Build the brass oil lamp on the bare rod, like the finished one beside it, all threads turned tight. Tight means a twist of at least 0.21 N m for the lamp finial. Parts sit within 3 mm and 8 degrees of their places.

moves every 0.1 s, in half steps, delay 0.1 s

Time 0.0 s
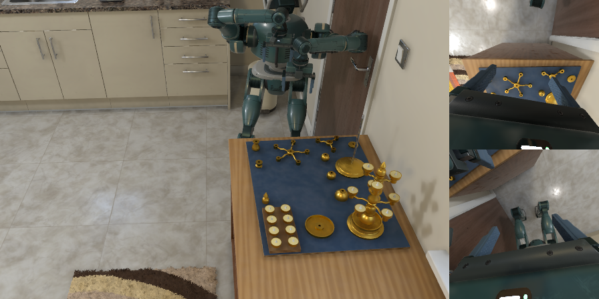C540 R561737692500600500401500517110e492694719 L581755656501600500599499483110e648711688

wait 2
B501498501
B502495502
B504493504
B505491505
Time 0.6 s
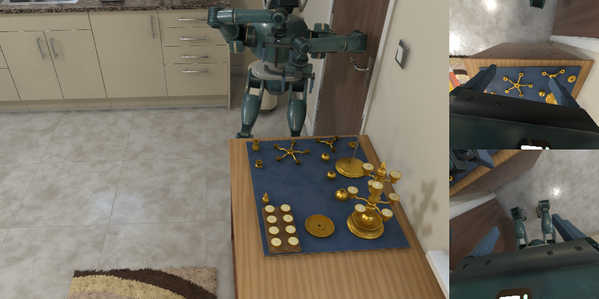C540 R560737691500600500401500517110e491694718 L580755655501600500599499483110e647711688

B507489506
B507486507
B509484508
B510482509
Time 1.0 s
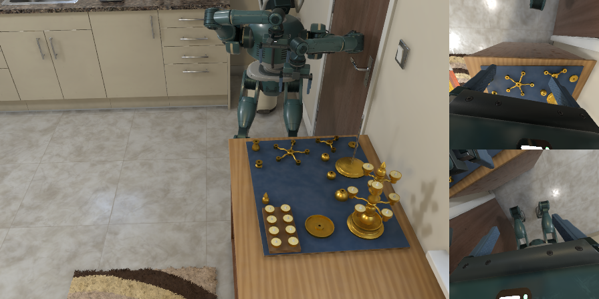C540 R556737689500600500401500515110e486694714 L577755654501600500599499485110e643711688

B511481511
B512479512
B513477513
B514474513
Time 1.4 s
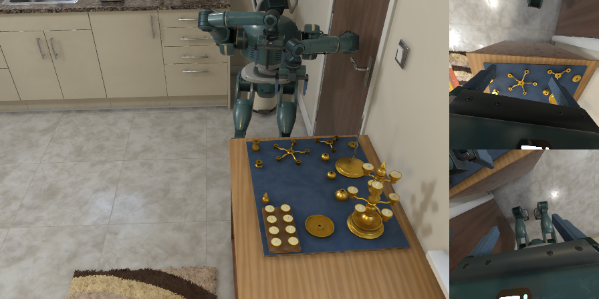C540 R550737685500600500401500511110e479694708 L572755650501600500599499489110e636711687

B515473514
B516471515
B517470516
B518468517
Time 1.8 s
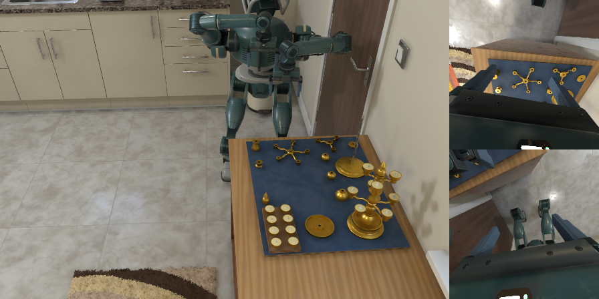C540 R541737679500600500400500507110e469694700 L565755646501600500600499493110e627711685

B519466518
B520465519
B520464519
B521463520
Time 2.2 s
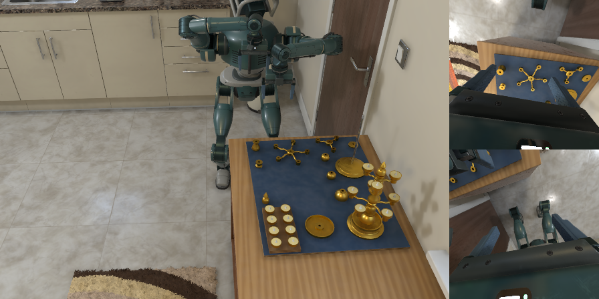C540 R531737672500600500400500502110e458694688 L556755640501600500600499498110e617711682

B521462521
B522461521
B523460521
B523460521
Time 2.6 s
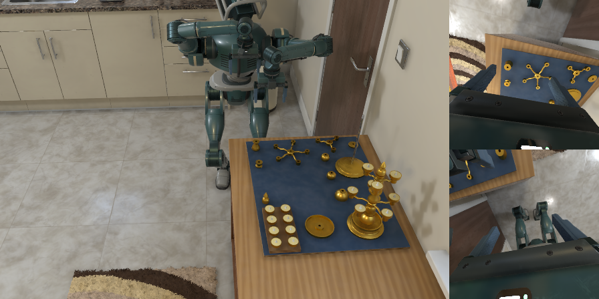C540 R520737664500600500400500496110e446694675 L547755633501600500600499504110e605711679

B523459522
B523458522
B524458523
B524458523
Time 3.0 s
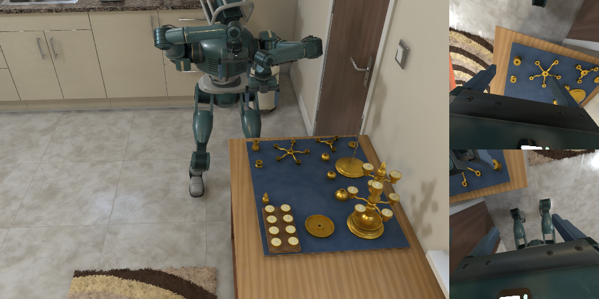C540 R509737654500600500401500489110e435694661 L538755625501600500599499511110e593711674

B524458523
B524458522
B524458522
B524458522
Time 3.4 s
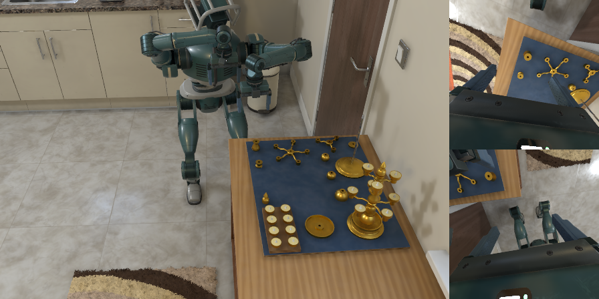C540 R498737643500600500401500483110e424694645 L529755616501600500599499517110e581711669

B524459522
B523459522
B523460522
B522461521
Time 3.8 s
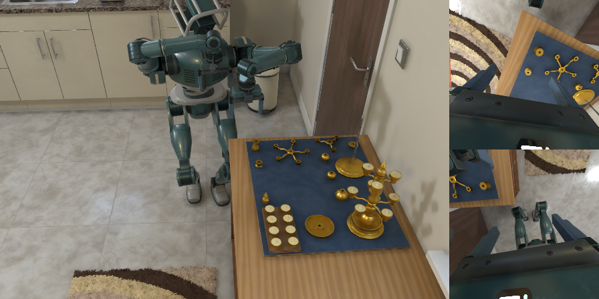C540 R489737631500600500403500477110e414694629 L521755607501600500597499523110e569711663

B522462520
B521462520
B521463520
B520464519
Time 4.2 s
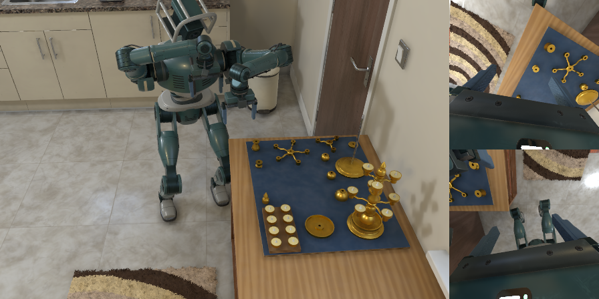C540 R480737621500600500404500471110e406694614 L514755598501600500596499529110e559711657

B519466518
B518468518
B517469517
B517470516
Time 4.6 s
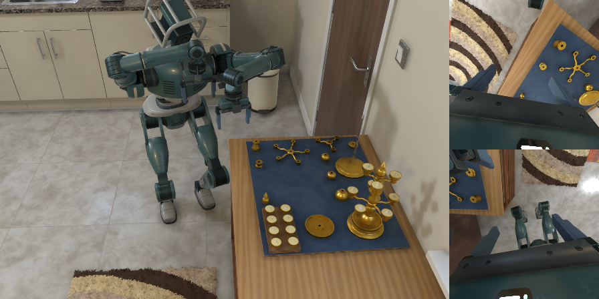C540 R474737611500600500406500466110e400694600 L509755590501600500594499534110e551711651

B516472515
B515474514
B513476513
B512477512
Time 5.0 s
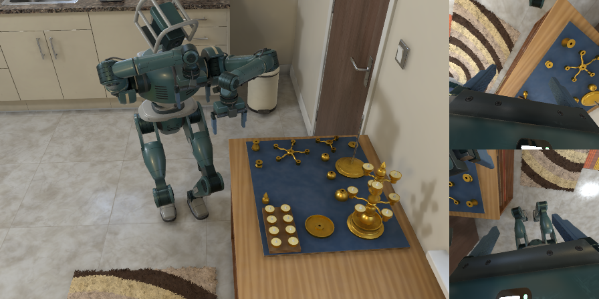C540 R469737603500600500407500462110e396694589 L505755583500600500593499538110e544711646

B511479511
B511481510
B510484509
B508486507
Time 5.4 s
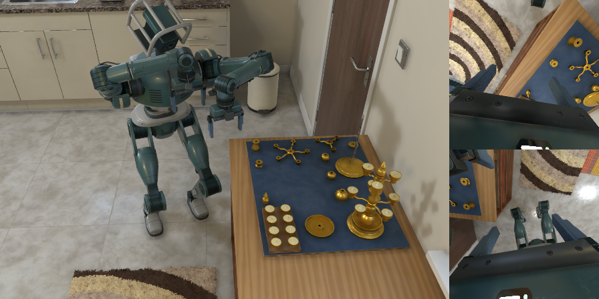C540 R466737597500600500408500460110e393694582 L502755579501600500592499540110e540711643

B506488506
B505490505
B504492505
B503494503
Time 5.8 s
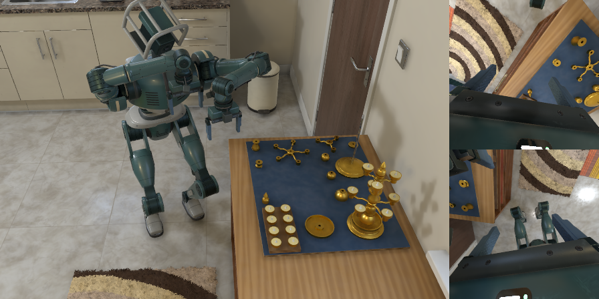C540 R464737593500600500409500458110e391694576 L501755575501600500591499542110e537711640

B502496502
B502498501
B507496504
B516490509
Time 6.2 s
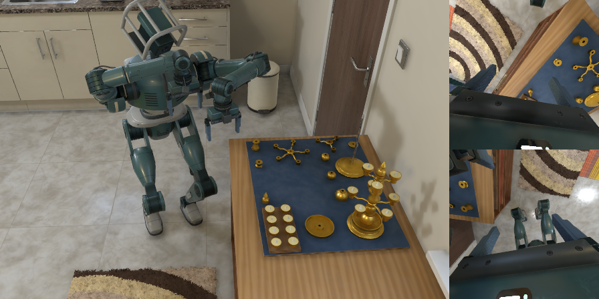C540 R464737592500600500410500457110e391694574 L501755574501600500590499543110e536711639

B527483516
B537477522
B545473526
B551469530
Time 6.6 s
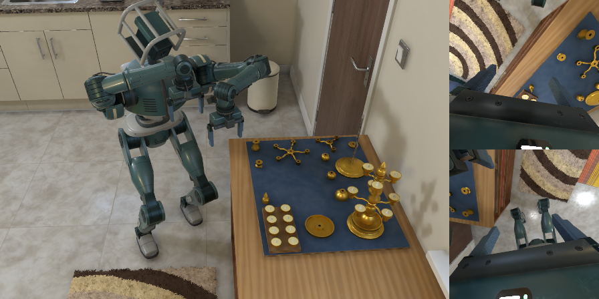C540 R466737581500600500412500453110e394694562 L504755565501600500588499547110e536711633

B555467533
B557466534
B558466534
B556466533
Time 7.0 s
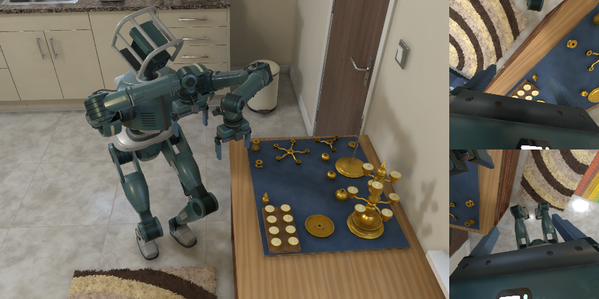C540 R473737556500600500417500444110e404694527 L512755544500600500583499556110e537711613

B552468531
B546472527
B539477523
B530482518
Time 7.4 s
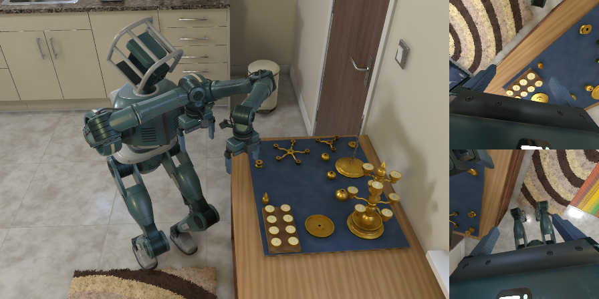C540 R479737538500600500421500438110e411694508 L519755530500600501579499562110e539711602

B519488512
B509494505
hold
hold
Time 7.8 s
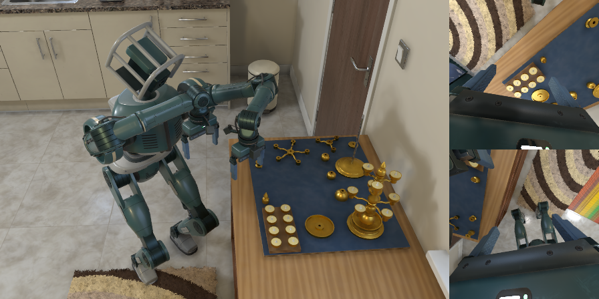C540 R482737532500600500423500436110e416694496 L522755524500600501577499564110e540711596

hold
hold
hold
R469500477 L500500500500460500500
R438500455 L500500500500418500500
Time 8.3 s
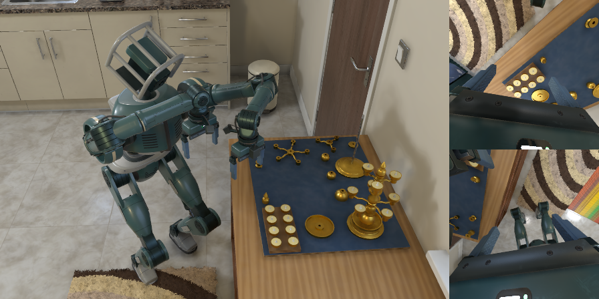C540 R482737532500600500423500436110e414694495 L522755524500600501575499566110e540711596

R420500441 L499500498500398500500
R421500443e415514463 L500500500500398500500e493480503
R423500442e414514469 L501500502500396500500
R421500443e414520473 L498498501500396500500
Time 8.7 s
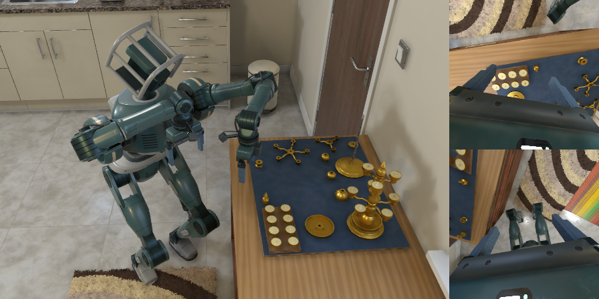C540 R466737520500600501423500436110e397697487 L522755524500600501514499599110e539707597

R421500443e415526477 L497500499500398500500
R422500445e418528482 L502500499500398500500
R424500444e418530487 L502500499500396500500
R423500442e420532492 L500500500500398500500
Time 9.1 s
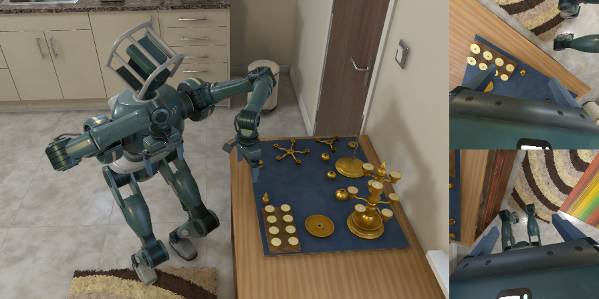C540 R451737510500600501423501436110e383702484 L522755524500600501452500588110e537705597

R421500443 L498500501500398500500
R421500443 L500500500500398500500
R422502445e424532508 L500500500500396500500
R424502444e424524517 L503500501500402500460
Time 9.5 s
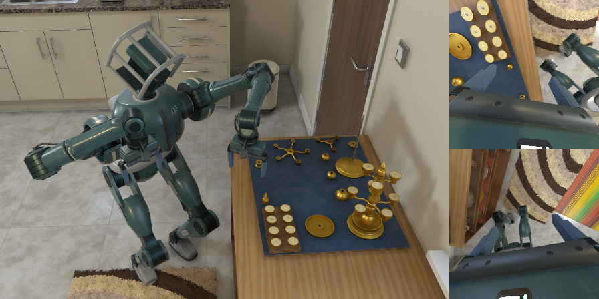C540 R433737497500600501424501436110e362711483 L522755524500600501403500524110e535700598

R422500445498502501500e431528518 L516498510496436500460
R425500447e443534515 L536498523493470499460
R453500467 L561498539487486500460
L581496552483488497460
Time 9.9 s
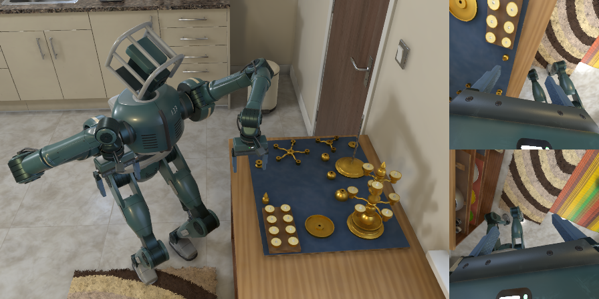C540 R418737486500600501423501436110e350717486 L527755527501600497401500484084e537700606

L594496561480486496460e530518599
L597496562480486496466e523522598
L597496562482486495500e518528596
L597496562481484494500
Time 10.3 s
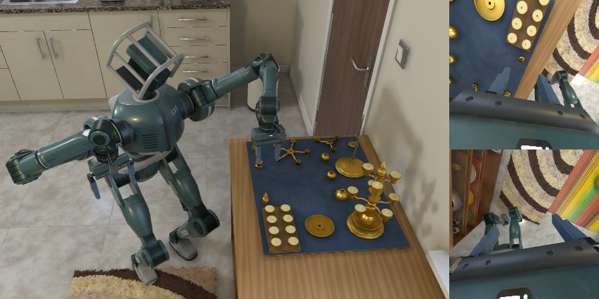C540 R417737485500600500423500436110e350717486 L546754540504599483403500474048e542705626

L597496562481484494500
L596496565481484494500
R499500498 L598496564483484493500
L597496562482484491500
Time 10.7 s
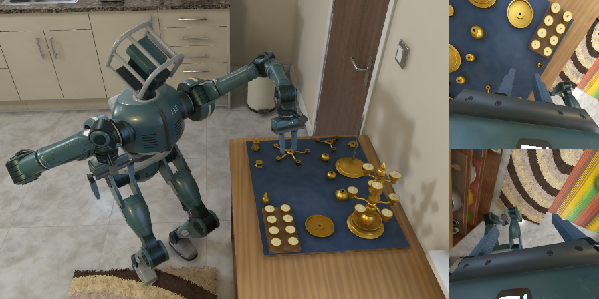C540 R417737485500600500423500436110e350717486 L566753553511595471407499464036e544714643

L597494562482484491500e495538558
L597494562482484491500e492534553
L597496562482484491500e491534546
L597496562481484489500
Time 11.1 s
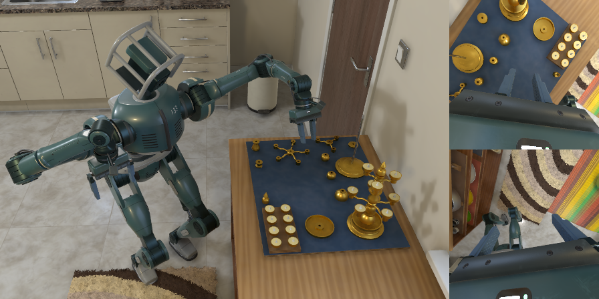C540 R417737485500600500423500436110e350717486 L586752566520590461412500453036e543722654

L598496564483484488500
L598494564483484488500
L597494562483484488500
L597494562483484488500
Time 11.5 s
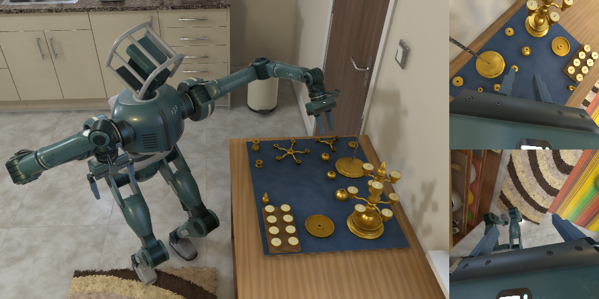C540 R417737485500600500423500436110e350717486 L606751579532582453417500444036e542728660

L597496562485484487500
L591496560485484487500
L575496548488488490500
L554496534491492491500
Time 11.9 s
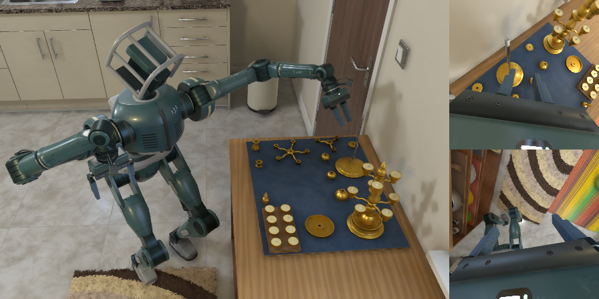C540 R417737485500600500423500436110e350717486 L625750591543574448424499435036e542730660

R500500500 L534496515495494494500
L518500505e500490496
L508498498
L503498501
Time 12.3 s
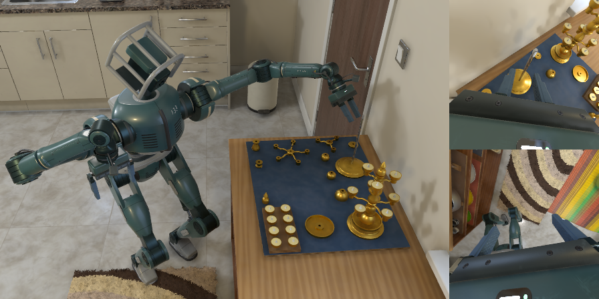C540 R417737485500600500423500436110e350717486 L632750594547571448426500433036e542729659

hold
hold
hold
L509502482
L520502464
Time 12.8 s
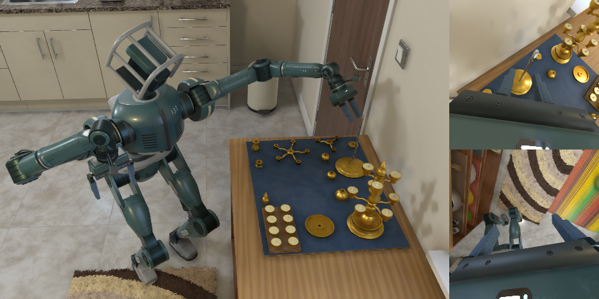C540 R417737485500600500423500436110e350717486 L632750594547571448426500433036e542728658

L526502452
L524502457
L515500475
hold
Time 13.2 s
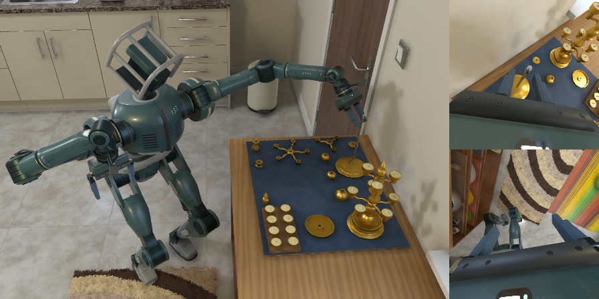C540 R417737485500600500423500436110e350717486 L636750586547571448426500433036e545725650

L500498500
L500500500
hold
hold
L500500500500500500464
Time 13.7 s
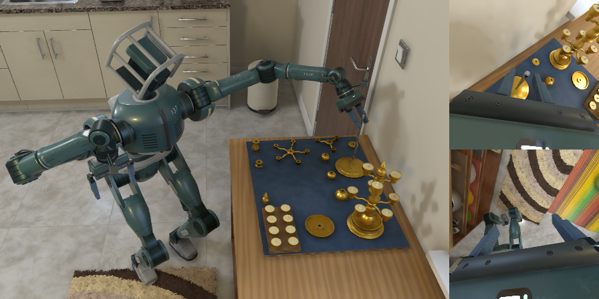C540 R417737485500600500423500436110e350717486 L637750585547571448426500433036e546725649

hold
hold
hold
hold
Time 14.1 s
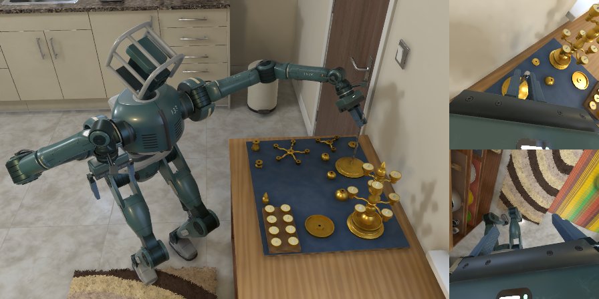C540 R417737485500600500423500436110e350717486 L637750585548571448426500433008e546725649

hold
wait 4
L498484501
L498466501
L497442499
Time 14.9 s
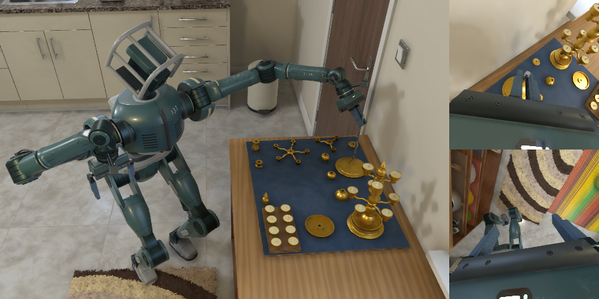C540 R418737485500600500423500436110e350717486 L637750585548571448426501433008e546725649

L492422493
L478414486
L464428477
L451446468
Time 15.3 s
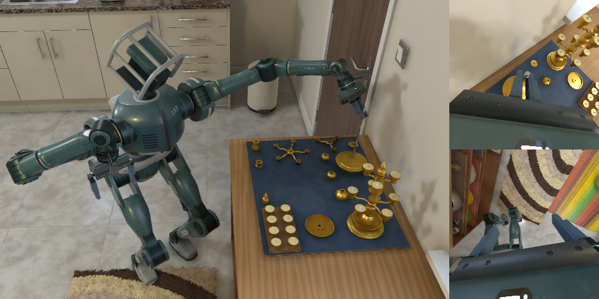C540 R418737485500600500423500436110e350717486 L636740584547572449426500433008e545720646

L443464461
L441476460e488498526
L438482459e490494520
L438486459e493496517
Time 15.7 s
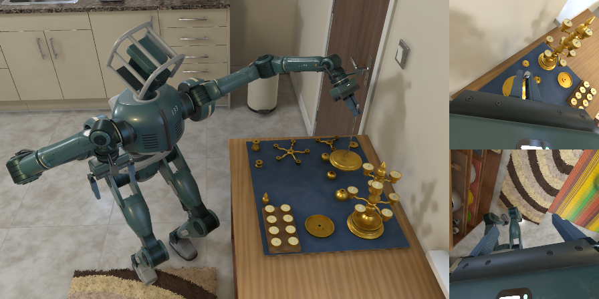C540 R418737485500600500423500436110e350717486 L624733576547571448426500432008e543718650

L438488459e496502511
L440488458e500506504
L438488459e500506504
L438490459e500496500
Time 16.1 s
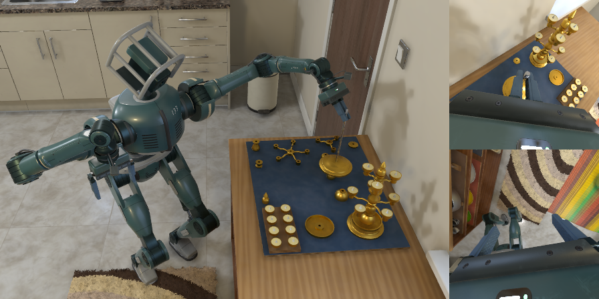C540 R418737485500600500423500436110e350717486 L612733567547571448426500432008e543719652

L438490459e497490499
L440490458e497488495
L440490458e498486492
L439494461
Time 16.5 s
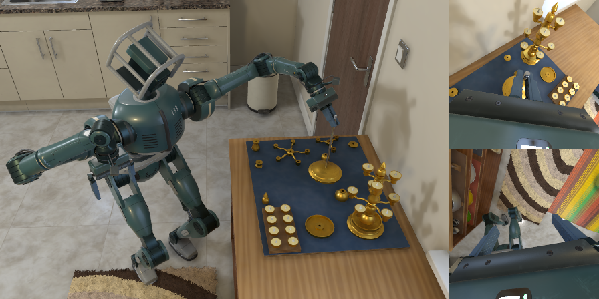C540 R418737485500600500423500436110e350717486 L600733558547571448426500433008e543717650

L439498461
L441504462
L444514463
L452530470
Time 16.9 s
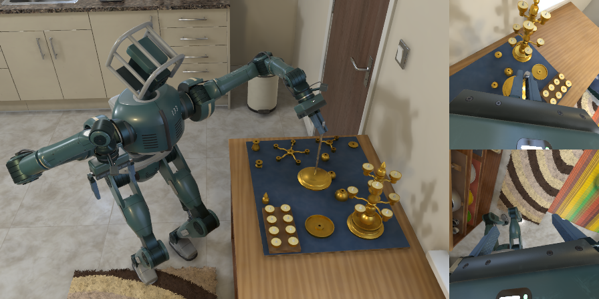C540 R418737485500600500423500436110e350717486 L590734550548571448426500433008e543715649

L464542477
L480548490e504508498
L491546500502500499500e502508504
L497532504e500504504
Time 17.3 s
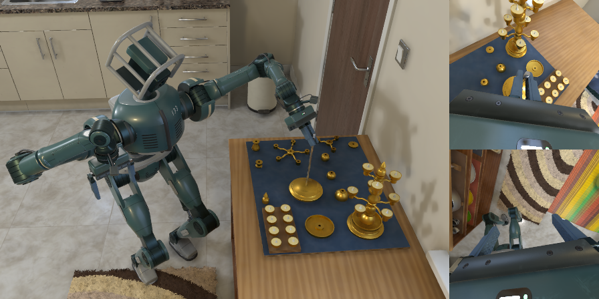C540 R418737485500600500423500436110e350717486 L583745545548570447426499433008e544717648

L497516504e501506502
L496506502e503508501
L496504502e504512503
hold
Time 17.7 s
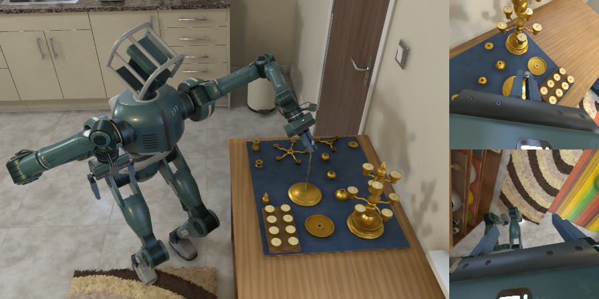C540 R418737485500600500423500436110e350717486 L583750545548571448426500433008e544718647

hold
hold
L501508502498500501528
hold
hold
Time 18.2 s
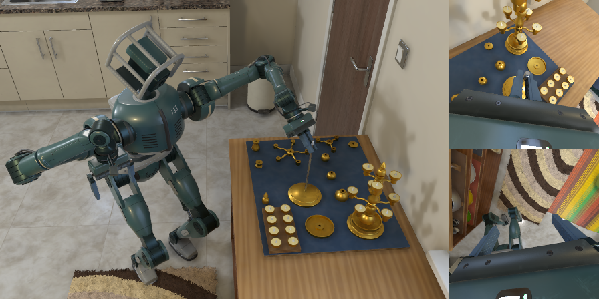C540 R417737485500600500423500436110e350717486 L582750545548570447426501433008e544719648

hold
hold
hold
L498502501
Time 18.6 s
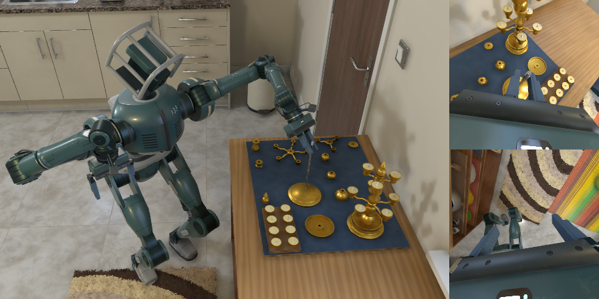C540 R417737485500600500423500436110e350717486 L583751545548570447426500433026e544719648

hold
hold
hold
L488484512
L474466524502500499514
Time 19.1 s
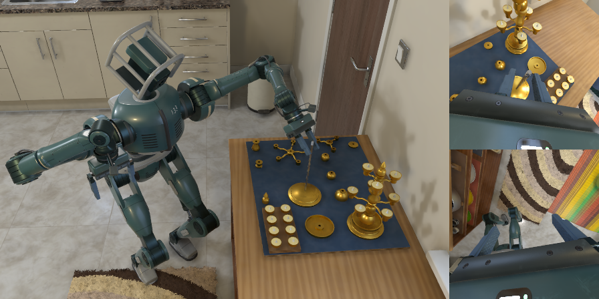C540 R417737485500600500423500436110e350717486 L582751545548570447426500433036e544719649

L453454527
L437460517
L437498480
L445540442e506470453
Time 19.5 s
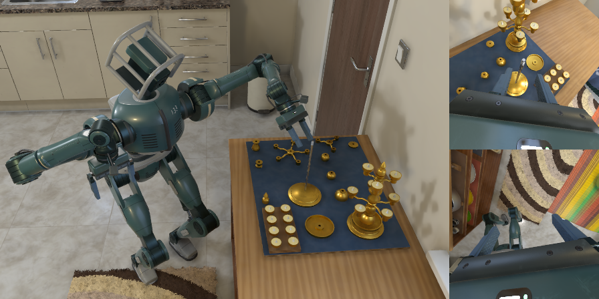C540 R417737485500600500423500436110e350717486 L572743549548570448426501433050e543718651

L450566420501500502500e510464429
L451566417
L456568419
L469574417
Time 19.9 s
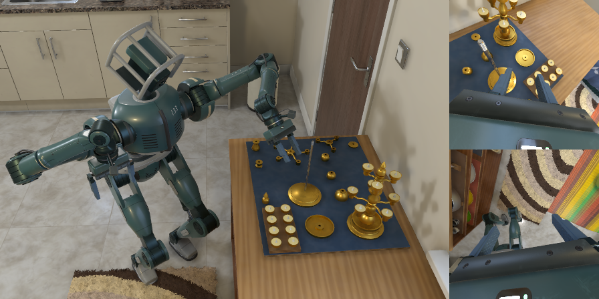C540 R417737485500600500423500436110e350717486 L562755534548571448426500433050e545712634

L492578419
L515580426e505514415
L545578436
L566572448
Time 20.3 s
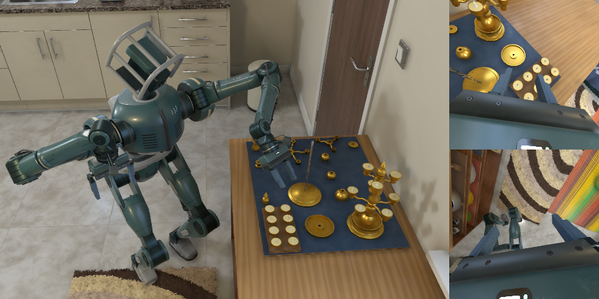C540 R417737485500600500423500436110e350717486 L560770519548571448426500433050e546713620

L582568458
L589564463e505538460
L593562466e501536457
L590556470
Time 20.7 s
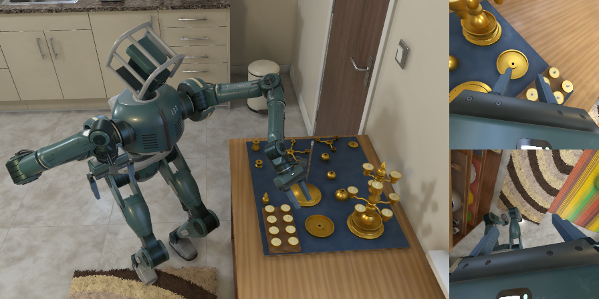C540 R417737485500600500423500436110e350717486 L577786508547571448426500433050e548723607

L574546478
L550530484
L530516492
L514510497
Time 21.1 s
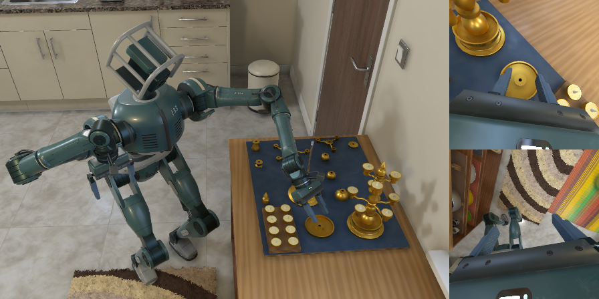C540 R417737485500600500423500436110e350717486 L590795504547571448426500433050e547729601

L507506501
hold
hold
hold
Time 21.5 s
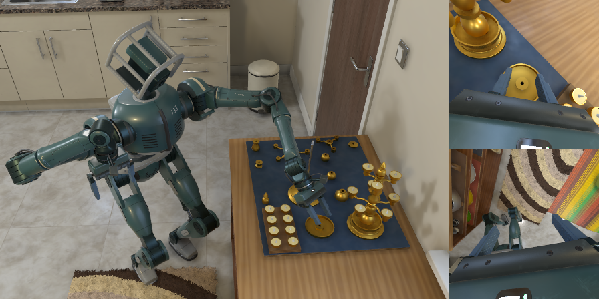C540 R417737485500600500423500436110e350717486 L591796504547571448426500433050e547730600

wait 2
L497514499498498501500
L494530501e505530502
L494544501
L498546501
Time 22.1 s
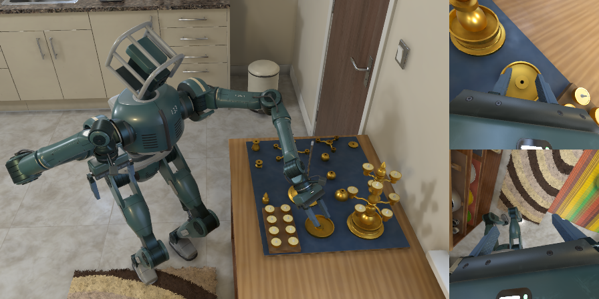C540 R417737485500600500423500436110e350717486 L590801504548571448426500432050e548734601

L499534498
L499522498
L500508500
hold
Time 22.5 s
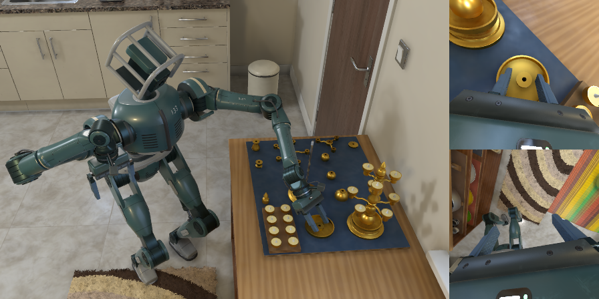C540 R417737485500600500423500436110e350717486 L590806504548570448426500432050e548737600

hold
L501502502500500500460
L501502502500500500460
L500502500500500500460
L500502500500500500461
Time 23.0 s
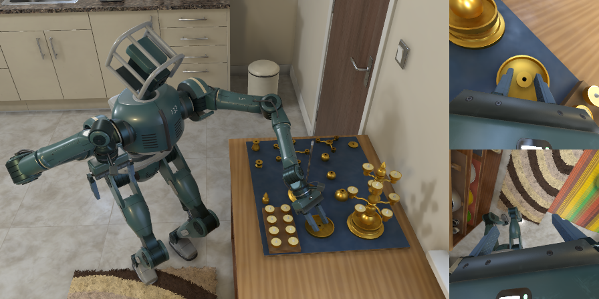C540 R417737485500600500423500436110e350717486 L590806504548570447426500432039e548737600

hold
hold
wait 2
L500480500
L499454503
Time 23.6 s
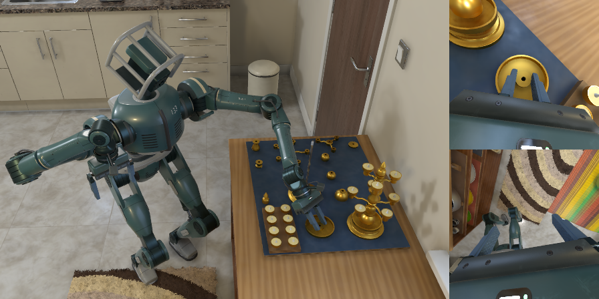C540 R417737485500600500423500436110e350717486 L590806504548570447426500432030e548737600

L489416510
L474398524e504440545
L459398540
L449410551
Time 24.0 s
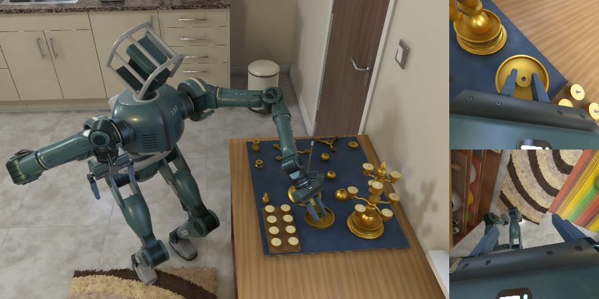C540 R417737485500600500423500436110e350717486 L587790507548570448426500432029e549727609

L444416558
L442414559
L441414557e491462564
L441414557
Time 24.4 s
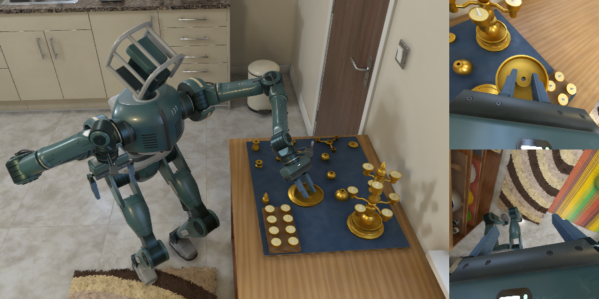C540 R417737485500600500423500436110e350717486 L576773519548570447426500432029e548719624

L444416558
L444416558
L447416561
L455414567
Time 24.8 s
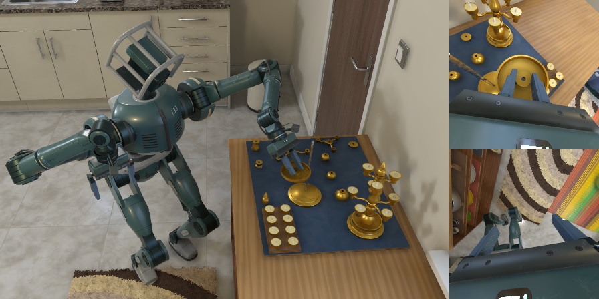C540 R417737485500600500423500436110e350717486 L564756531548570447426500432029e546715636

L471416574e481494567
L489420579e481502567
L510432575e484516563
L524448568
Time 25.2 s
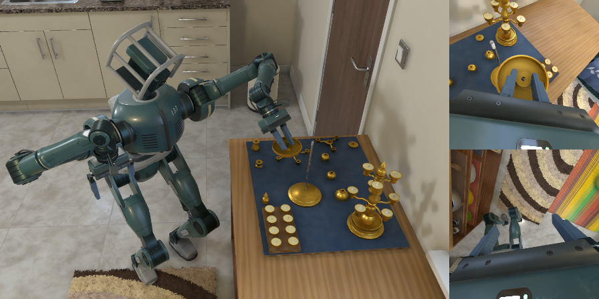C540 R417737485500600500423500436110e350717486 L560739546548570447426500432029e543716650

L526468545
L519482520500500500500
L509492505
hold
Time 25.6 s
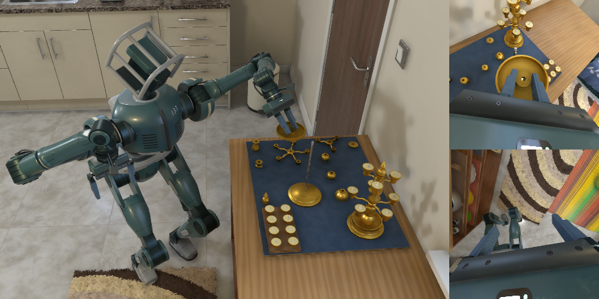C540 R417737485500600500423500436110e350717486 L564734554548571448426500432029e542719654

hold
hold
hold
L514500493
L528500484
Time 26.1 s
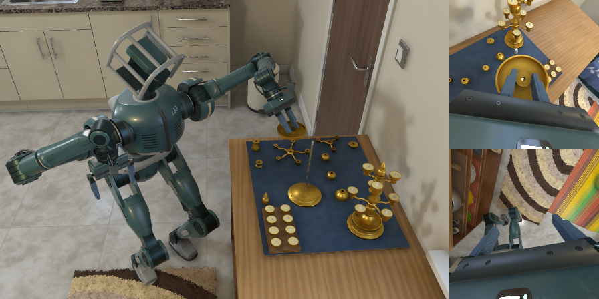C540 R417737485500600500423500436110e350717486 L564734554548570448426500432029e542719654

L542500477502502499500
L549500474
L553500472
L553500472
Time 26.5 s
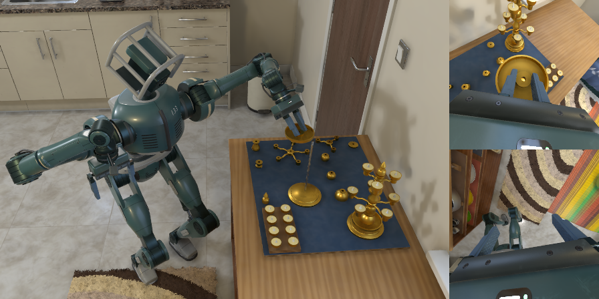C540 R417737485500600500423500436110e350717486 L574734549547571448426500433029e543717649

L546498475e504486476
L535500481e502488481
L520502490
L508508498
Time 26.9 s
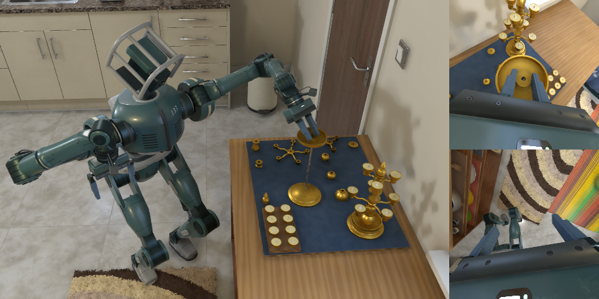C540 R417737485500600500423500436110e350717486 L582735545548571448426500433029e544715645

L500510500
L498512501
L498512501
L498514501
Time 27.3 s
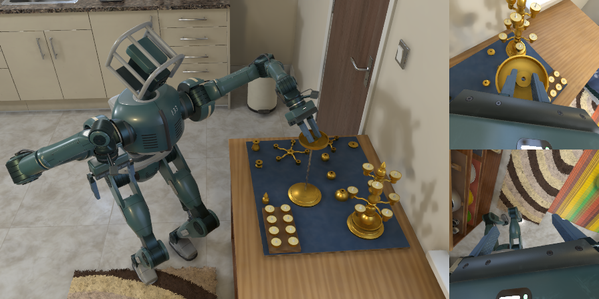C540 R417737485500600500423500436110e350717486 L583736544548570447426500433030e544716645

L500514500501500502500
hold
hold
L498494501
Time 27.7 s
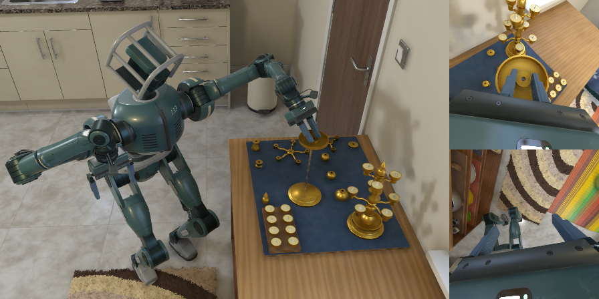C540 R417737485500600500423500436110e350717486 L583736544548570447426500433029e544717646

L494474496
L473450476
L450446456
L438480446e494460456
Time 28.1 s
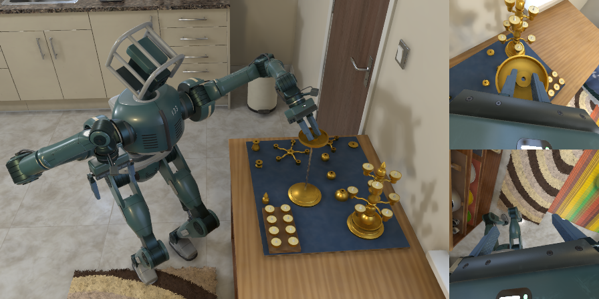C540 R418737485500600500423500436110e350717486 L579731542547571448426500433029e544712640

L444518449e496474464
L462530467
L481522485
hold
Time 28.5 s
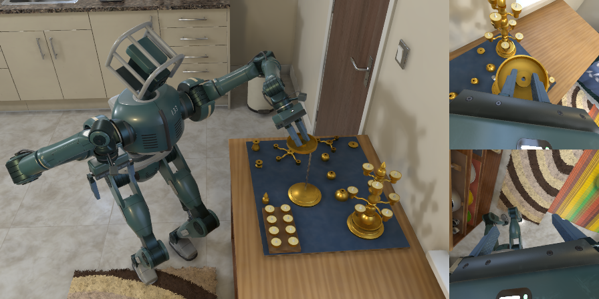C540 R417737485500600500423500436110e350717486 L570733533548571448426500433029e543708635

L500504500
hold
hold
hold
L514498515
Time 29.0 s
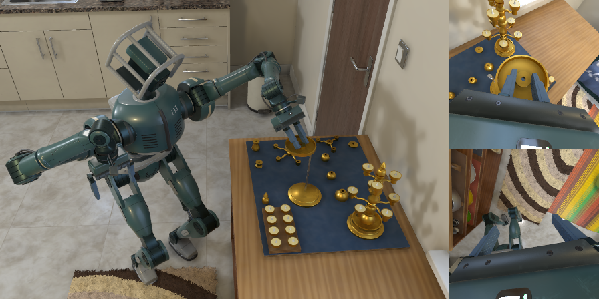C540 R417737485500600500423500436110e350717486 L569734532547571448426500433029e543709635

L530500530
L545500543
L549500545
L546500544
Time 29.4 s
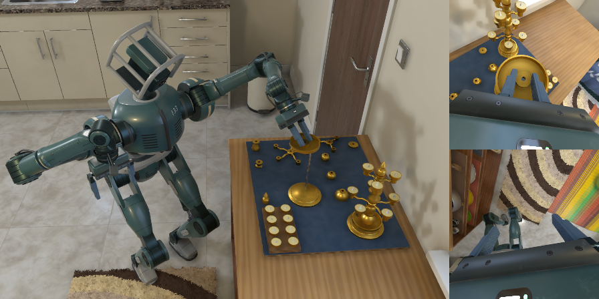C540 R417737485500600500423500436110e350717486 L576734539547571448426500433029e544713641

L538500537
L521504521
L508508507
L500510500
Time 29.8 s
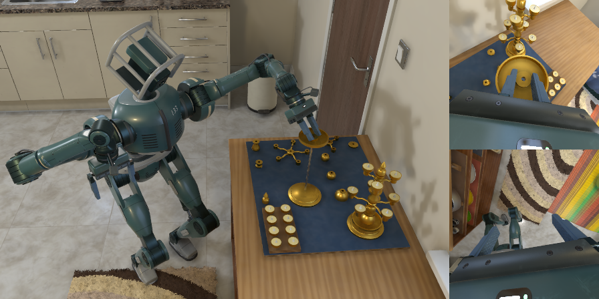C540 R417737485500600500423500436110e350717486 L583735545547571448426500433029e544716645

L498510501
L498510501
L500512500
hold
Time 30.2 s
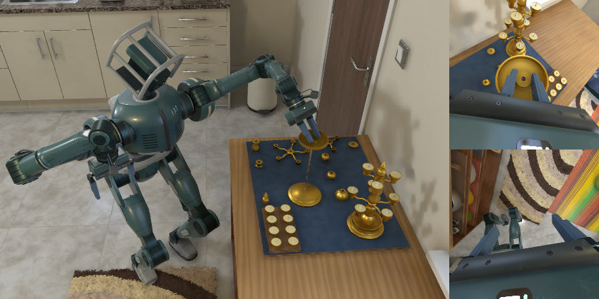C540 R417737485500600500423500436110e350717486 L583737545547571447426500433029e544717646

hold
hold
L500520500e499500503
L500546500e501508506
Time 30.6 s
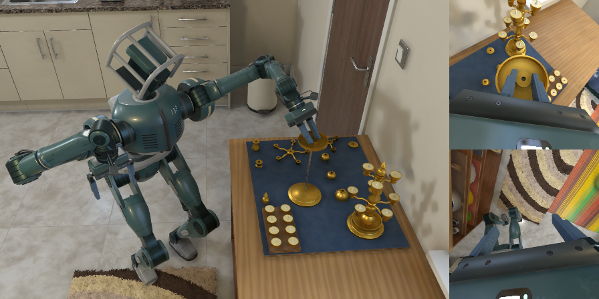C540 R417737485500600500423500436110e350717486 L583738545547571448426500433029e545717646

L502574499
L503592501
L503602501
L503602501
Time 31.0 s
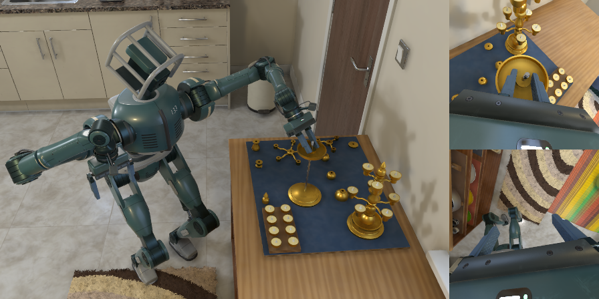C540 R417737485500600500423500436110e350717486 L582754545547571447426500433030e546723648

L503600501500498500500e505526502
L503604501e505522497
L502602499e507526492
L503602501e508534494
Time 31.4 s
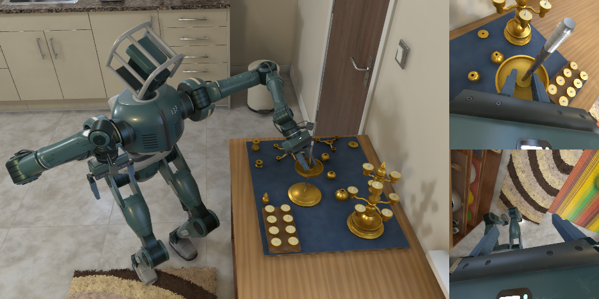C540 R417737485500600500423500436110e350717486 L582775545547571448426500433030e547729647

L503596501
L501588502
L500566500
L500544500
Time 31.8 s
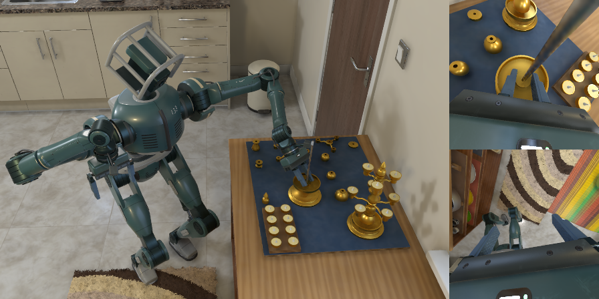C540 R417737485500600500423500436110e350717486 L582795545548571448426500433029e548735645

L500524500
L500516500
hold
L502504499
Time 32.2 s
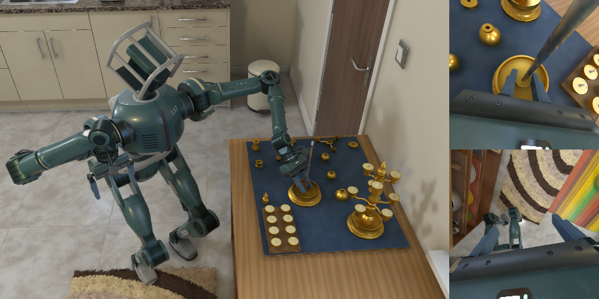C540 R417737485500600500423500436110e350717486 L582799545548570448426500433029e549736644

hold
hold
L502506499500500500521
hold
hold
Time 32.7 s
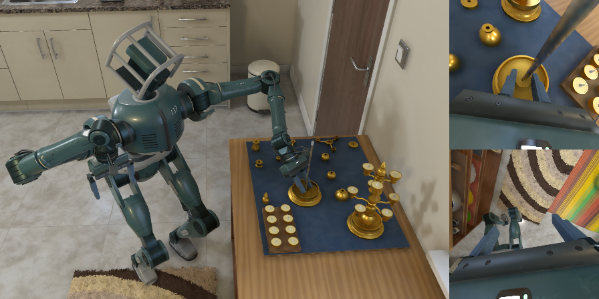C540 R417737485500600500423500436110e350717486 L582799545548570448426500433034e549736644

hold
hold
hold
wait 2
L487490515
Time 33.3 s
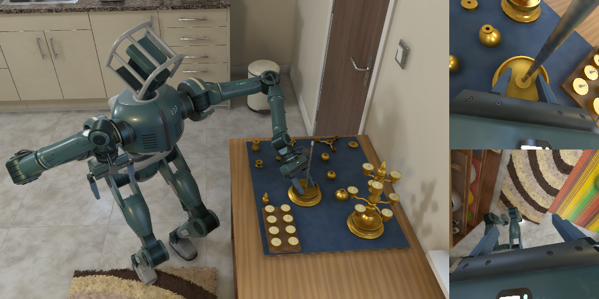C540 R417737485500600500423500436110e350717486 L583799545548570448426501433050e549736644

L476472529501500502522
L472446547
L480440563
L516460574
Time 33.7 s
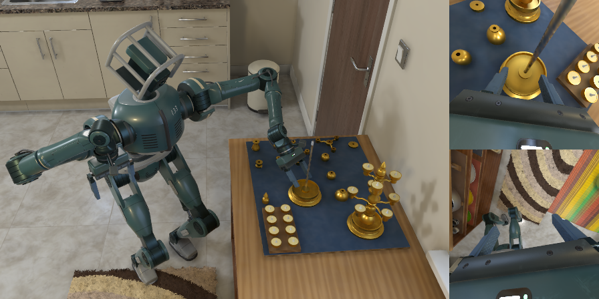C540 R417737485500600500423500436110e350717486 L578791554548570448426500433073e545737656

L555490578
L582506573
L591512565
L598514537
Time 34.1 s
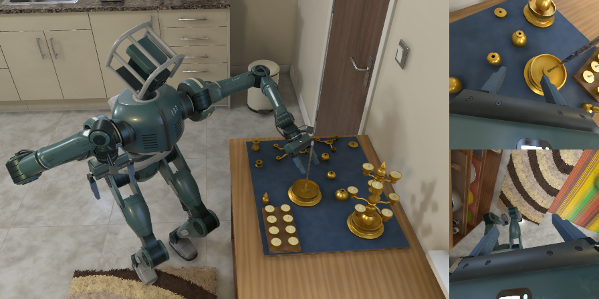C540 R417737485500600500423500436110e350717486 L592790569548571448426500433072e539741667

L602514504
L590512461
L572510425e546472402
L555510402e543476388
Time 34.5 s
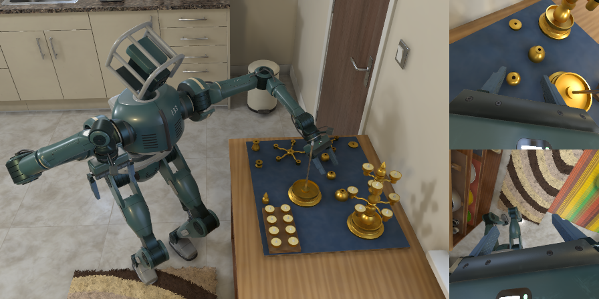C540 R417737485500600500423500436110e350717486 L611793563547571448426500433072e546737654

L544508399e535484385
L532508415e523494405
L524506435e514498424
L513508463
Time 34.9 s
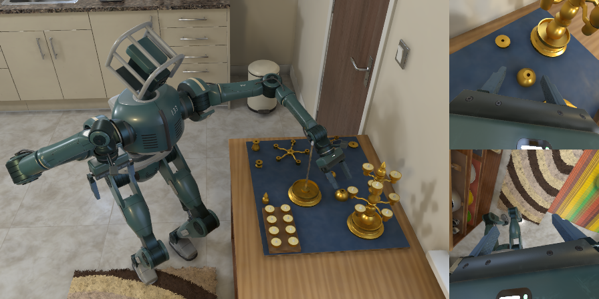C540 R417737485500600500423500436110e350717486 L619795546547571448426500433072e551735634

L506504481
L502504495
hold
hold
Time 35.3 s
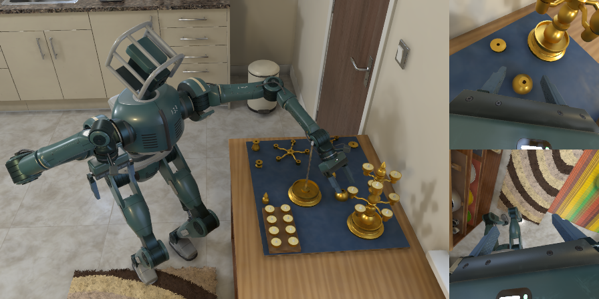C540 R417737485500600500423500436110e350717486 L619796544548571448426500433072e551736631

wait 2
L496516500498500501500
L492534497
L493550499
L495552498
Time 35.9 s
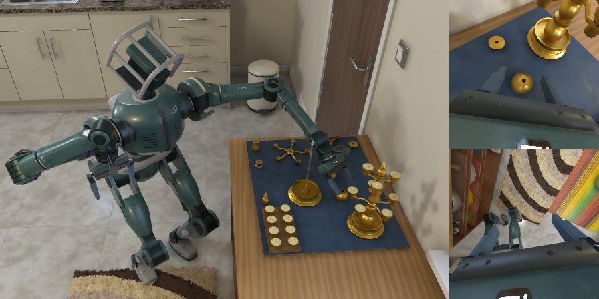C540 R417737485500600500423500436110e350717486 L619799544547571448426500433072e551737631

L498540501
L499524498
L500510500
hold
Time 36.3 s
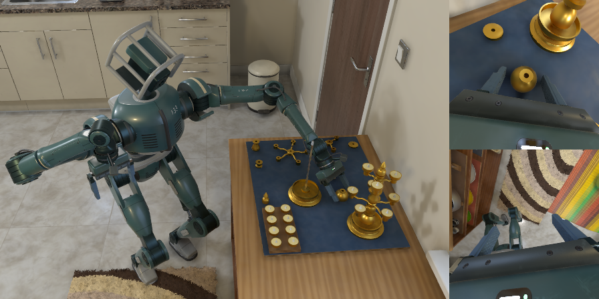C540 R417737485500600500423500436110e350717486 L618807543547571448426500433072e552740629

L500504500500500500500
hold
hold
L498504501501500502460
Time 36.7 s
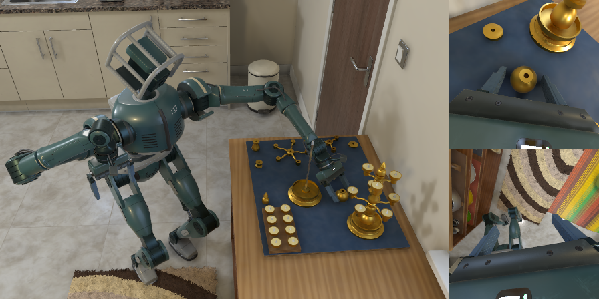C540 R417737485500600500423500436110e350717486 L618807543548570447426500433072e552740629

L498504501501500502460
L500504500501500502460
L499504498500500500460
L500504500500500500460
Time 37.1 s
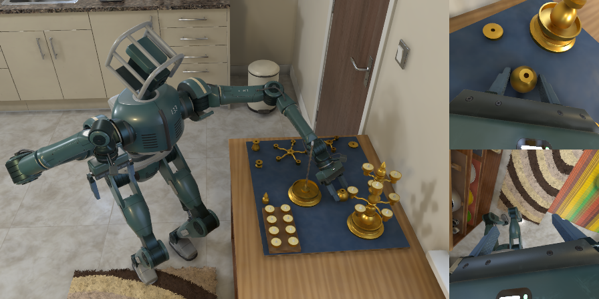C540 R417737485500600500423500436110e350717486 L618807543548571448426500433054e552740629

L500504500500500500490
L500504500501500502490
L500504500501500502490
hold
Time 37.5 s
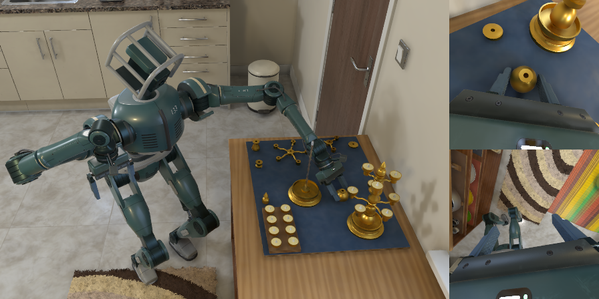C540 R417737485500600500423500436110e350717486 L618807543548570447426500433054e552740629

hold
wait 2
L500478500
L496452502
L482414509497502499500
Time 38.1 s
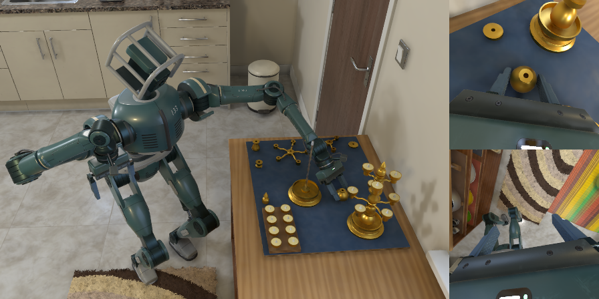C540 R418737485500600500423500436110e350717486 L618805544547571448426500433054e552740629

L461398521499504498500
L442400532500506500500e483466575
L430410539500506500500
L423416544498506501500
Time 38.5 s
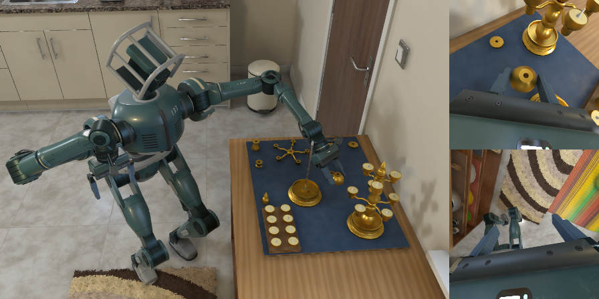C540 R417737485500600500423500436110e350717486 L607784549546571446424500435054e548732645

L423412542498508501500
L424410537500508500500
L426406527500508500500
L430402521500508500500
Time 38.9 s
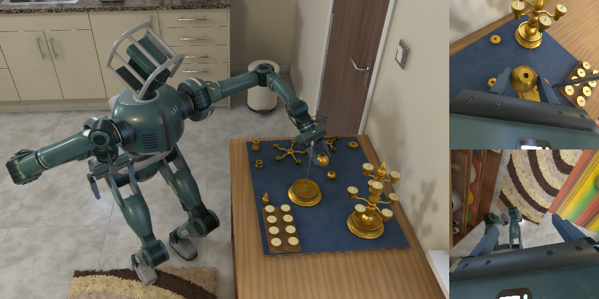C540 R417737485500600500423500436110e350717486 L592766557543571444421500439054e543733658

L434396514500510500500
L438392506500510500500
L444394498500510500500e499470494
L453406494500508500500e501466488
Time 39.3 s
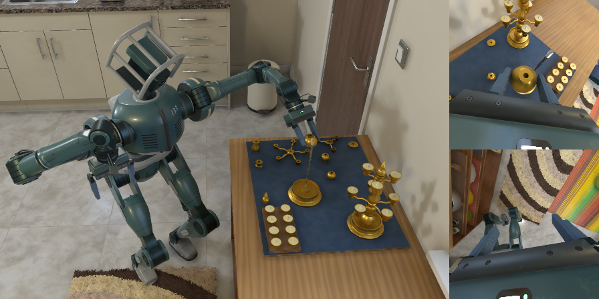C540 R417737485500600500423500436110e350717486 L580745559539571441417500444054e542731660

L463424493499506498500e501472488
L479452493e502484490
L492476493500502500500e501488493
L498490496
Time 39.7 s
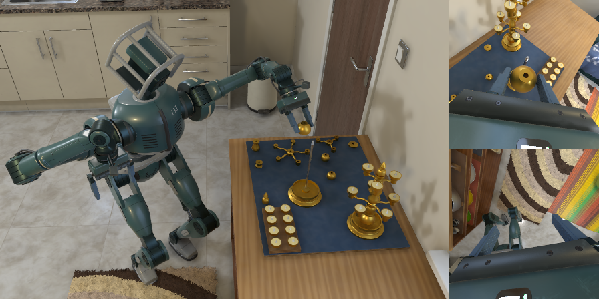C540 R417737485500600500423500436110e350717486 L575735557538571440416500446054e542726658

hold
hold
L500498500
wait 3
L507498488
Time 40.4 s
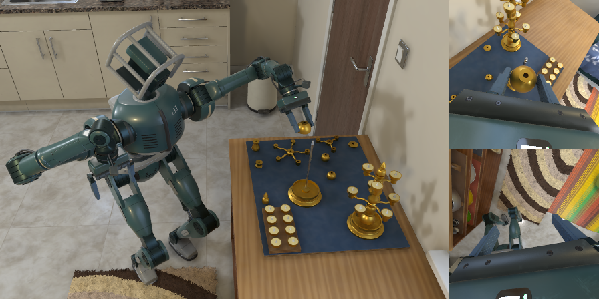C540 R417737485500600500423500436110e350717486 L575734557538571440416500446054e542726657

L516498472
L524500457
L528500453497500499500
L526500458
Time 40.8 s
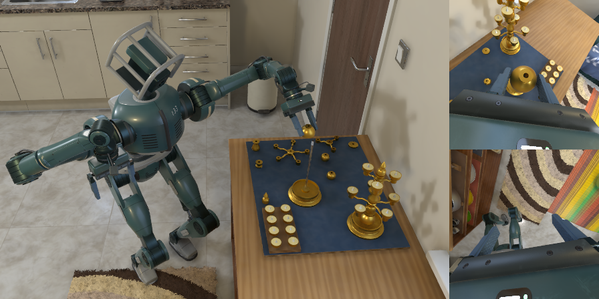C540 R417737485500600500423500436110e350717486 L579735551537571440415500447054e543723653

L521498465
L511500481
L504506494
L501510502
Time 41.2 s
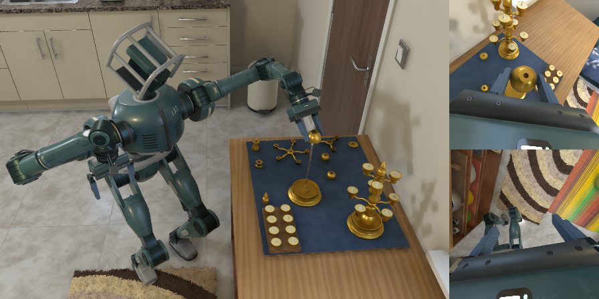C540 R417737485500600500423500436110e350717486 L582736545538570440415500447054e545721647

L498512501
L498512501
L498510501
hold
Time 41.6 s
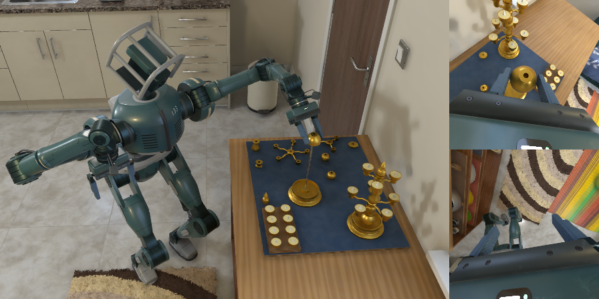C540 R417737485500600500423500436110e350717486 L582738545538570440415500447054e545722648

L500500500
hold
hold
L500518500
L500542500
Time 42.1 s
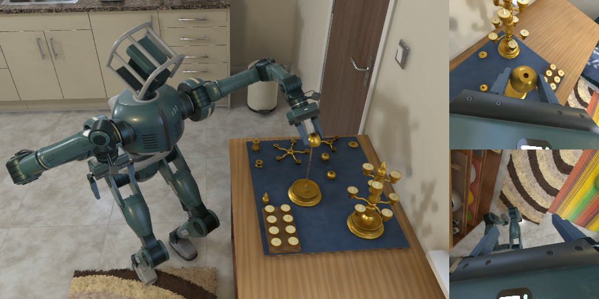C540 R417737485500600500423500436110e350717486 L582740545538570440415500447054e545723648

L500572500e500518513
L501586502
L501596502
L500596500
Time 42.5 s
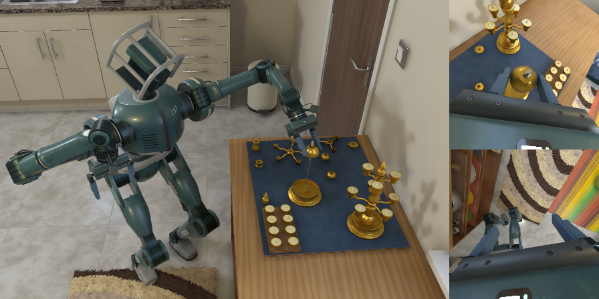C540 R417737485500600500423500436110e350717486 L582757545538570439415500447054e545728651

L502596499
L502596499
L503596501
L501596502e504514494
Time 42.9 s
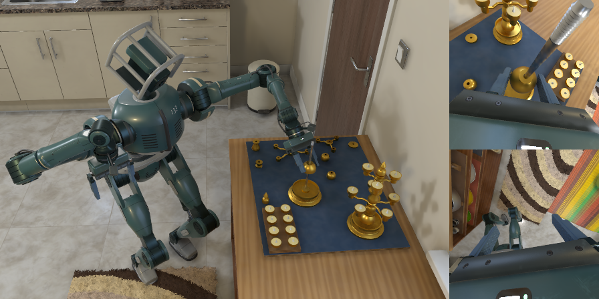C540 R417737485500600500423500436110e350717486 L582777545537570439415499447054e546733651

L501590502
L501582502
L501560502
L501538502
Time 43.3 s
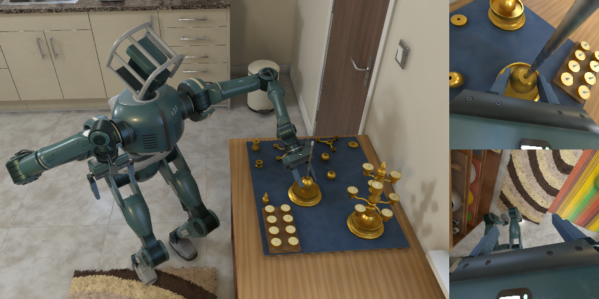C540 R417737485500600500423500436110e350717486 L582794545537570439415499447054e547736649

L501520502
L501514502
L502508499
hold
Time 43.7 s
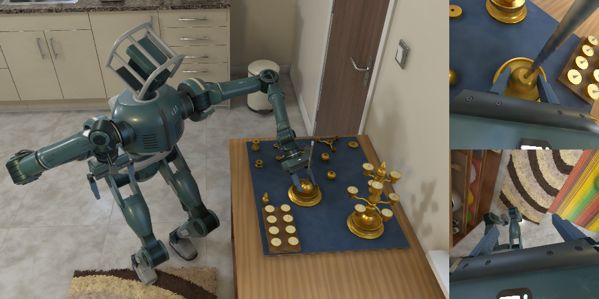C540 R417737485500600500423500436110e350717486 L582797545537570439415499447054e547737649

L501500502
hold
hold
L501502502
L501506502
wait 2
L501508502502500499518
hold
L502506499
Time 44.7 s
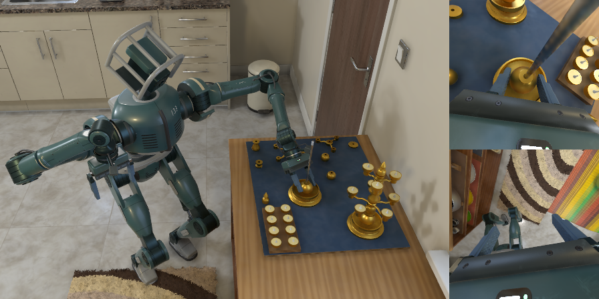C540 R417737485500600500423500436110e350717486 L582798545538570439415500447060e547737648

hold
hold
hold
L491486513
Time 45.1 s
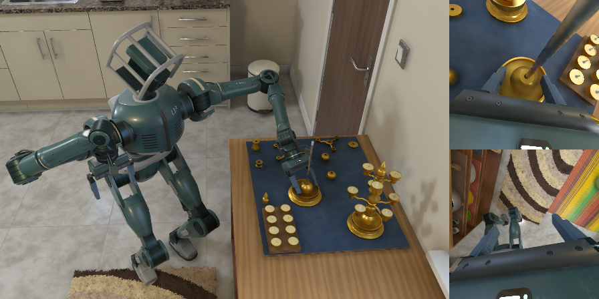C540 R417737485500600500423500436110e350717486 L582798545538570440415500447072e548737648

L481468529
L470450548
L461442561
L451456577
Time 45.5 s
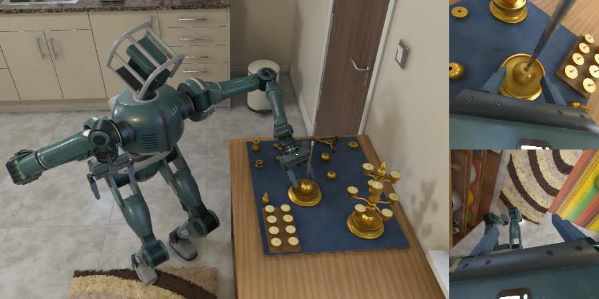C540 R417737485500600500423500436110e350717486 L578791552538570440415500447072e543738660

L445474584
L444492590
L444498587e423546584
L453502572e429544565
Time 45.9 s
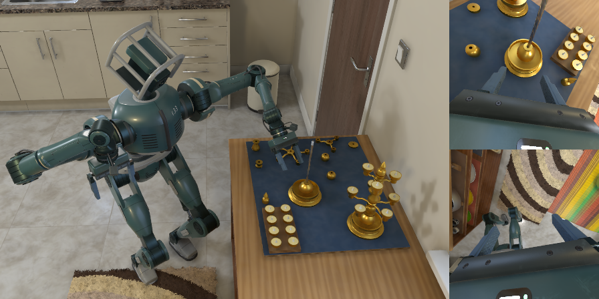C540 R417737485500600500423500436110e350717486 L568786567538570439415500447072e533744674

L467502552e444536545
L482502527
L494502510
hold
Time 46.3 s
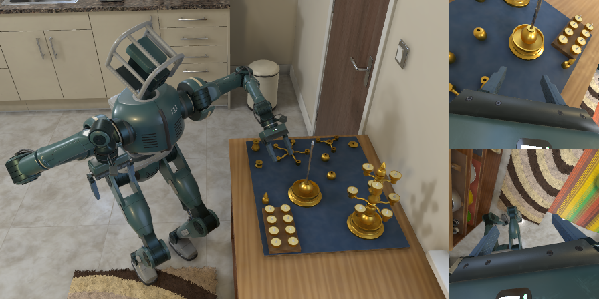C540 R417737485500600500423500436110e350717486 L561786578538570439415500447072e521752684

hold
hold
B508496502
B522490505
B537484509
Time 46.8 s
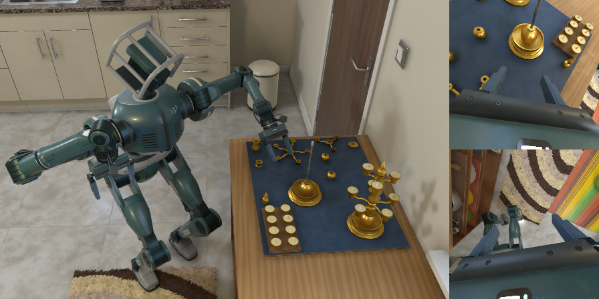C540 R418737484500600500423500436110e352717482 L561786577538570439415500447072e522751681

B546480511
B547479511
B541482509
B528487507
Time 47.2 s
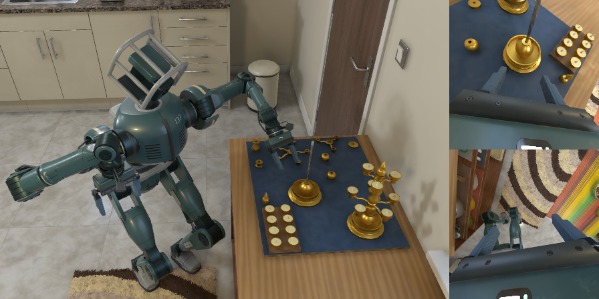C540 R427737464500600500425500434110e361717460 L568786562540570441417500444072e525751665

B513494503
L499498503500500500500
L499498503
hold
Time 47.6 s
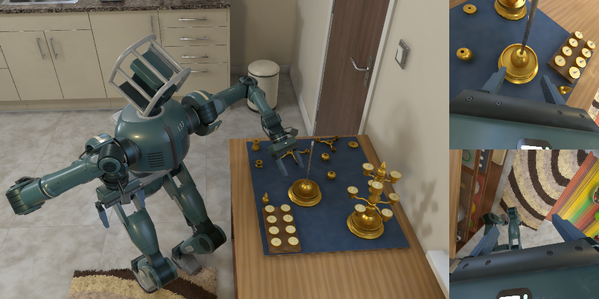C540 R430737458500600500426500433110e363717457 L569786557540570441417500443072e526751662

hold
hold
L514500506500496500488
L532500516500490500500
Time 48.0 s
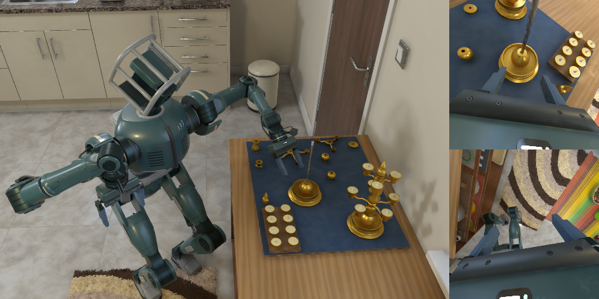C540 R430737459500600500426500433110e362717457 L569786558540570441417500444072e526751662

L559500525500480500500
L580502528500474500500
L597504522500472500500
L605506509500474500500
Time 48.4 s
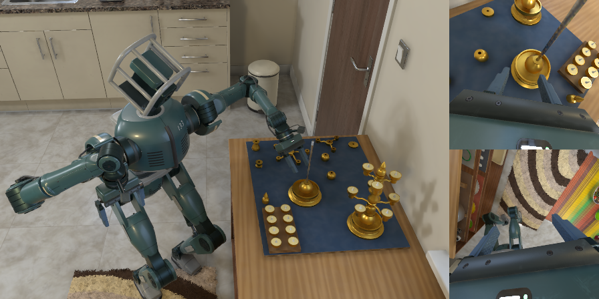C540 R430737458500600500426500433110e362717457 L583786563548570448427500432060e529749660

L607508492500478500500
L606512480500482500500
L605512469500484500500
L602512462500486500500
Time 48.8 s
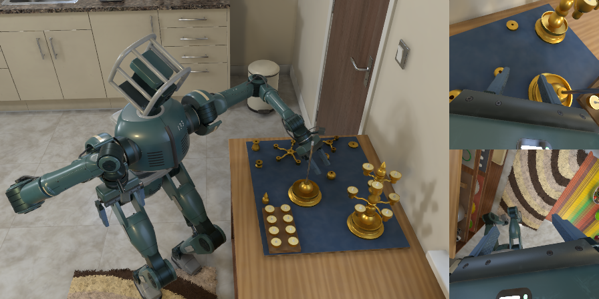C540 R430737458500600500426500433110e362717457 L605788561555571456438500422060e541742649

L599514456500488500500e556460415
L598514455500488500500
L601510456499488498500
L599516456500488500500
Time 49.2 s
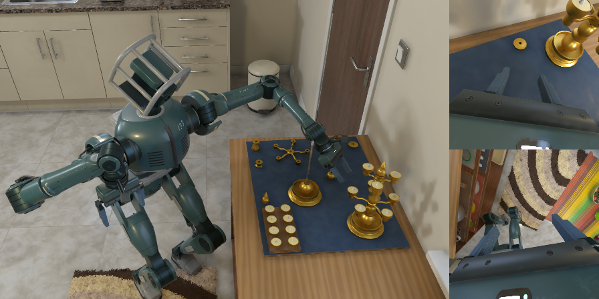C540 R430737458500600500426500433110e362717457 L626791552559571461445500417060e552735630

L599514456500490500500
L594514456502490499500
L576510465501492497500
L554510474499494498500
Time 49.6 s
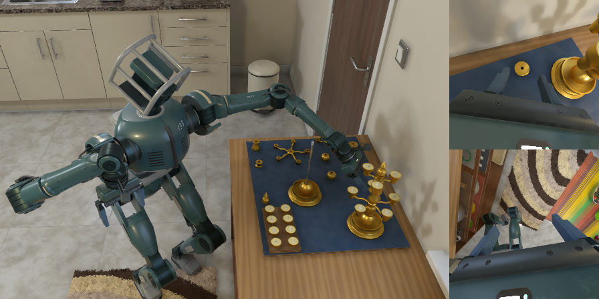C540 R430737458500600500426500433110e362717457 L646794543561571466451500413060e558736608

L531506487
L514506493500498500500
L504504498
hold
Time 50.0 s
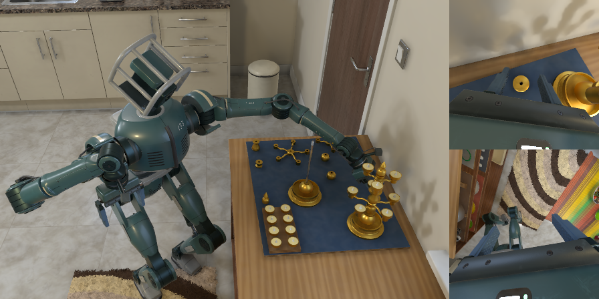C540 R430737458500600500426500433110e362717457 L651796541562571467453500412060e558739602

hold
hold
hold
L498516501
L496534502
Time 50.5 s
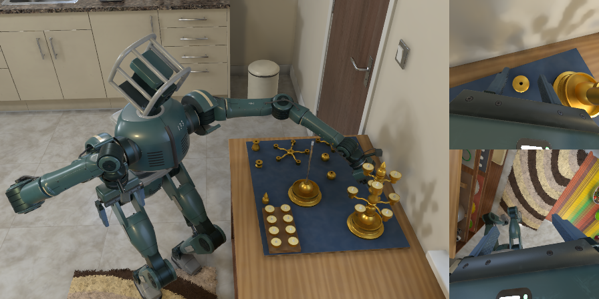C540 R430737458500600500426500433110e362717457 L651796541562571467453500412060e558739602

L496550502499500498500
L498550501
L499538498
L499522498
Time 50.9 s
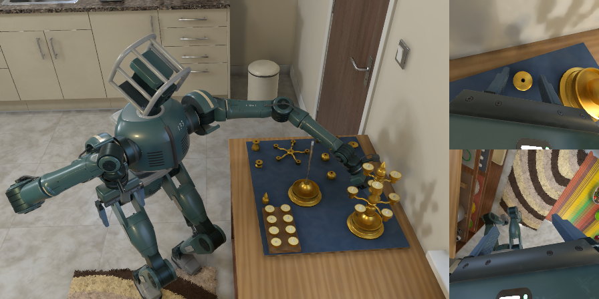C540 R430737458500600500426500433110e362717457 L651806541563570467453500412060e558743601

L500510500
hold
hold
hold
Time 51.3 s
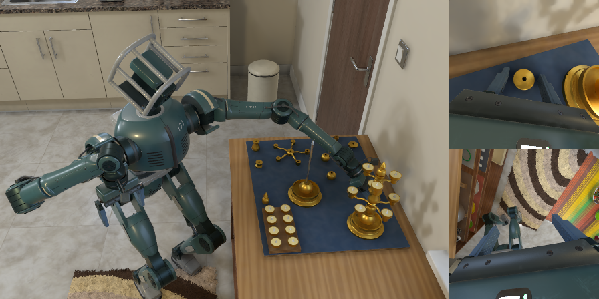C540 R430737458500600500426500433110e362717457 L651807541563570467453500412060e558744601

L499504498501500502460
L499504498501500502460
L497504499499500503460
L498504501498500501460
L499504503500500500460
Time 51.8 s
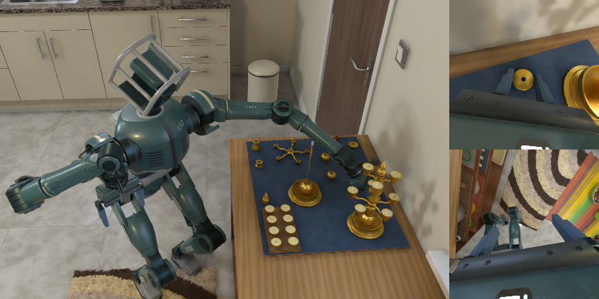C540 R430737458500600500426500433110e362717457 L651807541563570467453500412041e558744600

hold
hold
hold
L500480500e501482502
L496454502
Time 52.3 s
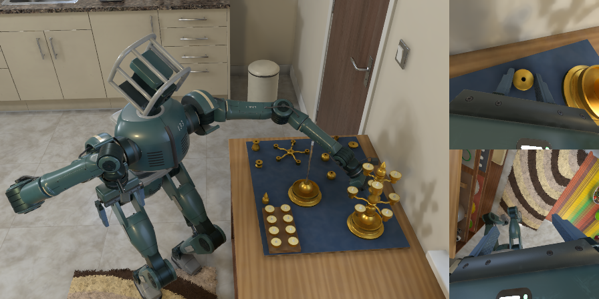C540 R430737458500600500426500433110e362717457 L651807541563570467453500412041e558743601

L483420506
L464406513
L443404519500502500500
L427414524501504502500
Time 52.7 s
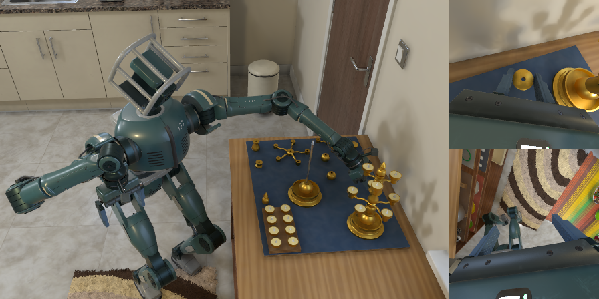C540 R430737458500600500426500433110e362716457 L646791543563570467453500412041e557733612

L420420528501504502500
L417420527498504501500
L417420527498504501500
L417420527501504502500
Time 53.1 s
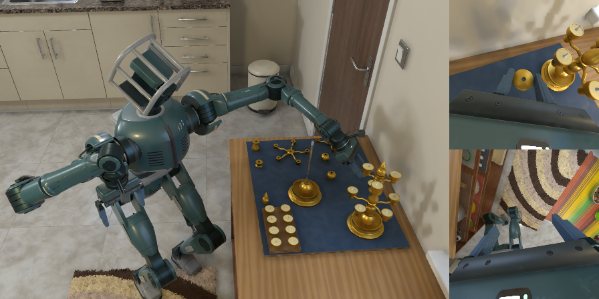C540 R430737458500600500426500433110e362716457 L629774548562570465451500413041e551730630

L419420526501504502500
L419420526500504500500
L417420527500504500500
L417420527
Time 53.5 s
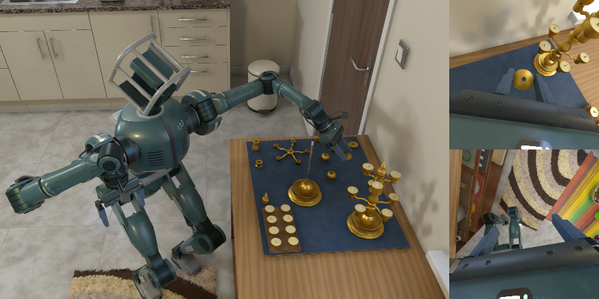C540 R430737458500600500426500433110e362716457 L613758553561570463449500414041e546733641

L416422523501504502500
L410426517501506502500
L405434506503508501500
L401444493502510499500
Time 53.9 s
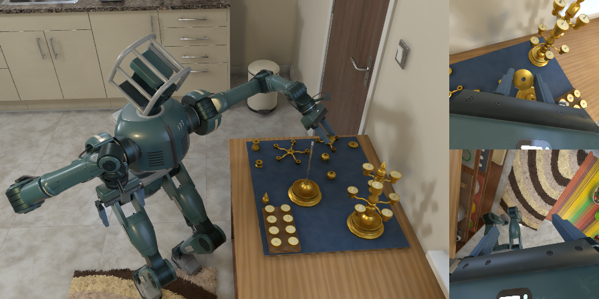C540 R430737458500600500426500433110e362716457 L595742558560570462446500416041e543734645

L405460477500512500500
L414476470501512502500e503476492
L442490473501510502500e502474490
L471496481
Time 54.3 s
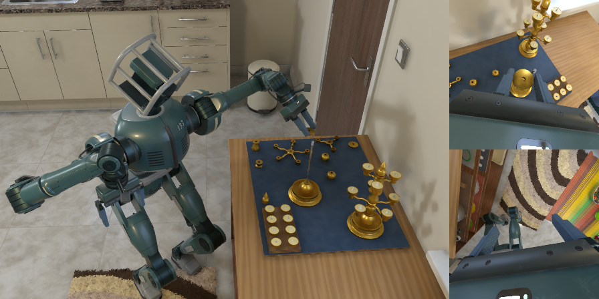C540 R430737458500600500426500433110e362717457 L577735553557571458440500420041e544730643

L490500489
hold
hold
hold
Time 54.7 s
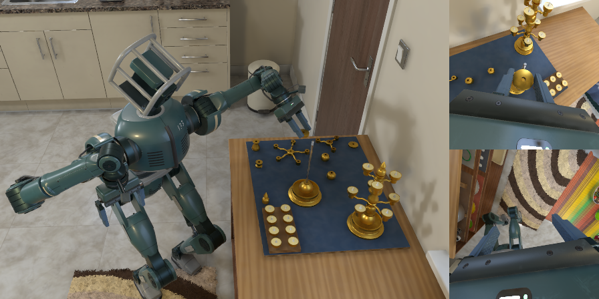C540 R430737458500600500426500433110e362716457 L575735551556571457439500421041e544729643

hold
L516502488
L534502474
L542502466
L539502470500502500500
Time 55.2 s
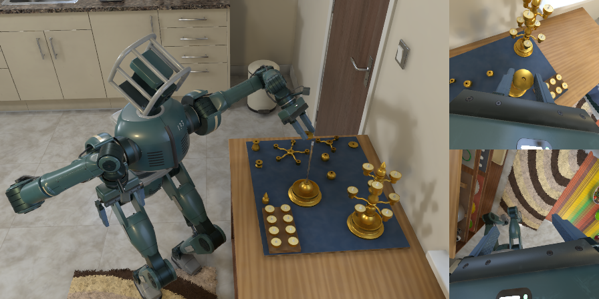C540 R430737458500600500426500433110e362717457 L580735547556571457439500421041e546726639

L524504481
L510508493
L500512500
L498514501
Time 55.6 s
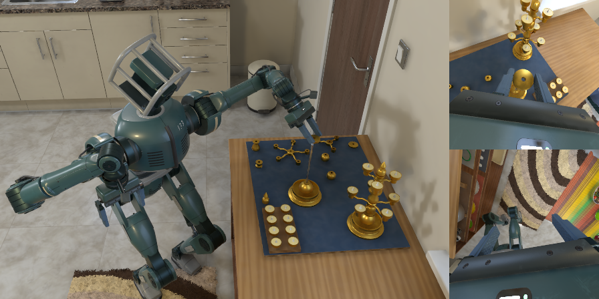C540 R430737458500600500426500433110e362717457 L583737545556571456438500421041e546726638

L498514501
L500512500
L502508499
hold
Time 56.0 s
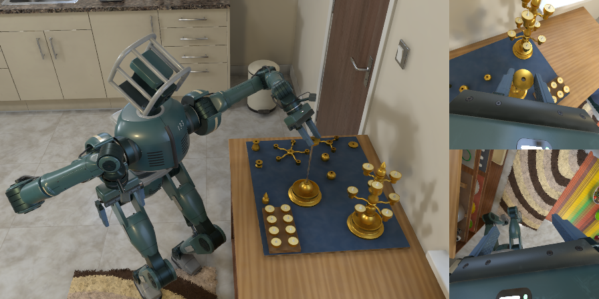C540 R430737458500600500426500433110e362717457 L583739545555571456438500421041e546727639

hold
L502522499
L502548499
L502576499
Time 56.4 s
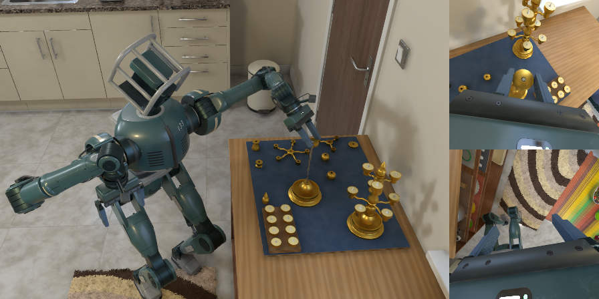C540 R430737458500600500426500433110e362717457 L583743545556571456438500421041e546729640

L502590499
L502600499
L503600501
L503600501
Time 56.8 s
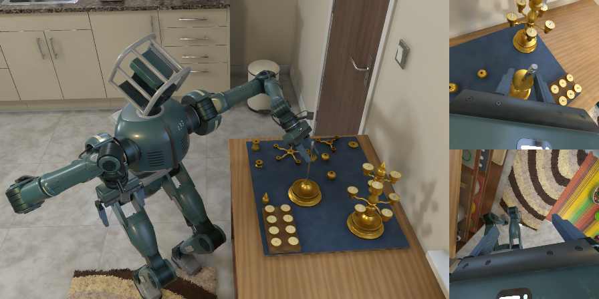C540 R430737458500600500426500433110e362717457 L583763545555571456438500421041e545735643

L503598501
L502596499
L503588501
L503566501
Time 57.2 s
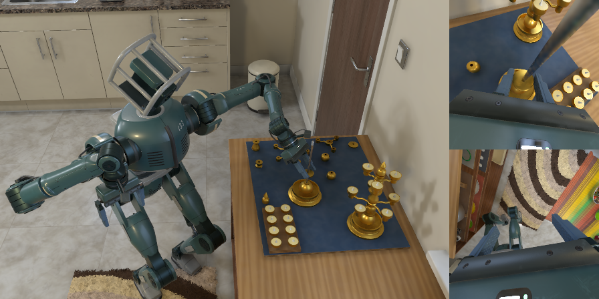C540 R430737458500600500426500433110e362717457 L583782545556571456438500421041e544739644

L503542501
L503524501
L503516501
L503508501502498499500
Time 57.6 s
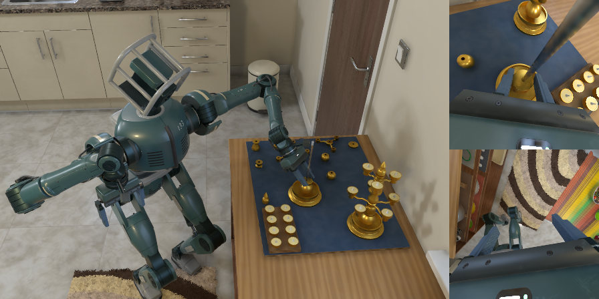C540 R430737458500600500426500433110e362717457 L583789545555571456438500422041e545739643

hold
hold
L503508501500500500519
hold
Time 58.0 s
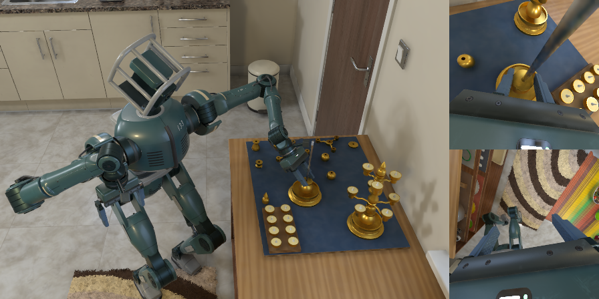C540 R430737458500600500426500433110e362717457 L583789545556571456438500421047e545739643

L502500499
hold
hold
hold
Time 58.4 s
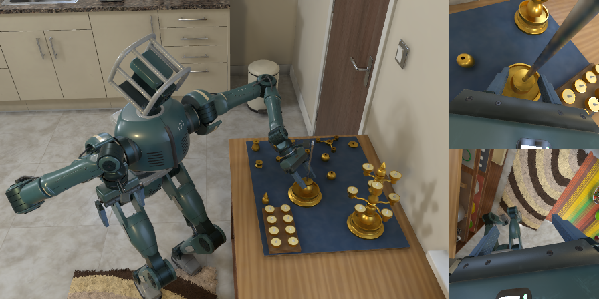C540 R430737458500600500426500433110e362717457 L583790545556570456438500421060e545740643

L492488506
L480474514
L466456526
L458450532
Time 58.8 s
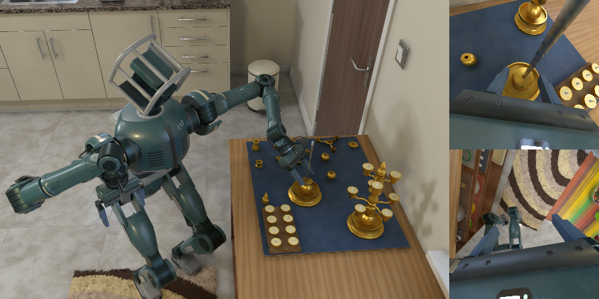C540 R430737458500600500426500433110e362717457 L579785548556570456438500421060e542741647

L461454530
L473466522
L487482511
hold
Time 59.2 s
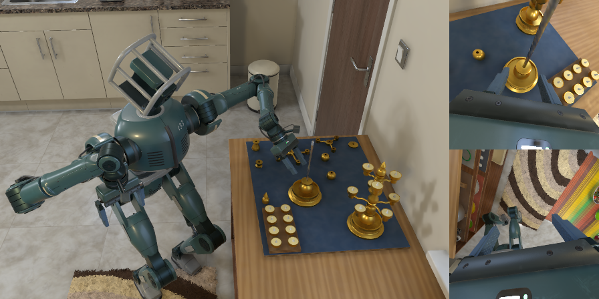C540 R430737458500600500426500433110e362717457 L573777553556570456438500421060e538743651

L500500500
hold
B499501501
B495504506
B489511517
B481519530
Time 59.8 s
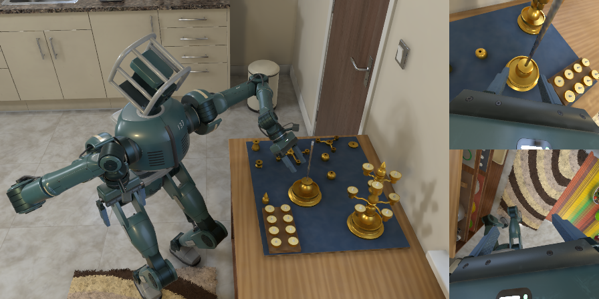C540 R432738461500600500427500432110e365717458 L574777558557570458440500420060e537743656

B474526540
B469530546
B467532549
B468531549
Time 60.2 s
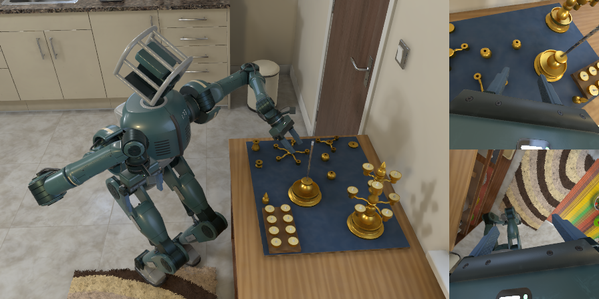C540 R446737479500600500436500423110e380717467 L574777593562570465451500413060e525743686

B471528545
B476523536
B483516525
B492508513
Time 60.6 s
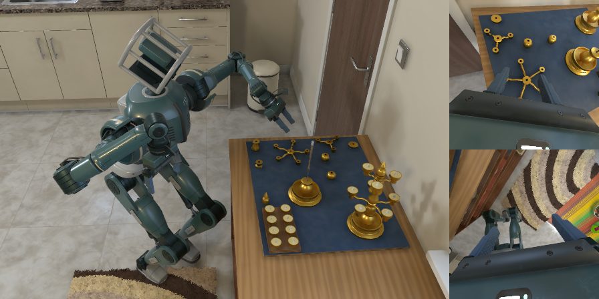C540 R456737496500600500445500416110e391716477 L571777623565570472460500408060e512744710

hold
hold
hold
hold
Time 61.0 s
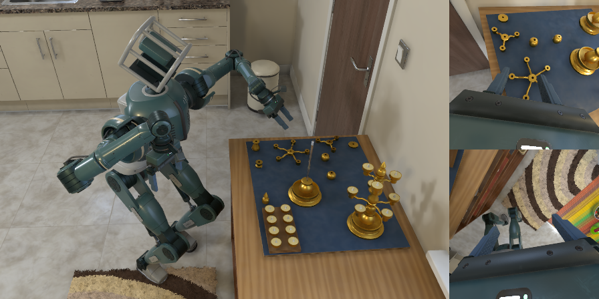C540 R457737496500600500446500416110e392716477 L571777624565570472461500408060e511743711

hold
hold
L512506483500502500496
L529512464500504500500
L548520439500508500500
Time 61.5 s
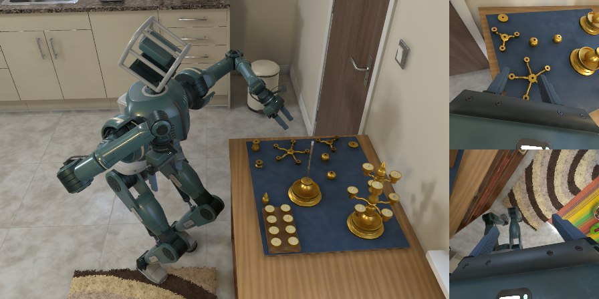C540 R457737496500600500446500416110e392717477 L573778622565570472460500408056e515741708

L561522424500510500500
L565526415500512500500
L568528411500512500500e570466419
L568528411500512500500e564474413
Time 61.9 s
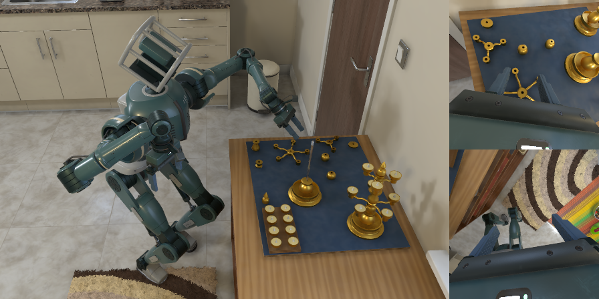C540 R457737496500600500446500416110e392716477 L585783607563571467454500411056e530734694

L569526413500512500500e556478410
L568528411500512500500e549488409
L568526411499512498500e544498407
L566526412499512498500e537502406
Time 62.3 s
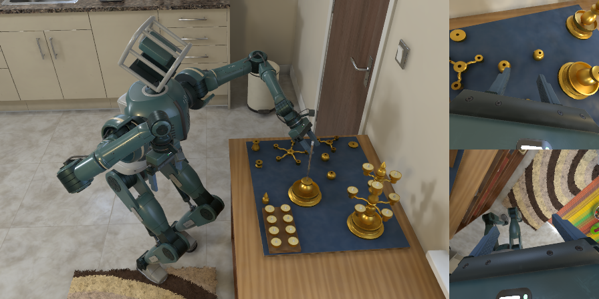C540 R457737496500600500446500416110e392717477 L599789588559571462446500416056e541731674

L564524418500512500500e531508405
L554520434500510500500e521510421
L539514452499508498500e512506443
L523510473e506504466
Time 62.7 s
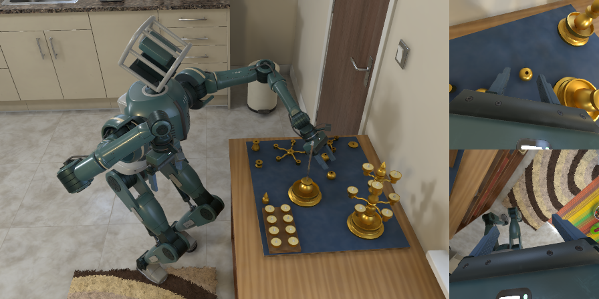C540 R457737496500600500446500416110e392717477 L611794573556571458440500420056e546732658

L512508488e502506486
hold
hold
hold
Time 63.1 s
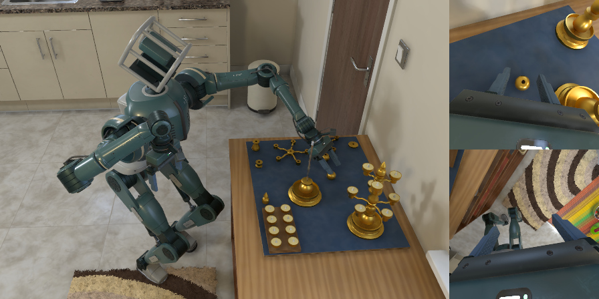C540 R457737496500600500446500416110e392716477 L613795570556571457439500421056e546733656

hold
hold
L498518496
L497534495499500503500
L497548495
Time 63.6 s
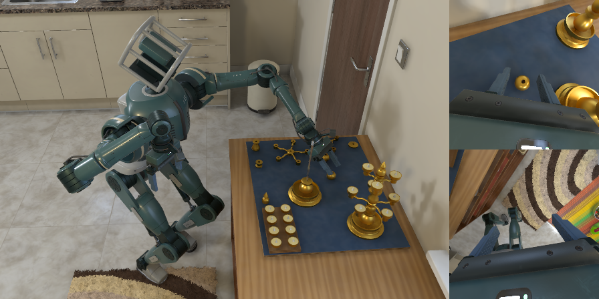C540 R457737496500600500446500416110e392717477 L613799570556571457439500421056e546735655

L501548497
L500540500
L500524500
L500508500
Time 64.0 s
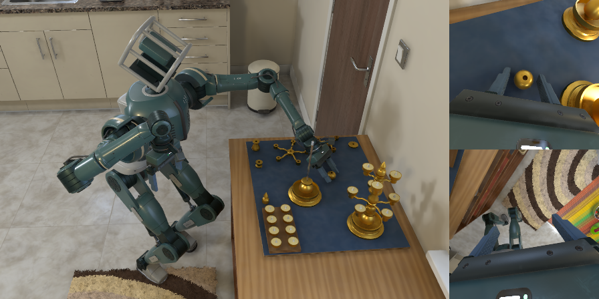C540 R457737496500600500446500416110e392717477 L613807570555571457439499421056e547739653

hold
hold
L500500500500500500460
L500500500500500500460
L500500500500500500460
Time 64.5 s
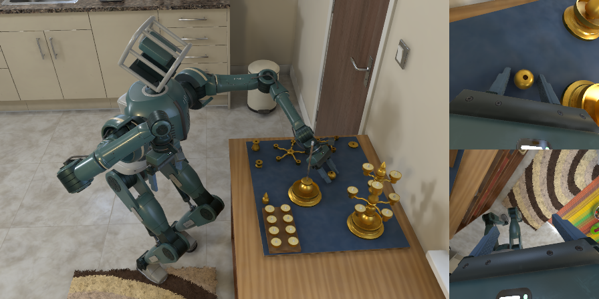C540 R457737496500600500446500416110e392717477 L613807570556571457439499421047e547739653

L500500500500500500460
L500500500500500500490
L500500500500500500490
L500500500500500500490
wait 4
L500478500
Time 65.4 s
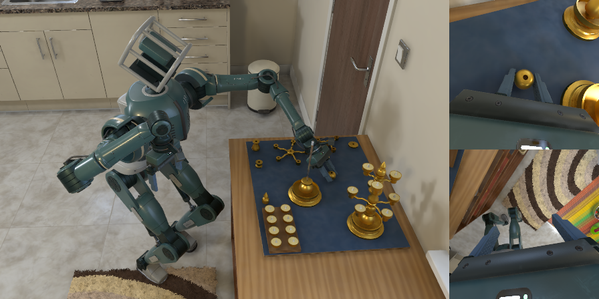C540 R457737496500600500446500416110e392717477 L613807570556571457439499421036e547739653

L497452499
L488418495500504500500e494454516
L476400492500508500500
L462394485500512500500
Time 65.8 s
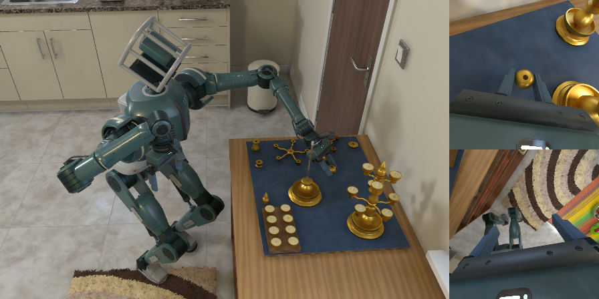C540 R457737496500600500446500416110e392717477 L611796569555571456438499422036e546735655

L448400481500514500500
L440404478500516500500
L439404476500516500500e488460517
L440404478500516500500e486456513
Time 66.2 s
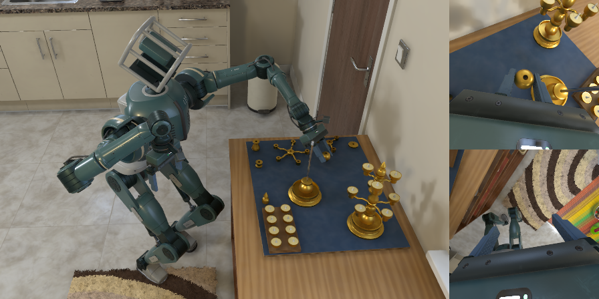C540 R457737496500600500446500416110e392717477 L599772564549571450429500430036e544724661

L440404478500516500500
L440404478500516500500
L440404478500516500500
L439404476500516500500
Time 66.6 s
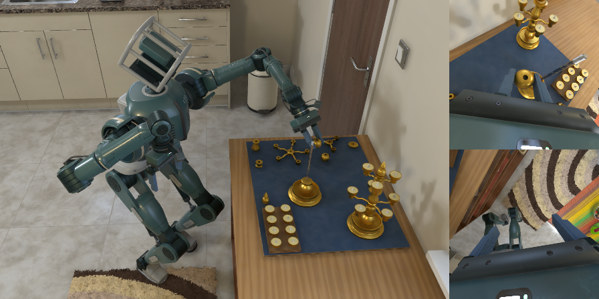C540 R457737496500600500446500416110e392716477 L589755561544571445422500437036e542717662

L443408479500516500500
L451422482500514500500e488466493
L464440486500510500500
L481464489
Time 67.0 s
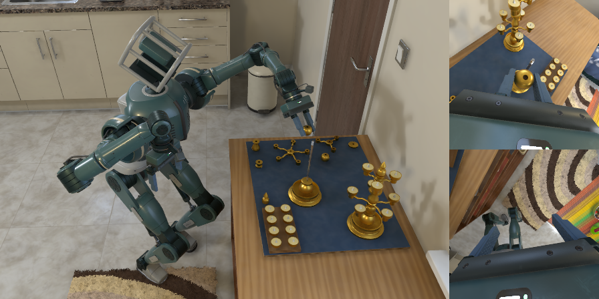C540 R457737496500600500446500416110e392716477 L577736556538571441416500446036e539709661

L494482492498502501500
hold
L499498498
hold
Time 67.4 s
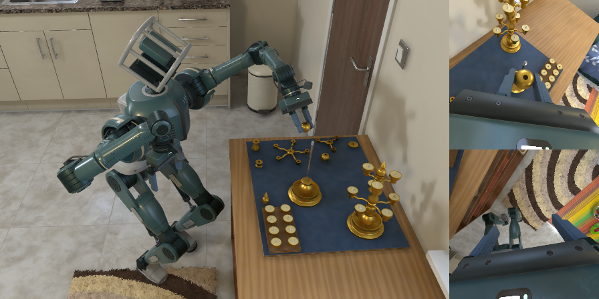C540 R457737496500600500446500416110e392716477 L576734555537571440416499447036e539709660

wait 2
L507500488501500497500
L515500475
L522502463
L525502459
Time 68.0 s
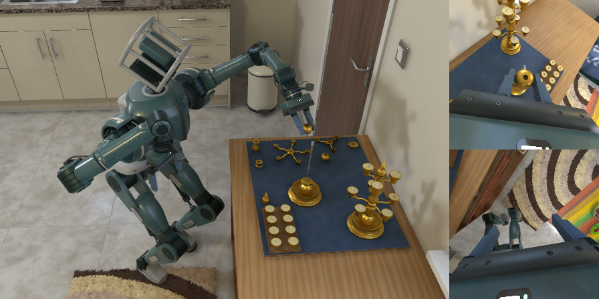C540 R457737496500600500446500416110e392716477 L578734552538571441415500447036e539708657

L524502462
L518502469
L509504482
L504508494
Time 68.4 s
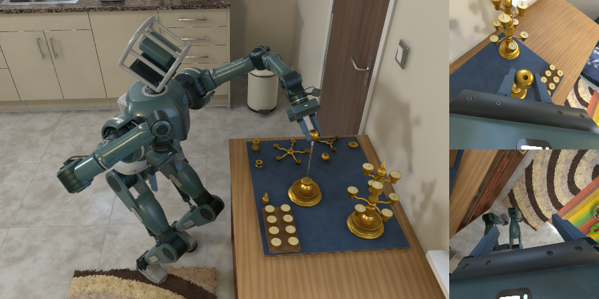C540 R457737496500600500446500416110e392716477 L582735544538571441415500447036e540709648

L500512500
L501514502
L501512502
L501510502
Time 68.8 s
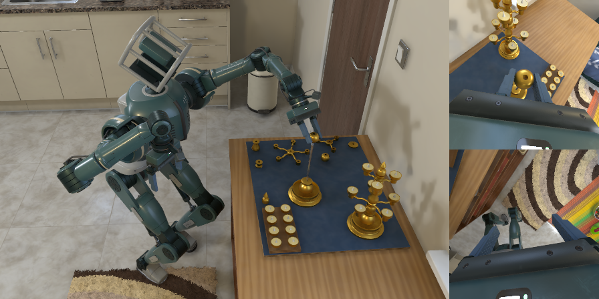C540 R457737496500600500446500416110e392716477 L583738544538571440415500447036e541710648

L498506501
hold
L500500500
hold
L500502500
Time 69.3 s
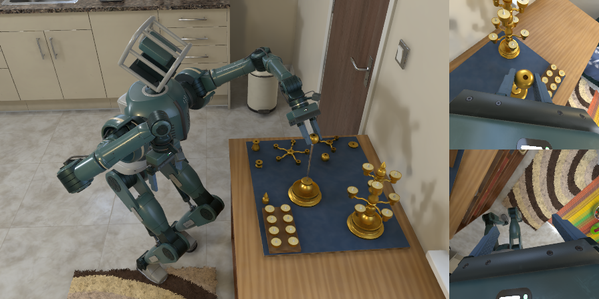C540 R457737496500600500446500416110e392716477 L583739544538571440415500447036e541710648

L500518500
L500542500
L500568500
L500584500e508524507
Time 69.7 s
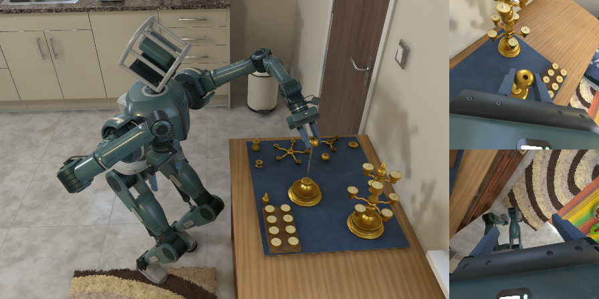C540 R457737496500600500446500416110e392716477 L583747544538571440415500447036e542713649

L500596500e509526505
L500596500
L500596500
L500594500
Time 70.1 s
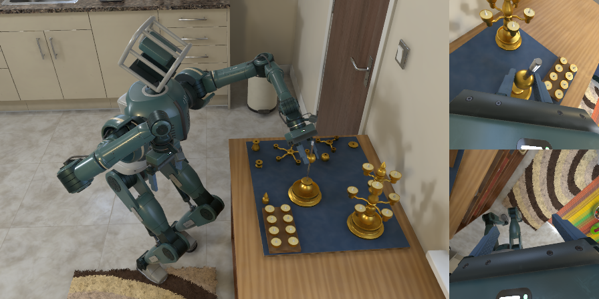C540 R457737496500600500446500416110e392717477 L583767544538571440415500447036e544720649

L500590500
L500580500
L500560500
L500536500e502510495
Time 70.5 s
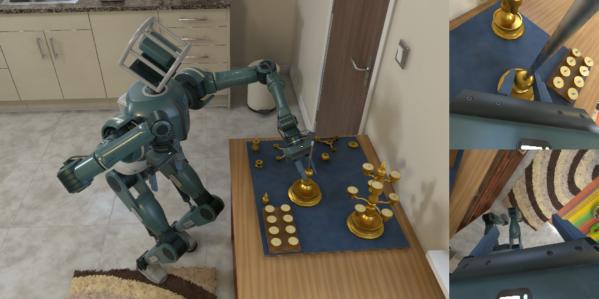C540 R457737496500600500446500416110e392717477 L582783544538571440415500447035e546727648

L500520500
L501512502
L501508502
hold
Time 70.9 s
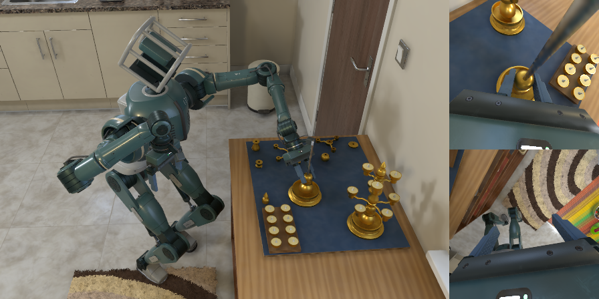C540 R457737496500600500446500416110e392717477 L582786544538571440415500447035e546728648

hold
L500504500
L500508500
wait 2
L500508500500500500521
hold
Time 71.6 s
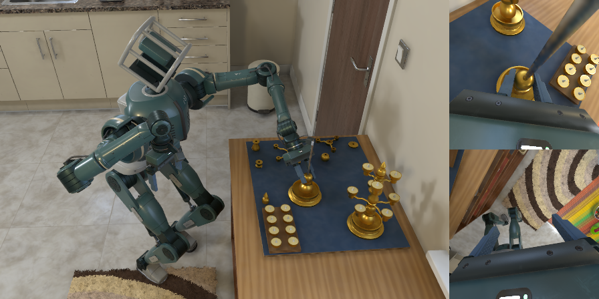C540 R457737496500600500446500416110e392717477 L582787544538570440415500447040e546728648

hold
hold
hold
hold
hold
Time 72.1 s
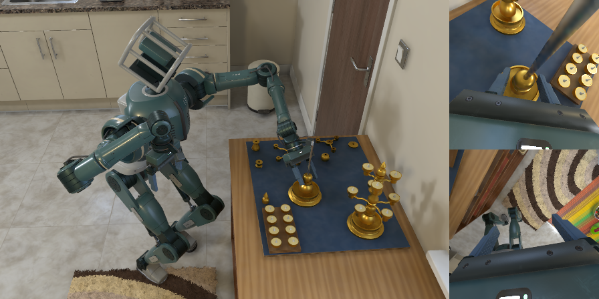C540 R457737496500600500446500416110e392717477 L582787544538570440415500447056e546728648

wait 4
L491482513
L482464531500502500486
L471446554500504500500
L465448575503510501500
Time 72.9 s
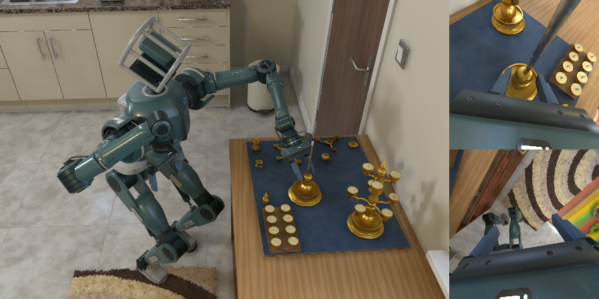C540 R457737496500600500446500416110e392717477 L580783548538570440415500447047e546727652

L473474586502522499500e478494597
L486510591500534500500
L494532592500540500500
L495536591500540500500
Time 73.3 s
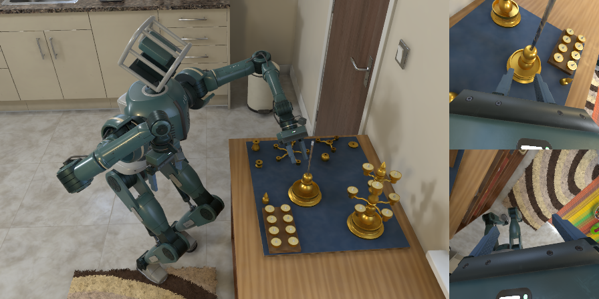C540 R457737496500600500446500416110e392716477 L575780568524571434406501466042e540728676

L495534591500540500500
L495534591500542500500
L495534591500542500500
L495534591500542500500
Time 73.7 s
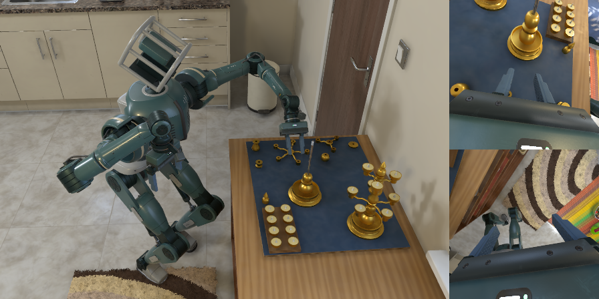C540 R457737496500600500446500416110e392716477 L574786585507571429400500491042e535735687

L496532589500542500500
L495532585499540498500
L496526569499532498500
L499520552501524497500
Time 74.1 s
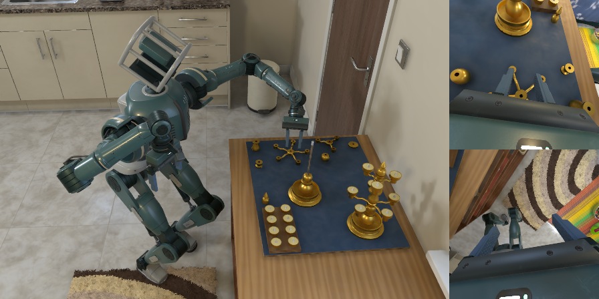C540 R457737496500600500446500416110e392716477 L573793605486570430402500521042e529741695

L499514530502514499500
L499512516502508499500
hold
L500502500500500500500
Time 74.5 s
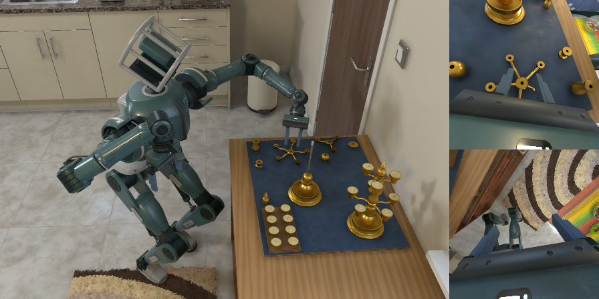C540 R457737496500600500446500416110e392716477 L573796609481571432404501528042e529741696

hold
hold
hold
L499516498
L496532497501498502500
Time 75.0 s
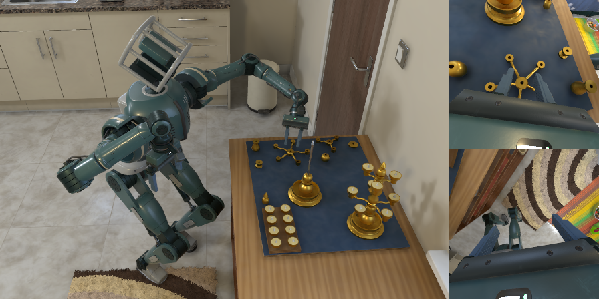C540 R457737496500600500446500416110e392716477 L573796609481571432404501527042e529742695

L496546497
L499548498
L499538498
L499522498
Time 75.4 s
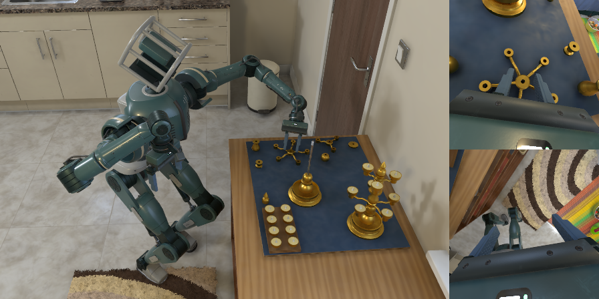C540 R457737496500600500446500416110e392716477 L572804608481571432404500527042e530743694

L500508500
hold
hold
L501504502502500499460
L501504502502500499460
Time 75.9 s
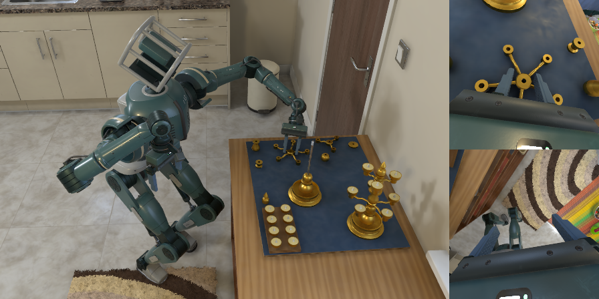C540 R457737496500600500446500416110e392716477 L572806608481570432404500527042e530744694

L501504502500500500461
hold
hold
hold
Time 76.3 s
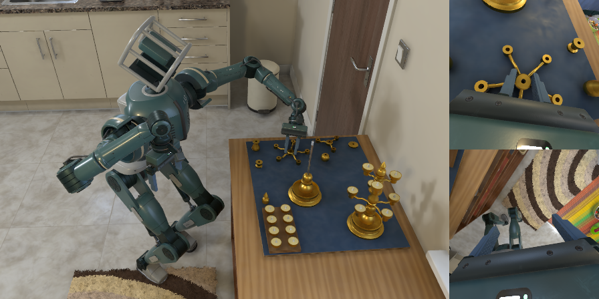C540 R457737496500600500446500416110e392716477 L572806608481570431404500527031e530744694

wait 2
Re498500501 L501480502e497488504
L503454501e496482506
L506416490e499480503
L512396479500502500500e506476490
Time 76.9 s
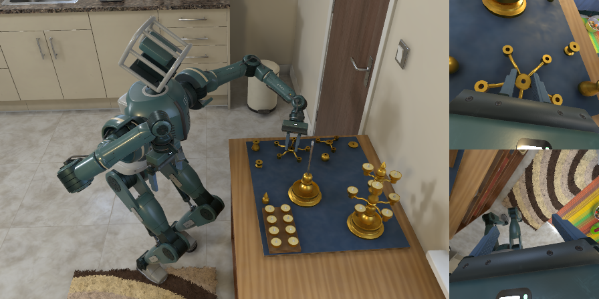C540 R457737496500600500446500416110e392716477 L573798608481571432404500527031e530741695

L522390463500504500500
L528394453500506500500
L528400444500506500500
L526404439499506498500
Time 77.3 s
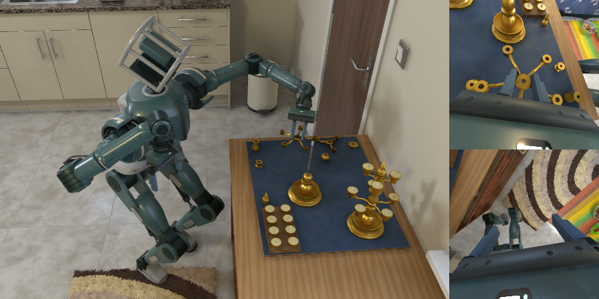C540 R457737496500600500446500416110e392716477 L578776599478571433405499530031e535736687

L522408431
L520412426498504501500
L514414420498504501500e529456417
L511418417500504500500
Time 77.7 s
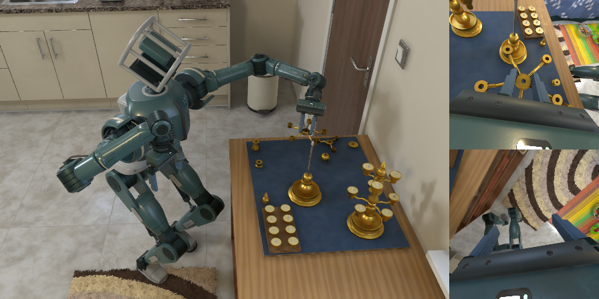C540 R457737496500600500446500416110e392716477 L583758584476571433406499533031e542729671

L508422412499504498500
L505426411
L505430409500502500500
L505432413500504500500
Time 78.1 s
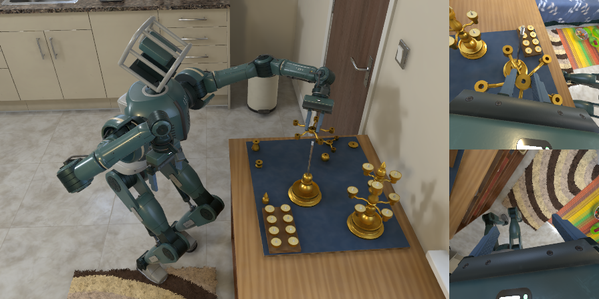C540 R457737496500600500446500416110e392716477 L584743565475571434406499535031e544721651

L503448432
L502464454
L502480477
L500490487
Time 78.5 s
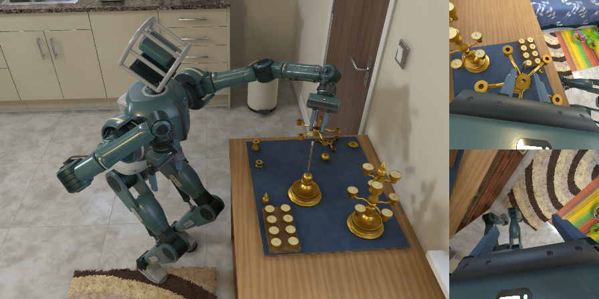C540 R457737496500600500446500416110e392716477 L584735555474571435407499537031e543717637

hold
L499498498
hold
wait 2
L491500482
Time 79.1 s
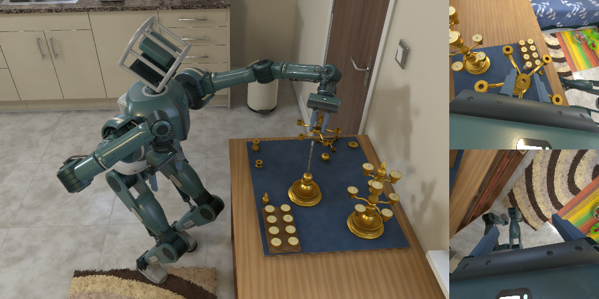C540 R457737496500600500446500416110e392716477 L584735553474571434407500537031e542717634

L482500462499502498500
L476500450
L478500455
L489504472
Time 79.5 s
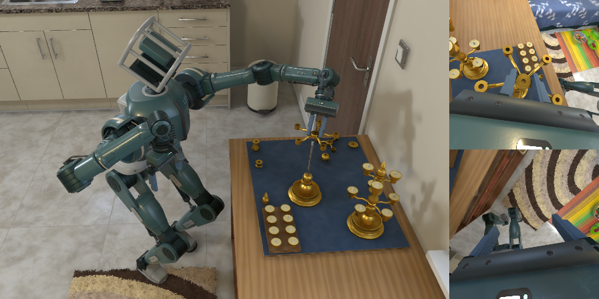C540 R457737496500600500446500416110e392716477 L580735545474571435407500538031e541717629

L495508489
L500510500
L501510502
L501510502
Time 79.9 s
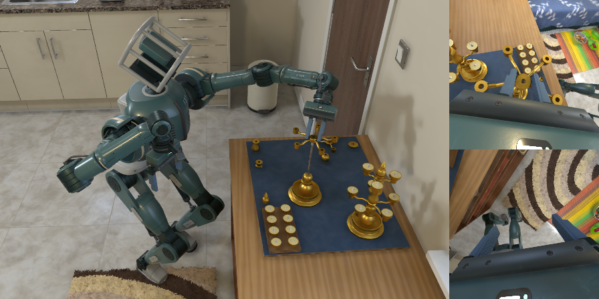C540 R457737496500600500446500416110e392716477 L580737543474571434407501538031e542717629

L500510500
L500508500
hold
hold
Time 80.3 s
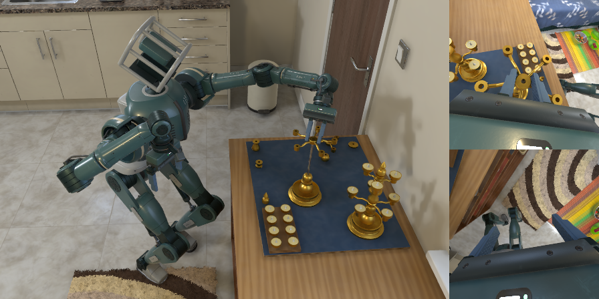C540 R457737496500600500446500416110e392716477 L580739543474571434407500538031e542719630

hold
L501518502
L501544502
L501572502
L502586499e510534526
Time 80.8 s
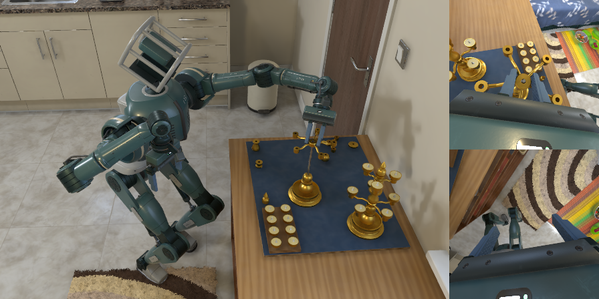C540 R457737496500600500446500416110e392716477 L580745543474571434407500538031e544722633

L502598499e510538522
L502598499e509542518
L503594501e510544511
L502586499e507540505
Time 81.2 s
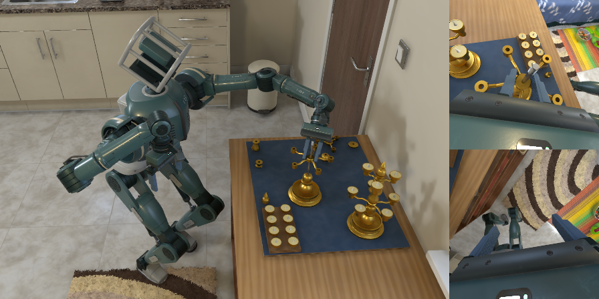C540 R457737496500600500446500416110e392716477 L580765543473571434407500538031e546731637

L503566501500498500500e504526505
L503540501e504518503
L502522499e501512502
L502516499
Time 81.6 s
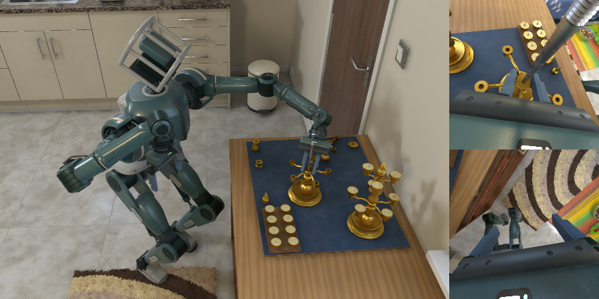C540 R457737496500600500446500416110e392716477 L580777543474571434407500537031e547736638

hold
hold
hold
L502506499502500499511
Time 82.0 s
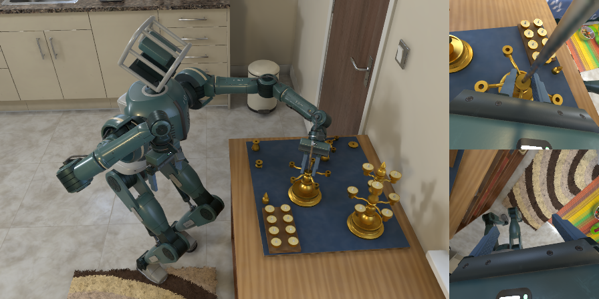C540 R457737496500600500446500416110e392716477 L580778543474570434407500537031e547736638

hold
hold
hold
hold
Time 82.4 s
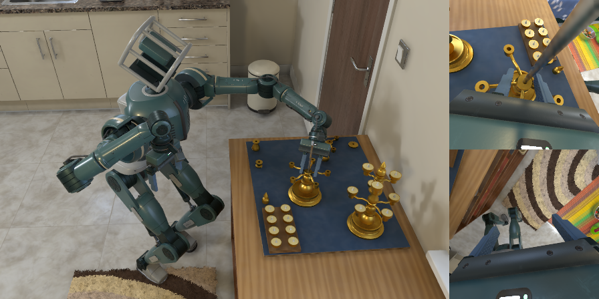C540 R457737496500600500446500416110e392716477 L580779543474571434407500537042e547736637

hold
L505486515
L511468532500502500514
L520446555
L516438570500502500500
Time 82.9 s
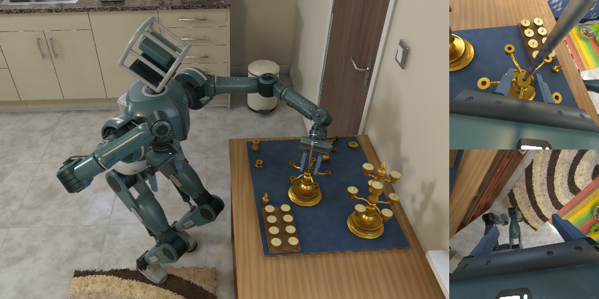C540 R457737496500600500446500416110e392716477 L581775547474571434407500538042e547734641

L487456578500508500500
L456488584500514500500
L439514585500516500500
L434526583500518500500e482504596
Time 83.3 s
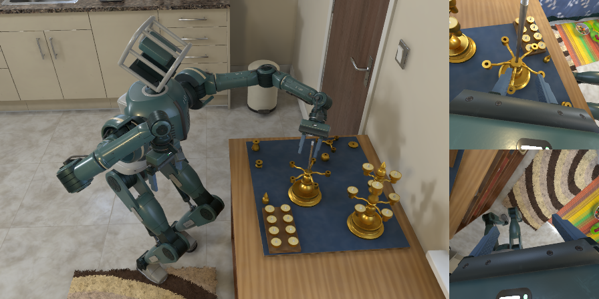C540 R457737496500600500446500416110e392716477 L579768561471571436409501542054e546732654

L430534581501518502500
L432536580501518502500
L433538582501518502500
L433538582500518500500
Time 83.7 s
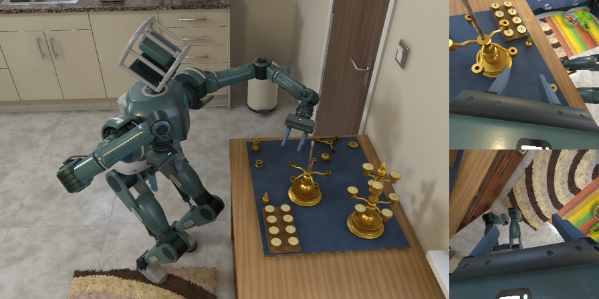C540 R457737496500600500446500416110e392716477 L563774580462571440416501554056e540735677

L432540580500518500500
L434538579500518500500
L435538581503518501500
L435536581503518501500
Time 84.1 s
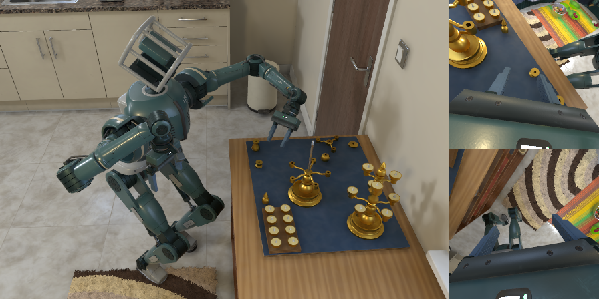C540 R457737496500600500446500416110e392716477 L550782597456571445423501564056e532739692

L436536578501518502500
L440534574500516500500
L453528559500512500500
L466520541500508500500
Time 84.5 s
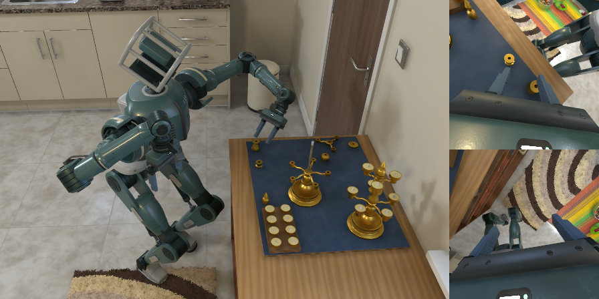C540 R457737496500600500446500416110e392716477 L537789613450571451431501572056e522741703

L482514522501506502500
L492510511
hold
hold
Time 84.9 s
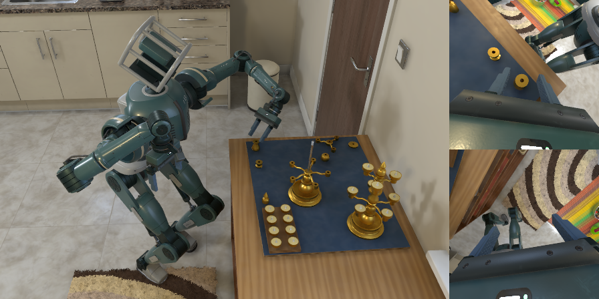C540 R457737496500600500446500416110e392716477 L533792617447570452433500574056e520742705

hold
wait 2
L501520497
L501542497
L501560497
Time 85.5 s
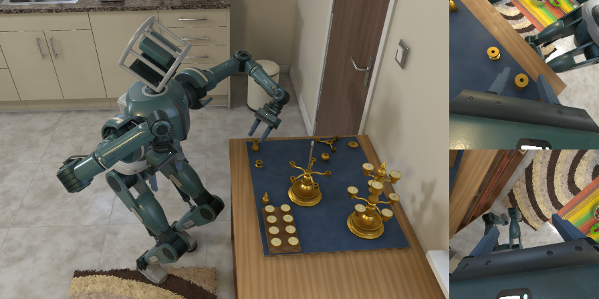C540 R457737496500600500446500416110e392716477 L533794617447570453433500574056e521742704

L501564497
L501550497
L502530499501498497500
hold
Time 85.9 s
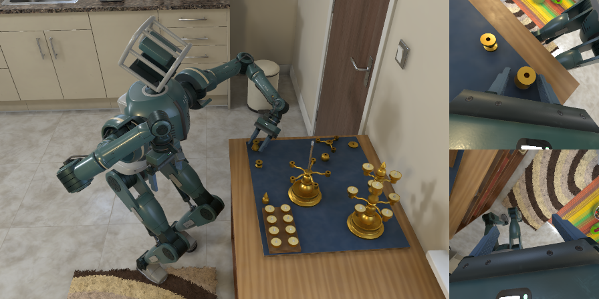C540 R457737496500600500446500416110e392716477 L533806616447570453433500574056e523744702

hold
L500500500
hold
L500500500500500500460
L500500500500500500460
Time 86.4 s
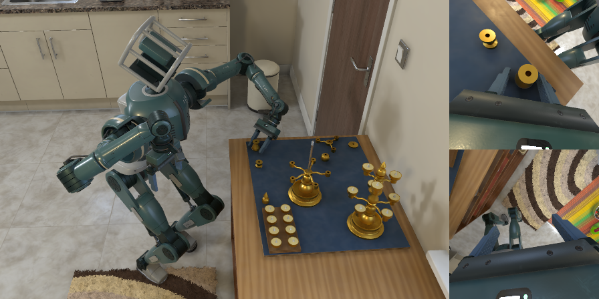C540 R457737496500600500446500416110e392716477 L533806616448571452433500574056e523744702

L500500500500500500460
L500500500500500500460
L500500500500500500463
hold
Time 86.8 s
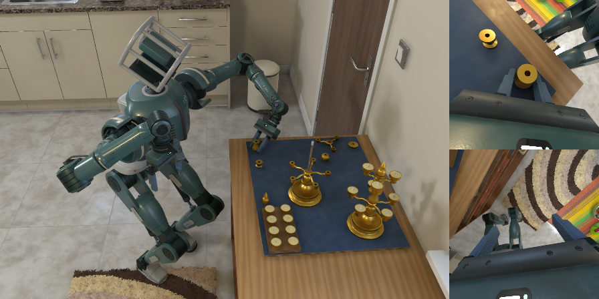C540 R457737496500600500446500416110e392716477 L533806616448571452433500574037e523744702

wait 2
L500478500
L501452497
L506424486500494500500
L516412472498484501500
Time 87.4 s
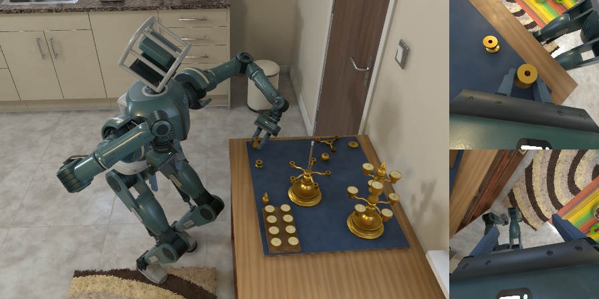C540 R457737496500600500446500416110e392716477 L534798615449571452431500573037e522743703

L531414454498474501500e508484494
Re498496501 L539424439499466503500e518482482
L542432431501462502500
L542434431500462500500
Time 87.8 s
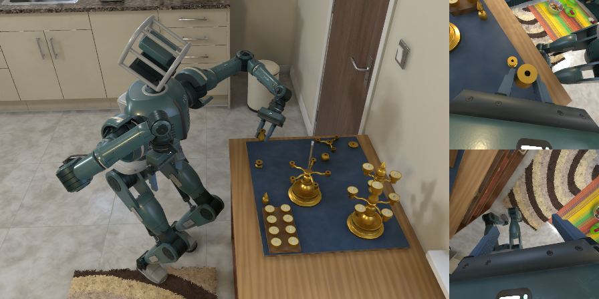C540 R457737496500600500446500416110e392716477 L541782604460571442417500556037e525739700

L543434433499462498500
L545434432498460501500
L544434430498460501500
L544432430500462500500e529468459
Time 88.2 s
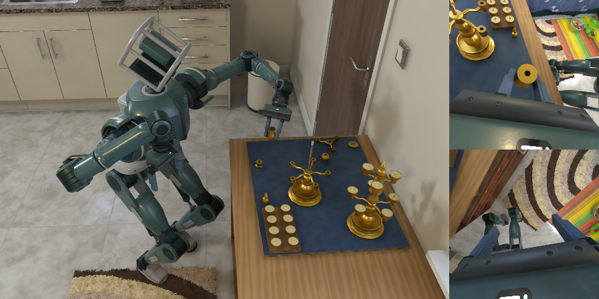C540 R457737496500600500446500416110e392716477 L550769589478571433405500531037e530736694

L543432433500462500500e527462456
L544432434500460500500e526458452
L543434433500460500500e524456448
L543434433498460501500
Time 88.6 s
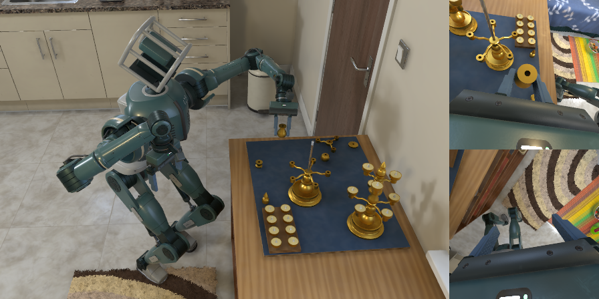C540 R457737496500600500446500416110e392716478 L560755575498571430400500504037e536727684

L543434433498462501500
L543434433500462500500
L542436435500462500500
L538442441499466498500
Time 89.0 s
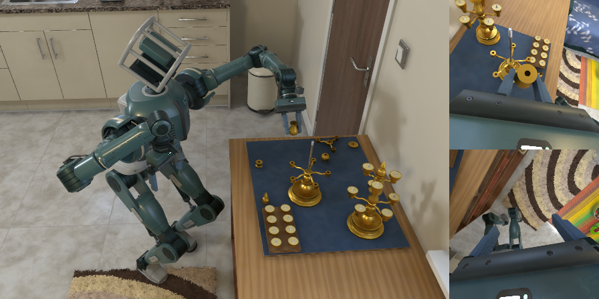C540 R457737496500600500446500416110e392716478 L569742561516571432403500477037e539717670

L529456455499474498500
L521470470500482500500
L514484482498490501500
L509492491498494501500
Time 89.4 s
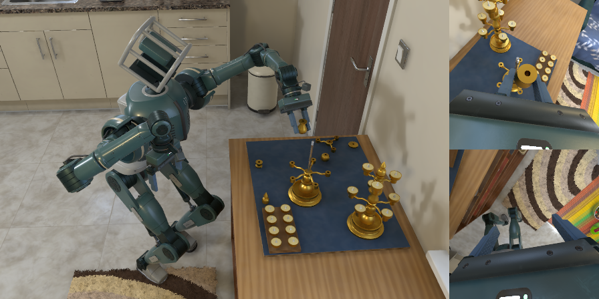C540 R457737496500600500446500416110e392716478 L573735554526571435407500463037e540711661

L503498496500498500500
hold
L500498500
hold
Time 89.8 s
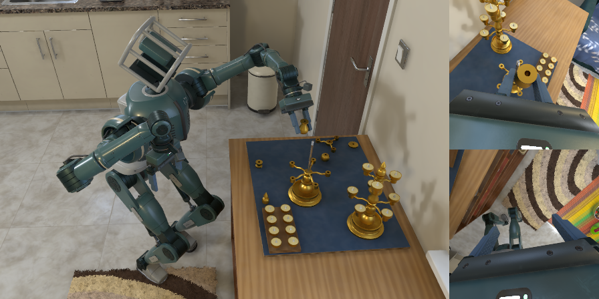C540 R457737496500600500446500416110e392716478 L574734553527571435407500462037e540711660

hold
hold
L514502484
L530502465
L540504454
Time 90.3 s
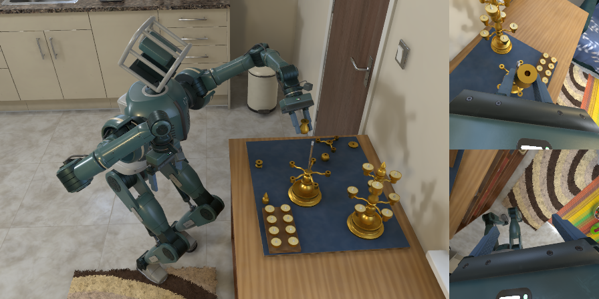C540 R457737497500600500446500416110e392716478 L576735551527571435407500462037e540711656

L537502457497500499500e504498454
L524506475
L510506493
L501510502
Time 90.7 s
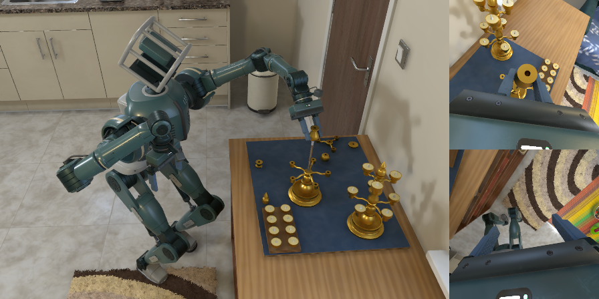C540 R457737496500600500446500416110e392716477 L582736544527571434407500462037e541711649

L498512501
L500514500
L500512500
hold
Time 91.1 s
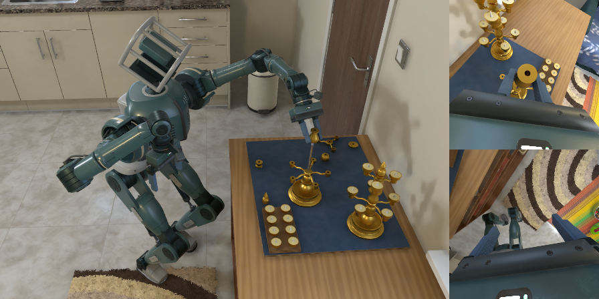C540 R457737496500600500446500416110e392716477 L582739544527570434407500462037e542713650

hold
hold
L500518500
L500540500
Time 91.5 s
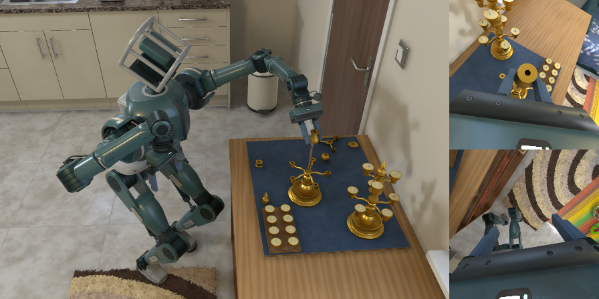C540 R457737496500600500446500416110e392716477 L582740544527570434407500462037e542713650

L502568499
L502582499
L502592499
L500592500
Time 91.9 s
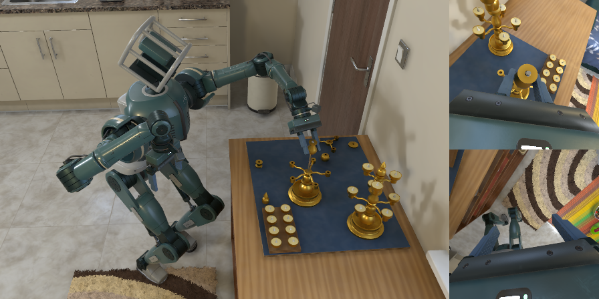C540 R457737496500600500446500416110e392716477 L582756544527570434407500462036e544719652

L500586500
L500576500
L500554500e504514498
L500532500
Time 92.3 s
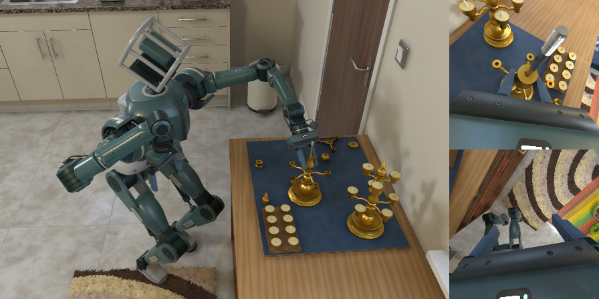C540 R457737496500600500446500416110e392716477 L582772544527570434407500463036e545725652

L500518500
L500516500
hold
hold
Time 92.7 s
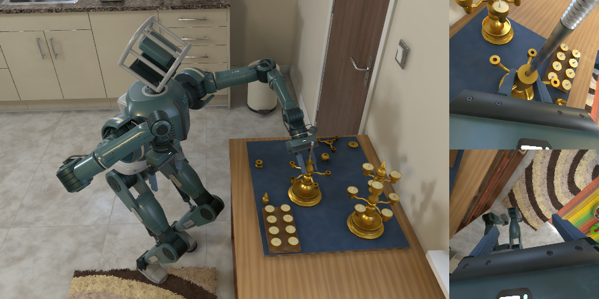C540 R457737496500600500446500416110e392716477 L582775544527570434407500463035e545726652

L501506502
L501508502
hold
hold
L500510500503500501521
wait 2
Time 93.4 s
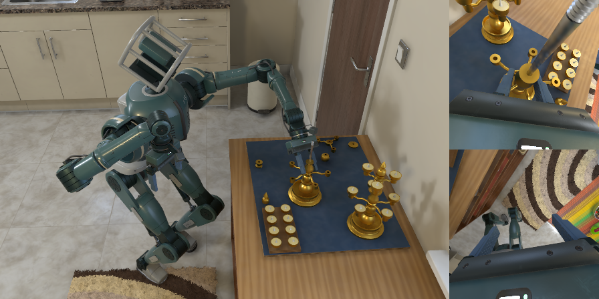C540 R457737496500600500446500416110e392716477 L582775545527570434407500462049e545726652

hold
L496504497500500500500
hold
hold
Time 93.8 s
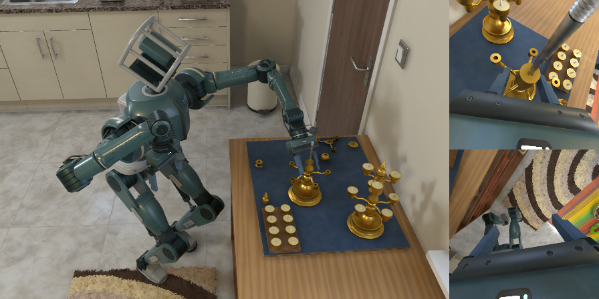C540 R457737496500600500446500416110e392716477 L582775544527570434407500462056e545726652

hold
L493488512
L486470531502500499504
L488448557500498500500
L495444576500494500500
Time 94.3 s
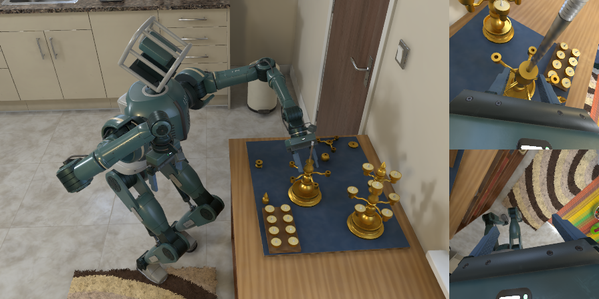C540 R457737496500600500446500416110e392716477 L580772549527571435407500462060e544724658

L525472583500486500500
L555508582500478500500
L576532579501472502500e489510541
L580536577500472500500
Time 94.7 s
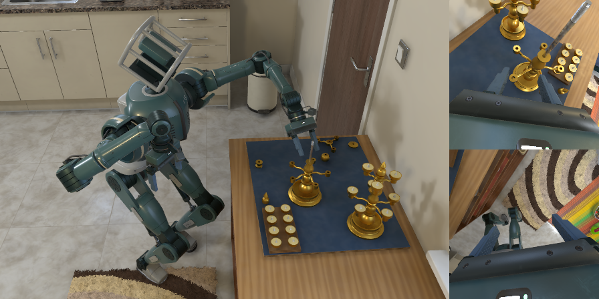C540 R457737496500600500446500416110e392716477 L587768566535570438413500451060e541725670

L580534577500472500500
L580536577500472500500
L581534576500472500500
L580536577500472500500
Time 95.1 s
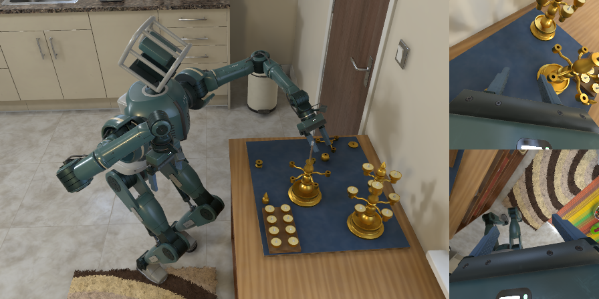C540 R457737496500600500446500416110e392716478 L604775581546570446424500435060e540728676

L580536577500470500500e499512507
L578536578500470500500e501508502
L580534577502472499500e503510496
L580534577502472499500e506514490
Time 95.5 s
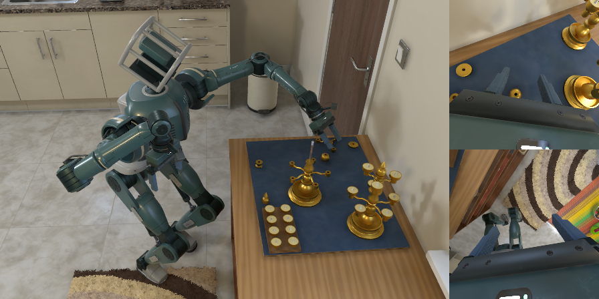C540 R457737496500600500446500416110e392716477 L620782597556571457439500421060e540731676

L579534575500472500500e508516485
L578534578500472500500e512518479
L577534576500472500500
L573532571500474500500
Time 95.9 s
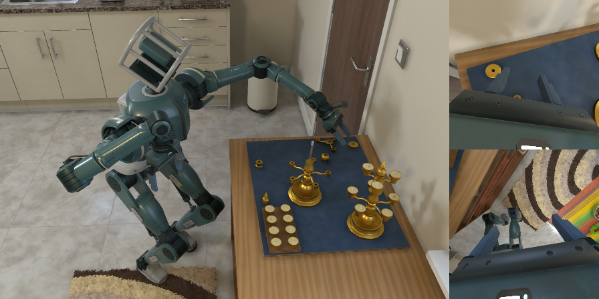C540 R457737496500600500446500416110e392716477 L637790613563571469456500410060e542735672

L558526556499480498500
L542518540499486498500
L524512522502490499500
L512510510
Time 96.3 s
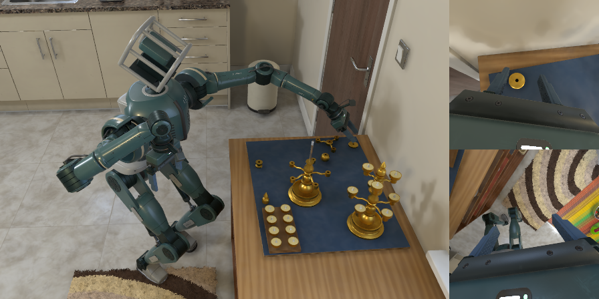C540 R457737496500600500446500416110e392716477 L647795624567571477468500405060e544739667

L504506503
hold
hold
hold
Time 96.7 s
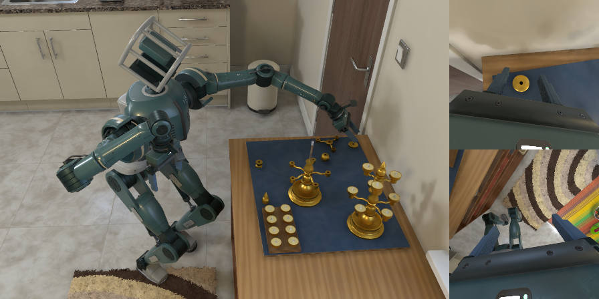C540 R457737496500600500446500416110e392716477 L648796625567571479469501405060e544739666

hold
L498516501498500501500
L498532501
L498548501
L499548498
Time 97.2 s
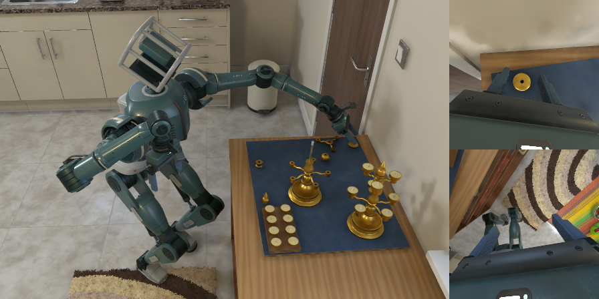C540 R457737496500600500446500416110e392716477 L648801625567571478469500405060e545742666

L500538500
L500522500
L500508500
hold
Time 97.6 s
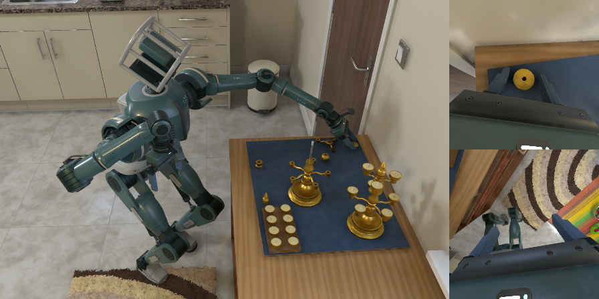C540 R457737496500600500446500416110e392716477 L648807625567571478469500405060e545745664

hold
L500500500500500500460
L500500500500500500460
L500500500500500500460
L500500500500500500460
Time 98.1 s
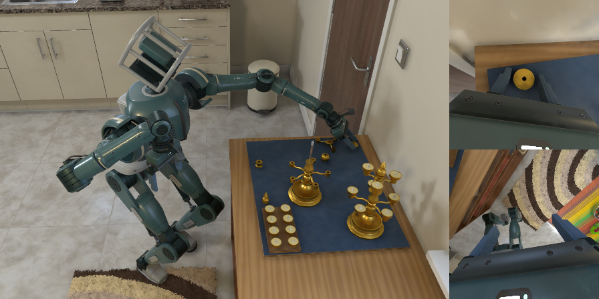C540 R457737496500600500446500416110e392716477 L648807625567571478469500405044e545745664

L500500500500500500490
L500500500500500500490
L500500500500500500490
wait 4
L500478500
L496454497
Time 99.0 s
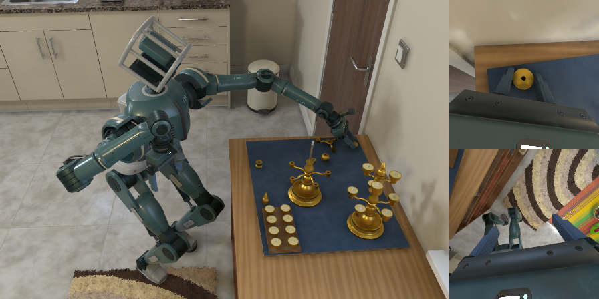C540 R457737496500600500446500416110e392716477 L648807625567571478469500405042e545744665

L487426486499504498500
L471416472500508500500
L453420454500514500500e487448533
L439432438500518500500
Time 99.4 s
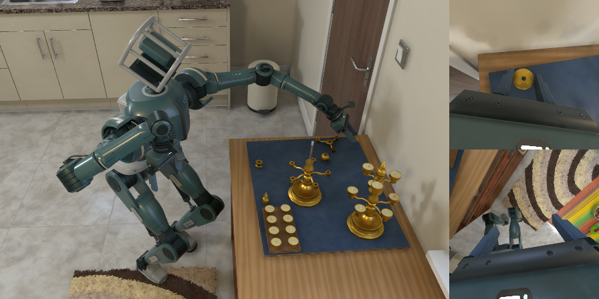C540 R457737496500600500446500416110e392716477 L644792621567571476466500406042e543735671

L431442431500520500500
L431444431500520500500
L431444431500520500500
L430442429501520502500
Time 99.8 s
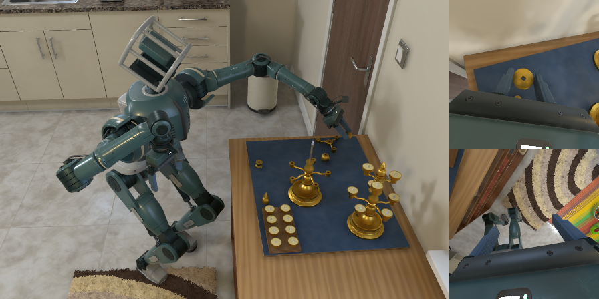C540 R457737496500600500446500416110e392716477 L632781609563570468455500411042e541730675

L430442429501520502500
L431442431500520500500
L431444431500518500500e497472493
L431442431498520501500e498470487
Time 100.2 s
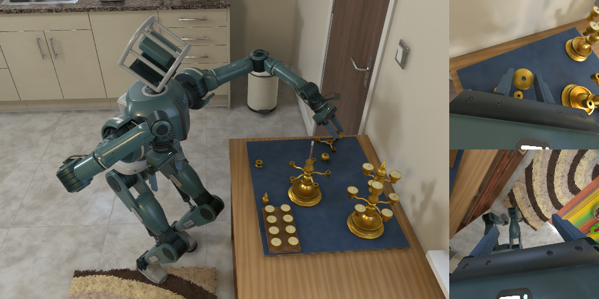C540 R457737496500600500446500416110e392716477 L616768593558570459442500419042e539724676

L430442429500520500500e497470486
L431442431500520500500e500476482
L431442431500520500500e501472475
L431442431500520500500e500470473
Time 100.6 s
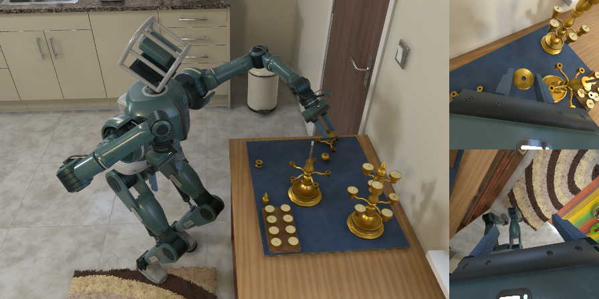C540 R457737496500600500446500416110e392716477 L601756579551571451431500428042e539719672

L431442431500520500500e500470469
L431442431500520500500e500470464
L432444433500520500500e500470462
L435446436498518501500e499470461
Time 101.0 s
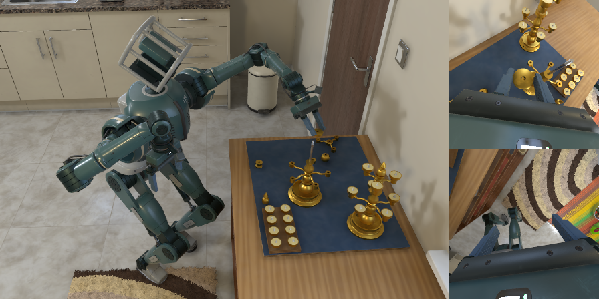C540 R457737496500600500446500416110e392716477 L587744564544571444421500438042e539712665

L449458449498514501500
L464468462500510500500
L482482477500506500500
L493490486
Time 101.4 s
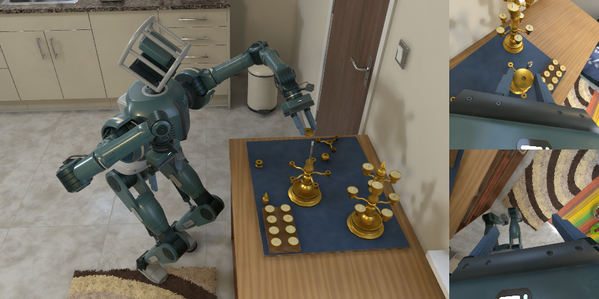C540 R457737496500600500446500416110e392716477 L578736554538571440416500446042e539708659

hold
hold
hold
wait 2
L509502482
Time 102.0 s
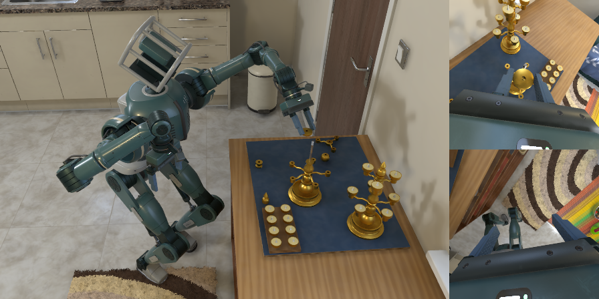C540 R457737496500600500446500416110e392716477 L577735553538571440416499446042e539708658

L519502466502502499500
L525504455
L523504460
L515506475
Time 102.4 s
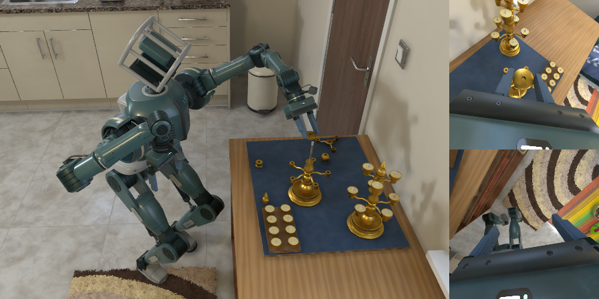C540 R457737496500600500446500416110e392716477 L581736547537571440415500447042e540708650

L506508490
L502510499
L499512503
L499514503
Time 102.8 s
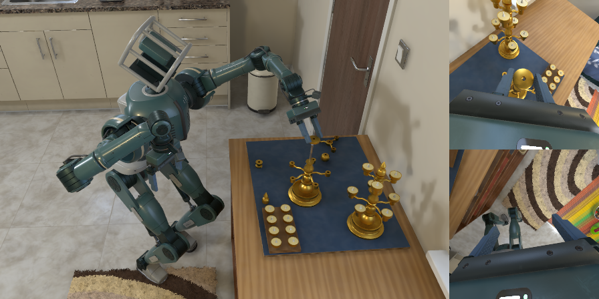C540 R457737496500600500446500416110e392716477 L582737544538571440415500447042e540709649

L501518502
hold
hold
hold
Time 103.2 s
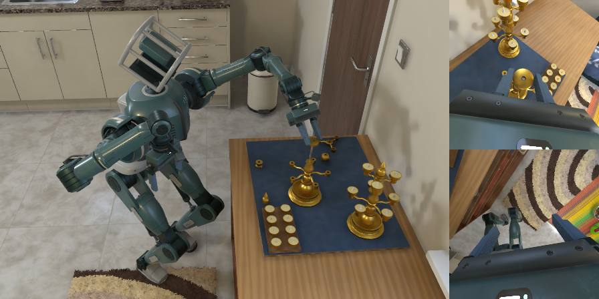C540 R457737496500600500446500416110e392716477 L582740545537571440415500447042e541710649

L502526499
L502554499
L502584499
L502592499e510526506
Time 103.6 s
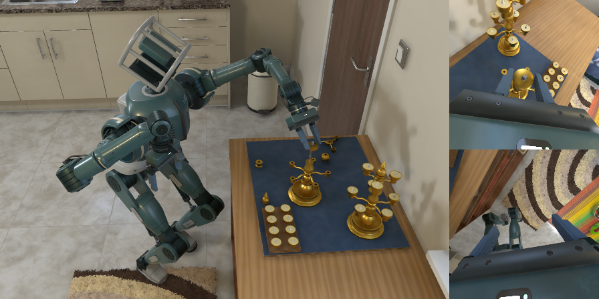C540 R457737496500600500446500416110e392716477 L582749545537571440415500447042e542713650

L503580501
L503554501
L502532499
L502522499
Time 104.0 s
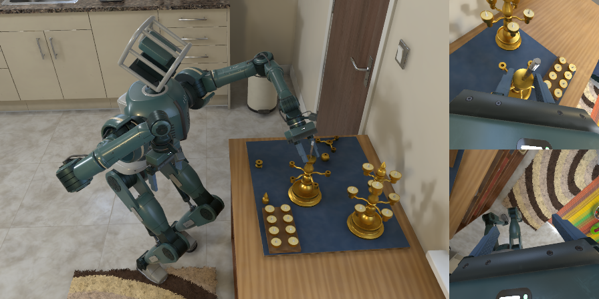C540 R457737496500600500446500416110e392716477 L582762545537571440415500447042e543717650

L502510499
hold
hold
L503510501503500501518
hold
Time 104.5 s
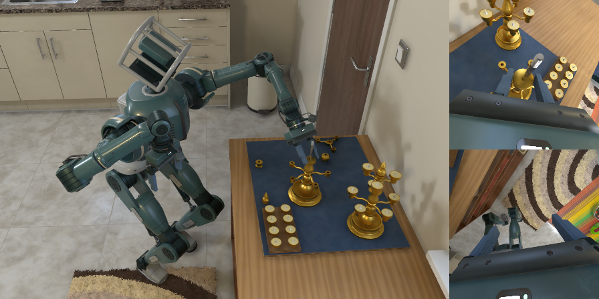C540 R456737497500600500446500416110e392716477 L582762545538570440415500447043e543718651

L501502497500500500500
L497498499
hold
hold
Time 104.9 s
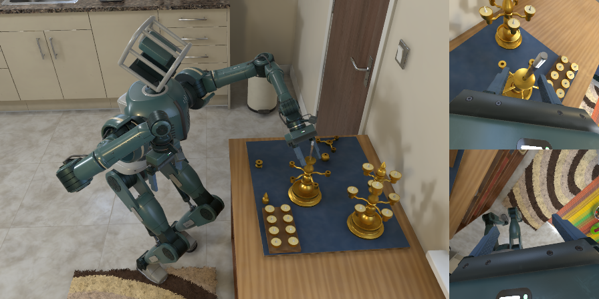C540 R457737496500600500446500416110e392716477 L582763545537571440415500447060e544718650

hold
L492482515
L483464533500500500496
L479452557
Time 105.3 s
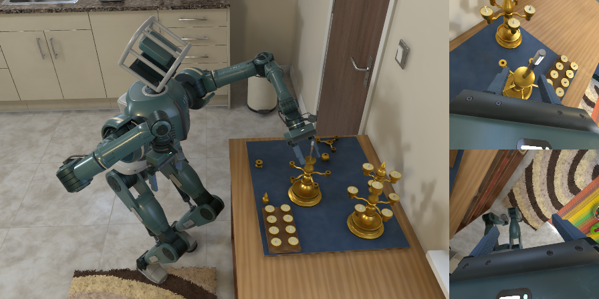C540 R457737496500600500446500416110e392716477 L581760548538571440415500447056e543717654

L484462577
L512502583
L542544577e492532562
L560572573e494538552
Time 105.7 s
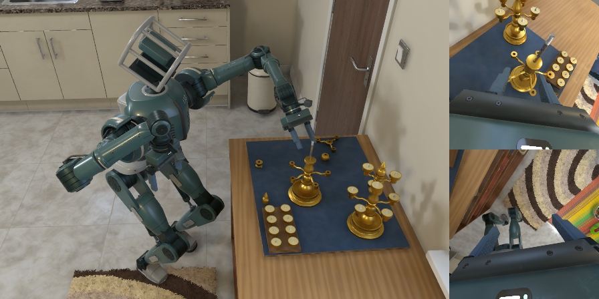C540 R457737496500600500446500416110e392716477 L582759564538571440415500447056e540719669

L561574570
L559572571
L559574571
L559572571
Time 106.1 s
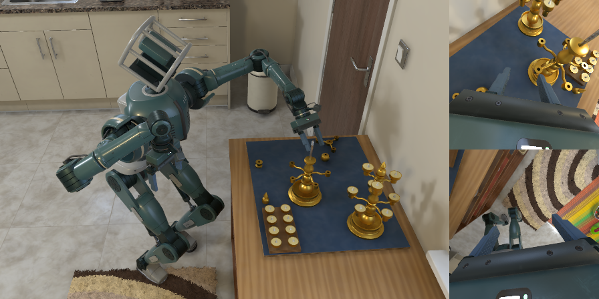C540 R457737496500600500446500416110e392716477 L595774578537571440415500447056e539728677

L559572571
L559570571
L557568568
L544554554
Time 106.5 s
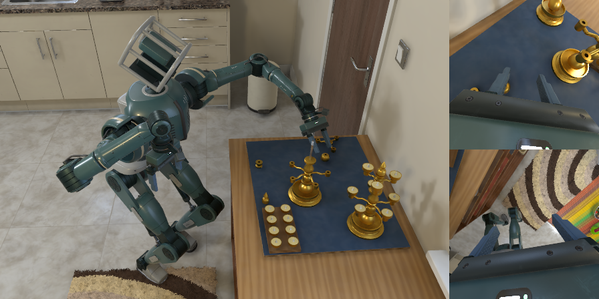C540 R457737496500600500446500416110e392716477 L605787591537571440415500447056e538734681

L531538536
L516522519
L508514507
hold
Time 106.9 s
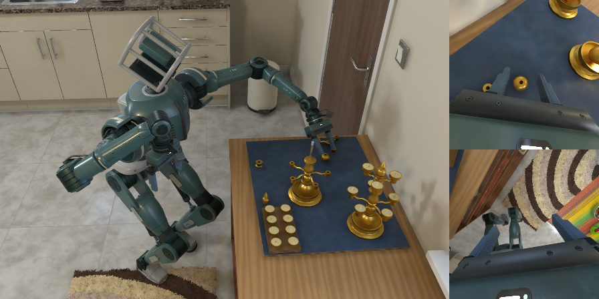C540 R457737496500600500446500416110e392716477 L611795598537571440415500447056e538739682

L500502500
hold
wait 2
L500516500499498498500
L499532498e502504495
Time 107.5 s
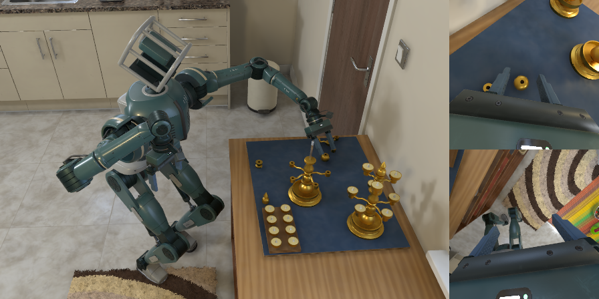C540 R457737496500600500446500416110e392716477 L611795598537571440415500447056e538739682

L499548498500498500500e505508491
L500548500e506512490
L500540500
L500524500
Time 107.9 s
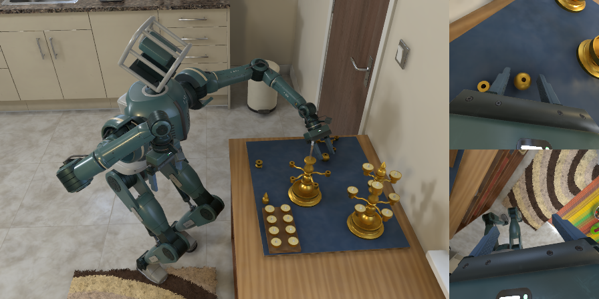C540 R457737496500600500446500416110e392716477 L611805598538571440416500446056e539742680

L499510498
hold
L500500500
hold
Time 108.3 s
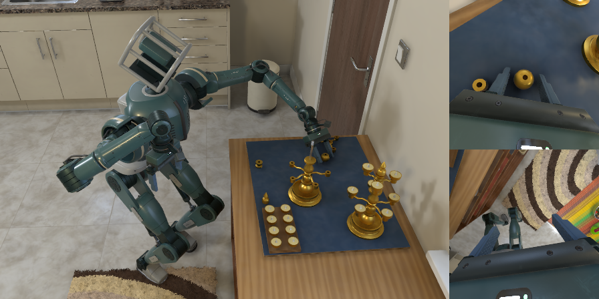C540 R457737496500600500446500416110e392716478 L611807598538571440416500446056e539742680

L500500500500500500460
L500500500498500501460
L500500500500500500460
L501500502500500500460
L500498500500500500464
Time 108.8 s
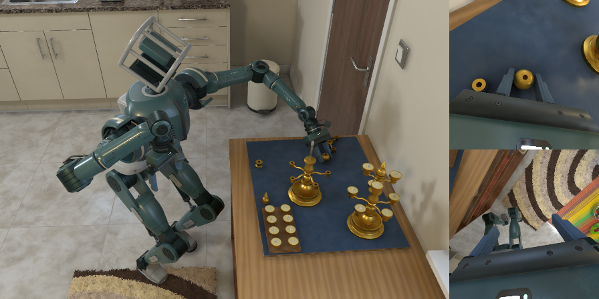C540 R457737496500600500446500416110e392716478 L611807598538571440416500446036e539742680

hold
hold
hold
L500476500
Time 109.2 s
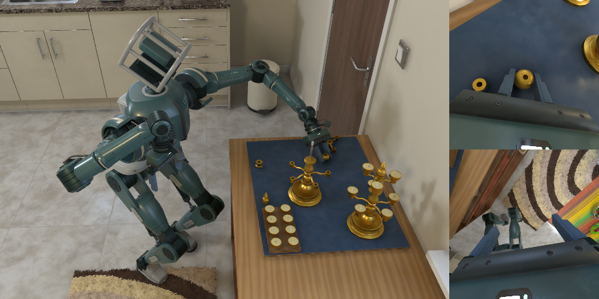C540 R457737496500600500446500416110e392716477 L611807598538571440416500446036e539742680

L499450498
L490422489
L477408476
L466404461
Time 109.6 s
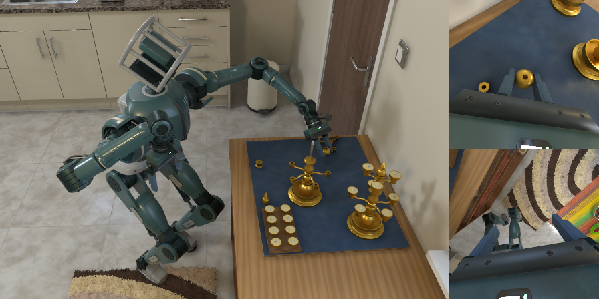C540 R457737496500600500446500416110e392716478 L610796597538570440416500446036e538739682

L457410448
L451416441
L451416440e503460483
L449416440e503456479
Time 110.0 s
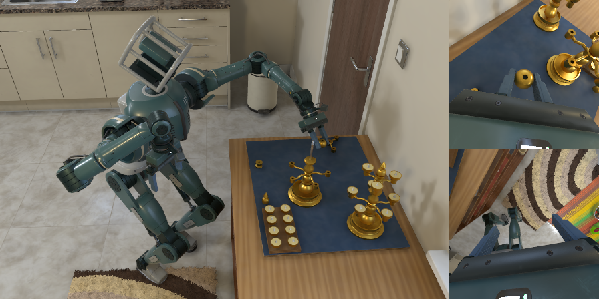C540 R457737496500600500446500416110e392716477 L600775585539570440416500446036e538729680

L450416442e503456474
L451416441e505460469
L451416441e505460464
L451416440e503456461
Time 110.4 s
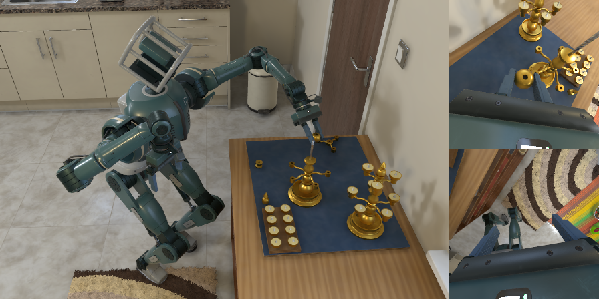C540 R457737496500600500446500416110e392716477 L590758572539570440416500446036e539721674

L450416442e500452458
L451416441e498452454
L453420445e495454453
L462436454e494462461
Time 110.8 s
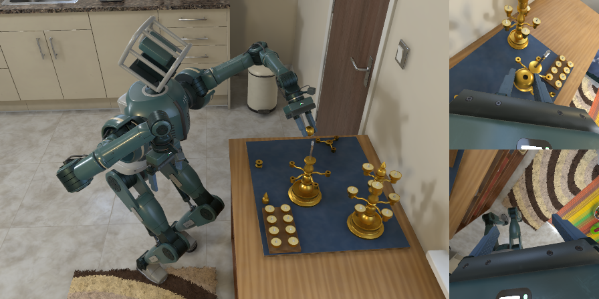C540 R457737496500600500446500416110e392716477 L580741560539570440416500446036e538711665

L474454468500502500500
L486474480
L497486488
hold
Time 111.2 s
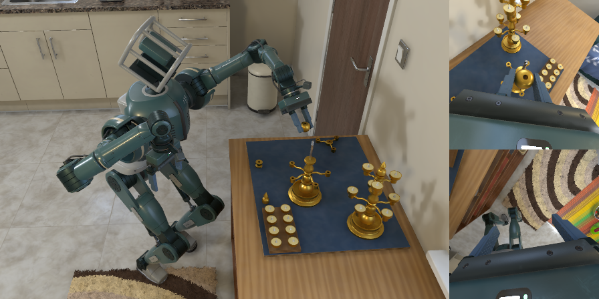C540 R457737496500600500446500416110e392716477 L576734555538571440416500446036e538707661

hold
L500500500
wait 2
L505500488
L515502475
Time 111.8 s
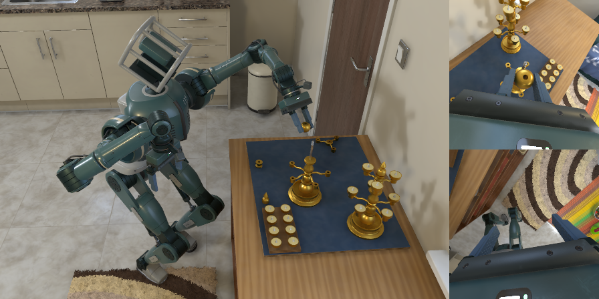C540 R457737496500600500446500416110e392716477 L576734555538570440416500446036e538707659

L522504463
L525504459
L524502462
L519500471
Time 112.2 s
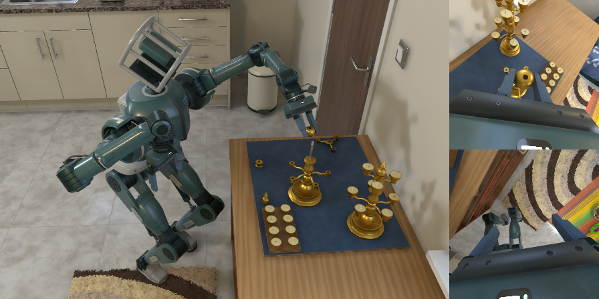C540 R457737496500600500446500416110e392716477 L580735548538571440415500447036e539707653

L512504483
L504508494
L500512500
L498512501
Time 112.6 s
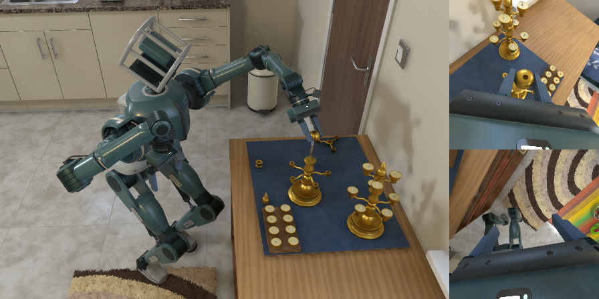C540 R457737496500600500446500416110e392716478 L583736544538570440416500447036e540708648

L500512500
L500512500
hold
hold
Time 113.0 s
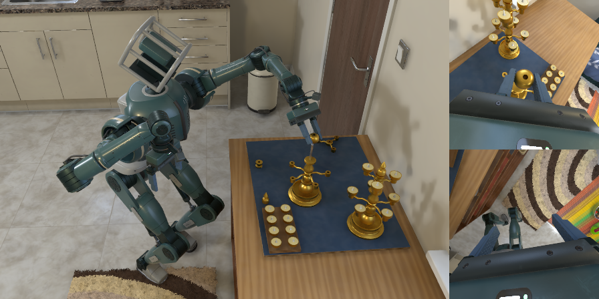C540 R457737496500600500446500416110e392716477 L583739544538571440416500446035e540709649

hold
L500522500
L500546500
L502574499
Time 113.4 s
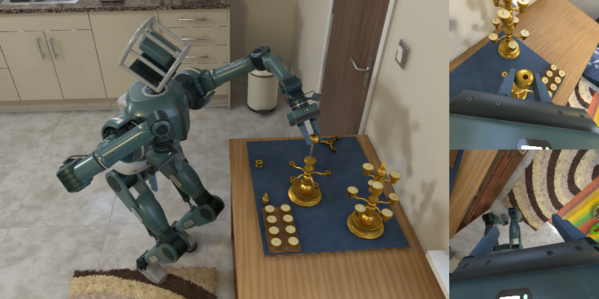C540 R457737496500600500446500416110e392716477 L583742544538570440415500447035e541711649

L502582499e509522505
L502570499
L500546500
L500526500
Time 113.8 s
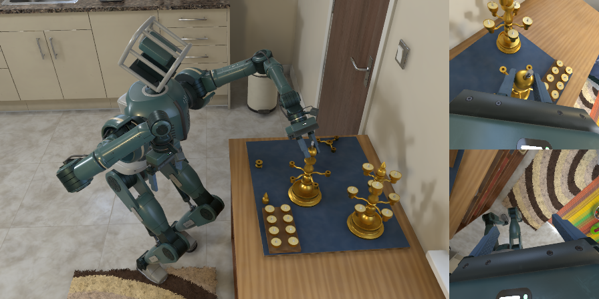C540 R457737496500600500446500416110e392716477 L583756544538570440415500447035e542715650

L500520500
hold
hold
hold
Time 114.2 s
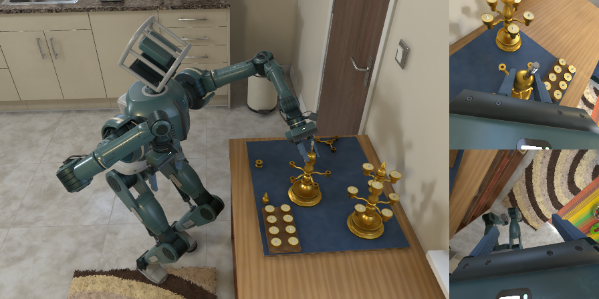C540 R457737496500600500446500416110e392716477 L583759544538570440415500447035e543716650

L500504500501500502521
hold
hold
hold
hold
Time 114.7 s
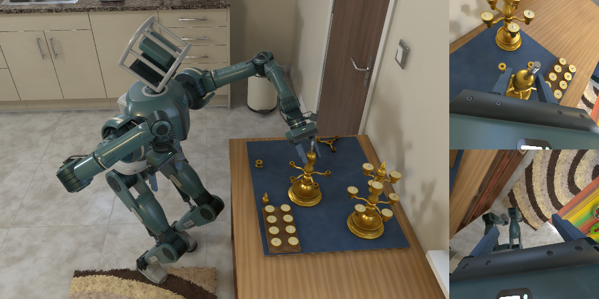C540 R457737496500600500446500416110e392716477 L583760544537571440415500447056e543716650

hold
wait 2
L492482515
L483464533500498500486
L476450561500496500500
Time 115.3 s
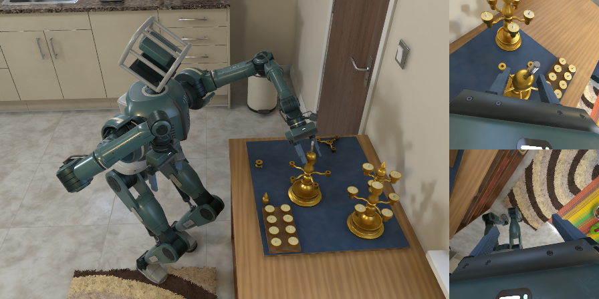C540 R457737496500600500446500416110e392716477 L582759545537571440415500447056e543715651

L479456579500494500500
L504492591500486500500
L532532593500480500500e486516571
L548558594501476502500
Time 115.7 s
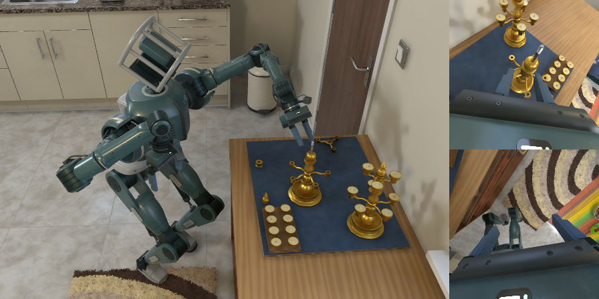C540 R457737496500600500446500416110e392716477 L580753562542570443420500440042e539715668

L550560594500476500500
L550562594500476500500
L549562592502476499500
L549560592503476501500e484530545
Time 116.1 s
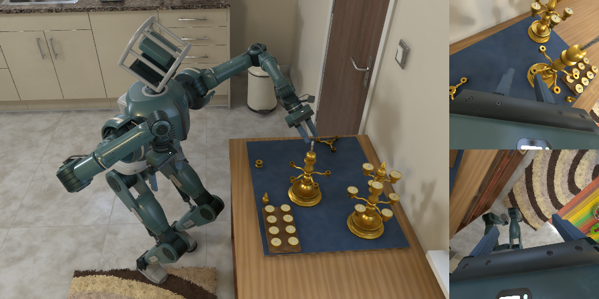C540 R457737496500600500446500416110e392716477 L590765582551570451431499428042e536723681

L549558592501476502500e482526545
L552558593500476500500
L550560594500476500500
L549560592500476500500
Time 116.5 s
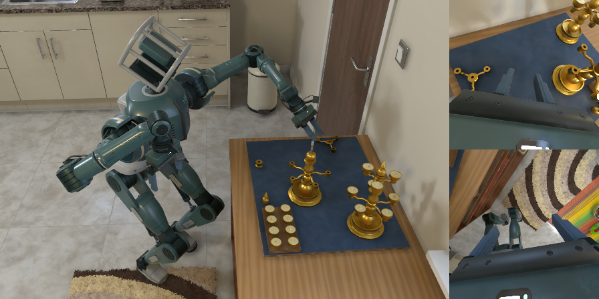C540 R457737496500600500446500416110e392716477 L599776598558571459443500418042e534727687

L549558592500476500500
L548558590500478500500
L545556587500478500500
L537544571500482500500
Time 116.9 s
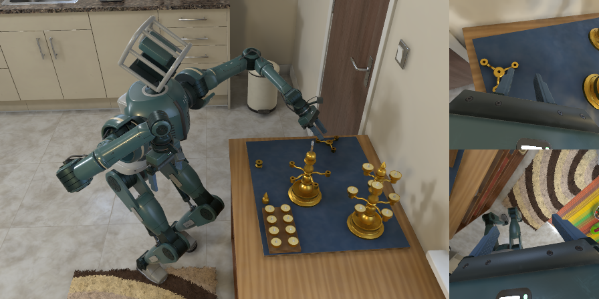C540 R457737496500600500446500416110e392716477 L611789620564571470459499409042e530735694

L527532551500486500500
L516520528
L508512512502496499500
L504504503
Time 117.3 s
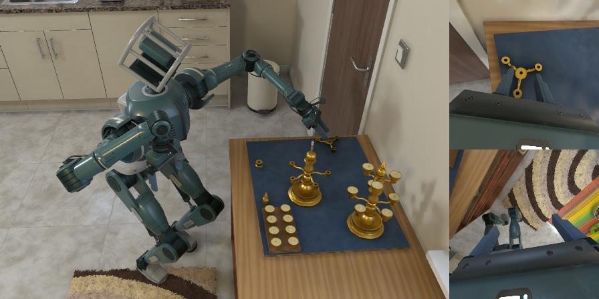C540 R457737496500600500446500416110e392716477 L615796629566571476466499406042e529736695

hold
hold
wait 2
L513512494
L522526491
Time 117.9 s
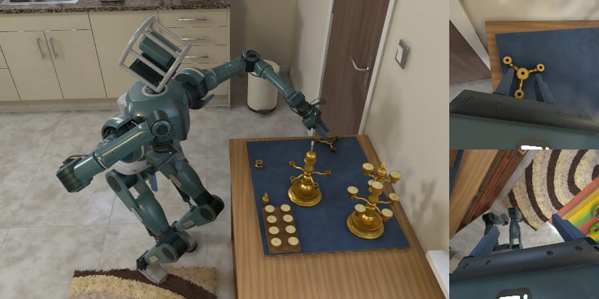C540 R457737496500600500446500416110e392716477 L616796629567571477467500406042e530736694

L522544491
L513550496
L506540499
L503524501
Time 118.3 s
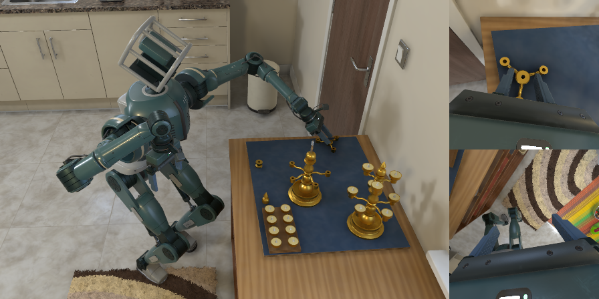C540 R457737496500600500446500416110e392716477 L620805628567571477467500406042e534738689

L502510499
hold
hold
L500502500498500501460
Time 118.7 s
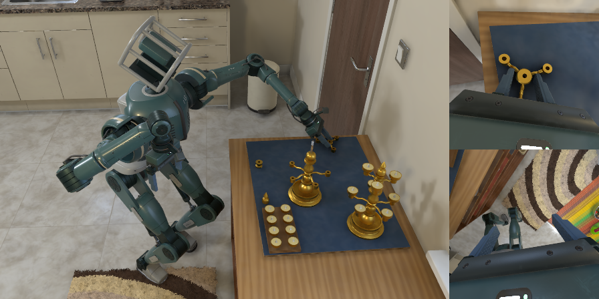C540 R457737496500600500446500416110e392716477 L620807628567571477467500406042e534738689

L500502500498500501460
L500502500500500500460
L500502500500500500467
hold
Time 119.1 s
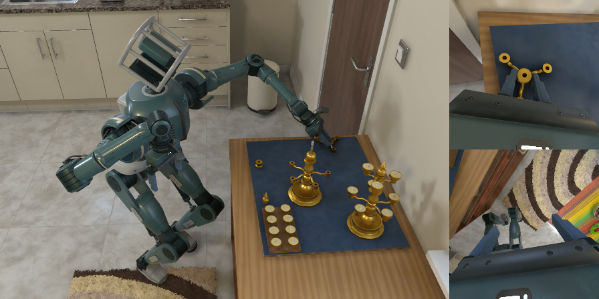C540 R457737496500600500446500416110e392716477 L620806628567570476467500406031e534738689

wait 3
L500482500
L499456498
L492424484500504500500
L480408468500510500500
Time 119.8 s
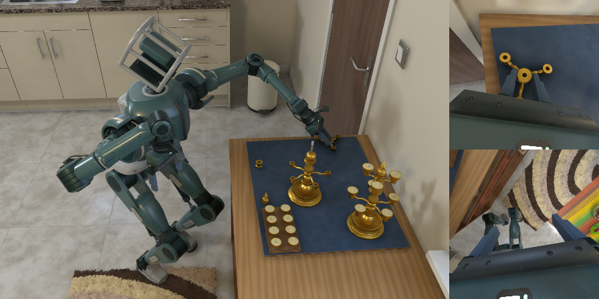C540 R457737496500600500446500416110e392716477 L620803628567571476467499406030e533738690

L469412446500516500500e494476505
L459424429500522500500e500472496
L454434420502524499500
L454434420499526498500
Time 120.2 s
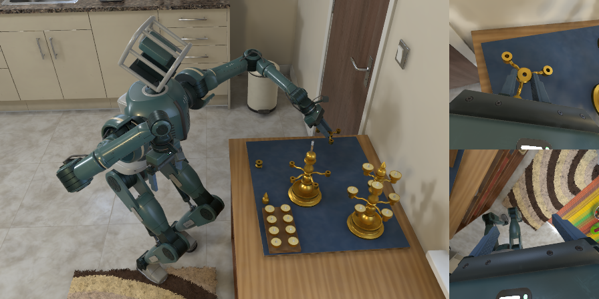C540 R457737496500600500446500416110e392716477 L613784616563571468455500411029e532732691

L453434421499526498500
L452434419500524500500
L453434421500524500500
L454434420500524500500e512468470
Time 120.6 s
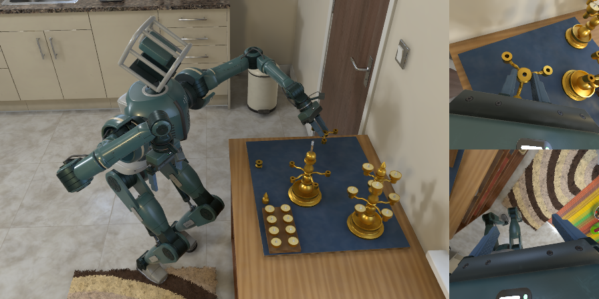C540 R457737496500600500446500416110e392716477 L603771599557571458440500420029e534727686

L453434423500524500500e512464465
L453432421500524500500e512464461
L453434421500526500500e511466459
L454434420500526500500e510468457
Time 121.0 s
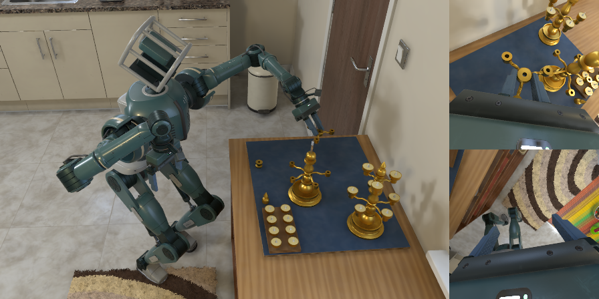C540 R457737496500600500446500416110e392716477 L593757583548571449427500431029e537720678

L453432421497524499500e510468453
L453434423497524499500e508468452
L454436424499524498500
L456440428500522500500
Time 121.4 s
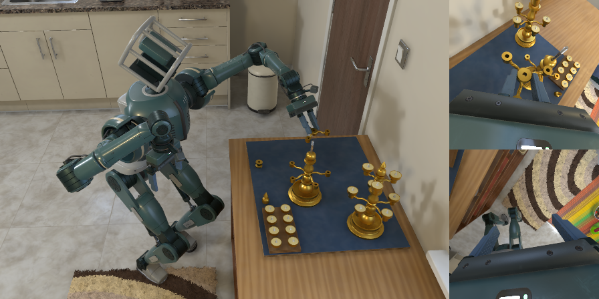C540 R457737496500600500446500416110e392716477 L585746568540571442417500444029e538715671

L466454443500516500500
L479468461500512500500
L491482478
L496490487498504501500
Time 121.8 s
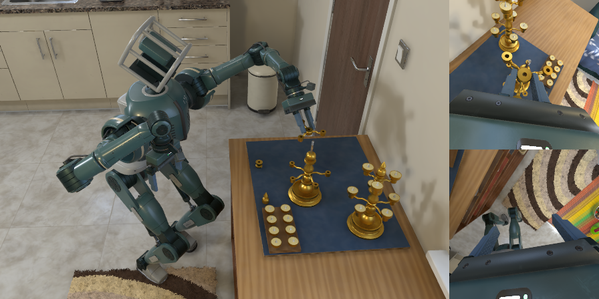C540 R457737496500600500446500416110e392716477 L578736556532571437411500455029e539711661

hold
hold
hold
L500500500
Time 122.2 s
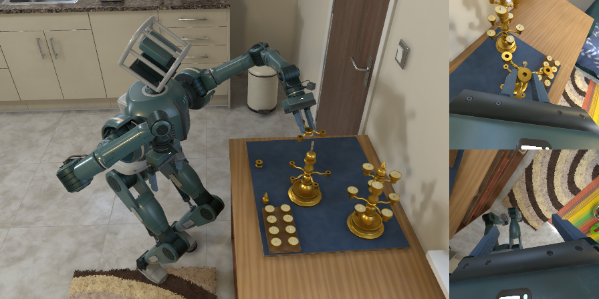C540 R457737496500600500446500416110e392716477 L578735554531571436410499456029e539710660

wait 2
L508500485501500497500
L514500469
L518502460
L517502463500498500500
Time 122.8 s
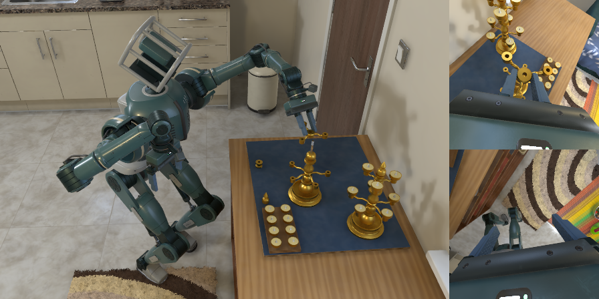C540 R457737496500600500446500416110e392716477 L580735549531571437410501456029e540710654

L511504477
L503506492
L501510502
L501512502
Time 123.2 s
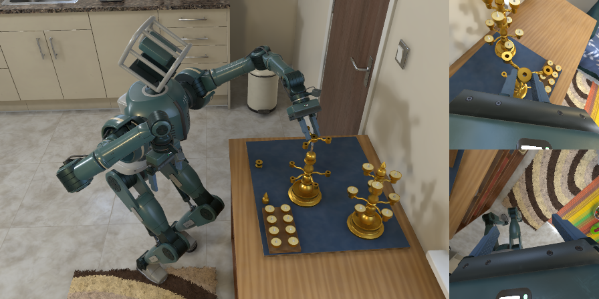C540 R457737496500600500446500416110e392716477 L581737546532571437410500455029e541710651

L500514500
L498512501
L498508501
hold
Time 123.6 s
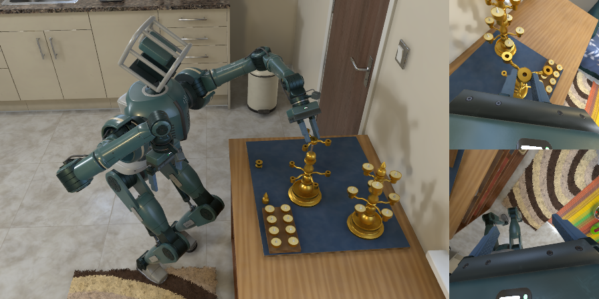C540 R457737496500600500446500416110e392716477 L581739546532571437410500455029e541711652

hold
L500498500
L500502500
L500522500
L500546500
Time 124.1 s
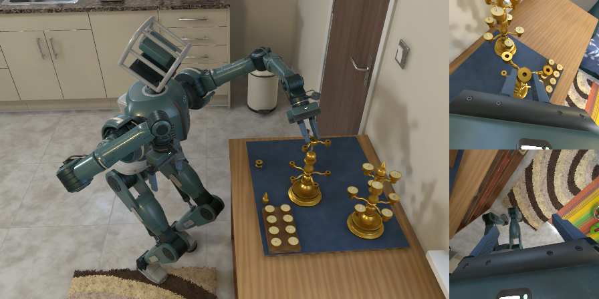C540 R457737496500600500446500416110e392716477 L581741546532571437410500455029e541712652

L503554501e504514509
L502548499
L500532500
L500524500
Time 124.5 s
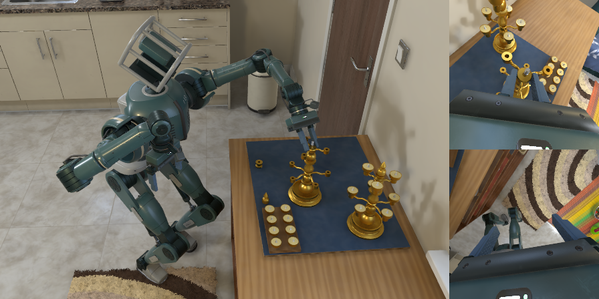C540 R457737496500600500446500416110e392716477 L581750546532571437410500456029e542715653

hold
L500506500
hold
hold
L502508499503500501513
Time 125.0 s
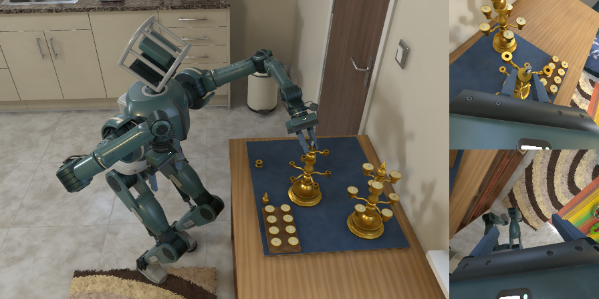C540 R457737496500600500446500416110e392716477 L581751546532570436410500455029e542715653

hold
L499506498500500500500
hold
L500500500
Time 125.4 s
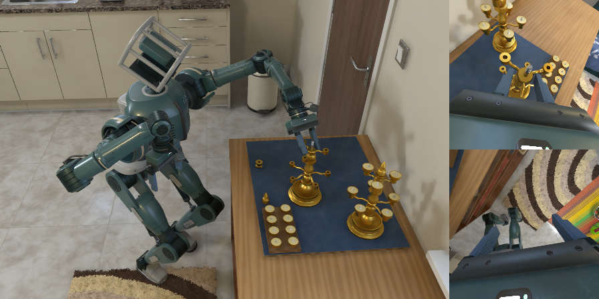C540 R457737496500600500446500416110e392716477 L581752546532570437410500455042e542715653

hold
hold
hold
L494488510
L489474523
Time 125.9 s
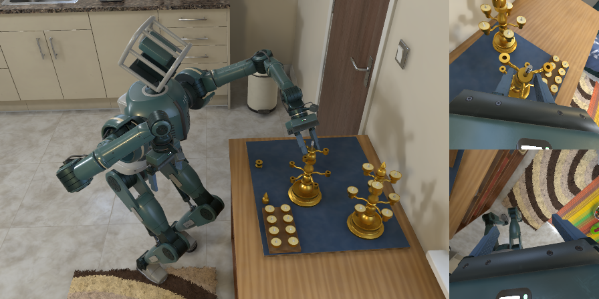C540 R457737496500600500446500416110e392716477 L581752546532570437410500455042e542715653

L481456538
L477448549
L479452544
L484466530
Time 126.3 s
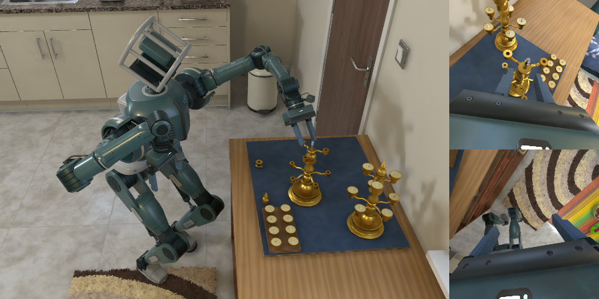C540 R457737496500600500446500416110e392716477 L577743554532570437411501455042e540713662

L492484515
hold
hold
hold
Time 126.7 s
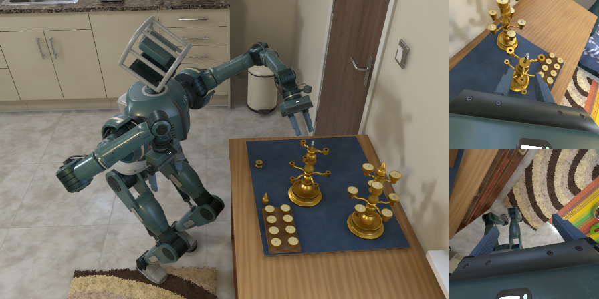C540 R457737496500600500446500416110e392716477 L576740557532570437411500455042e539712664

R500498500 L500498500
R500490500e504494498 L500490500e497486499
R500480500e504484498 L500480500e497474499
R500470500e502470499 L499468498e499464498
R500460500e500460500 L500462500e501460497
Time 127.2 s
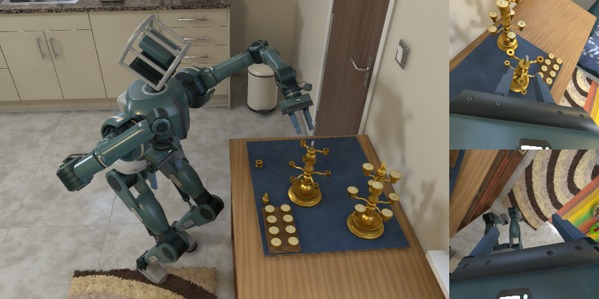C540 R457733496500600500446500416110e392713477 L576736557532570437411500455042e539708664

R500452500e500454500 L500452500e501456497
R500444500e503450501 L500444500e499454498
R500448500e503454501 L500448500e499454498
R500456500e500458500 L500456500e500456500
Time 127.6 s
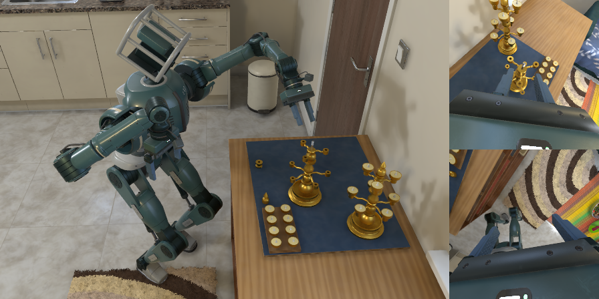C540 R457723496500600500446500416110e393703477 L576725557532570437410500455042e539698664

R500460500e500458500 L500460500e500458500
R500460500e500460500 L500460500e500458500
R500458500e500458500 L500458500e500458500
R500460500e500458500 L500458500e500458500
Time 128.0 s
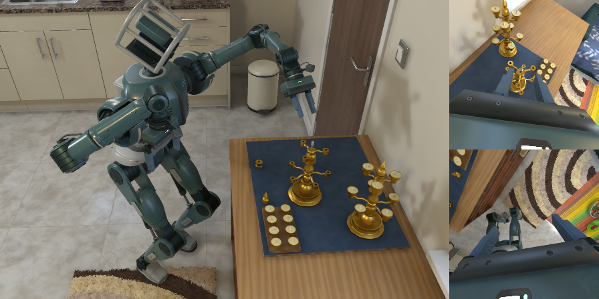C540 R457714496500600500446500416110e393694477 L576716557532570437411500455042e539690664

R500458500e500456500 L500456500e500458500
R500458500e500458500 L501460502e500458500
R500460500e500460500 L500460500e500458500
R500458500e500460500 L500460500e500460500
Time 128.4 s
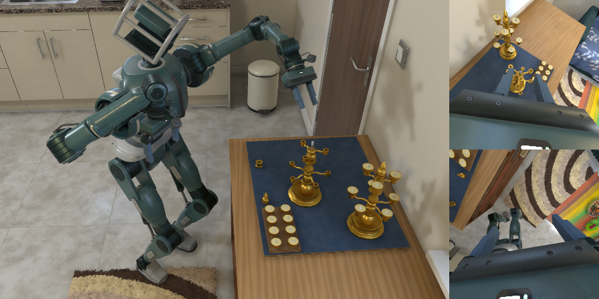C540 R457705496500600500446500416110e393686477 L576708557532571437411500455042e539681664

R500460500e500460500 L500458500e502460499
R500458500e500458500 L500458500e502458499
R500458500e500458500 L500458500e500456500
R500458500e500458500 L500458500e499456498
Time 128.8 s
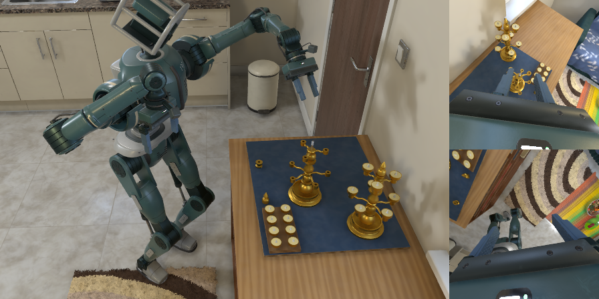C540 R457697496500600500446500416110e393677477 L576699557532570437411500455042e539672664

R500460500e500460500 L500460500e500460500
R500460500e500460500 L500460500e502460499
R500458500e500458500 L500458500e502458499
R500456500e500456500 L500456500e500454500
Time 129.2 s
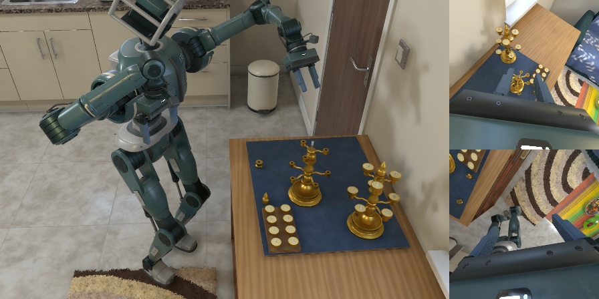C540 R457688496500600500446500416110e393668477 L576690557532570437411500455042e539663664

R500458500e498456501 L500458500e500456500
R500466500e497460499 L500466500e500460500
R500476500e496470500 L500476500e503468501
R500486500e497482499 L500488500e500480500
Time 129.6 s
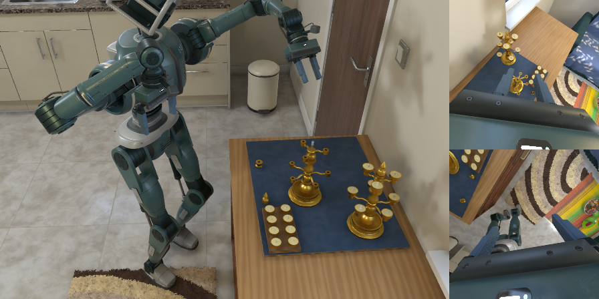C540 R457681496500600500446500416110e392660477 L576683557532570437411500455042e539655664

L500496500e500494500
hold
hold
hold
L494516505500504500506
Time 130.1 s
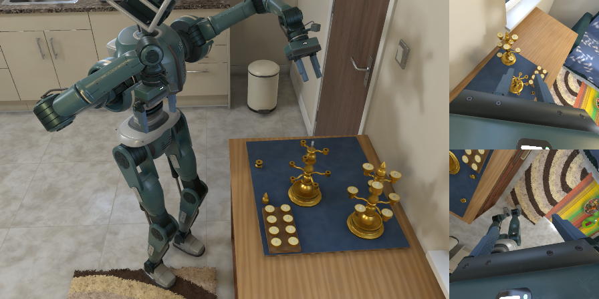C540 R457680496500600500446500416110e392659477 L576683557532570437411500455042e539655664

L487536511500510500500
L479564517500516500500
L471584523500520500500
R500500500 L467598527501522502500
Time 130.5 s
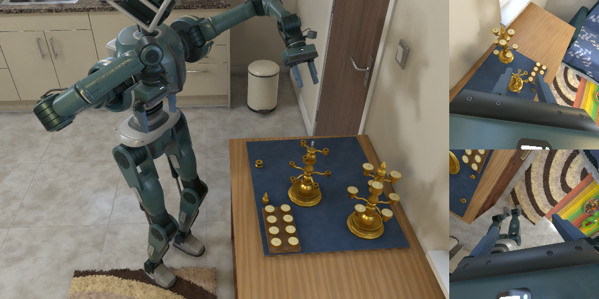C540 R457680496500600500446500416110e392659477 L572694560525571434406500465048e540661670

L465600528500524500500
L465602528500524500500e496544538
L465604528500526500500e495540531
L465602528500526500500
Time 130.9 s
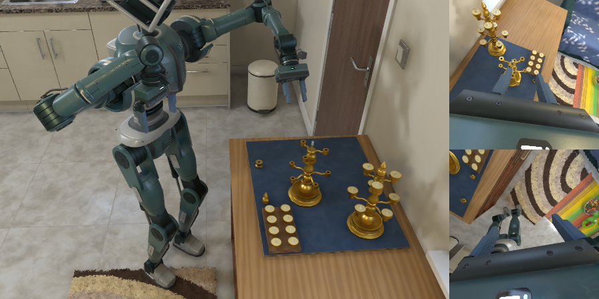C540 R457680496500600500446500416110e392659477 L564716566513571430402500482048e539671677

L465602528500524500500
L465602528500524500500
L465602528501524502500
L465602528500524500500
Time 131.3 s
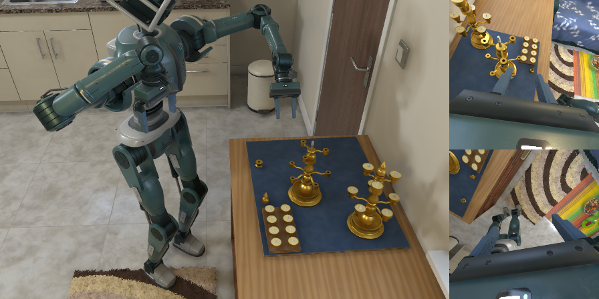C540 R457680496500600500446500416110e392659477 L556737572500571429400500499048e538680682

L465602528502524499500
L465602528502526499500
L465602528500526500500e499540498
L465602528500526500500
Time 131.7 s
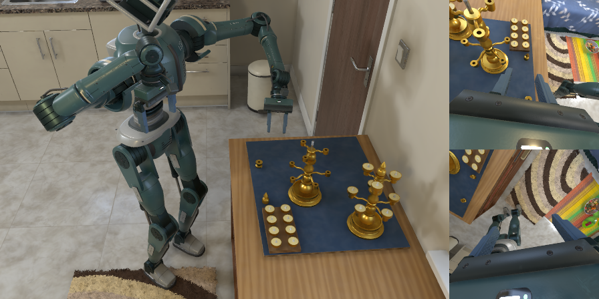C540 R457680496500600500446500416110e392659477 L550755578489571430401500515048e537687683

L465602528500524500500
L465602528499524498500
L466602530499524498500
L467598527502524499500
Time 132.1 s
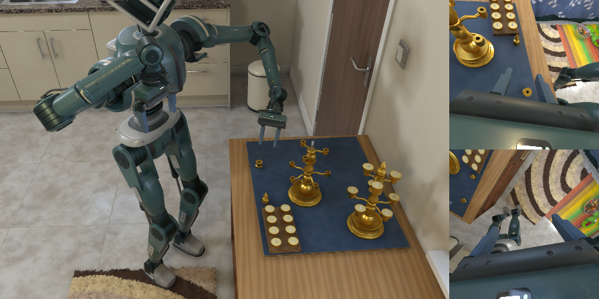C540 R457680496500600500446500416110e392659477 L542779584476571433406500534048e536700682

L469588524502522499500
L477566518499518498500
L485544514499512498500
L492524506500506500500
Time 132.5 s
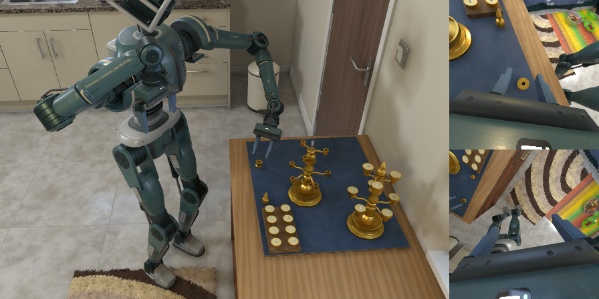C540 R457680496500600500446500416110e392659477 L537793588468571437411500545048e535707679

L497516504
hold
hold
hold
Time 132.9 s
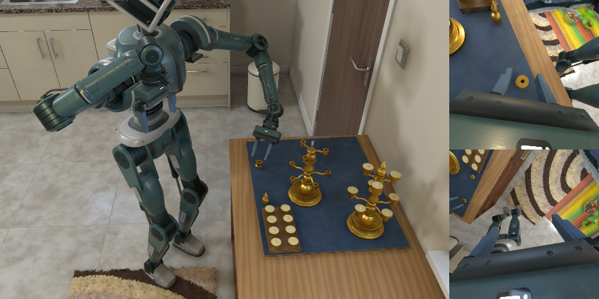C540 R457680496500600500446500416110e392659477 L536796589467571437411500546048e535710679

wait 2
L498516501
L496532500
L496546500
L500546500e498524481
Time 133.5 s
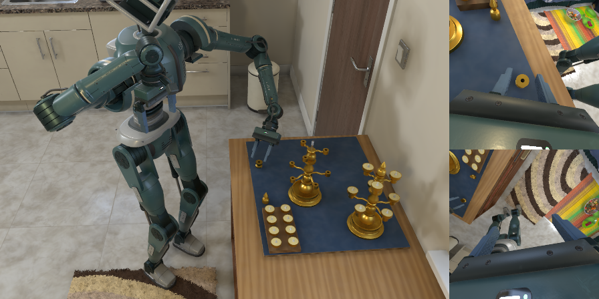C540 R457680496500600500446500416110e392659477 L535799589467571437411500546048e535712678

L500536500
L502522499
L500510500
hold
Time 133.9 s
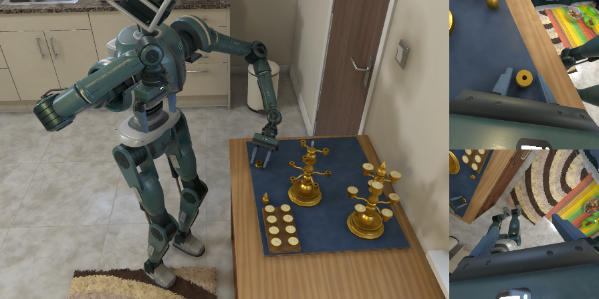C540 R457680496500600500446500416110e392659477 L536806589467571437412500547049e534716674

hold
L500502500500500500460
L500502500500500500460
L502502499501500497460
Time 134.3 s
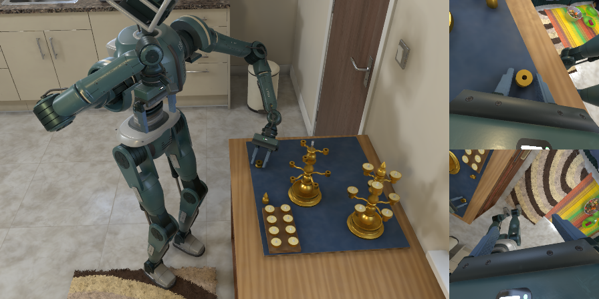C540 R457680496500600500446500416110e392659477 L535807589467571437412500547034e534716674

L502502499501500497466
hold
hold
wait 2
L502478499
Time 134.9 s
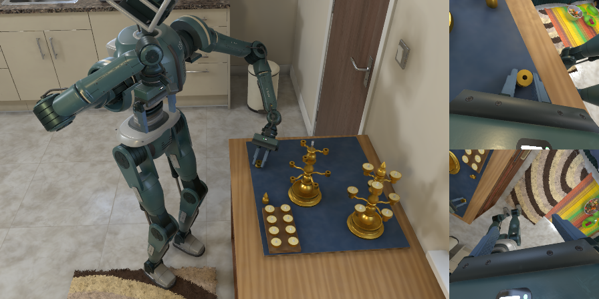C540 R457680496500600500446500416110e392659477 L535806589467571438412500547028e534716674

L504452498500498500500
L513420489500492500500
L522402481498484501500
L537398466498472501500
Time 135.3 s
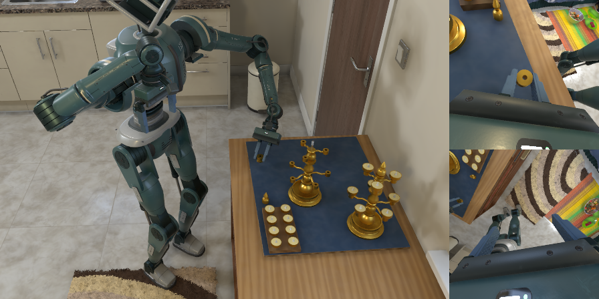C540 R457680496500600500446500416110e392659477 L538792587471571436409500541028e536707679

L548404457500464500500
L554408451500460500500
L557408452500460500500e523424480
L553412454499462503500
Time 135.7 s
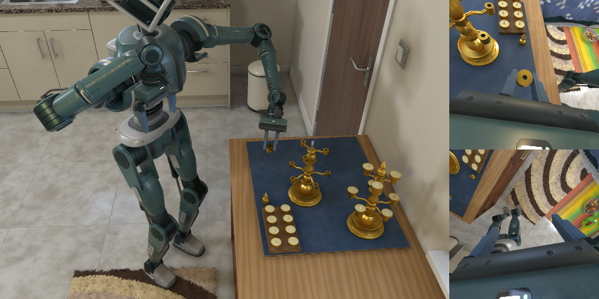C540 R457680496500600500446500416110e392659477 L548773578490571430401501516028e540694678

L551414455499462503500
L549418459500464500500e516418459
L547420459500464500500e508444471
L549420459501464502500e505476482
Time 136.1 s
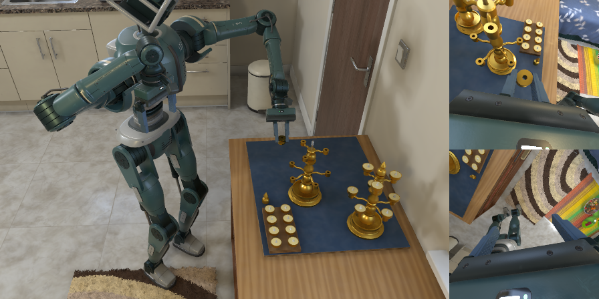C540 R457680496500600500446500416110e392659477 L559756569507571430400501490028e543678671

L552416457499460503500
L554418456498458501500
L554426456499458498500
L551442459500462500500
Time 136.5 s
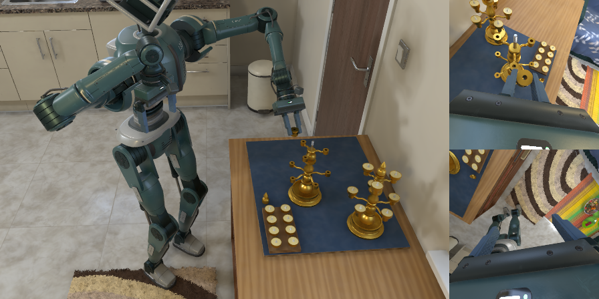C540 R457680496500600500446500416110e392659477 L570740560527571435407501463028e544675665

L543462466498468501500
L531482476498476501500
L517494485500486500500
L507500492e502492481
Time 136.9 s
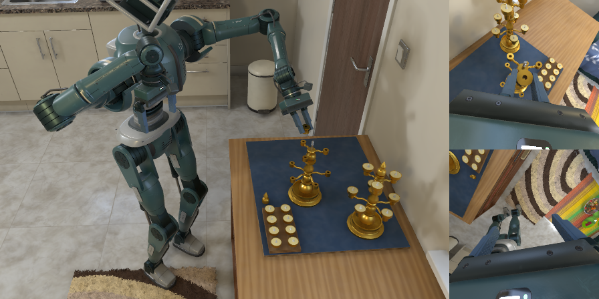C540 R457680496500600500446500416110e392659477 L577735554537571440415500447028e546675658

L503500496e500492491
hold
hold
hold
hold
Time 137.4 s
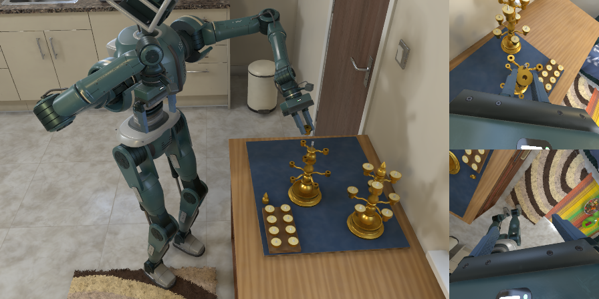C540 R457680496500600500446500416110e392659477 L577735554538571440415500447028e546673657

L509502482
L520502464
L525502455498500501500
L523502460
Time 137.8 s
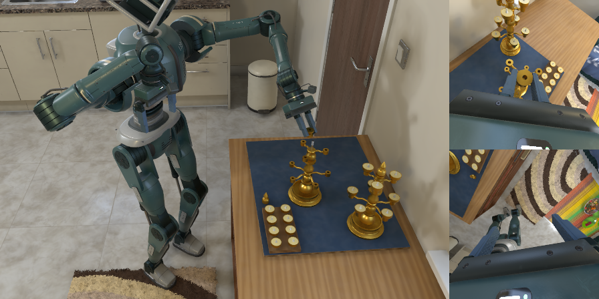C540 R457680496500600500446500416110e392659477 L580735548537571440415500447028e546674651

L515506475
L506508490
L500512500
L501514502
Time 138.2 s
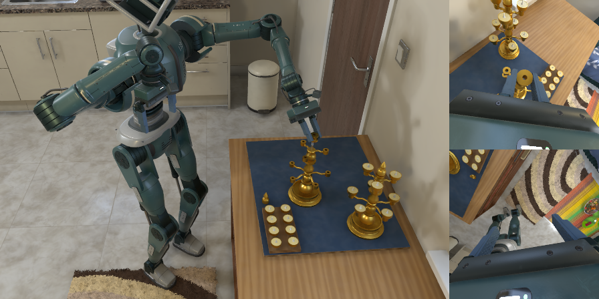C540 R457680496500600500446500416110e392659477 L582737544537571440415500447028e547676648

L500514500
L500512500
hold
hold
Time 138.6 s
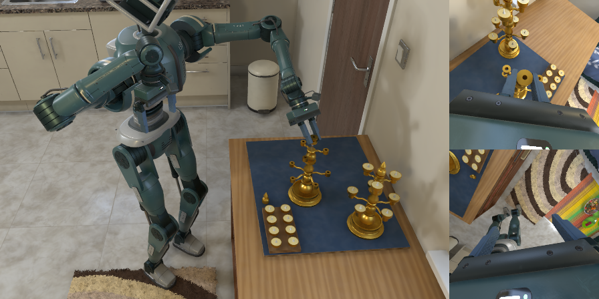C540 R457680496500600500446500416110e392659477 L582739545537571440415500447028e547677648

hold
L500518500
L500534500
L500540500e502518490
L500530500e501512493
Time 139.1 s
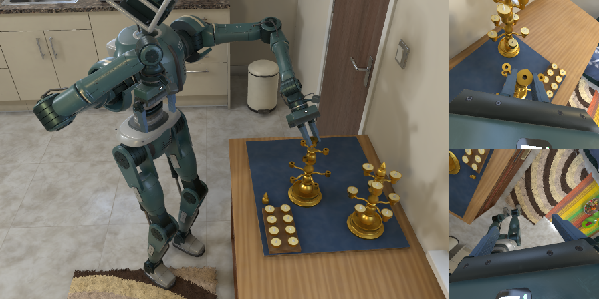C540 R457680496500600500446500416110e392659477 L582744545537571440415500447028e547680647

L500522500e501510493
L500516500e501508493
L502508499
hold
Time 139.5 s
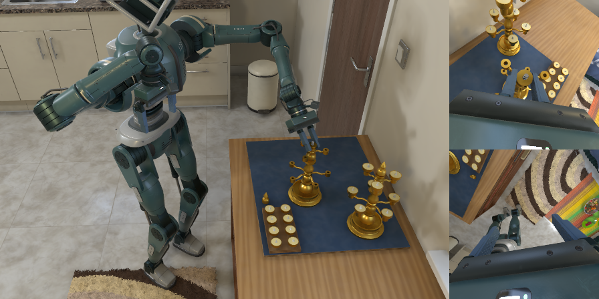C540 R457680496500600500446500416110e392659477 L582747545538570440415500447028e547681646

hold
hold
L500506500500500500520
hold
hold
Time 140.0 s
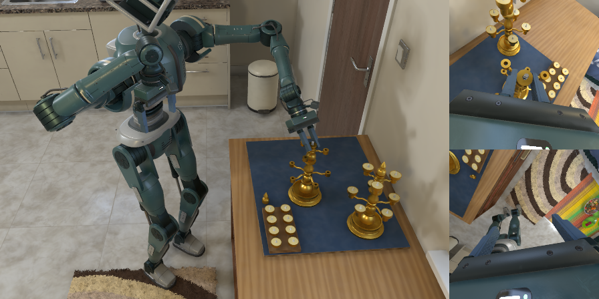C540 R457680496500600500446500416110e392659477 L582748545538570440415500447034e547681646

hold
hold
hold
hold
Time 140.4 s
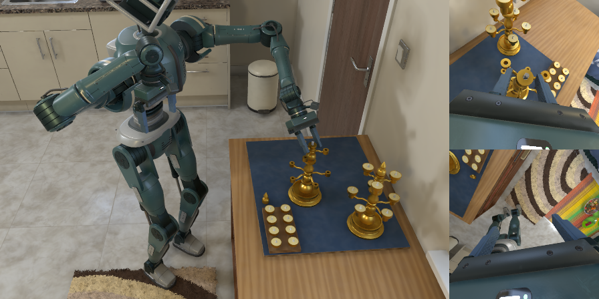C540 R457680496500600500446500416110e392659477 L582748545538570440415500447048e547681646

hold
L495488512
L487472524
L476450538
L469436546
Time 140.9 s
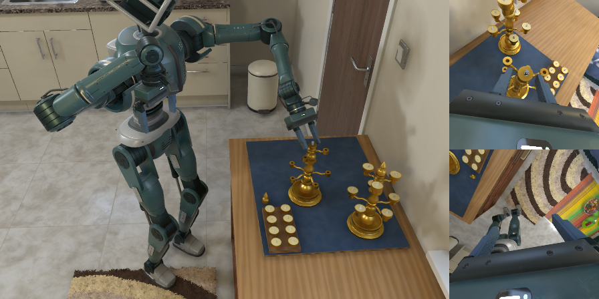C540 R457680496500600500446500416110e392659477 L580744548538570440415500447048e547680649

L475422539e489454550
L482416527e488452535
L491428513
L495448504
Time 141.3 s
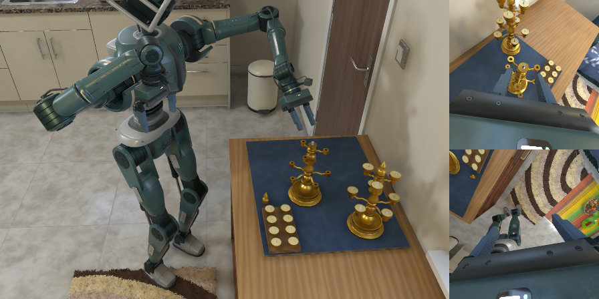C540 R457680496500600500446500416110e392659477 L575727555538570440415500447048e544670661

L500472500
hold
hold
hold
B501498500
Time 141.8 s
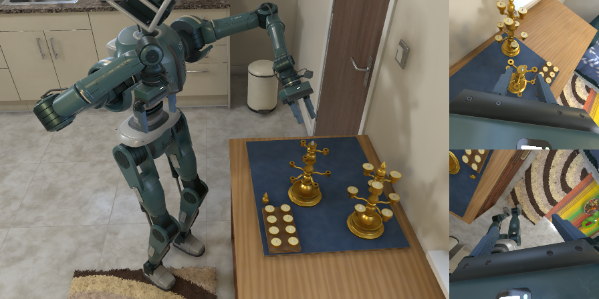C540 R457680496500600500446500416110e392659477 L575723555538570440415500447048e544669661

B505494500
B509487500
B514480500
B518474500
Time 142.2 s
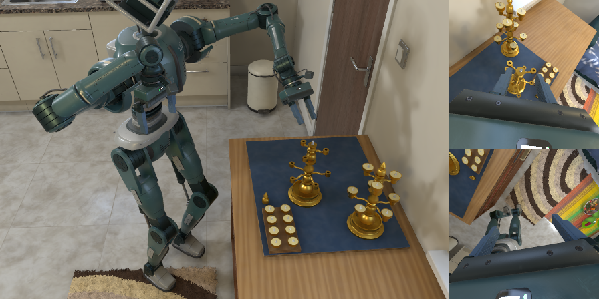C540 R457680493500600500446500416110e392659472 L576723551538570440415500447048e544669655

B522469500
B524466501
B526464501
B526464501
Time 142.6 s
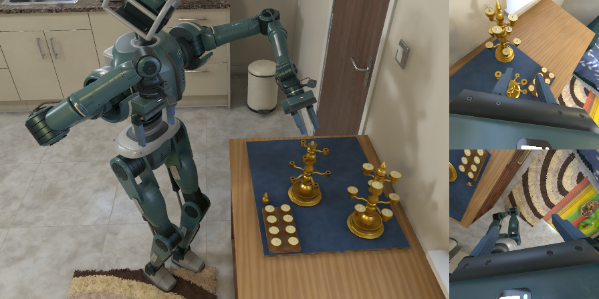C540 R457680479500600500446500416110e393659460 L576723538538570440415500447048e545669643

B525465500
B523468500
B520472500
B516477500
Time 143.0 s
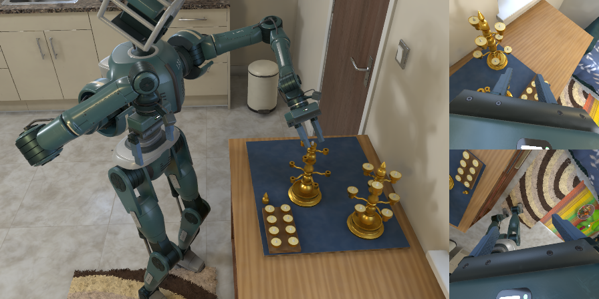C540 R459680461500600500446500416110e394659442 L577723520538570440415500447048e546669626

B512483500
B507490500
B503496500
hold
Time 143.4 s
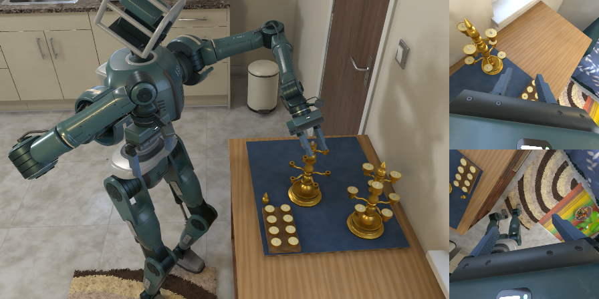C540 R459680451500600500446500416110e394659432 L578723510538570440415500447048e546669616

hold
hold
hold
L492516506504498503497
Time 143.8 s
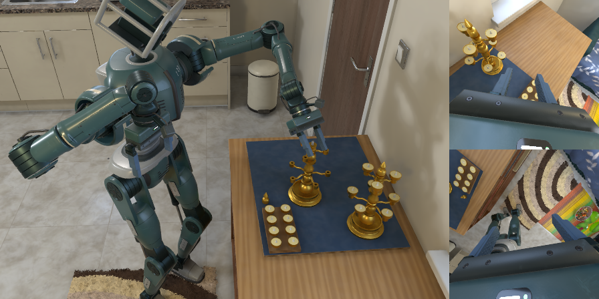C540 R459680451500600500446500416110e394659432 L578723510538570440415500447048e546669616

L482536513510498506500
L467562523519496511500
L457582530523494515500
L449596536526494516500e506514484
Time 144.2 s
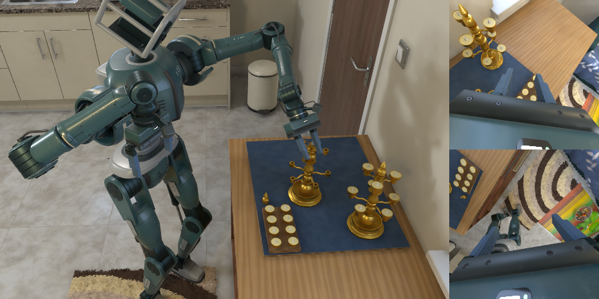C540 R459680451500600500446500416110e394659432 L574730513536576445416500445045e546670615

L447598537527492518500e507514477
L447600537528492520500e507520474
L447600537528492520500e507526470
L448602539528494520500e507528468
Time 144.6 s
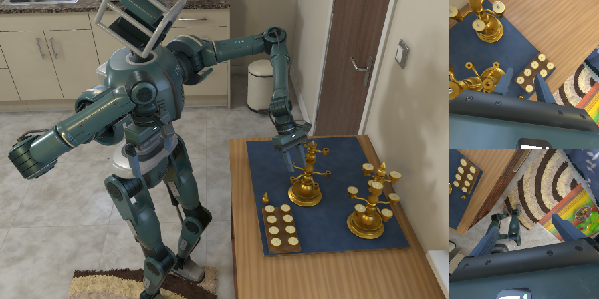C540 R459680451500600500446500416110e394659432 L562753521526590465420500440045e548675609

L445600538526494521500e506532466
L445600538526494521500e505540464
L445598538526492521500e504544462
L449594536523492520500e501544466
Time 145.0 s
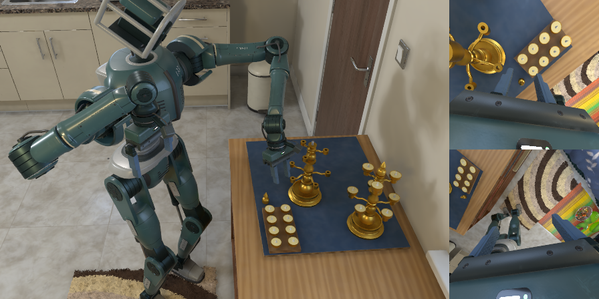C540 R459680451500600500446500416110e394659432 L550773529514598484423500437045e549683602

L451588533523494520500e499546465
L461570526517496516500e498538472
L475548517512496510500
L487528511507498505500
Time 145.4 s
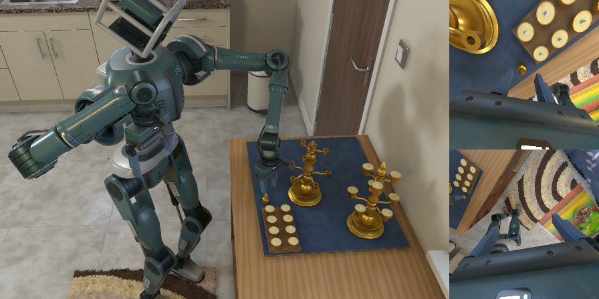C540 R459680451500600500446500416110e394659432 L541790536502600498425500433045e549691596

L493514503
L498506501
hold
hold
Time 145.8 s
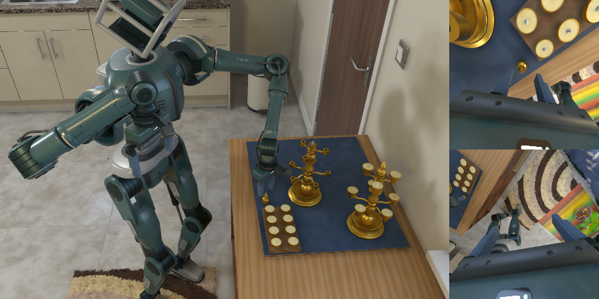C540 R459680451500600500446500416110e394659432 L540793536500600500426500433045e549692596

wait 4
L501500502
hold
hold
hold
L500520504
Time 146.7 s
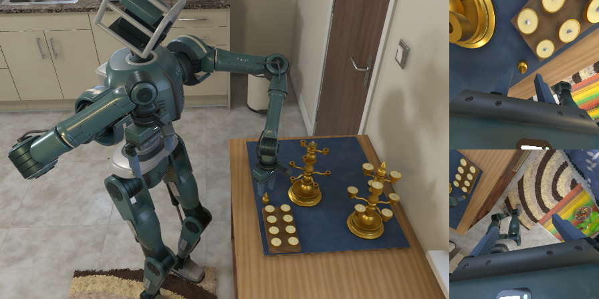C540 R459680451500600500446500416110e394659432 L540793537500600500426500433045e549692596

L501544506
L502564508500498500500
L503568505
L501554502
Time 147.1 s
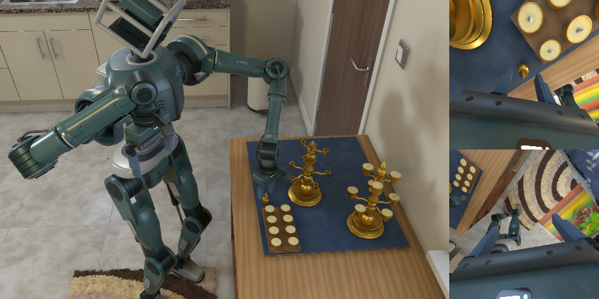C540 R459680451500600500446500416110e394659432 L541802538500600500426500432045e547699594

L500532500
L500512500
hold
hold
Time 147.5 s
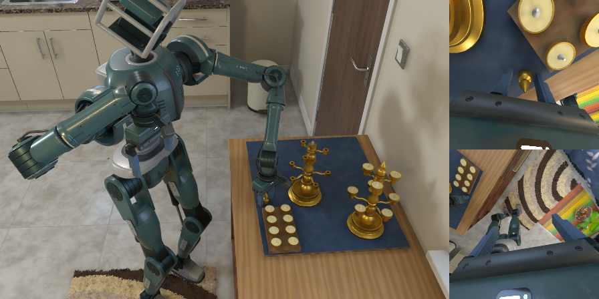C540 R459680451500600500446500416110e394659432 L541808538500600500426500432045e547702593

L500500500
L500500500500500500460
L500500500500500500460
L500500500500500500460
L500500500498500501464
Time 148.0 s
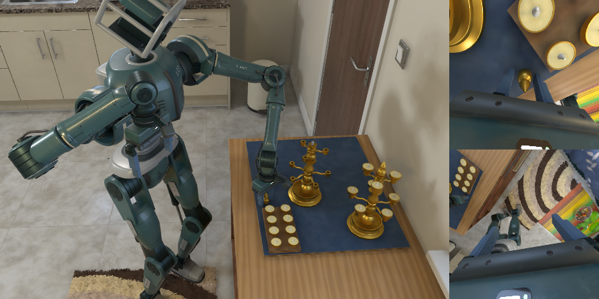C540 R459680451500600500446500416110e394659432 L541808538500600500426500432031e547702593

hold
L500500500500500500500
hold
hold
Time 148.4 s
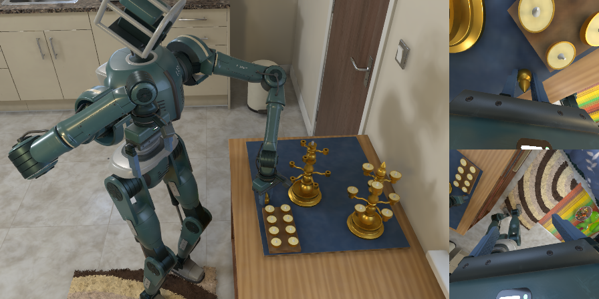C540 R459680451500600500446500416110e394659432 L540808538500600500426500433027e547702593

L500480500
L501454502
L504424505500494500500
L507406510500486500500
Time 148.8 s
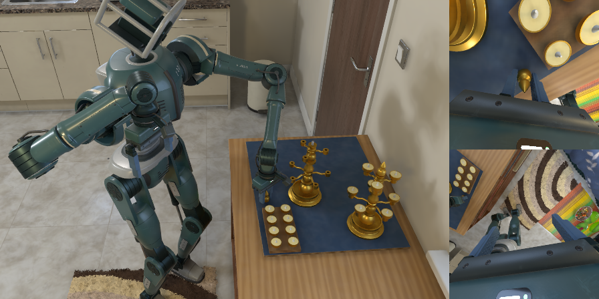C540 R459680451500600500446500416110e394659432 L541804538500600500426500432027e547699595

L512400516500476500500
L516406523501466502500
L519410526501462502500
L523410524500462500500
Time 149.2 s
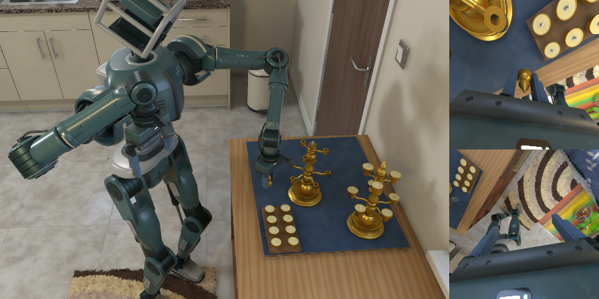C540 R459680451500600500446500416110e394659432 L543782542500600500441500419027e549686607

L532410520500462500500
L541410516501462502500
L552412510501464502500
L561414506500464500500e493462521
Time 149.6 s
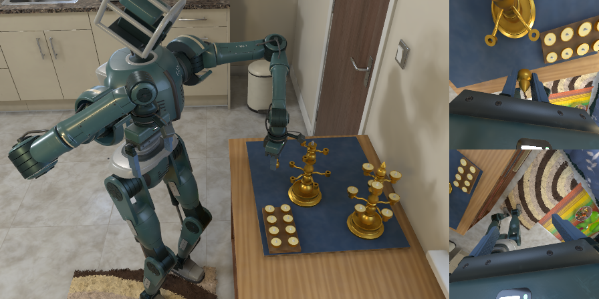C540 R459680451500600500446500416110e394659432 L551764546500600500465499406027e547678616

L570416502500466500500e495464507
L573418500500466500500e496468497
L572424496500468500500
L565432497500472500500
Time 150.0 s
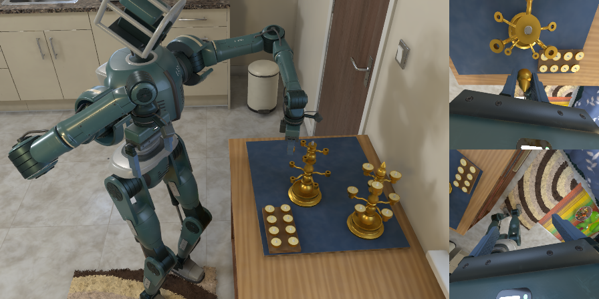C540 R459680451500600500446500416110e394659432 L565746546500600500489500401027e546672617

L550448498500478500500
L535466499500486500500
L520482499502492499500
L512490501
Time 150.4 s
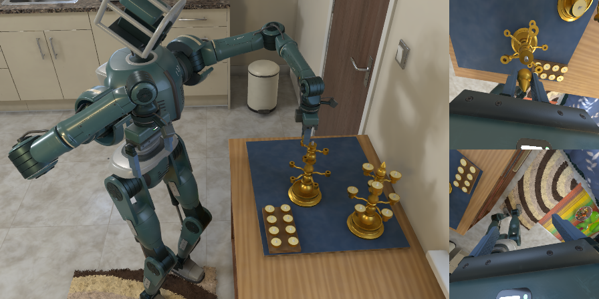C540 R459680451500600500446500416110e394659432 L575737546500600500503500400027e547669615

L506496499
hold
hold
hold
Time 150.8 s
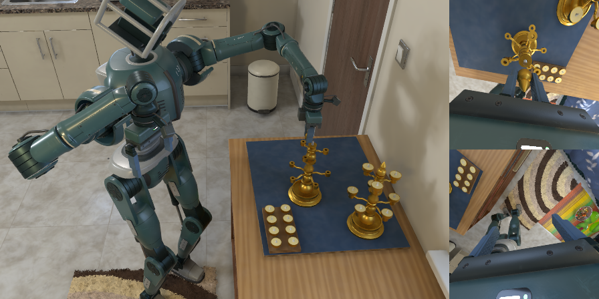C540 R459680451500600500446500416110e394659432 L576736546500600500504500400027e547669614

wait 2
L517504503497500499500
L532506507
L527510505
L510510502
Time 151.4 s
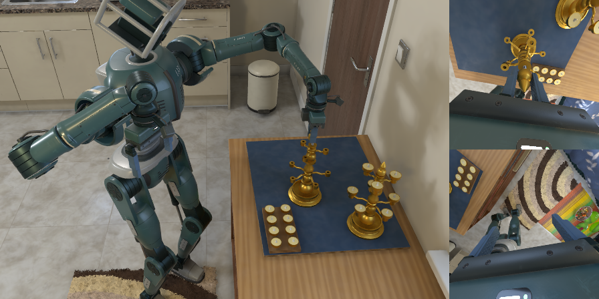C540 R459680451500600500446500416110e394659432 L580737547500600499504499400027e547670614

L500510500
L500512500
L500512500
L500510500
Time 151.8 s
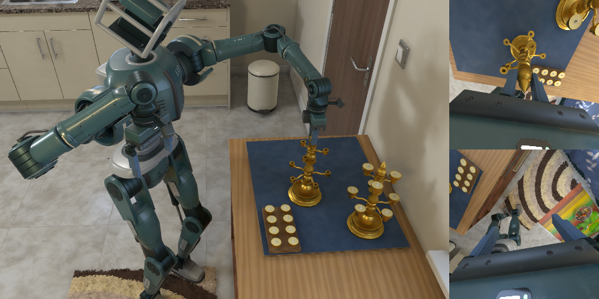C540 R459680451500600500446500416110e394659432 L580740547500600499504499400027e547671613

L500506500
L500502500
hold
hold
L500504500
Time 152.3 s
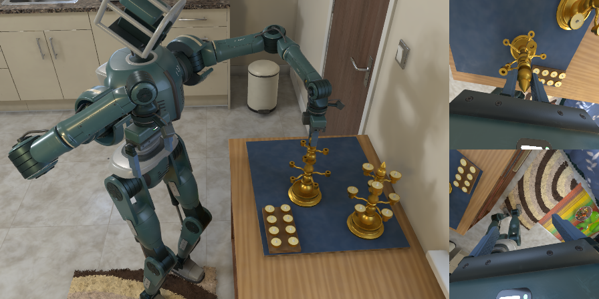C540 R459680451500600500446500416110e394659432 L580741547500600499504499400027e547672613

L498510501
L499510503
hold
hold
hold
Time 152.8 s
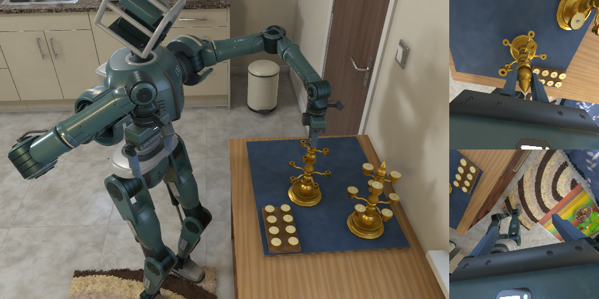C540 R459680451500600500446500416110e394659432 L580742547501600499504499400027e547672613

L499502503500508500500
L499502503500546500500
L499502503500588500500
L499502503500610500500e501500497
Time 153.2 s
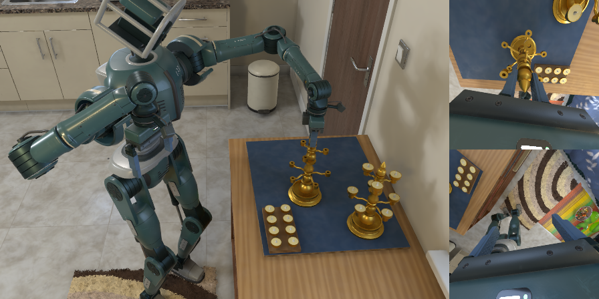C540 R459680451500600500446500416110e394659432 L580742547500600499483499401027e547672614

L500502500502614499500
L500502500501616497500
L500502500499616498500
L497502499500616500500
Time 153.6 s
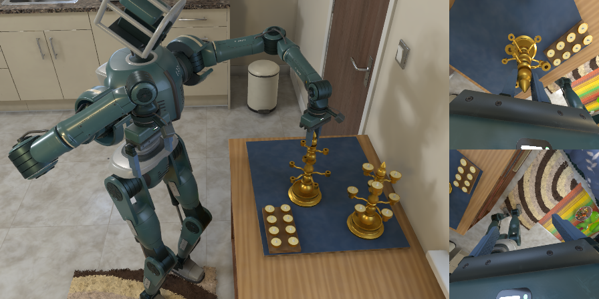C540 R459680451500600500446500416110e394659432 L580742547500600500411500454027e547674614

L497502499500616500500
L497502499500616500500
L496502497500616500500e500504500
L495502498500616500500
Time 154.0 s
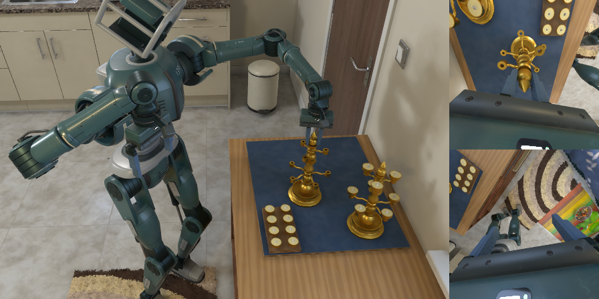C540 R459680451500600500446500416110e394659432 L581742547499600500406499533027e548675614

L495502498500616500500
L493502499500616500500e500502500
L493502499500616500500
L493502499500618500500
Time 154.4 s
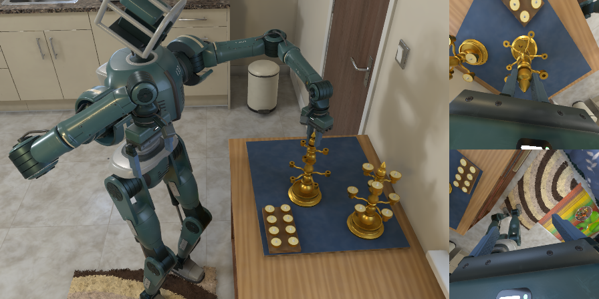C540 R459680451500600500446500416110e394659432 L581742547500600501460499591027e548676613

L494502501500618500500
L494502501500616500500e499500503
L494502501500616500500
L492502502500616500500
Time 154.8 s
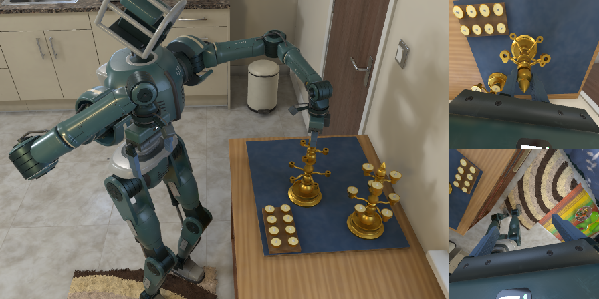C540 R459680451500600500446500416110e394660432 L581742547501600500540500592027e548676614

L493502503502608499500
L493502503503570501500
L495504504501528502500
hold
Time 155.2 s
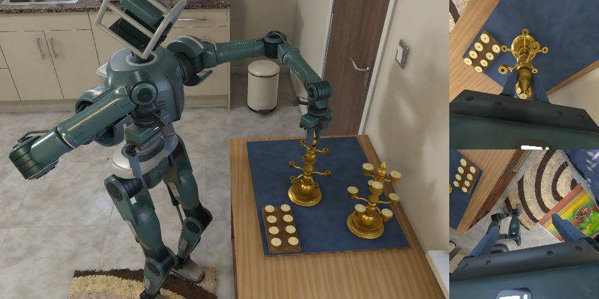C540 R459680451500600500446500416110e395660432 L581742547501600500580499560027e548677614

hold
L494504505503500501511
hold
hold
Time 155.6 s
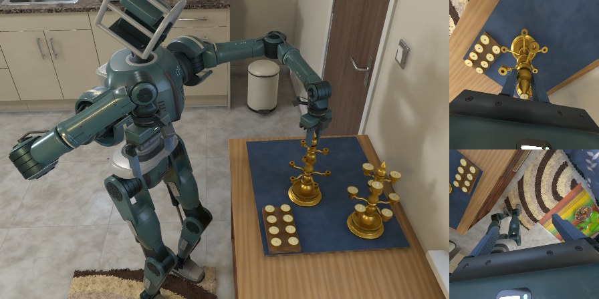C540 R459680451500600500446500416110e395660432 L580743547501600501581499559038e548678614

hold
L502498499500492500500
L502498499500454500500
L500500500498412501500e500494500
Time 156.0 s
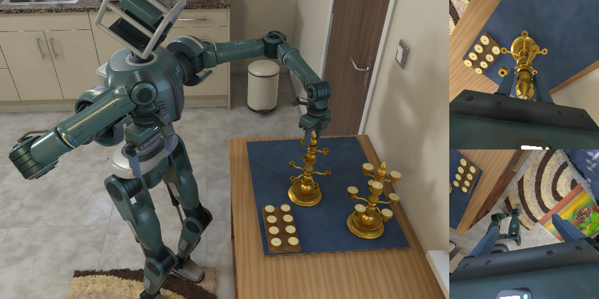C540 R459680451500600500446500416110e395660432 L580742547501600501578499563038e548678614

L500500500498388501500
L500500500501384502500
L500500500501384502500
L500500500500384500500e499490498
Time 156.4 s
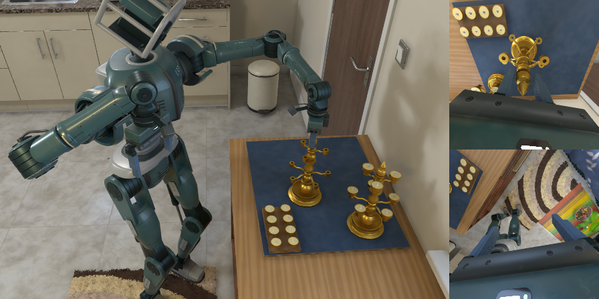C540 R459680451500600500446500416110e394659432 L580742547500600501501499600038e548677614

L500500500500384500500
L499500498498386501500
L500500500498386501500
L500500500501384502500
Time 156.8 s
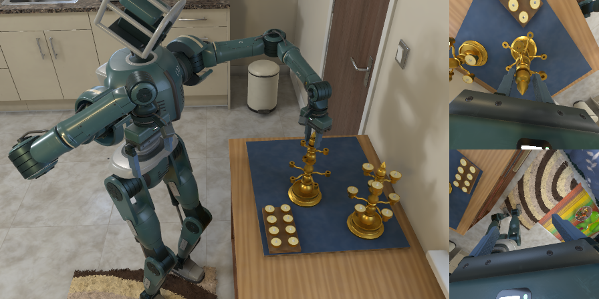C540 R459680451500600500446500416110e394659432 L580743547500600500428500569038e548676614

L500500500501384502500
L500500500500384500500e501494497
L500500500500384500500
L500498500498384501500
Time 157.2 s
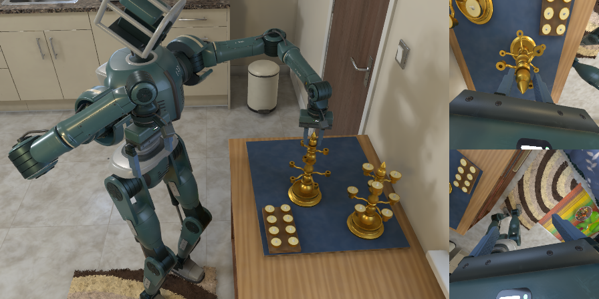C540 R459680451500600500446500416110e394659432 L580742547500600500400500493038e548675614

L500500500498386501500e498490501
L500500500500386500500
L499500498501384502500
L499500498501384502500
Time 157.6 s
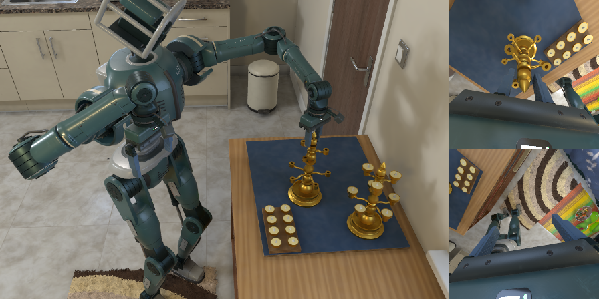C540 R459680451500600500446500416110e394659432 L580742547500600499437500422038e547673613

L500500500501384502500
L500500500500384500500
L500500500500384500500e499490498
L501500502500386500500
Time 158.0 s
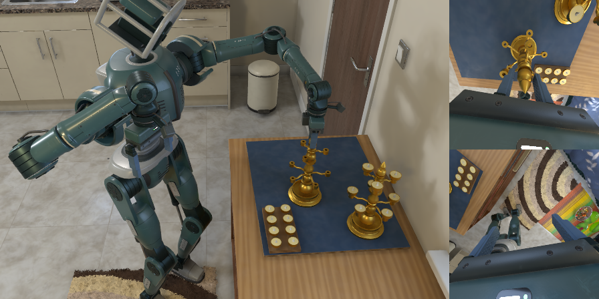C540 R459680451500600500446500416110e394659432 L580742547500600500514500401038e547672613

L500500500498386501500
L500500500498384501500
L500500500501384502500e499490494
L500500500501384502500
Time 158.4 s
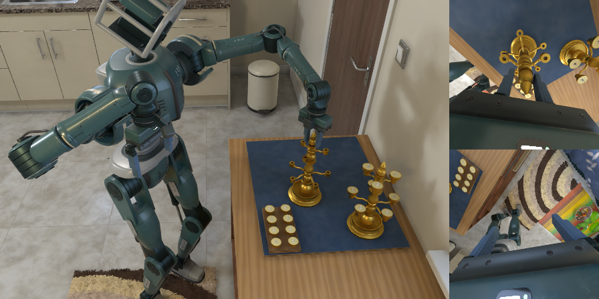C540 R459680451500600500446500416110e394659432 L580742547501600500582499443038e547671613

L500500500501384502500
L500500500500392500500
L500500500500430500500
L500500500
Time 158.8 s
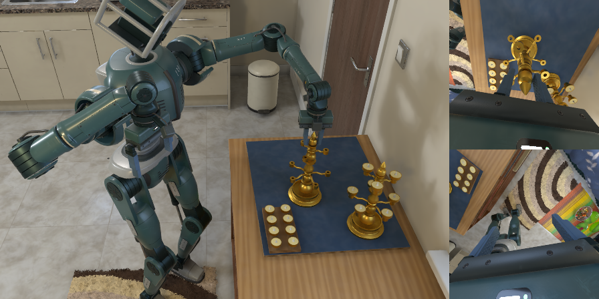C540 R459680451500600500446500416110e394659432 L580742547501600500600499510038e547669612

hold
L500500500500500500500
hold
hold
L500500500500500500462
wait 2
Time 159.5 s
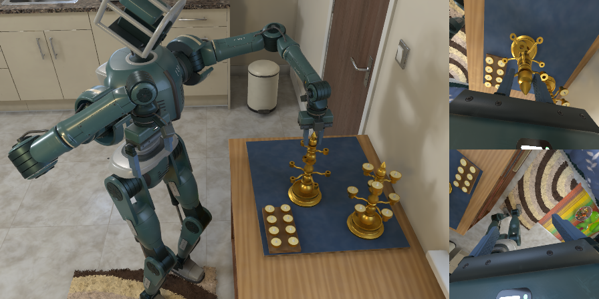C540 R459680451500600500446500416110e394659432 L580742547501600500599499512033e547669612

hold
hold
hold
L496500500501508502500
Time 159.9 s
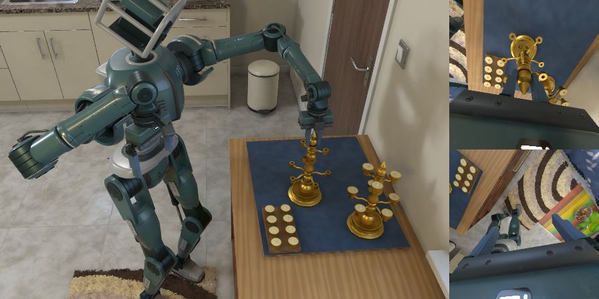C540 R459680451500600500446500416110e394659432 L581742547501600500599499512027e547669612

L496500500500546500500e500500500
L496500500500588500500
L496500500500612500500
L496500500500618500500
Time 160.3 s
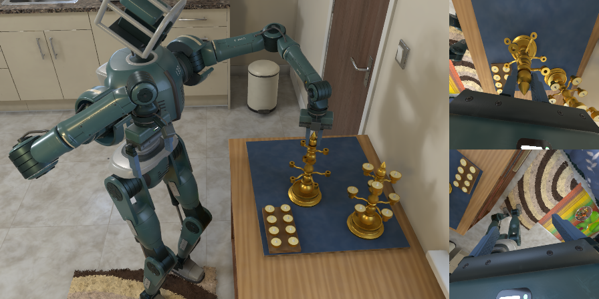C540 R459680451500600500446500416110e394659432 L581742547501600500593499462027e547670613

L496500500500618500500e501506502
L496500500499616498500
L496500500499616498500
L494500501499618498500
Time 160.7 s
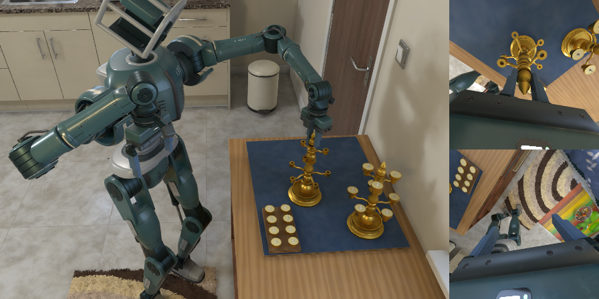C540 R459680451500600500446500416110e394659432 L581742547500600499545499411027e547671613

L494500501500618500500e501506502
L494500501500618500500
L494500501500618500500
L495500503500618500500e501506502
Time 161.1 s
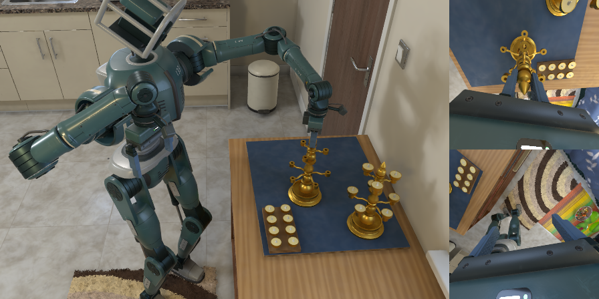C540 R459680451500600500446500416110e394659432 L581742547500600499455499411027e547673613

L495500503500618500500
L495500503502618499500
L495500503502616499500
L495500503500616500500e500500500
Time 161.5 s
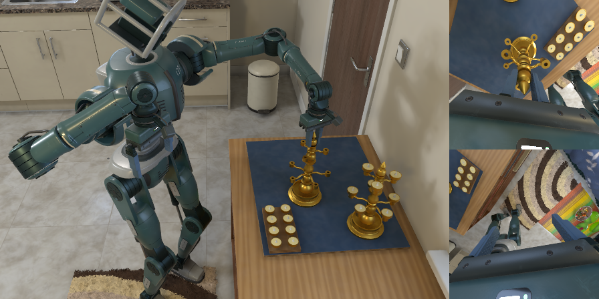C540 R459680451500600500446500416110e394659432 L581742547500600500404500472027e548675613

L495500504500616500500
L495500504502618499500
L495500504502618499500
L497500504502618499500
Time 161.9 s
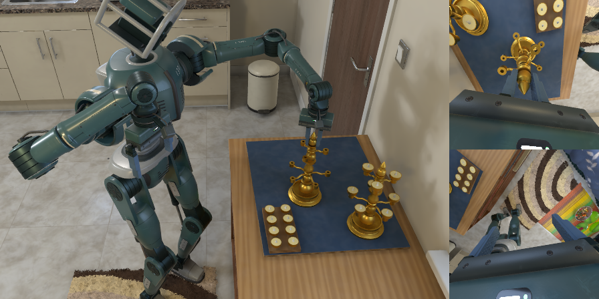C540 R459680451500600500446500416110e394659432 L581743547500600500409500542027e548675613

L497500504500616500500
L497500504500616500500e499500503
L497500504499618498500
L497500504499618498500
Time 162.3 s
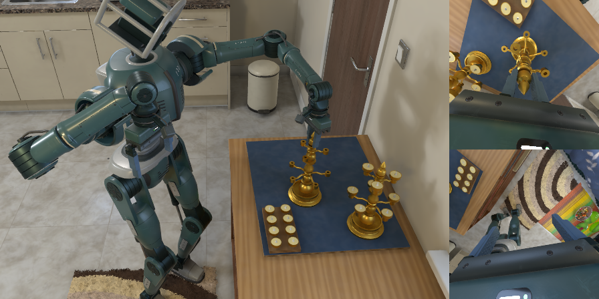C540 R459680451500600500446500416110e394659432 L580743547500600500479500598027e548676613

L497500504499616498500
L497500504502616499500
L498500501502618499500e500500500
L498500501502610499500
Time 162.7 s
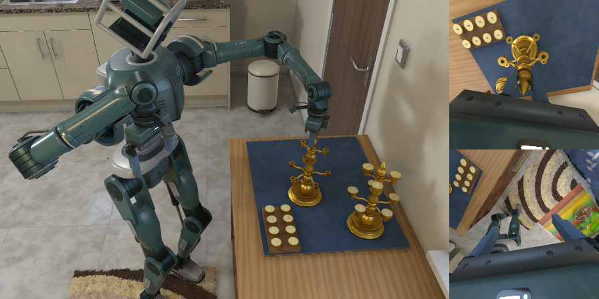C540 R459680451500600500446500416110e394659432 L581743547500600500558500582027e548677614

L498500501500572500500
L496500502500530500500
hold
hold
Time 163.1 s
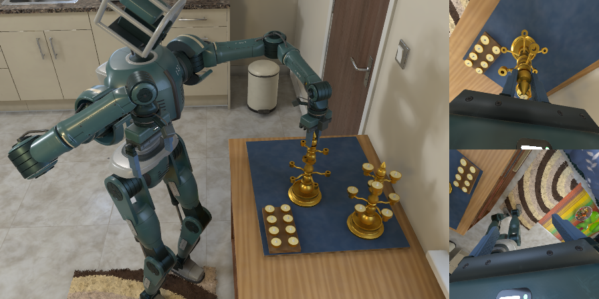C540 R459680451500600500446500416110e394659432 L581743547500600500580500560027e548678614

L498500501500500500511
hold
hold
hold
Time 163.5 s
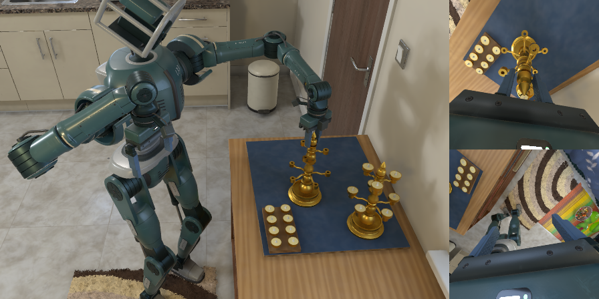C540 R459680451500600500446500416110e394659432 L580743547500600500580500560038e548678614

L500500500500492500500
L500500500500454500500
L500500500500414500500
L500500500501390502500e500494496
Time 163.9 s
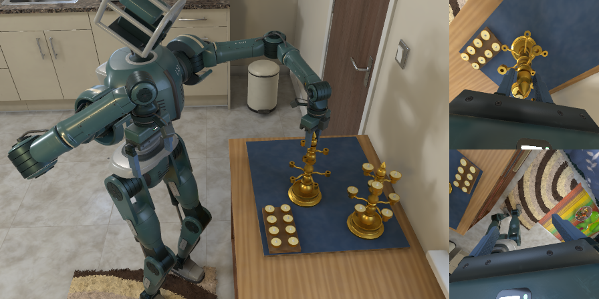C540 R459680451500600500446500416110e394659432 L580743547501600500566499575038e548678614

L500500500501384502500
L500500500500384500500
L500500500500384500500
L500500500498384501500e500494500
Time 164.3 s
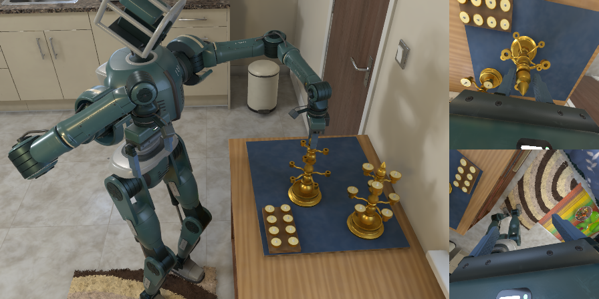C540 R459680451500600500446500416110e394659432 L580743547500600501491499600038e548677614

L500500500498384501500
L499500498500386500500
L498500501501386502500
L500500500501384502500e497488499
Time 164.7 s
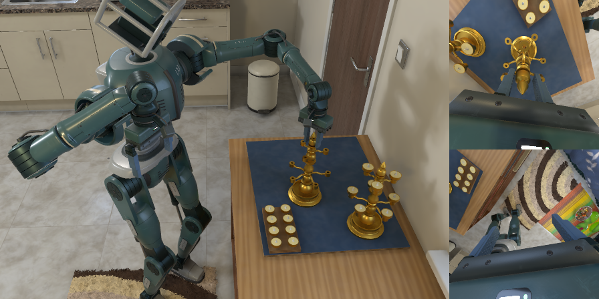C540 R459680451500600500446500416110e394659432 L580743547500600500415499553038e548676613

L500500500498384501500
L500500500500384500500
L500500500501386502500
L500500500501384502500
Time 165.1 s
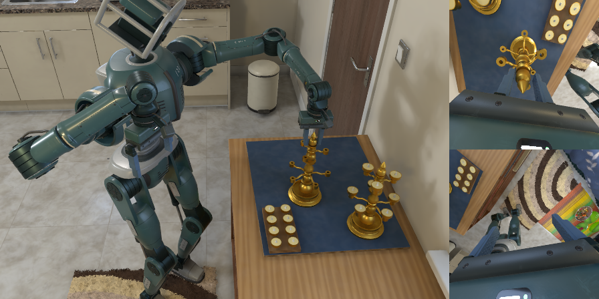C540 R459680451500600500446500416110e394659432 L580743547499600500404499473038e547674613

L500500500500384500500
L500500500500384500500
L500500500500384500500e499490498
L500500500500386500500
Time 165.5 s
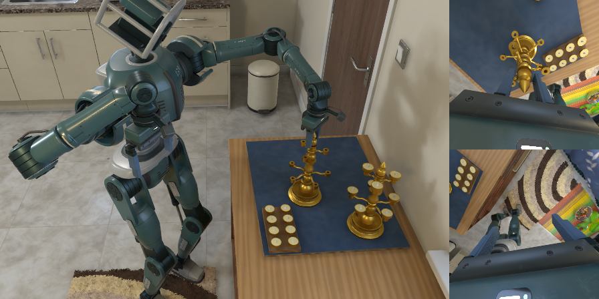C540 R459680451500600500446500416110e394659432 L580743547500600500454500411038e547674613

L499498498498386501500
L500500500499384503500
L500500500501384502500e498488496
L500500500501384502500
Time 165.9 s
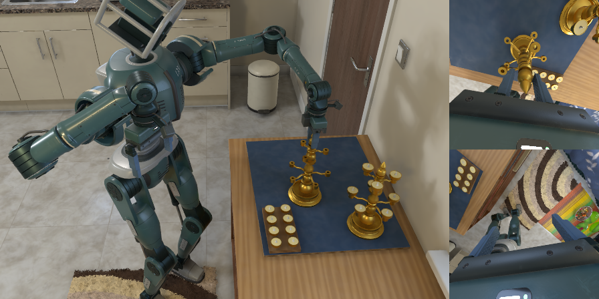C540 R459680451500600500446500416110e394659432 L580743547500600500534500406038e547672613

L500500500500384500500
L500500500500384500500
L500500500500386500500
L500500500499386503500
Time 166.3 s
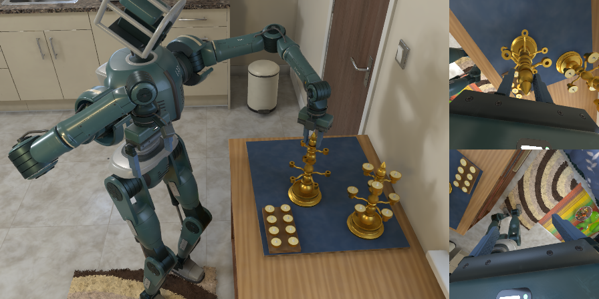C540 R459680451500600500446500416110e394659432 L580743547501600500592499461038e547670613

L500500500499392503500e499488494
L500500500500430500500
L500500500500472500500
L500500500
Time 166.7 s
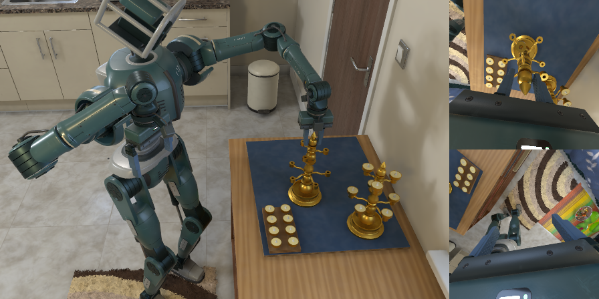C540 R459680451500600500446500416110e394659432 L580743547501600500599499511038e547669612

L500500500500500500500
L500500500
hold
L500500500500500500462
hold
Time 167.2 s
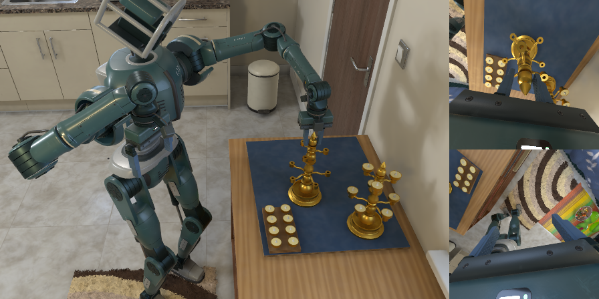C540 R459680451500600500446500416110e394659432 L580743547501600500599499511038e547669612

hold
hold
hold
hold
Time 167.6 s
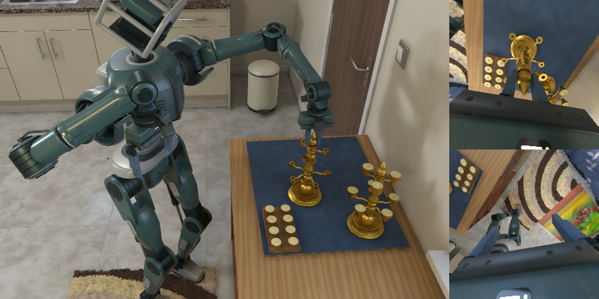C540 R459680451500600500446500416110e394659432 L581743547501600500599499512027e547669612

L497500499501508502500
L497500499500546500500
L497500499500588500500
L497500499500612500500
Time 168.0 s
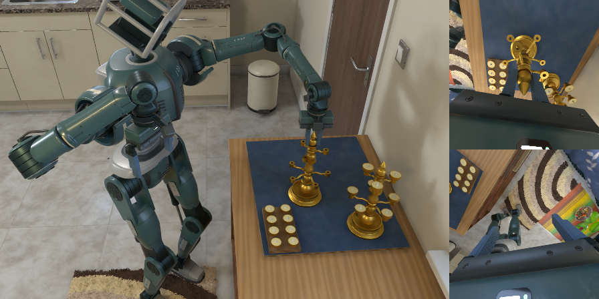C540 R459680451500600500446500416110e394659432 L581743547501600500598499481027e547670612

L496500500500616500500
L496500500501618497500
L496500500499618498500e501504502
L496500500500618500500
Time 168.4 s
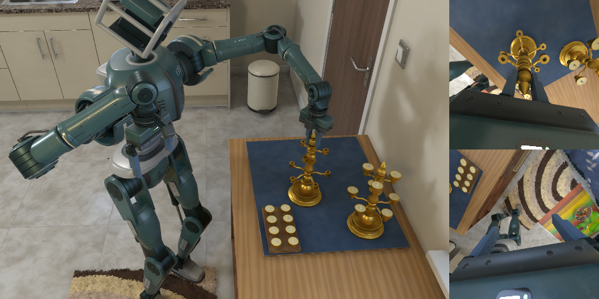C540 R459680451500600500446500416110e394659432 L581743547501600500553499415027e547672613

L496500500500616500500
L494500501500616500500
L494500501500618500500
L494500501500618500500e500506504
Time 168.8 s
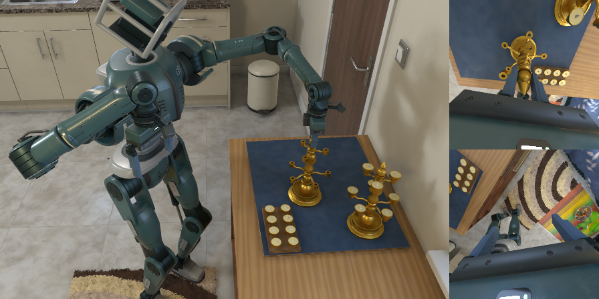C540 R459680451500600500446500416110e394659432 L581743547500600500474500403027e547673613

L495500503500616500500
L495500503500616500500
L495500503500618500500e499502503
L495500503500618500500
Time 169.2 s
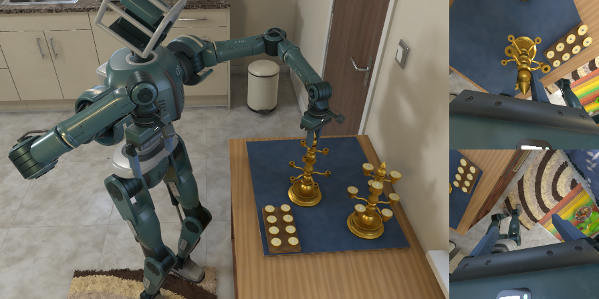C540 R459680451500600500446500416110e394659432 L581743547500600499412499453027e548674613

L495500504502618499500
L495500504502616499500
L495500504502616499500
L495500504502616499500e499500503
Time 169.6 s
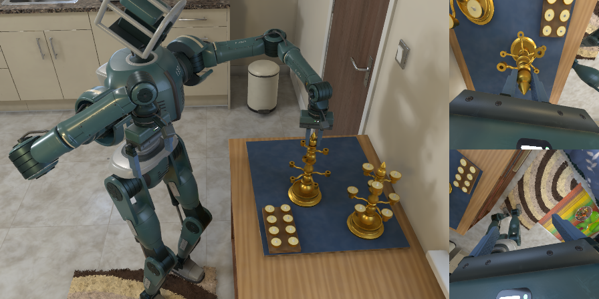C540 R459680451500600500446500416110e394659432 L581743547499600500403500522027e548675613

L497500504500618500500
L497500504500618500500
L497500504499618498500
L497500504499616498500
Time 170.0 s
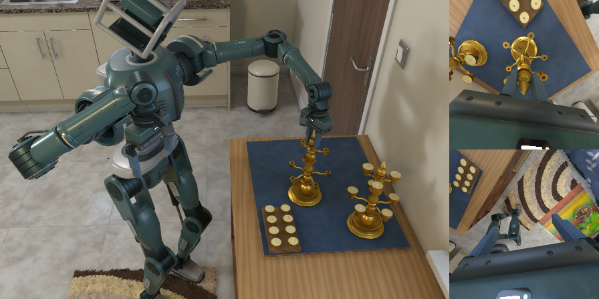C540 R459680451500600500446500416110e394659432 L580743547499600500460500592027e548677613

L497500504499616498500e501502502
L499500503502616499500
L499500503502616499500
L499500503500616500500
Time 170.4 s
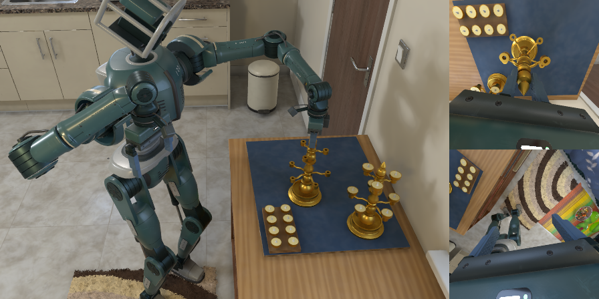C540 R459680451500600500446500416110e394659432 L580743547500600501540500592027e548677614

L498500501500608500500e499500503
L498500501499572498500
hold
hold
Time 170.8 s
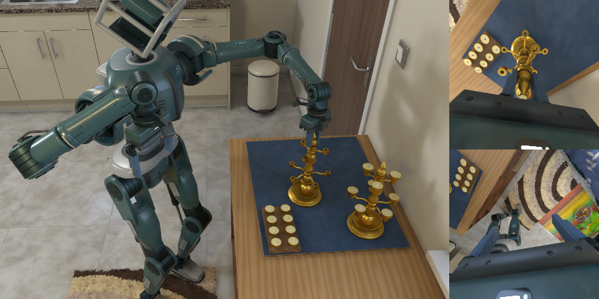C540 R459680451500600500446500416110e394659432 L580743547500600500580500560027e548677614

hold
L498500501500500500511
hold
hold
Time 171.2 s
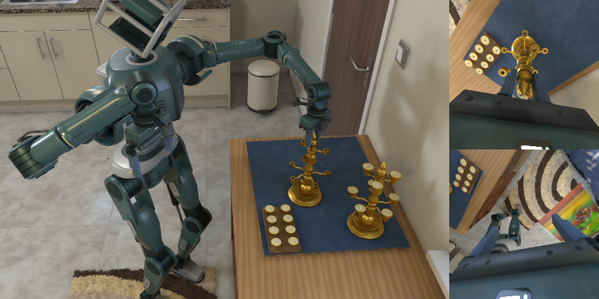C540 R459680451500600500446500416110e394659432 L580743547500600500580500560037e548677614

hold
L500500500500476500500
L500500500501432502500
L500500500501398502500
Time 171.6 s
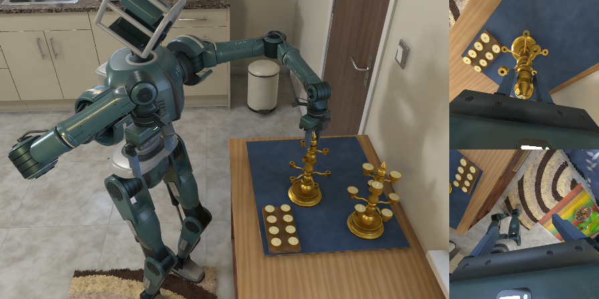C540 R459680451500600500446500416110e394659432 L580743547500600500566500575038e548677614

L500500500501386502500
L500500500500384500500e499490498
L500500500500384500500
L500500500500384500500
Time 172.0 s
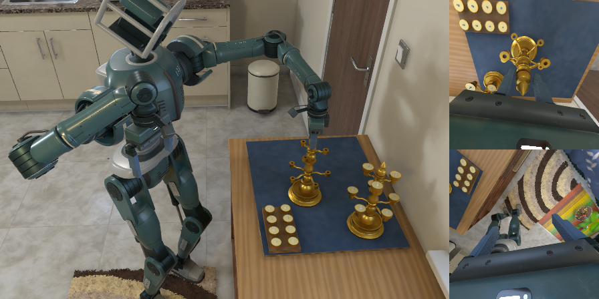C540 R459680451500600500446500416110e394660432 L580743547500600500490500600038e548676614

L500500500501384502500
L500500500501384502500
L500500500498386501500
L500500500500386500500e500494500
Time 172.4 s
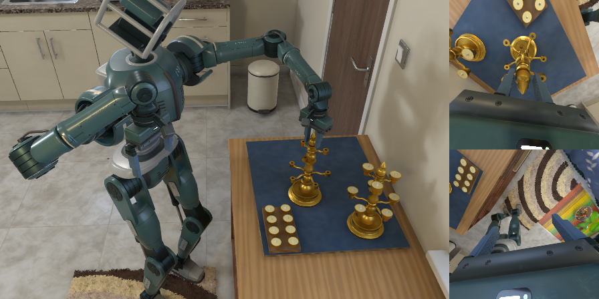C540 R459680451500600500446500416110e394659432 L580743547499600500420499561038e548676614

L500500500500384500500
L499500498500384500500
L500500500498384501500e498490501
L500500500499384503500
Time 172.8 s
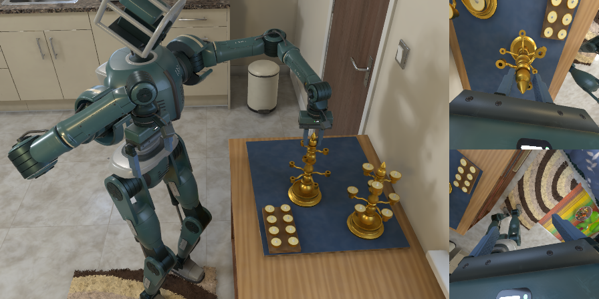C540 R459680451500600500446500416110e394659432 L580743547500600500401500483038e548675614

L500498500499384503500
L500500500501386502500
L500500500500386500500
L500500500500384500500
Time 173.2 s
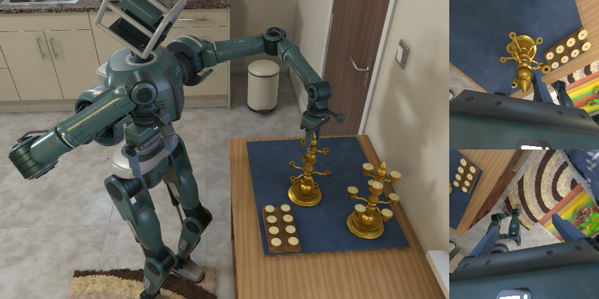C540 R459680451500600500446500416110e394659432 L580743547500600499445499416038e547674614

L500498500500384500500
L500500500501384502500e498486496
L500500500501384502500
L500500500501384502500
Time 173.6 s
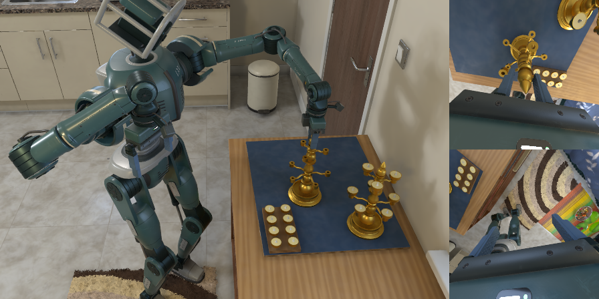C540 R459680451500600500446500416110e394659432 L580743547500600500525500403038e547672613

L500500500500386500500
L500500500500386500500
L500500500500384500500
L500500500499384503500
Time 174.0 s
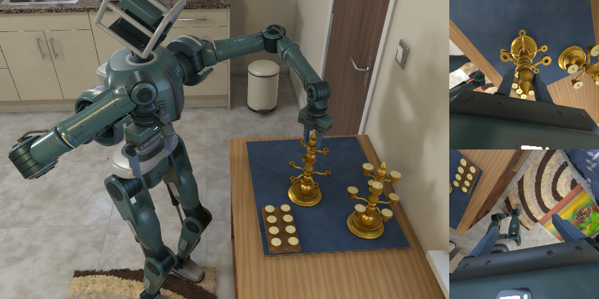C540 R459680451500600500446500416110e394659432 L580743547501600500588499452038e547671613

L500500500499384503500e499488494
L500500500500408500500
L500500500500452500500
hold
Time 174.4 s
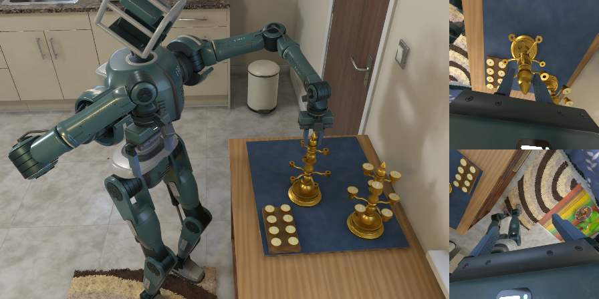C540 R459680451500600500446500416110e394659432 L580743547501600500599499512038e547669612

hold
hold
L500500500500500500462
hold
hold
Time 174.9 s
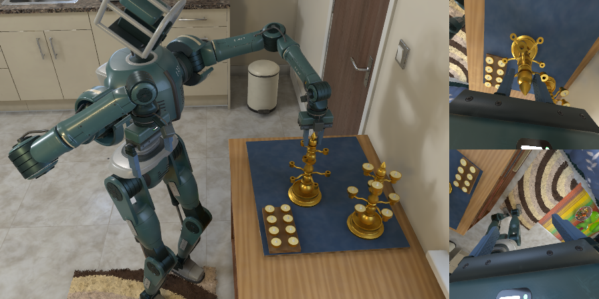C540 R459680451500600500446500416110e394659432 L580743547500600500599500512030e547669612

hold
hold
hold
L497500499500526500500
L497500499502570499500
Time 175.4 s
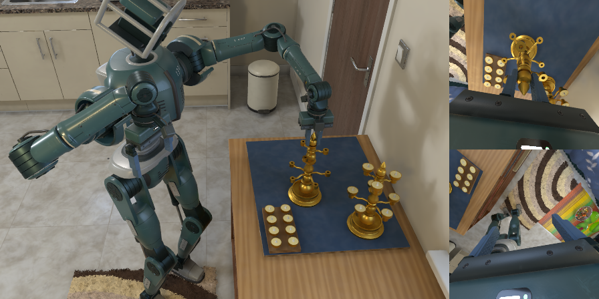C540 R459680451500600500446500416110e394659432 L581743547501600500599499511027e547669612

L497500499502602499500
L497500499499614498500
L496500500499618498500
L496500500499618498500e500504504
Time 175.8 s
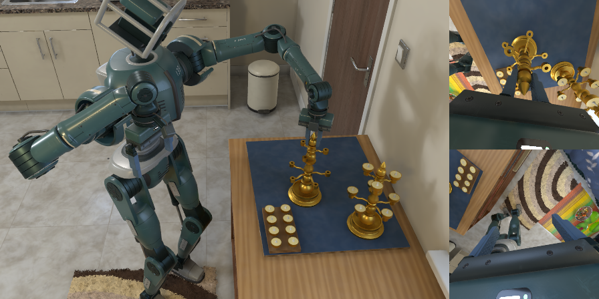C540 R459680451500600500446500416110e394659432 L581743547500600500583500445027e547672613

L496500500499618498500
L496500500499618498500
L496500500499618498500
L494500501500618500500
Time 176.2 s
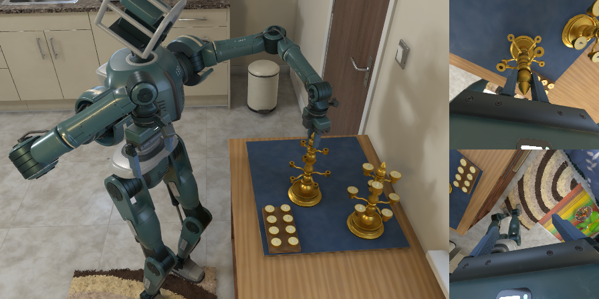C540 R459680451500600500446500416110e394659432 L581743547500600500516500401027e547673613

L494500501500618500500e501504502
L495500503500618500500
L495500503500618500500
L495500503500618500500
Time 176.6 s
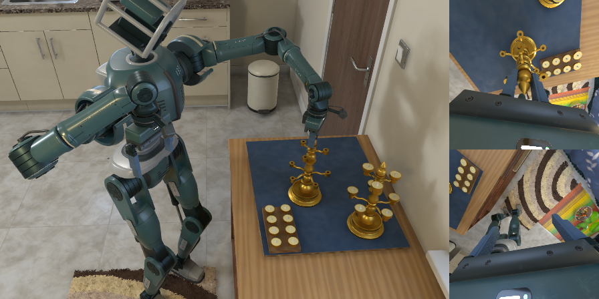C540 R459680451500600500446500416110e394659432 L581743547500600500438500421027e548674613

L495502503500618500500e499502503
L495502503500618500500
L495502503500618500500
L496502502500618500500
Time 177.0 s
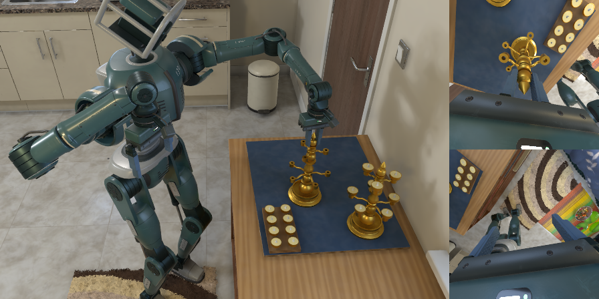C540 R459680451500600500446500416110e394659432 L581743547500600499400500492027e548675613

L496502502502618499500
L497502504502618499500
L497502504502618499500e500500500
L497502504500616500500
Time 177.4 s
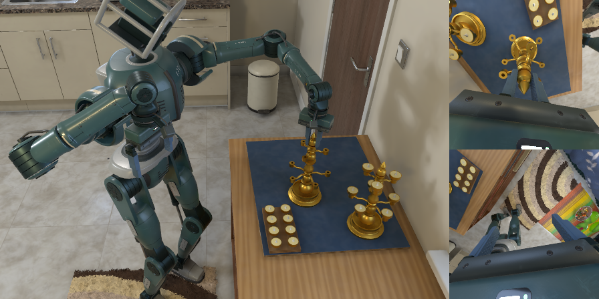C540 R459680451500600500446500416110e394659432 L581743547500600500426500568027e548676613

L496502502500618500500
L496502502500618500500
L496502502499618498500
L496502502499618498500e501502502
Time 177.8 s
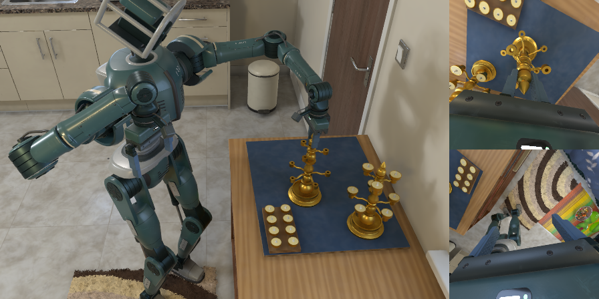C540 R459680451500600500446500416110e394659432 L581743547500600501499499600027e548677613

L496502502500618500500
L496502502500618500500
L496502502500592500500
L496502502500548500500
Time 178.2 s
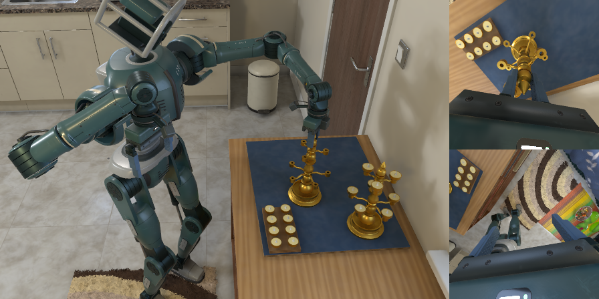C540 R459680451500600500446500416110e394659432 L581743547500600500572500569027e548678614

L496502502500516500500
hold
hold
L496502502500502500511
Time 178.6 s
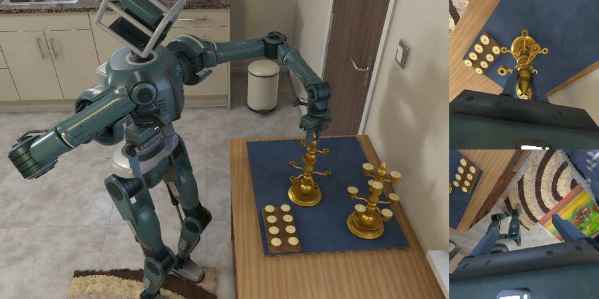C540 R459680451500600500446500416110e394659432 L581743547500600500580500560027e548678614

hold
hold
hold
L502500499500474500500
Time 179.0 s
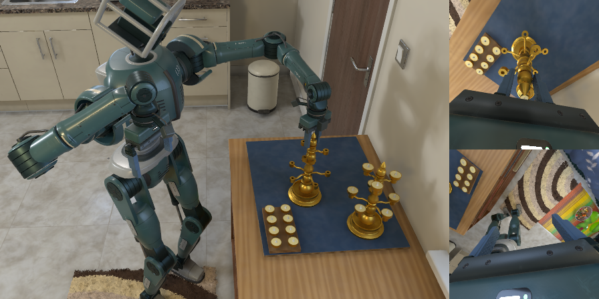C540 R459680451500600500446500416110e394659432 L580743547500600500580500560038e548678614

L500500500500432500500e499490498
L500500500500398500500
L500498500500386500500
L500498500501384502500
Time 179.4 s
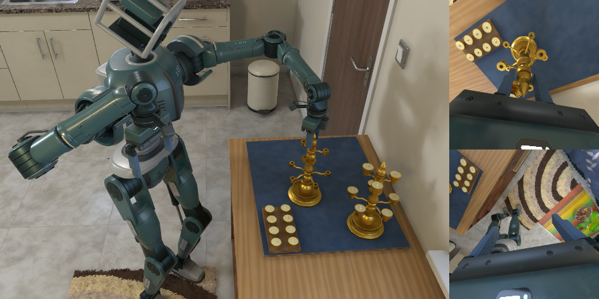C540 R459680451500600500446500416110e394659432 L580743547500600501541499591038e548677614

L500500500501384502500
L500500500500384500500
L500500500500386500500e498490501
L500500500498386501500
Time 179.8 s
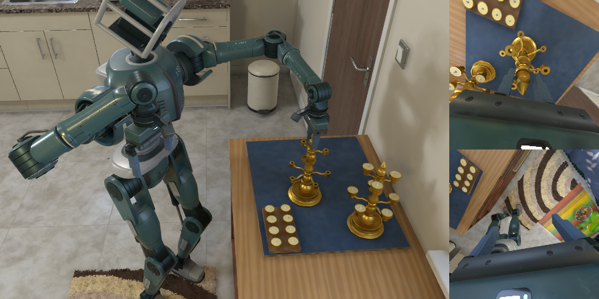C540 R459680451500600500446500416110e394659432 L580743547500600501461499592038e548676613

L502500499498384501500
L500500500500384500500
L500500500501384502500
L499500498501384502500
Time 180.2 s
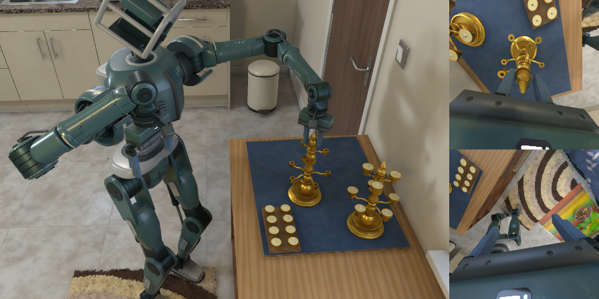C540 R459680451500600500446500416110e394659432 L580743547500600500406500534038e548676614

L500500500500384500500e501494497
L500500500500386500500
L500500500498386501500
L500500500498384501500e499490498
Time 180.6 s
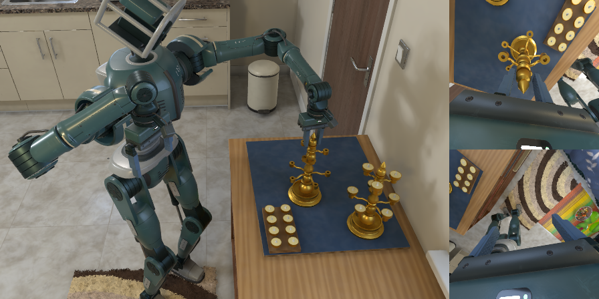C540 R459680451500600500446500416110e394659432 L580743547500600500407500464038e548675613

L500500500501384502500
L500500500501384502500
L500500500501384502500
L500500500500384500500
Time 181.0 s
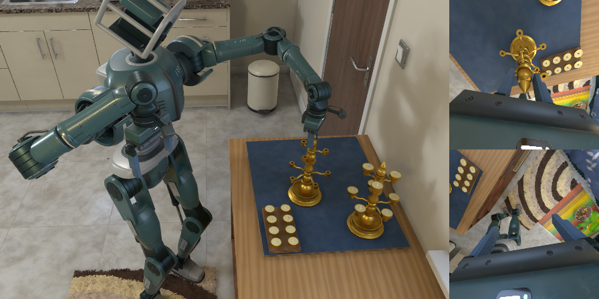C540 R459680451500600500446500416110e394659432 L580743547500600499473499404038e547673613

L500500500500384500500
L500500500500386500500e499490498
L500500500501384502500
L500500500501384502500
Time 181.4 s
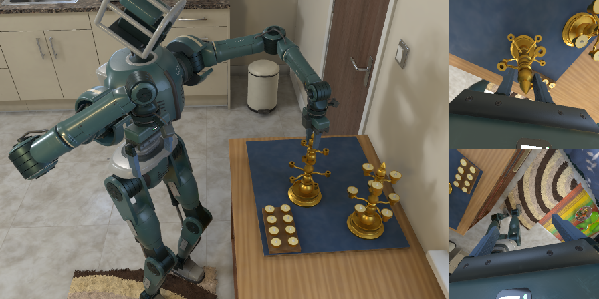C540 R459680451500600500446500416110e394659432 L580743547501600500552499415038e547672613

L500500500500384500500
L500500500500386500500
L500500500498386501500e498488496
L500500500498408501500
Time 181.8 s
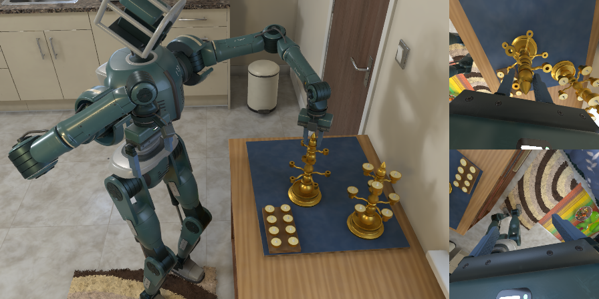C540 R459680451500600500446500416110e394659432 L580743547501600500598499480038e547670612

L500498500500452500500
L500500500
hold
hold
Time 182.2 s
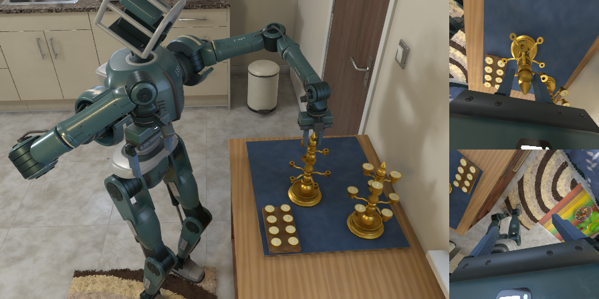C540 R459680451500600500446500416110e394659432 L580743547501600500599499512038e547669612

L500500500500500500462
hold
hold
hold
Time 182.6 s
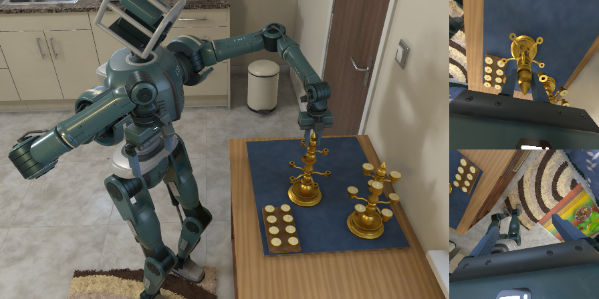C540 R459680451500600500446500416110e394659432 L581743547501600500599499512028e547669612

hold
hold
L497500499500522500500
L497500499500562500500
L497500499500594500500
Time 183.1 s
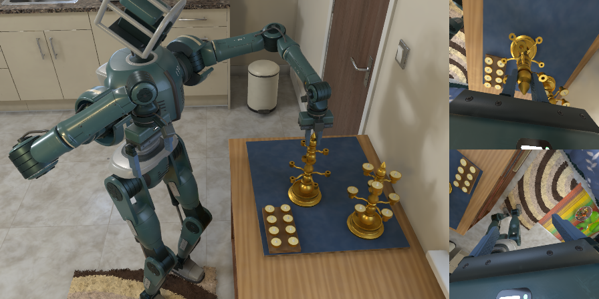C540 R459680451500600500446500416110e394659432 L581743547501600500600499502027e547670612

L497500499500606500500
L496500500500606500500
L496500500500606500500e501504502
L496502500500608500500
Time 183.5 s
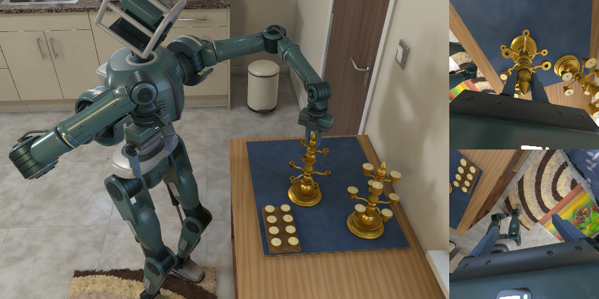C540 R459680451500600500446500416110e394659432 L581743547501600500581499442027e547672613

L496502500502608499500
L496502502500606500500
L496502502500606500500
L496502502500606500500e499500503
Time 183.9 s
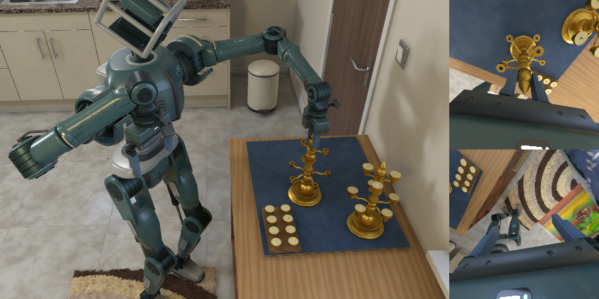C540 R459680451500600500446500416110e394659432 L581743547500600499511499401027e547673613

L496502502500608500500
L496502502500608500500
L496502502500606500500
L496502502500606500500
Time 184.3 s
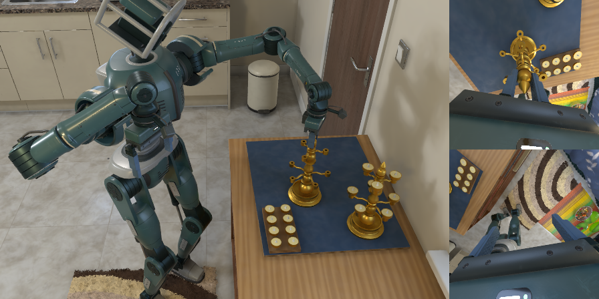C540 R459680451500600500446500416110e394659432 L581743547500600499448499415027e547674613

L496502502500606500500
L496502502500606500500
L496502502502608499500e501500497
L496502502502608499500
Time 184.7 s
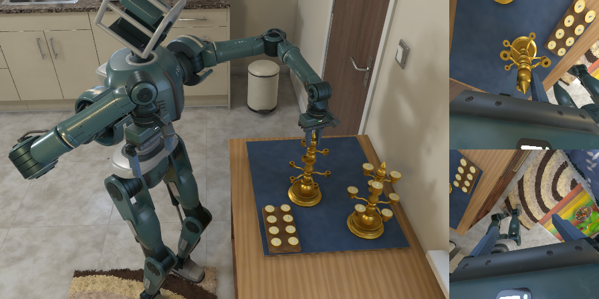C540 R459680451500600500446500416110e394659432 L581743547500600499402500481028e548675614

L497502499500608500500
L496500500501602502500
L496500502501592502500
L496500502500584500500
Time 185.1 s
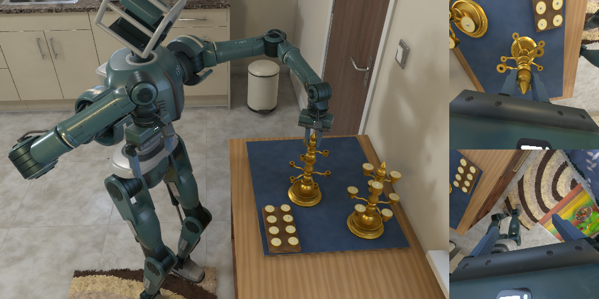C540 R459680451500600500446500416110e394659432 L581743547500600500410500544029e548676614

L496500502500580500500
L496500500500580500500e500500500
L493502499500580500500
L496500502502564499500
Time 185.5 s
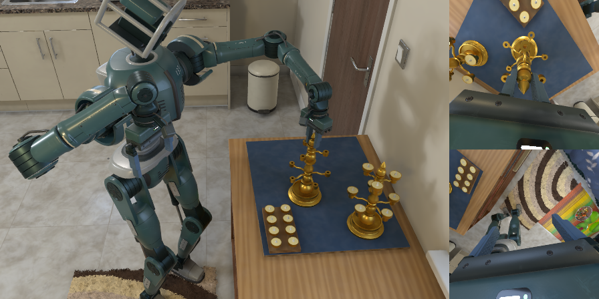C540 R459680451500600500446500416110e394659432 L580743547500600500455500589029e548677614

L501500502502532499500
L498500501501510502500
hold
hold
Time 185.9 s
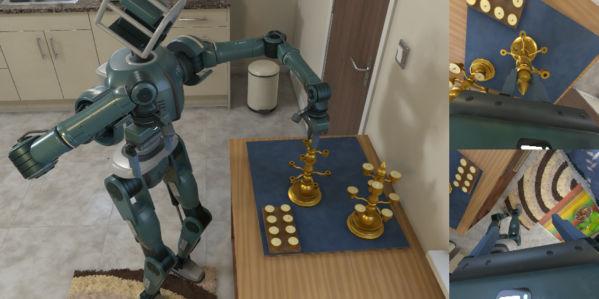C540 R459680451500600500446500416110e394659432 L580743547500600500476499597029e548677613

L499500503500528500500
L501500502500556500500
L501500502500572500500
L498500501500574500500e500498500
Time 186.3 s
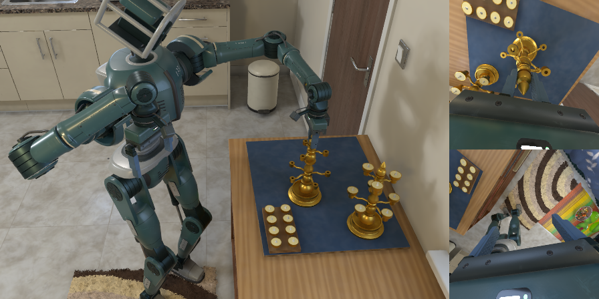C540 R459680451500600500446500416110e394659432 L581743547500600501500499600028e548678613

L495500503499576498500
L495500503500572500500
L498500501500546500500
hold
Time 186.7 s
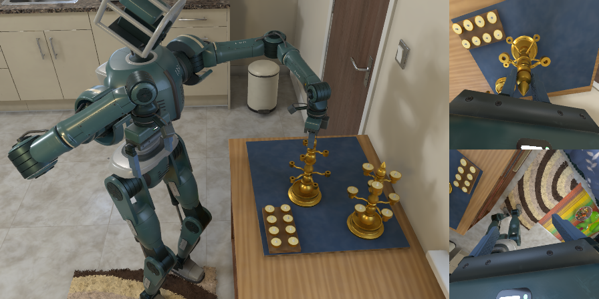C540 R459680451500600500446500416110e394659432 L580743547500600500544500590029e548678614

hold
L502500499
L502500499500498500517
hold
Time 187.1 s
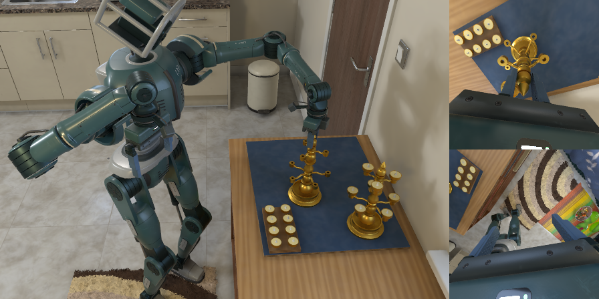C540 R459680451500600500446500416110e394659432 L580743547500600500551500586029e548678614

hold
hold
L500500500500494500500
L500500500500458500500
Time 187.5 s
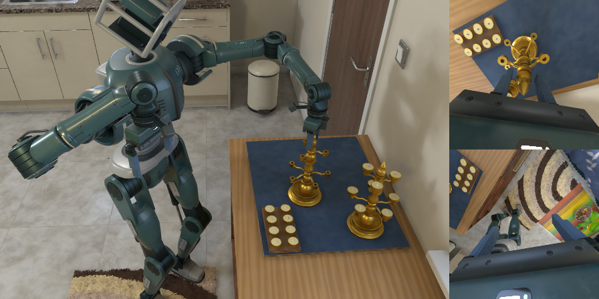C540 R459680451500600500446500416110e394659432 L580743547500600500550500587046e548678614

L500500500500418500500
L500500500500396500500e499490498
L498500501501392502500
L500500500501392502500
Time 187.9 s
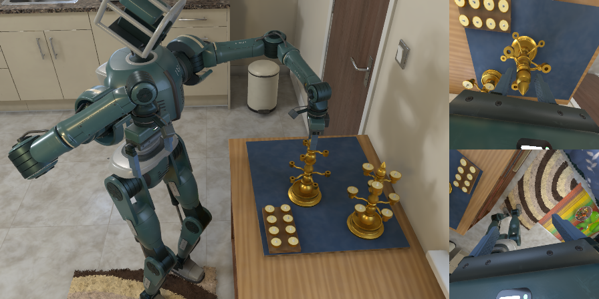C540 R459680451500600500446500416110e394659432 L580743547500600501486499599046e548676613

L500500500500392500500
L500500500500392500500
L498500501500392500500
L500500500498392501500e500494500
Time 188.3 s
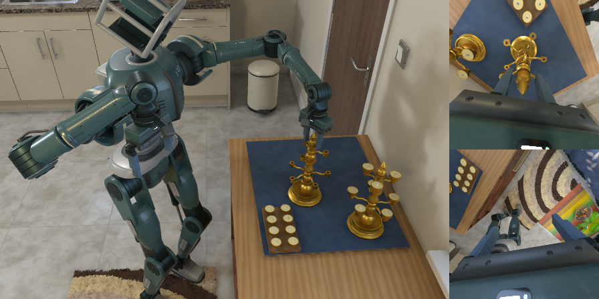C540 R459680451500600500446500416110e394659432 L580743547500600501421499562046e548676613

L500500500498392501500
L500500500501392502500
L500500500501392502500
L500500500500392500500
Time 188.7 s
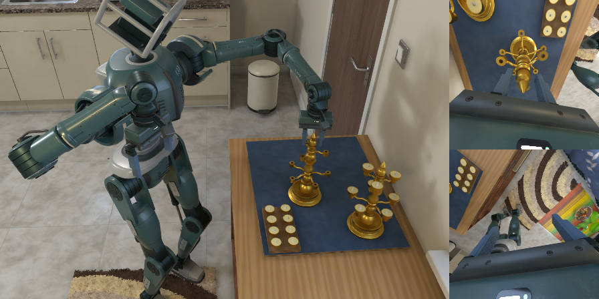C540 R459680451500600500446500416110e394659432 L580743547499600500400499499046e548676614

L500500500500400500500e498490501
L500500500500436500500
L501498497500474500500
L500500500
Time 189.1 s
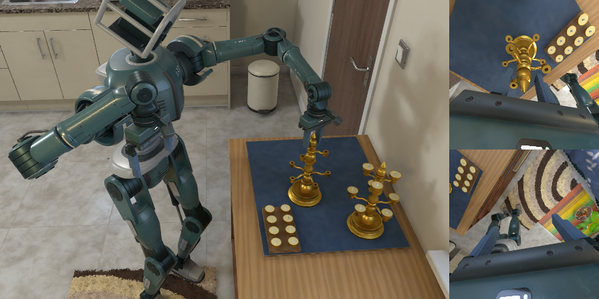C540 R459680451500600500446500416110e394659432 L580743547500600500417500444046e548674613

hold
hold
L500498500
L500496500500500500460
L500496500500500500460
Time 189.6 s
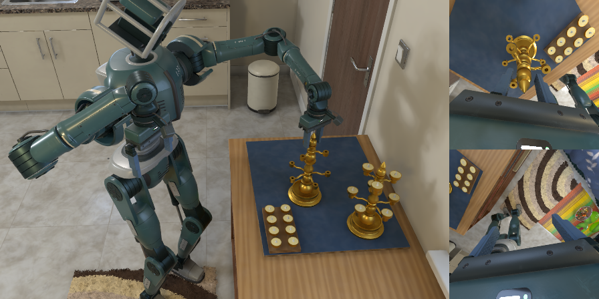C540 R459680451500600500446500416110e394659432 L580743547500600500417500444046e547674613

L500498500500500500460
L500498500500500500466
hold
hold
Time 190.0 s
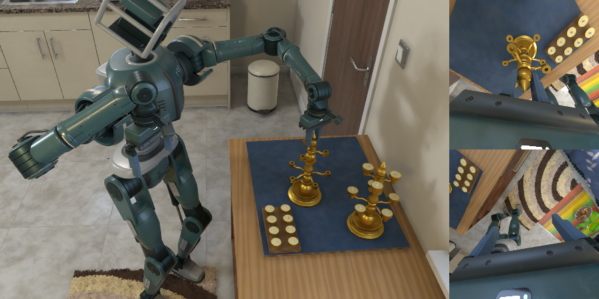C540 R459680451500600500446500416110e394659432 L580743547500600500417500444027e547674614

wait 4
L497498499
hold
hold
L497498499500516500500
L497498499500528500500
L497498499500524500500
hold
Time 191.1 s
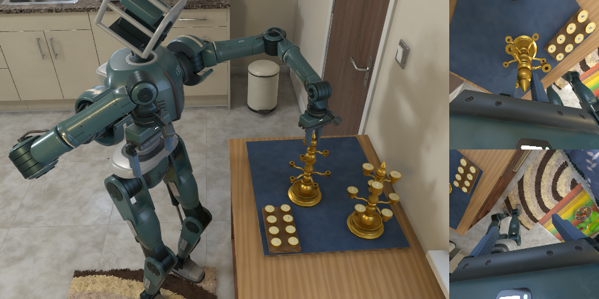C540 R459680451500600500446500416110e394659432 L580743547500600500411500454027e547674614

hold
L496498497500518500500
L496498497500532500500
L496498497500540500500
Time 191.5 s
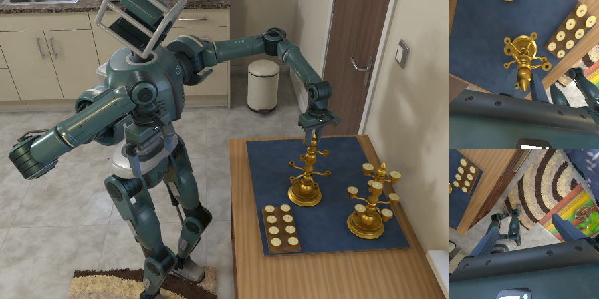C540 R459680451500600500446500416110e394659432 L580743547500600500407500462027e548675614

L496498497500538500500
L496498497498526501500
hold
hold
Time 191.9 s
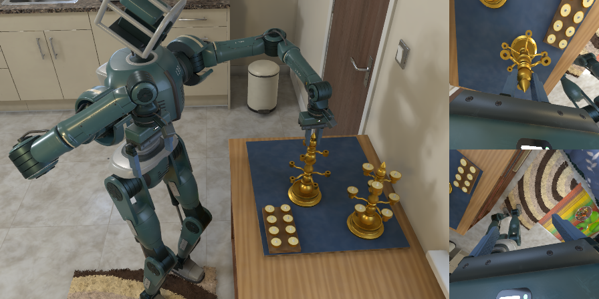C540 R459680451500600500446500416110e394659432 L580743547500600500402500481027e548675614

hold
L496498497500540500500
L496498497500576500500
L496498497500594500500e498496501
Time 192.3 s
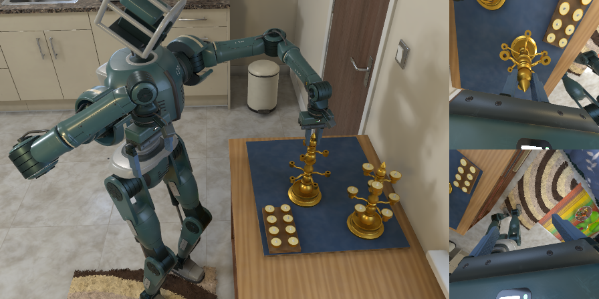C540 R459680451500600500446500416110e394659432 L581743547500600500400500499027e548676614

L495498498500596500500
L495498498500596500500
L495498498500596500500
L496498500500596500500
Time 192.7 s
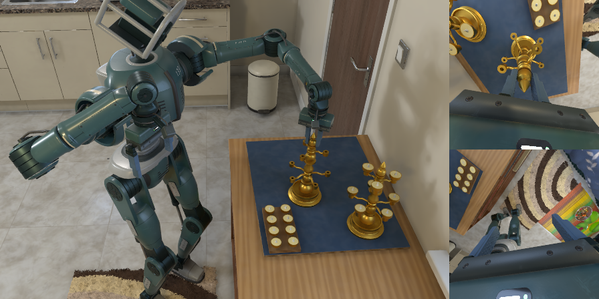C540 R459680451500600500446500416110e394659432 L581743547500600501420500560028e548676613

L496498502500590500500
L494498501500560500500
L495500503500526500500
L496500502
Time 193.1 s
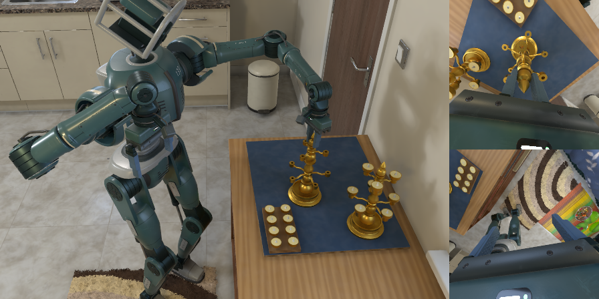C540 R459680451500600500446500416110e394659432 L580743547500600501458500591028e548677614

hold
hold
L496500502500540500500
L497500504500576500500e500496500
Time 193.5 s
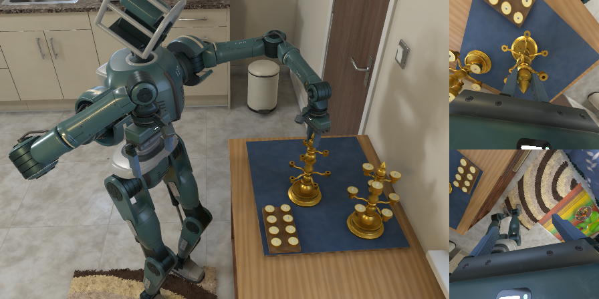C540 R459680451500600500446500416110e394659432 L580743547500600500467500594028e548677614

L499500503500594500500
L499500503500594500500
L499500503499594498500
L501500502499594498500
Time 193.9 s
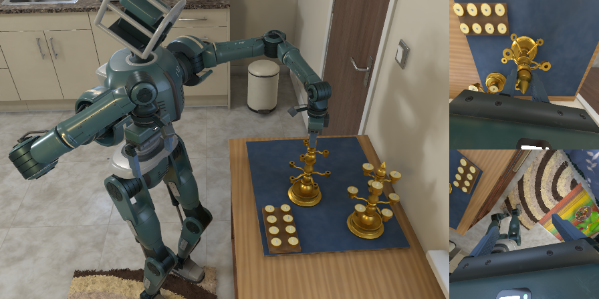C540 R459680451500600500446500416110e395660432 L580743547500600501532499595028e548677614

L500500500500594500500
L500500500500588500500
L500500500500558500500
L499500498500524500500
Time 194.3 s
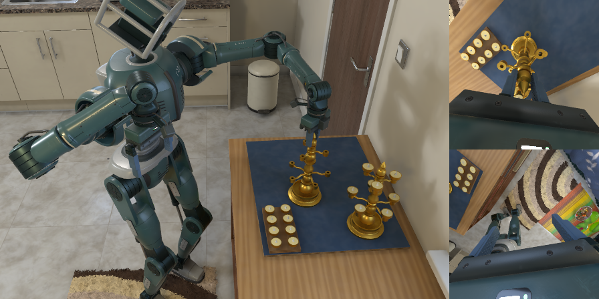C540 R459680451500600500446500416110e395660432 L580743547500600501578499563027e548678614

hold
hold
L499500498500500500511
hold
hold
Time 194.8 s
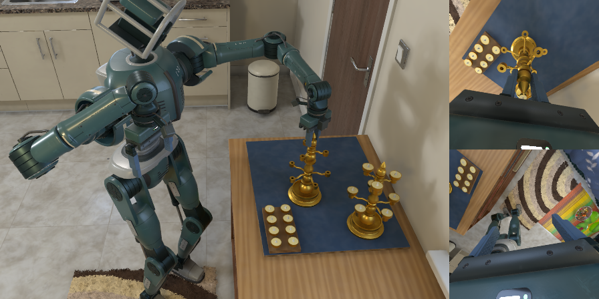C540 R459680451500600500446500416110e394660432 L580742547500600501579499561034e548678614

hold
L500500500500492500500
L500500500500456500500e500494500
L500500500500418500500
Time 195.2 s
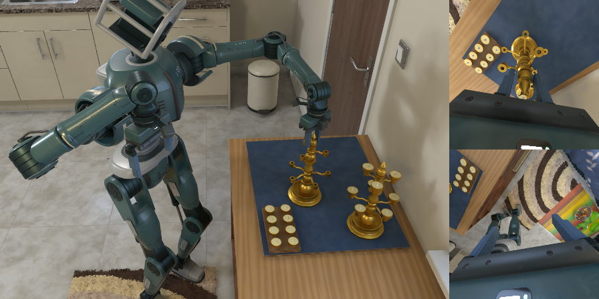C540 R459680451500600500446500416110e394659432 L580742547500600501576499565038e548678614

L500500500500396500500
L500502500501390502500e499496498
L500500500498388501500
L500498500498390501500
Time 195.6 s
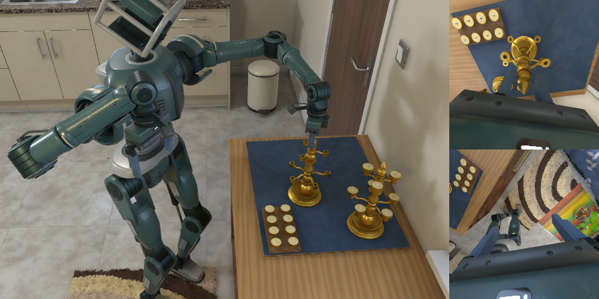C540 R459680451500600500446500416110e394659432 L580743547500600501513499599038e548677614

L500498500500390500500
L500500500501390502500e499494498
L500502500501390502500
L500500500498390501500
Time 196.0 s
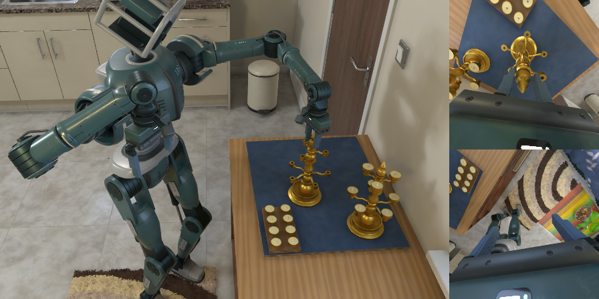C540 R459680451500600500446500416110e394659432 L580743547500600501447499585038e548676613

L500500500500390500500
L500500500500390500500e499488498
L500500500501390502500
L500498500500390500500
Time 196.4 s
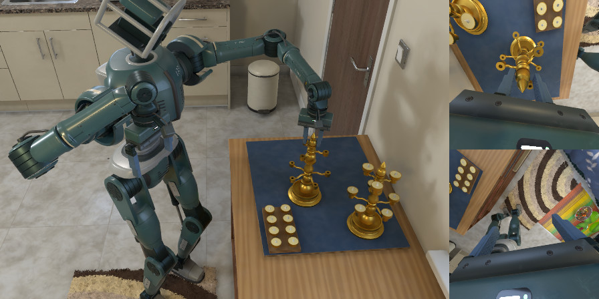C540 R459680451500600500446500416110e394659432 L580743547500600500401500513038e548675613

L500500500500390500500
L500500500500396500500
L500500500498432501500
hold
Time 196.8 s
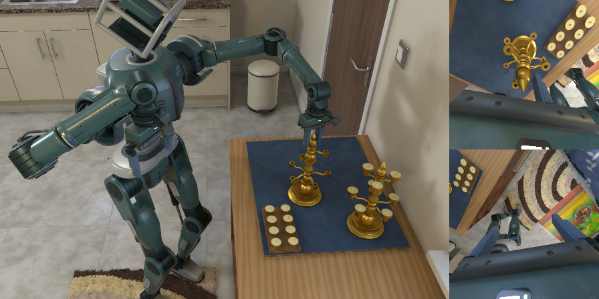C540 R459680451500600500446500416110e394659432 L580742547500600500418500442038e547674614

L500500500500496500500
L500500500501500502462
hold
hold
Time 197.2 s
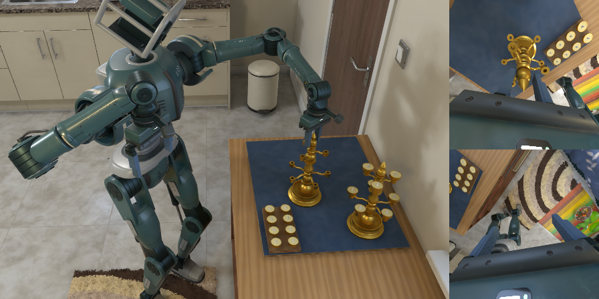C540 R459680451500600500446500416110e394659432 L580742547499600499421499438030e547674614

hold
hold
hold
L497500499500520500500
L497500499499538498500
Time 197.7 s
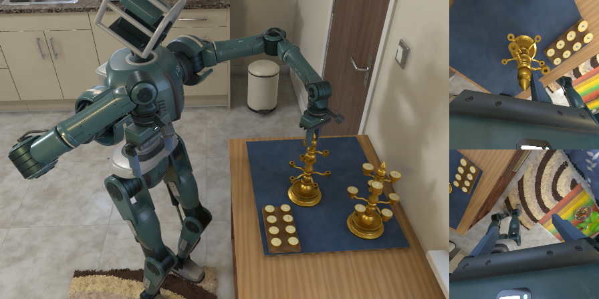C540 R459680451500600500446500416110e394659432 L580742547499600500421499439027e548674614

L499500498499548498500
L498500496498546501500
L498500496499532503500
hold
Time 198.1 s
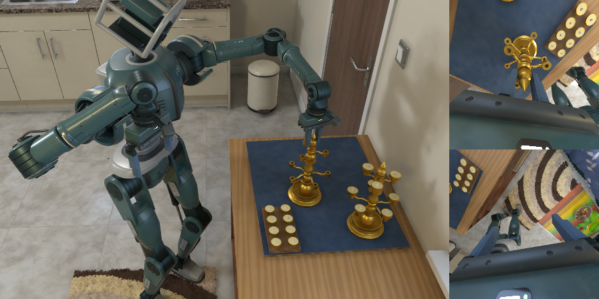C540 R459680451500600500446500416110e394659432 L580742547500600500408500462028e548675614

hold
hold
L496500497500516500500
L496500497500530500500
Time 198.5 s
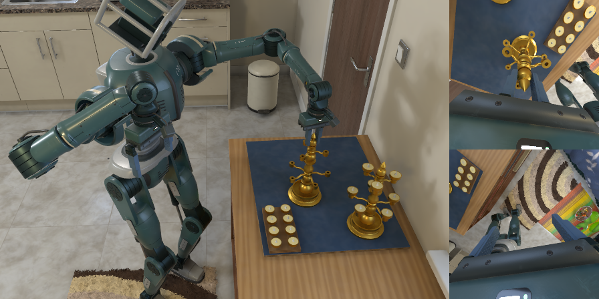C540 R459680451500600500446500416110e394659432 L580742547500600500405500468028e548675614

L496500497498538501500e500498500
L496500497498536501500
L496500497498524501500
hold
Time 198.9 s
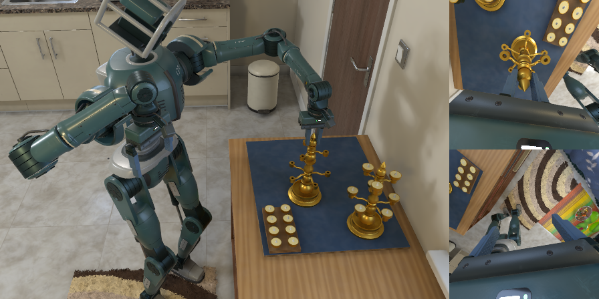C540 R459680451500600500446500416110e394659432 L580743547500600500400500491027e548675614

hold
L496500497501504502519
hold
hold
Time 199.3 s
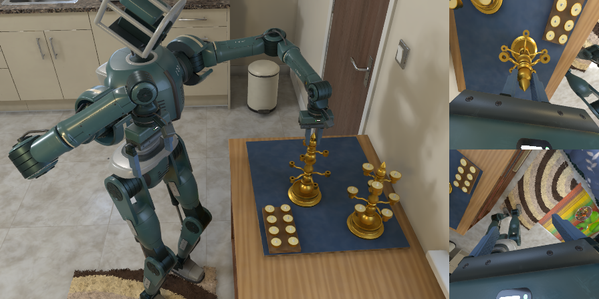C540 R459680451500600500446500416110e394659432 L580743547500600500400500493031e548675613

hold
hold
hold
hold
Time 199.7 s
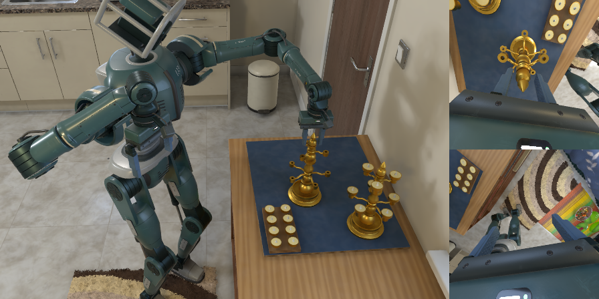C540 R459680451500600500446500416110e394659432 L580743547499600500400499494046e548675613

hold
hold
hold
L501502502
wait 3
L498490523
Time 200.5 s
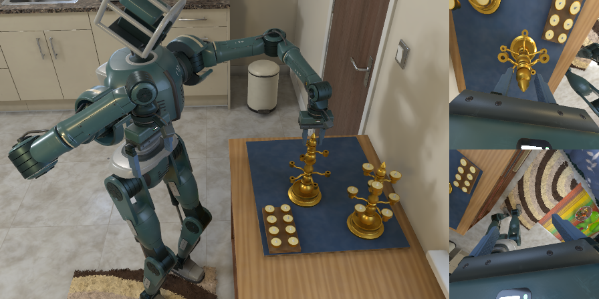C540 R459680451500600500446500416110e394659432 L580743547499600500400499494046e548675613

L493482546500498500500
L472476552499490498500
L448480539500480500500
L427492509500468500500
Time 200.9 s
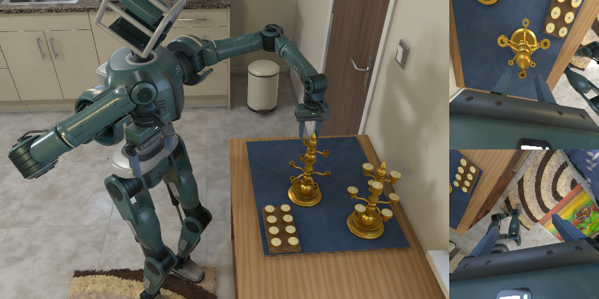C540 R459680452500600500446500416110e394659432 L575739556500600500401500487046e545674624

L414508479501462502500
L414534455501462502500e507500479
L423558446501464502500e514504455
L441580442500468500500
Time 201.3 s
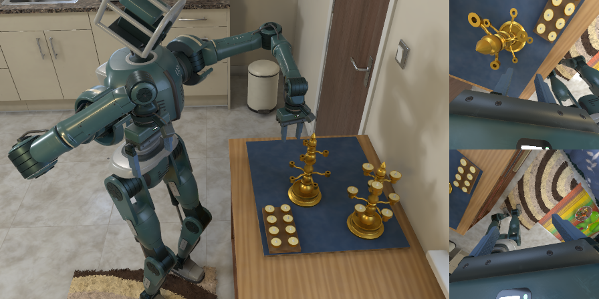C540 R459680451500600500446500416110e394659432 L559743550500600500407500464046e545674624

L456592441500474500500
L468598442498478501500
L474600442498480501500
L476600442500482500500
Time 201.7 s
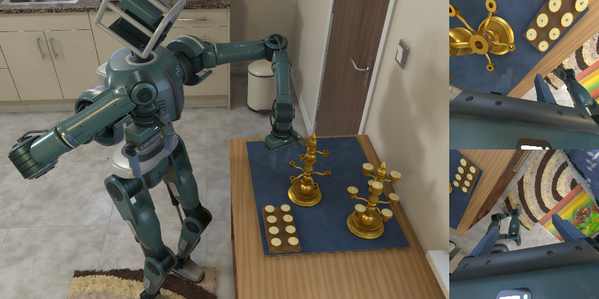C540 R459680451500600500446500416110e394659432 L550764537500600500416499446046e549682607

L476600442500482500500
L476600442500482500500e495554425
L478594446498482501500e489554427
L483572457497488499500
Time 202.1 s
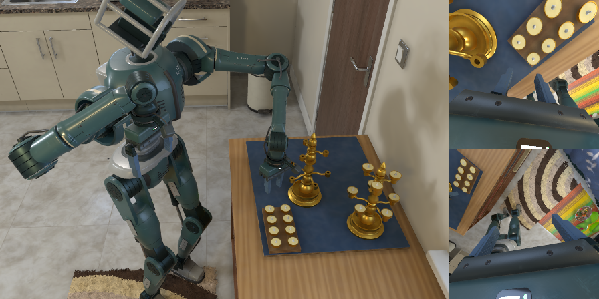C540 R459680451500600500446500416110e394659432 L545785525499600500423499436046e548693591

L489550472499492498500
L496528487499496498500
L497516495
hold
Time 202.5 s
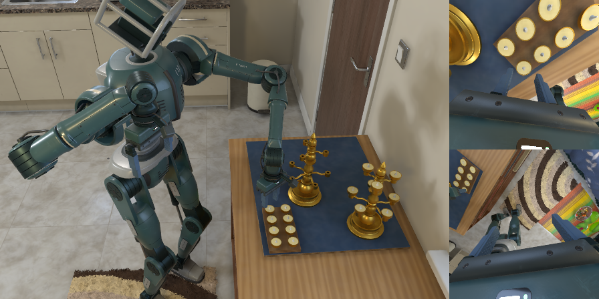C540 R459680451500600500446500416110e394659432 L543792521500600500426499433046e546698586

L500502500
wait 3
L501516502500498500500
L499532503
L499546503
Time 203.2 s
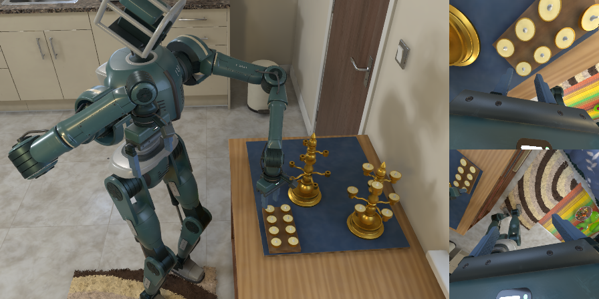C540 R459680451500600500446500416110e394659432 L543795521500600500426500432046e546701585

L500546500502500499500
L500538500
L499522498
L500510500
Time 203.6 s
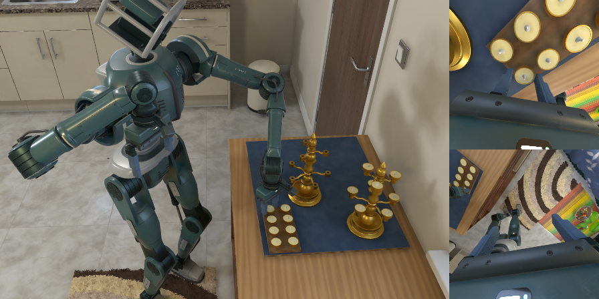C540 R459680451500600500446500416110e394659432 L543803522500600501426500432046e544705583

hold
hold
hold
L500498500500500500460
L500500500500500500460
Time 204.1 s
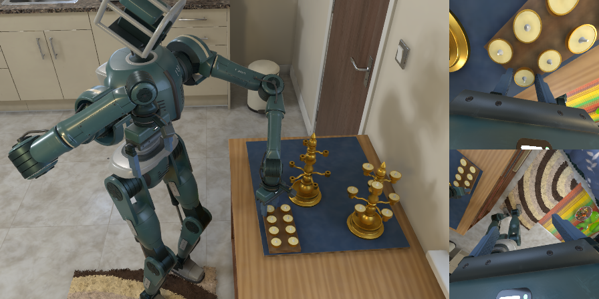C540 R459680451500600500446500416110e394659432 L543804522500600500426500432046e544706583

L500500500500500500460
L500500500500500500462
hold
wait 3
L500478500
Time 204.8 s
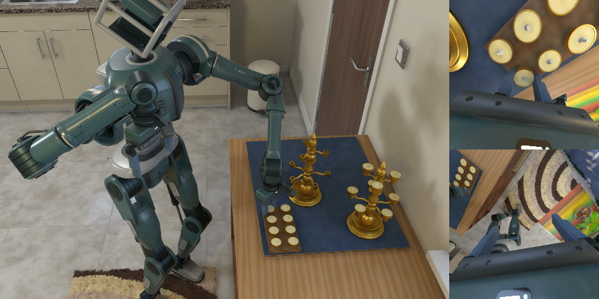C540 R459680451500600500446500416110e394659432 L543804522500600500426500432037e544705583

L501452497
L513422489498504501500
L523408482500508500500
L541406469500512500500
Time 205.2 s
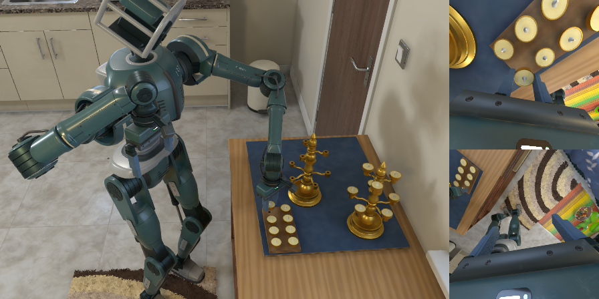C540 R459680451500600500446500416110e394659432 L545792520500600500425500434037e546698585

L554414460501518502500
L571424472501524502500
L579432493500528500500
L582448522499528498500
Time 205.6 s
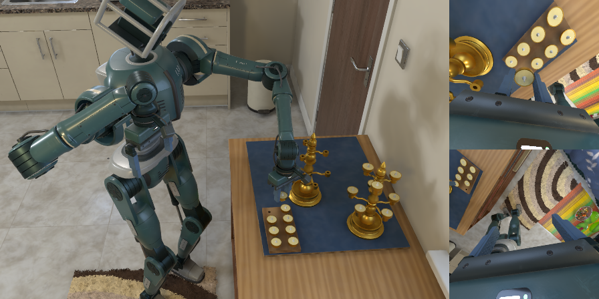C540 R459680451500600500446500416110e394659432 L557775514499600500417500445037e547691583

L575468544499526498500
L556486546500520500500
L534496534500514500500e504492522
L519500520
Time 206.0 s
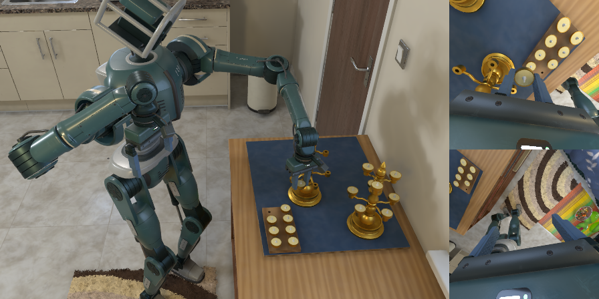C540 R459680451500600500446500416110e394659432 L570769521500600500409500458037e548689589

L512500510
L506500504500502500500
L503500501
hold
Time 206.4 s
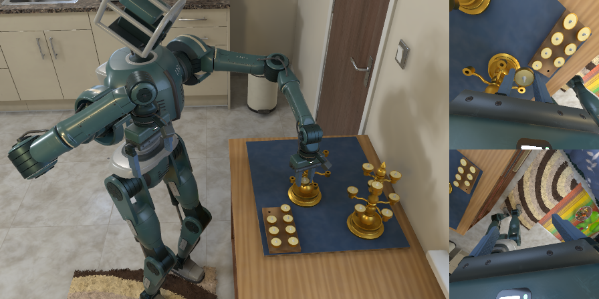C540 R459680451500600500446500416110e394659432 L573769524500600500408500462037e548689590

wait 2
L512500505
L526500512
L540500518
L547502519
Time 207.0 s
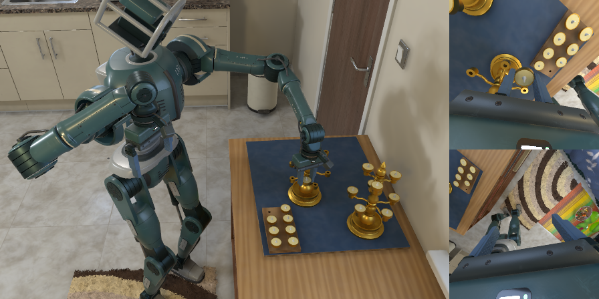C540 R459680451500600500446500416110e394659432 L576769526500600500408500462037e548689591

L545502518
L534502515501500497500
L519504506
L507508501
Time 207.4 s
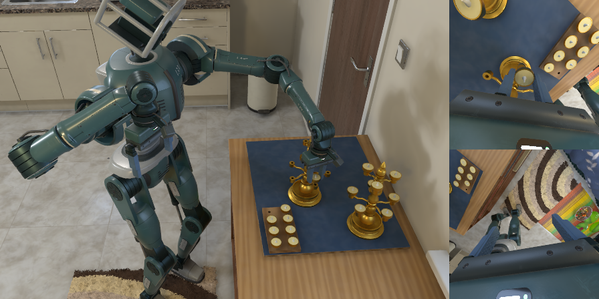C540 R459680451500600500446500416110e394659432 L584770529500600500408500462037e548690590

L502512499
L500512500
L500512500
L500510500
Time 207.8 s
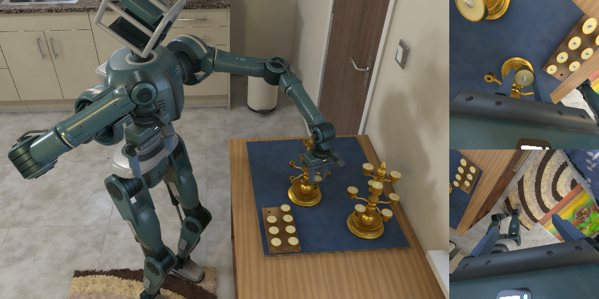C540 R459680451500600500446500416110e394659432 L585772529501600500408501462037e548692589

L500508500
hold
hold
hold
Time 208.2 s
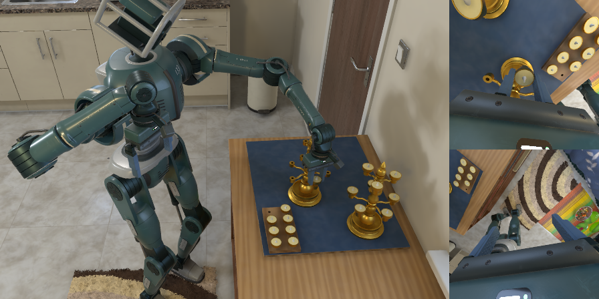C540 R459680451500600500446500416110e394659432 L584773529500600501408501462037e548692589

L500502500
L500508500
L500514500
L498512501
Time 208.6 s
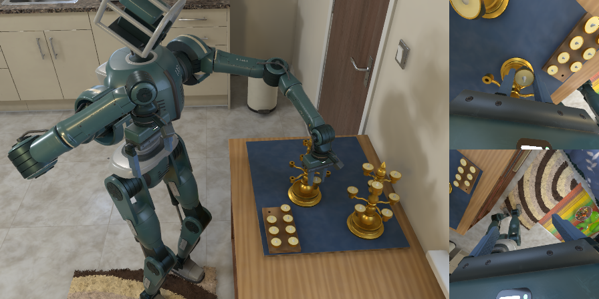C540 R459680451500600500446500416110e394659432 L584775529501600500408501462037e548693589

L498508501
hold
hold
hold
L498504501501500502511
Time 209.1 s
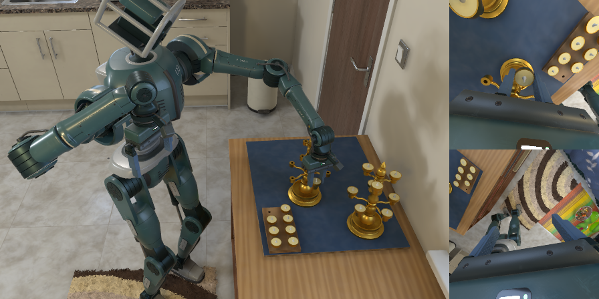C540 R459680451500600500446500416110e394659432 L584775529501600500408501462037e548693589

hold
hold
hold
hold
hold
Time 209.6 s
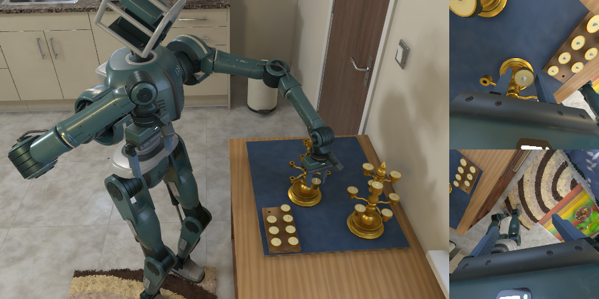C540 R459680451500600500446500416110e394659432 L584776529500600501408500462048e548694589

L500478500
L499454498500498500500
L497438493497490499500
L495442489495478498500
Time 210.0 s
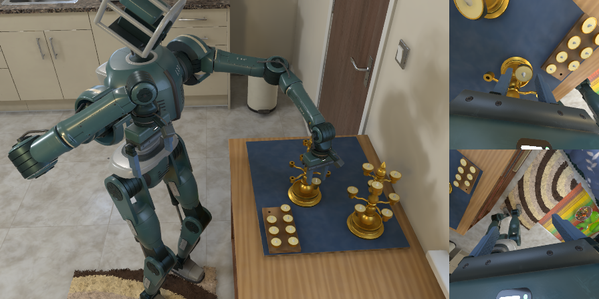C540 R459680451500600500446500416110e394659432 L584768529500600500409500459048e548690591

L492462484494470496500
L490486480494464496500
L490500478494462496500
L490500478493462495500
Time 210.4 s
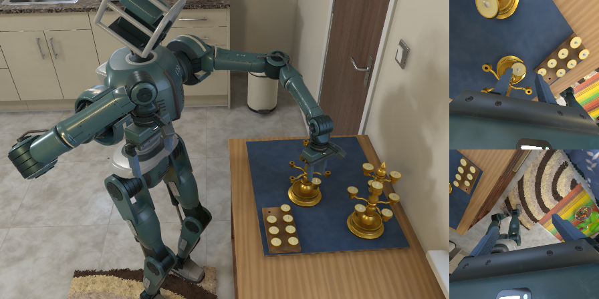C540 R459680451500600500446500416110e394659432 L582763526503600496419500441048e549687592

L488500479493462495500
L490500478493462495500
L490500478495462494500
L490500478495462494500e500486487
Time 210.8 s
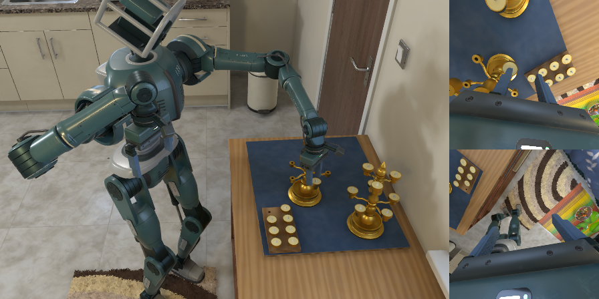C540 R459680451500600500446500416110e394659432 L580763520510599493441500420048e549686591

L490500480497462493500e499484485
L490500480497462493500e498492483
L490500478496460491500
L488502479496462491500
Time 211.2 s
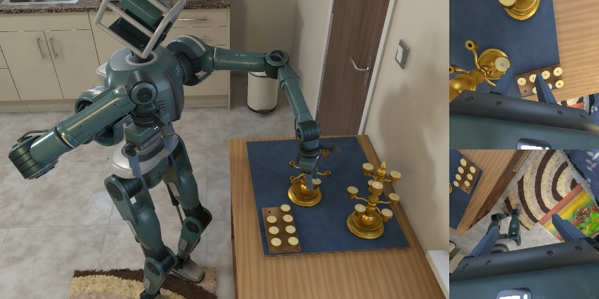C540 R459680451500600500446500416110e394659432 L578764516518598494465500406048e548684588

L487502482498462492500
L489506487498462492500
L487510491498462492500
L485514496500462491500
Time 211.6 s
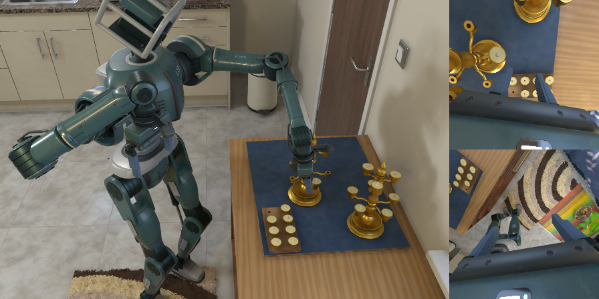C540 R459680451500600500446500416110e394659432 L575765513525597498491500400048e547684583

L483520502501460493500
L485524505501460493500
L484528508500462491500
L481530511502462490500
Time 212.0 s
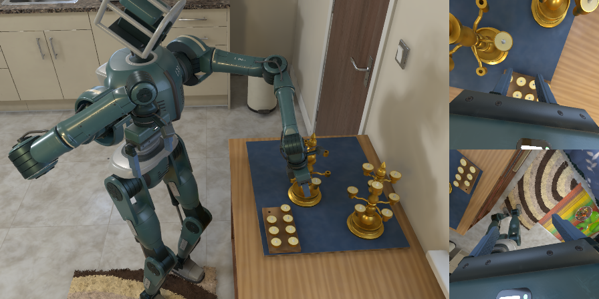C540 R459680451500600500446500416110e394659432 L572769514530595506519500402048e546686579

L480532514503462492500
L480532514503462492500
L482532513503462492500
L480532514505462493500
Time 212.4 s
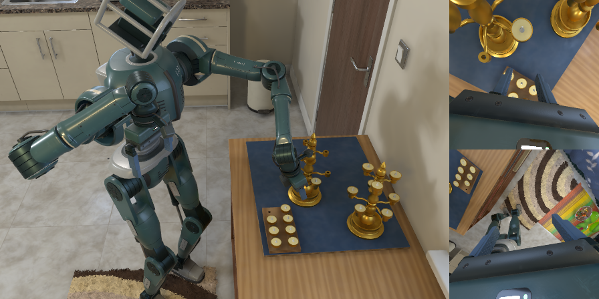C540 R459680451500600500446500416110e394659432 L568776517533593516545500411048e544690574

L480532514505462493500
L480532514505462493500
L480532514505462493500
L478532515506462495500
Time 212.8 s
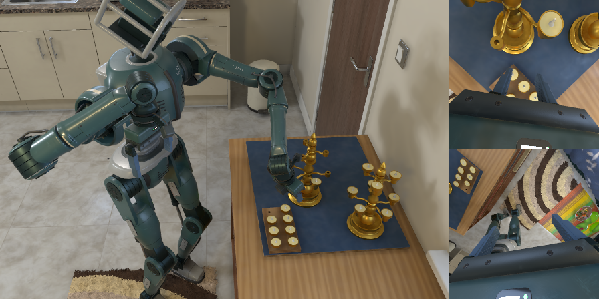C540 R459680451500600500446500416110e394659432 L564782520532590529568500426048e542695569

L480530514506462495500
L480530514506462495500
L482528513507466497500
L485524510505474497500
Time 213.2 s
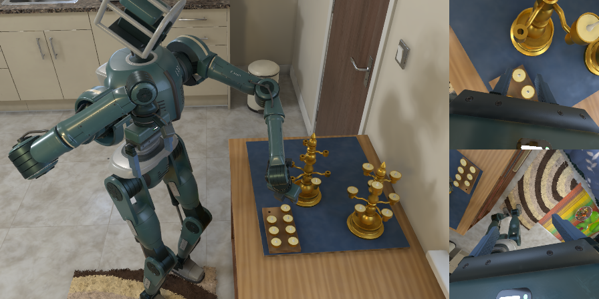C540 R459680451500600500446500416110e394659432 L560788522526588540583500444048e539700565

L491516504504484498500
L495512504502492499500
L498506501500496500500
L500502500
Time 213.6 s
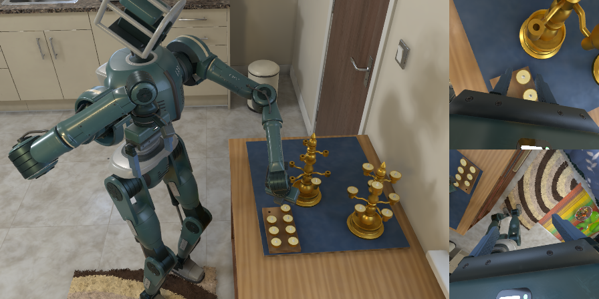C540 R459680451500600500446500416110e394659432 L558791524523587545589500454048e536704563

hold
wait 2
L502516499500502500500
L504534498
L501548497
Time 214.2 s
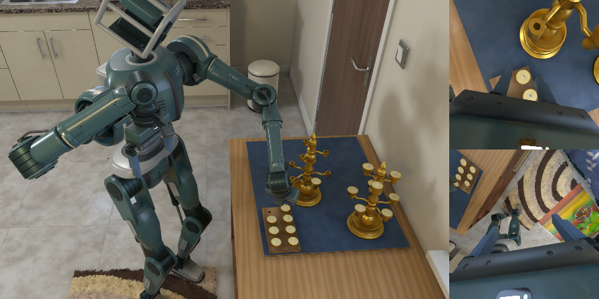C540 R459680451500600500446500416110e394659432 L559793524523587544588500453048e535706562

L502548499499500498500
L500538500
L500522500
L500508500
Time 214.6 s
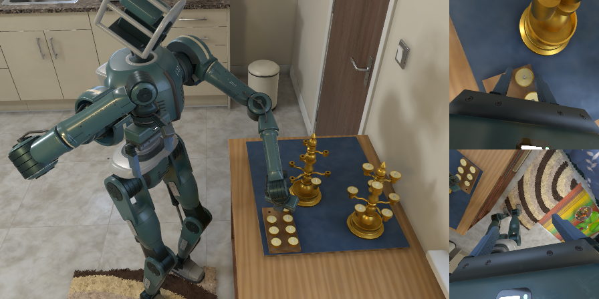C540 R459680451500600500446500416110e394659432 L559801523523587544589500454048e532711560

L500504500
hold
L500500500
L500498500500500500460
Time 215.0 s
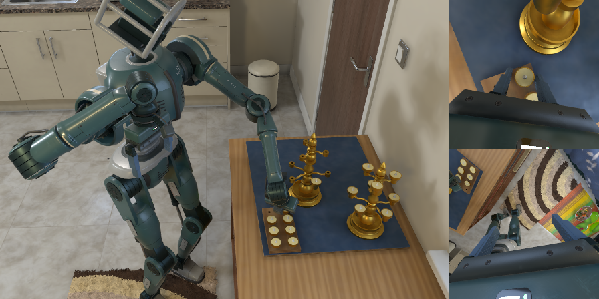C540 R459680451500600500446500416110e394659432 L559803523524587544588500453048e531712559

L500500500500500500460
L500500500500500500460
L500500500500500500490
L500500500500500500490
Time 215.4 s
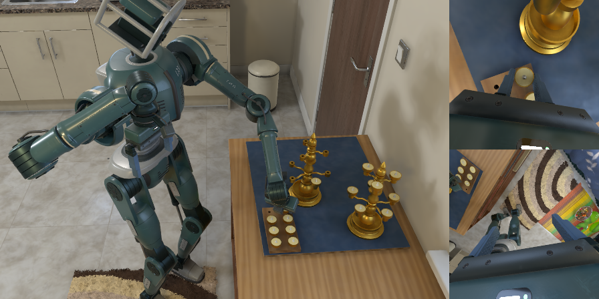C540 R459680451500600500446500416110e394659432 L559802523524587544588500453036e531712559

L500500500500500500490
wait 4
L500478500
L502452499500502500500
L508420494500504500500
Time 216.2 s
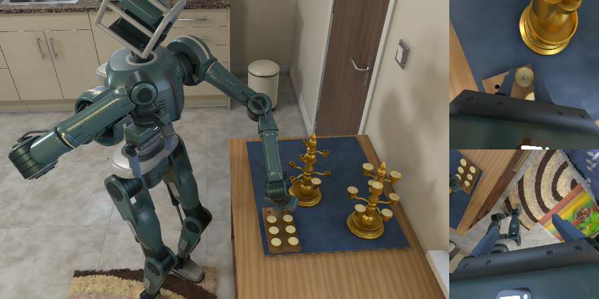C540 R459680451500600500446500416110e394659432 L559798523524587544588499453036e534709561

L517402489501510502500e529432510
L531392481501516502500e523426507
L539396474500522500500
L543398470500524500500
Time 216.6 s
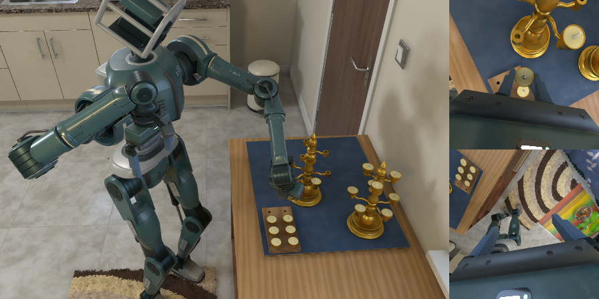C540 R459680451500600500446500416110e394659432 L565777520528587541583500444036e539695563

L544398472500524500500
L546398471500524500500
L546400471500526500500
L545404474501530497500
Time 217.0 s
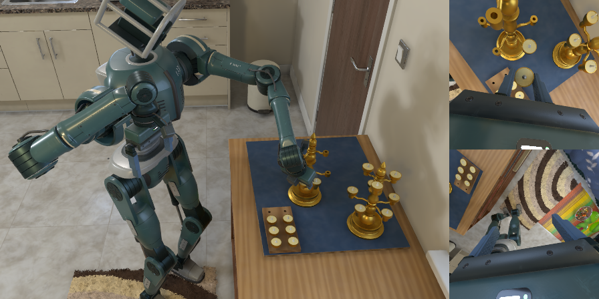C540 R459680451500600500446500416110e394659432 L574756513535587535571500430036e540683563

L546414480501534497500
L541434489500538500500
L537454498500538500500
L529474506500538500500
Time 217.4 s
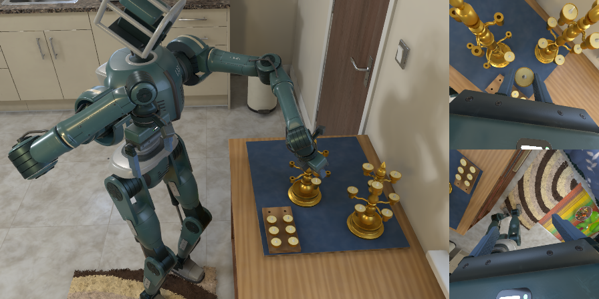C540 R459680451500600500446500416110e394659432 L582742511543587525551500414036e541675567

L525488510499540498500
L522496514500540500500
L521500516500538500500
L521500516500538500500
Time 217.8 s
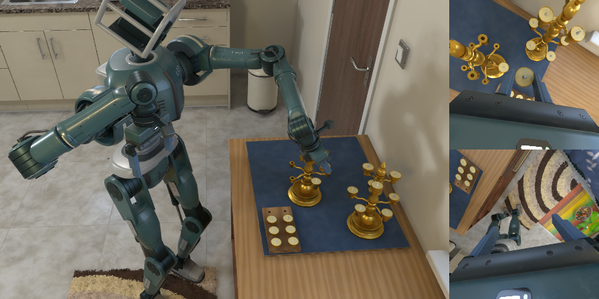C540 R459680451500600500446500416110e394659432 L587740513548587512525500403036e545672577

L521500516500540500500
L520498515500540500500
L520500515500538500500e508492547
L520500515500538500500
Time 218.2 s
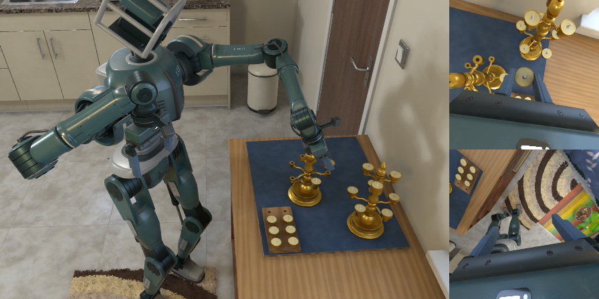C540 R459680451500600500446500416110e394659432 L592740516550587498497500400036e547671587

L520500515500540500500
L520498515497540499500
L519500515497536499500
L512500510500522500500
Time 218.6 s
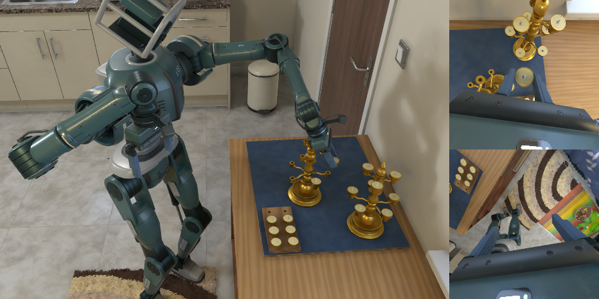C540 R459680451500600500446500416110e394659432 L596740520548586484469499405036e548672597

L504500503
hold
hold
L510500506500516500500
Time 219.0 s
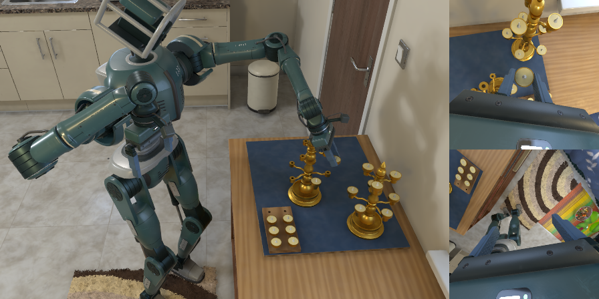C540 R459680451500600500446500416110e394659432 L596740520547587483466500406036e548672598

L517500512500532500500
L521500516499540498500
L521498516499540498500
L521500516500540500500
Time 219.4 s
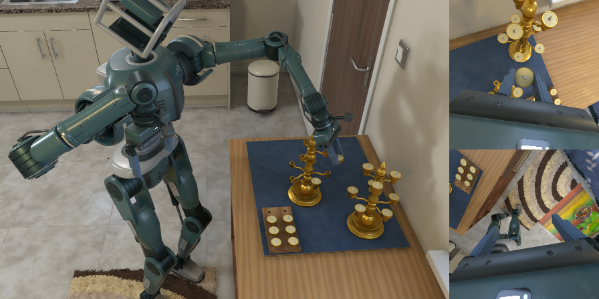C540 R459680451500600500446500416110e394659432 L599740522542586473446500416036e548674603

L519500515500540500500
L519500515500540500500
L519498515500540500500
L520498515499540498500
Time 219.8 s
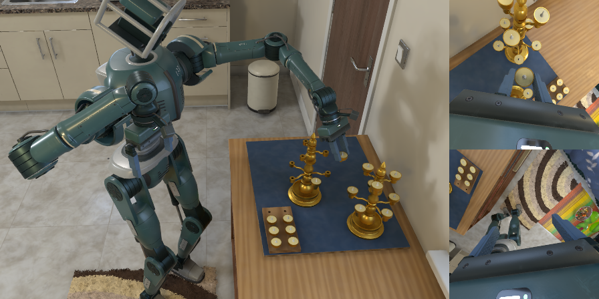C540 R459680451500600500446500416110e394659432 L604740526531587461423499437036e548678610

L519500515499540498500
L517506521499540498500
L512512525500540500500
L507524532502540499500
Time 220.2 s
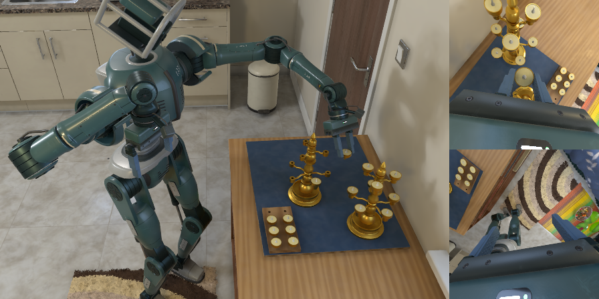C540 R459680451500600500446500416110e394659432 L607741530519586454408499461036e548683612

L500534540501540497500
L490550554499538498500
L484564563500538500500
L477576571500538500500
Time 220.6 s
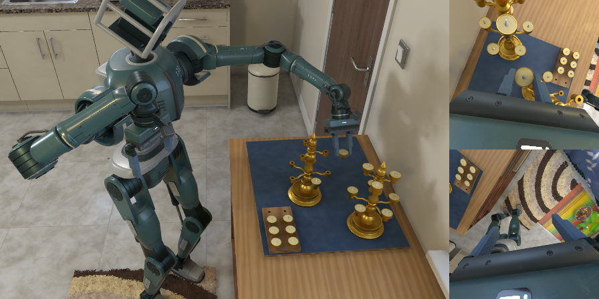C540 R459680451500600500446500416110e394659432 L606751541506587450401500488036e547690617

L474578570500536500500
L475568563502530499500e489524528
L482554549502524499500e494516514
L488534530500516500500
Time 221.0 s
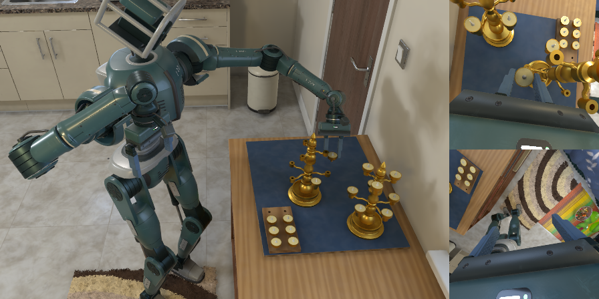C540 R459680451500600500446500416110e394659432 L601765553495587450400500510036e545695622

L493520512500510500500
L496506502
hold
hold
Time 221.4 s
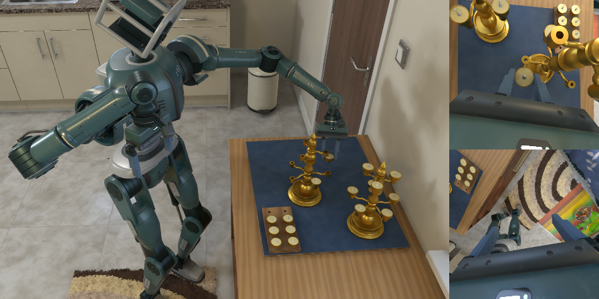C540 R459680451500600500446500416110e394659432 L600768555493587451401500514036e545697623

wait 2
L497500479
L495502458
L493504445
L493504450
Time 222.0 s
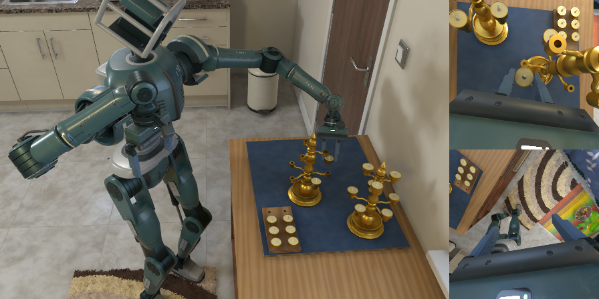C540 R459680451500600500446500416110e394659432 L599768550493587451401500514036e546697618

L496506469499498498500
L499510489
L500512500
L500512500
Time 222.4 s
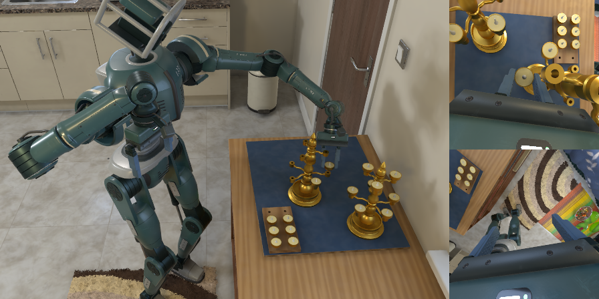C540 R459680451500600500446500416110e394659432 L599770544494587450401500513036e546698616

L500512500
L500510500
L500506500
hold
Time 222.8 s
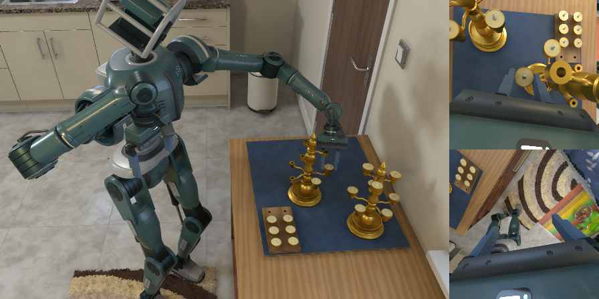C540 R459680451500600500446500416110e394659432 L598772544494587450401500513036e546699615

hold
hold
L500504500
L500510500
L499514498
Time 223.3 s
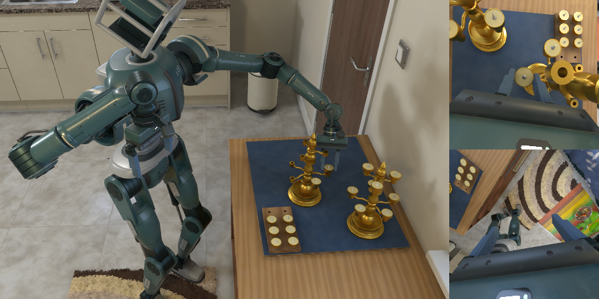C540 R459680451500600500446500416110e394659432 L598772544494587450401500513036e546700615

L500512500
L500506500
hold
hold
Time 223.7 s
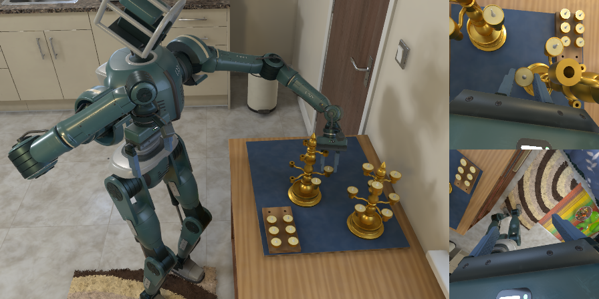C540 R459680451500600500446500416110e394659432 L598774544494586450401500513036e546701614

L500506500500500500511
hold
hold
hold
hold
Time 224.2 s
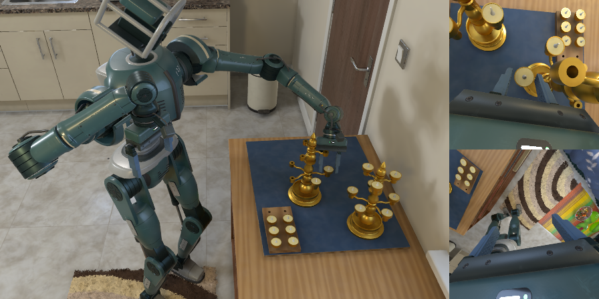C540 R459680451500600500446500416110e394659432 L598775544494586450401500513047e546701614

hold
hold
L502478513
L501454526
L500428547
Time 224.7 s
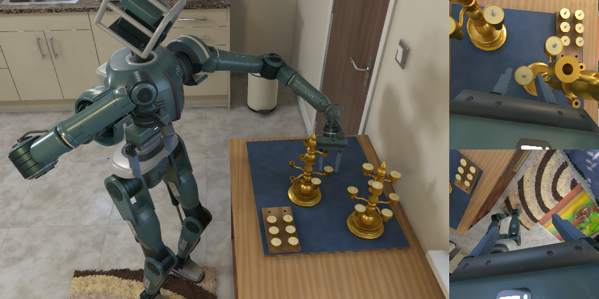C540 R459680451500600500446500416110e394659432 L599771547494586450401500513047e546699618

L497416562
L491412573500498500500
L481414576501496502500
L471416572501494502500
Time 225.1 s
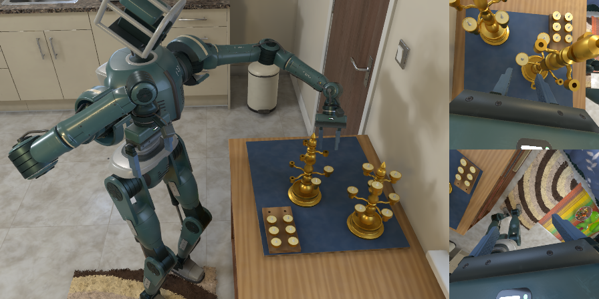C540 R459680451500600500446500416110e394659432 L597753561495587450401501511047e542690633

L456418561500492500500
L432430533500488500500
L411446501499486503500
L400468468499486503500
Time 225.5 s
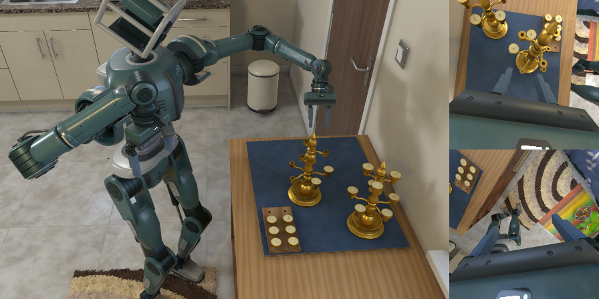C540 R459680451500600500446500416110e394659432 L587739569499587450400501504047e534686646

L400488449501486502500
L401500437501486502500
Re500500500 L403504434501486502500e505492496
L408516429499486503500
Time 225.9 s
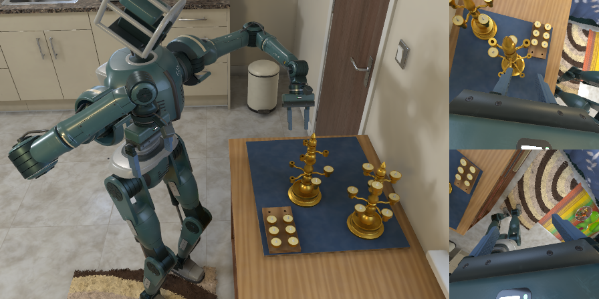C540 R459680451500600500446500416110e394659432 L564737557504587451400501493047e530684652

L415528426498486501500
L429550423501488502500
L446564422500490500500
L467580423498492501500
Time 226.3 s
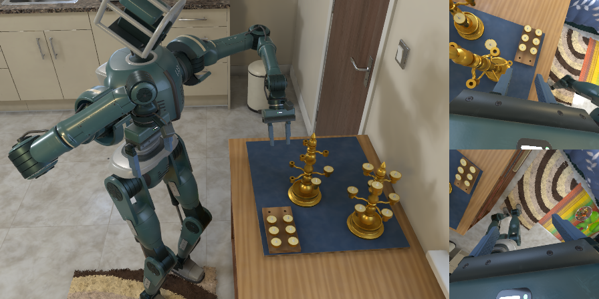C540 R459680451500600500446500416110e394659432 L550744543508587451401500485047e535685645

L480588427e540530418
L491594431501496502500
L496594433
L496596433500496500500
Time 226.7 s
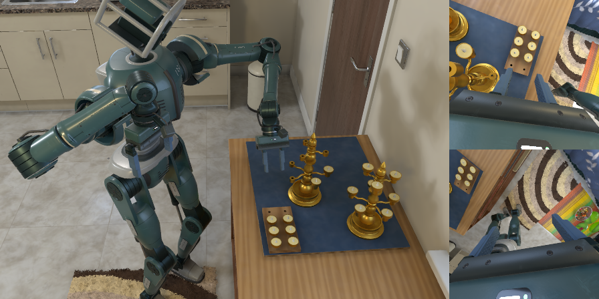C540 R459680451500600500446500416110e394659432 L546765526509587451402500482047e545694624

L496594433
L497594435499496498500
L499590438e497554421
L501570451
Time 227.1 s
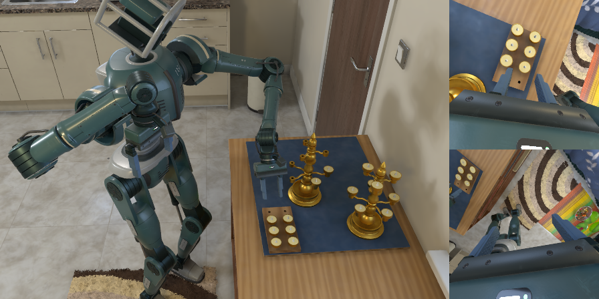C540 R459680451500600500446500416110e394659432 L544784512510586451402500480047e546706608

L502548468500498500500
L504526485
L501516493
hold
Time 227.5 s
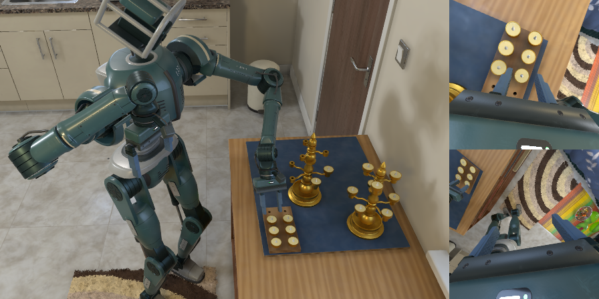C540 R459680451500600500446500416110e394659432 L544791508510587451402500479047e545710602

hold
hold
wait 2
L502516499
L502534499
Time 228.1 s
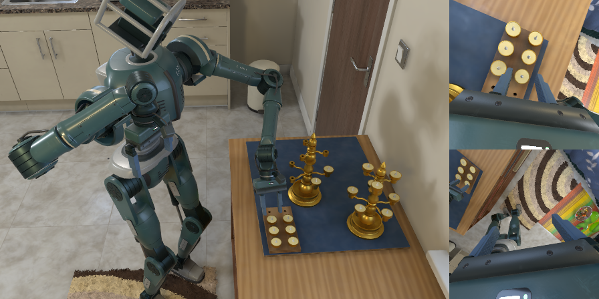C540 R459680451500600500446500416110e394659432 L544791507511586451402500479047e545710602

L500548500
L500546500
L500536500
L502522499
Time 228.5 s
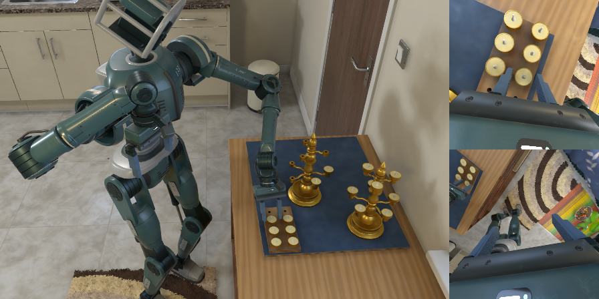C540 R459680451500600500446500416110e394659432 L545801507510587451402500479047e543715600

L500510500
hold
L500500500
hold
L500500500500498500460
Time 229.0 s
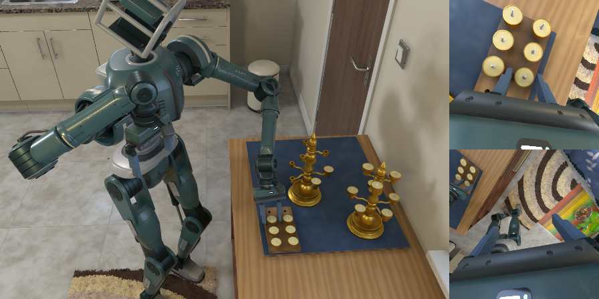C540 R459680451500600500446500416110e394659432 L545803507510587451402500479047e542717599

L500500500500498500460
L500500500500500500460
L500500500502500499490
L500500500502500499490
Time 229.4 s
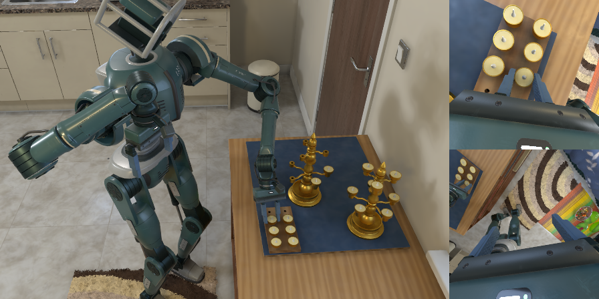C540 R459680451500600500446500416110e394659432 L544803507511586451402500478037e542717599

L500500500500500500490
hold
hold
hold
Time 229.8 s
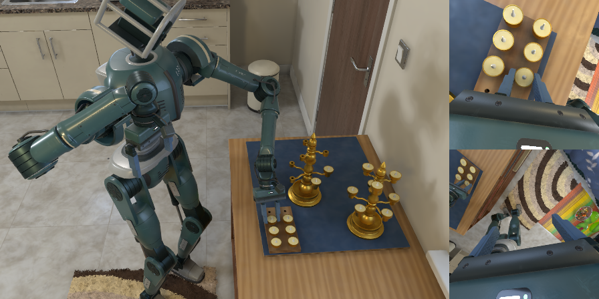C540 R459680451500600500446500416110e394659432 L544803507511587451402500478036e542717599

hold
L500480500e508482503
L502456504
L507430514500494500500
L510418531500488500500
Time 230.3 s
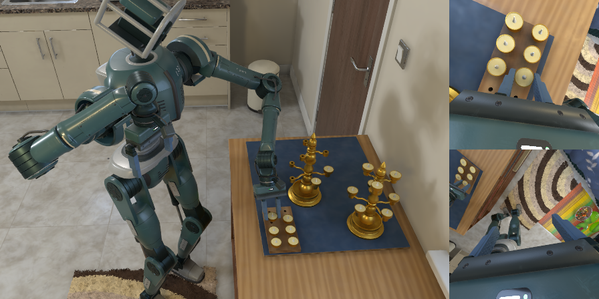C540 R459680451500600500446500416110e394659432 L545795508512587451403500477036e544712602

L517422554500478500500
L525434575500470500500e502464577
L530442585500466500500
L531442587500466500500
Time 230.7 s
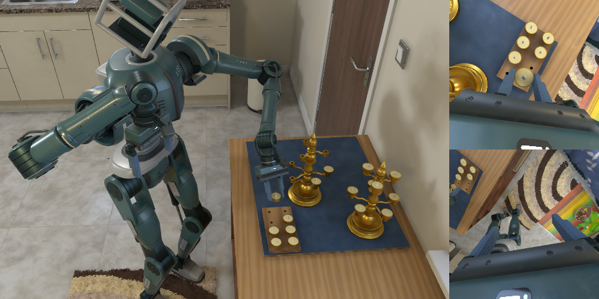C540 R459680451500600500446500416110e394659432 L549781520520586454408501461036e545707613

L530446585501466502500
L529448584500466500500
L525462575500470500500
L519474562500476500500
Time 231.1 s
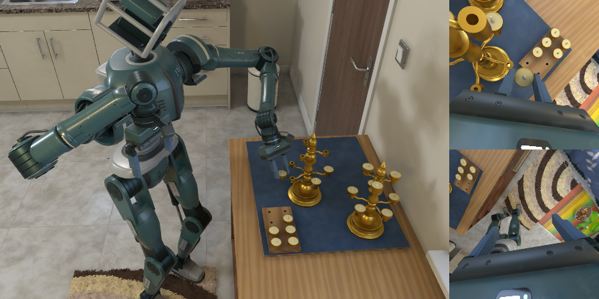C540 R459680451500600500446500416110e394659432 L556769539531586460421500438036e541699633

L514488538500484500500
L510496515
L504502505
L503500501
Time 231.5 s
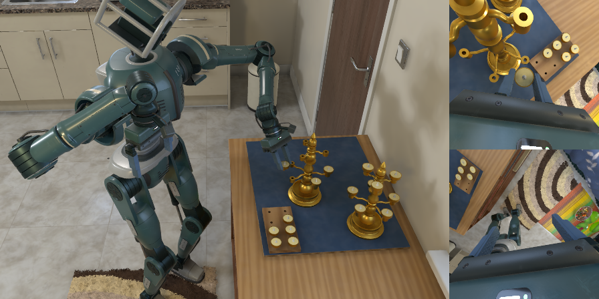C540 R459680451500600500446500416110e394659432 L558768544534586463426500433036e539698637

L500500500e503494496
hold
hold
hold
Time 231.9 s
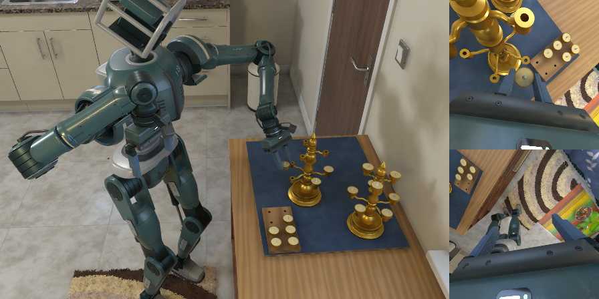C540 R459680451500600500446500416110e394659432 L558768544534586463426500433036e539697636

L513500485501498502500
L527502469
L535502458
L534502461
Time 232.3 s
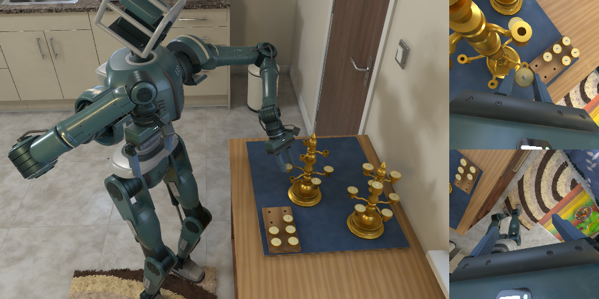C540 R459680451500600500446500416110e394659432 L561768540533587464426500432036e541698633

L522504476
L507508492
L500514500
L498514501
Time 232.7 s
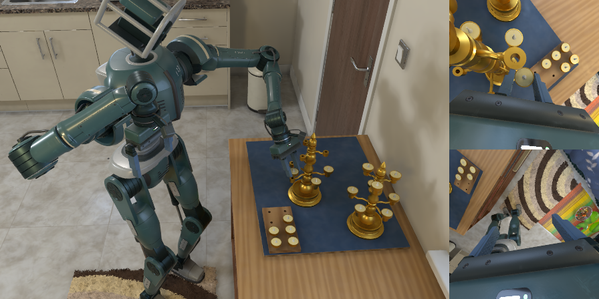C540 R459680451500600500446500416110e394659432 L565770536534587463426500432036e543700628

L500512500
L500510500
L500508500
hold
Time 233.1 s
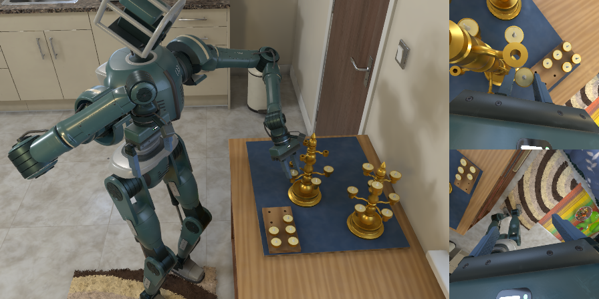C540 R459680451500600500446500416110e394659432 L565772536534587464426500432036e542701627

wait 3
L500500500
L500502500
L500508500
L500512500
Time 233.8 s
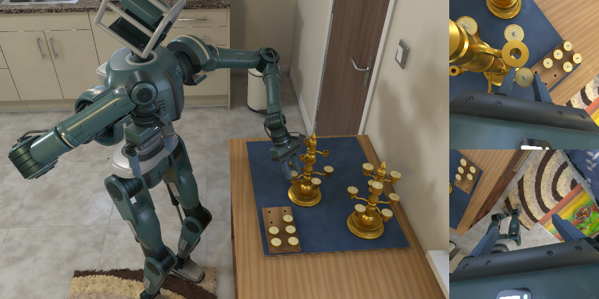C540 R459680451500600500446500416110e394659432 L565772536534587463426500432036e542701627

L500514500
L500510500
hold
hold
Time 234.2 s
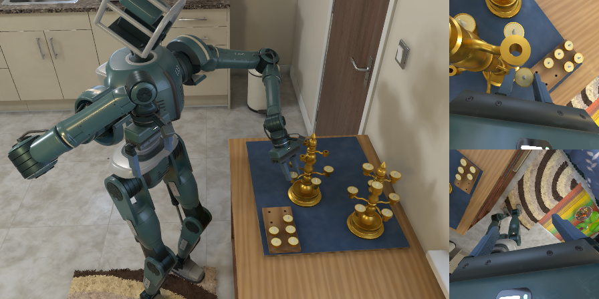C540 R459680451500600500446500416110e394659432 L565774536534586463426500432036e542702627

L500508500501500502511
hold
L500506500
hold
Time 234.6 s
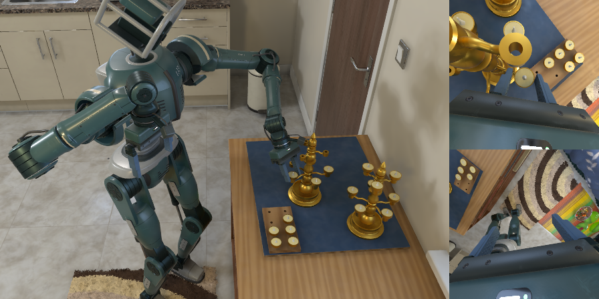C540 R459680451500600500446500416110e394659432 L565775536533587463426500432047e542702627

hold
hold
hold
L491480509
L484458512e499476516
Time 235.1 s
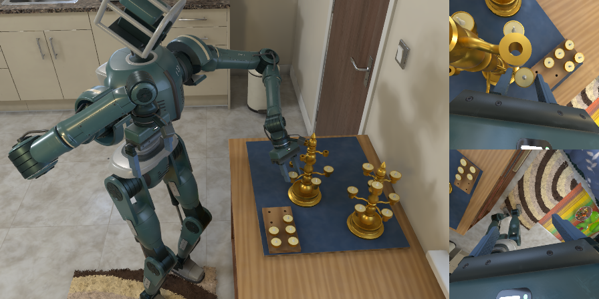C540 R459680451500600500446500416110e394659432 L565775536533587463426500432047e542701628

L479446484
L478452446
L483478410
L494510396
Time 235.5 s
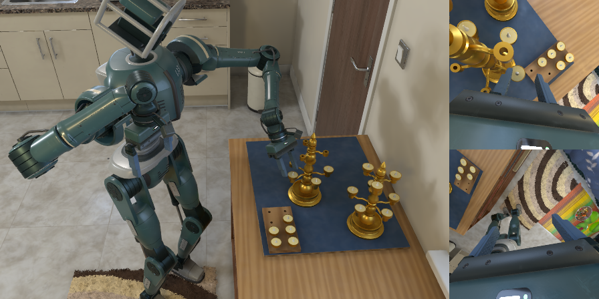C540 R459680452500600500446500416110e394659432 L561765533533587463426500432047e544699626

L496546400e513530394
L496570415
L499590443
L500600469
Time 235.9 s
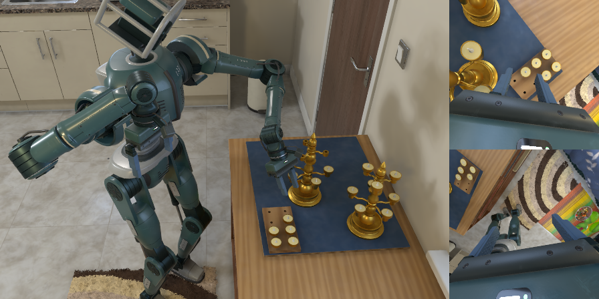C540 R459680451500600500446500416110e394659432 L560775511533587464426500432047e546707602

L501584488
L501558497
L500532500
L500518500
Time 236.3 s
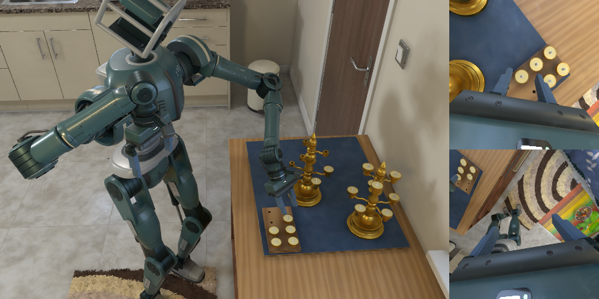C540 R459680451500600500446500416110e394659432 L560789509533587464426500432047e543713598

L501508502
hold
hold
hold
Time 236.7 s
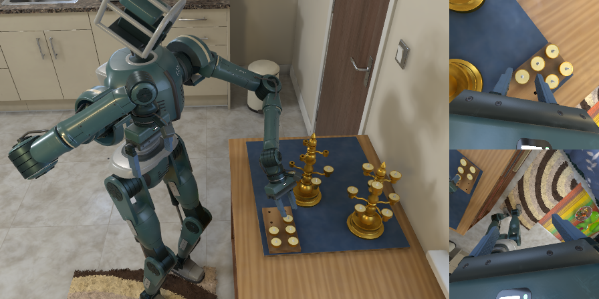C540 R459680451500600500446500416110e394659432 L560791509533587463426500432047e543715598

hold
L500516500
L499532498
L497546499e491518486
L500548500e491518486
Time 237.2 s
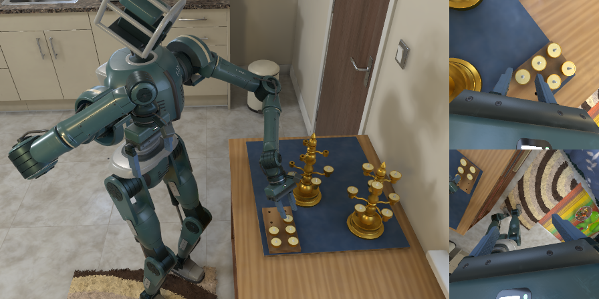C540 R459680451500600500446500416110e394659432 L560796509533587463426500432047e542717597

L500538500
L500522500499500498500
L500508500
hold
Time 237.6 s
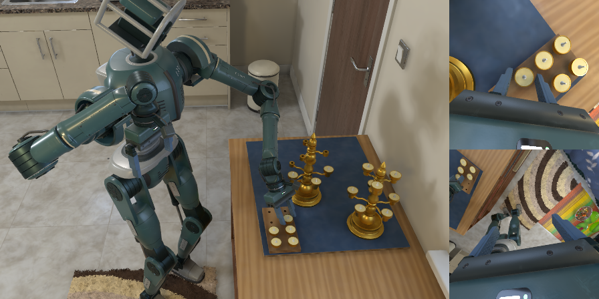C540 R459680451500600500446500416110e394659432 L560802509534587463426500432047e541720595

hold
L500500500500500500460
L500500500500500500460
L500500500500500500460
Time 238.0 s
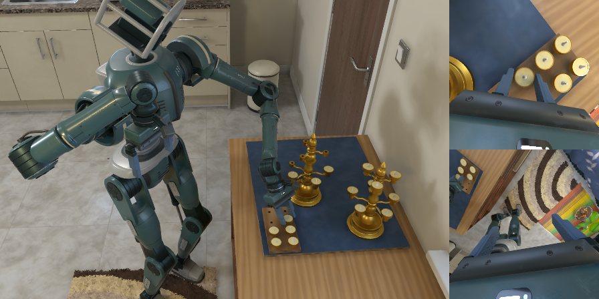C540 R459680451500600500446500416110e394659432 L560803509534586463426500432038e540720595

L500500500500500500490
L500500500500500500490
L500500500500500500490
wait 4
L500478500
L498454501
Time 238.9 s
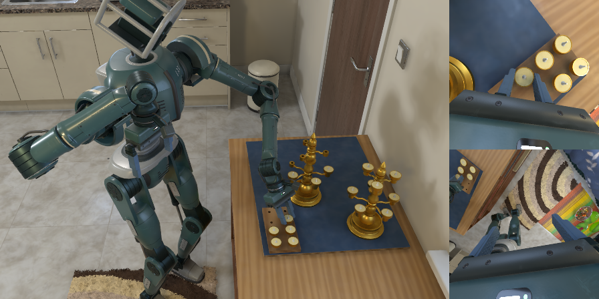C540 R459680451500600500446500416110e394659432 L560801509534586463426500432037e541719596

L489426510500502500500
L476414525501504502500
L460412542500508500500e518452556
L449424556500510500500e512454565
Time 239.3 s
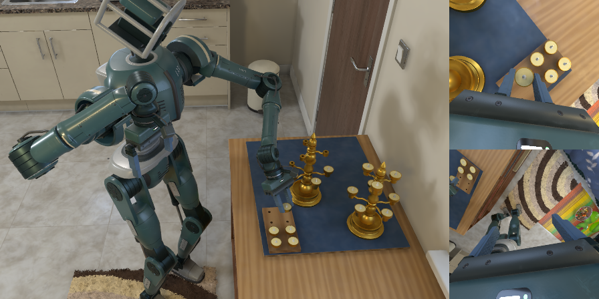C540 R459680451500600500446500416110e394659432 L555785513533586462424500435037e544711604

L446432568500512500500
L453438576501514502500
L469446586501518502500
L486456594500524500500
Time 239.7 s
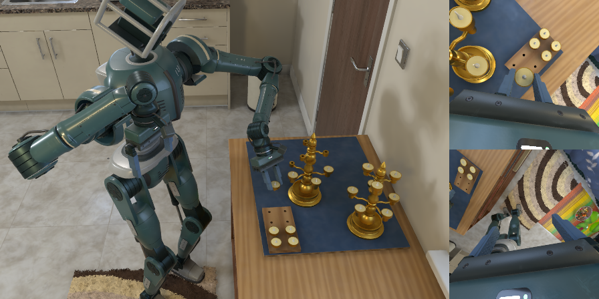C540 R459680451500600500446500416110e394659432 L547773526530586459419500441037e544705617

L507472601500528500500
L524486604500530500500
L535494603500532500500
L543498602500532500500
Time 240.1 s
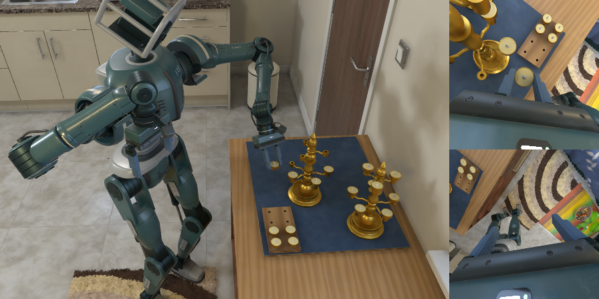C540 R459680451500600500446500416110e394659432 L550767550519586454408500461037e534694645

L552500597500530500500
L562500590500530500500
L574500575502528499500
L588498557501526497500
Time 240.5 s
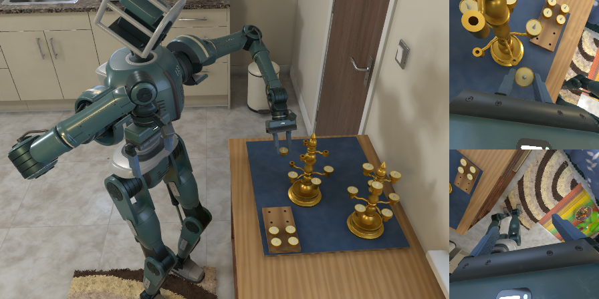C540 R459680451500600500446500416110e394659432 L560768567510587451402500478037e526689655

L598498537499522498500
L599500521500520500500e535504463
L582500509500514500500e534502461
L563498503499508498500
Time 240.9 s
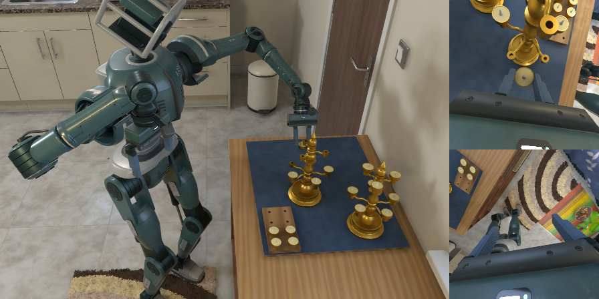C540 R459680451500600500446500416110e394659432 L580768574503587450400500493037e529690652

L535500499
L518500496502502499500
hold
hold
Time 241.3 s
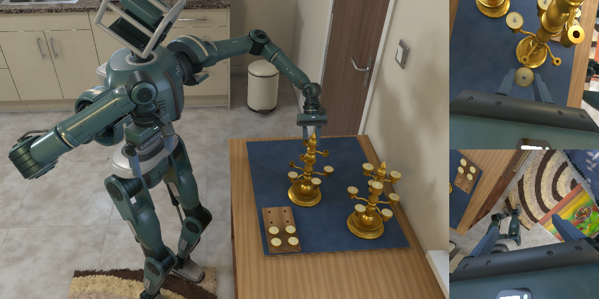C540 R459680451500600500446500416110e394659432 L587768573502587450400500496037e534691647

hold
hold
hold
L501500479
L502502459498500501500
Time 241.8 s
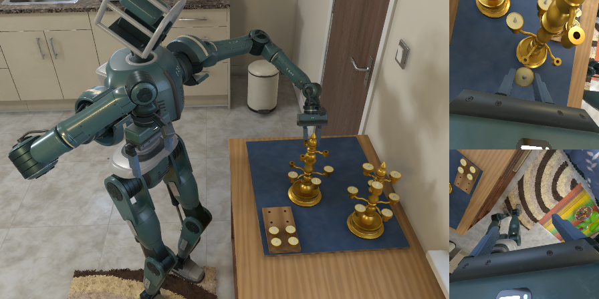C540 R459680451500600500446500416110e394659432 L587768573502587450400500496037e534691647

L505504446
L504506454
L501506470
L501510488
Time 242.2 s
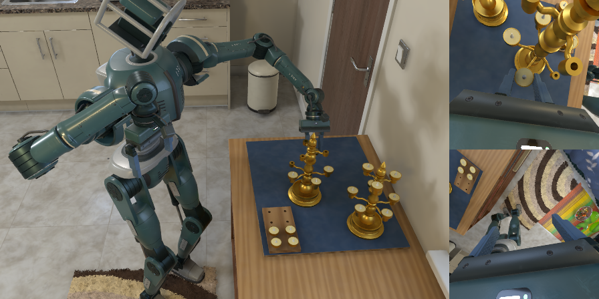C540 R459680451500600500446500416110e394659432 L587769563502587450400500496037e538692640

L500512500
L501512502
L501512502
L500512500
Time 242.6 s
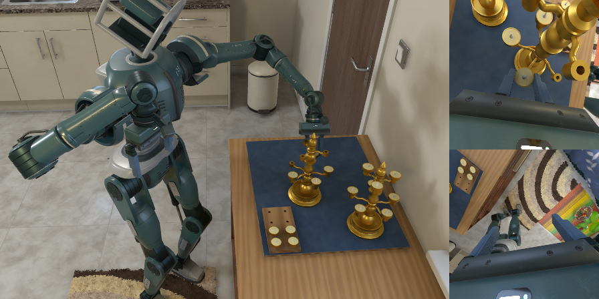C540 R459680451500600500446500416110e394659432 L588771563502586450400500496037e538693639

hold
hold
hold
L500504500
L500510500
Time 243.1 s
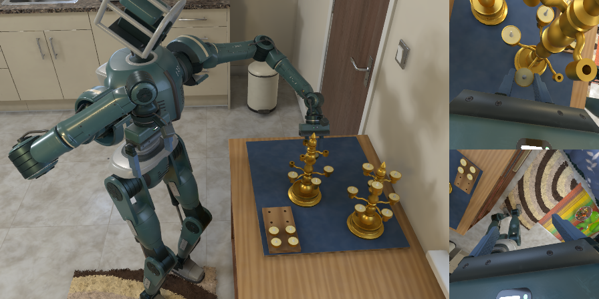C540 R459680451500600500446500416110e394659432 L588772563502586450400500496037e538694639

L500514500
L500512500
hold
hold
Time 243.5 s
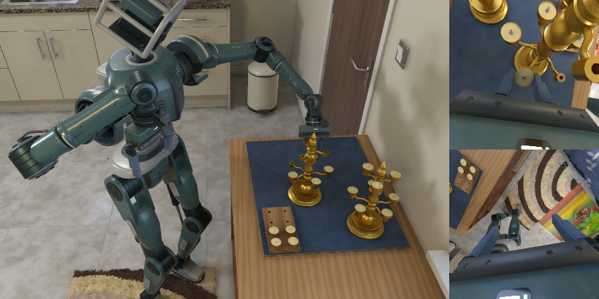C540 R459680451500600500446500416110e394659432 L588774563502586450400500496037e538694639

hold
L500506500500500500511
hold
L499502498
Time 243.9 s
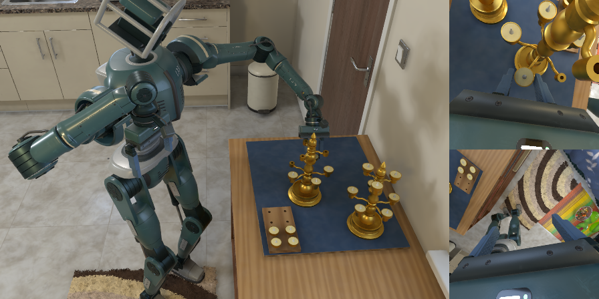C540 R459680451500600500446500416110e394659432 L588775563502586450400500496048e539695638

hold
hold
hold
L500480513
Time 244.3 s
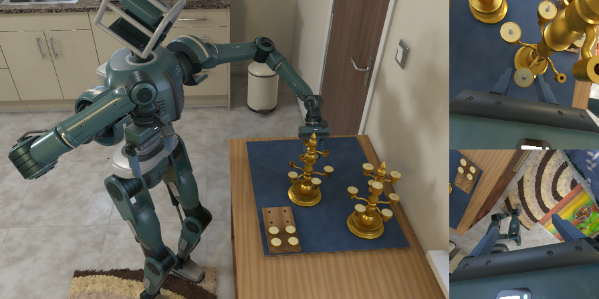C540 R459680451500600500446500416110e394659432 L587775563502586450400500496048e539695638

L493460526
L465452533502496499500
L433460531503494501500
L407484514505490502500
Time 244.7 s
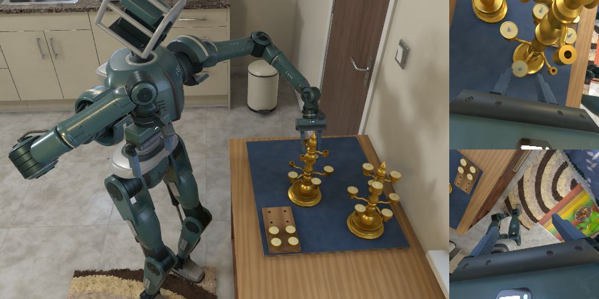C540 R459680451500600500446500416110e394659432 L581766569503587451400500494048e533690648

L395510493505486502500
L392526470507482501500
L399532453508478503500
L414534433508476503500e534512459
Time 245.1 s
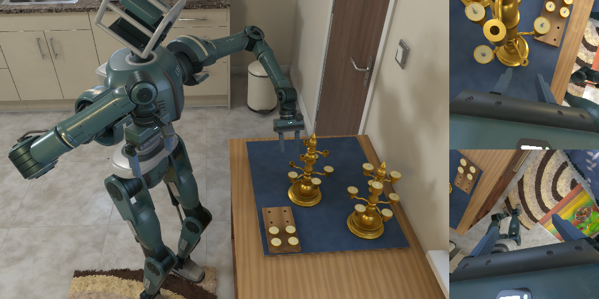C540 R459680451500600500446500416110e394659432 L559770564509589456402500481048e530690652

L428536420508474503500e551518431
L440536409509474505500e557532408
L445538405509474505500e554544396
L447536404509472505500e546550384
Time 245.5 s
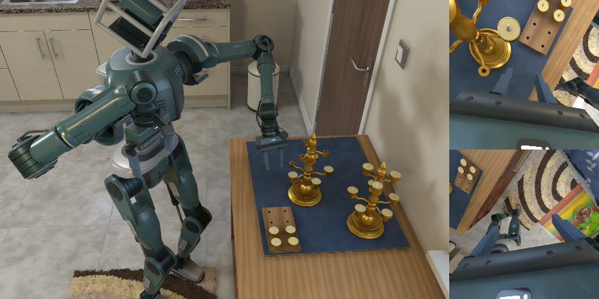C540 R459680451500600500446500416110e394659432 L546777546514592463406500465048e540696634

L449536405509472505500
L455534402509472505500
L464534398509474505500
L483530392507476505500
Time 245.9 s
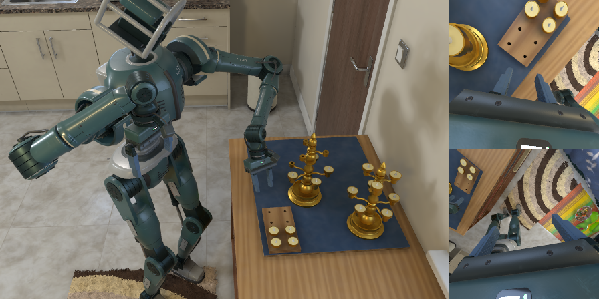C540 R459680451500600500446500416110e394659432 L536785525517595472415500447048e545707609

L505528391506478504500e492526377
L526522394504482505500
L540518400504484503500
L543512419502488504500
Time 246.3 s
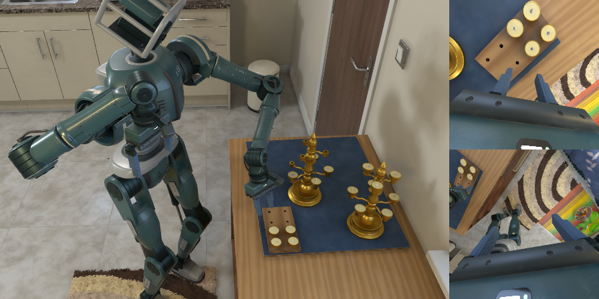C540 R459680451500600500446500416110e394659432 L539789506518596478423500437048e544711590

L536508442501492502500
L525506468
L513508485
L505504496500500500500
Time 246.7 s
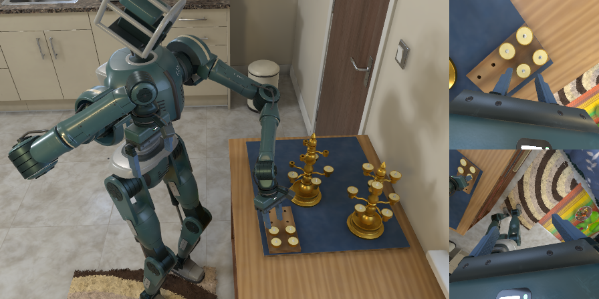C540 R459680451500600500446500416110e394659432 L546792495518596480426500433048e540713576

hold
hold
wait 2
L500516500
L500534500
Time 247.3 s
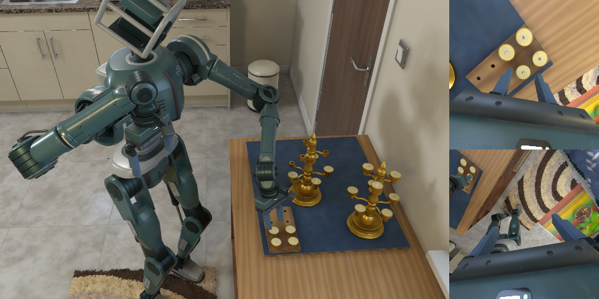C540 R459680451500600500446500416110e394659432 L546792495518596481426500433048e539713576

L500548500
L499548498
L499538498
L500524500
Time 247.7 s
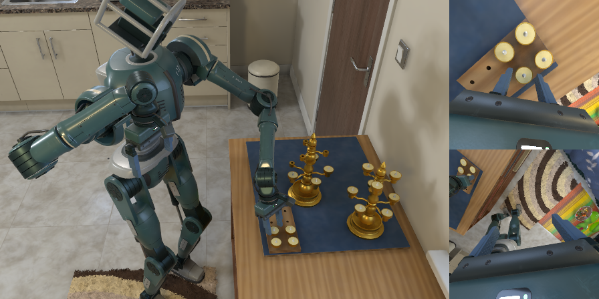C540 R459680451500600500446500416110e394659432 L546801495517597481426500433048e536718574

hold
hold
hold
L500500500
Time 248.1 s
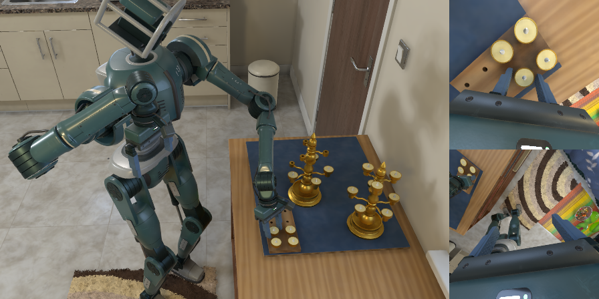C540 R459680451500600500446500416110e394659432 L546803495518597481426500433048e536719574

L500500500500500500460
L500500500500500500460
L500500500500500500460
L500500500500500500463
hold
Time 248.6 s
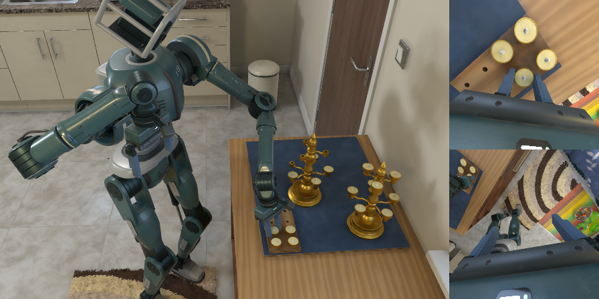C540 R459680451500600500446500416110e394659432 L546803495518597481426500433037e536719574

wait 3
L500476500
L498452505
L500430527500496500500
L497428557500492500500
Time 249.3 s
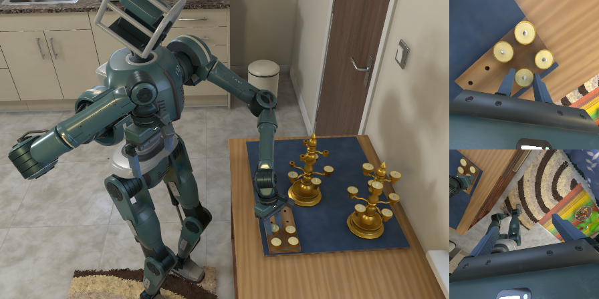C540 R459680451500600500446500416110e394659432 L545797496518596480426500433037e539715578

L496440584500490500500e537462584
L494460603501488502500e529468597
L495470614501486502500e521472603
L500470614503486501500
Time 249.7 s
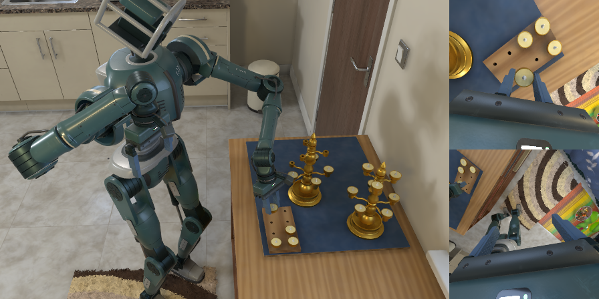C540 R459680451500600500446500416110e394659432 L545785513519596481431500427037e545708597

L506468613502486499500
L517466612500484500500
L526464609500482500500
L535464605501482502500
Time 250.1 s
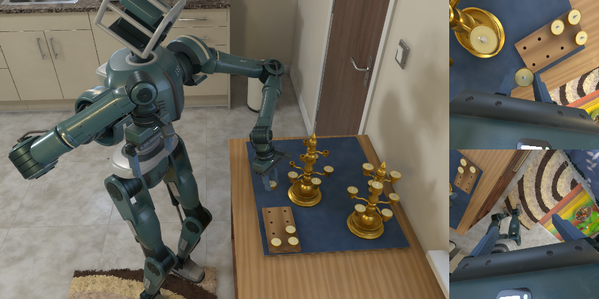C540 R459680451500600500446500416110e394659432 L547778537521596484440500420037e545702619

L544464599501484502500e477458594
L551464591500484500500
L545468574500486500500
L533476555502490499500
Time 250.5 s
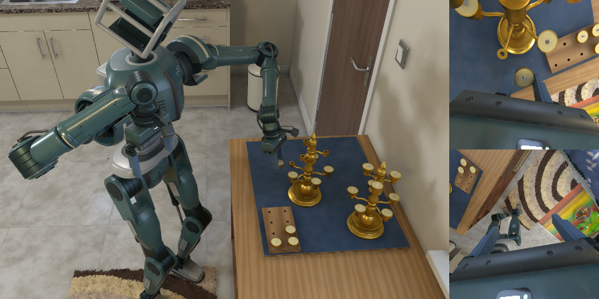C540 R459680451500600500446500416110e394659432 L556771556523596486450499414037e539695637

L524486531502494499500
L515494513
L508498503
L503500501
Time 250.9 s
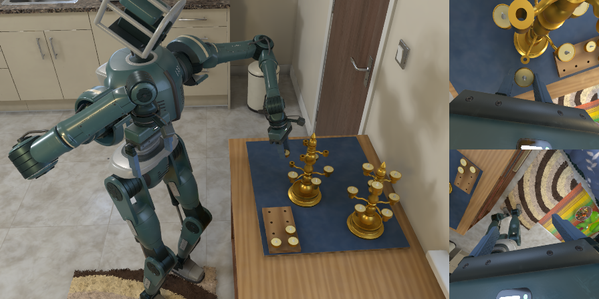C540 R459680451500600500446500416110e394659432 L560768562523596488453500412037e538693640

hold
hold
hold
L513502494
L526502485500498500500
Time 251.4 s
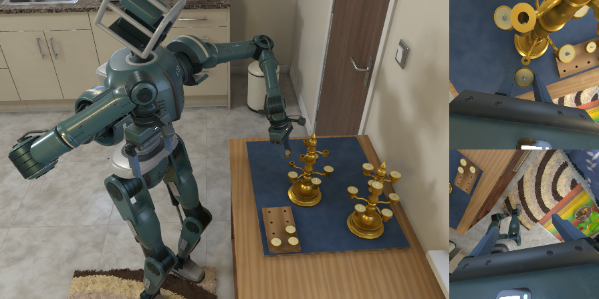C540 R459680451500600500446500416110e394659432 L561768562523596488453500412037e538693640

L533502482
L532502484
L522504490
L507508497
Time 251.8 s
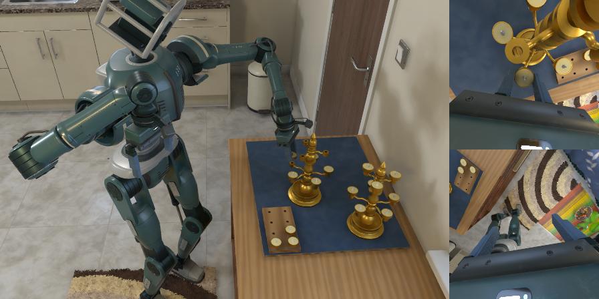C540 R459680451500600500446500416110e394659432 L567769559523597488454500411037e540694636

L500512500
L500514500
L500512500
L500510500501500502500
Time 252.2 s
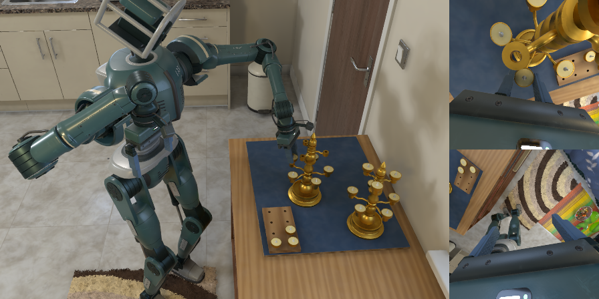C540 R459680451500600500446500416110e394659432 L567771559523596488454500411037e540695635

hold
L500504500
hold
L500500500
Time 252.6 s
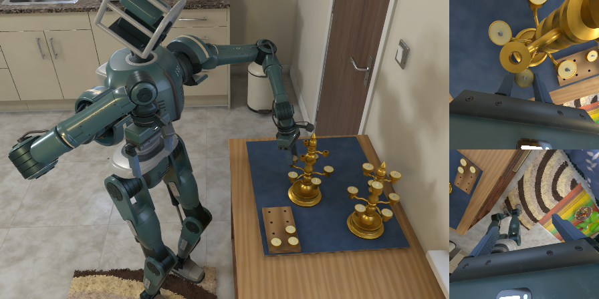C540 R459680451500600500446500416110e394659432 L567773559523597488454500411037e540696635

L500500500
L500504500
L500510500
L500512500
L500512500
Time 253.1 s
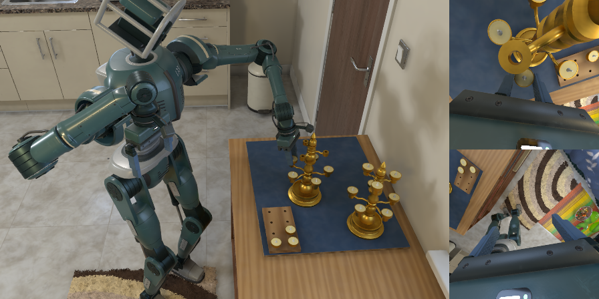C540 R459680451500600500446500416110e394659432 L567774559523597488454500411037e540696635

hold
L500506500
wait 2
L500506500500500500511
hold
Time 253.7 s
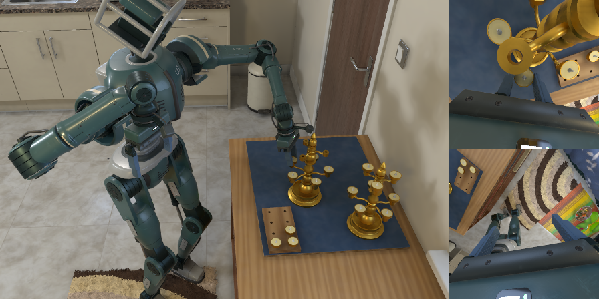C540 R459680451500600500446500416110e394659432 L567774559523597488454500411037e540696635

hold
hold
hold
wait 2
L495480503
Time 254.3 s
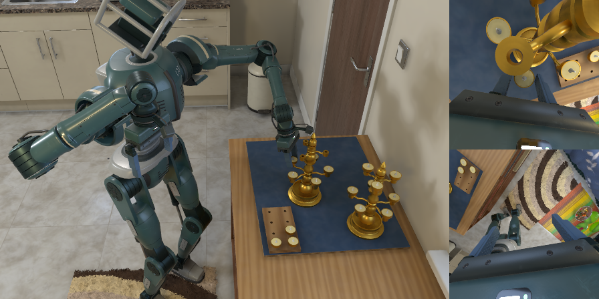C540 R459680451500600500446500416110e394659432 L567775559523597488454500411048e540697635

L487460502
L474442484500506500500
L462442463500512500500e511476486
L452460434500518500500e522486458
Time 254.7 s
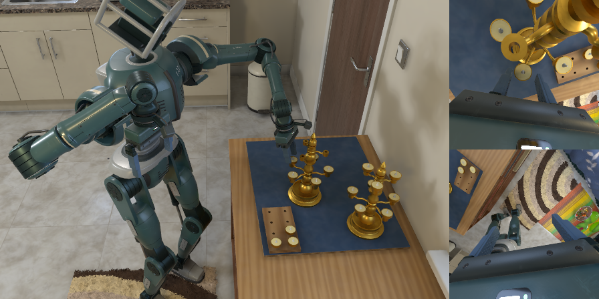C540 R459680451500600500446500416110e394659432 L563766557523597487451500413048e541693635

L450486415501520502500
L453506403501522502500
L463516400500524500500
L473526400500524500500
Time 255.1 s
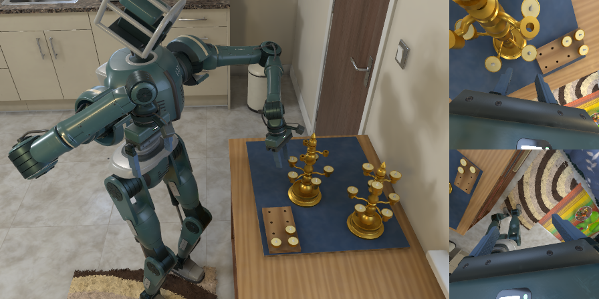C540 R459680451500600500446500416110e394659432 L554764539520597485439500421048e546695619

L487534400500524500500
L503546405498522501500
L514556411497520499500
L524564417499518498500e491530418
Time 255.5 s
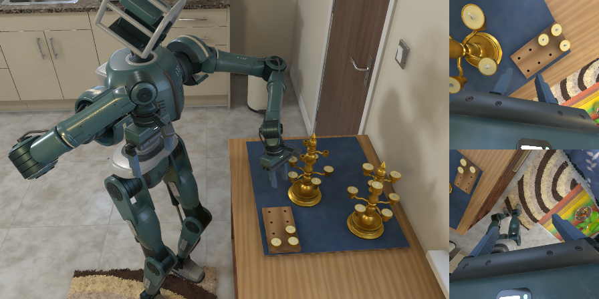C540 R459680451500600500446500416110e394659432 L552772519517597481427500432048e547702600

L530566421499518498500e487528418
L532564424498518501500
L529560432498516501500
L524546448499512498500
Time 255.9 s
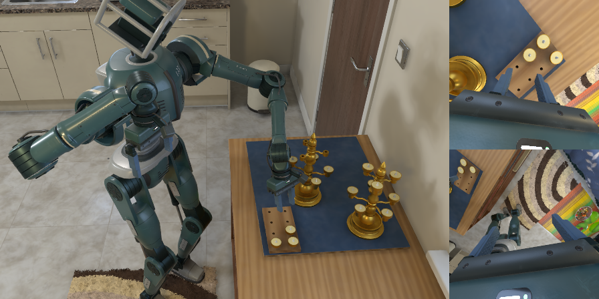C540 R459680451500600500446500416110e394659432 L557786503514597479419499442048e543708583

L517532467499508498500
L511518481
L505512493
hold
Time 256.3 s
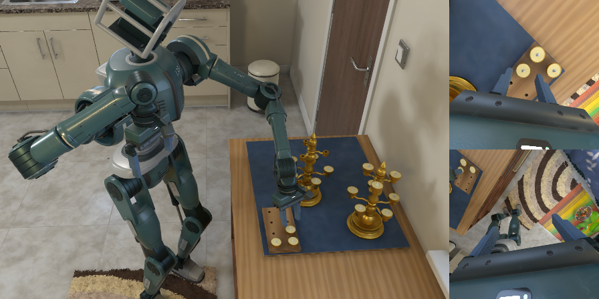C540 R459680451500600500446500416110e394659432 L560791496513597479416500446048e541711577

hold
hold
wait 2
L502516499500502500500
L501532497
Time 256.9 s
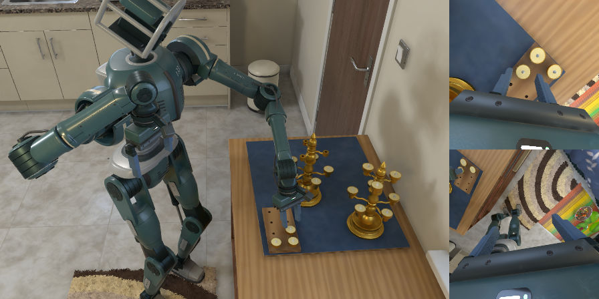C540 R459680451500600500446500416110e394659432 L561792496514597478416500446048e540712577

L499546498
L500548500499500498500
L500538500
L500522500
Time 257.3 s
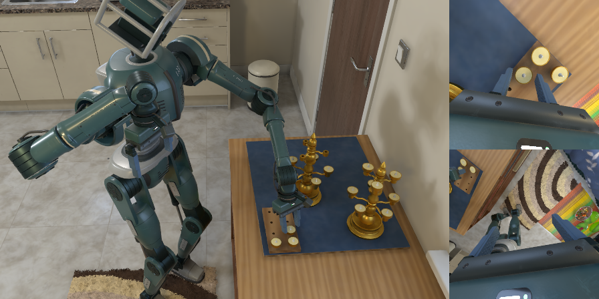C540 R459680451500600500446500416110e394659432 L560801496514597478415500447048e537716574

L502508499
L500504500
hold
hold
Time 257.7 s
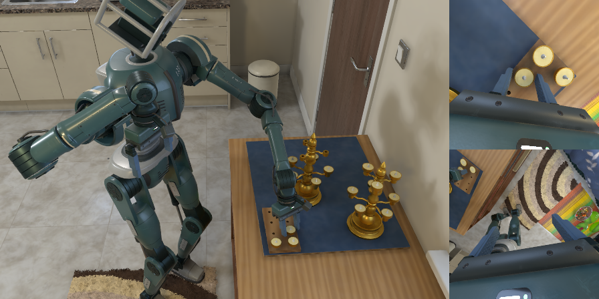C540 R459680451500600500446500416110e394659432 L561803496514597478415500447048e537717574

L500500500500500500460
L500500500500500500460
L500500500500500500460
L500500500500500500490
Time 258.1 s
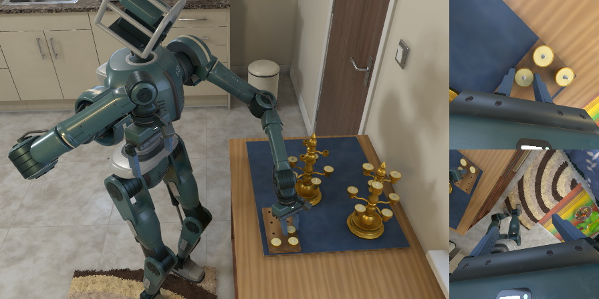C540 R459680451500600500446500416110e394659432 L561803496514597478415500447037e537717574

L500500500500500500490
L500500500500500500490
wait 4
L500476500
L501448502
L511416508
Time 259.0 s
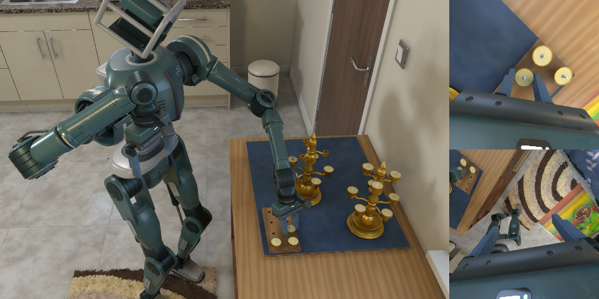C540 R459680451500600500446500416110e394659432 L561798496514596478415500447037e538714575

L520400515501498502500
L535394525501494502500
L543398533500492500500
L549400536500492500500
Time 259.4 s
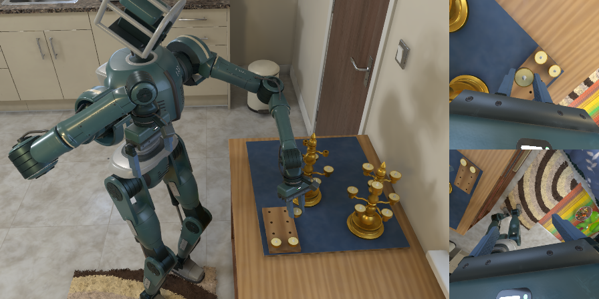C540 R459680451500600500446500416110e394659432 L567778501515596478417500444037e545704584

L549400536500492500500
L549402536500492500500
L549402536500492500500
L550402538501492502500
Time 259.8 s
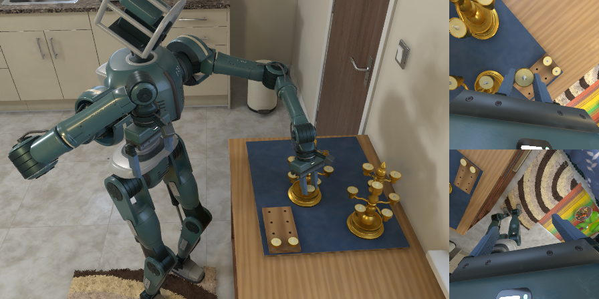C540 R459680451500600500446500416110e394659432 L577757508516596479421500439037e548694591

L549402541501492502500
L549412554500490500500
L547424569500488500500e505458551
L543450588500486500500
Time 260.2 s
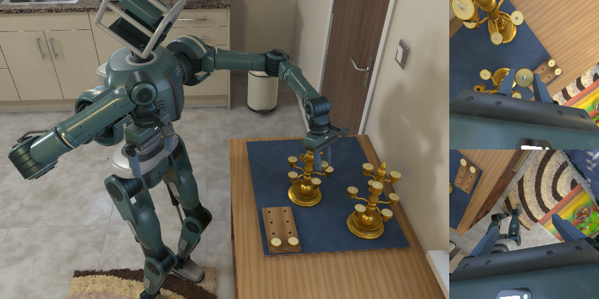C540 R459680451500600500446500416110e394659432 L587739519517597480425500433037e549685600

L536474602500484500500
L526504609500484500500
L518520611502484499500
L513530605503486501500
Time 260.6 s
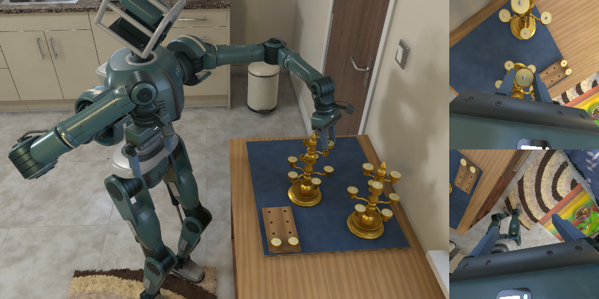C540 R459680451500600500446500416110e394659432 L593737541520596483433500426037e547684617

L511526590500488500500
L506520559500492500500
L502512532
L501504511501498502500
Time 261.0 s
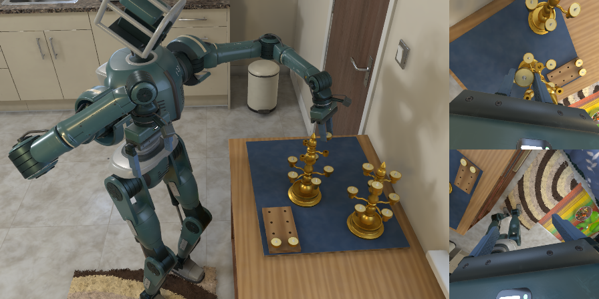C540 R459680451500600500446500416110e394659432 L595741555521597484438500422037e544686628

hold
hold
hold
hold
L498502477499500498500
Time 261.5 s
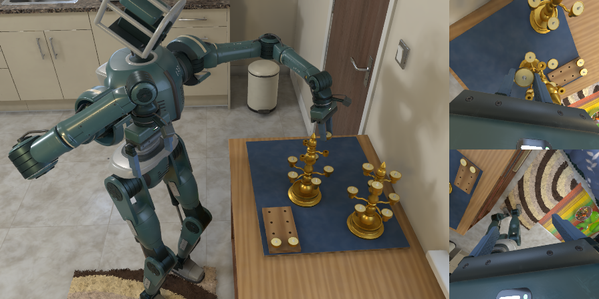C540 R459680451500600500446500416110e394659432 L595742555520597484438500421037e544686628

L495502453
L494504438
L494504443
L496506464
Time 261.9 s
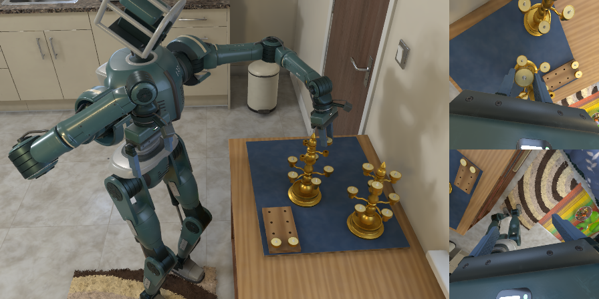C540 R459680451500600500446500416110e394659432 L594742546521597484438500421037e546686622

L498508487500498500500
L500512500
L501514502
L500512500
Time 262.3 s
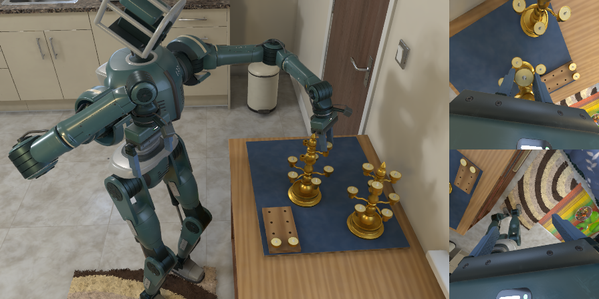C540 R459680451500600500446500416110e394659432 L594745543521597484439500421037e547688618

L500510500
L500506500
hold
hold
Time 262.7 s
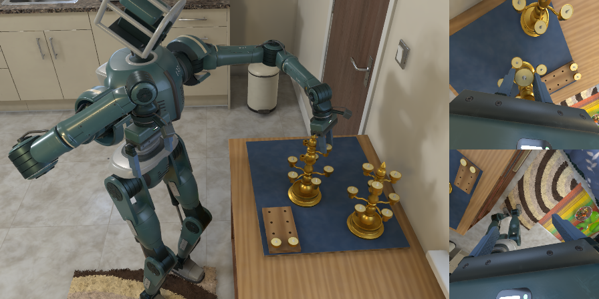C540 R459680451500600500446500416110e394659432 L594746543521597484439500421037e547688618

L500504500
L500510500
L500514500
L500512500
L500508500
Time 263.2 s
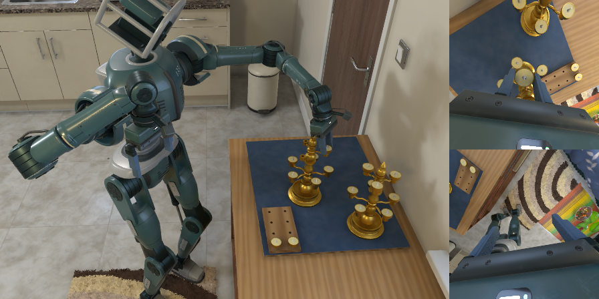C540 R459680451500600500446500416110e394659432 L594748543521596484439500421037e547689618

hold
hold
L500508500500500500511
hold
hold
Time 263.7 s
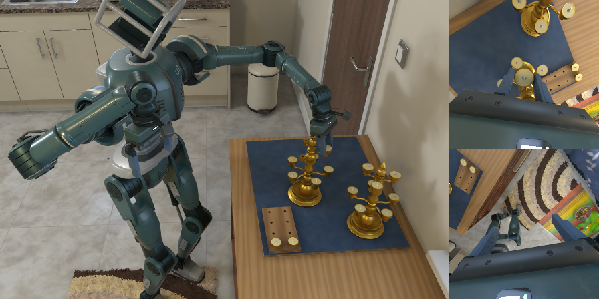C540 R459680451500600500446500416110e394659432 L594749543521596484439500421047e547689618

hold
hold
hold
hold
L495480504
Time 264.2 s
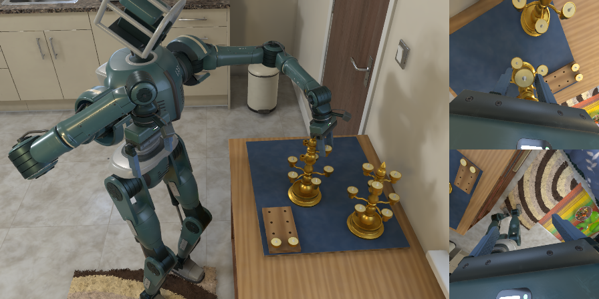C540 R459680451500600500446500416110e394659432 L594749543521596484439500421048e547689618

L488458503
L472440487e501472502
L454442465e506470486
L443462437
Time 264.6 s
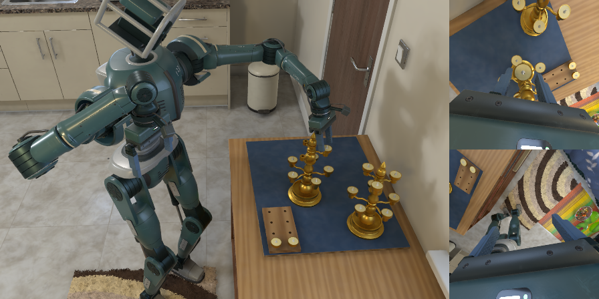C540 R459680451500600500446500416110e394659432 L591741543521596484439500421048e547686619

L438488419
L436506409
L437518411
L439532416
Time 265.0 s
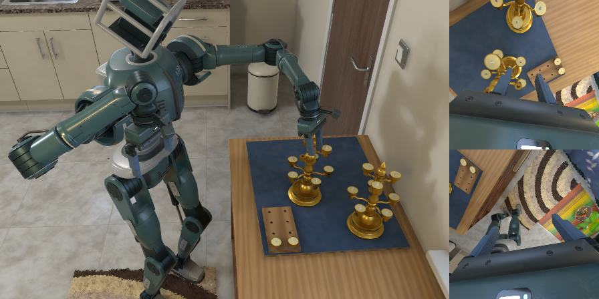C540 R459680451500600500446500416110e394659432 L577737525521596484439500421048e549684605

L443544419
L448560425
L453570431
L457580439
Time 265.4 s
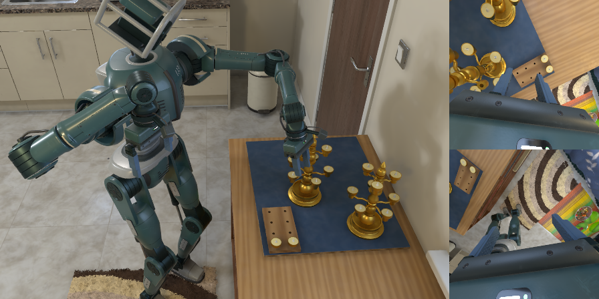C540 R459680451500600500446500416110e394659432 L565748509521596484439500421048e548690590

L461584443e485536438
L463590447
L464590449500500500500
L464590449
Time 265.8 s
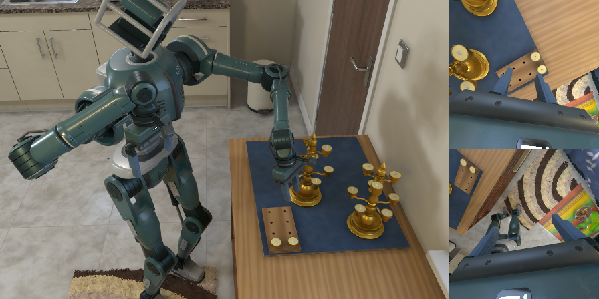C540 R459680451500600500446500416110e394659432 L557765497521596484439500421048e544699578

L464588449
L465586450
L467580454
L476560465
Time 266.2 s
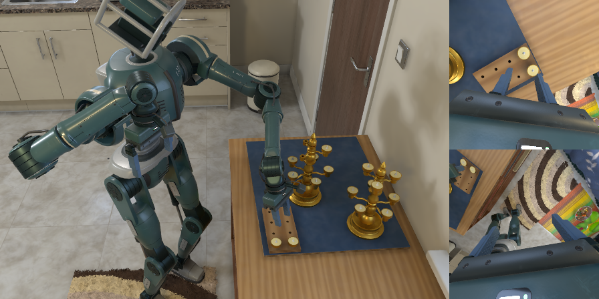C540 R459680451500600500446500416110e394659432 L550784487521597485439501421048e536709565

L485538478
L495522489
L497514495
L499506498
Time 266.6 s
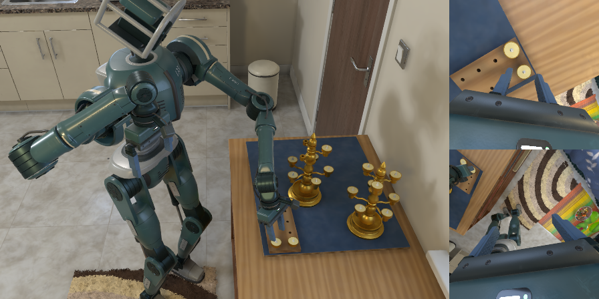C540 R459680451500600500446500416110e394659432 L547792482521596484439500421048e532712561

hold
hold
hold
hold
L500516500
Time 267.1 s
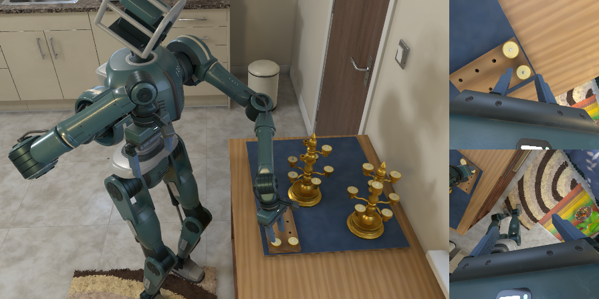C540 R459680451500600500446500416110e394659432 L547792482521596484439500421048e532712561

L500532500
L498546501501500502500
L500546500
L499538498
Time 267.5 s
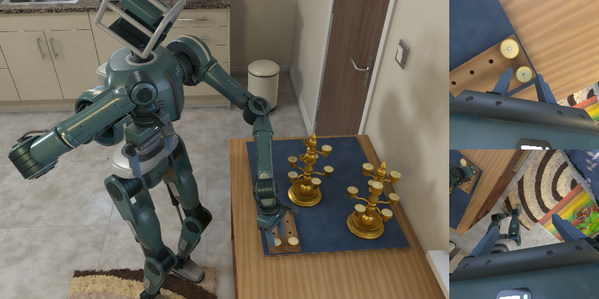C540 R459680451500600500446500416110e394659432 L547800482520597485439500421048e529717559

L500522500
L500510500
hold
hold
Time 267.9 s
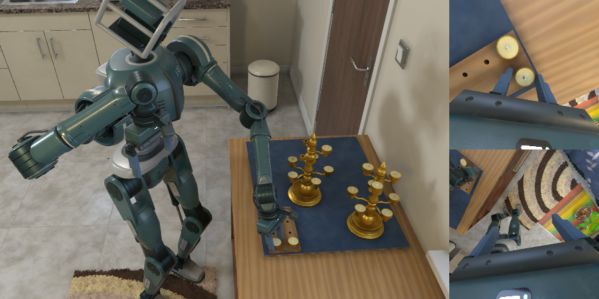C540 R459680451500600500446500416110e394659432 L547803482520597484439500421048e527718558

hold
L500498500500500500460
L500498500500500500460
L500500500500500500460
L500500500500500500490
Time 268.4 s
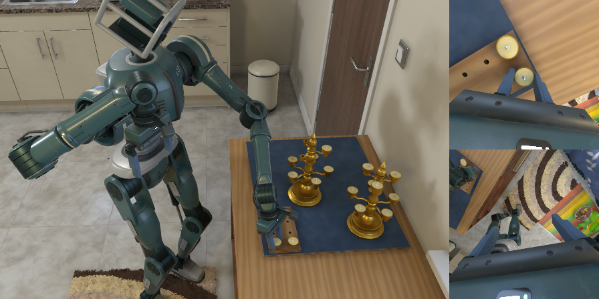C540 R459680451500600500446500416110e394659432 L547803482520597484439500421037e527718558

L500500500500500500490
L500500500500500500490
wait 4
L500476500
L502448504
L507420519500492500500
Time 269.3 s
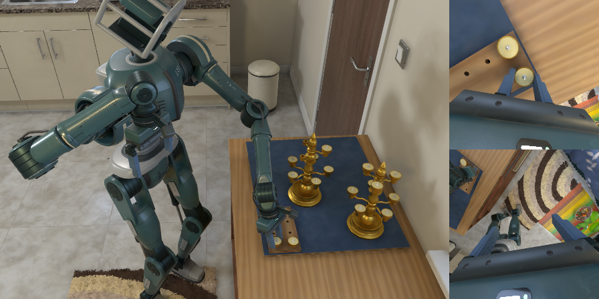C540 R459680451500600500446500416110e394659432 L547800482521597484439500421037e528717559

L512408539500482500500
L519408562500470500500
L525416579501464502500
L529420586501460502500
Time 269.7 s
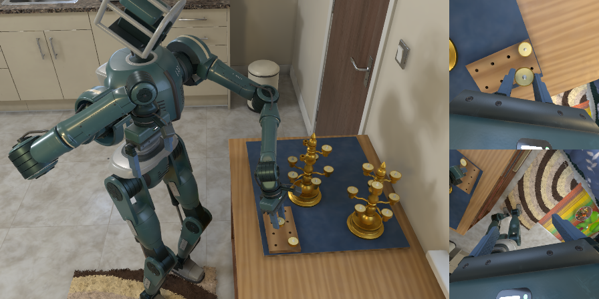C540 R459680451500600500446500416110e394659432 L550780494523596488454500411037e541706573

L529420588501458502500
L528422589501458502500e530456575
L526422590503458501500e523456571
L527422587502460499500e518456569
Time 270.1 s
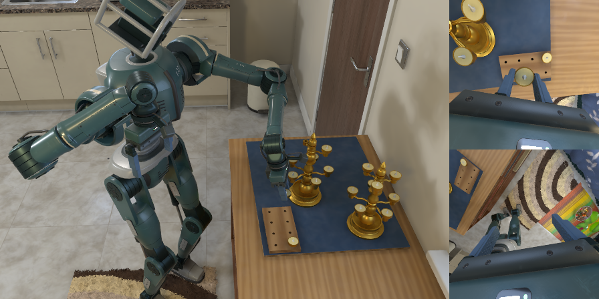C540 R459680451500600500446500416110e394659432 L556763512525597495482500402037e547697588

L527422587500460500500
L528424584501460502500
L526426581501462502500
L521440566503468501500
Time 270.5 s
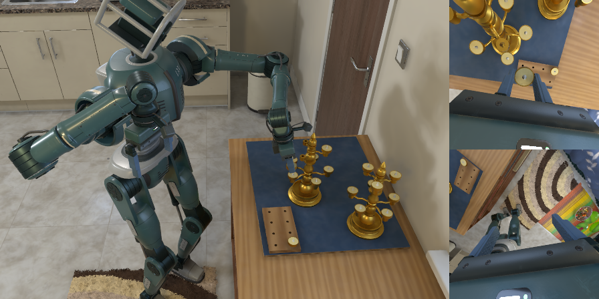C540 R459680451500600500446500416110e394659432 L562748529526597502510499400037e549690603

L515458548500476500500
L510478526500486500500
L509490514
L506496504
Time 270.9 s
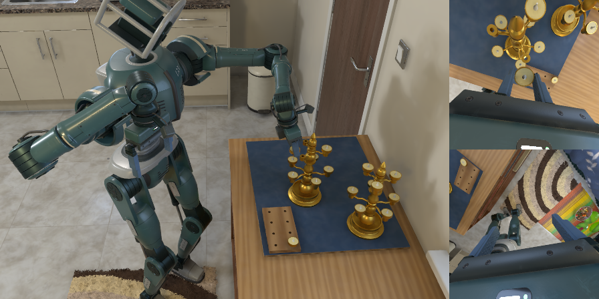C540 R459680451500600500446500416110e394659432 L564742536525597505521499402037e549687608

hold
hold
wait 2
L514502502
L529502506503500501500
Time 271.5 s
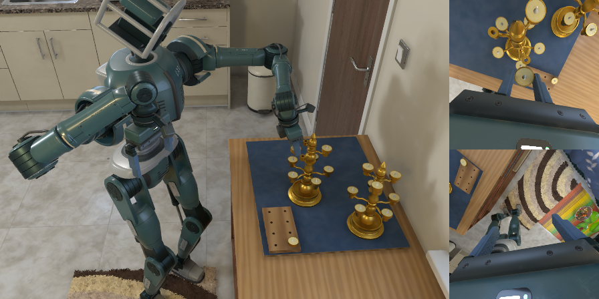C540 R459680451500600500446500416110e394659432 L565741536525597505521500402037e549687608

L537502508
L535504508500498500500
L522506505
L508510503
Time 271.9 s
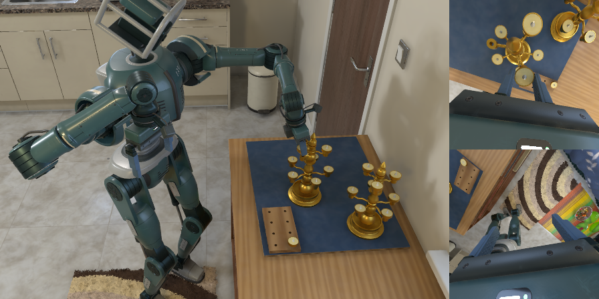C540 R459680451500600500446500416110e394659432 L572742537525597506522500402037e549687609

L500512500
L500514500
L500512500
L500510500
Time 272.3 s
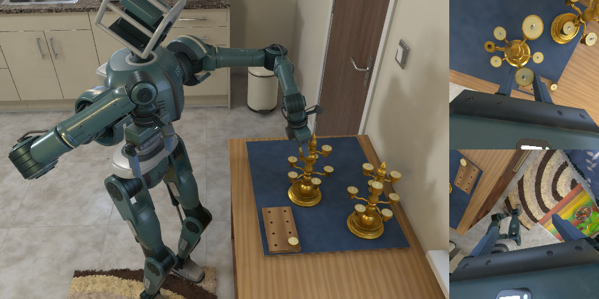C540 R459680451500600500446500416110e394659432 L572744537525597506522500402037e549688609

hold
L500502500
hold
hold
L500504500
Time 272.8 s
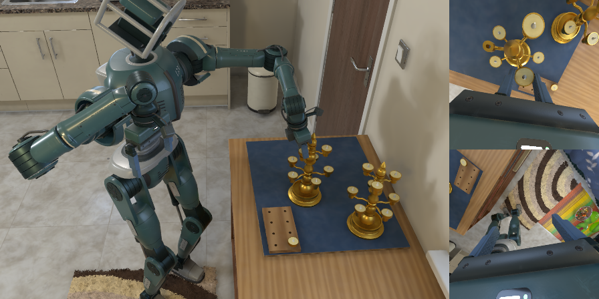C540 R459680451500600500446500416110e394659432 L572746537525597506522500402037e549689609

L500510500
L500514500
L500512500
L500508500
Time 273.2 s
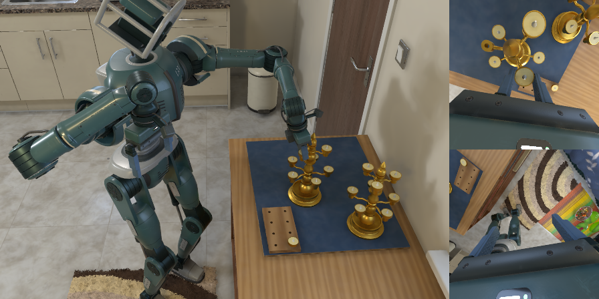C540 R459680451500600500446500416110e394659432 L572747537525597506522500402037e549690609

hold
hold
L500508500501500502510
hold
hold
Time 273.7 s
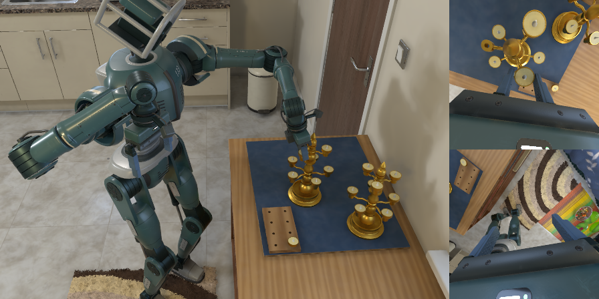C540 R459680451500600500446500416110e394660432 L572748537525597506522501402047e549690608

hold
hold
hold
hold
L496478500
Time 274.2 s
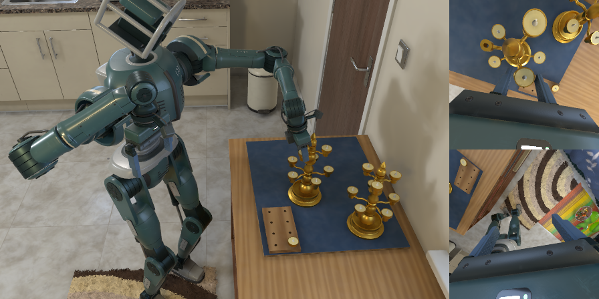C540 R459680451500600500446500416110e394659432 L572748537525597506522501402047e549690608

L485458496499502498500
L459452489499506498500
L434468479501512497500e502482486
L428508462502520495500e502498468
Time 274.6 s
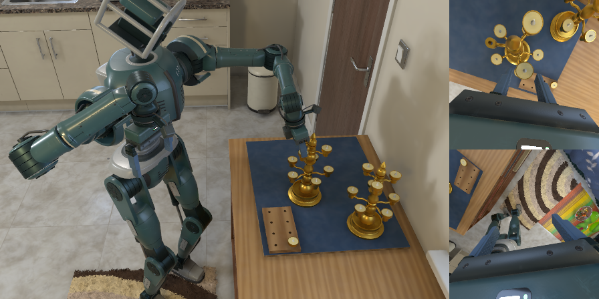C540 R459680451500600500446500416110e394659432 L566741536526596505519500402047e549687608

L436550447502528490500e501518453
L461576432502534490500e500532445
L487580422499536489500e496536437
L505580418499536489500e493538439
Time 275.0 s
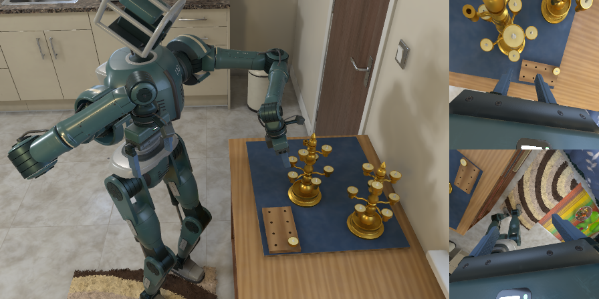C540 R459680451500600500446500416110e394659432 L555751524533595500498501400047e549692596

L513580418497538490500e489536441
L516580419497538488500
L518580418497538488500
L517580416495536489500
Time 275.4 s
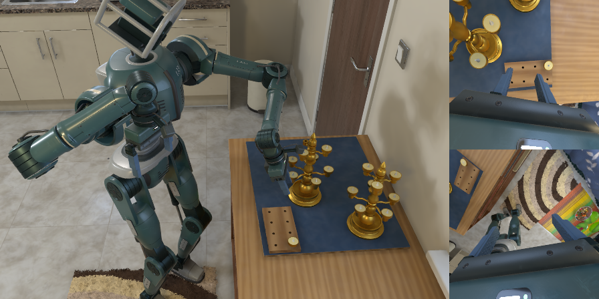C540 R459680451500600500446500416110e394659432 L558768507538592490472501404047e546700584

L517578416495536489500
L517574421493536490500
L516570428493534490500
L513554445494526492500
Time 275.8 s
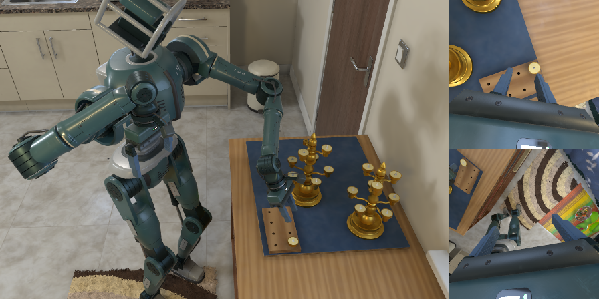C540 R459680451500600500446500416110e394659432 L561784491540589477449500414047e540708572

L508538463496518495500
L507522479
L504514489499504498500
hold
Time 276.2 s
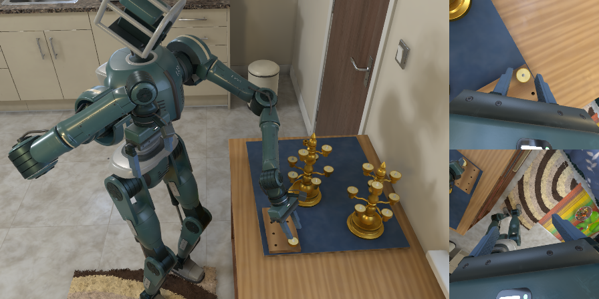C540 R459680451500600500446500416110e394659432 L562791484539587470440500420047e537712568

hold
hold
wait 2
L500516500
L502534499498500501500
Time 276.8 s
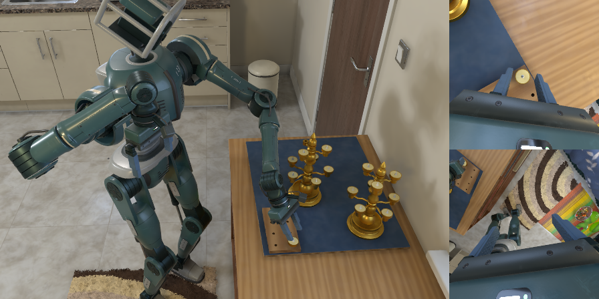C540 R459680451500600500446500416110e394659432 L562791483540587470439501421047e536713568

L499548498
L502548499
L500538500
L500522500
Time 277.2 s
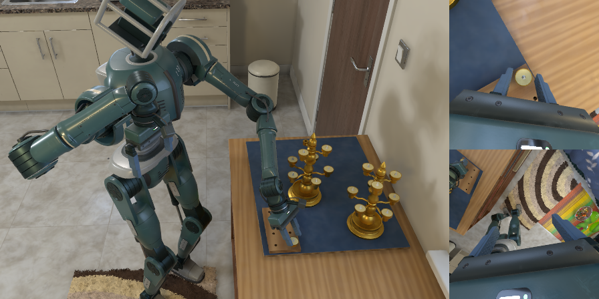C540 R459680451500600500446500416110e394659432 L562801483539587469439500421047e532718565

hold
hold
hold
hold
L500500500500500500460
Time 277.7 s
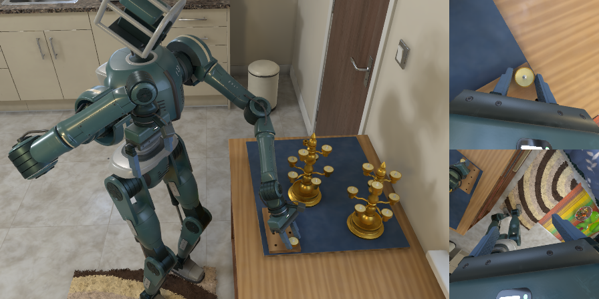C540 R459680451500600500446500416110e394659432 L562803483540587469439500421047e531719565

L500500500500500500460
L500500500500500500460
L500500500500500500462
hold
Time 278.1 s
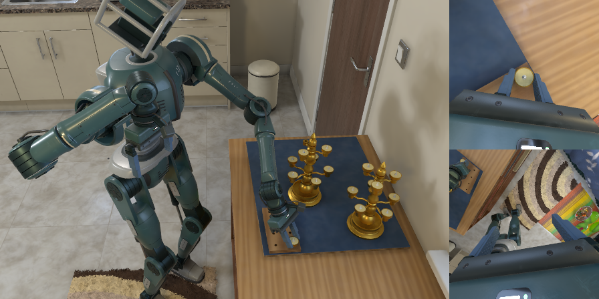C540 R459680451500600500446500416110e394659432 L562803483540587469439500421037e531719565

hold
L500476500
L500450504
L495426522500502500500e544450541
L488418548
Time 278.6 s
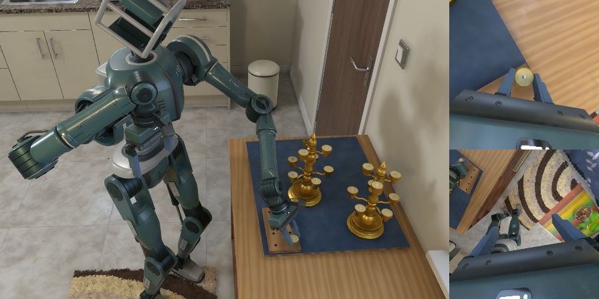C540 R459680451500600500446500416110e394659432 L562796483540586469439500421037e536713569

L482422573501504502500
L478436591501506502500
L476444601502506499500
L476446603502506499500
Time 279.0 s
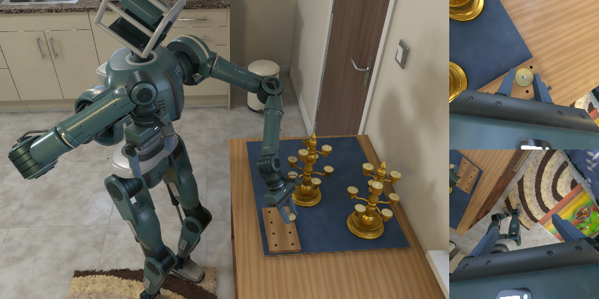C540 R459680451500600500446500416110e394659432 L558781499538586468436499423037e546704589

L480444601501506502500e518456605
L485444603501506502500e509454605
L494444603500506500500e499456612
L503444603502506499500e489456614
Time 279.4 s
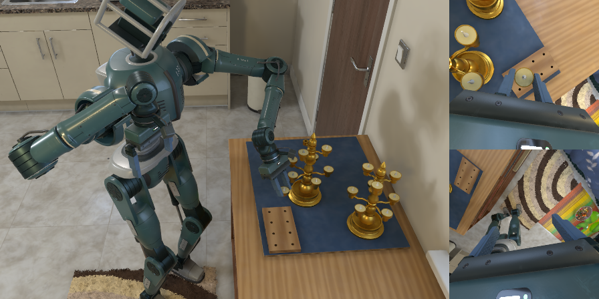C540 R459680451500600500446500416110e394659432 L554769520537586466433499426037e548695611

L514444602503506501500
L524444600501506502500
L532444598500506500500
L537444595500506500500
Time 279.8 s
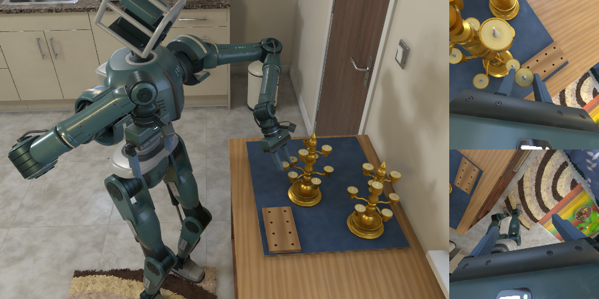C540 R459680451500600500446500416110e394659432 L557758538536587465430500428037e544689629

L541444593500506500500
L542444591500504500500
L537452580500504500500
L531462563500504500500
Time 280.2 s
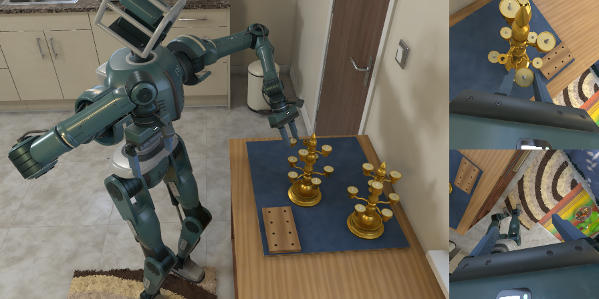C540 R459680451500600500446500416110e394659432 L566745560534586463427500431037e529684653

L520476537
L512488516
L506496504
hold
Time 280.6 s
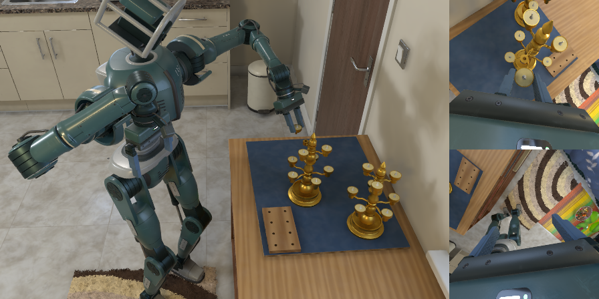C540 R459680451500600500446500416110e394659432 L570741566533587463426499432037e525684657

hold
L500500500
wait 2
L514500484
L530502470502502499500
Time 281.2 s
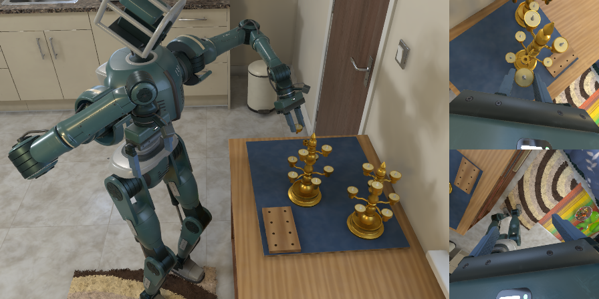C540 R459680451500600500446500416110e394659432 L570741566534587463426500432037e526684656

L538502459
Re498500501 L535502463e534490461
L522504476
L510508493
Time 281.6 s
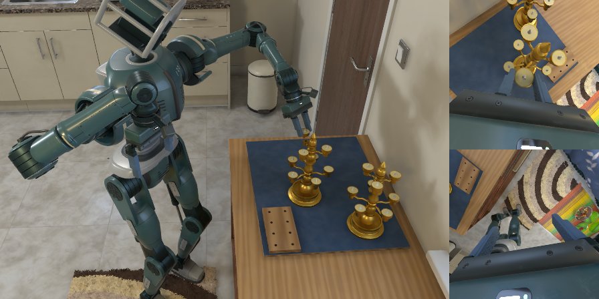C540 R459680451500600500446500416110e394659432 L577741559533587463426500433037e533682648

L501512502
L500512500
L500512500
L500512500
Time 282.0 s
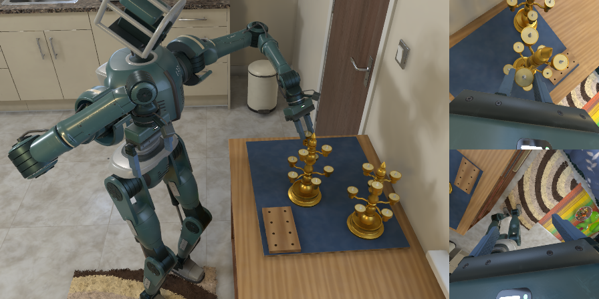C540 R459680451500600500446500416110e394659432 L578744558534587463426500433037e533683648

hold
hold
hold
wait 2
L500504500
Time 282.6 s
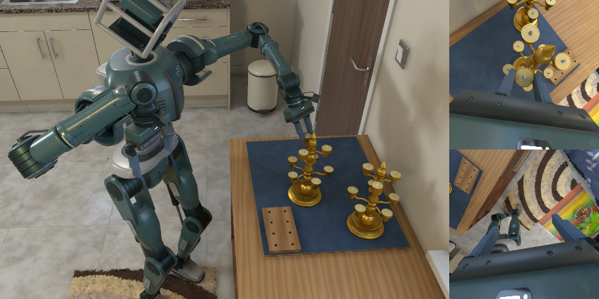C540 R459680451500600500446500416110e394659432 L578745558534587463426500433037e533683648

L500510500
L500514500
L501512502
L501508502
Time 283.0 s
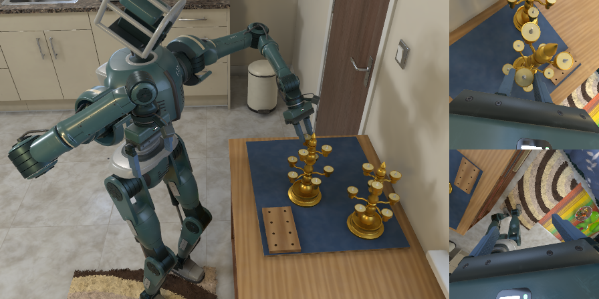C540 R459680451500600500446500416110e394659432 L578747558534587463426500433037e533684647

hold
hold
L501506502501500502510
hold
hold
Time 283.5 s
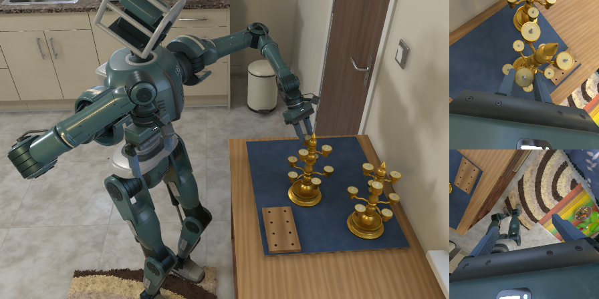C540 R459680451500600500446500416110e394659432 L578747559533587463426500433043e533684647

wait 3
L500500500
hold
hold
L493480508
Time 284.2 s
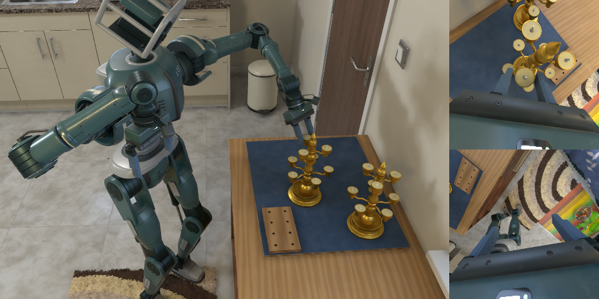C540 R459680451500600500446500416110e394659432 L578748559533587463426500433047e533684647

L484458517
L479428521
L479408521
L487392515
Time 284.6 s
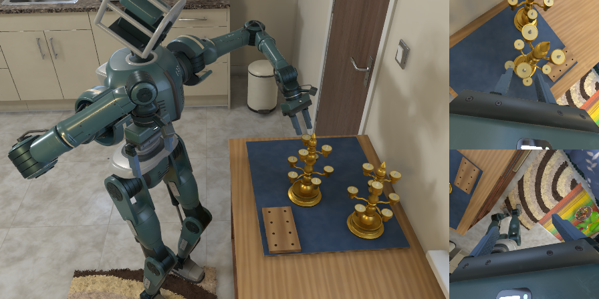C540 R459680451500600500446500416110e394659432 L574734562534587463426500433047e529682653

L494394505
L498412501
L499436498
L500466500
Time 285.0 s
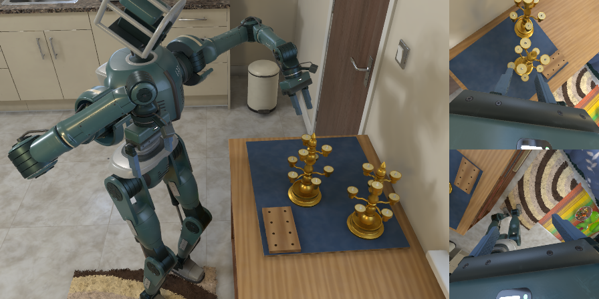C540 R459680451500600500446500416110e394659432 L574716563533587463426500433047e529679653

L500488500
hold
hold
hold
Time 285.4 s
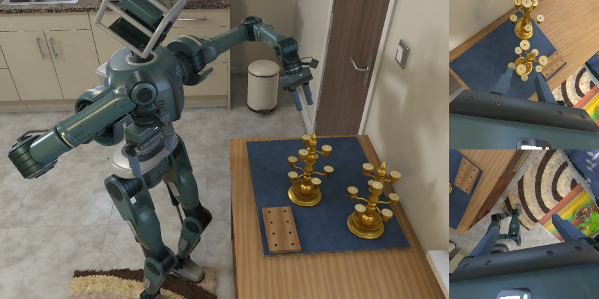C540 R459680451500600500446500416110e394659432 L574714563533587463426500433047e529679653

hold
hold
hold
hold
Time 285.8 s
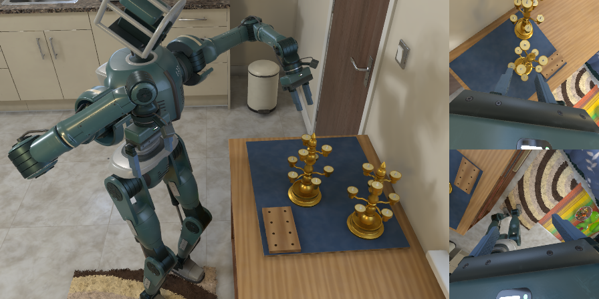C540 R459680451500600500446500416110e394659432 L574714563533587463426500433047e529679653

hold
hold
hold
hold
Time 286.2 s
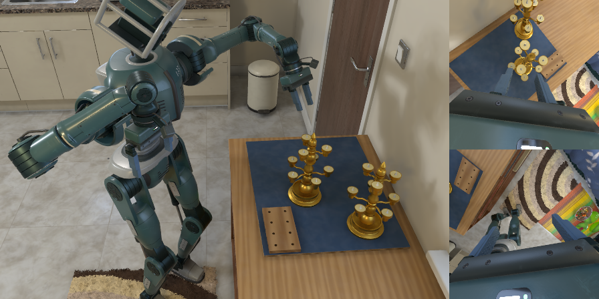C540 R459680451500600500446500416110e394659432 L574714563533587463426500433047e529679653

done
